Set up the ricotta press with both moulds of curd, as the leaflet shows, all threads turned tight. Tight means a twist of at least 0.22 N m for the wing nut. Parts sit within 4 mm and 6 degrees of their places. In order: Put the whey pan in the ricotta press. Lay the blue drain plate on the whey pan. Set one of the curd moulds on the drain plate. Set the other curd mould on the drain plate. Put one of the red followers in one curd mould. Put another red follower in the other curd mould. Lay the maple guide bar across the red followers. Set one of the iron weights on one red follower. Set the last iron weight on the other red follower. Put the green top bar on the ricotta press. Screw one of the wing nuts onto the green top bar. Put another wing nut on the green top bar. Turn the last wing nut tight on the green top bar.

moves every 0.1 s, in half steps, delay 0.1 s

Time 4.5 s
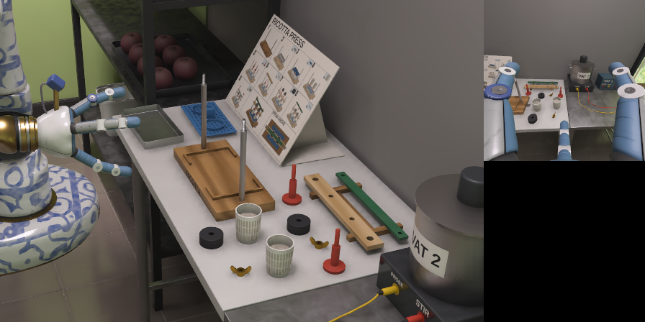C529 R456653552596507528522544413142t500418647i571541647m429541647e389600600

hold
Rt500498499i502501499m498501499
Rt500490495i509505495m491505495
Rt500481488i518510489m482510489
Rt500477483i521512484m479512484
Rt500481485i517510486m483510486
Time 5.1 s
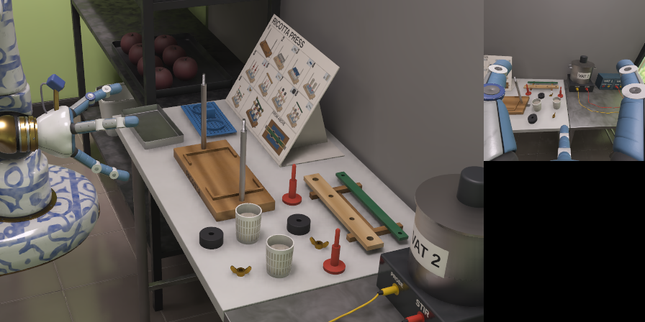C529 R456653552596507528522544413142t500405639i582547640m418547640e389600600

Rt500490491
hold
hold
hold
R500494500
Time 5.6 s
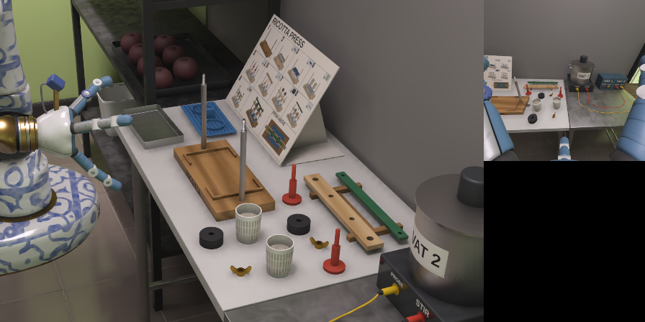C529 R456653552596507528522544413142t500391627i595555629m405555629e389600600

R500480500e501482502
R500464500e500464500
R500454500e500456500
R500456500e500458500
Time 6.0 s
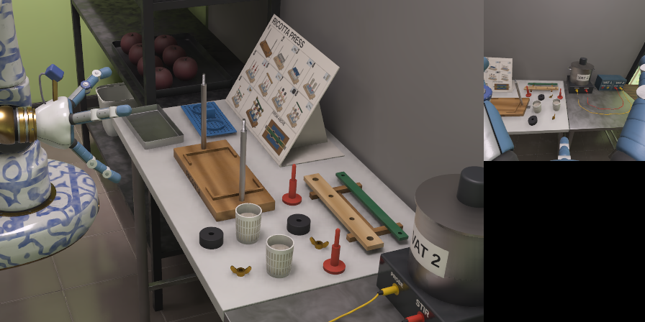C529 R455648552596507528522544413142t500391627i595555629m405555629e389597600

R500466500e499460496
R500482500e501474494
hold
R500500500
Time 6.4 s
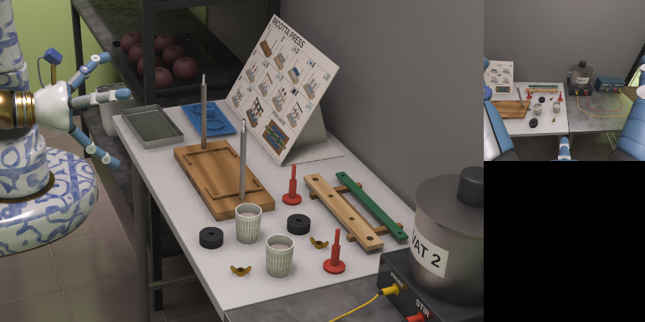C529 R455642552596507528522544413142t500391627i595555629m405555629e389589600

hold
hold
R511506512497492507500t500502501i499499501m501499501
R525516527494480513500t500505504i495497503m505497503
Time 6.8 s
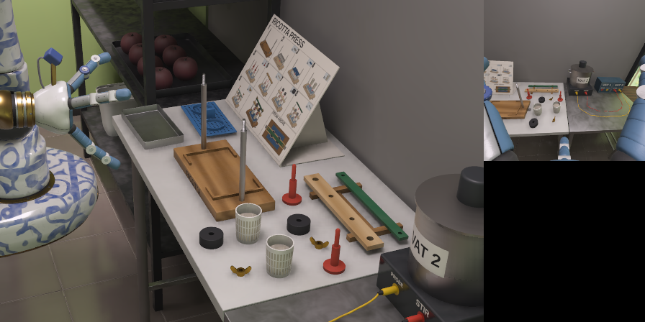C529 R456642552596507529523544413142t500391627i595555629m405555629e389589600

R543530551491470518500
R556540571487464523500t500505504i495498503m505498503
R560544590485460524500t500502501i499500501m501500501
R555544600483460525500t500506503i494497504m506497504
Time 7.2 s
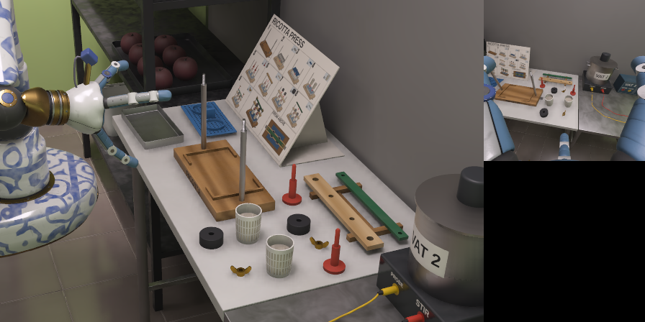C529 R465649565584524549536542417142t500396632i589552633m411552633e391589599

R548542605481462522500t500502502i498499501m502499501
R540538608480464520500t500502502i496497503m504497503
R532536613479462519500t500508506i488493507m512493507
R527536617478462517500t500499500i501501499m499501499
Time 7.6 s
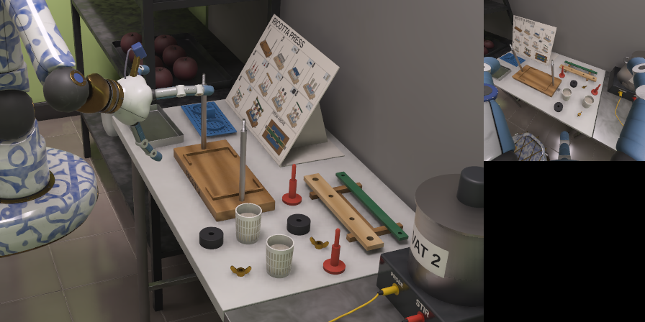C529 R475659589562544565553538424142t500400634i586550636m414550636e393589602

R521536615478464514500t500498499i504502497m496502497
R515534617477464513500
R509534619476464511500
R504534622477466508500
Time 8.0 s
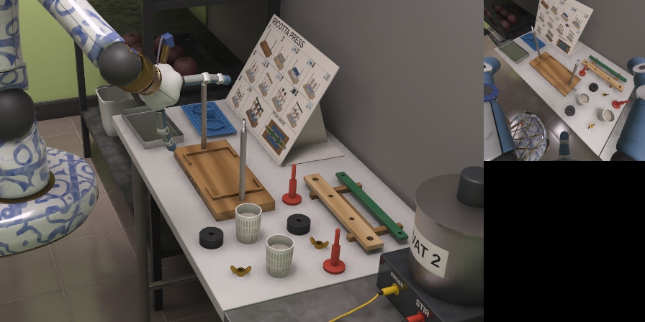C529 R478667614537561570569533436142t500399634i587550635m413550635e394589606

R499534621477466508500
R495534619476466507500
R492534618476468504500
R489534620478468503500
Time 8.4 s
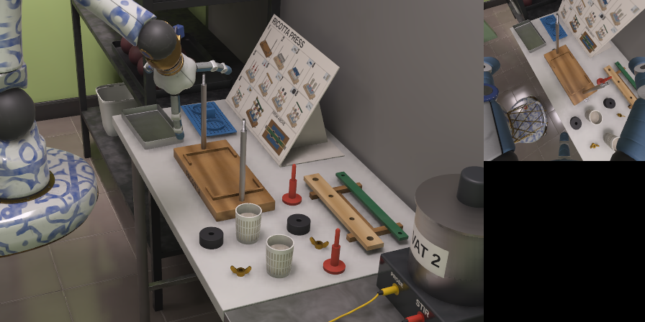C529 R478676640515575565582527450142t500399634i587550634m412550634e396589607

R486536620477468501500
R482538618477468498500
R479540617479468497500
R478542618479468497500
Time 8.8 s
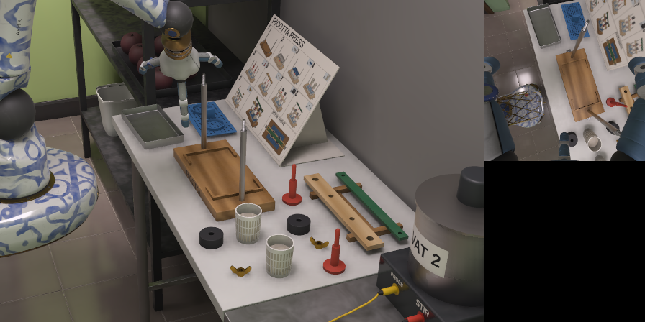C529 R474684666500585553592520467142t500399634i588550634m412550634e406590606

R477544616478470496500
R474548616479470494500
R473550614480470492500
R472554613480470492500
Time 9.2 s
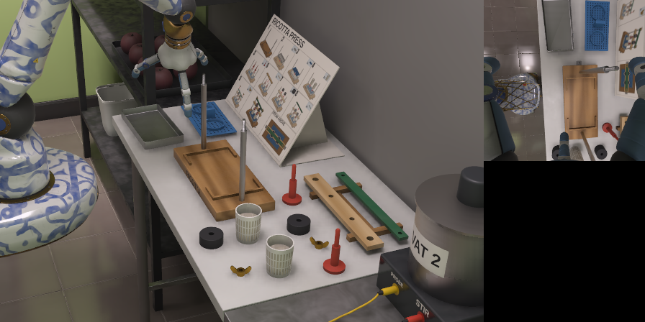C529 R468694690492593537598513488142t500399634i588550634m412550634e423596612

R469558609482472491500
R470562606481472489500
R470564604482470488500e530564607
R471570601481470486500e520570609
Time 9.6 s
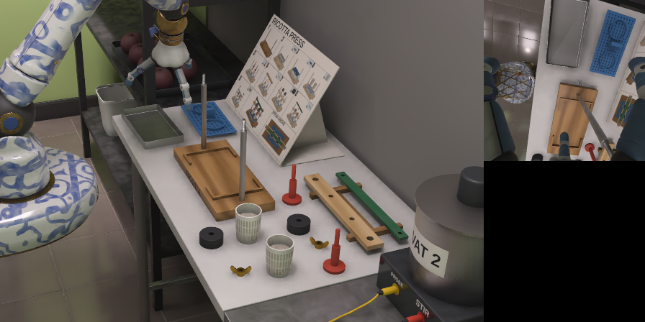C529 R462707713492597521599506509142t500399634i588550634m412550634e434606632

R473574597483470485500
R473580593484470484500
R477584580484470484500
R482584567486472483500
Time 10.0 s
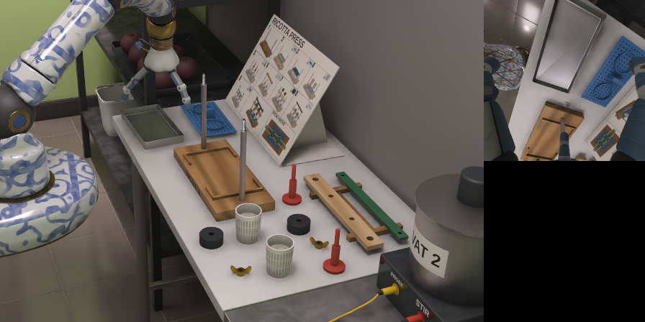C529 R455724734499600507595499531142t500399634i588550634m412550634e437623656

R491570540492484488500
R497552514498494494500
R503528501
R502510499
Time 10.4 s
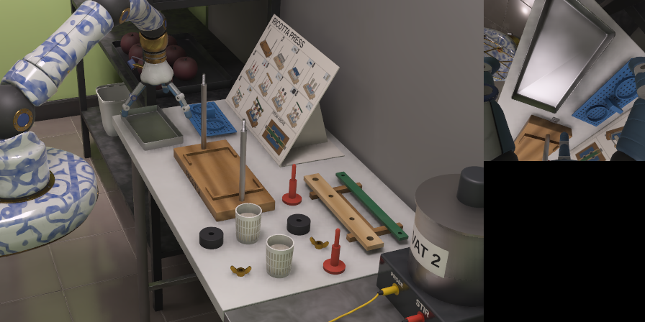C529 R454737741505600502591495541142t500399634i588550634m412550634e433637669

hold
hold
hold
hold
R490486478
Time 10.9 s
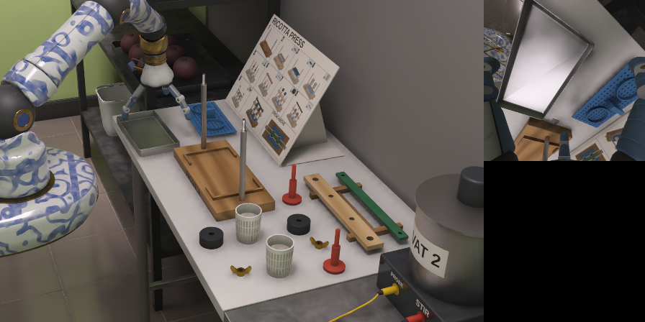C529 R454737741505600502591494541142t500399634i588550634m412550634e433637669

R482478459
R483496463
R489522481498502501500
R497524492
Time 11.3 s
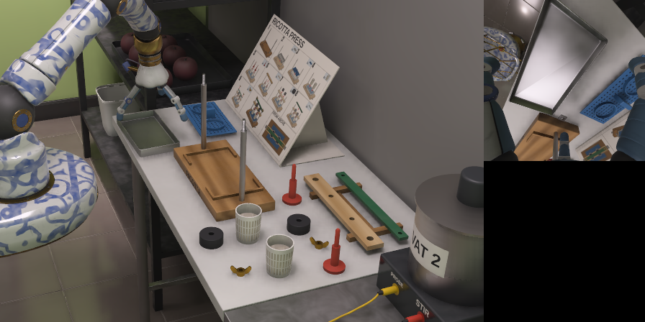C529 R451737735505600502591495541142t500399634i588550634m412550634e433631666

hold
hold
hold
R502522499
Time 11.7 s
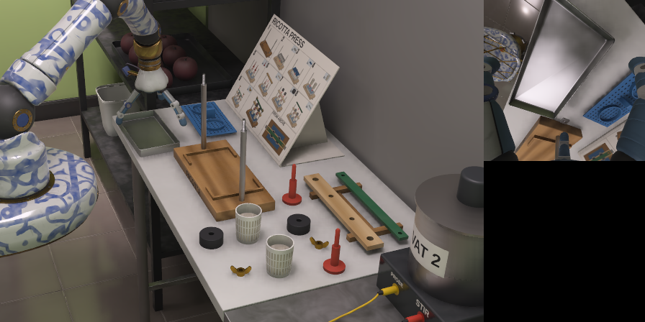C529 R451738734505600502591495540142t500399634i588550634m412550634e433631666

R501542497t500504503i497498503m503498503
R502546499t500509507i492496507m508496507
R500538500t500513509i490494508m510494508
R500522500t500512508i489494508m511494508
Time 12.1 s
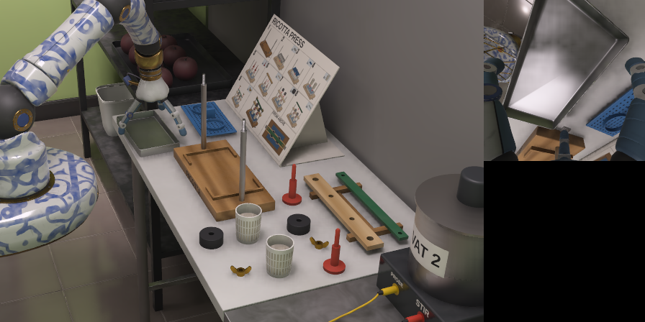C529 R451746734505600501591495540142t500405638i584548638m416548638e434635668

R499508498t500511506i488493507m512493507
Rt500501500i489494505m511494505
Rt500495496i491494503m509494503
R500500500t500495497i493495502m507495502
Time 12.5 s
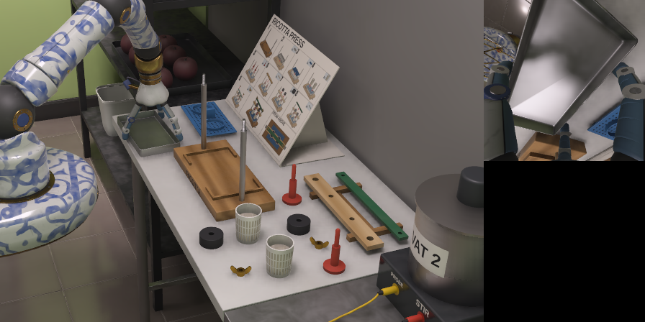C529 R451748734505600502591495540142t500412643i571542645m429542645e434637669

Ri499498501m509494501
Rm512493501
Rm508495501
Rt500516508i486492504m507494503
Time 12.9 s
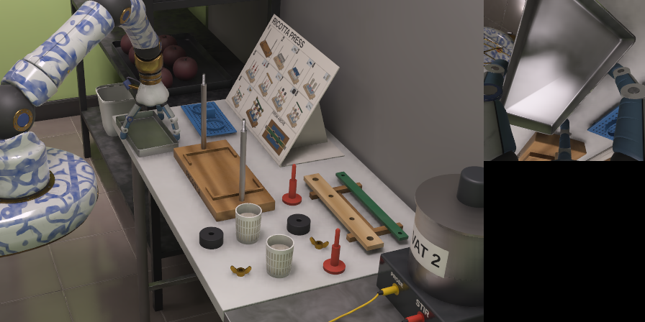C529 R451748734505600502591495541142t500407640i569540646m439537646e434637669

Rt500527510i473485504m516488504
Rt500533510i466480503m526481503
Ri476479502m526478502
Rt500528508i487478501m519476500
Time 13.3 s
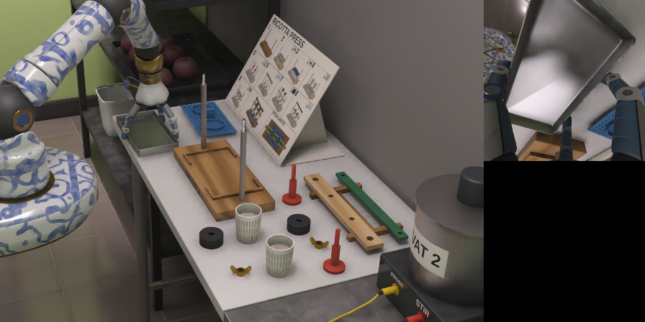C529 R451748734505600502591495540127t500411643i550538649m449537649e434637669

Rt500528508i494476501m512475500
Rm509474499
Rt500530509i495476501m507474500
Ri496477500m506474499
Ri497477500m504474499
R500498500
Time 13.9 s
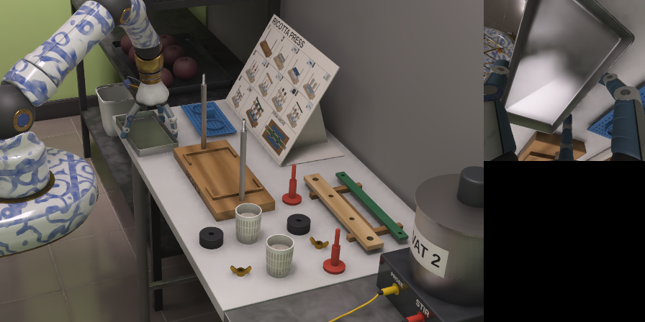C529 R451748734505600502591495540126t500408641i550536650m452535649e434637669

R502478499t500533510i499477500m502473499
R502454492i501477500m501473499e504472478
R504432463i501476499m501474499e505444456
R510422431
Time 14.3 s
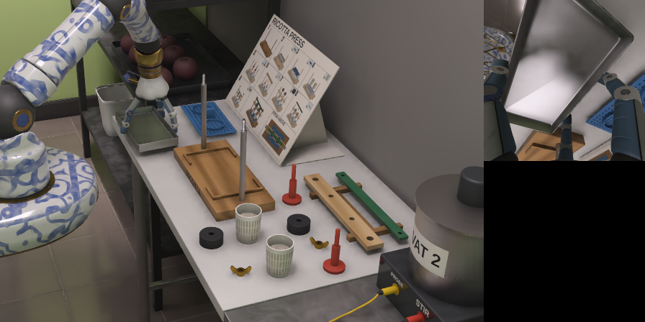C529 R451742733505600502591495540126t500408641i551535650m451534649e434634667

R512430406
R513444390500502500500
R516458384t499535510i501476499
R518466380498502501500
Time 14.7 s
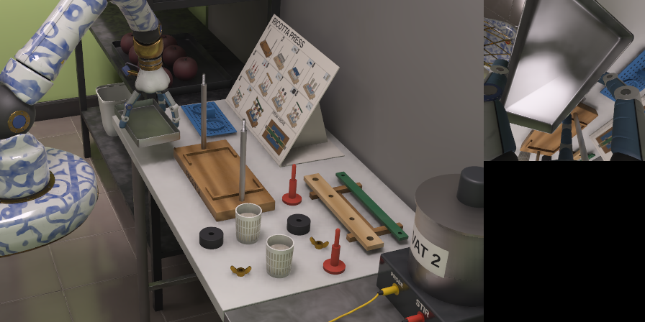C529 R454728712506600503592493540126t500407641i551535650m451534649e433616651

R527476379497502502500
R536482380t500532510i480483500m519483499
R549490386498502501500
R565498395498502501500e518490437
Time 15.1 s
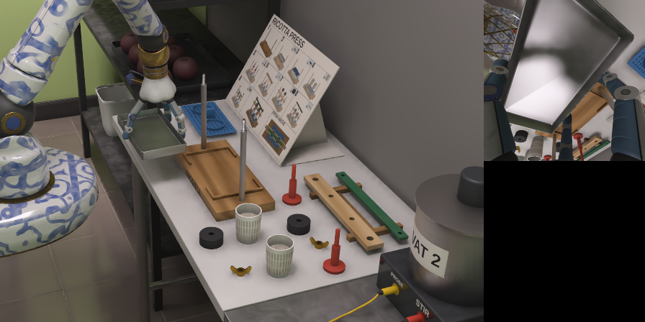C529 R460724687505600503592494539125t500408641i549535650m453535649e431605634

R584508413
R601514435498502501500i489481500m512480500
R611520465
R614522491497502499500i489480499m511479499
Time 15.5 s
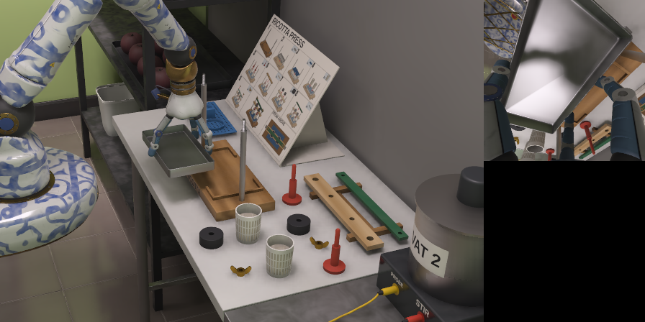C529 R479726670505600503592495538120t500409642i543536650m457536649e438606623

R611524512499504498500
R597524527i490479499m511478499
R564528525
R530528516m510477499
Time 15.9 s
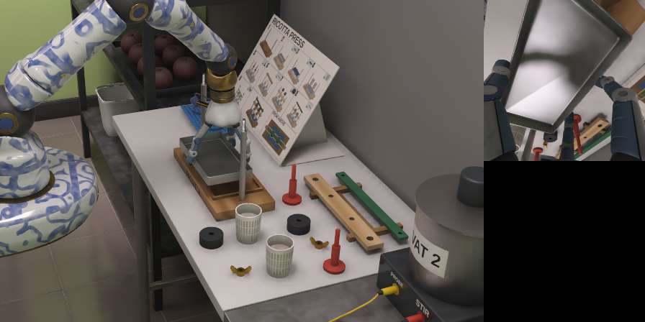C529 R502733673504600502593495536120t500409642i543536650m458536649e453621626

R508516509i491478499
hold
hold
R498498501m509476499
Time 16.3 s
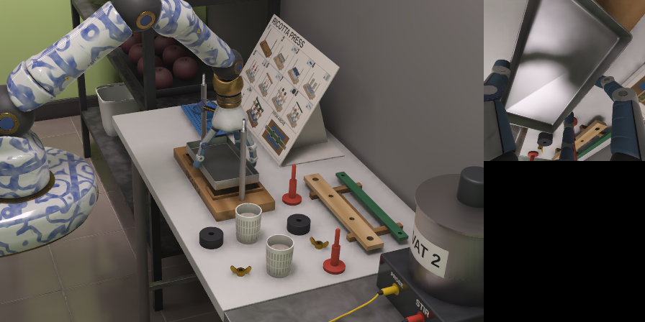C529 R503735674505600502593495536120t500409642i544536650m457536650e454623627

Ri492477500
hold
R502502499499500503500
R502508499498502508500
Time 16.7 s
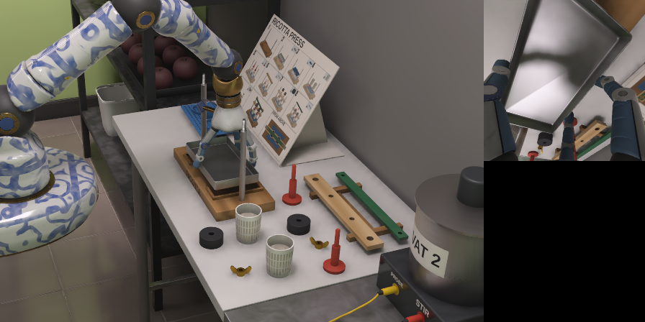C529 R503735674505600502593494536120t500408641i544535650m457536650e454623627

R502512499498502508500
R502514499498502504500i493477499m508476499
R503510501
R504504502500500500500
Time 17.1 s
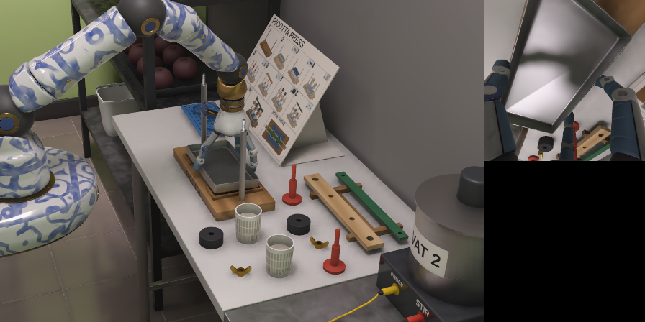C529 R503739674501600500594499535120t500408641i544535650m457536650e456626628

R503502501502500499500
R497504499504500495500i494477500m507476500
R497506499504500495500
R497508499502500496500m506476500
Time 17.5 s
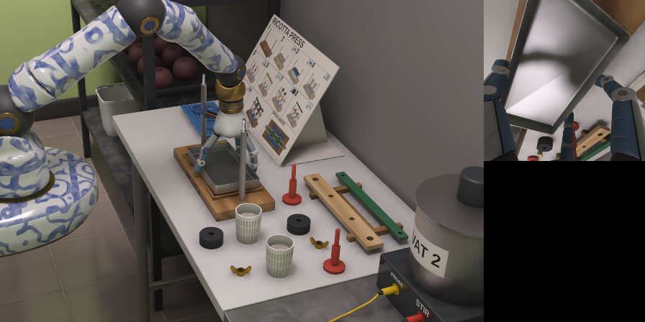C529 R504739674504600501594495535120t500408641i544535650m458536649e456626628

R497508499
hold
Rt500532510i495477499m505475499
hold
hold
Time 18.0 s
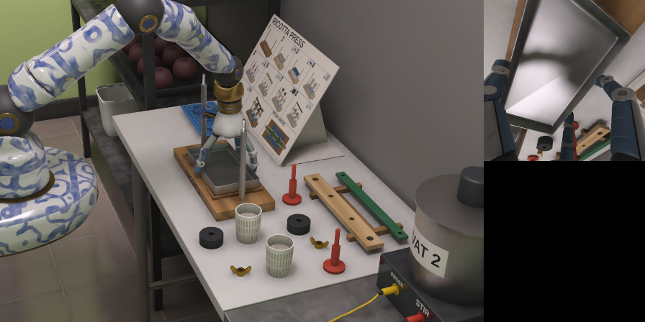C529 R504739674506600501593494535120t500408641i544535650m457535649e455625629

R497494499
R497482499
R500474500i496478499m504475499
R499472498e496490486
R500480500
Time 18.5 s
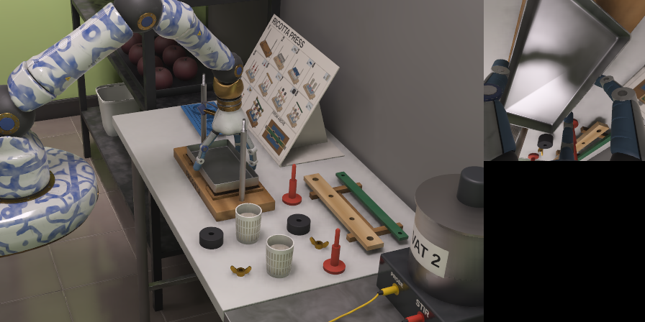C529 R503736674505600502593494535119t500408641i544534650m457535650e454623627

Ri498477499m504475499
hold
hold
R500506500503498498500
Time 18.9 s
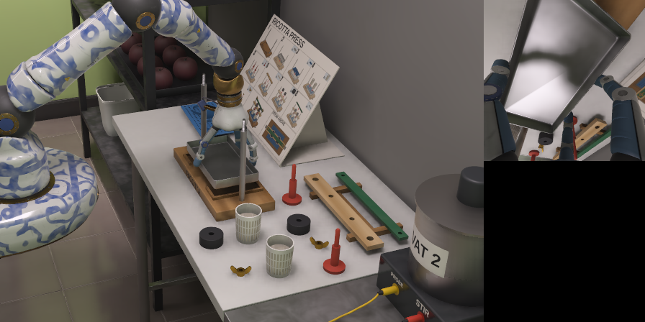C529 R504735674506600502593494535119t500408641i544534650m457534650e454623626

R501512502507498496500
R501514502t500533510i499478499m503475499
R494516499502500499500t500531505i477485493m522484493
R486516497t500522498i476487492m524486492
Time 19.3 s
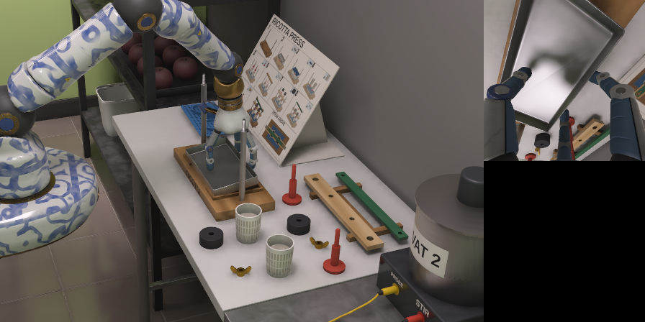C529 R505737675508600505593490536092t500438651i544524650m457525650e454623626

R484508494t500493496i511507497m488507497
R486506493498500504500t500490496i523509498m477509498
Ri528507498m471507498
Rt500498499i519505497m479502497
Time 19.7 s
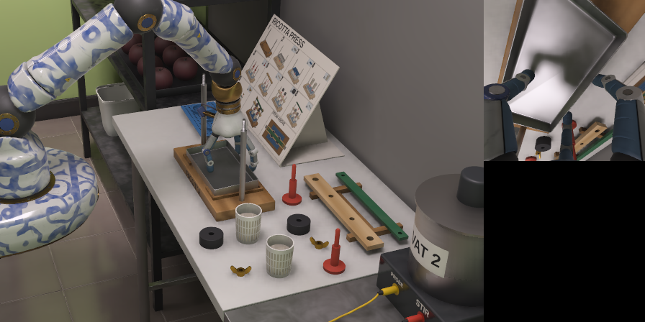C529 R504739674508600505593491536104t500439647i549534647m452534647e455624626

Ri512501498m487500498
Ri501498500m493498499
R500498500i494496501m498497500
R500482500i491497502m502497501
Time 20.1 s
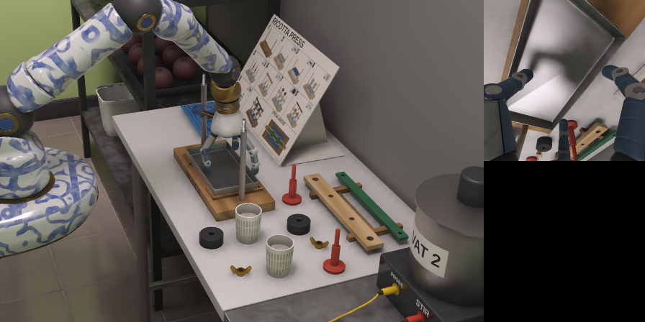C529 R503738674507600505593491536121t500438647i562534645m436535644e454624626

R500460500t500499500i495499501m502498501
R511446512507508500500t500504500i493497501m511497502
R524444529518522498500t500507500i490495501m516494502
R540448553524532496500t500507500i489494500
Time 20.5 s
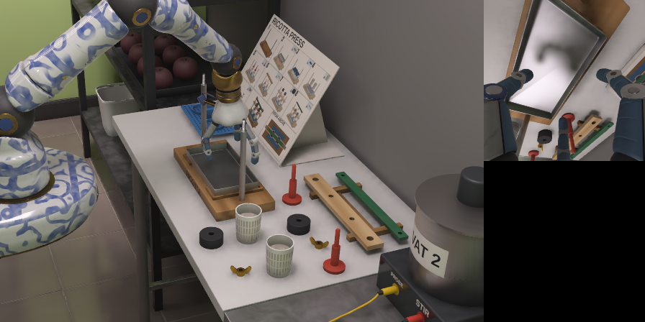C529 R505730676508599508594490531109t500440647i553531646m442532646e452621625

R551448577529536493500t500505500i490494500m512494501
R549456595529540490500t500504500i490494500m511495500
R539466602530542487500t500504500i490494500m510495500
R525476610531542485500t500506500i490494500m510494500
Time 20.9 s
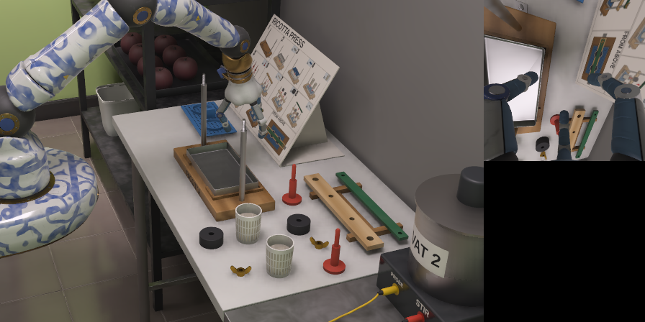C529 R515720694518595524598481501084t500447647i541524647m457525647e452621628

R511484618530542480500t500508500i490494500m510494500
R496494620527544480500t500511500i490494500m511494500
R484502621526542478500t500512500i490494500m511494500
R470510618522540476500t500512500i495497500m509495500
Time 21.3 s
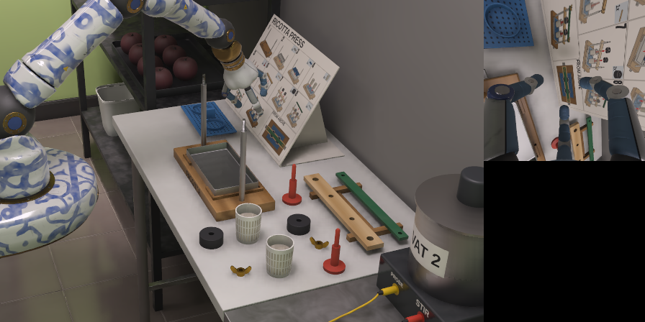C529 R518717719539586533590472465059t500457647i529517647m469518647e445622644

R462514616519540475500t500512500i496497500m505497500
R459512611519538475500t500502499i497498499m503498499
R459512604515532476500t500507498i489493496m511494496
R467506584510526479500t500504500i499500500m501499500
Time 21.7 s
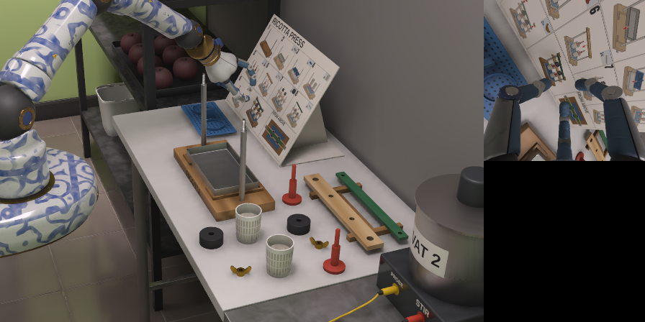C529 R511720742561573530571466438042t500467646i524513646m476514647e424631672

R479502562506518484500t500504501
R490502535503510491500t500500501i503502502m497502502
Rt500501501i502501501m498501501
R498500501501500497500t500502500
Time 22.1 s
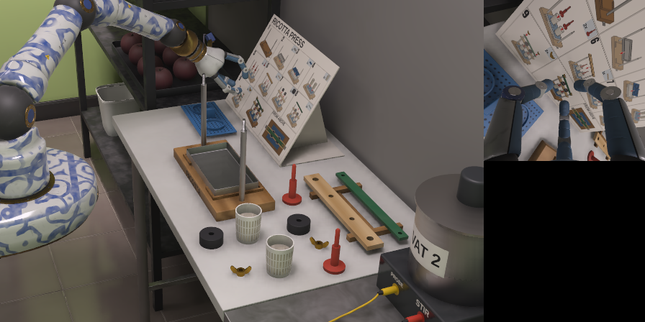C529 R508720753571566525560463429038t500471647i522513647m477513647e412645684

hold
hold
B496502500
B486505500
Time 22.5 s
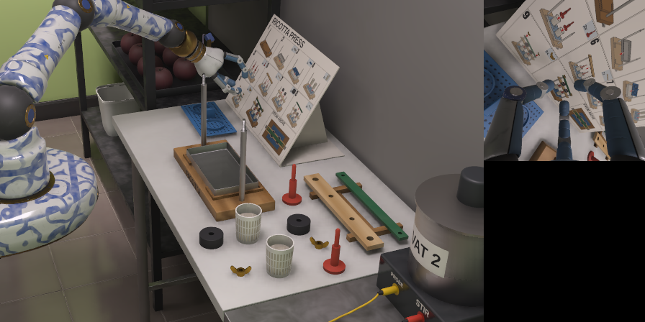C529 R508720754571566525560462429037t500473647i523513647m477513647e411646684

B475509500
B467512500
B464514500
B466514500
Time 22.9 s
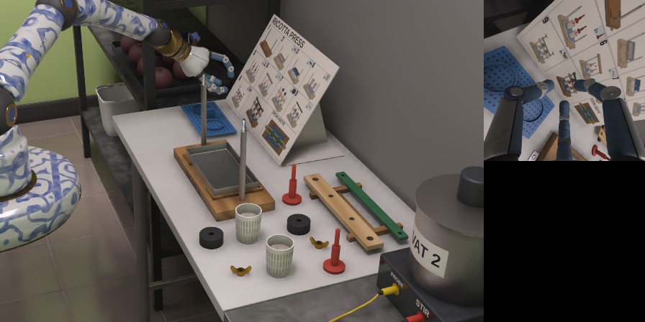C529 R496720755571566525560462429037t500473647i523513647m477513647e401646685

B472511501
B481507501
hold
hold
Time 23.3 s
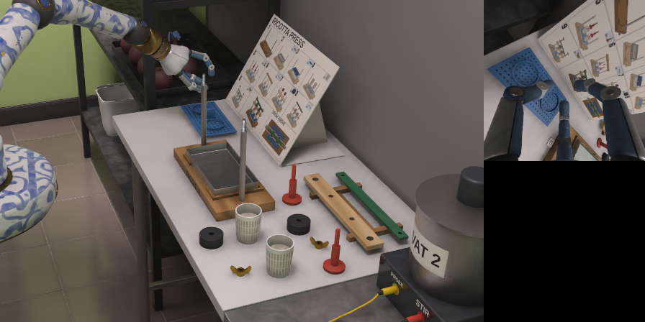C529 R484720756571565525560462429037t500473647i523513647m477513647e388646687

hold
hold
hold
hold
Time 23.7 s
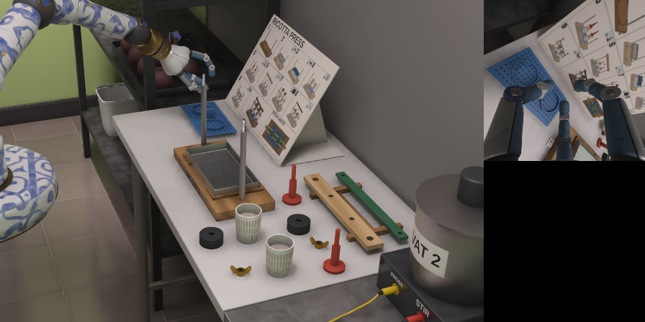C529 R484720756571566525560462429037t500473647i523513647m477513647e388646687

R501502497
R505514489
R508528483501500497500
R500532493503500493500
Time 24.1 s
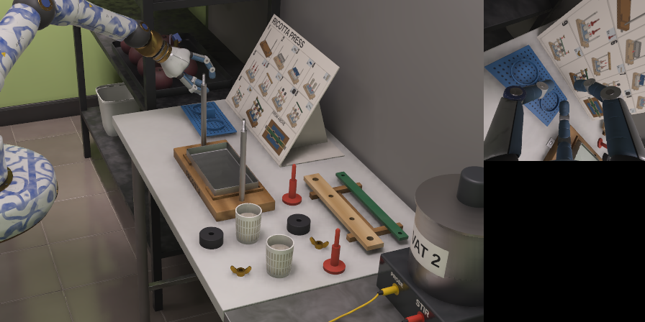C529 R485722755571565525560462429037t500473647i523513647m477513647e388646687

R487528506504500492500
R489528509
R502530506501500497500
R506520501
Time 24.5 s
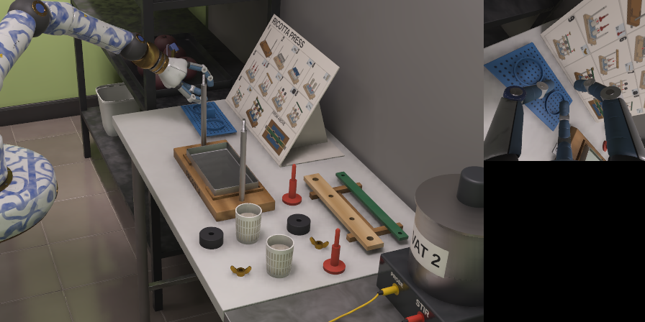C529 R484729755574562527558461429037t500473647i523513647m477513647e383652690

hold
hold
R500498500
R501502502t500501500i499500500m501499500
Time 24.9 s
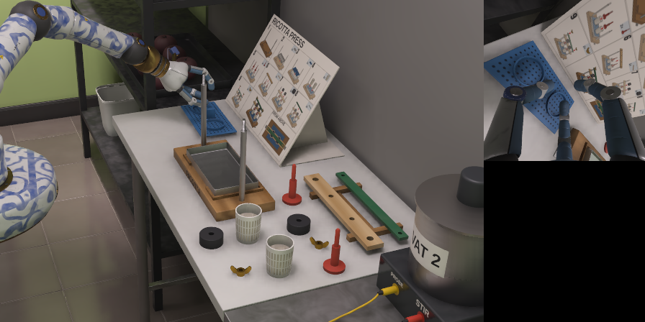C529 R484730755574562527558461429037t500473647i523513647m477513647e384654690

R507522500t500504499i495497498m506497498
R513544501t500503500i498499500m503499500
R514552503t500507500i494496500m506497500
R508546502t500511501i491495501m509495501
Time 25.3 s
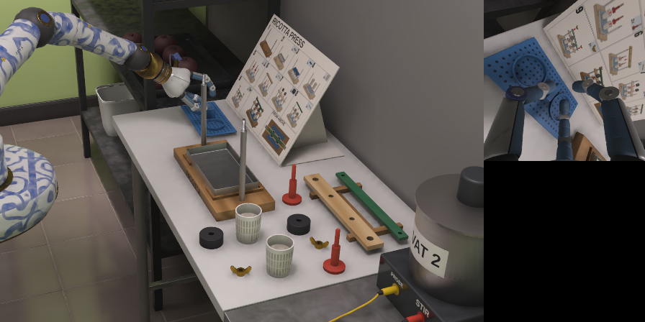C529 R486737756574562526558461429030t500476646i520512646m481511646e385659691

R504526499t500505500i497498500m503498500
Rt500506498i493496497m508495497
R500500500t500511495i487492493m514492493
Rt500514493i483490490m518490490
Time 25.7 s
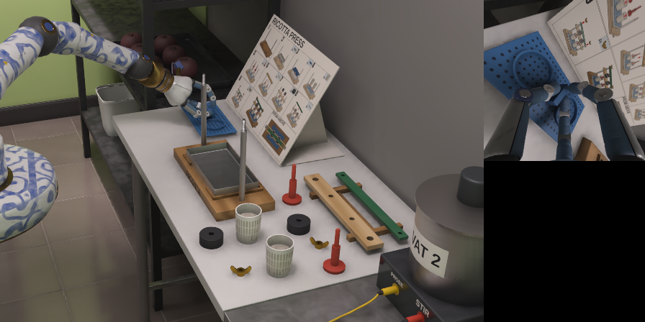C529 R487742756574562526558461429014t500485646i513507645m487507646e387664691

Ri487492493m515491491
Rt500511495i492496496m514489491
Rt500507497i497499499m509492494
hold
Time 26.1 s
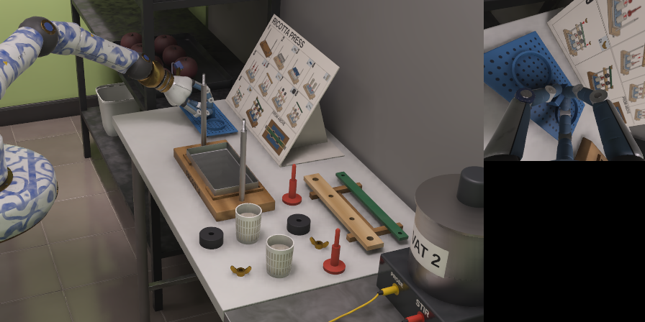C529 R487742756574561527558461429005t500487645i506503642m490508645e387664691

R500496500m509491495
R503476498
R510452493
R531434475t500508496m509490493
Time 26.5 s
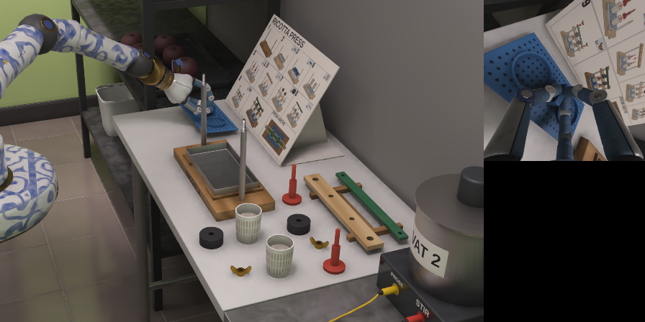C529 R488737756574561527558461429005t500487646i505503642m490508646e387660691

R553424457501500497500t500509495i496499498m510489492
R569422445t500510495i495498497m511488491
R572422438t500512494i494497496m513487490
R573426432501500497500i494497497
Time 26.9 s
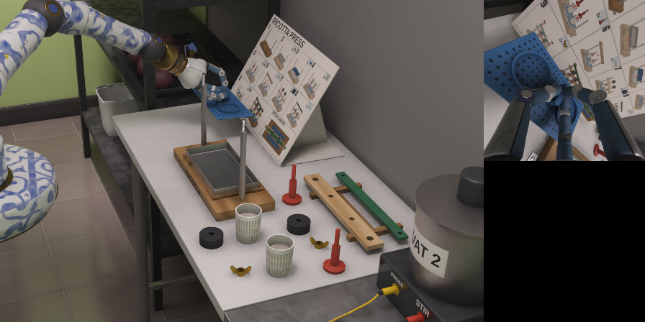C529 R499723746575561527558460429005t500487646i505503642m490507646e392650687

R572430428
R569434420i495498497
R566438415501498497500
R562446409
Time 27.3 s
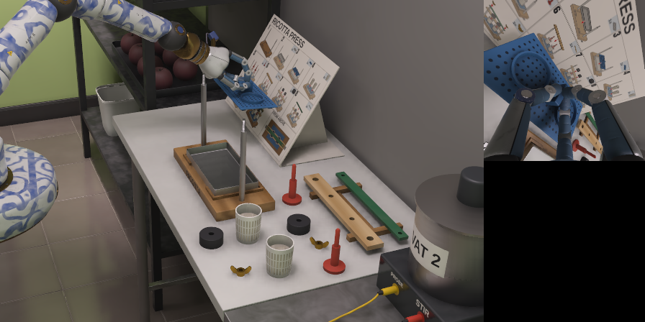C529 R514708730576559527557460429004t500487646i504502642m490507646e402637677

R556454403501500497500
R543468392501500497500m512486490
R527482386501498497500
R505504384502498496500
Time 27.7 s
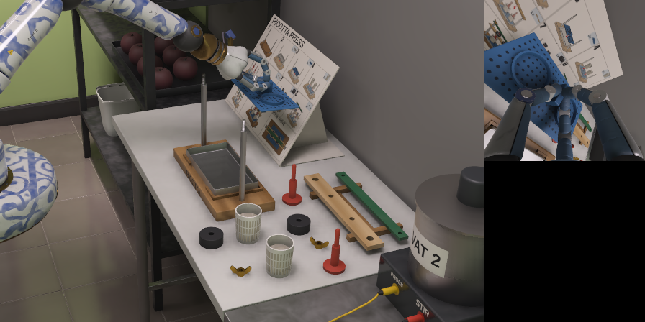C529 R525700708577557528557459429004t500487646i504502642m490506646e410626664

R482524387e490470478
R457542399502500499500i496498498
R440554413501500497500
R427564426501500497500
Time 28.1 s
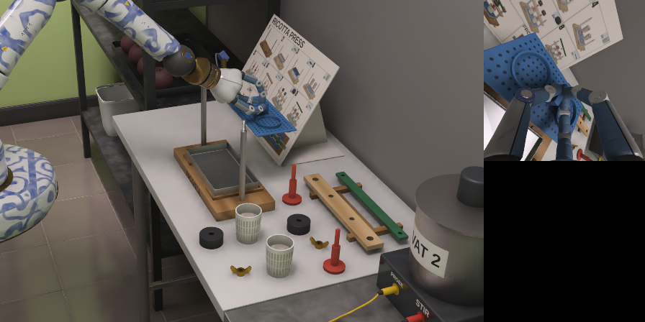C529 R519706685578555530557459429004t500486646i504502641m490506646e409619658

R420568441
R421568454499500498500i497498499m512486490
R426564465501500497500e485530539
R450556478t499511494i501500500m510487491e494534535
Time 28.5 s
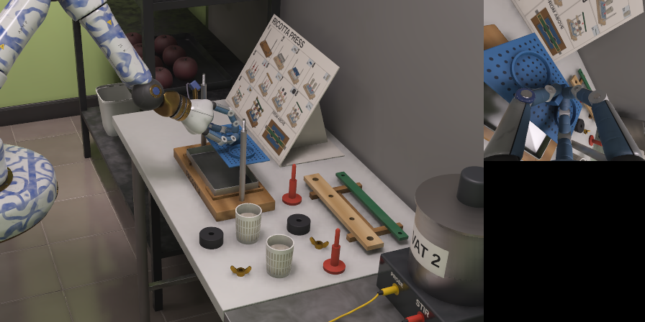C529 R502720673579553531556458429004t500486646i504502642m489506646e405620663

R476542492t499509495i503502501m508489493e504530524
R492526498t499509495i503502502
hold
Rt500510495i496498498m509490493
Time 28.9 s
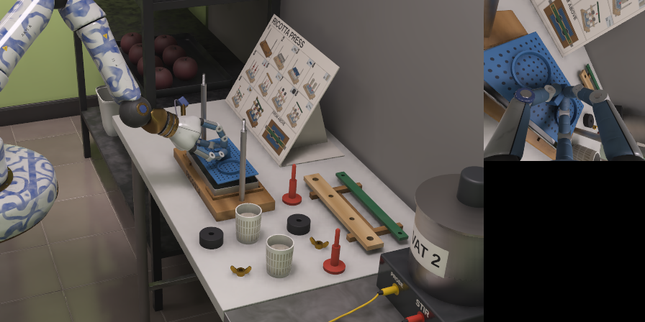C529 R497727671579553531556458429006t500486646i506503643m489506646e405626669

Rt500511495i494496496m511489492
Rt500513493i492495494m513487490
R500504500497500507500i495497497m512486490
R500508500496502512500i496498498
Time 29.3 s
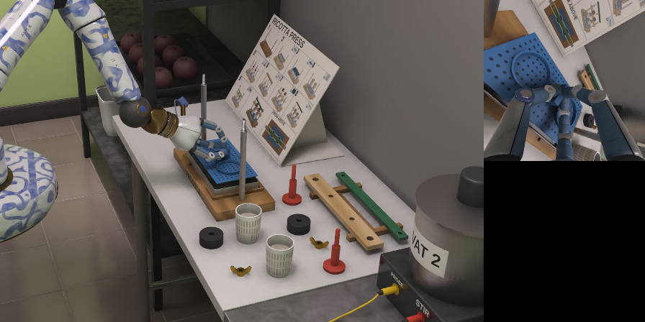C529 R497727671579553531556458429004t500486646i504502642m489506646e405626669

R499506498t499513494
hold
hold
R500498500
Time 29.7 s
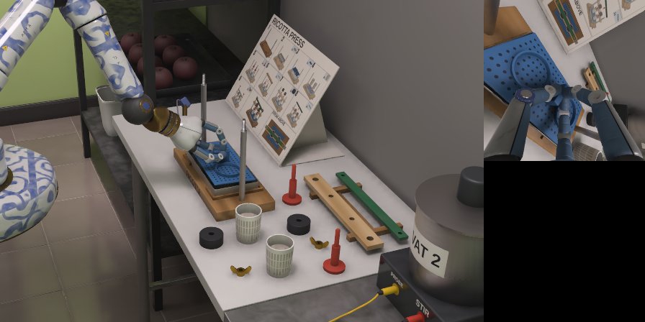C529 R497729671576558529558459429004t500486646i504502642m489506646e405625667

hold
R500500500501500497500t499513493i498499499m513486490
R499504498503498493500
R499506498
R499510498501500497500
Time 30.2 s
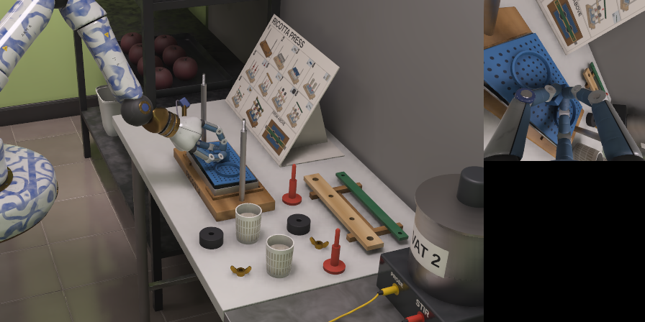C529 R497729671577556530557459429004t500486646i504502642m489506646e405626668

R500514500
R500518500
R500516500
R500510500
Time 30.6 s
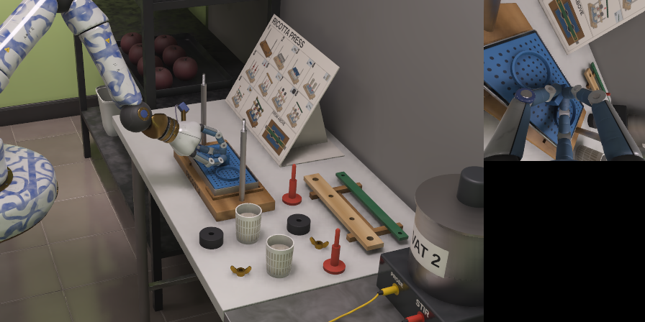C529 R497732671578555530557458429004t500486646i504502642m489506646e406629670

hold
Rt499513493i499499499m513485489
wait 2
Rt500507497i500499500m507492495
Rt500499500i499500500m500500501
Ri501500500m499500500
Rt500498500i502501500m498500500
Rm498500499
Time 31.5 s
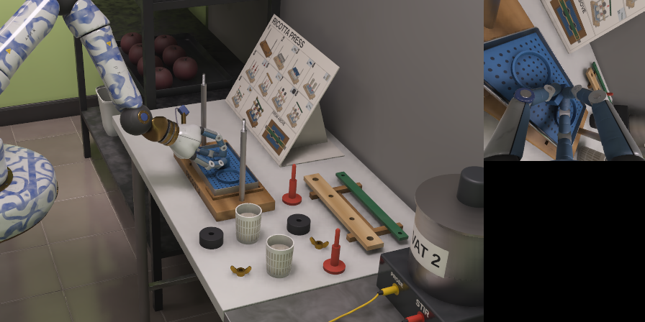C529 R497733671578555530557458429007t500484646i504502642m488507646e407630670

Rt500498499i503502500m497501499
Rt500492500i510506503m492504500
Rt500493500i511507504
Rt500495501i511506504m495503501
R497488499t500499500i507504502
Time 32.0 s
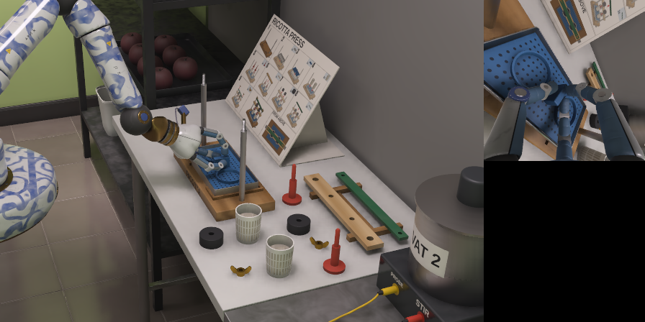C529 R497733671578555530557458429024t500477646i514508645m481511646e407630670

R491466497i504502501e480472492
R484448479500502500500t500496500i507504501m495503500e473454482
R478442445500508500500t500490500i510506500m491506500e476442468
R478444416498514501500t500485500i514508500m486508500e482440454
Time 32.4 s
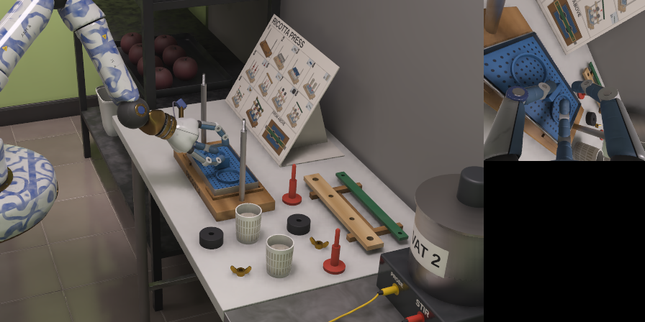C529 R495727670578555530556458429031t500476646i520511646m480512646e404625668

R484450396498514501500t500482500i516509500m484509500e492446448
R490458384501514502500t500482500i517510500m484509500e504454445
R500464380501516502500m488507500e513464443
R510470381498516501500t500493500e520472443
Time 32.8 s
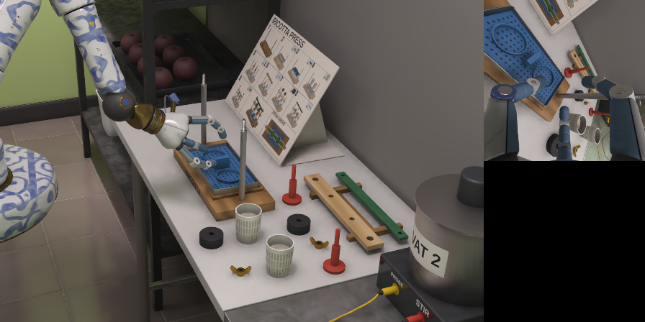C529 R491715645581555521548459423075t500454647i539522646m461522647e403611654

R520476381498516501500i503502500e527482446
R531482381498516501500e536494450
R543490385498516501500e545504456
R554496390500516500500e552516458
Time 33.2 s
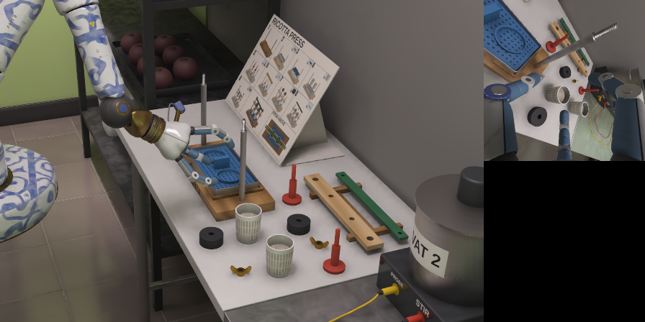C529 R495711623582556512541459419084t500450647i543525646m456525647e408609645

R563504393501516502500e557526462
R572510399501516502500e561536465
R581516408498516501500
R583522419498516501500
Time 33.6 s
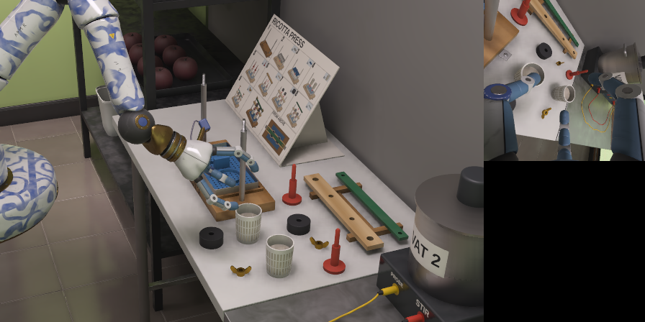C529 R508712599582557503531459414085t500450647i544525646m456525647e420614636

R583526430500516500500
R571530448500514500500e550556481
R548534471
R523528492499504498500
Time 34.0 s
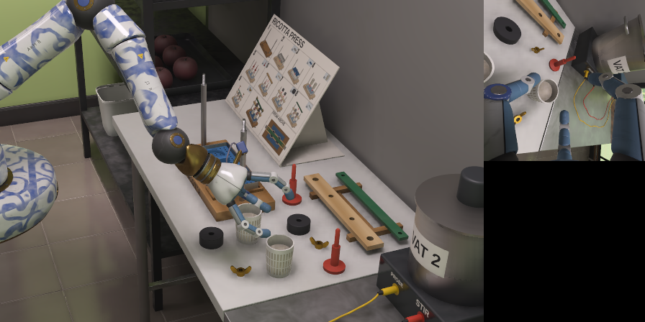C529 R526718582581558494522459411085t500450647i544525646m456525647e434627629

R507514500
hold
hold
hold
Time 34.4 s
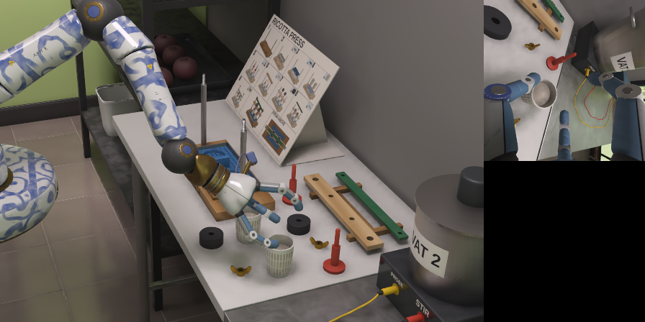C529 R528721582582557492521459411085t500450647i544525646m456525647e435629629

R506524501
R507550500t500503500i497498500m502499500
R509558499t500509500i493496500m507496500
R509548499t500512500i490494500m510494500e521542506
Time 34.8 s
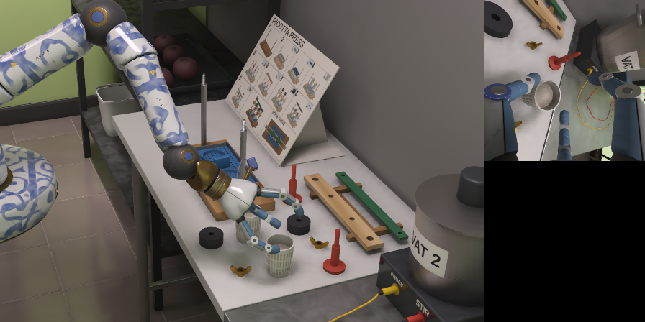C529 R529726582582557492521459411084t500450647i543525646m456525647e438634630

R506528501t500512500i490494500m510494500e512526507
Rt500502500i498499500m502499500e503510505
Rt500503499i496497499m505497499
Rt500506498i492495497m510493497
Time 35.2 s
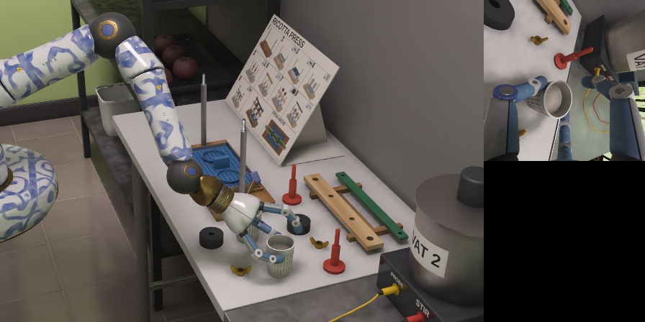C529 R530733582582557492521459411064t500461647i534519647m464522647e441640630

Rt500509497i489493496m513491496
Rt500509498i491495498
Rt500513497i492496498m513489496
Rm512487497
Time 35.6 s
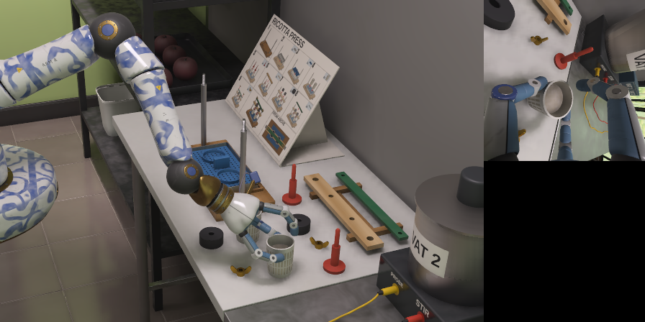C529 R530733582582557492521459411054t500462646i524513643m468522646e440640630

hold
Ri498499500m511485496
R499494498
R497474499
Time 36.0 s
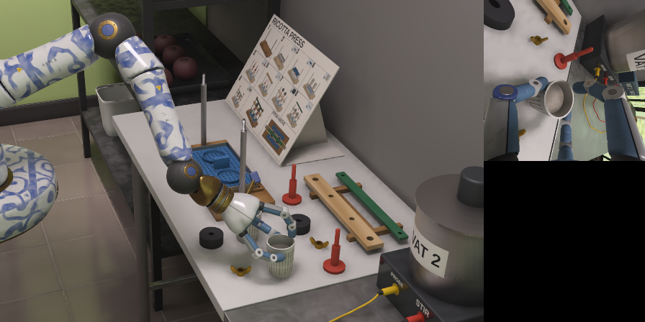C529 R530733582582557492520459411050t500463646i520512642m468523646e440640630

R495450503
R478426514m510484496e462434508
R456414527e443418519
R435418543500496500500e430412520
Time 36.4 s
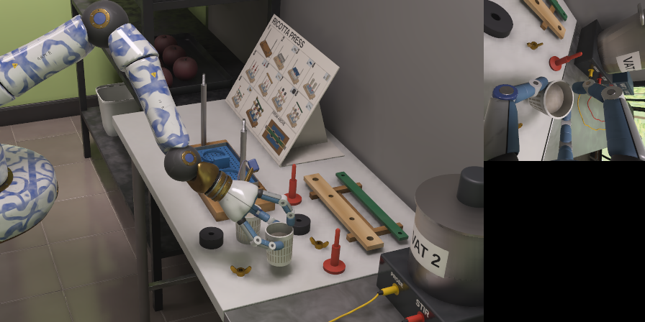C529 R528723583582557492520459411050t500463646i519511643m468522646e436631631

R421432558500490500500e424418519
R414452569501484502500e424430519
R413470579501480502500t500511498i501500501m510485496e428444519
R420490589500478500500
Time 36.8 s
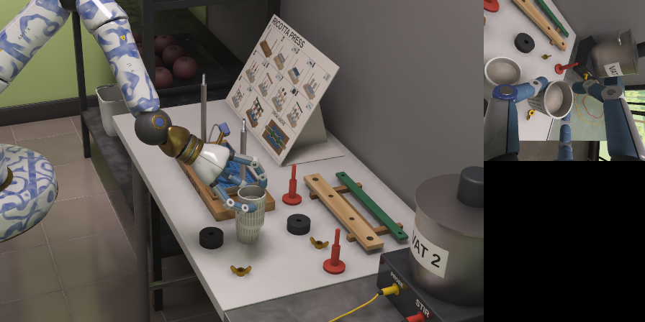C529 R513709595582557498526459413050t500462646i519511643m467522647e420614635

R427504596500478500500
R439514603500478500500e461486531
R450520610501476502500m509486496e469498537
R469524616499474503500i501501500e479506540
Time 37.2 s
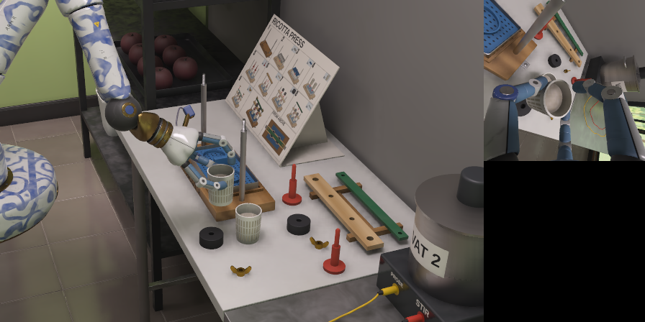C529 R497708615582557510539459418051t500462647i520511644m467521647e409608641

R485522618500474500500t500511498m508486497e486512540
R506518618500476500500e493516536
R524512616500478500500e498518530
R540502603500480500500e504518521
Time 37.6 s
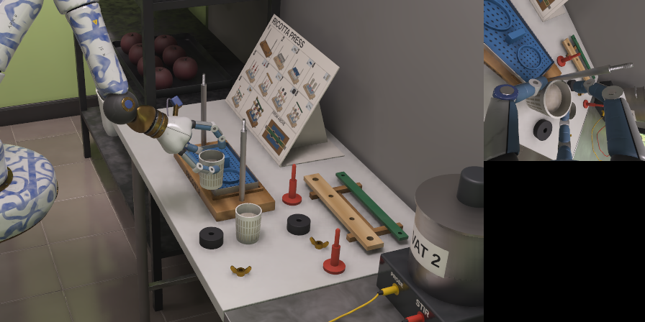C529 R494713641578557525554459426052t500462647i521512644m465520647e405610650

R547496589500482500500e512518514
R535506556
R519516526
R507514507
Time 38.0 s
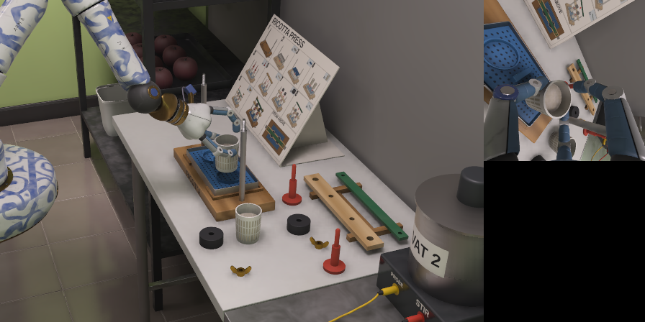C529 R502715660575558533562458433053t500462647i521512644m465520647e407614654

hold
Rm511488496
hold
R500500500
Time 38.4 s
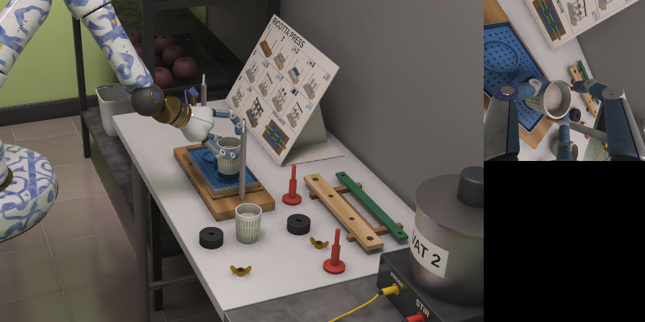C529 R503716661575557534562459433053t500462647i521512644m465520647e408616655

R500508500501500497500i501500500
R502516499
R502514499501500497500t500510497
R499510498
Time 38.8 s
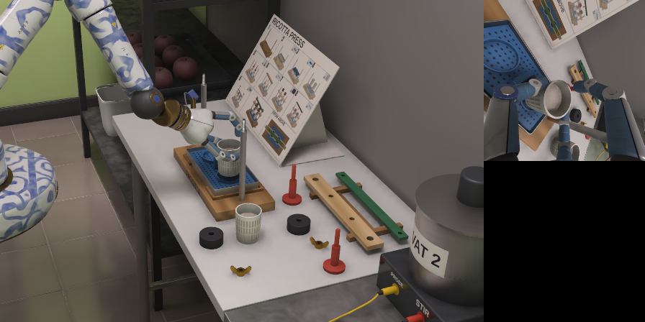C529 R504718661575556534561458433053t500462647i522512644m465520647e410618656

R497510499
R500512500t500512497i498499499m513487495
R500512500i497499499m514486495
R500508500t500513497
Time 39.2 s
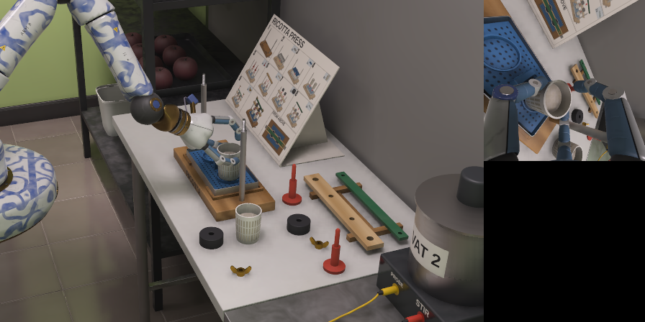C529 R504721661576556534561458433053t500462646i522512644m465520647e411620658

Rm513486495
R499500498
hold
Rt500511497i501500500m512486495
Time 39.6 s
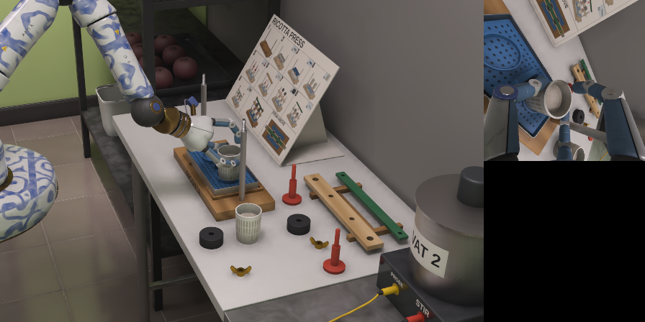C529 R503722660576556534561458433051t500462646i519511643m466520647e411621658

R500500500t500508498m509491497
R500498500t500503499i501500500m503496499
Rt500499500m499500500
R500498500t500499500i501501500m499500500
Rt500498500i502501500m498500500
Rt500498500i502502500m498501500
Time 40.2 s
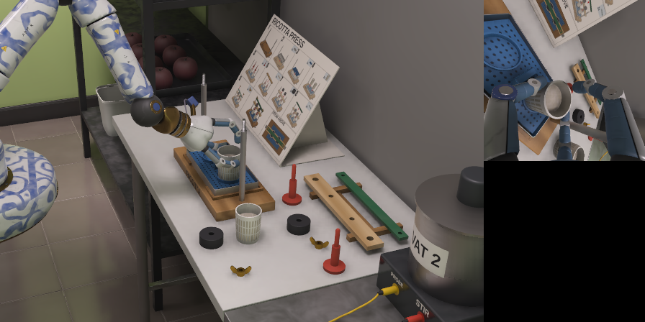C529 R503722660576556534561458433055t500460647i521512643m464522647e411621658

Rt500494500i507504501m495502500
Rt500491500i517510503m492504500
Rt500494500i517510503m494503500
Ri513508502m498501500
Ri507504501m501499500
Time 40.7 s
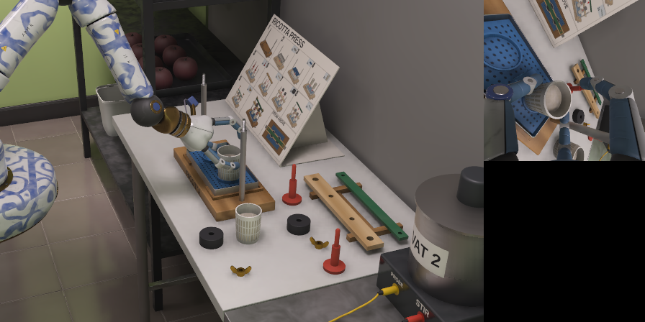C529 R503722660576556534561458433075t500452647i534520646m457525647e411621658

R500496500
R495478496
R486458490t500497500i503502500m498501500e473466484
R467446469500506500500
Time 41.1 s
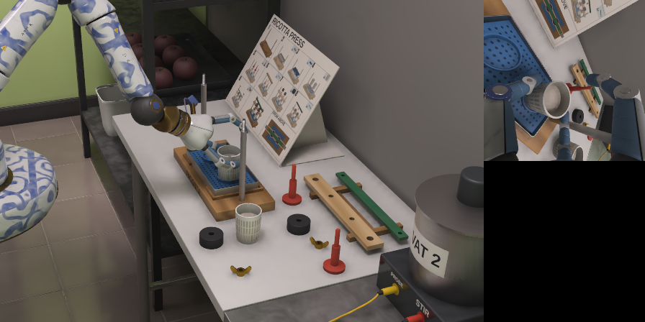C529 R503720660576556534561458433079t500452647i541524646m458524647e410619657

R453444444500514500500t500498500
R454452416498518501500
R467466397499520503500e475458454
R492484387501522502500i501500500e503482465
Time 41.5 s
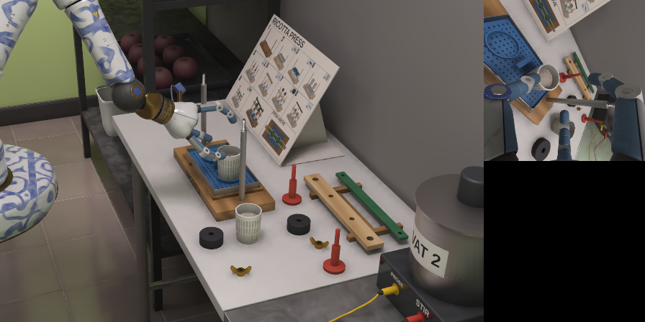C529 R495709649578556527555457429084t500450647i543525646m456525647e401608650

R520502389501522502500e533504473
R547522397499520503500e558528486
R563534407498518501500e575546493
R570544425500518500500e578556498
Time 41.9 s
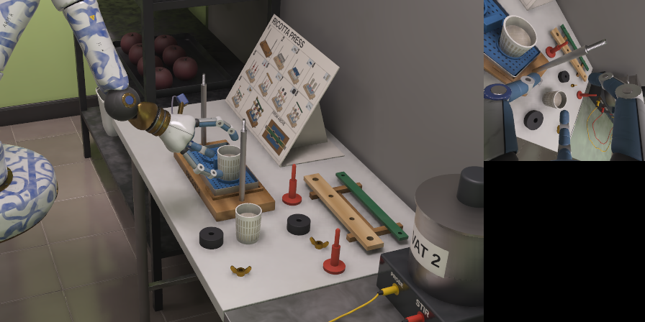C529 R498709625581557516545459421085t500450647i543525646m456525647e407608644

R568548440500516500500e572560500
R549546465500510500500e554554505
R526538485e534540508
R508520497500502500500
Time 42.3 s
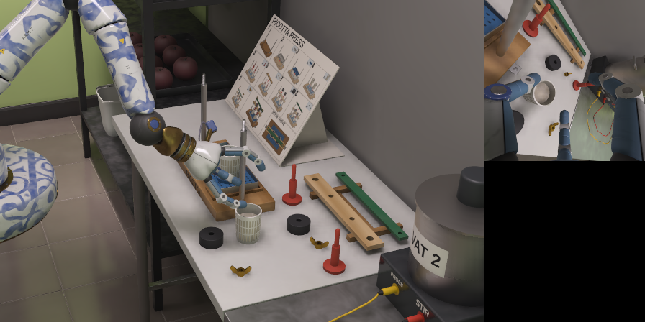C529 R511718612581558507537459416085t500450647i544525646m456525647e422619643

R503506501
hold
hold
R503524501
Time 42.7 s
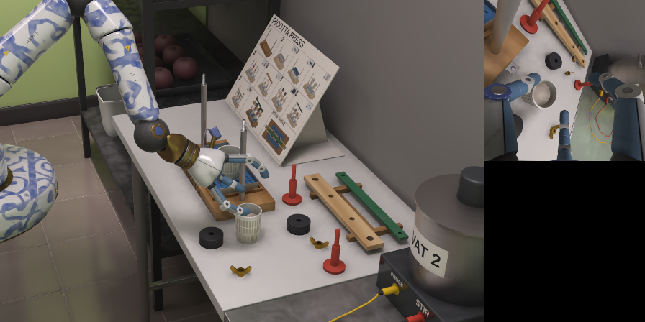C529 R512721612582558507536459416085t500450647i544525646m456525647e424622644

R508548502t500503500i497499500m502499500
R513556501t500508500i492496500m507496500
R510548501t500512500i490494500m510494500e525546512
R503528501t500512500i490494500m510494500
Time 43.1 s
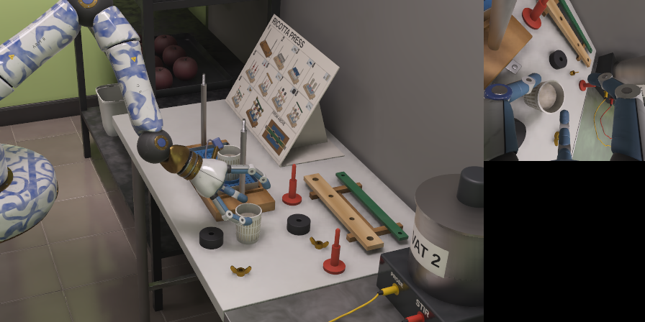C529 R514729612581558507536459416080t500453647i541524646m458524647e428629645

Rt500502500i498499500m502498500
Rt500504499i495497499m506496498
Rt500507498i490494498m511492497
Rt500510497i488493496m514491496
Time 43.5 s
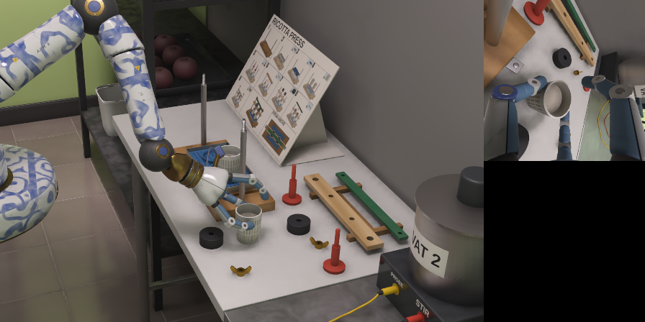C529 R514733612582557507536459416063t500460647i533519646m465521647e430633646

Rm512492497
Rt500514497i492495498m513489496
Ri495497499m512487496
hold
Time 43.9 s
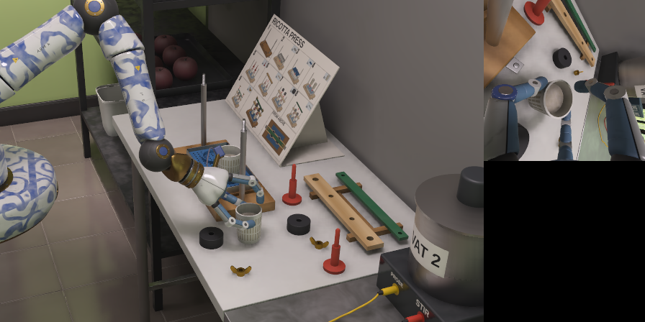C529 R514733612582557507536459416052t500462646i522513643m468522646e430633646

hold
Rt500511497i501500500m510485496
Rt500510498i502501501m509485497
R498486501m508486497
R497464502
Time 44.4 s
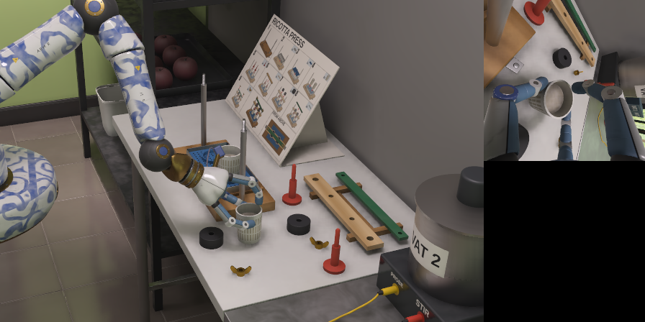C529 R514733612582557507536459416050t500463646i519511643m468522646e430633646

R481446518500498500500
R455438544500492500500e443436512
R436436566500490500500e425432521
R428438576500490500500m509487497e413430517
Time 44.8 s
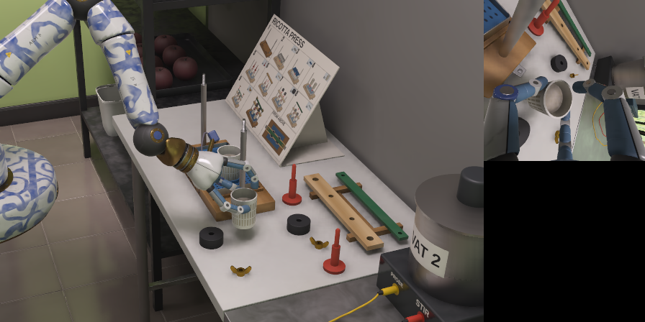C529 R510723617581557509538459417051t500462647i520511643m467521646e422623647

R427442582500490500500e406432507
R429444585500488500500e403436499
R434450592500488500500e407446497
R441456599500486500500e413456495
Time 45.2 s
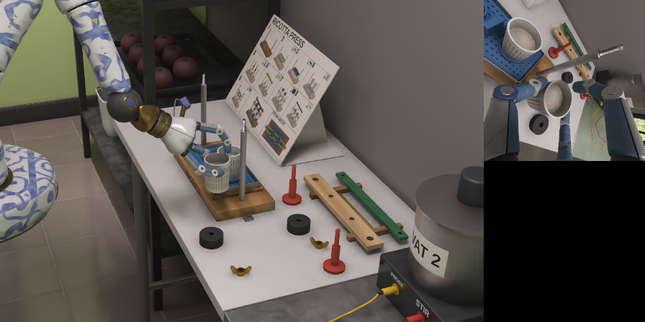C529 R493709637580557516545459421051t500462647i520512643m466521647e398605649

R453466606500486500500e426472501
R468480615501484502500e447490514
R492498618501484502500e475510531
R515516617500484500500
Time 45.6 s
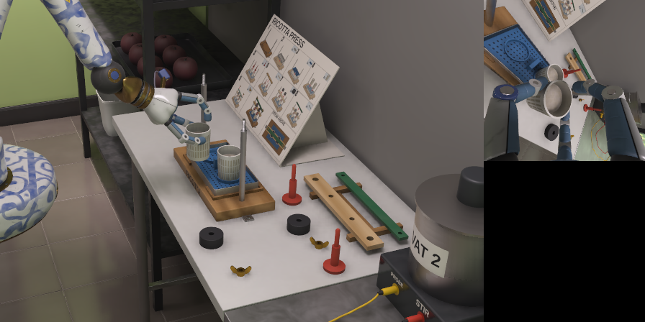C529 R485703657578557523552459425051t500462647i520512643m466521647e387602650

R532532606502484499500
R545544590502486499500
R540548564500490500500
R525544534500494500500
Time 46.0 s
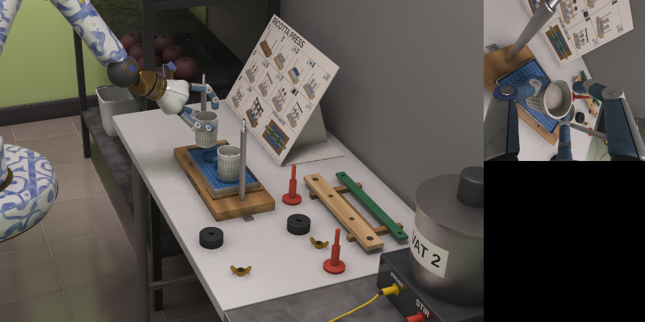C529 R491709680576557532560459431051t500462647i520512643m466521647e391610661

R509530511
R504514499
R502504499500498500500
hold
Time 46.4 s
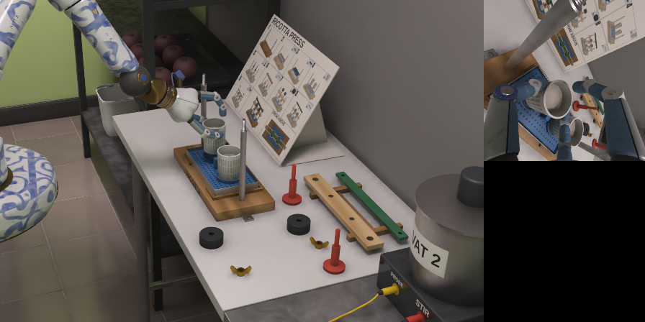C529 R494716685575557533562459433051t500462647i520512643m466521647e396617665

R499498498
R499504498501500502500e499504503
R502514499
R503516501499500503500
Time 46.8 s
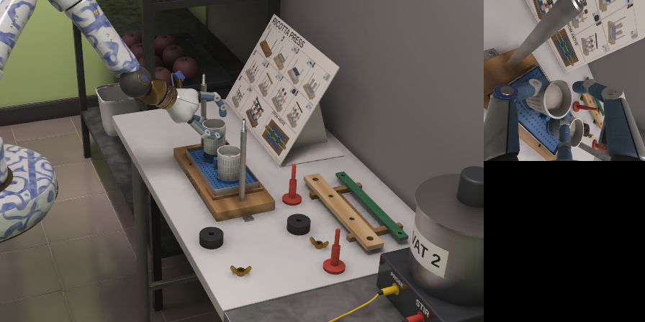C529 R494717685574558534562459433051t500462647i520512643m466521647e396617665

R502512499499500503500
R499510498
R500512500
R500512500m509487497
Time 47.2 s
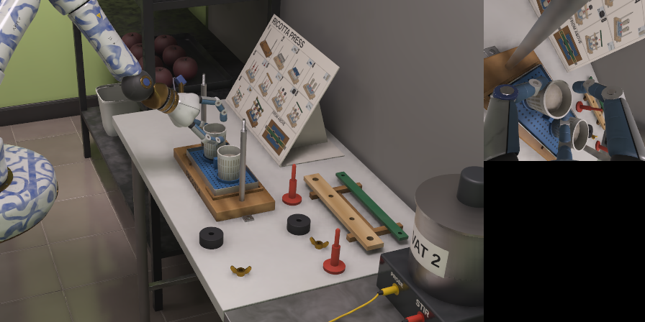C529 R494720685573559534563460433051t500462647i520512643m466521647e398619666

R500510500
R499506498
hold
hold
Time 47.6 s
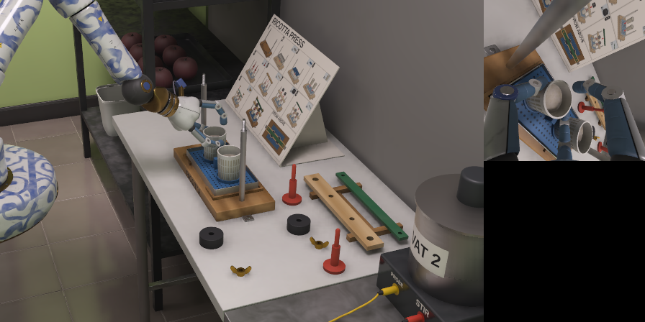C529 R494722685573559534563460433051t500462647i520512643m466520647e399620667

hold
Rt500505499m505494499
R500500500t500499500m500500501
Ri501501500m499500500
Rt500498500i502501500m498500500
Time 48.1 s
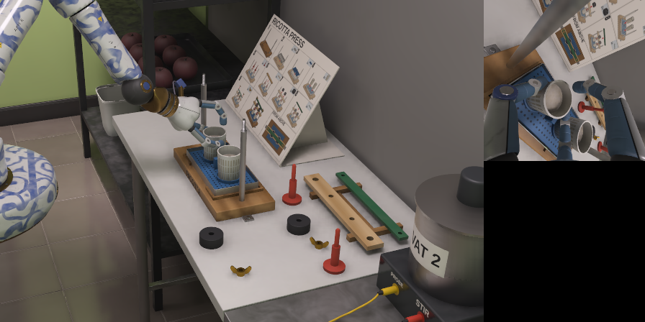C529 R494722685573559534563460433055t500460647i522512643m464522647e399620667

Rt500498500i503502500m498500499
Rt500497500i503502500m497501500
Rt500492500i513508502m492503500
Ri517510503m492504500
Rt500495500m496502500
Ri509505501m500500499
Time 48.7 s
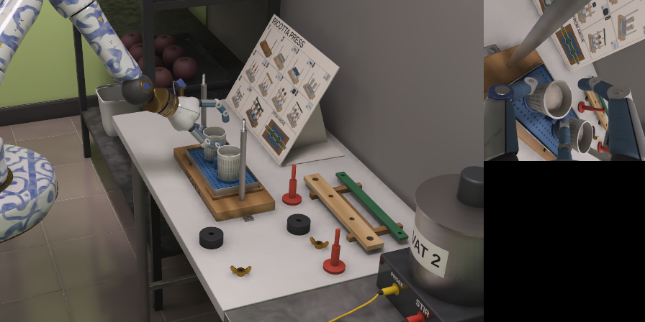C529 R494722685573559534563460433071t500453647i532518645m458524647e399620667

R499496498i505503501
R495478496
R496456493500502500500t500503500i497498500m502499500
R513438484500514500500t500509500i491495500m507496500
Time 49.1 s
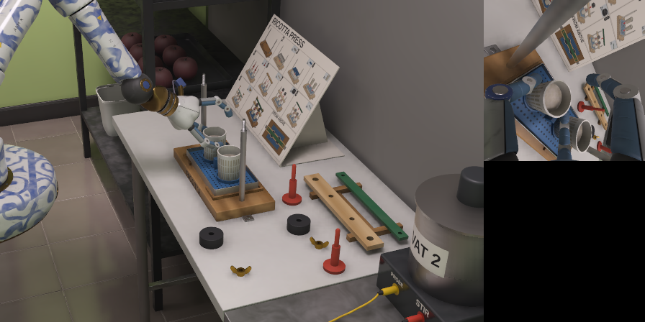C529 R494720684573559534563460433080t500452647i541524647m459524646e398619666

R539434472500528500500t500512500i490494500m510494500
R568446462500536500500t500512500i490494500m510494500
R590464455499540498500t500512500i489494500m510494500
R600484448501538497500t500512500i489494500m510494500
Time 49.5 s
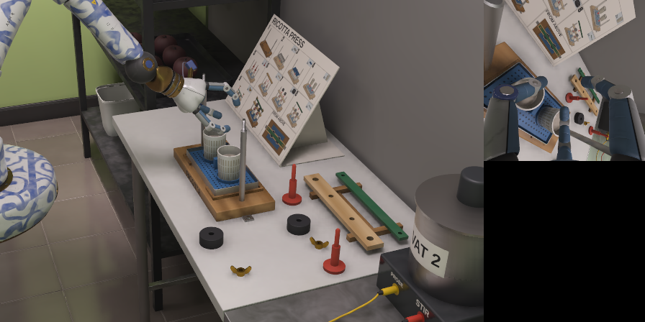C529 R502708678578559521551460424059t500463647i532518647m467519646e395613662

R599502444501534497500t500505500i495497500m510494500
R596516434499532498500t500505500i496497500m504498500
R589528431499530498500t500501500i499499500m501499500
R578538434499526498500t500505499i494497498m503498499
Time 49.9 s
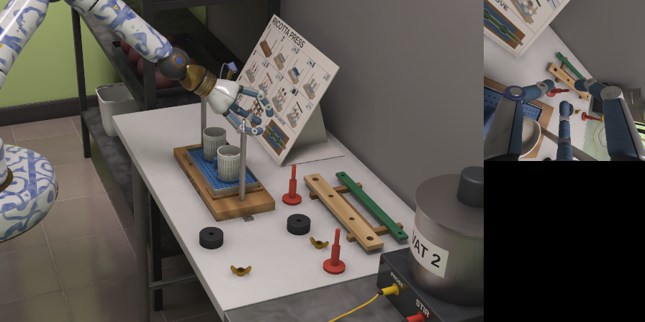C529 R525708664581558498526459412037t500474647i523513647m477513647e408627666

R567542439499522498500t500501500i499500500m502499500
R544542458499516498500t500503499i496498499m503498499
R523538480501508497500t500499500i501501500m500500501
R509522492
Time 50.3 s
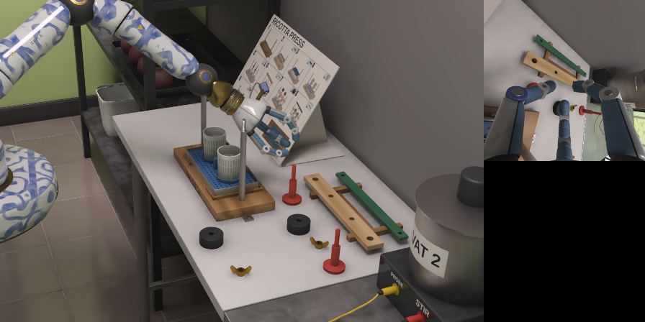C529 R537715653580558486514459410032t500476646i520512646m479512646e416636667

hold
R499502498500500500500i501500501
hold
hold
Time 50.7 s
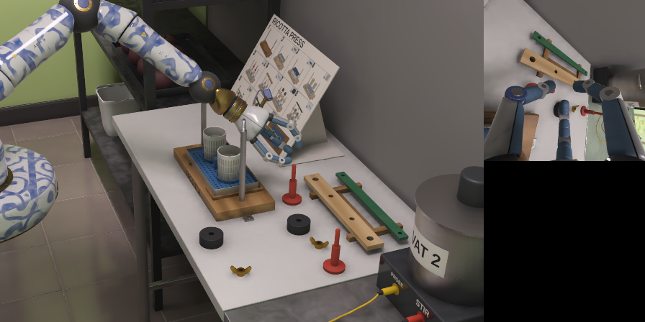C529 R538718652581557486513459410033t500475646i521512646m478513647e418639667

hold
R506516498
R512532497t500502501i497498500m503498500
R514538496t500504500i495497499m505497499
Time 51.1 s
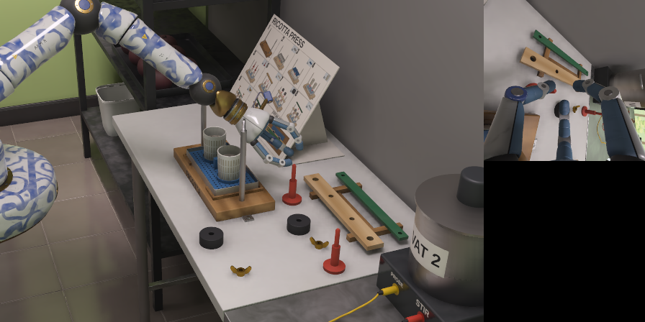C529 R538721652581557485513459410033t500475646i521512647m478513647e418641667

R509532496t500505500i495497500m505497500
R503518498t500506500i495497500m505497500
Rt500505500i496498500m504497500
R500500500t500505500i495497500m505497500
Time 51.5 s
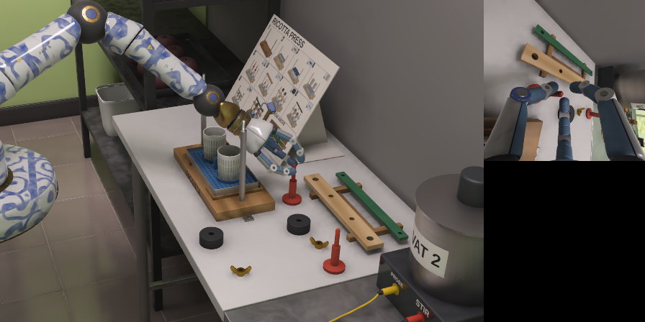C529 R540726651581557485513459410021t500481647i516509647m484509647e421646668

Rt500505500i495497500m505497500
Rt500505500i495497500m505497500
Rt500505500i495497500m505497500
Rt500500499i495497499m501499499
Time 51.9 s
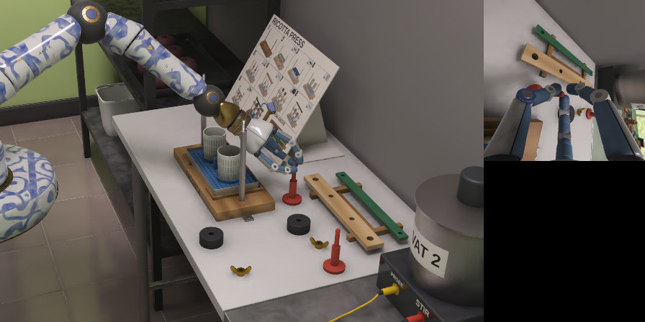C529 R540726651581557486513459410010t500486647i510506647m488507648e421646668

Ri495497500
Rt500503499i498499499m504497498
Rt500508498i495497497m508495497
Ri495497496m510494496
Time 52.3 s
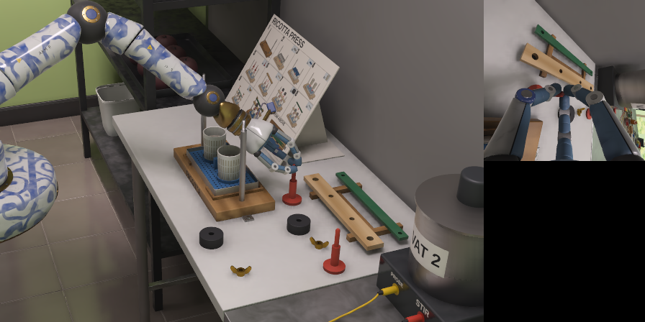C529 R540726651581557486513459410006t500487647i506503647m489507647e421646667

Rm508495496
Rt500505498i497498498m506495497
hold
R500496500
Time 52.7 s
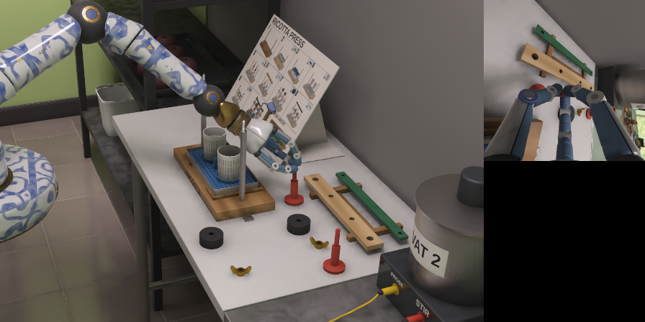C529 R540726651581557486513459410004t500488647i506503646m490507648e421646667

R500476500
R497452507500498500500
R486428526500490500500
R475414545499482503500
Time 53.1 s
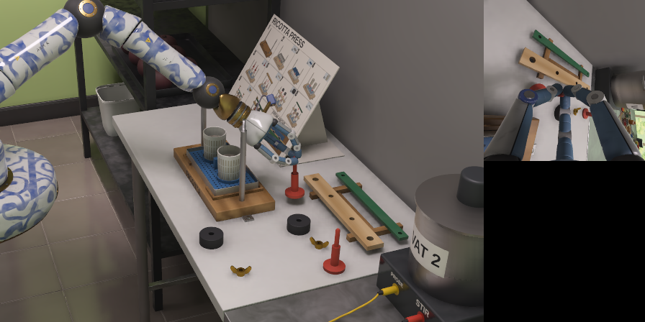C529 R540720653581557487514459410004t500488647i506503646m490507648e420642667

R463408556499476503500
R451410557499474503500t500506497i496498497m507493495
R438414548501470504500i495497497m508493495
R425418535501466504500t500507497
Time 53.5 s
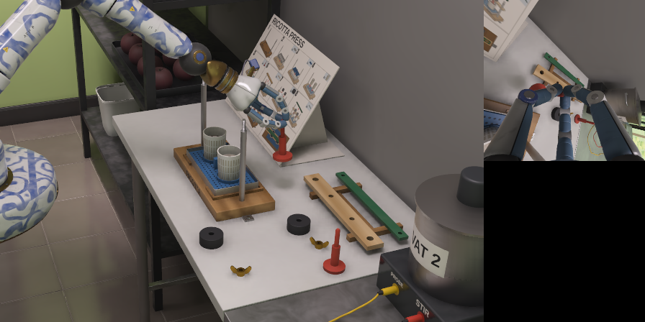C529 R531701665581559501531459414004t500488647i506503646m490507648e412624660

R411430507501462504500
R401452482499462506500e456410376
R406478459498462504500e465432375
R419504451498466504500e478456387
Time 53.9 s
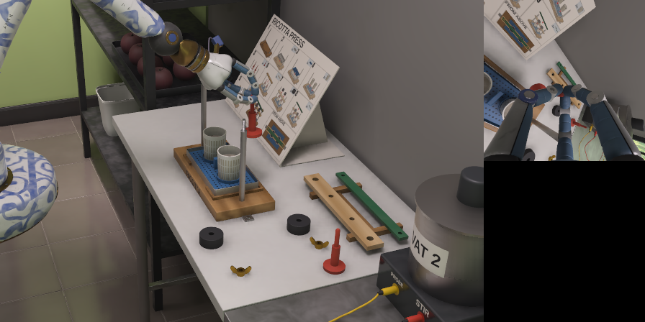C529 R512688665576561522553460425004t500488647i506503646m491507647e401603640

R447522463499476503500
R475532483
R492526496499496503500t501506497i497498498m506493496
R499510498499498503500t501505498i498499499m505494497
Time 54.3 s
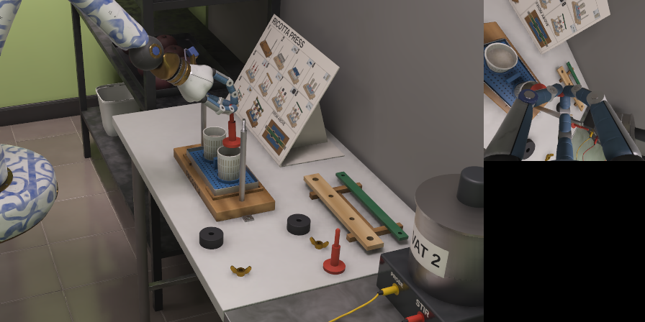C529 R502693659572562532564460434004t500488647i506503646m490507647e399597625

hold
Rt501505497
hold
R500504500504500502500
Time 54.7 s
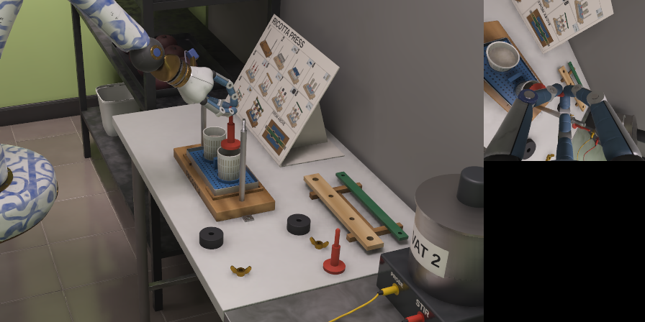C529 R502693659571563532564461434004t500488647i506503646m490507648e400597625

R498508501506500506500
R498510501506500506500
R498512501506500506500
R498512501
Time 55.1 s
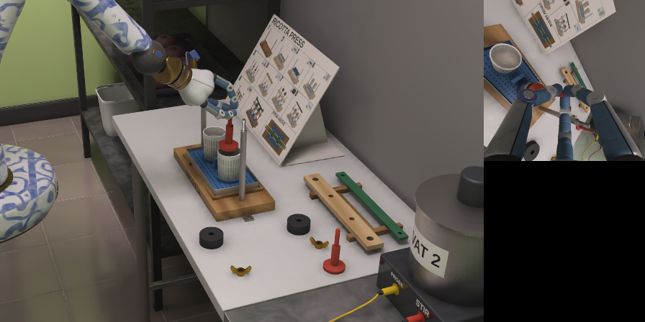C529 R502695659569563535565465433004t500488647i506503646m490507648e401598623

R500512500
R500516500
R500520500
R500524500
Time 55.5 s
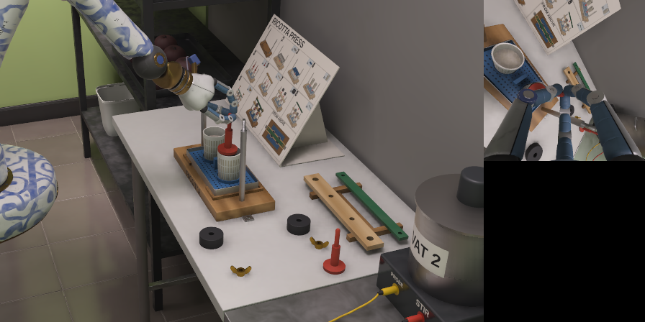C529 R502698659568564535566467432004t500488646i506504646m490507648e403599623

R500526500
R500518500
R499510498
R500504500
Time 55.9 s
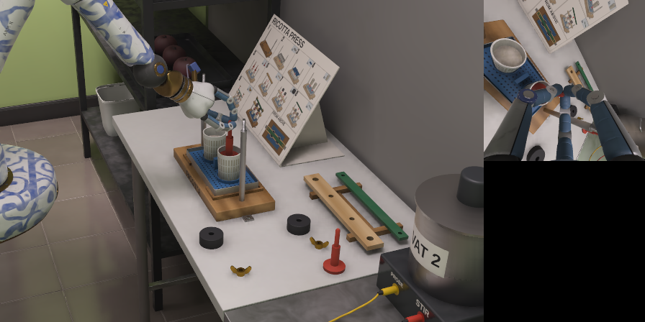C529 R502703660568564535566467432005t500488646i506503646m490507648e406601626

hold
R500500500
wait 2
Rt501504498
R500498500t500502499i499500499m502497498
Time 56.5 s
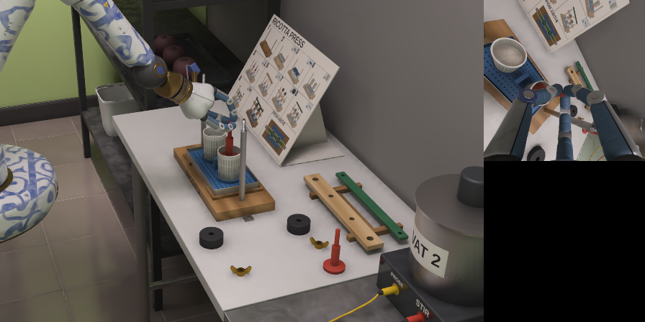C529 R502703660568564535566467432004t500488646i506503646m490507648e406601626

Rt500499500i501500500m499500500
Ri501501500m499501500
Rt500498500i502501500m499501500
Rt500498500i502502500m498501500
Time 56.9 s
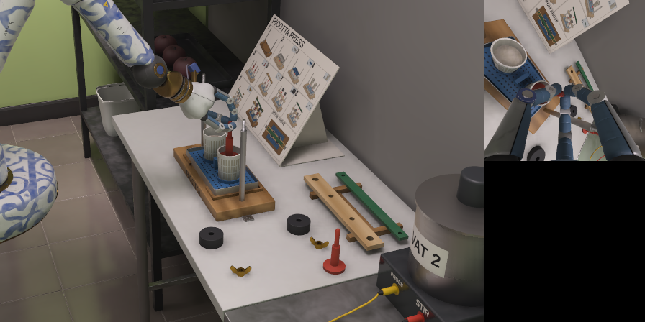C529 R502703660568564535566467432007t500486647i507504646m489508648e406601626

Rt500496500i504502500m496502500
Rt500491500i511506501m492504500
Rm493503499
R496486498t500496500i508505501
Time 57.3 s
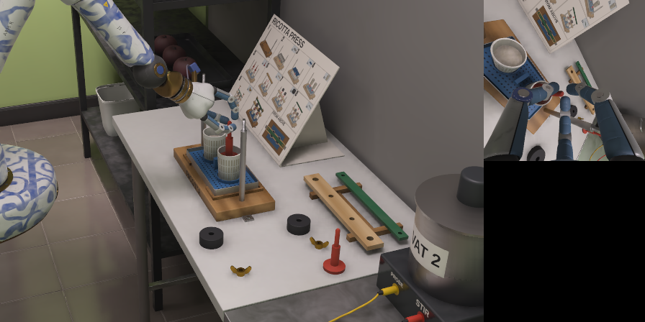C529 R502703660568564535566467432020t500480647i513507646m484511648e406601626

R492462496m498500499
R493436483502502499500t500498500i504502500m497501500
R506414465501508497500i503502500
R524412443499512496500
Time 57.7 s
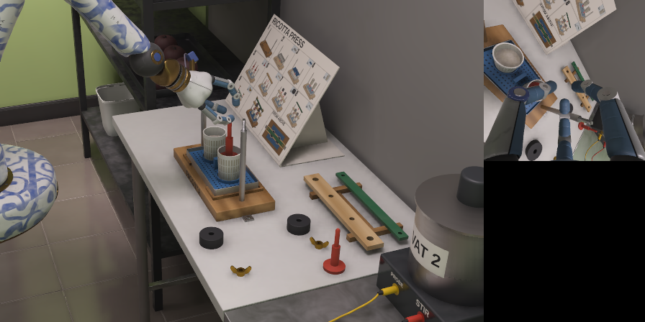C529 R501690656570563534564467431031t500476647i520511647m480512647e399596619

R543426421498516494500
R558450404498518494500
R567478395499518496500
R572504395501518494500e543516488
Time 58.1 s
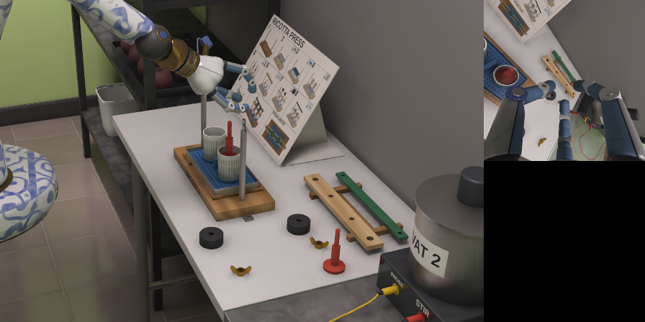C529 R511679639575561525555464425033t500475647i521512647m479513647e397595611

R573524396500518493500e554524505
R573538404498516494500e564534506
R572550402498516494500e570544501
R572558406498514494500e575550501
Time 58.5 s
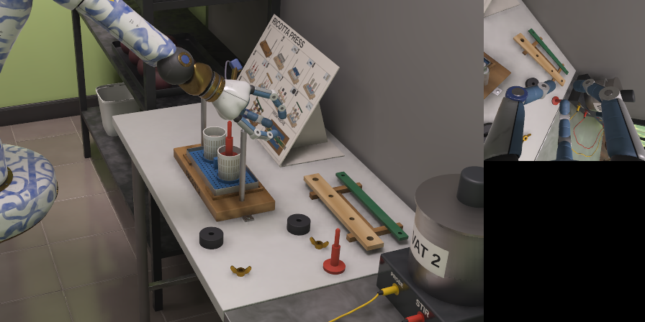C529 R528687615580558515543462418033t500475647i521512647m479513647e412602608

R573564411498514494500
R572568416497514495500
R572572421497512495500
R571574426497512495500
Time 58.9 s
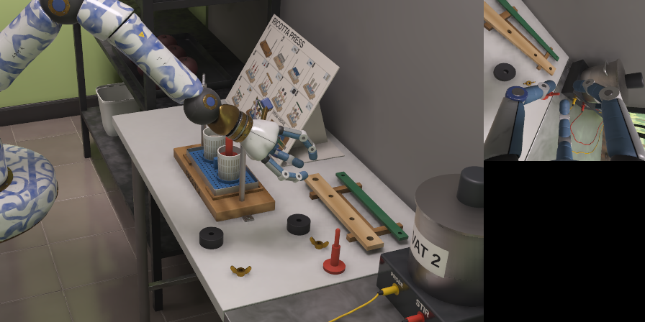C529 R541700598583556507534460415033t500475647i521512647m479513647e424612606

R568576433498512494500
R554570452498510494500
R535558477498506497500
R518536495
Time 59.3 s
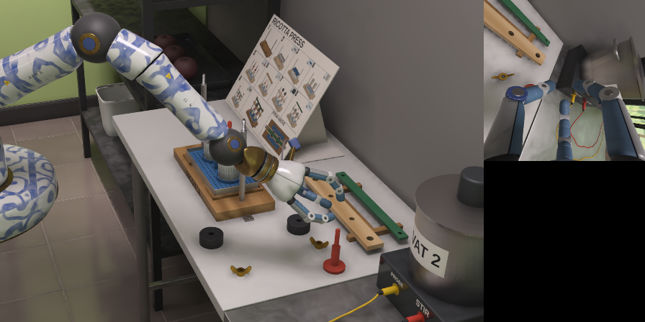C529 R554715585584554501527458413033t500475647i521512647m479513647e438630602

R507516500
hold
hold
R503518501
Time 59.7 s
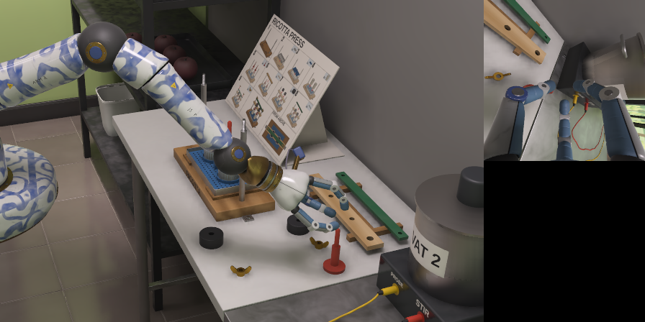C529 R556718585585553500526458413033t500475647i521512647m479513647e441635602

R509538499t500503500i497498500m503498500
R512542499t500506500i495497500m505497500e519538514
R510534501e514532514
R506518501t500506500i495497500m505497500e507518507
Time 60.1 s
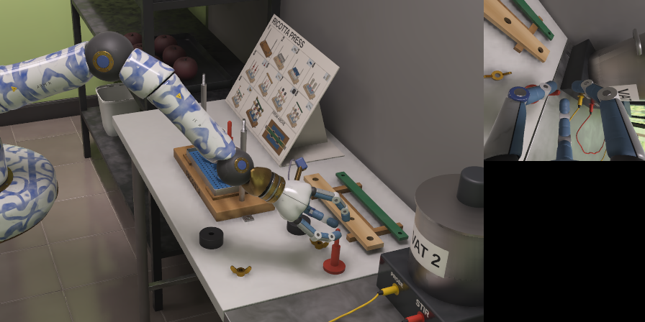C529 R558726585585553500527458413026t500479647i518511647m482511647e443640604

R502506499t500506500i495497500m505497500e503506501
Rt500506500i495497500m505497500
Rt500506500i495497500m505496500
Rt500506499i495497499m506496499
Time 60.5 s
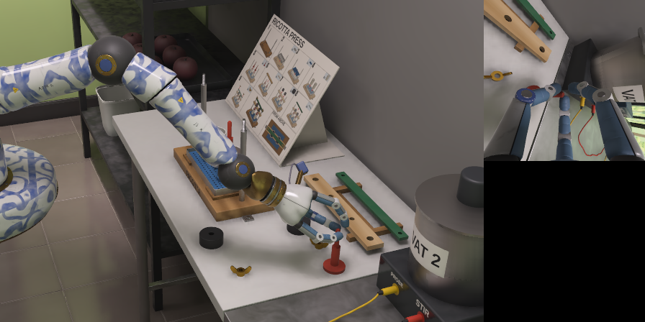C529 R558727585585553500526458413013t500486647i513508647m487508647e444642604

Rt500501499i495497499m501499499
Ri495497500m501499499
hold
Ri496497500
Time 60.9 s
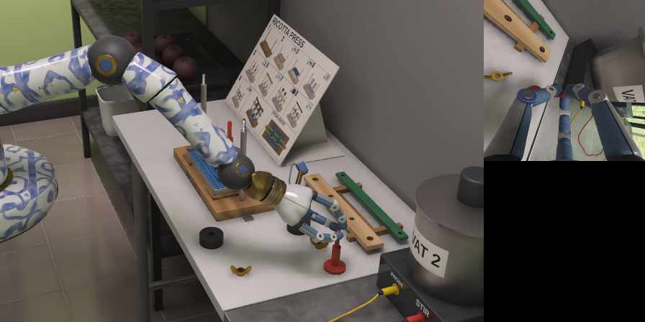C529 R558727585585553500526458413008t500487647i508504647m488507647e444642604

Rt500503499i497498498m505497498
Rt500506497i494497495m509495495
hold
Rt500506498i495497497m507495496
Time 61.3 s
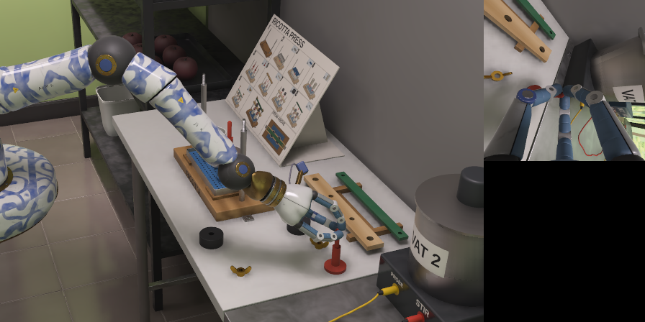C529 R558727585585553500526458413004t500488646i505503646m490507647e444642604

hold
R500496500
R499476503m506494496
R498454511500498500500
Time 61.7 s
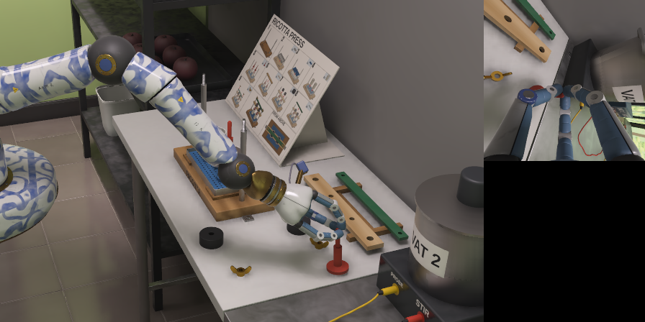C529 R558725585585553500526458413004t500488647i505503646m490507647e444641604

R495440544500492500500
R494438578501484502500
R489440599499482503500
R485440604498482501500
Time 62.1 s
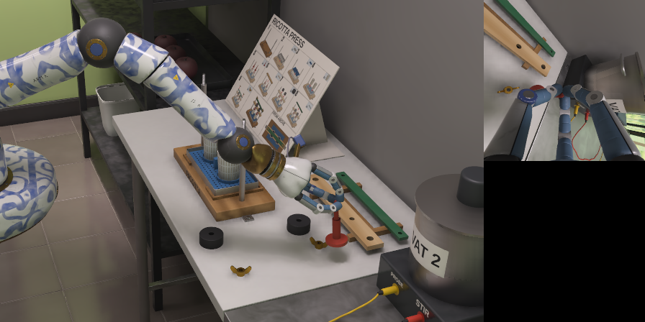C529 R557714597584554506533458415004t500488647i505503646m490507646e440633604

R477444609501482502500
R471446608501482502500t500506497i496498498
R464450605499482503500e467456527
R457454605499482503500e466458528
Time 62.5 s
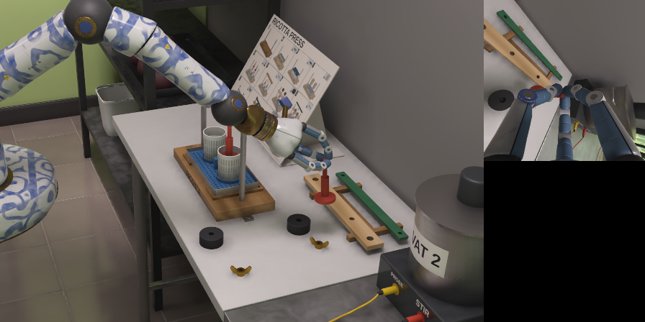C529 R551701623582555518545458421004t500488647i505503646m490507646e432621611

R452458604499482503500e462458523
R445460601501482502500e462460518
R437466600501482502500
R430472597498480501500
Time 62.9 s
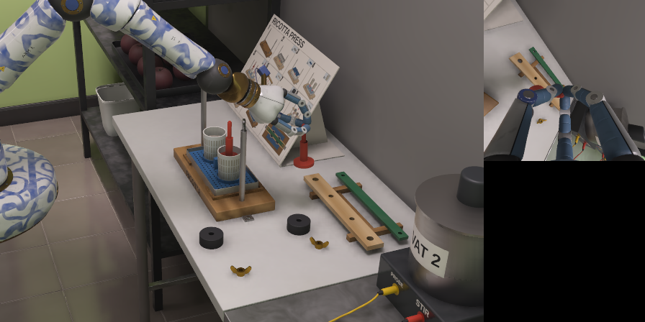C529 R541693643579555527554459427004t500488647i505503646m490507646e426614615

R424476591498480501500
R419480588499482503500
R411488583499482503500
R406494579499480503500
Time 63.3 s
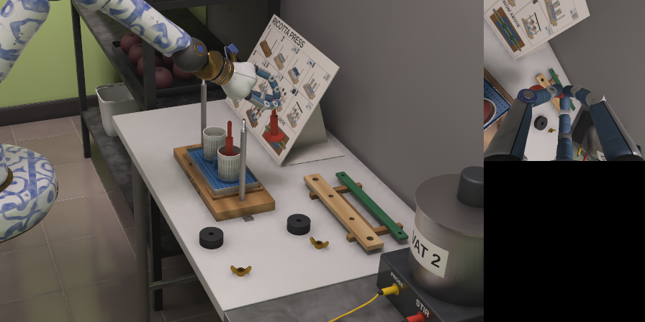C529 R524688663574556537564458436004t500488647i505503646m490507646e416606620

R403500571499480503500
R400506566499482503500
R402512558499482503500t500507497i497498498m506493497
R410518548499482503500
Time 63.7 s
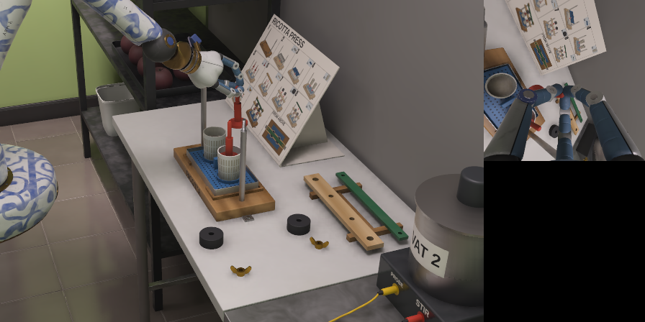C529 R503688678567557547573459445004t500488647i505503646m490507646e404600625

R439526528499486503500e482496517
R470530513e501504519
R492522506500496500500
R500508500500498500500
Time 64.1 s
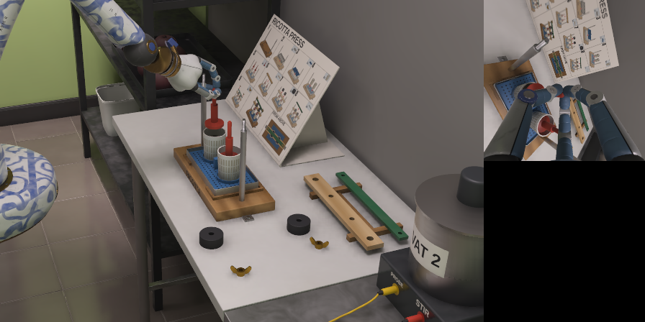C529 R492694684563558552577459452004t500488647i505503646m490507647e400598629

hold
hold
R504506502498500504500
R505512504494500506500
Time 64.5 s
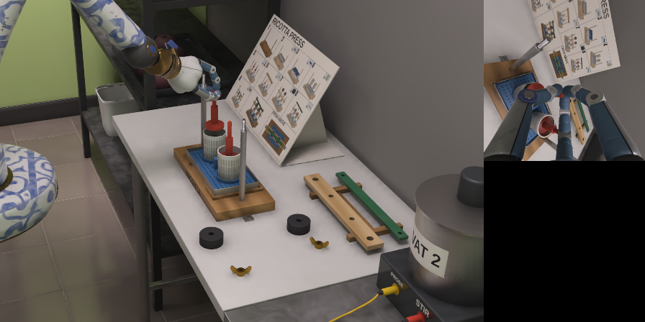C529 R492694684562558552578459452004t500488647i505503646m490507647e401598629

R504512502
R502512499
R499516498
R499522498
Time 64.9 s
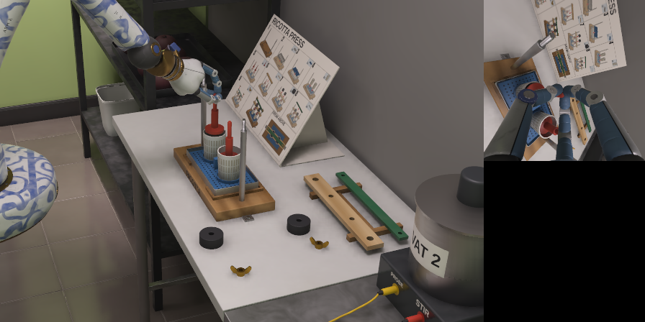C529 R493697684561561551579460453004t500488647i505503646m490507647e403599629

R500524500
R500524500
R500518500
R500510500
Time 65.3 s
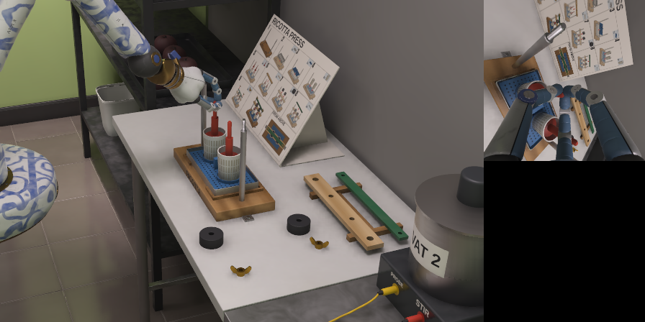C529 R493702684561561550579460453004t500488647i505503646m490507647e405601632

R500504500
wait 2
Rt500503498i499499499m503496498
R500498500t500500499i499500500m501500500
Rt500499500i501500500m499500500
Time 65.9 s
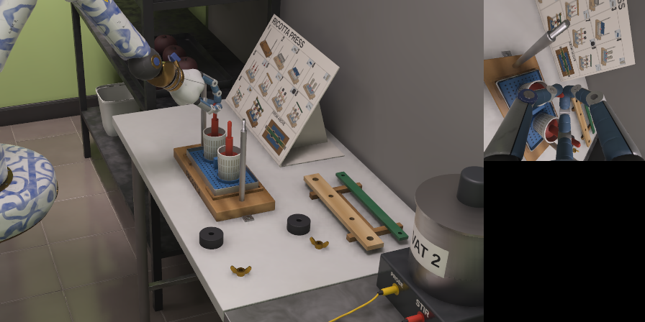C529 R493703684561561550579460453004t500488647i505503646m490507647e406602632

Rt500499500i502501500m498501500
Rt500498500i502501500
Rt500497500i503502500m497501500
Rt500492500i510506500m493503499
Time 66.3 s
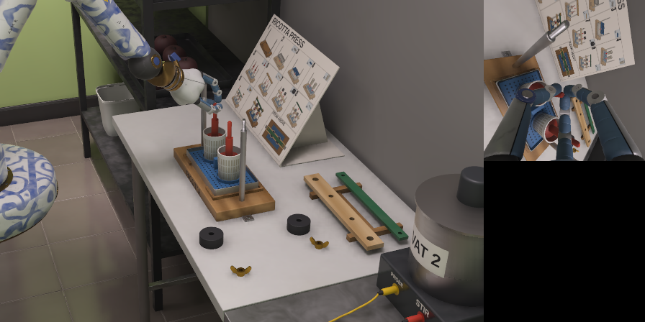C529 R493703684561561550579460453008t500486647i507504646m488508648e406602632

Rt500492500i511507500
Rt500495500
R496488498i506503501
R494470494
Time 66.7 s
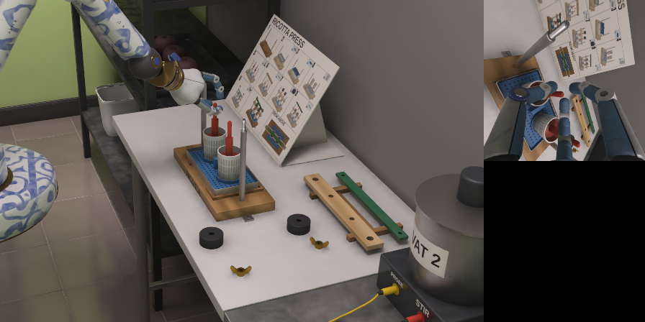C529 R493703684561561550579460453026t500478647i517510646m482511647e405601632

R493458493497508502500t500495500i506503501m495503500
R497458492494524506500t500490500i510506500m491505500
R502462492492542513500t500485500i514508500m486508500
R505464489492556520500t500483500i515509500m484509500
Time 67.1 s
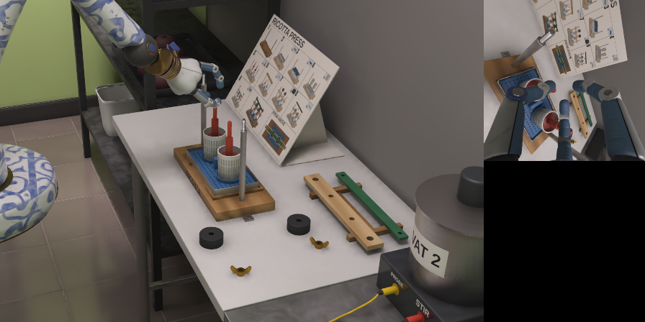C529 R492695682564563544576461448036t500474647i522513647m478513647e399598630

R510464486492562524500t500485500i514508500m486508500e447508571
R516462484492564524500e466518568
R519464482494562521500e488522558
R519468485498554518500e504522545
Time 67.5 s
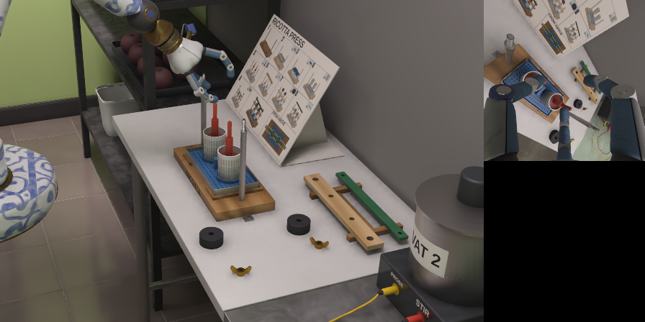C529 R494688679564576513554468422073t500455647i538522647m462522647e389599642

R516476487499540513500e511520531
R511484491499528510500
R506490494499516506500
hold
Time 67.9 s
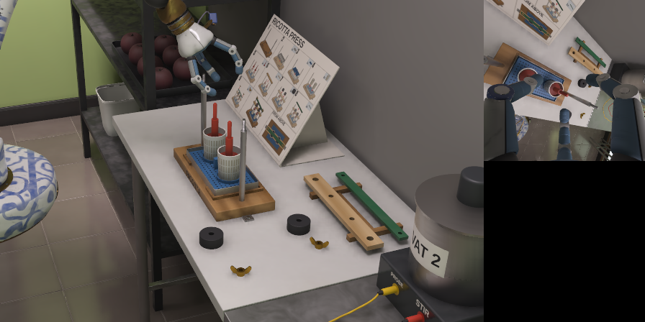C529 R497683675556582493530472409076t500454647i540523647m460523647e391603649

R502498499500502500500
hold
hold
B502499500
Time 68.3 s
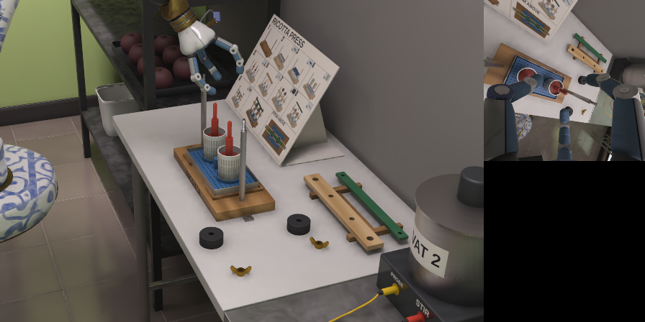C529 R497682675555583491528472408076t500454647i540523647m460523647e391603650

B506496500
B513491500
B520486501
B527482501
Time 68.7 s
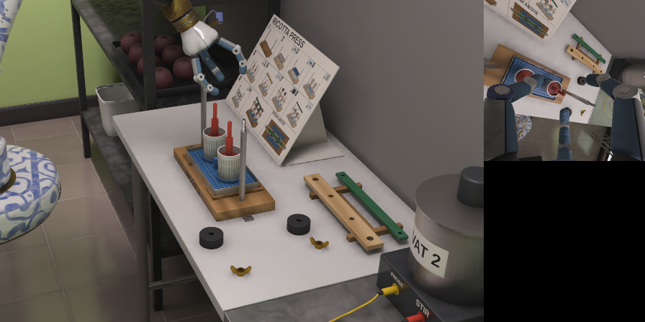C529 R500682674555583491528472408076t500454647i540523647m460523647e394603649

B532478501
B537475501
B540473501
B542472501
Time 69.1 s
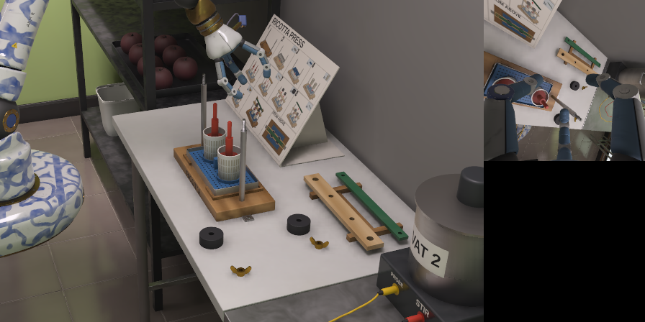C529 R517682668555583491528472408076t500454647i540523647m460523647e415603642

B542471501
B542471501
B541472501
B539474500
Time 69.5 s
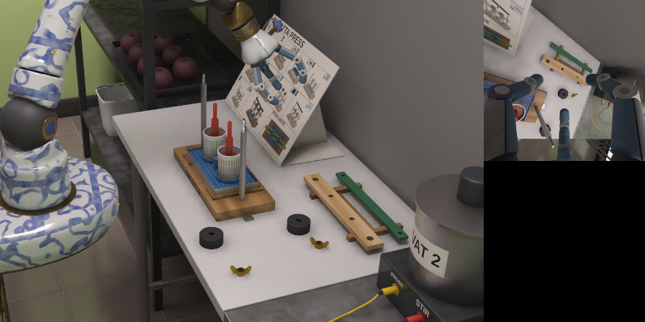C529 R535682662555583492528472408076t500454647i540523647m460523647e430603636

B534477500
B529481501
B524484501
B517488500
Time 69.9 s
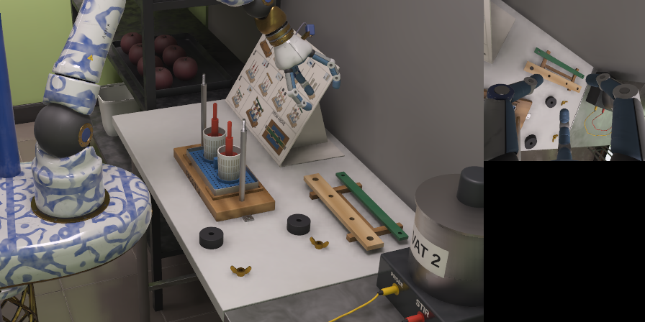C529 R553683656555583492528472408076t500454647i540523647m460523647e447603631

B510493500
hold
hold
hold
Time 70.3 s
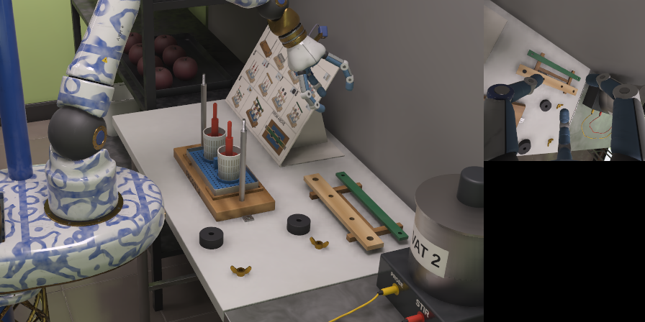C529 R558683655555583492529472408076t500454647i540523647m460523647e453603629

hold
hold
hold
R504510495501490504500
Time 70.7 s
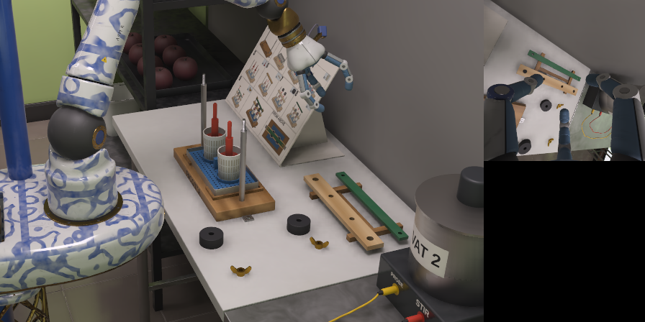C529 R558683655555583492528472408076t500454647i540523647m460523647e453603629

R507524488501478509500
R512538482500464514500
R515548476499452517500
R521562470497440521500
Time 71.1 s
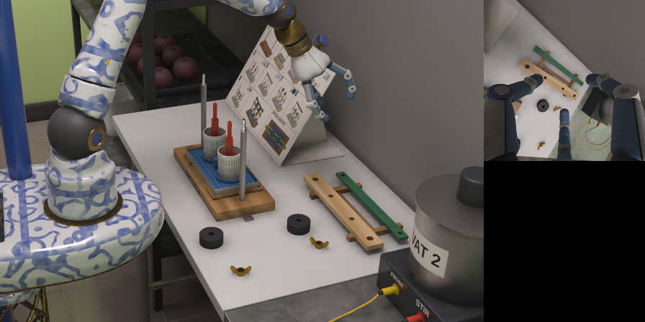C529 R560689652549587502548475416076t500454647i540523647m460523647e458603624

R524572465495432525500
R529580464491428526500
R529584464488426525500
R527586465484426523500
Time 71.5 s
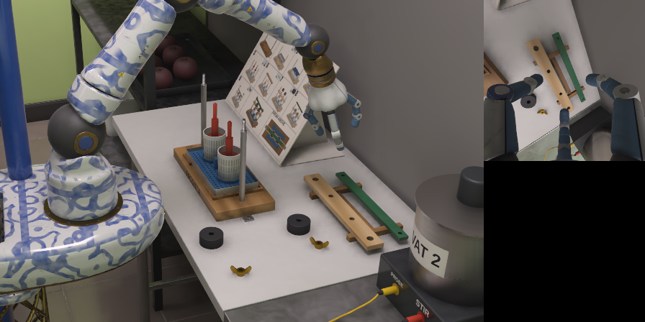C529 R564705646528595516586483452076t500454647i540523647m460523647e475608613

R526588466480426520500
R522588471478426517500
R519584475477430513500
R515570483479440509500
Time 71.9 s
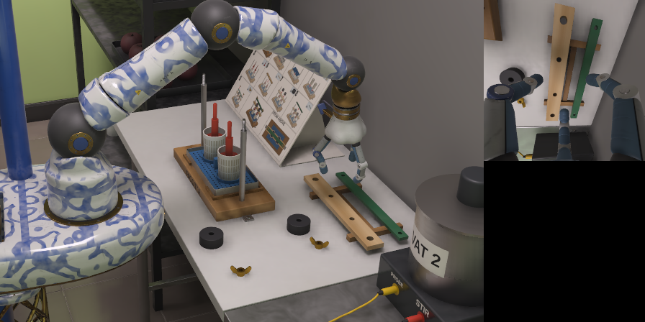C529 R569724639505599510600494506076t500454647i540523647m460523647e494625609

R509556489482452505500
R504544495489470502500
R501534497496486501500
R500520500
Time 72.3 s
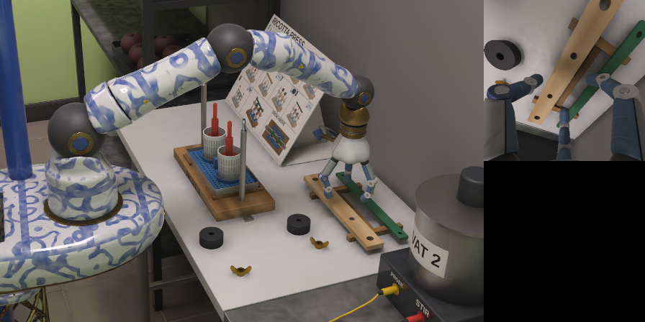C529 R570736636499600501593500536076t500454647i540523647m460523647e501637611

R501506502499500498500
hold
hold
R498518501
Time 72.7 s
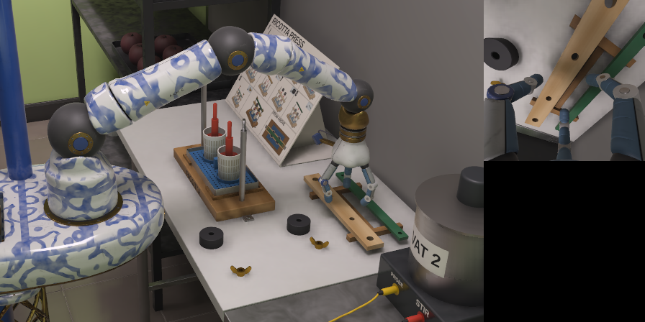C529 R570737636500600500593500537076t500454647i540523647m460523647e501639612

R499538503t500503500i498499500m502499500
R499544503t500509500i493496500m507496500
R500538500t500512500i490494500m510494500
R499522498t500512500i489494500m510494500
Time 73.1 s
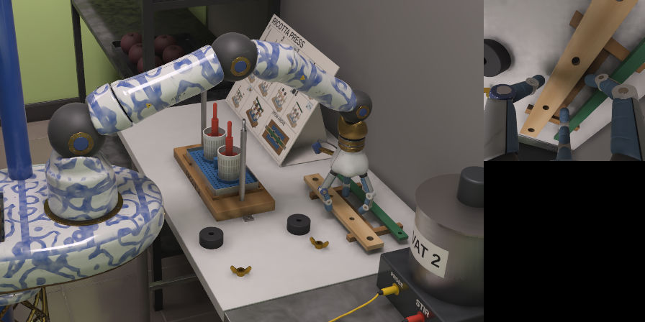C529 R570745637500600500593500536068t500459647i537521647m463521647e503643612

Ri489494500m510494500
R500500500t500503499i498498499m502498499
Rt500507497i496496498m504496498
Rt500511496i493493496m508493496
Ri493492497
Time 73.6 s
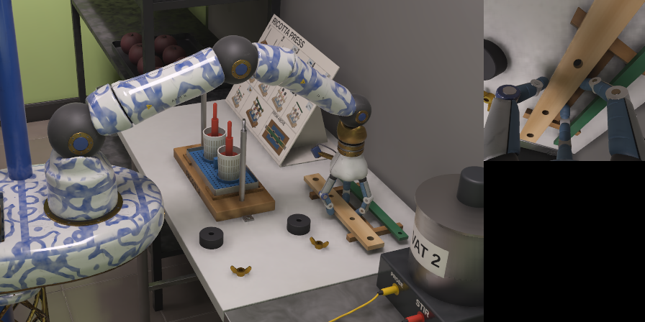C529 R570747637500600500593500536053t500464647i528518646m471518646e503644613

Rt500513497i492491497m508491497
Ri494491498m505491498
Ri492493497m507493497
hold
R500496500
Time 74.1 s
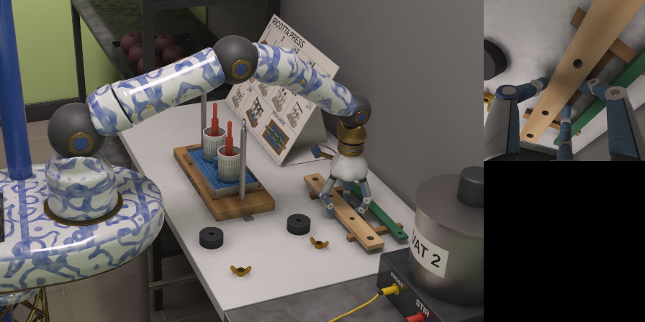C529 R570747637500600500593500536048t500465647i524518645m475518645e503644613

R500474500i496492498m505492498
R496446501i495492498m505492498
R481416508
R466398518
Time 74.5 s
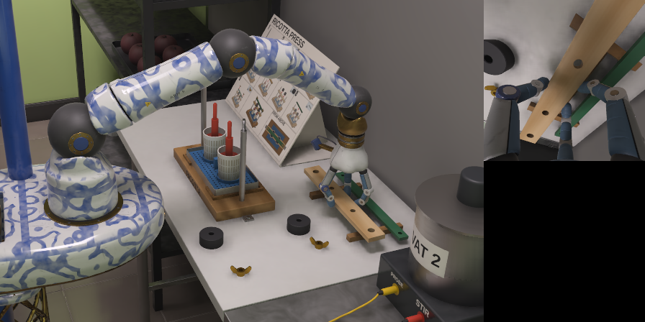C529 R570739637500600500593500536046t500465647i523518645m477518645e502641612

R450390526
R441392530
R433394533
R429398535
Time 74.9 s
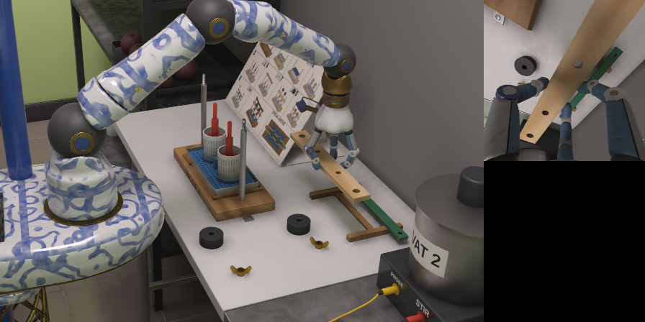C529 R559716643501600500593499536046t500465647i523518645m477518645e491623612

R425402538
R420408541
R415414545
R410418545
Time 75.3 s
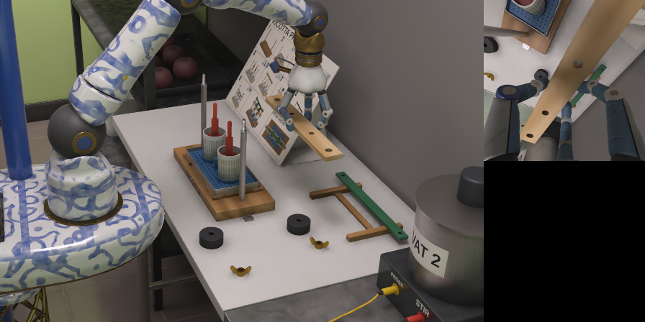C529 R543696651501600500593499536046t500465647i523518645m477518645e477609612

R405428549
R399440550
R394456554
R391472556
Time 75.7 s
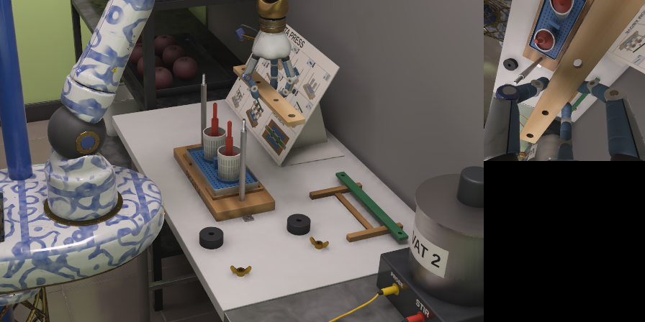C529 R519681663501600500593499536046t500465647i523518645m477518645e459598611

R395496555
R408518549
R439532531
R471536514
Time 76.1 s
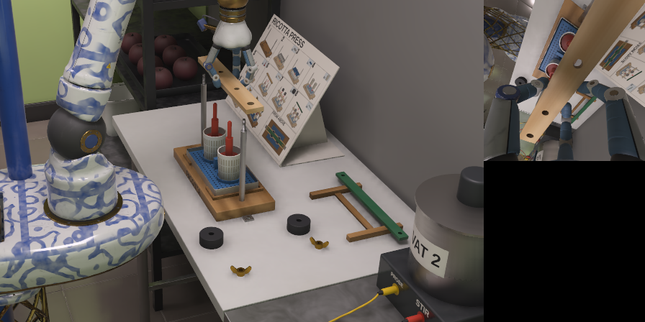C529 R500684673501600499593499536046t500465647i523518645m477518645e451596612

R492524506
hold
hold
hold
R504504499501500504500
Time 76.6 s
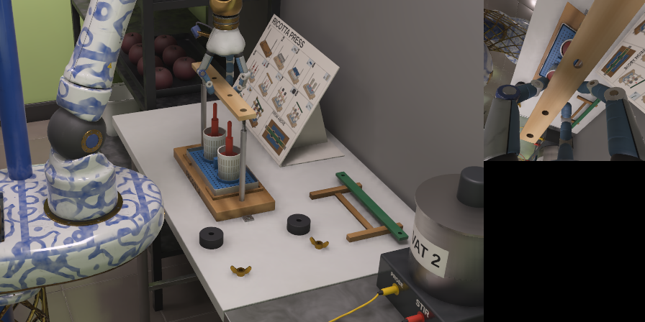C529 R499687673500600500593500536046t500465647i522518645m477518645e452596613

R504508499498500508500
R503510501
R502510499
R500514500
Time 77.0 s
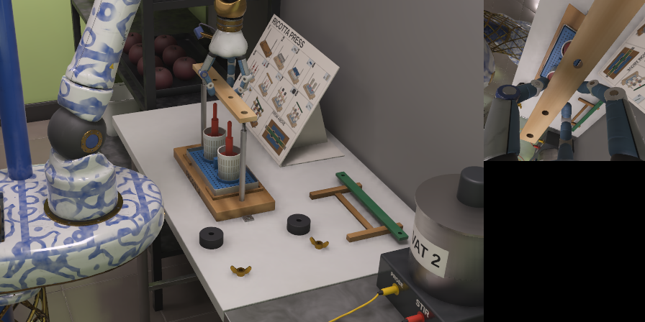C529 R500689674496600499593504536046t500465647i522518645m477518645e454597614

R500520500
R500522500
R499522498
R499516498
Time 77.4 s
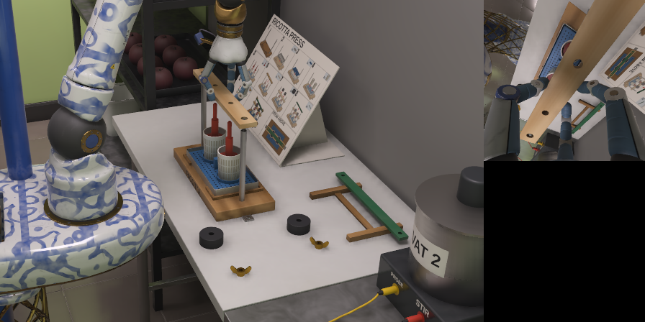C529 R500692674497600499593504536046t500465647i522518645m477518645e455598615

R500510500i497492498m503492498
hold
hold
hold
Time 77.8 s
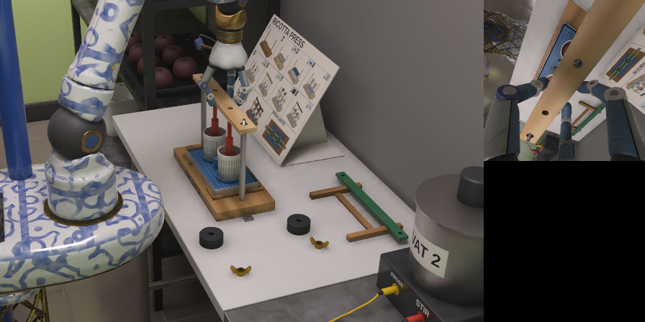C529 R500695673497600499593504536046t500465647i523518645m477517645e456598616

R500502500
R500506500498500501500
R500508500
R500508500
R500518500
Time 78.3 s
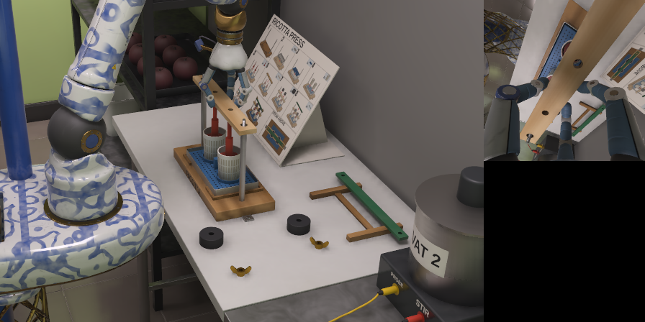C529 R500696673496600498593504536046t500465647i523518645m477517645e456599616

R500528500
R500532500
R500530500
R500530500
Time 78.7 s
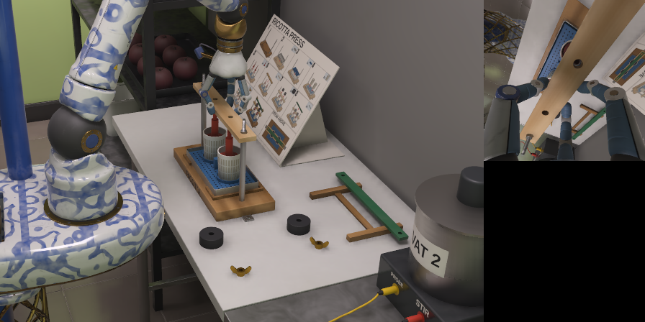C529 R500702673496600498593504536046t500465647i523518645m477517645e458600618

R500532500
R500530500
R500528500
R500520500
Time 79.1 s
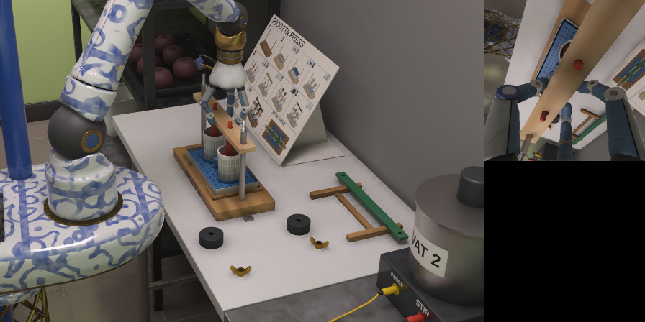C529 R500709674496600498593504536046t500465647i523518645m477517645e460602620

R500512500
Ri497491497m503491498
hold
hold
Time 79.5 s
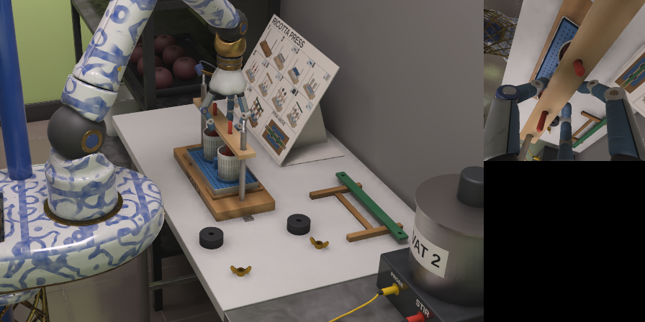C529 R500712674496600498593504536046t500464647i523517645m477517645e461603621

Rt500507498i499496499m502496499
Rt500501500i500500501m500501500
R500498500t500499500i501501500m499501500
Rt500499500i501501500m498501500
Rt500498500i502501500m497500500
Rt500498500i503501500m497501500
Rt500493499i510503501m491503501
Rt500495499i510502501m491502501
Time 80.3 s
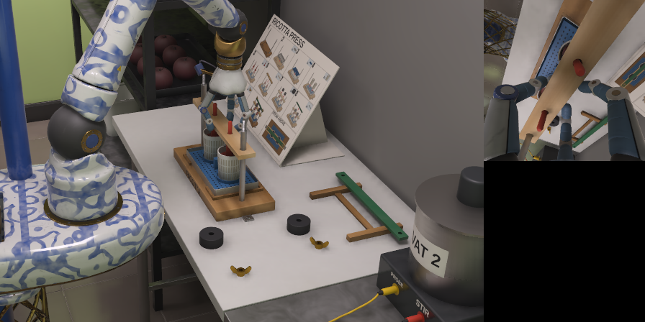C529 R500712674496600498593504536053t500461647i525519645m474519645e461603621

Rt500498499i509502501m491502501
R502490499t500499500i506501501m493501501
R503468498502502499500t500495500i508503501m492503501
R523452494509514496500
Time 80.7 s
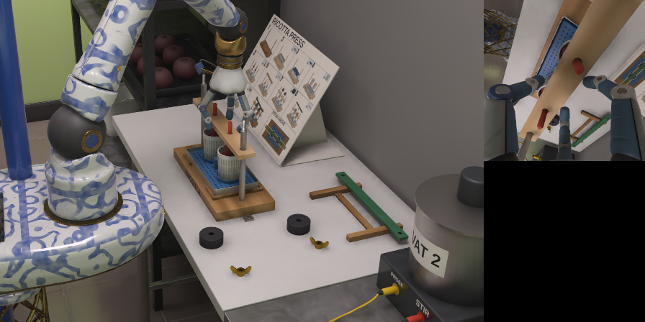C529 R500710673496600498593504536068t500456646i536521646m464521646e461603621

R559448487523532494500
R593452474532544491500t500499500m498501500
R612458462534550487500
R614468451536552481500
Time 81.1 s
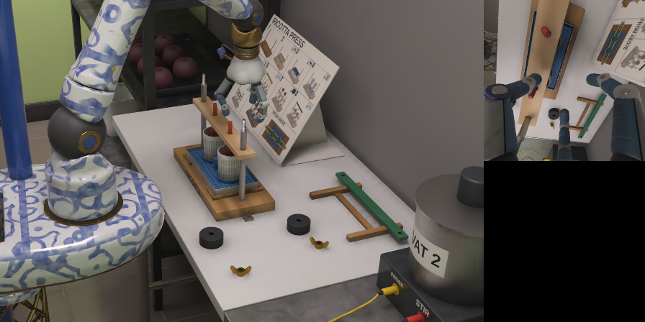C529 R515699670504599516599494512079t500452646i541524647m459524647e459599613

R612480437534554475500
R606490425532556472500
R597500414529556468500
R587512406526556466500
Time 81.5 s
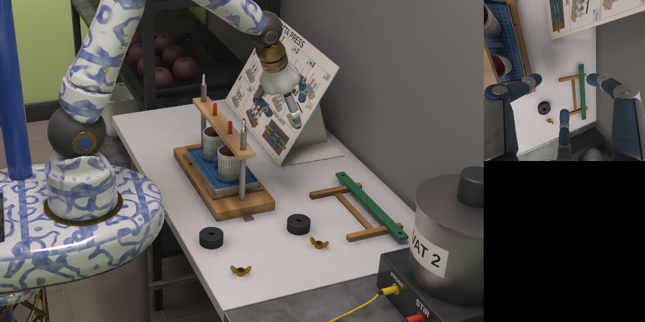C529 R539696657531590532593479469079t500452646i541524647m459524647e459596604

R578520398522556464500
R568524392517552465500
R558526392513550465500
R547522409508542468500
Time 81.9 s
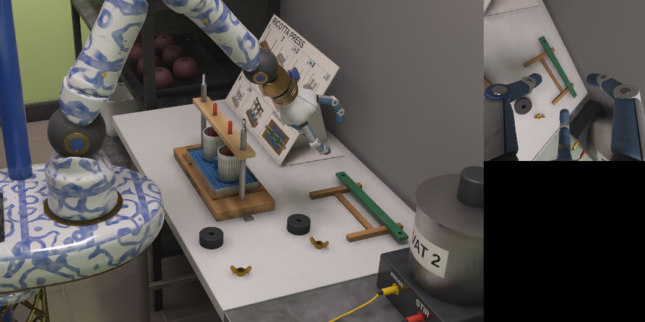C529 R558700631567571523561465429079t500452646i541524647m459524647e463597594

R534514439506530477500
R521508467503518486500
R510504486500508493500
hold
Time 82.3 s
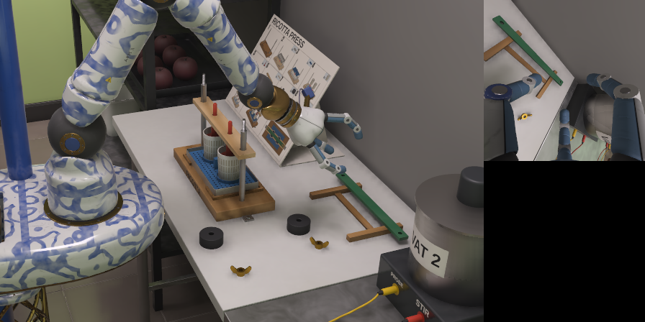C529 R563701622577562514546461420079t500452646i541524647m459524647e468599591

R498500501
hold
hold
hold
B493500500
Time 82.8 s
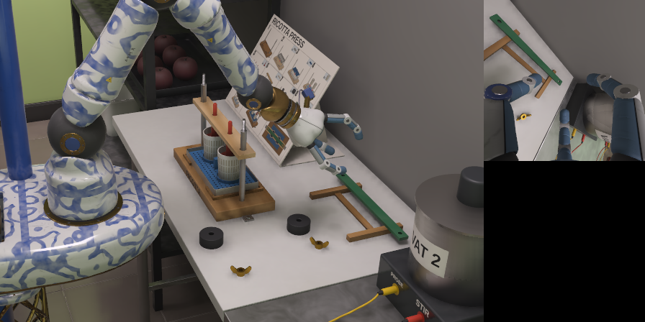C529 R563702622578562513545461420079t500452646i541524647m459524647e468599592

B481501500
B467501500
B454502500
B445502500
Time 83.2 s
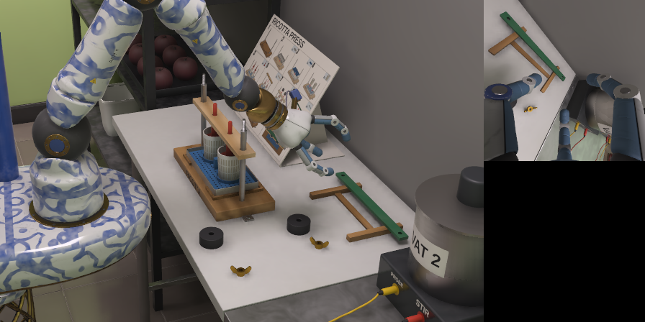C529 R553702620577562513545461420079t500452646i541524647m459524647e461599590

B441502499
B440502499
B443503500
B450502500
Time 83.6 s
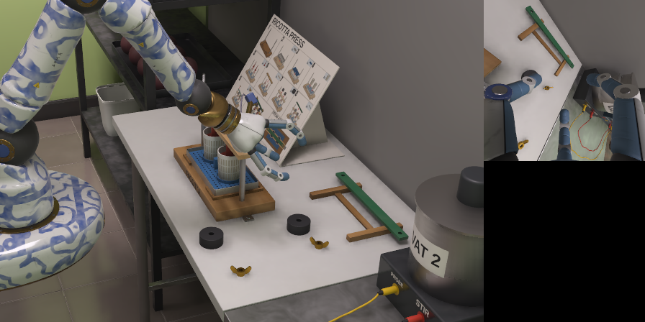C529 R529702613578562513545461420079t500452646i541524647m459524647e437599584

B460501500
B473501500
B487501500
hold
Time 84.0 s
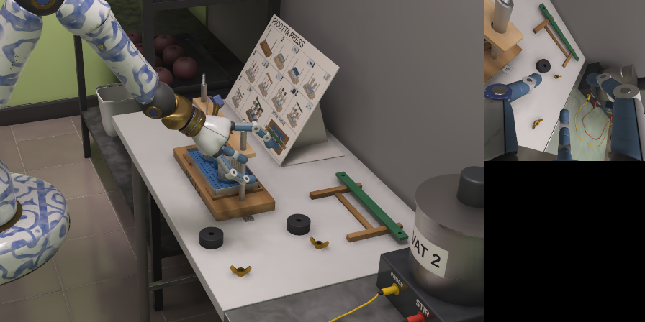C529 R513701610578562513545460420079t500452646i541524647m459524647e419599580

hold
hold
hold
hold
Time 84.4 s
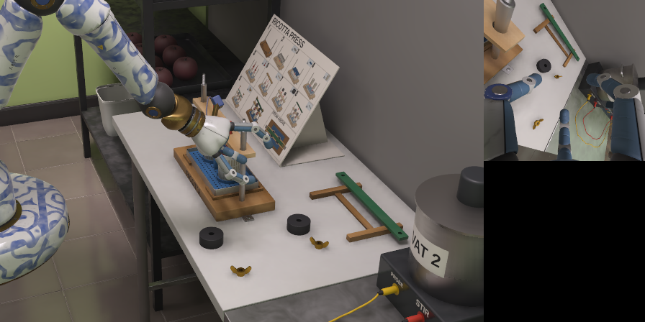C529 R514702610578562513545461420079t500452646i541524647m459524647e419599580

hold
R517514503
R537530509
R564546513
R579558515
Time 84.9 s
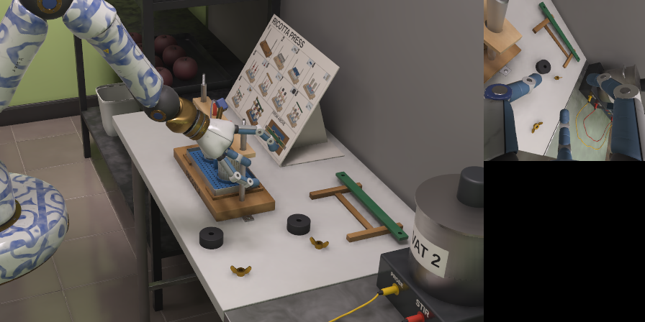C529 R517705611578562513545460420079t500452646i541524647m459524647e423602581

R582570522
R578578530
R563580537
R547578538
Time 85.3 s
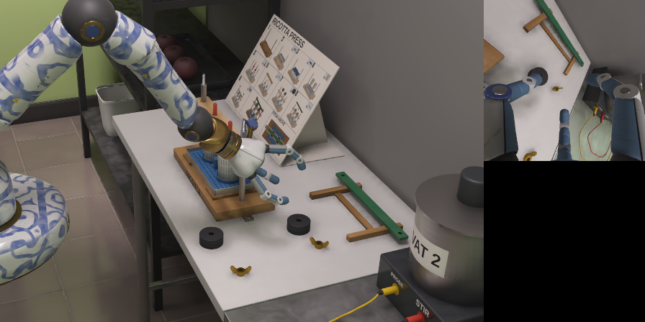C529 R534719616577562513545461420079t500452646i541524647m459524647e440617584

R529564526
R515546512
R505522504
R501506502
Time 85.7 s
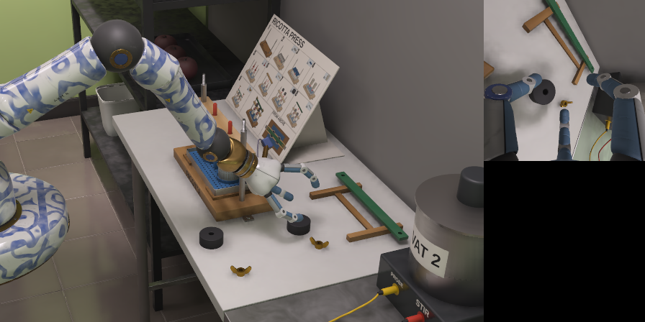C529 R542733621577562513545460420079t500452646i541524647m459524647e449630589

hold
R500500500
R500504500
R503522501
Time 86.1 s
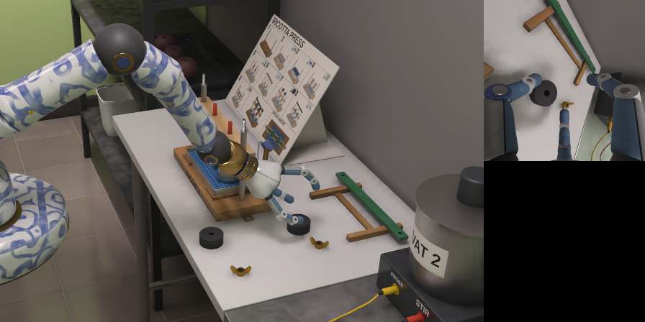C529 R542735621578562513545460420079t500452646i541524647m459524647e450631589

R508540502t500503500i498498500m502498500
R513546501t500508500i493496500m507496500
R510540501t500512500i490494500m510494500
R504524499t500512500i489494500m510494500
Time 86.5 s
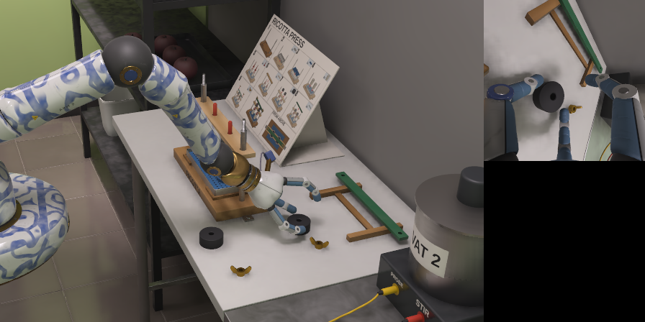C529 R544742622578562513545460420071t500457646i538522647m462522647e453636589

Rt500512500i489494500m510494500
Rt500502499i497498499m503498499
Rt500507498i493496497m510492497
Rt500512496i487493494m518487493
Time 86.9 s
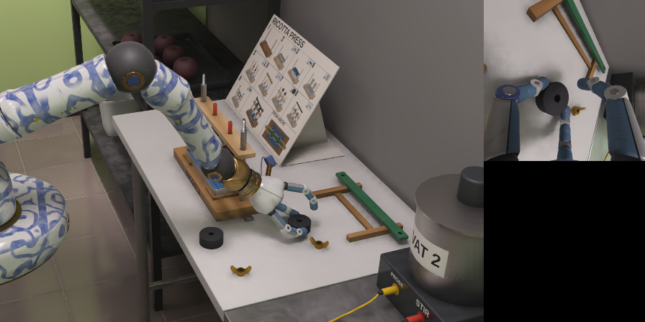C529 R544744622578562513545460420056t500463647i528516646m468521647e455639589

Rt500515495i486492494m519486492
Rt500518495i487493495m521484492
Rm518483493
Ri497498499m517481492
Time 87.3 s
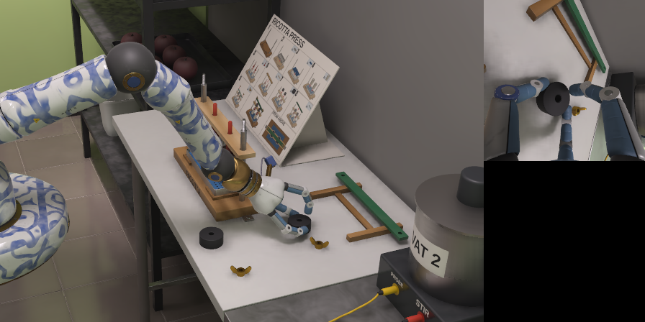C529 R544745622578562513545460420041t500465646i513508640m472522646e455639589

Ri499499500m515480492
hold
hold
R500496500m515479492
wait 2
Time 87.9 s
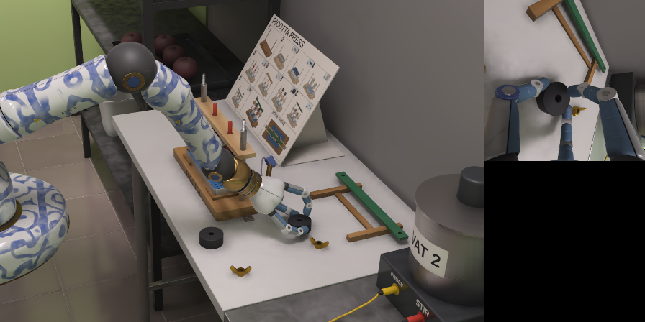C529 R544745622578562513545460420040t500465646i511507640m472522646e455639589

Rm515478492
hold
hold
R498470501
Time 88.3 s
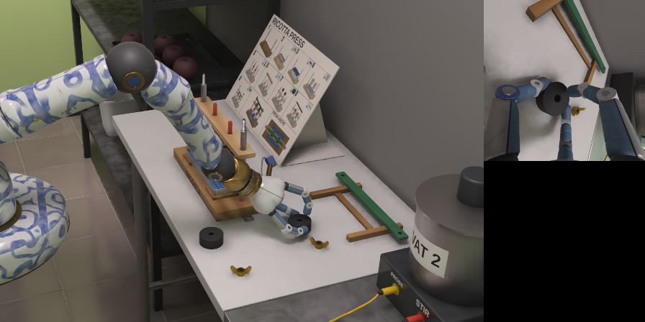C529 R544745622578562513545460420040t500464647i511507640m471520646e455639589

R498440501
R496406505
R492384510500496500500
R490372521500494500500m515479491
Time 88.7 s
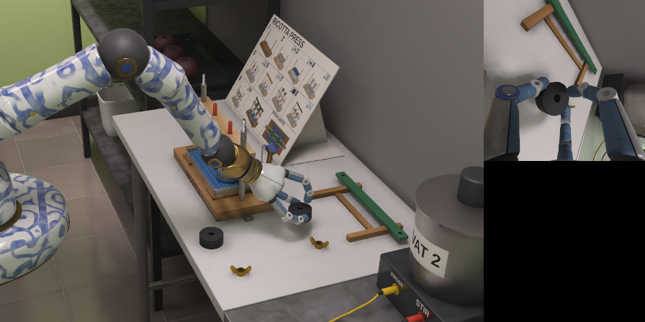C529 R544733622578562513545460420040t500464647i511507640m470520647e450631590

R486372529500494500500
R479376540500492500500
R470382549500492500500
R457390558500490500500
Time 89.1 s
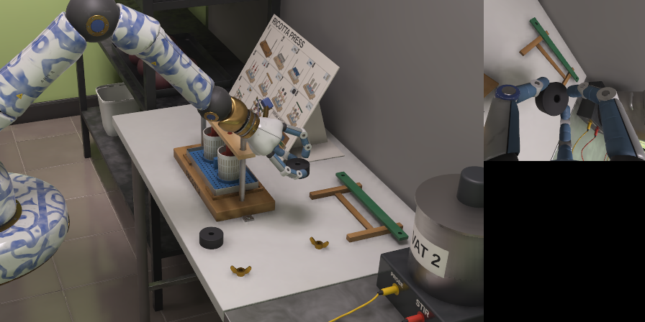C529 R541707628577562517549460422041t500464647i511507640m469519647e436614594

R446400567500488500500
R434414570500486500500
R423432575500486500500
R408456575500484500500
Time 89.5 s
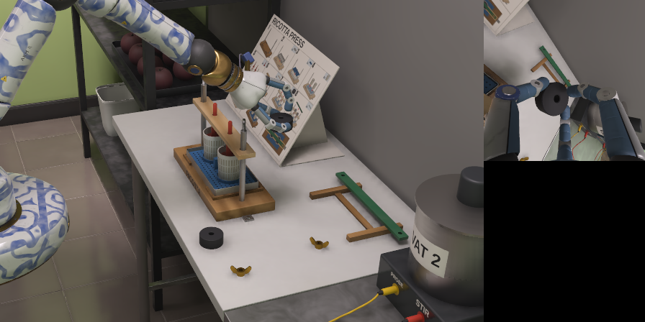C529 R530686642575561524556460427041t500464647i511507640m469519647e418604603

R400482574500482500500
R406518558498480501500
R419546544498480501500
R452552525500486500500m516479492
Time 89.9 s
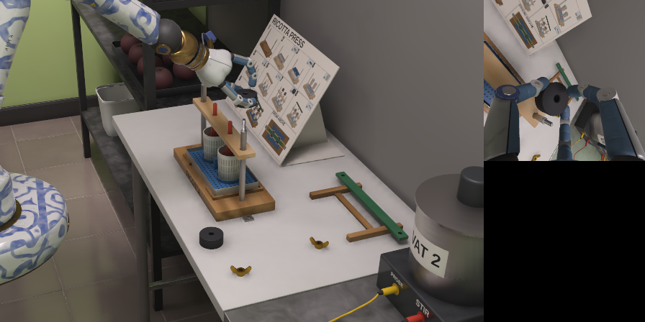C529 R510682657571562533565460435041t500464647i511507640m469519647e406598604

R478546510501492502500
R494528502501494502500
R500508500
hold
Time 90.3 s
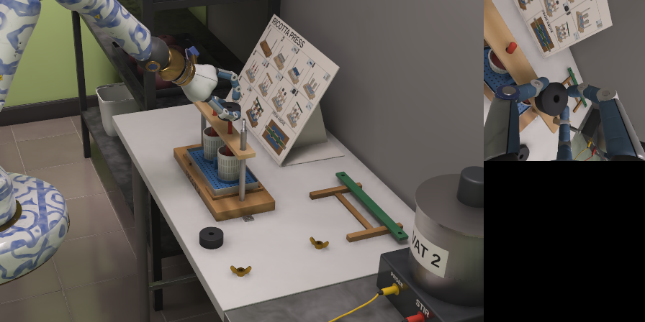C529 R504692661569562539569460440041t500464647i511507640m468519647e412599598

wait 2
R499498498
hold
R499500498
hold
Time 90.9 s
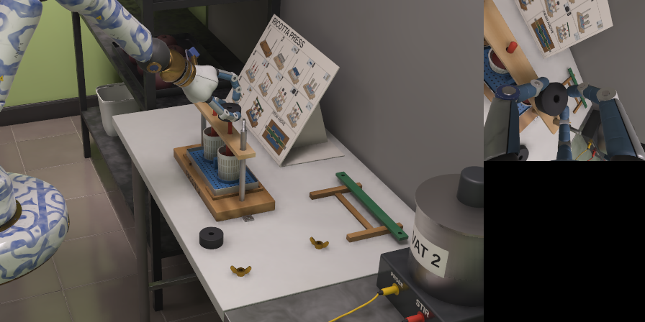C529 R504692661568562539570461440041t500464647i511507640m468519647e413599598

hold
hold
R500504500497500499500
R501510502496500501500
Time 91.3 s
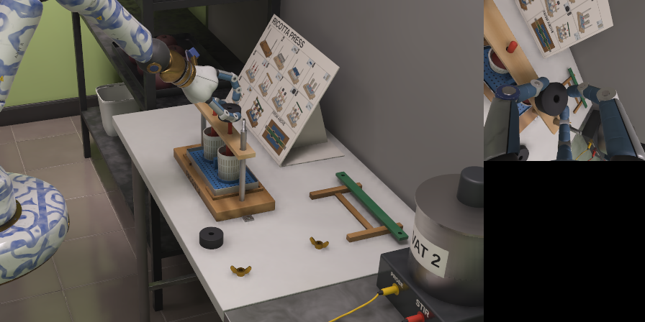C529 R504692661568562539570460440041t500464647i511507640m468519647e413599598

R501510502496500501500
R502508499
R500516500
R500528500
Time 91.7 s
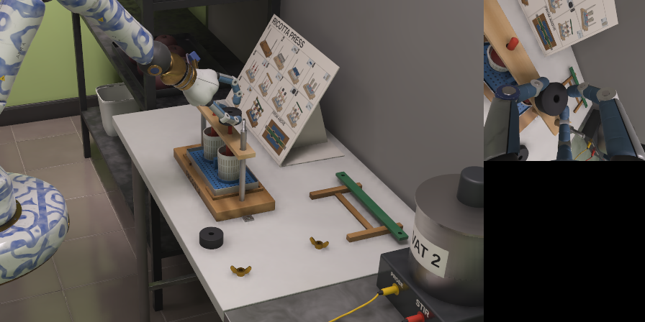C529 R504695661568563538570459441041t500464647i511507640m468519647e414600600

R500532500
R499530498
R499520498
R499510498
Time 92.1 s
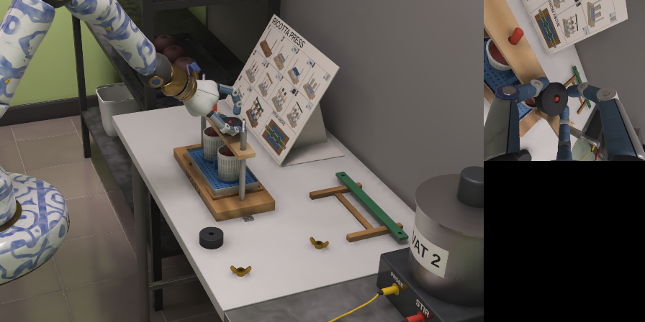C529 R504702661568563538570459441041t500464647i511507640m468519647e418603601

hold
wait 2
R500500500t500514496m514484494
Rt500505499m505495499
Rt500499500m499500500
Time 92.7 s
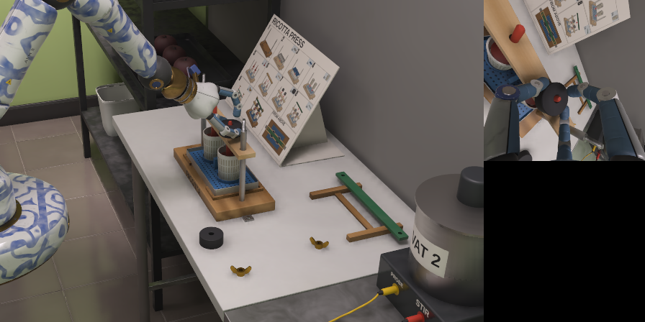C529 R504703661568563538570459441042t500464647i511507640m468519647e420604601

R499498498t500498500i501501500m499500500
Rt500498500i502501501m499500500
Rt500498500i503502501m499500500
Rt500495500i509505502m496502500
Rt500488499i522512504m490505499
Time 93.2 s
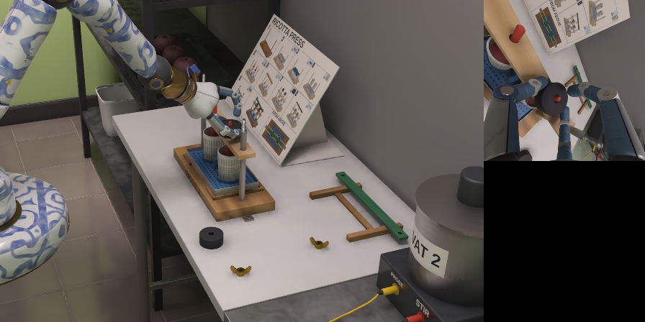C529 R504703661568563538570459441046t500461647i513507640m466520647e419603601

Rt500491500i523513505
Rt500496500i519511504m496502499
R498496501t500501500m501499500
R493474497t500502500i505503501
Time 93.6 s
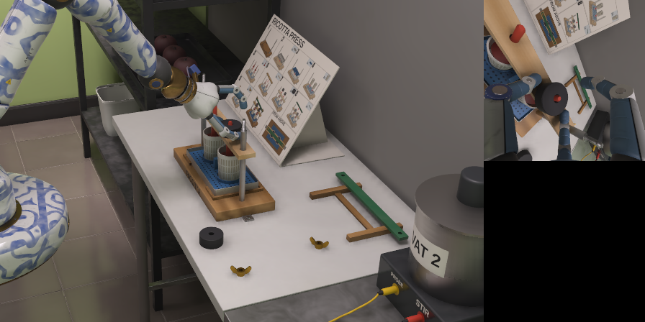C529 R504703661568563538570459441076t500452647i535520646m457525646e419603601

R485454488t500499500i504502500m501500500
R466456456500492500500t500499500i503502500m499500500
R452474421502484499500
R462512393502482499500m499500500
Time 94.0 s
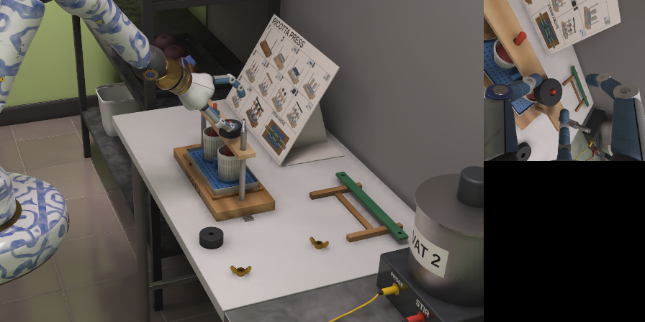C529 R500696657568563539571459443078t500452647i540523646m459524647e413599596

R477548386501482502500
R489572390501484502500
R493580392501486502500
R494586396501488502500
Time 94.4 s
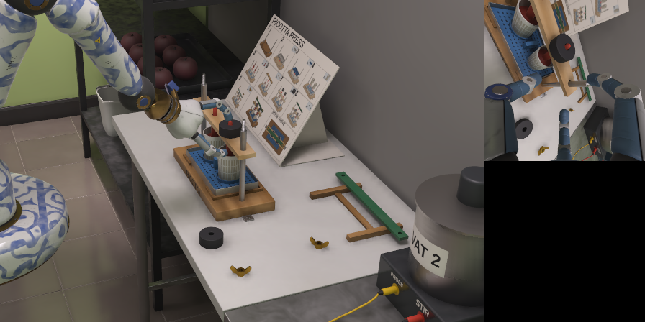C529 R494703634562562547577459451080t500452647i541524646m458524647e418599574

R494590401501490502500e559558408
R494592408503490501500e555566413
R495588420500492500500e546570417
R499572448500494500500e536562442
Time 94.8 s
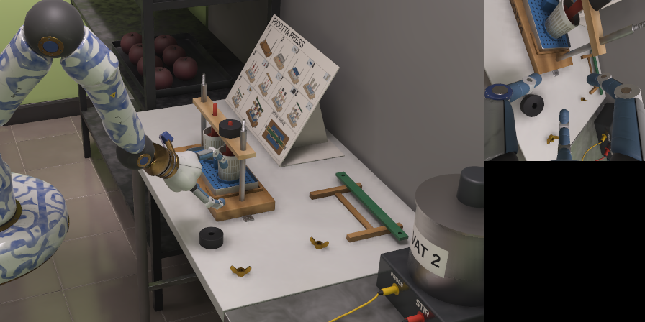C529 R492722614558561554581461457080t500452647i541524646m458524647e430611554

R501552476
R501528494
hold
hold
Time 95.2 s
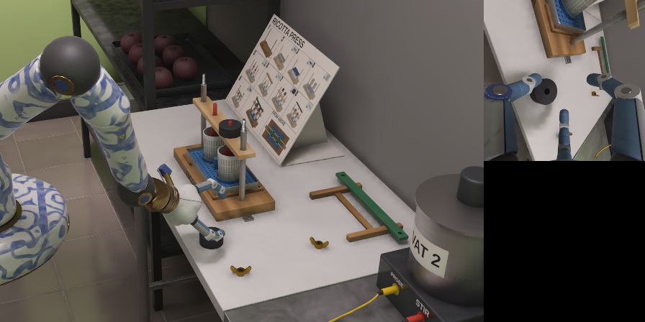C529 R492734607556561555582460460080t500452647i541524646m458524647e436621546

hold
hold
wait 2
R501498502
hold
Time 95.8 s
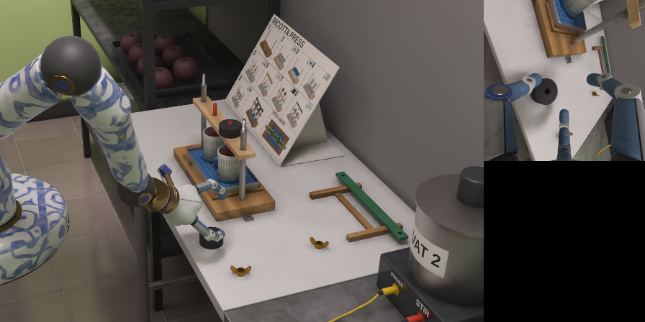C529 R492734607556561555582461459080t500452647i541524646m458524647e436621546

R500500500500498500500
hold
hold
R504520507
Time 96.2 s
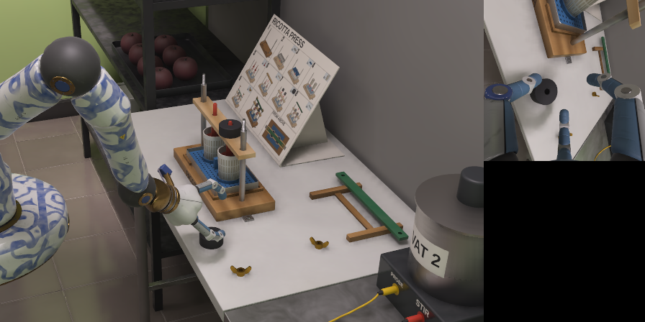C529 R492734607556561556583461460080t500452647i541524646m458524647e436621546

R507542510t500503500i498499500m503499500
R509548511t500508500i493496500m507496500
R506540508t500512500i490494500m511494500
R502522503t500512500i490494500m510494500
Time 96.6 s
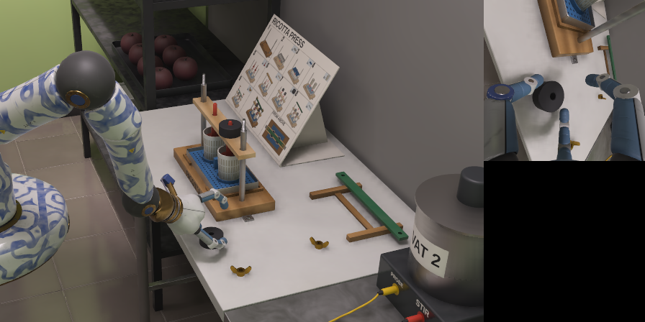C529 R493742609556561556583461460071t500457647i538522646m462522647e442627546

R501506502t500512500i490494500m510494500
Rt500501500i499500500m501499500
Rt500506498i495497498m508494497
Rt500511496i489494496m516488494
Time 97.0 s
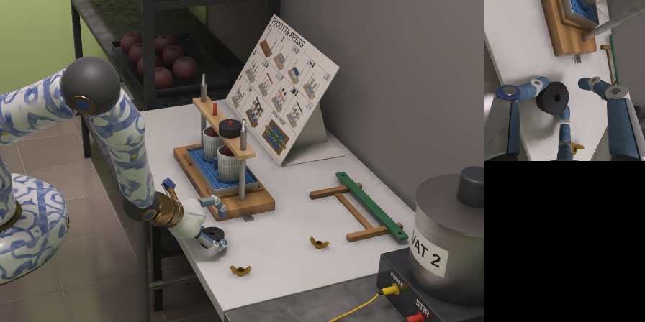C529 R494744609556561556583461460057t500463647i529517646m467521647e444630547

R500500500t500516495i484491494m520486492
hold
Rt500518495i491495497m520483492
Rm518482493
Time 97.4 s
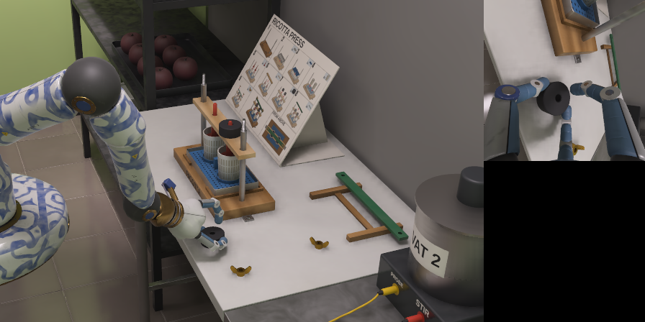C529 R494744609556562556583461460043t500465646i515509641m472522646e444630547

Ri498499500m516481493
R500494500
R500474500m516479492
R498450504
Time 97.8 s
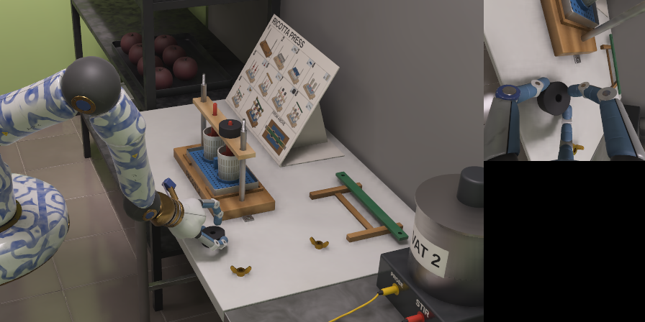C529 R494742609556562556583461460041t500465647i512507640m472522646e443628547

R496422519
R494402538
R492396553m516479492
R493400565
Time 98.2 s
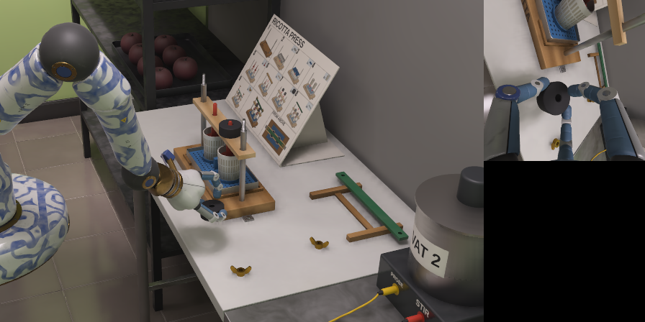C529 R493726615556562555583461460041t500465647i512507640m471521646e435617551

R493402572
R492406578m515478492
R492408582
R495414587
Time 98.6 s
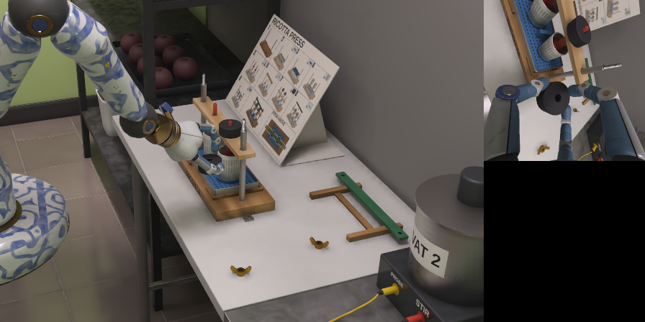C529 R492706630556562555583461460041t500464647i512507640m471520646e422602562

R496422592
R498428598
R498436602
R500446608
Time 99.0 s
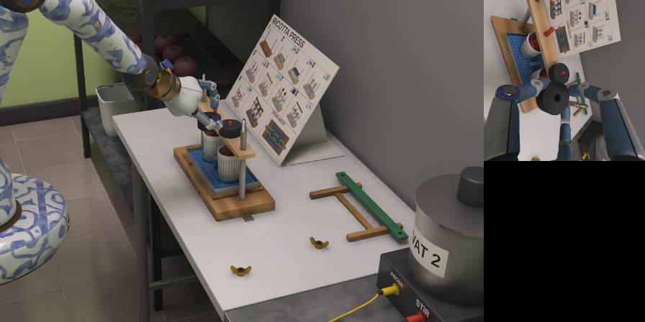C529 R491688653556562555583461460041t500464647i512507640m470520647e411595578

R503464613
R505482616
R508506610
R510524594502500499500
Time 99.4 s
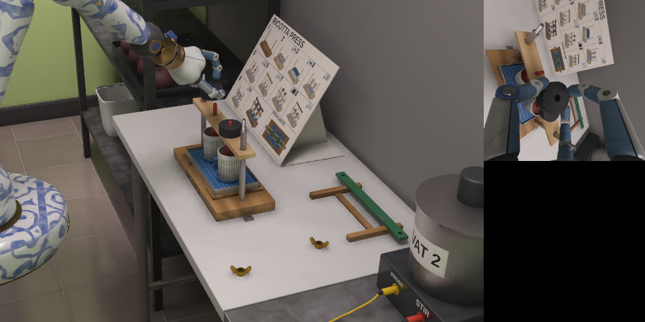C529 R492684675556562555583461461041t500464647i512507640m470520647e410596592

R507536558
R506538523
R503524501m516478492
hold
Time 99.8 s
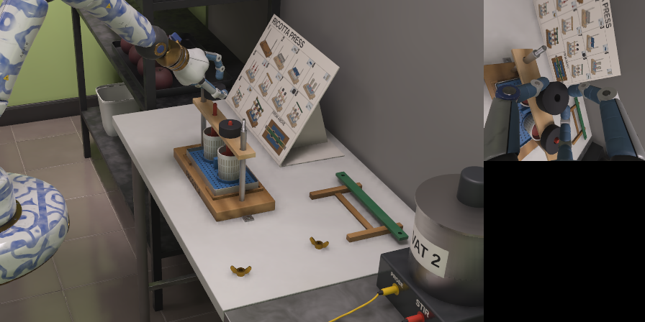C529 R494691686556562556583461460042t500464647i512507640m470520647e413602605

hold
R499498498
R500500500
R501506497497500502500
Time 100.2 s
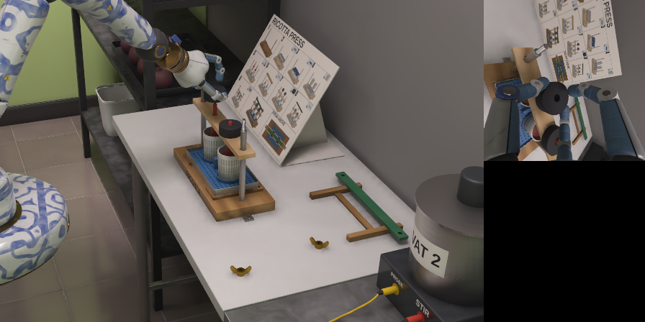C529 R494692686556561556583461460042t500464647i512507640m468519647e414602605

R502514496
R502512496496500501500
R501510497
R499516498
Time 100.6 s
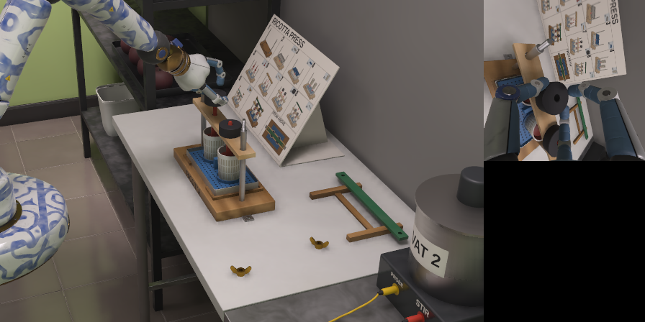C529 R494695686555563554583460461042t500464647i512507640m468519647e415603607

R500528500
R500532500
R497530499
R498520497
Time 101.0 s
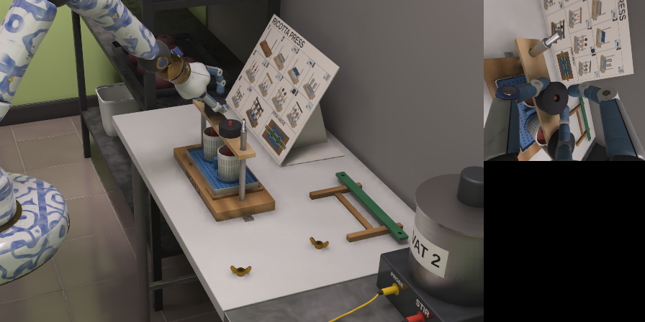C529 R494701686555563554583460461042t500464647i512507640m468519647e417605609

R499510498
hold
R499500498
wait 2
R500500500t500509498m510490497
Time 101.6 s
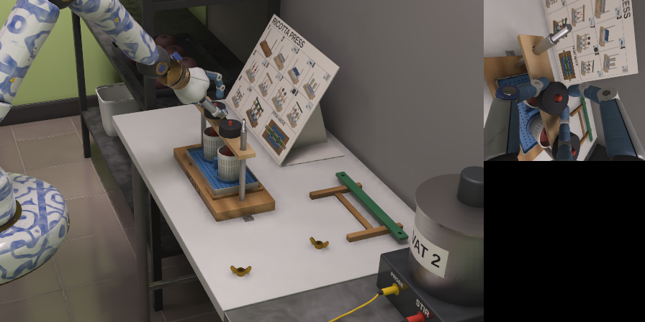C529 R494703686555563554583460461042t500464647i512507640m468519647e418606609

Rt500499500m500500501
Ri501501500m499500500
Rt500498500i502501500m498500500
R500500500t500498500i503502500m498500499
Rt500497500i503502501m498500500
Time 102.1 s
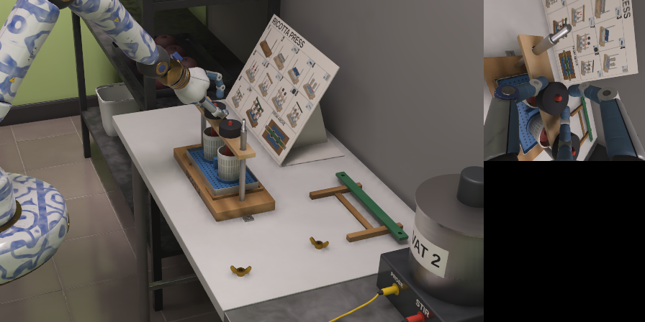C529 R494703686555563554583460461046t500462647i513508640m467521648e418606609

Rt500492500i515508504m493502499
Rt500491499i522512505m490504499
Rt500494499i521512504m493503499
Rt500498500i514508503m498501500
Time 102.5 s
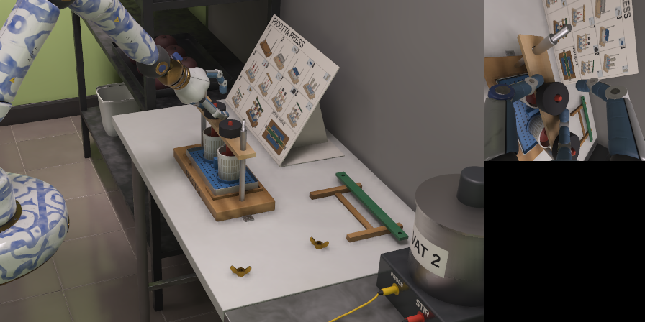C529 R494703686555564554583460461068t500454647i529517645m459523647e418606609

R499496498i507504501
R497478495i504502501m502499500
R494456494t500503500i497498500m502499500
R497432495t500508500i494496500m507496500
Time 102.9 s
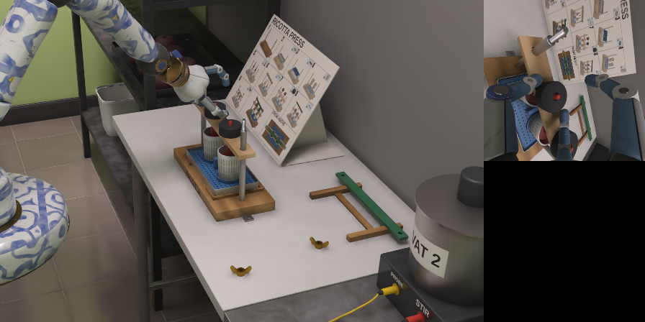C529 R493698685555563554583460461076t500453647i539522647m459523647e416604608

R500420500t500512500i491495500m510494500
R503430505t500505500i496498500m510495500
R503450505t500506500i496498500m505497500
R504474502t500503499m502499499
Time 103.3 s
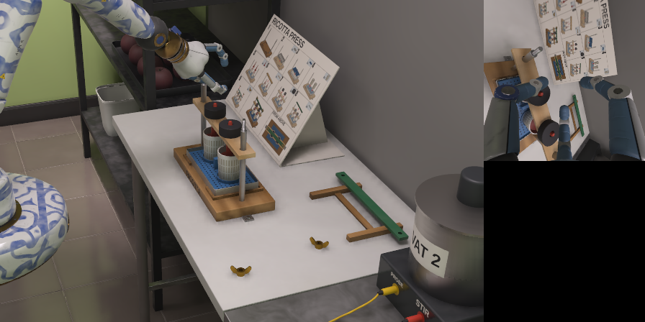C529 R494685685555563554583460461058t500462647i532518647m468518647e410600605

Rt500508498i491495498m507496498
Rt500501500i499499500m501499500
hold
Ri503502501
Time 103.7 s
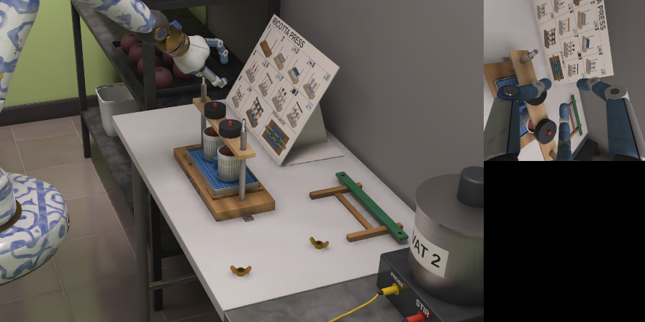C529 R494683686555564554583460461050t500467646i528516646m471516646e409600604

B503499500
B509496500
B515493500
B521491500
B526489500
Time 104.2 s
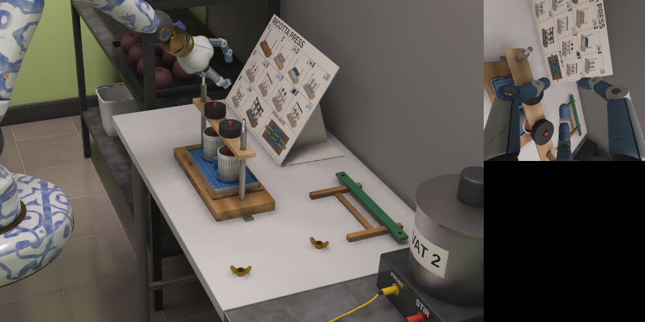C529 R498683685555563554583460461052t500466647i529517647m470517647e413600603

B531487500
B535485500
B539484500
B541483501
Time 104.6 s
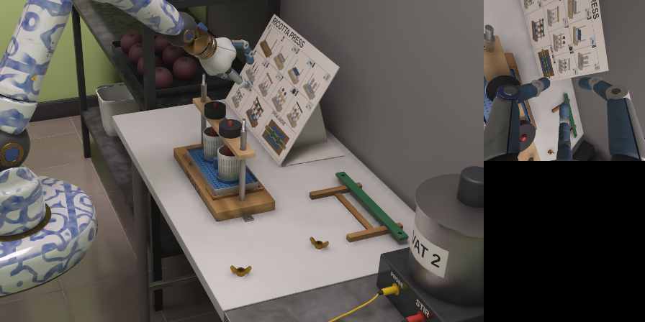C529 R511683683555563554583460461052t500466647i529517647m470517647e427600602

B543481501
B545480500
B545481500
B543482500
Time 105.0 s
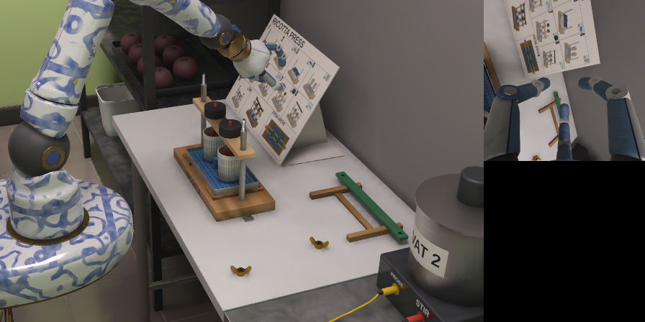C529 R531683680555563554583460461052t500466647i529517647m470517647e447600599

B542482500
B539483500
B536485500
B532487500
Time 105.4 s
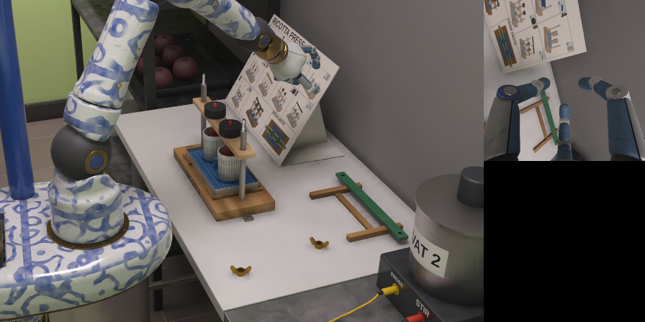C529 R551683678555564554583460461052t500466647i529517647m470517647e466600596

B527488500
B522490500
B517493500
B510496501
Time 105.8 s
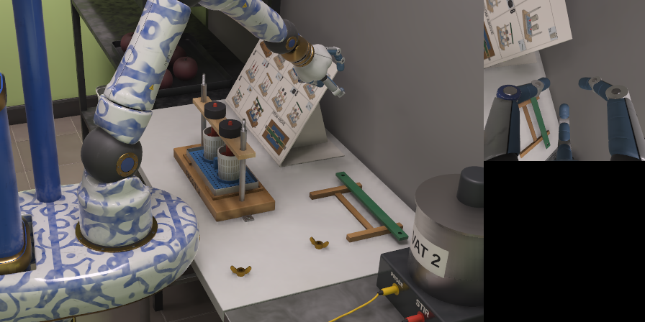C529 R564683676555564554583460461052t500466647i529517647m470517647e479600594

hold
hold
hold
hold
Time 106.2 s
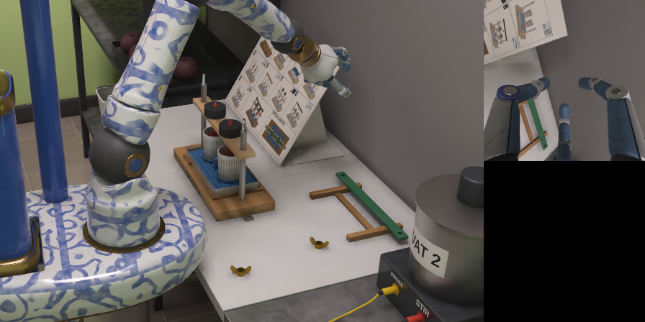C529 R566683676555563554583460462052t500466647i529517647m470517647e482600594

hold
hold
R508514490494494506500
R516532477486488512500
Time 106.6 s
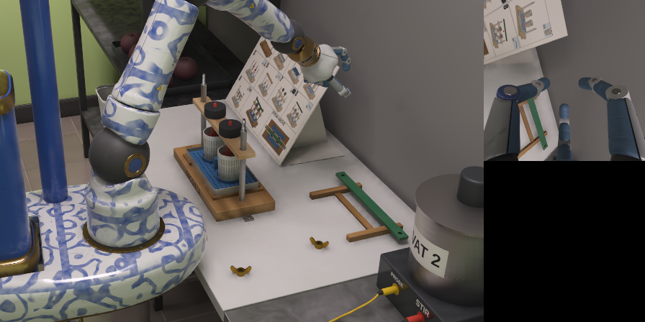C529 R566683676555563554583460462052t500466647i529517647m470517647e482600594

R529550461479480519500
R537562454471474524500
R544572444464468526500
R547580440460466527500
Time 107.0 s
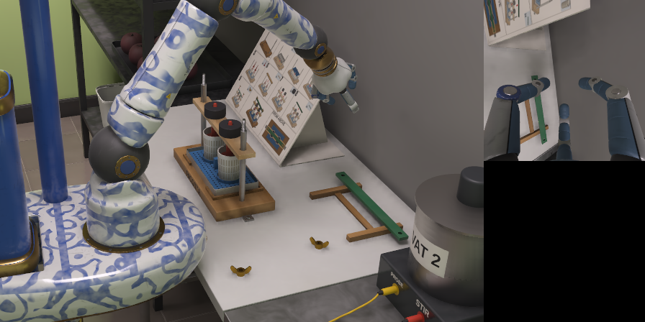C529 R571693669539578550592467479052t500466647i530517647m470517647e495605588

R546586438459466525500
R544590440458468520500
R542592443458470516500
R538592448458472513500
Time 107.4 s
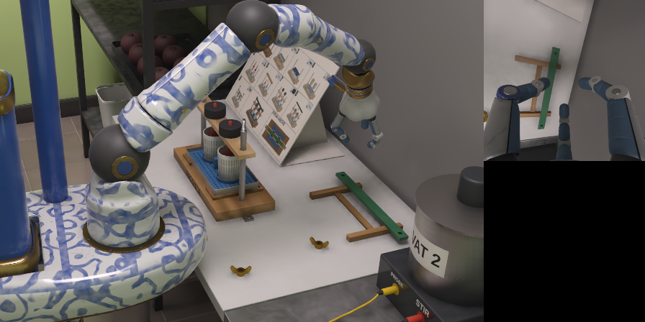C529 R580712655513594531598483511052t500466647i530517647m470517647e512620590

R532590455460472512500
R528584462464476507500
R517566479478486503500
R506546494
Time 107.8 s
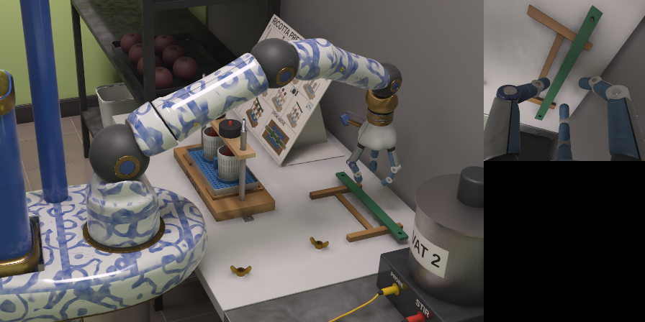C529 R587734644500600502593500536052t500466647i530517647m470517647e523645601

R501524497
R499508498499500498500
hold
hold
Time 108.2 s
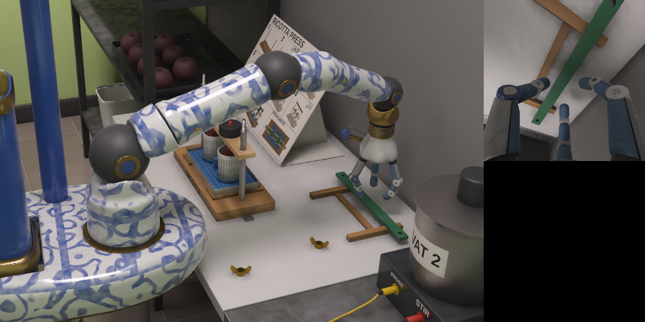C529 R588738643500600500593500536052t500466647i530517647m470517647e523647601

R499518503
R501538504t500503500i498498500m503499500
R502544503t500509500i493496500m508496500
R500538500t500512500i490494500m511494500
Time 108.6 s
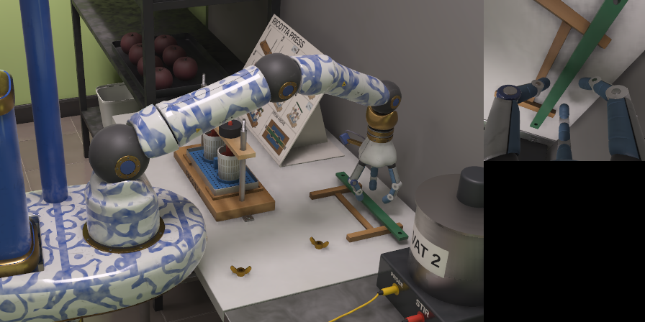C529 R588743643500600500593500536050t500467647i529517647m471516647e524651602

R500520500t500512500i489494500m511494500
R500506500t500512500i489494500m511494500
R500500500t500503499i498498499m502498499
Rt500506496i497496496m503495496
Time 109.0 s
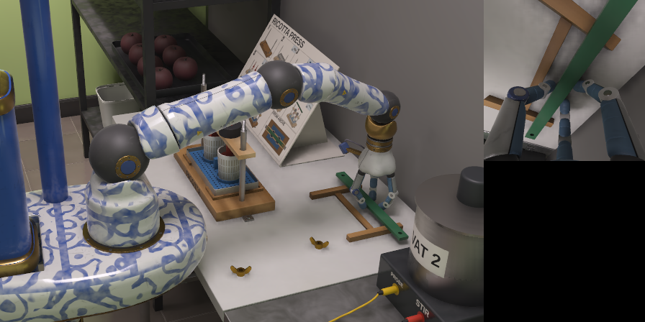C529 R588747643500600500593500536030t500476648i519513648m481513648e525653602

Rt500508495i495493495m505493495
Ri496493496m505493496
Rt500508497i495495497m506495497
Rm505495497
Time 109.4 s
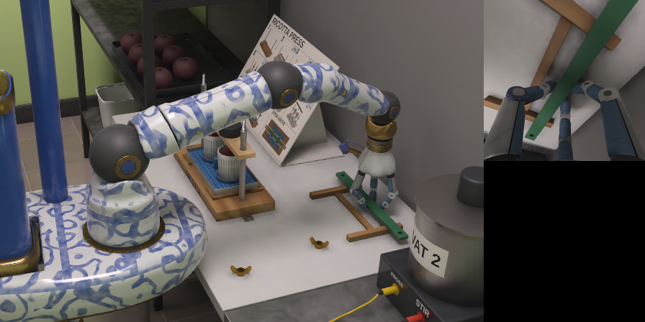C529 R588747643500600500593500536027t500476647i517512645m483512645e525653602

hold
hold
R498474501
R494446502
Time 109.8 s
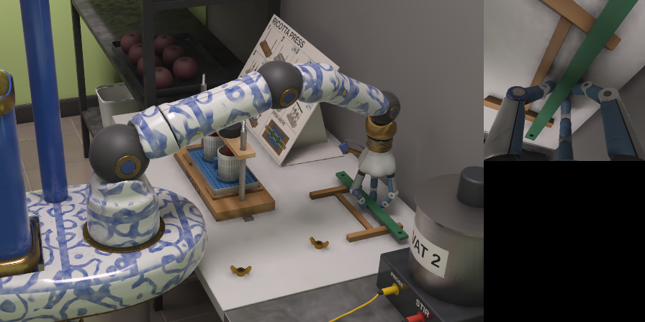C529 R588747643500600500593500536026t500476647i516512644m485512645e524651602

R477420506
R460402512
R443394519
R431396522
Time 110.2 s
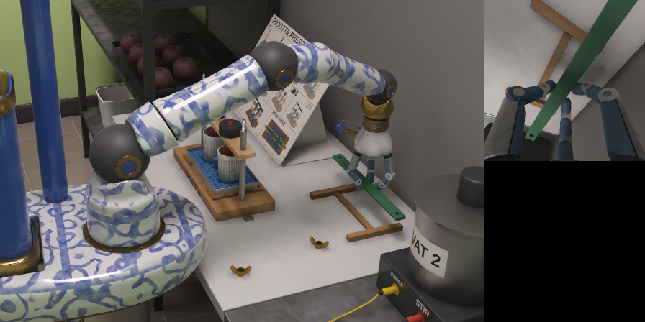C529 R583732645501600500593499536026t500476647i516512644m485512644e520640601

R425402524
R418404525
R415408528
R412414527
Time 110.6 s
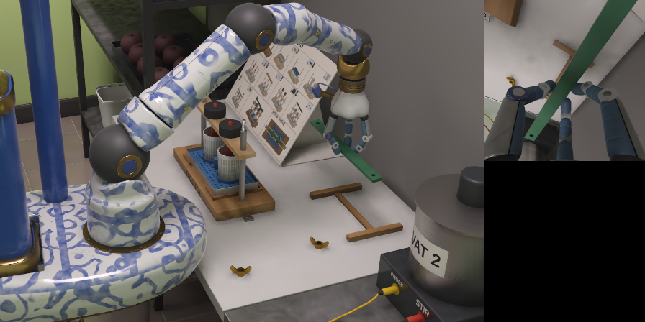C529 R568711650501600500593499536025t500476647i516512644m485512644e508621600

R409420529
R404424533
R398428534
R395436534
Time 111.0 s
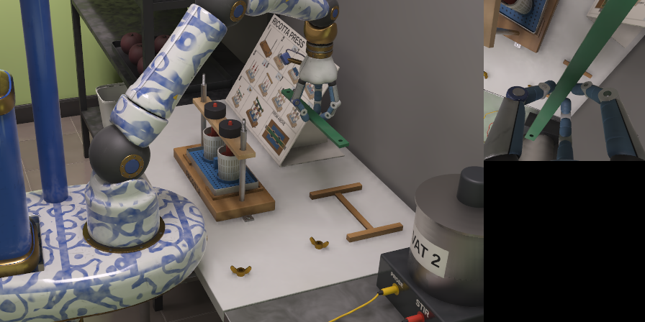C529 R546692657501600500593499536025t500476647i516512644m485512644e491606598

R391448534
R387458536
R386472538
R386486538
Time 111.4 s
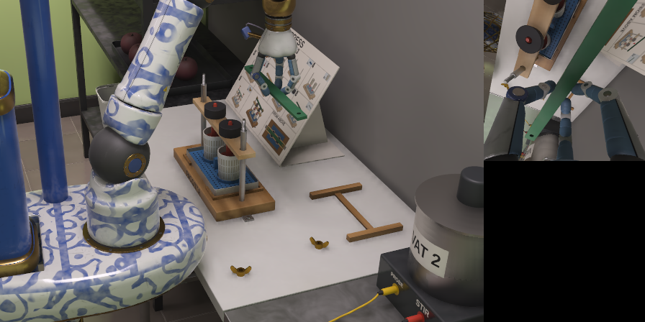C529 R525682664501600500593499536025t500476647i516512644m485512644e482601597

R392506536
R403522531
R437532520501500502500
R471534510
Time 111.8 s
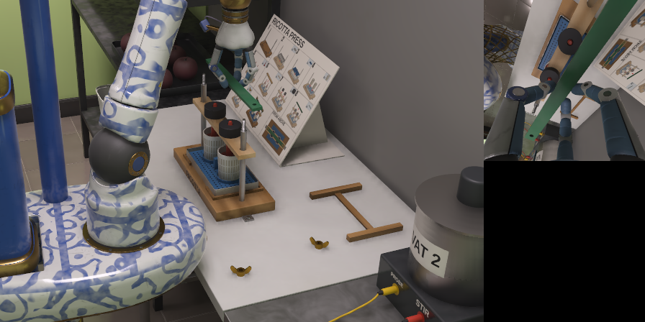C529 R500684672501600499593499536025t500476647i516512644m485512644e473598599

R492522503
hold
hold
hold
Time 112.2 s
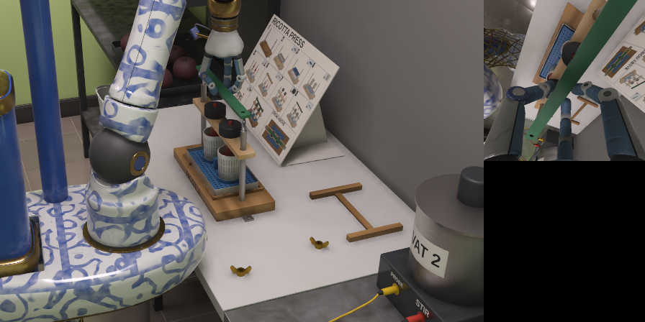C529 R498688673500600500593500536025t500476647i516512644m485512644e473599600

R503504501499500506500
R503506501498500508500e521510506
R506508501497500509500
R504506499498500508500
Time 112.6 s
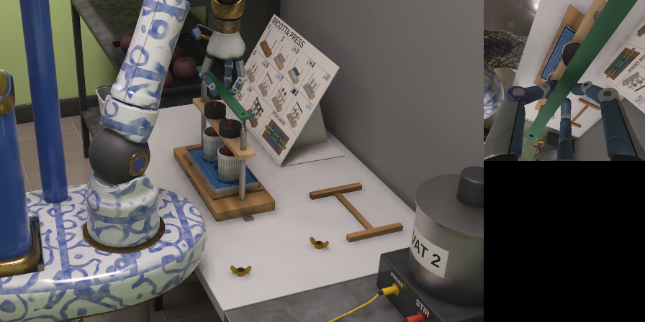C529 R499689673496600499593504536025t500476647i516512644m485512644e476600600

R502508499499500506500
R502508499
R502508499
R500508500
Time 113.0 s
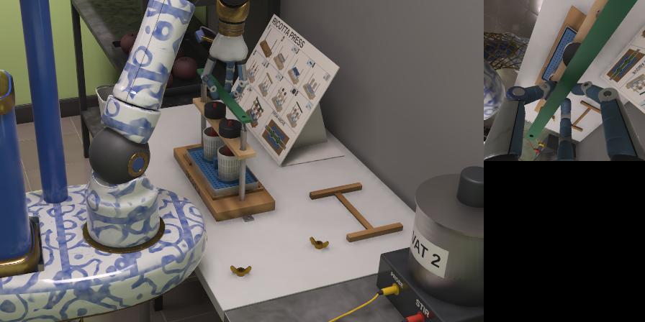C529 R499691673493600498593507536025t500476647i516512644m485512644e478601601

hold
hold
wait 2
R500500500499500498500
R500504500
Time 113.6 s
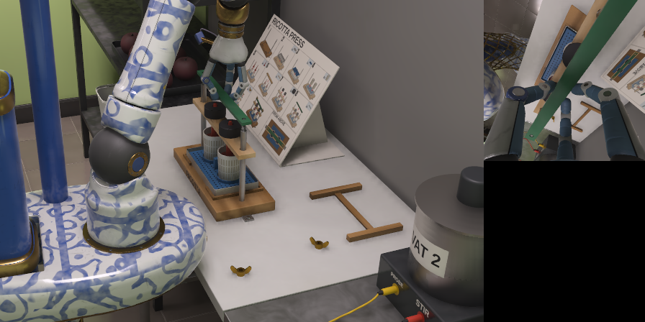C529 R499692673493600498593507536025t500476647i516512644m485512644e478602602

R499506498499500498500
R499508498
R500514500
R500522500
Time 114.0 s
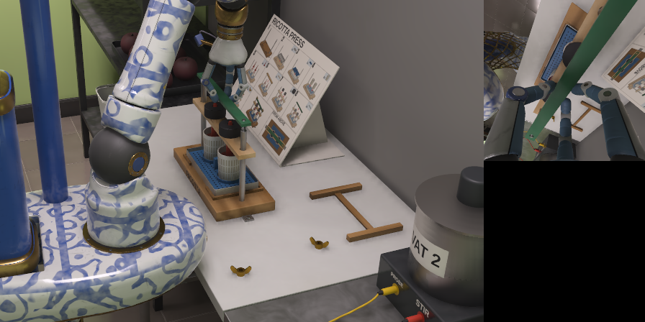C529 R499693673494600497593506536025t500476647i516512644m485512644e478602602

R500518500
R500510500
hold
hold
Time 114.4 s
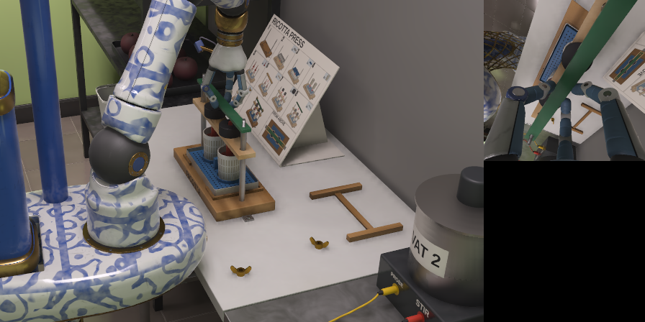C529 R499697673494600497593506536025t500476647i516512644m485512644e479603603

hold
Rt500504498i499498499m502497499
Rt500501500i499500500m501500500
Rt500499500i501500500m499500500
Rt500498500i502501500m498501500
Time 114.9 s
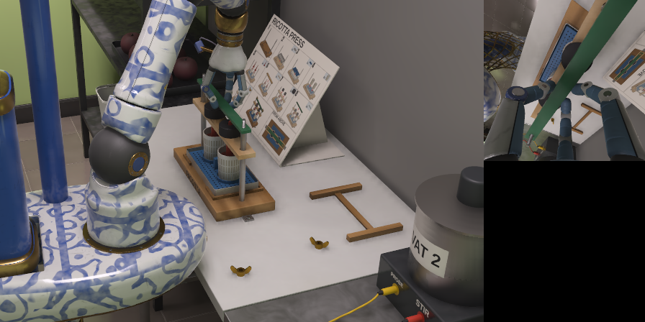C529 R499697673494600497593506536026t500475647i516512644m485512645e479603603

Rt500498500i503501500m497501500
Rt500497500i503501500m497501500
Rt500496500i507502501m493502501
Ri507502502m492502502
hold
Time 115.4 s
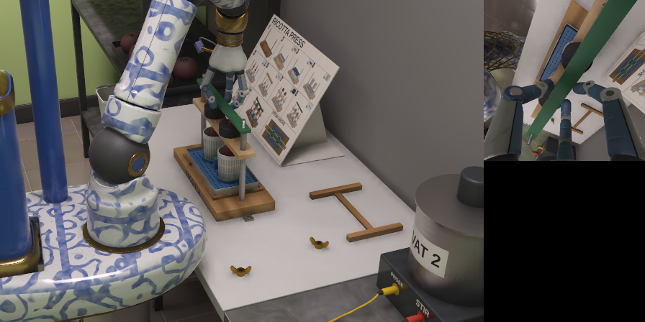C529 R499697673494600497593506536036t500471647i521514645m480514645e479603603

R502486499t500502499i503500501m498499501
R505464497t500506498i497497499m504496499
R528456481502498499500t500503499i499499500m501498500
R568464457t500504500i497498500m503498500
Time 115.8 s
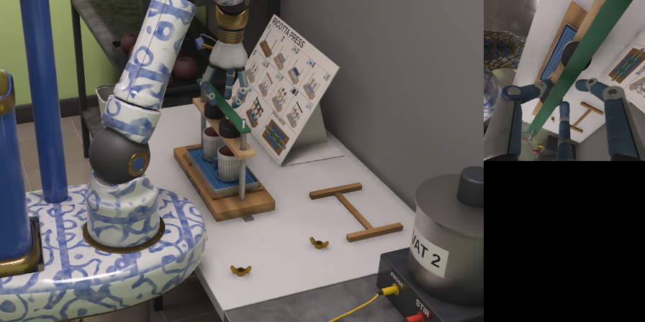C529 R500692673494600498593506536037t500473646i523514646m478513646e478601601

R596478434499496498500t500500501i500500501m501500500
R600492419499496498500t500504499i495497498m506497498
R591504409t500499500i501500500m499500500
R583516401501498497500t500503499i497498499m503498499
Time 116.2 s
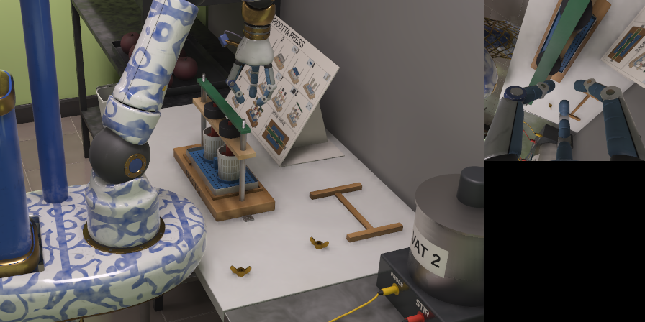C529 R517689660495600498592505538033t500475646i522513646m480512646e481600595

R570530396501496497500t500500501i501500501m498501501
R555538391501496497500t500501500i499499500m501499500
R541546389499496498500t500504499i495497498m506497498
R529552385t500501500i500500501m500500501
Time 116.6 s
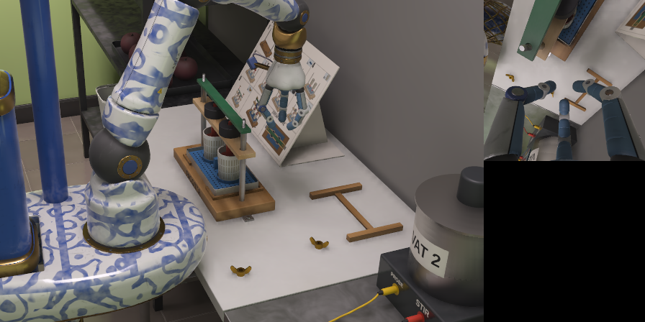C529 R532694638496600499591504540031t500476646i521512646m480511646e482597586

R517558385499498498500t500499501m498502501
R507562387501498497500
R499560390501496497500
R496558392
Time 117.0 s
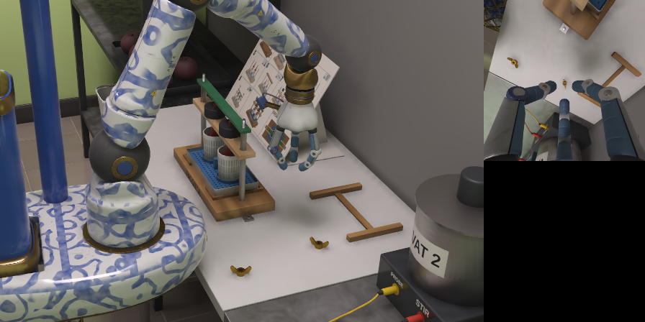C529 R536707613497600500591503542030t500477647i520511646m481512646e482596578

R498548410499498498500
R502534434
R503518462
R502506484
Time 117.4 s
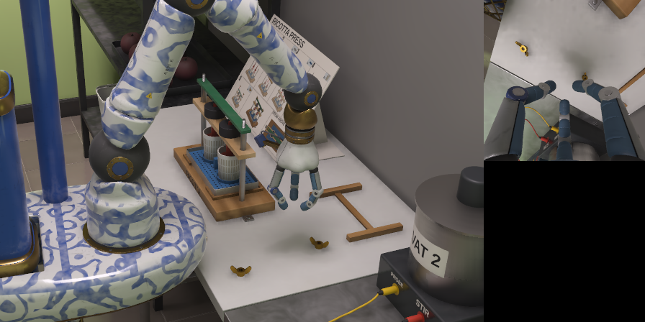C529 R536718593498600500590502544031t500476647i520512647m480512646e484596573

hold
hold
hold
B497503500
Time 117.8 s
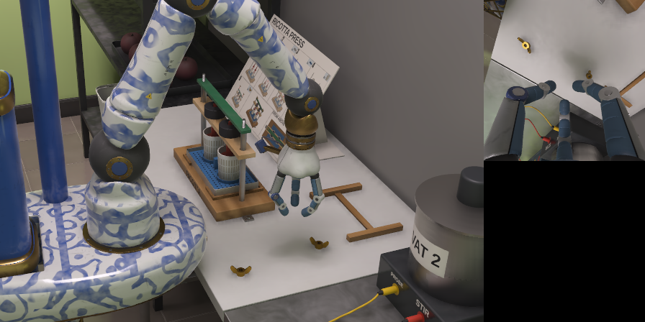C529 R536718592498600499590502544031t500476647i520512647m480512646e484596573

B491508500
B485513500
B479518500
B475523500
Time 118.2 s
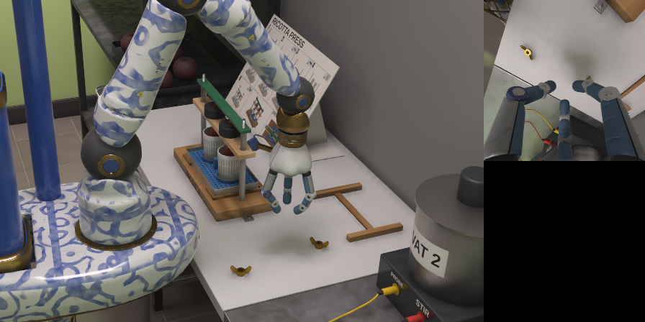C529 R531718595498600499590502544031t500476647i520512647m480512646e480596575

B471526500
B468529500
B467530500
B467530500
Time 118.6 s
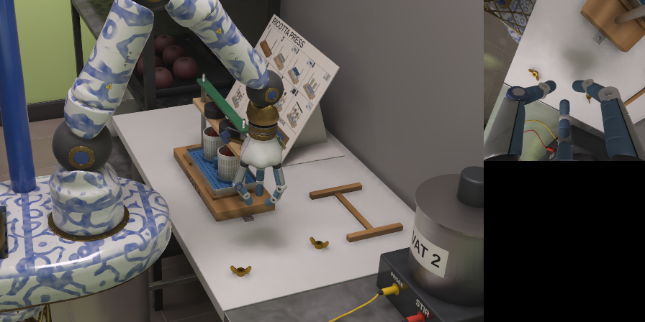C529 R515718603498600499590502544031t500476647i520512647m480512646e465596582

R500500500 B468528500
B470526499
B474523499
B479520500
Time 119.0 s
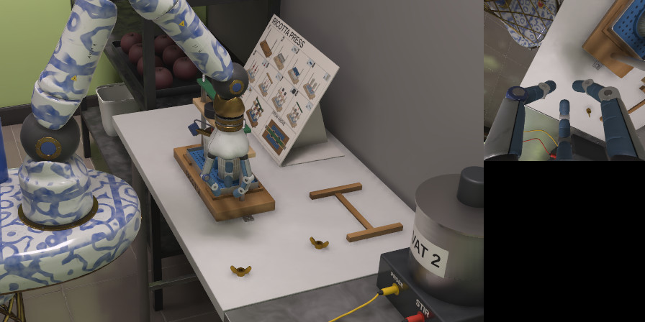C529 R499718610499600499590502544031t500476647i520512647m480512646e449596590

B484515500
B490509500
hold
hold
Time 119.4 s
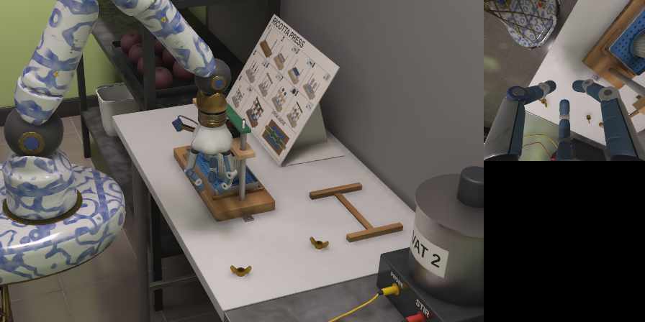C529 R492718614499600499590501544031t500476647i520512647m480512646e440596595

hold
hold
hold
R510510479
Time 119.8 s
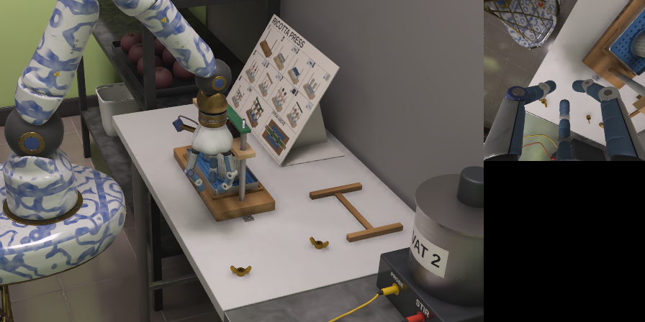C529 R492718614499600499590502544031t500476647i520512647m480512646e440596595

R522520457
R533528430500498500500
R541534413499496498500
R546538402501496497500
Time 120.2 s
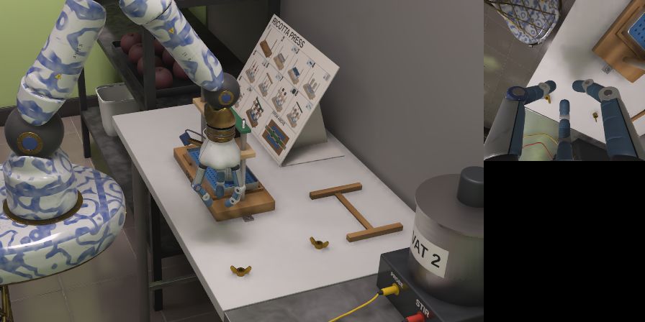C529 R497723603498600500590502545031t500476647i520512647m480512646e444598592

R548544399
R542554407499498498500
R534560425499496498500
R521554455
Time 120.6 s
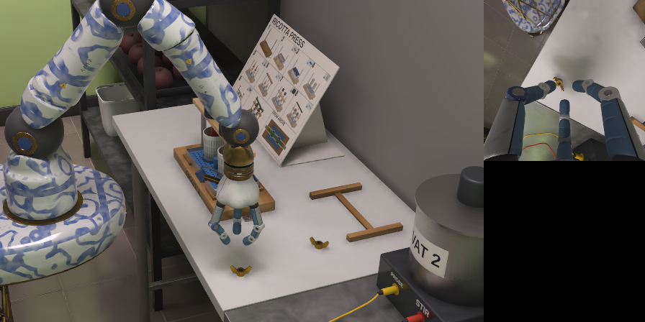C529 R506733583499600500589501546031t500476647i520512647m480512646e455605583

R509544482
R502524496
R500508500
hold
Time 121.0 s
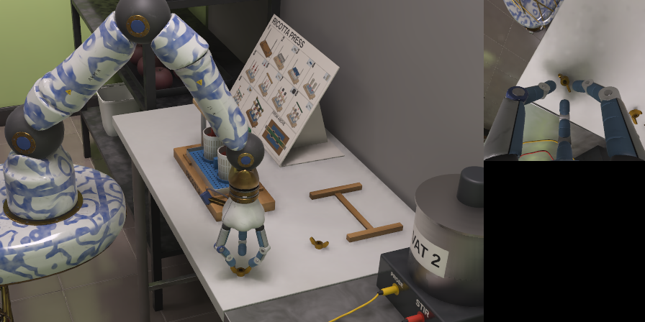C529 R508741579500600500588500547031t500476647i520512647m480512646e463611580

hold
R499516503
R498532504t500503500i497499500m502499500
R498538504t500505500i495498500m503497500
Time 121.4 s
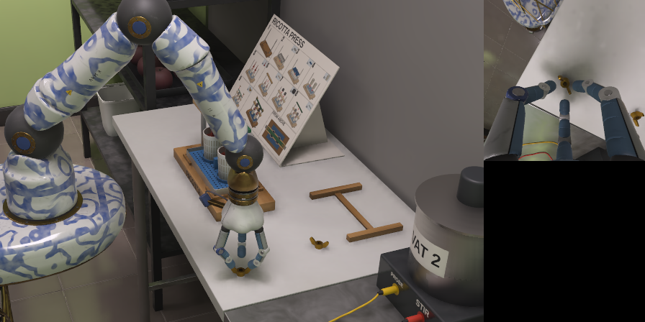C529 R508743579500600500588500547031t500476647i520512647m480512646e463612580

R499532503t500505500m504497500
R500518500t500505500i495497500m504497500
Rt500505500i496497500m504498500
Rt500505500i496497500m504498500
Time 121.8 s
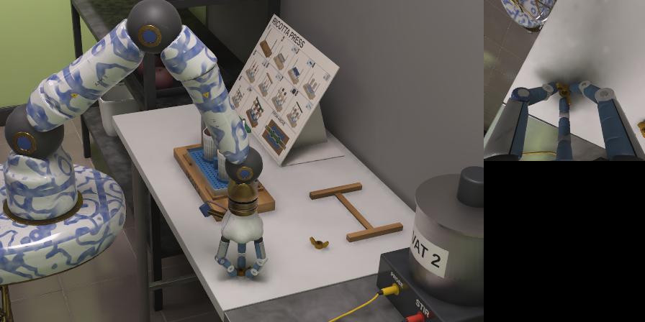C529 R508749579500600500588500547020t500482647i515509647m484509646e467615580

R498500501500502500500t500505500m504498500
Rt500500499i500499499m504498500
R500500500m505498500
Rt500499499m505497499
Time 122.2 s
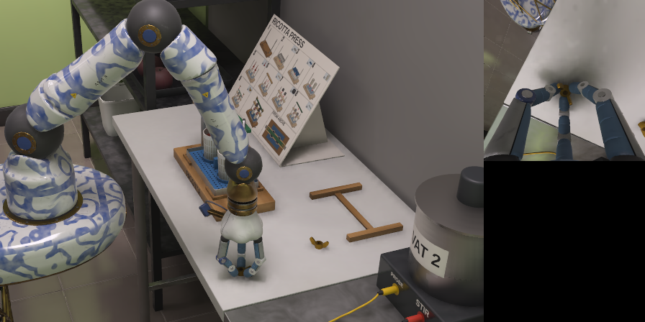C529 R508749580500600500589500547016t500485647i515509647m487508647e467615580

Rt500501500i498499499m502499499
Rt500506498i492496497m506497496
Rt500510496i487493494m510494494
R500496500t500512495i484491492m513492492
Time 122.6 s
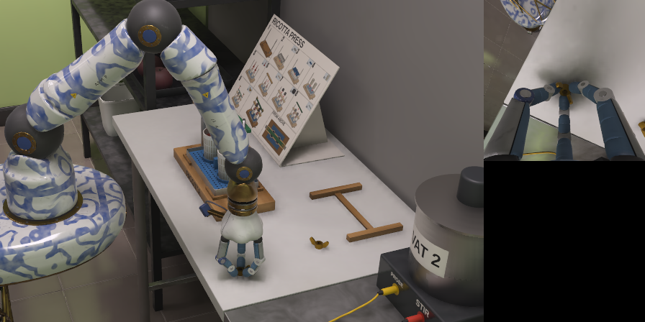C529 R508749580500600500589500547014t500485647i515508647m489506646e467615580

R500472500500498500500i486492492
R499444503500494500500t500511495m512493493
R498412516500478500500
R499390532500460500500i487491493
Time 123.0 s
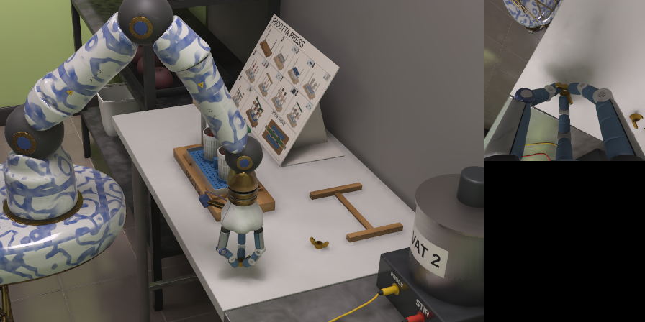C529 R508741580500600500587500550012t500486647i513508646m489506646e464612580

R498380544500450500500
R499380553500448500500
R500382562498444501500
R500388569499440503500
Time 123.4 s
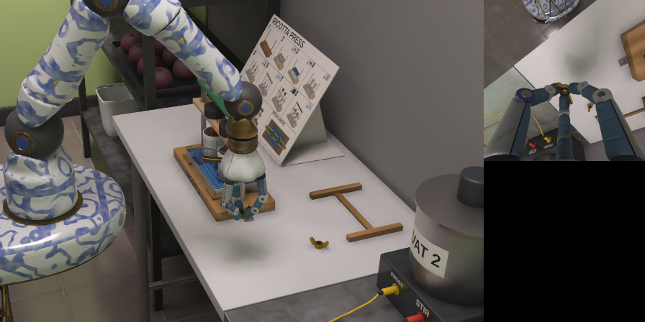C529 R508715590501600500563500577012t500486647i514508647m490506646e448600582

R500392577499436503500
R500398584501430502500
R500406591501424502500
R501416595501418502500
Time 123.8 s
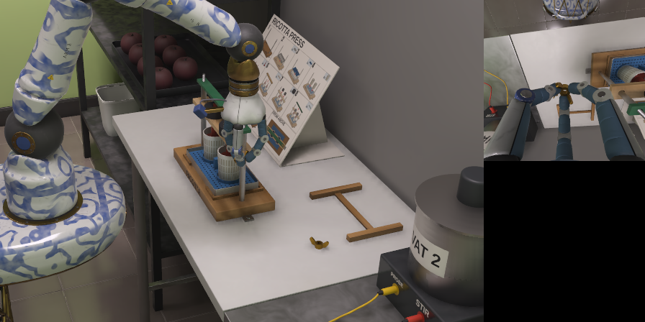C529 R508693607500600500519500598012t500486647i514508647m490506646e438595587

R500434598500414500500
R500454598500414500500
R501478595501416502500
R502496585501418502500
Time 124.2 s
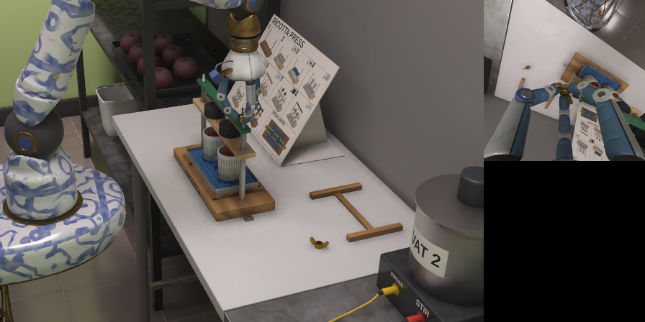C529 R509680627500600500458500591012t500486647i514508647m490506646e438595590

R500512569500426500500t500511494i487490492m511493494
R500522550500440500500
R500530529500462500500
R501530512502482499500
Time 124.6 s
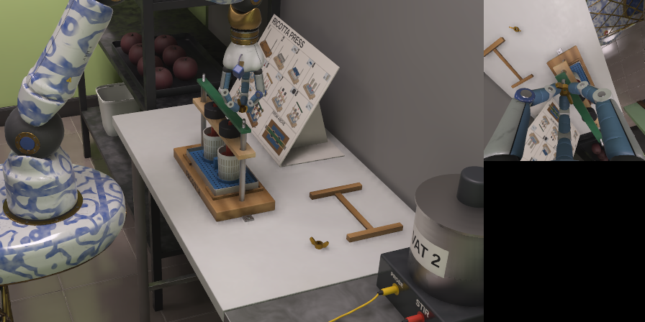C529 R509683641499600499419500559012t500486646i514508647m490506646e446599593

R499518503502494499500
hold
hold
hold
R502502499498500501500
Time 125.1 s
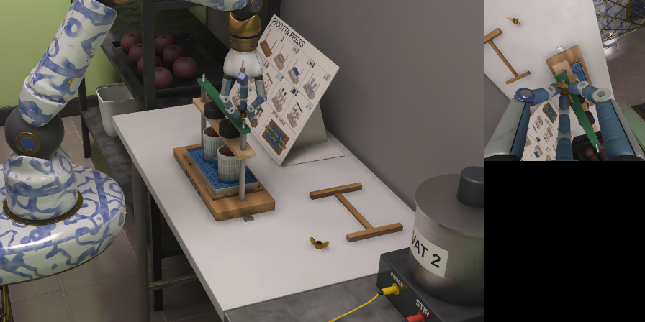C529 R509687641500600500416500555012t500486646i514508647m490506646e447600593

R506504501497500502500
R507508503495500503500
R504510502
R501510502
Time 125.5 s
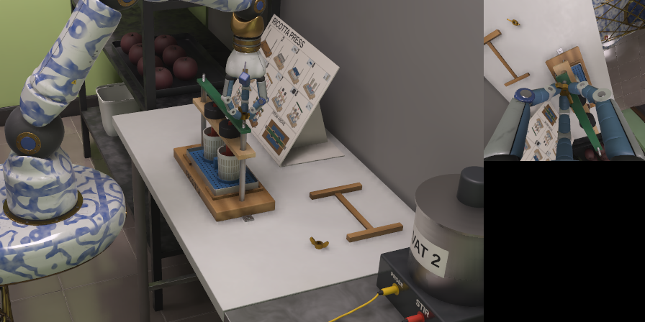C529 R510688642498600497416500555012t500486646i514508647m490506646e450601594

R500510500
R500510500
R500512500
R500512500i487490492m510493494
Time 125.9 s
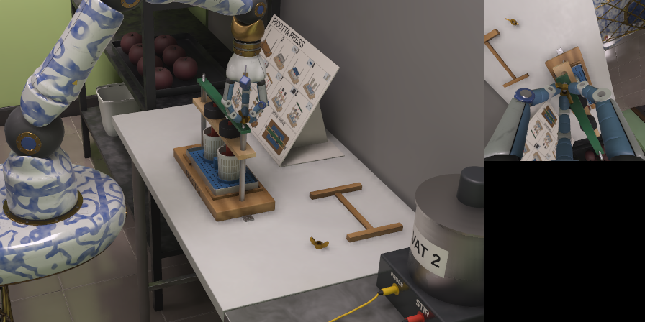C529 R510691642498600497416500555012t500486646i514508647m490506646e451602595

R500510500
R499510498
R499508498
R500504500t500510495i489491493m508494496
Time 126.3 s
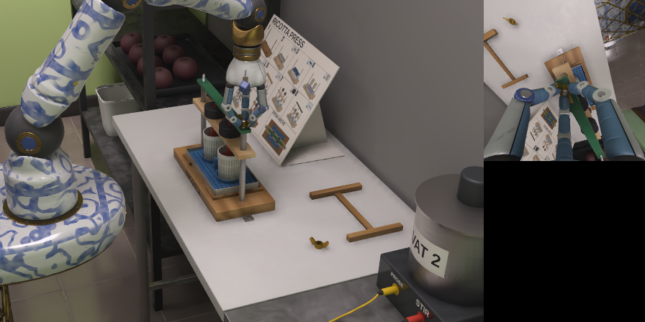C529 R510693642498600497416500555012t500485646i514507646m490506646e452602595

R500500500t500512494i487490492m509493495
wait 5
R502500499500526500500
R502500499500558500500
R502500499500582500500
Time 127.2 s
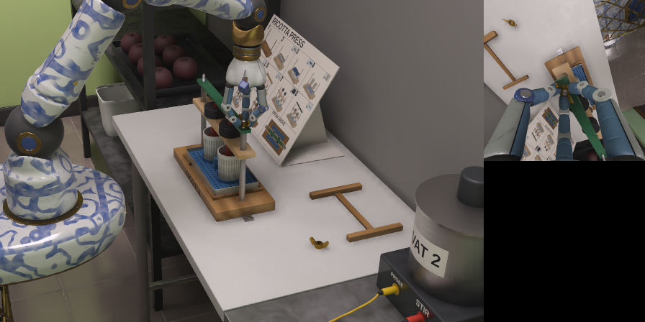C529 R510693642498600497424500565012t500486646i514507647m490506646e451602596

R501502497502598499500
R501502497502608499500
R499500496500612500500t500509496i490493494m507495496
R498500497501612502500t500503499i496497498m502498499
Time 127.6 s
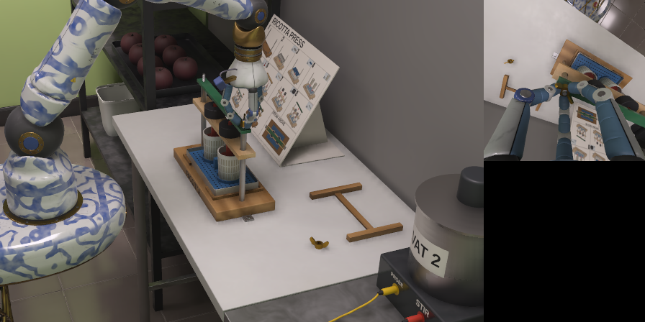C529 R510693641498600499478500598012t500486646i514507646m490506646e449601598

R498500497501612502500t500499500i501500500m499500500
R496500498500614500500t500498500i501500500m499500500
R494498502499614498500t500498500i501500500m499500500
R495496503499612498500t500497500i502501500m498501500
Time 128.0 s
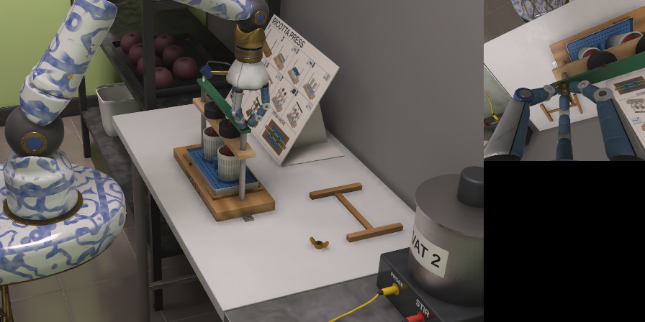C529 R510693641497600501558501581015t500484646i516508647m488507647e447600601

R497496502499612498500t500497500
R497498502499612498500m498501499
R499498503500612500500t500498500
R501496502500612500500t500494500i503502500m494503500
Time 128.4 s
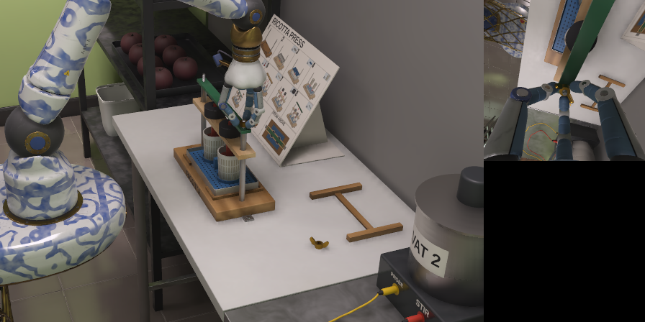C529 R510692641500600501599500511020t500481646i517509647m486508646e443599604

R506496498500612500500t500495500i501501500m496503501
R505496497500610500500t500491500i505504500m493505501
R504498492500606500500t500495499i502502499m496502500
R504498492500596500500t500491500i506504500m493504500
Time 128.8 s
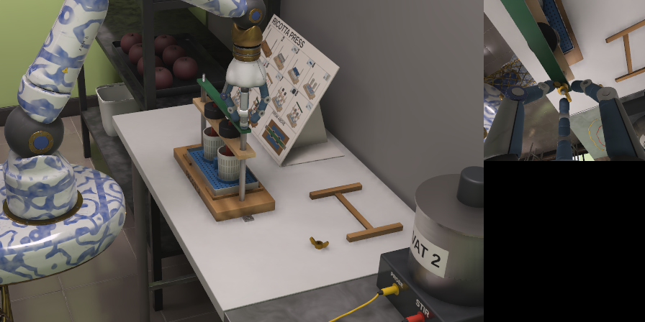C529 R510692640500600500575500434030t500474647i519510647m482511647e442599607

R507498493500582500500t500495500i503502500m496502500
R514500488500562500500t500491499i507504500m493504500
R519500482500540500500t500495499i504503500m496503500
R523500473t500492499i507504500m493504500
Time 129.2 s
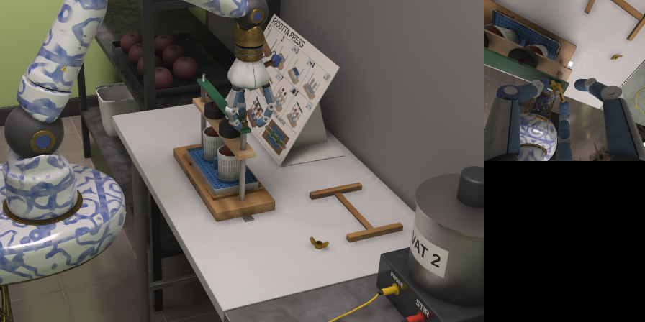C529 R512692638500600500521500402048t500463646i526514647m474515647e442599609

R526500466500496500500i505503500
R519500463500472500500t500498500
R509500467499452498500t500502501
R497500478499430498500t500505501
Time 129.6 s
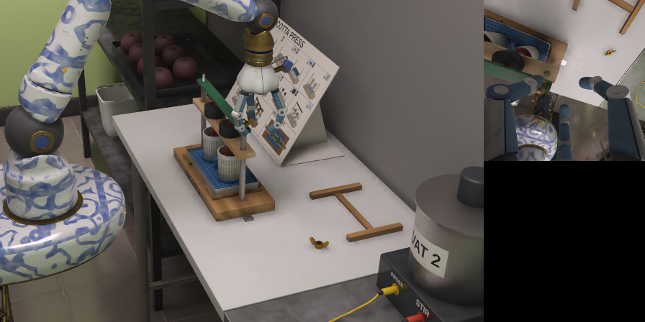C529 R517692632500600500526500403061t500455646i531518647m469518647e444600607

R487500492498414501500t500507500
R473502510498406501500t500505500
R479500533500404500500t500502500
R486502550498406501500
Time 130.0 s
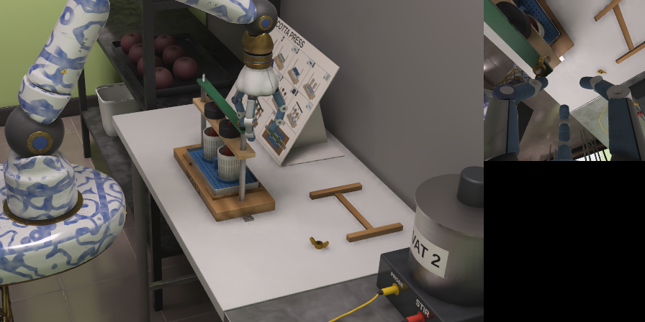C529 R515691630500600500574500433057t500464646i531518647m469518647e444599604

R493502562498406501500t500498501
R504500567500406500500t500497501
R513500563500408500500t500497501
R521500553500408500500
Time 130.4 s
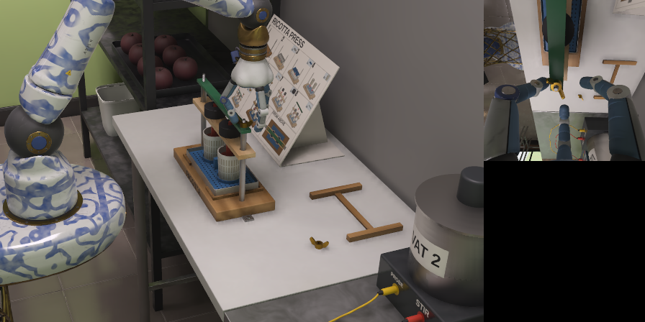C529 R514692642500600500600500497057t500464647i531518647m468518647e447601606

R527500540500408500500
R523500521502410499500
R517502503502408499500t500503499e522510483
R500500486499408498500t500504499e510500472
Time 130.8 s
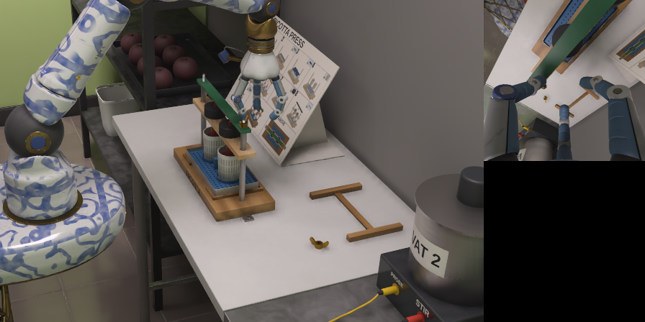C529 R518692651500600500579500561059t500460647i531518647m468518647e453606608

R487500473499408498500e493488468
R466500470500406500500t500501500
R451500473500406500500
R439502480498408501500t500497501
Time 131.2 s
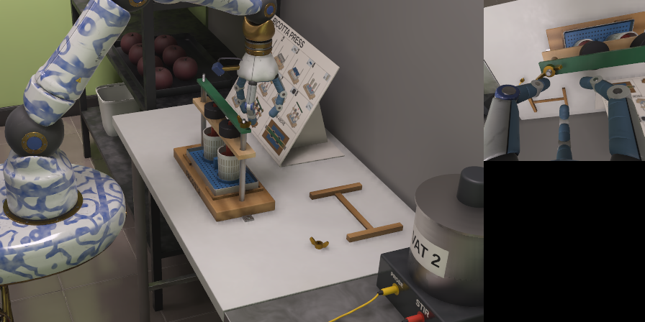C529 R514692647500600500513500599054t500467646i531518647m468518647e451602600

R435502488498408501500t500496501
R438500500498408501500t500496501
R445498510498408501500
R462500515498408501500
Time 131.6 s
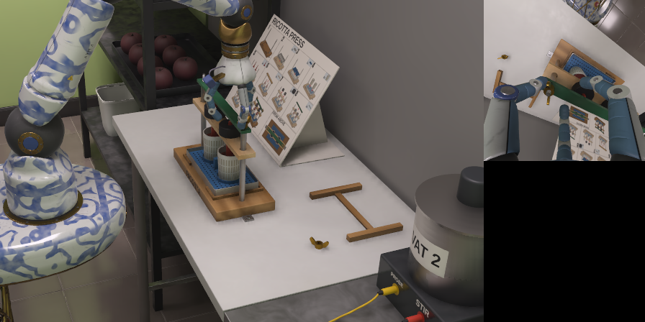C529 R503692645501600500454500589058t500461647i531518647m468518647e445598596

R479500516498408501500
R499500510498408501500t500504499
R521502506500408500500t500503499
R529502490500416500500t500502499
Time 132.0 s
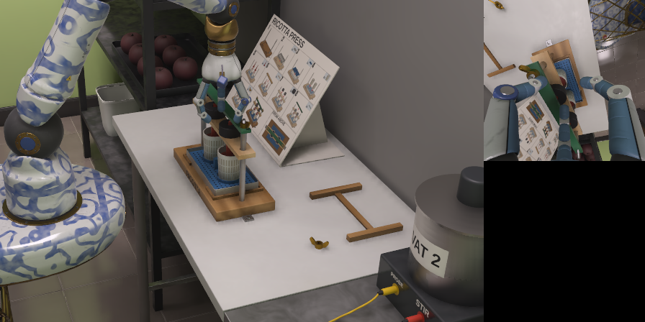C529 R497692648500600499408501540058t500462647i531518647m468518647e444598595

R530500480500426500500
R524500475500442500500
R518502473498458501500t500497501
R511500483500478500500
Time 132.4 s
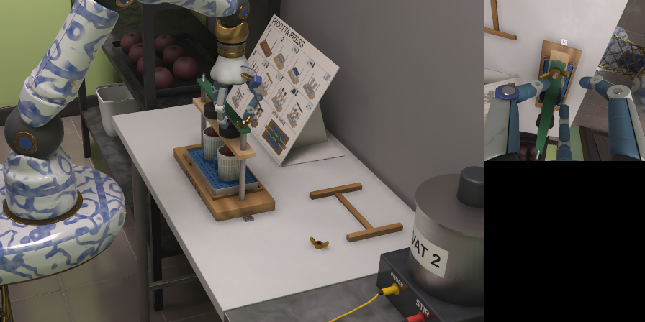C529 R503692645500600500401500486055t500466646i531518647m468518647e449600591

R504500495500494500500t500496501
Rt500497501
Rt500497501
R502500499500506500500
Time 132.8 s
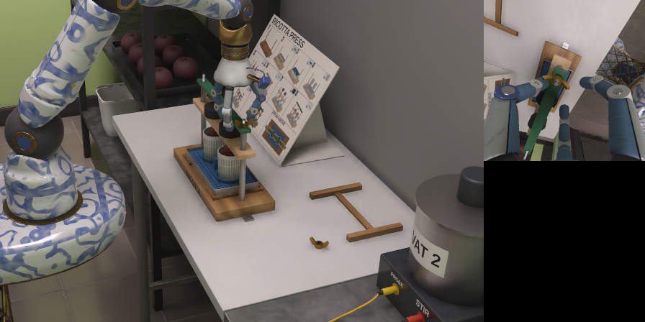C529 R504692643500600500403500476057t500463646i531518647m468518647e449601589

R502500503500526500500
R506500508500552500500
R509500513502580499500t500499500
R512500514503598501500
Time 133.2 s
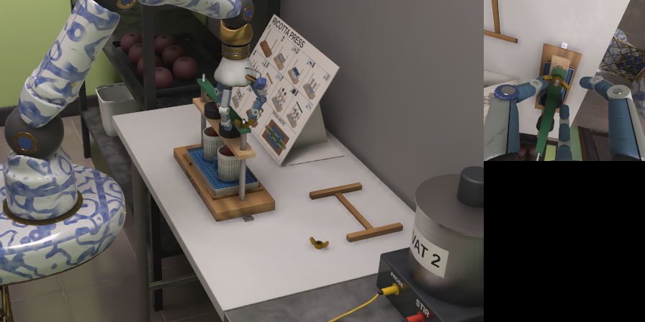C529 R505692644500600500400500503057t500463647i531518647m468518647e449601592

R513498513501606502500
R516500509500606500500
R518500505500606500500t500501500
R517500501502606499500
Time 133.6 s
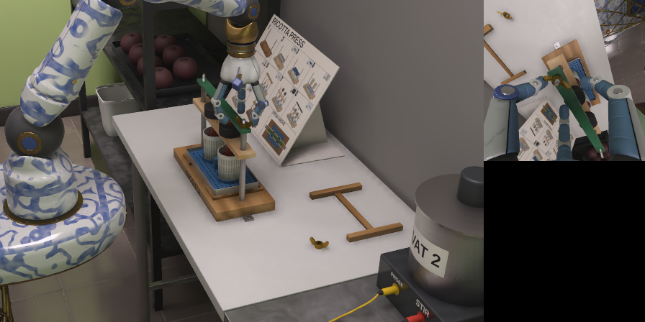C529 R508692646500600500424500565058t500462647i531518647m468518647e450601596

R518500498502606499500
R516500494500606500500
R513500491500608500500
R512500489502608499500
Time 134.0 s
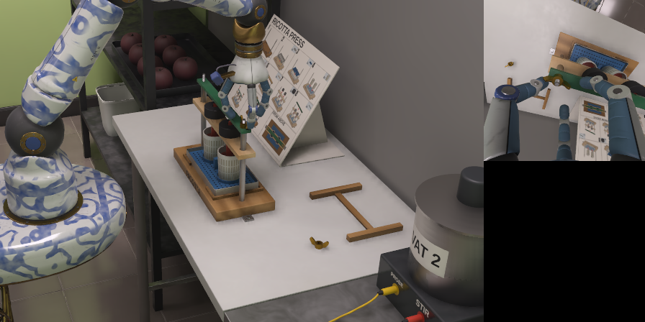C529 R512692646500600500493500600057t500463647i531518647m468518647e450602600

R510498486502606499500
R506498484503608501500
R502500484501608502500t500499500
R496500486501608502500
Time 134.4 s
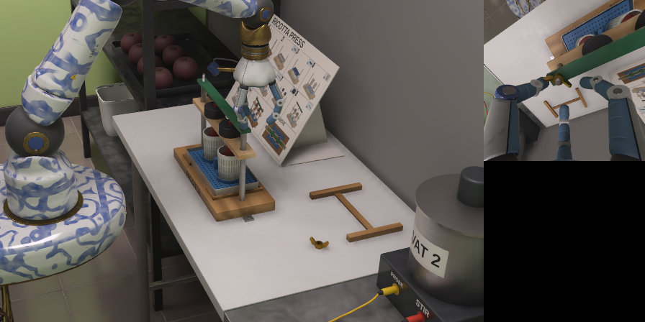C529 R515692642500600500566500575056t500464647i531518647m468518647e449602603

R491500489500608500500
R486500493502602499500t500496500
R498500504500496500500 B500500500
Rt500493501
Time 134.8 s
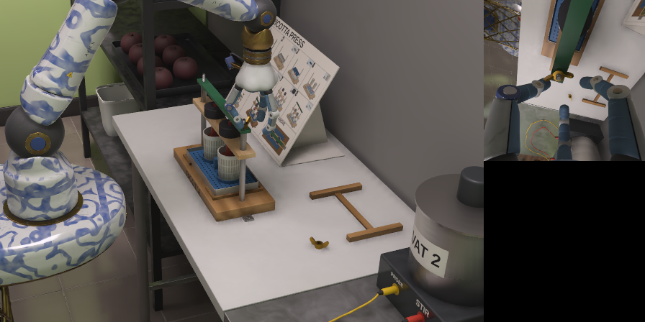C529 R515692636500600500600500508054t500468646i531518647m468518647e446600604

R501500512t500493501
Rt500494501
hold
hold
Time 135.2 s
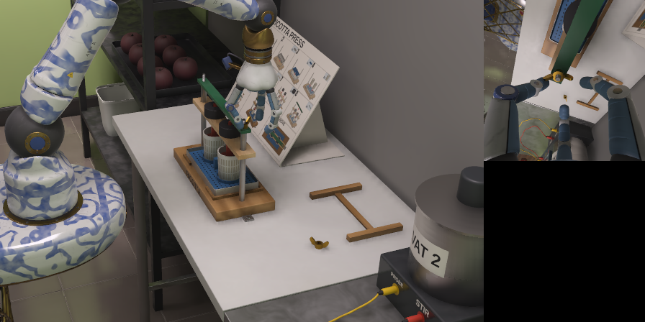C529 R516692638500600499596500527056t500464646i531518647m468518647e448601604

R491498508
R487498516502500499500t500495502
R486498519t500494502
hold
hold
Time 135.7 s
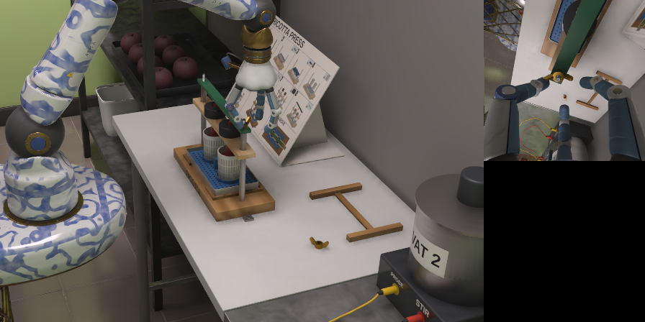C529 R516692638501600500596500527056t500465646i531518647m468518647e447601604

R489478509t500492501
R496458498t500500501i497499500m503498500
R518466469501506502500t500508500i492496500m508496500
R548494435500510500500t500514499i490494500m510494500
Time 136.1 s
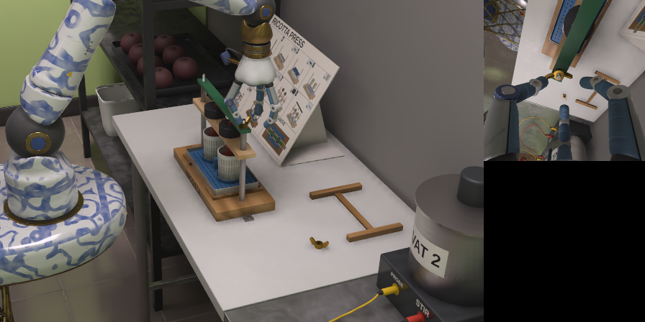C529 R515687638501600500596499528056t500462648i530518647m470517647e446600603

R568530421501512502500t500504498i497498499m503498499
R569558427500512500500t500506498i492495497m508495497
R568576436499510498500t500504500i497498500m503498500
R565586442499508498500t500505500i495497499m505497499
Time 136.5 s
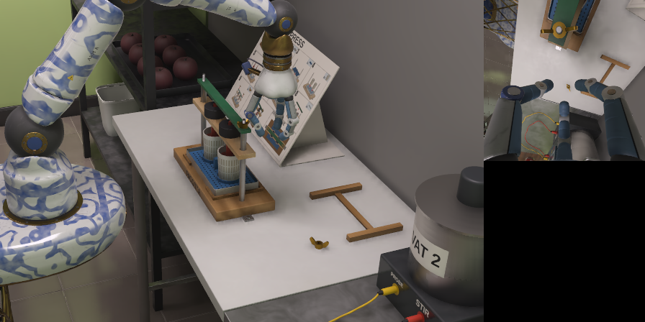C529 R527693624500600500598500520039t500472646i523514646m477513646e454604600

R562594449500508500500t500506498i493496497m508496497
R559598456500508500500t500499500i501500500m500501500
R556602461501508497500t500503499i497498499m503499499
R553604465501506497500t500498502i504502503m496502503
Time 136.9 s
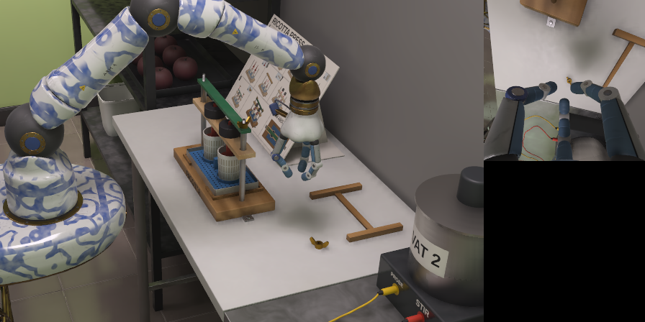C529 R541712613499600500599501514024t500478645i517510644m484510644e468616598

R547602469501506497500t500501500i499500500m501499500
R538596475499506498500t500498501i503502502m497502502
R523576485m498501501
R508552494501502497500
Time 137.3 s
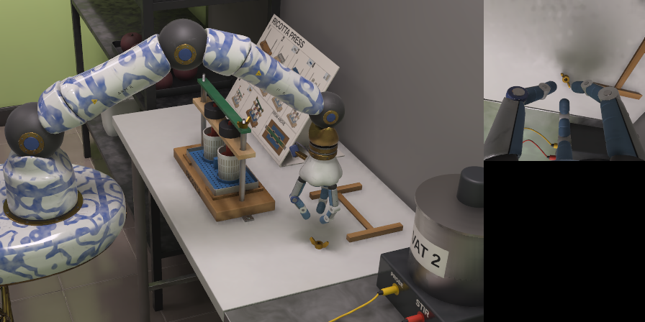C529 R551734606499600500600501509027t500478646i519511645m482511646e480632596

R502526499
hold
R500500500
hold
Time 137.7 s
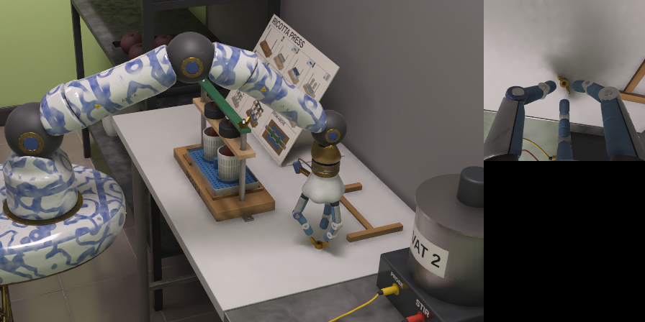C529 R552741605500600500600500508031t500476646i520512647m480512647e482637596

R498502501
R498516501
R500532500500502500500t500502500i497499500m503498500
R500538500t500504500i495497500m505497500
R500534500
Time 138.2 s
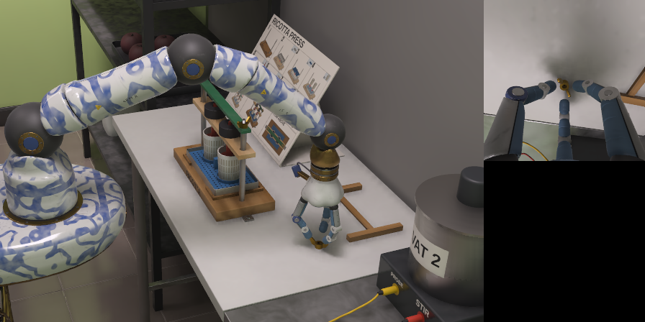C529 R552746605500600500600500507029t500477646i520512647m481511647e484640596

R500520500t500504501i495497500m505497500
Rt500504501i495497500m505497500
Rt500505500i495497500m505497500
Rt500506500i499500500m503499500
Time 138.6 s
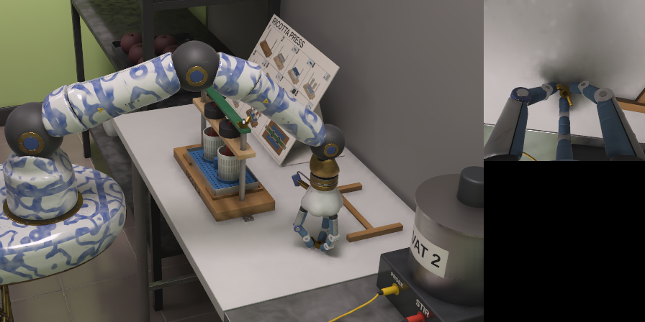C529 R552749605500600500600500507019t500482647i515509647m486508647e484641596

Rt500506499m501500499
Rt500503498i494497497m506497497
Rt500506496i487493493m511494494
Rt500509495i483490491m516491491
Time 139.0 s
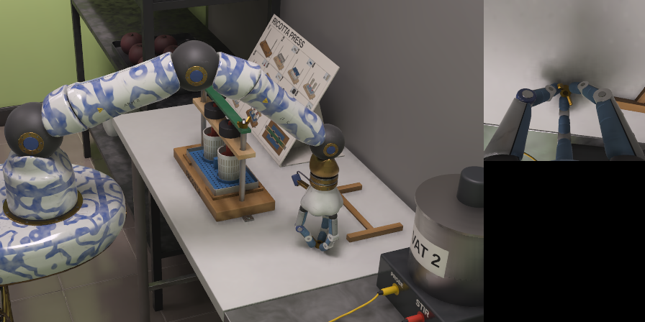C529 R552749605500600500600500507015t500486647i515509647m487508647e484641596

hold
Rm516493492
R498494501i485492492m516494492
R498474501500498500500
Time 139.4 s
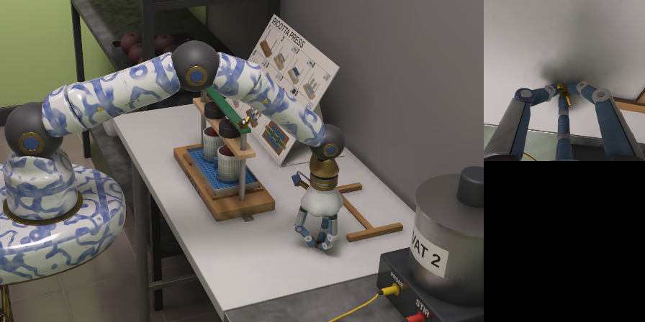C529 R552750605500600500600500507012t500486646i513507647m488506646e484641596

R496448505500492500500
R487426523500472500500
R476412543500452500500
R465404559498440501500
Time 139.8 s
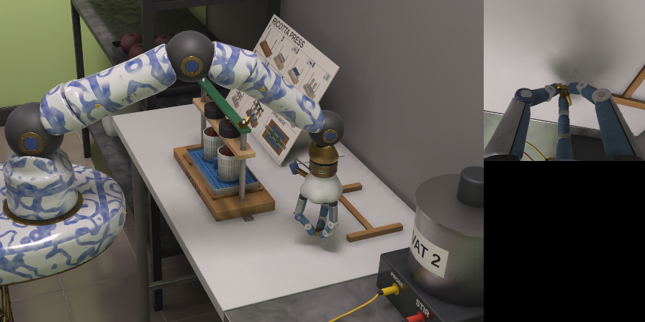C529 R551740607500600500599500516012t500486646i513507647m488506647e481634596

R457402569498436501500
R453404577498434501500
R451406581498434501500
R449410582499434503500
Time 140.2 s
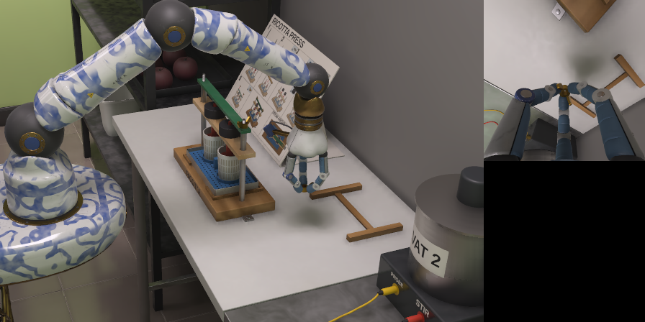C529 R541717623501600500577500564012t500486646i513507647m488506647e469618600

R447412586501432502500m516495492
R443418588501430502500
R440422590498430501500
R440430590498430501500
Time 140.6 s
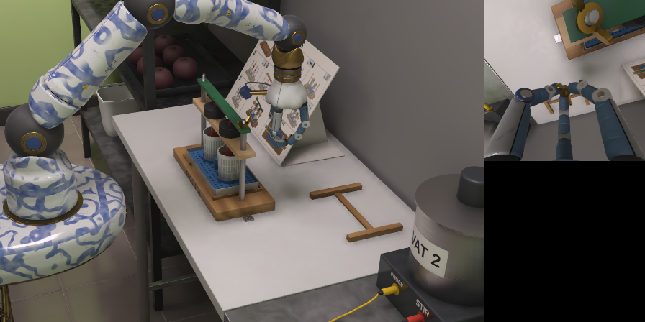C529 R531700640501600500542499591012t500486646i514507647m488506647e462611602

R437436593501426502500
R434442596501422502500
R431450599500422500500
R428460601500420500500i484493491
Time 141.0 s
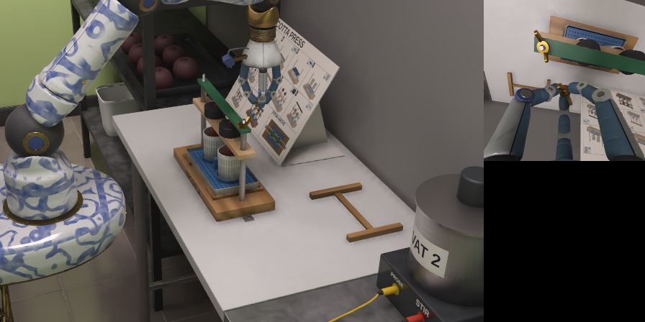C529 R515685662500600500480500598012t500486646i514507647m488506647e455607609

R426468602498418501500
R426480602498416501500
R425492600500416500500
R428506594501416502500
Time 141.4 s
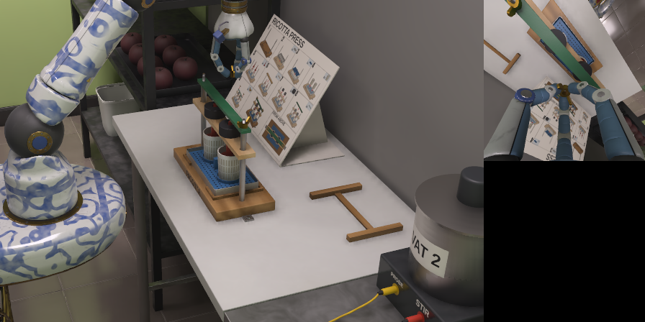C529 R502679682500600499432501574012t500486646i513508647m488506647e454609616

R433514588501418502500
R444522571500428500500
R458524552502440499500e508524526
R477528527502462499500e511518512
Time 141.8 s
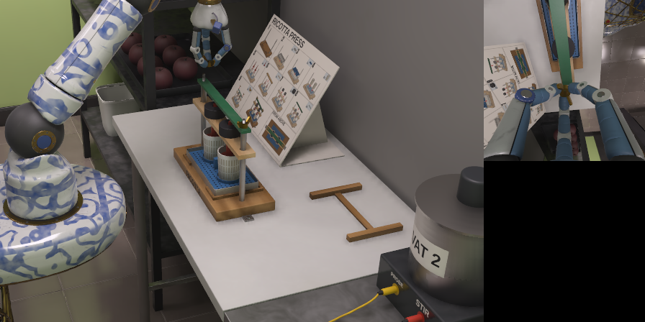C529 R486682702500600499402500518012t500486646i513508647m488506647e455616627

R492530513501482502500e509510506
R498518504e504504502
Re502500499
R501500497502500499500
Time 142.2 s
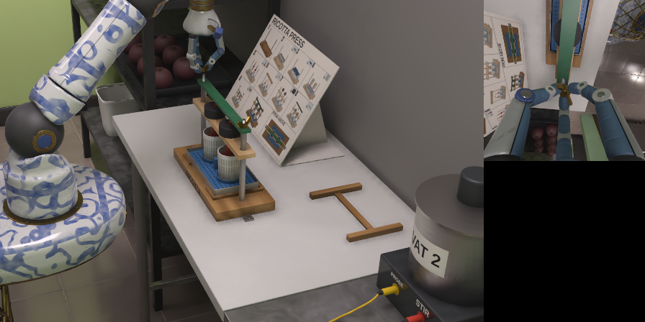C529 R484687705500600500400500504012t500486646i513508647m488506647e456617628

hold
hold
Ri483493491m516496492
R506502501497500502500
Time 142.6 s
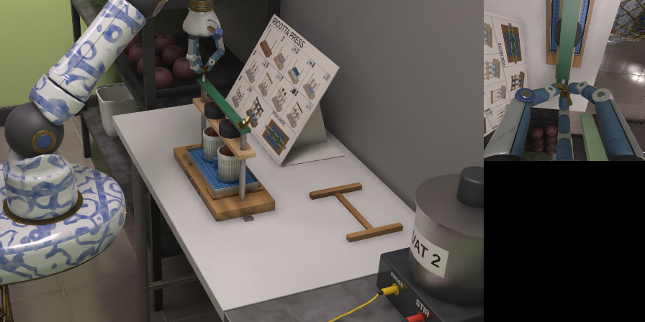C529 R484687704500600500400500504012t500486646i513508647m488506647e456617628

R508504502493500504500
R507510503494500506500
R501510502
R499510498
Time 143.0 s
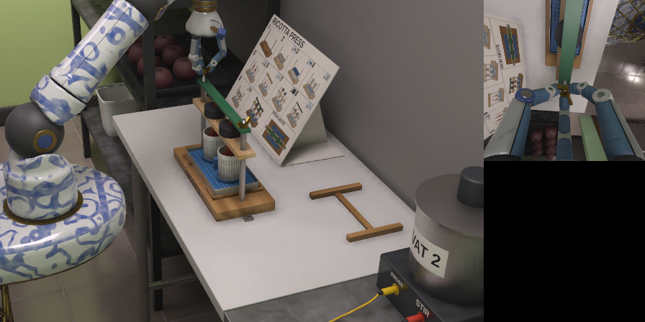C529 R485688705497600497400497504012t500486646i513508647m489507647e458620630

R499510498
R500512500
R500512500
R500510500
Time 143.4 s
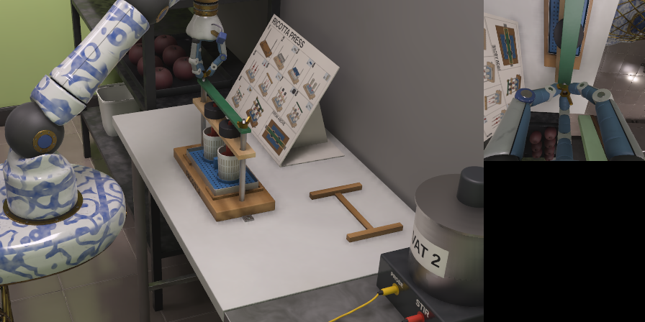C529 R485691704497600497400497504012t500486646i513508647m489507647e458621631

R500510500
R500510500
R500508500
R500500500
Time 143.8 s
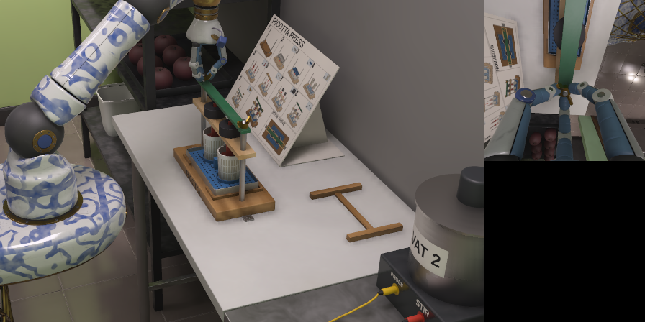C529 R485693704497600497400497504012t500486646i513508647m489507646e459621631

hold
Rt501508496i483491490
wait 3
R498500501500528500500
R498500501500558500500
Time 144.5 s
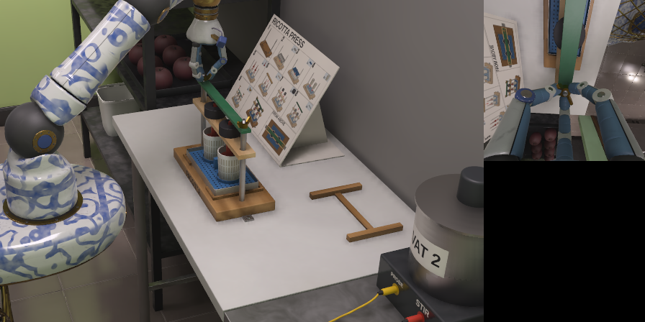C529 R485693704497600497401497512012t500486646i514508647m490507646e458621631

R499500498500582500500
R499500498500598500500t501509496m512495493
R498500497501608502500
R496500498501612502500t501507497i487493493m509496495
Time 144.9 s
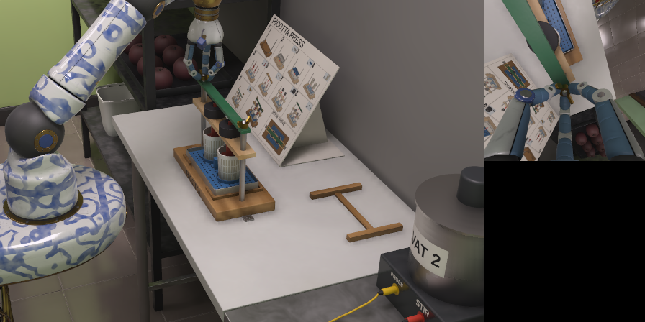C529 R486693704496600500432497573012t500486646i513508647m490507646e455618631

R494500499500612500500t500502499i496498498m503499499
R496500501500612500500t500499500i501500500m500501500
R494500502500612500500t500499500i502501500m500501500
R494498502500612500500t500499500i502501500m499502500
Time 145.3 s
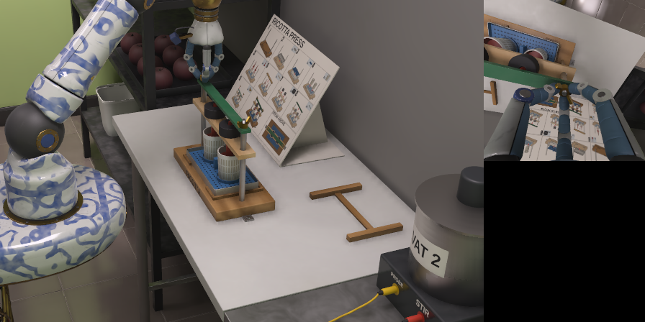C529 R486693704497600502498498600014t500484646i514509647m488507647e452615631

R495498503500612500500t500498500i502501500
R495496503498612501500t500497499i503501500m499503499
R495496503498612501500t500497499i502501500m499503499
R498496504497612499500m500503499
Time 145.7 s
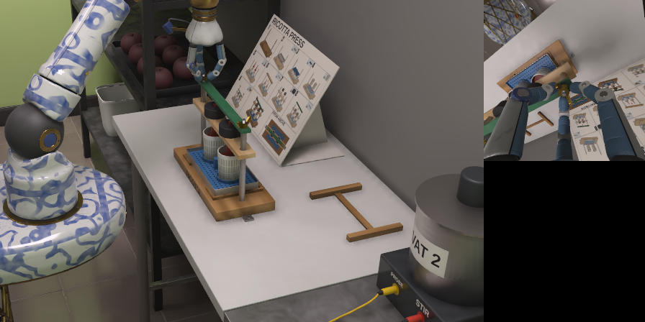C529 R485693704499600502573499569020t500481646i516510647m486508647e447613633

R499496503498612501500t500495500i504502500m495506500
R504496502498612501500t500495500i503501500m494505500
R507496500498612501500t500491501i506503500m491507500
R508496497500606500500t500494500i503502500m495502500
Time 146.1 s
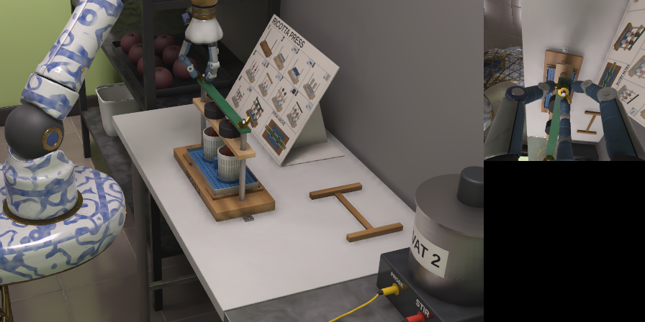C529 R486692704500600500600500492031t500475646i519511647m481513646e442613637

R508498497502596499500t500491500i506503500m494502500
R509498496502582499500m497500500
R518500495500562500500t500492499i506504499m495502500
R527500494500540500500t500495499i505503500
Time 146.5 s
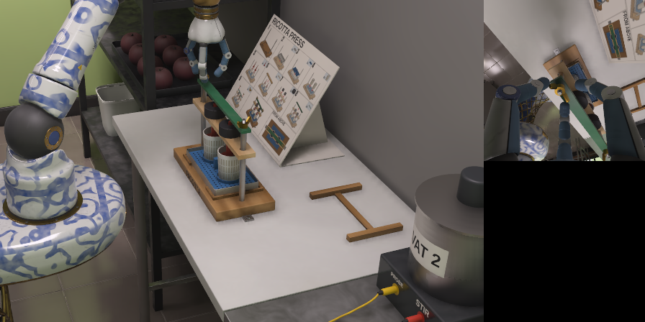C529 R488692704500600500574500432047t500464647i525514647m475515646e440614639

R536500488t500495499i506504500m494503500
R538498482500496500500t500498500m496502500
R531500477500472500500t500503500
R522502476500452500500t500505501
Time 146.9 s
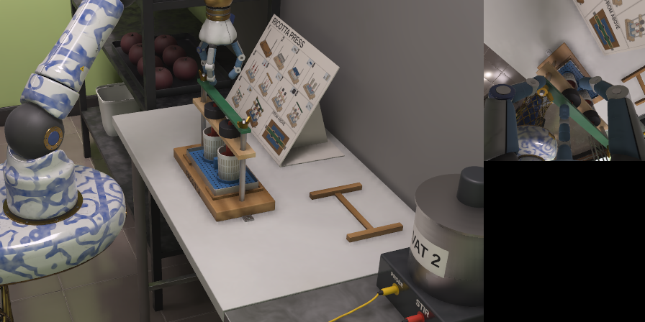C529 R495692701500600500568500427059t500459646i531518647m469518646e443616639

R509500482500432500500
R494500492500418500500
R479500504499410498500
R465498516499408498500
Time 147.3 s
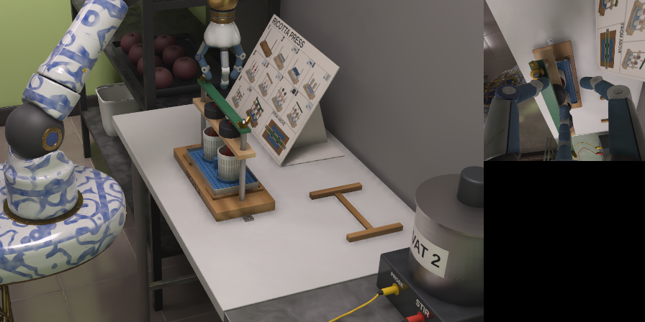C529 R496692698500600500596500471055t500465646i531518647m469518646e445614636

R461500535500408500500
R462500552498408501500t500496500
R471502560498410501500
R480500564500410500500t500497500
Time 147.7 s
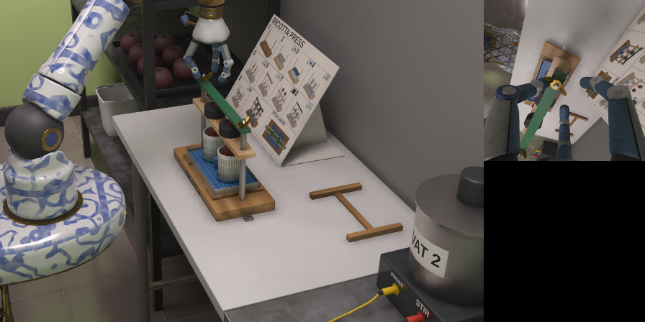C529 R489692706500600499592500538056t500464646i531518647m469518646e446616637

R494500557502410499500
R504500545502410499500
R512500528500410500500t500502500
R514502510500410500500t500504500
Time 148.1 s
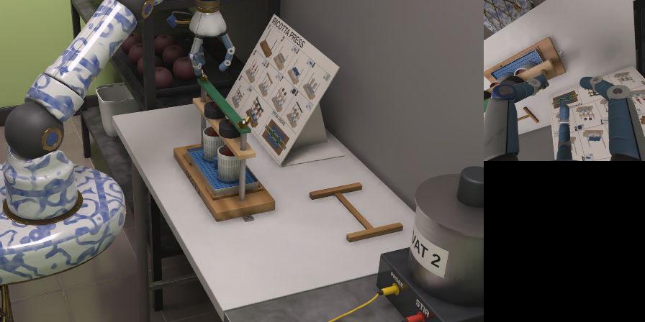C529 R488692717500600500548500588059t500460647i531518647m469518646e449626645

R507502488499410498500t500505500
R499500469501410497500t500504500
R484498458500408500500e511452447
R471500452500408500500
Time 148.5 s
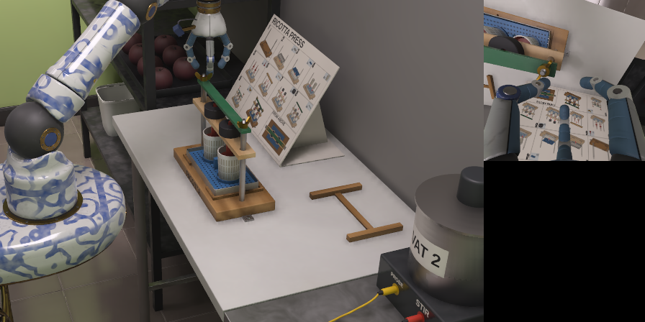C529 R488692714500600500483500599054t500467646i531518647m469518646e451625643

R457500454500408500500t500496501
R446500459499408498500t500495501
R441500472497410499500t500496500
R444500484498410501500
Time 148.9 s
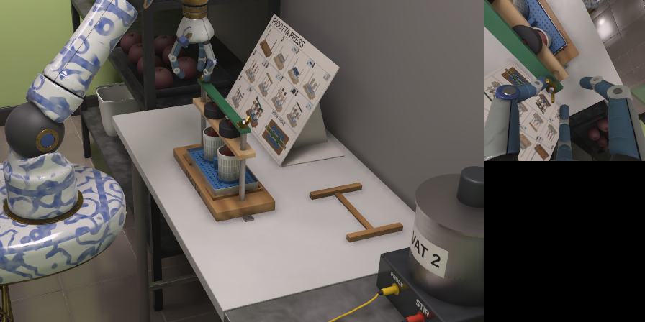C529 R479692706501600500424500565057t500462647i531518647m469518646e451615631

R458500499498410501500
R474500505498410501500t500504499
R495500511500408500500t500505499
R517502511500410500500
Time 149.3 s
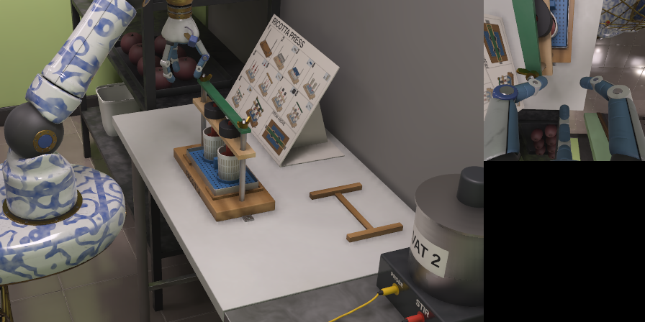C529 R471692705500600500400500495057t500463646i531518647m469518646e452613628

R530502502500418500500
R536502493499430498500
R533502488499444498500t500498501
R528500484500460500500t500497501
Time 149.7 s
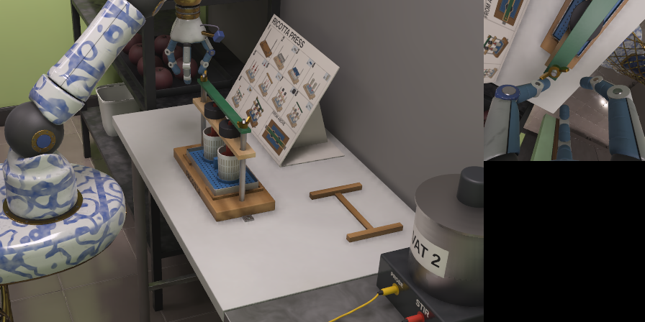C529 R478692705500600500416500445055t500466646i531518647m469518646e457617627

R517500489500478500500
Rt500497501
Rt500497501
hold
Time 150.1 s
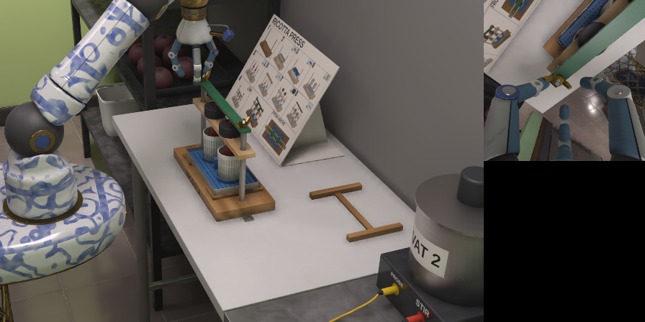C529 R480693703500600500422500437057t500463647i531518647m469518646e458617625

hold
hold
R501498504500526500500
R499498510500556500500
R500500514501582502500
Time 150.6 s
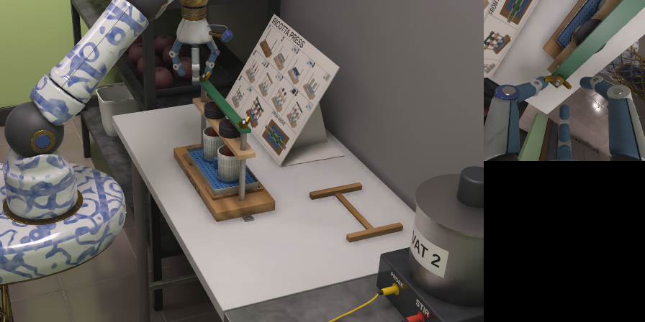C529 R480692704500600500415500448057t500463647i531518647m469518646e458617626

R504500517501598502500t500500499
R508500516500604500500
R510500515500606500500
R513500513501606502500t500501500
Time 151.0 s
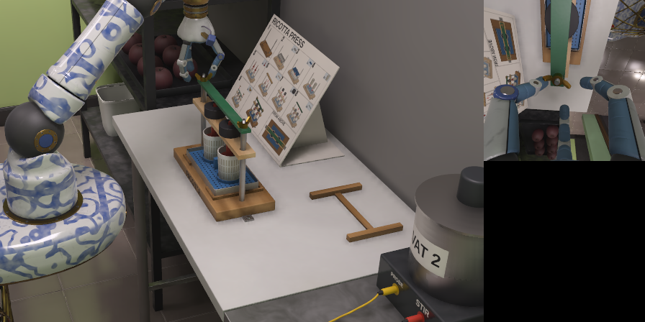C529 R481693708500600500401500517057t500463646i531518647m469518646e455618631

R516500509501606502500
R516500506500606500500
R517498503500606500500
R519498499502606499500t500501500
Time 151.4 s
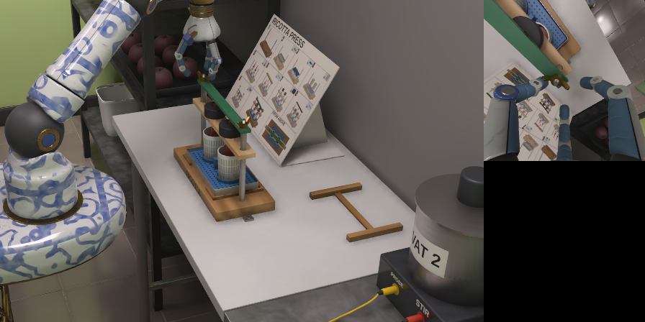C529 R484693710500600500443500582057t500463647i531518647m469518646e452619636

R518498495502606499500
R516498492500606500500
R512500489501606502500t500501500
R510500486501608502500
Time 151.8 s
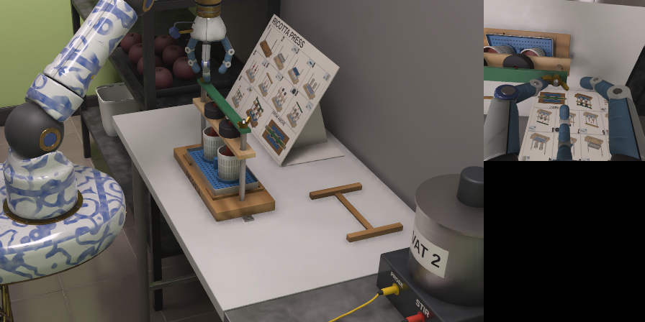C529 R489693708500600500528500596057t500463647i531518647m469518646e450619638

R509498484500608500500e492492496
R506500484500606500500
R502500482500606500500
R497498481500606500500
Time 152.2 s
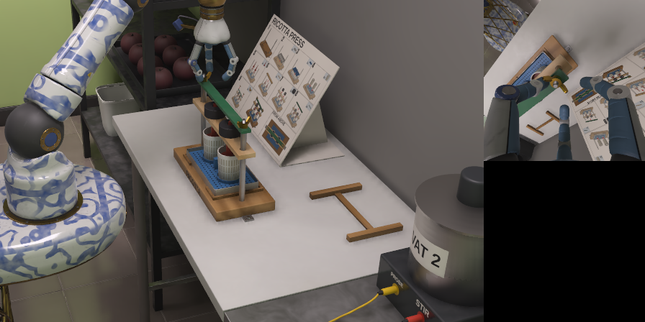C529 R490693705500600500583500556056t500464647i531518647m469518646e448617637

R495498482502606499500
R492500484500606500500t500499500
R488500486501606502500
R485500488501606502500
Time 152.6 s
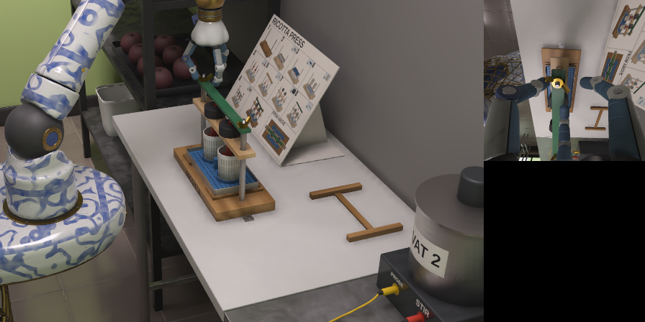C529 R489693701500600500598500480056t500465646i531518647m469518646e444613636

R483498489500608500500t500498500
R484498494500608500500
R482500498500606500500
R481500501500606500500
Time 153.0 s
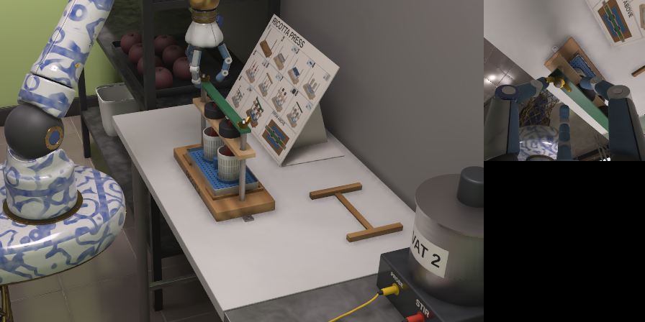C529 R485693699500600500554500416056t500464646i531518647m469518646e438610636

R482500505500606500500
R484500508500606500500
R488500511500600500500t500498501
R497500507500564500500
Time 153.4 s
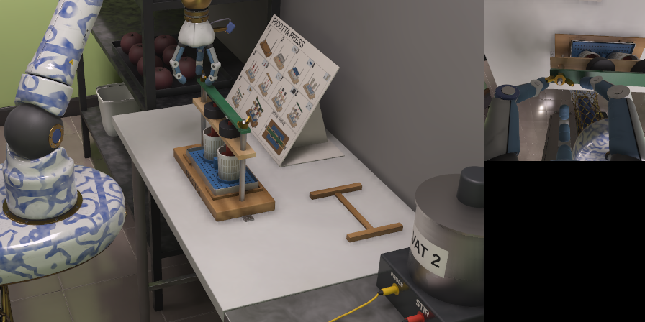C529 R481693701500600500480500402056t500465646i531518647m469518646e432609638

Rt500497501
R508500497
hold
R509500496t500496500
R514500496
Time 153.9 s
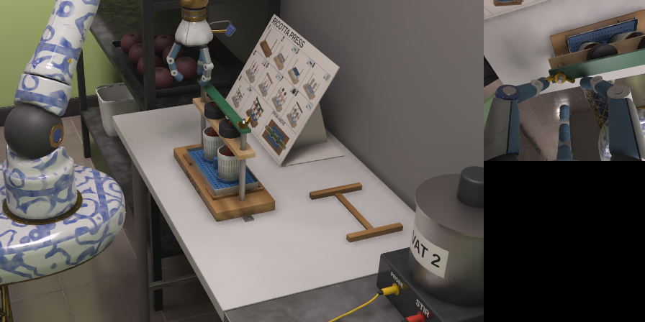C529 R480692702500600500462500407056t500465647i531518647m469518646e430610640

R519500497
Rt500496501
hold
hold
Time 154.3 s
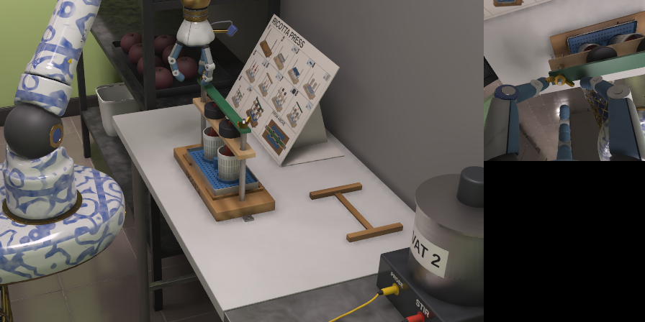C529 R481693702500600500463500407056t500465646i531518647m469518646e431610640

R517500496t500495501
R520500494
hold
hold
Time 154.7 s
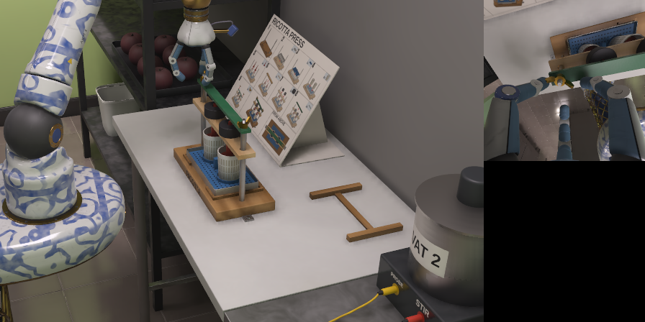C529 R481692701500600500463500407056t500464647i531518647m469518646e431611640

hold
R518500495
R520500494
hold
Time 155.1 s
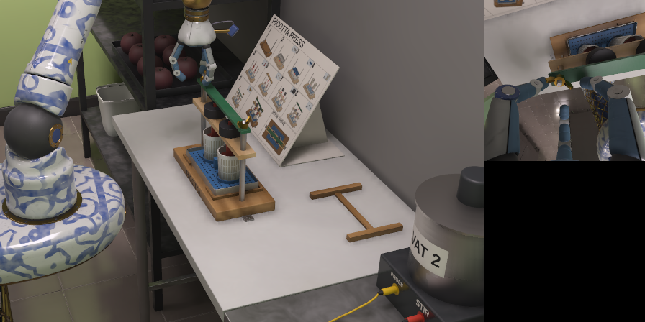C529 R481692701499600500463500407056t500464647i531518647m469518646e431611640

hold
R515476497t500495501
R508448497
R494422480t500497500
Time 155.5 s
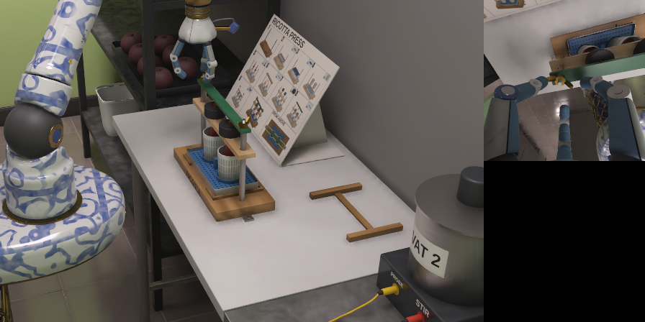C529 R483687701500600500462500407059t500460647i531518647m469518646e431610639

R472408466t500502499
R466402456t500504499
R471410452
R477430462
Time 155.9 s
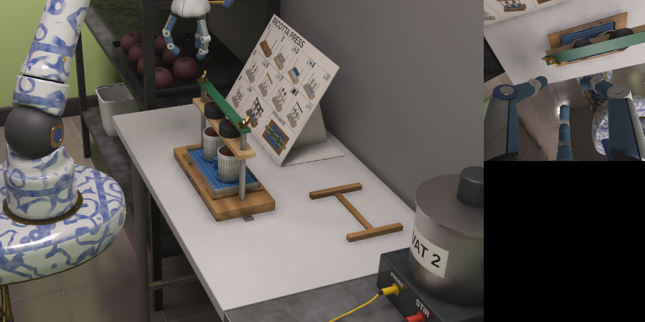C529 R477670694500600501462501408058t500462647i531518647m469518646e427603632

R483452475
R492474488
hold
hold
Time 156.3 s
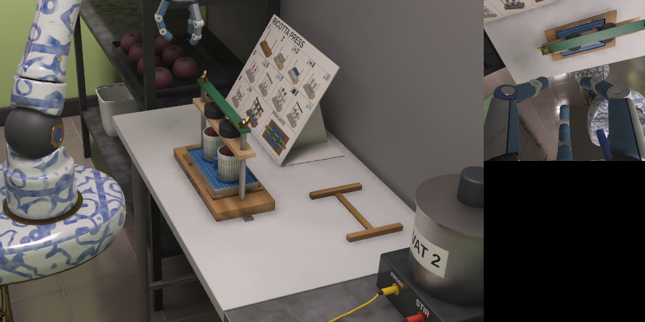C529 R474661690500600500462500408057t500463647i531518647m469518646e424599625

hold
hold
hold
hold
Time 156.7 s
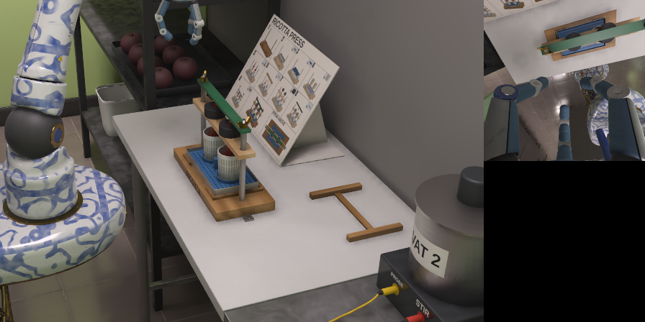C529 R475661690500600500462500408057t500463647i531518647m469518646e424599626

hold
hold
hold
hold
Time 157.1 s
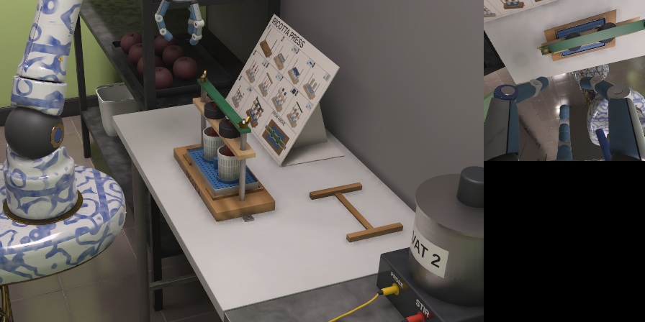C529 R475661690500600500462500408057t500463647i531518647m469518646e424599626

done
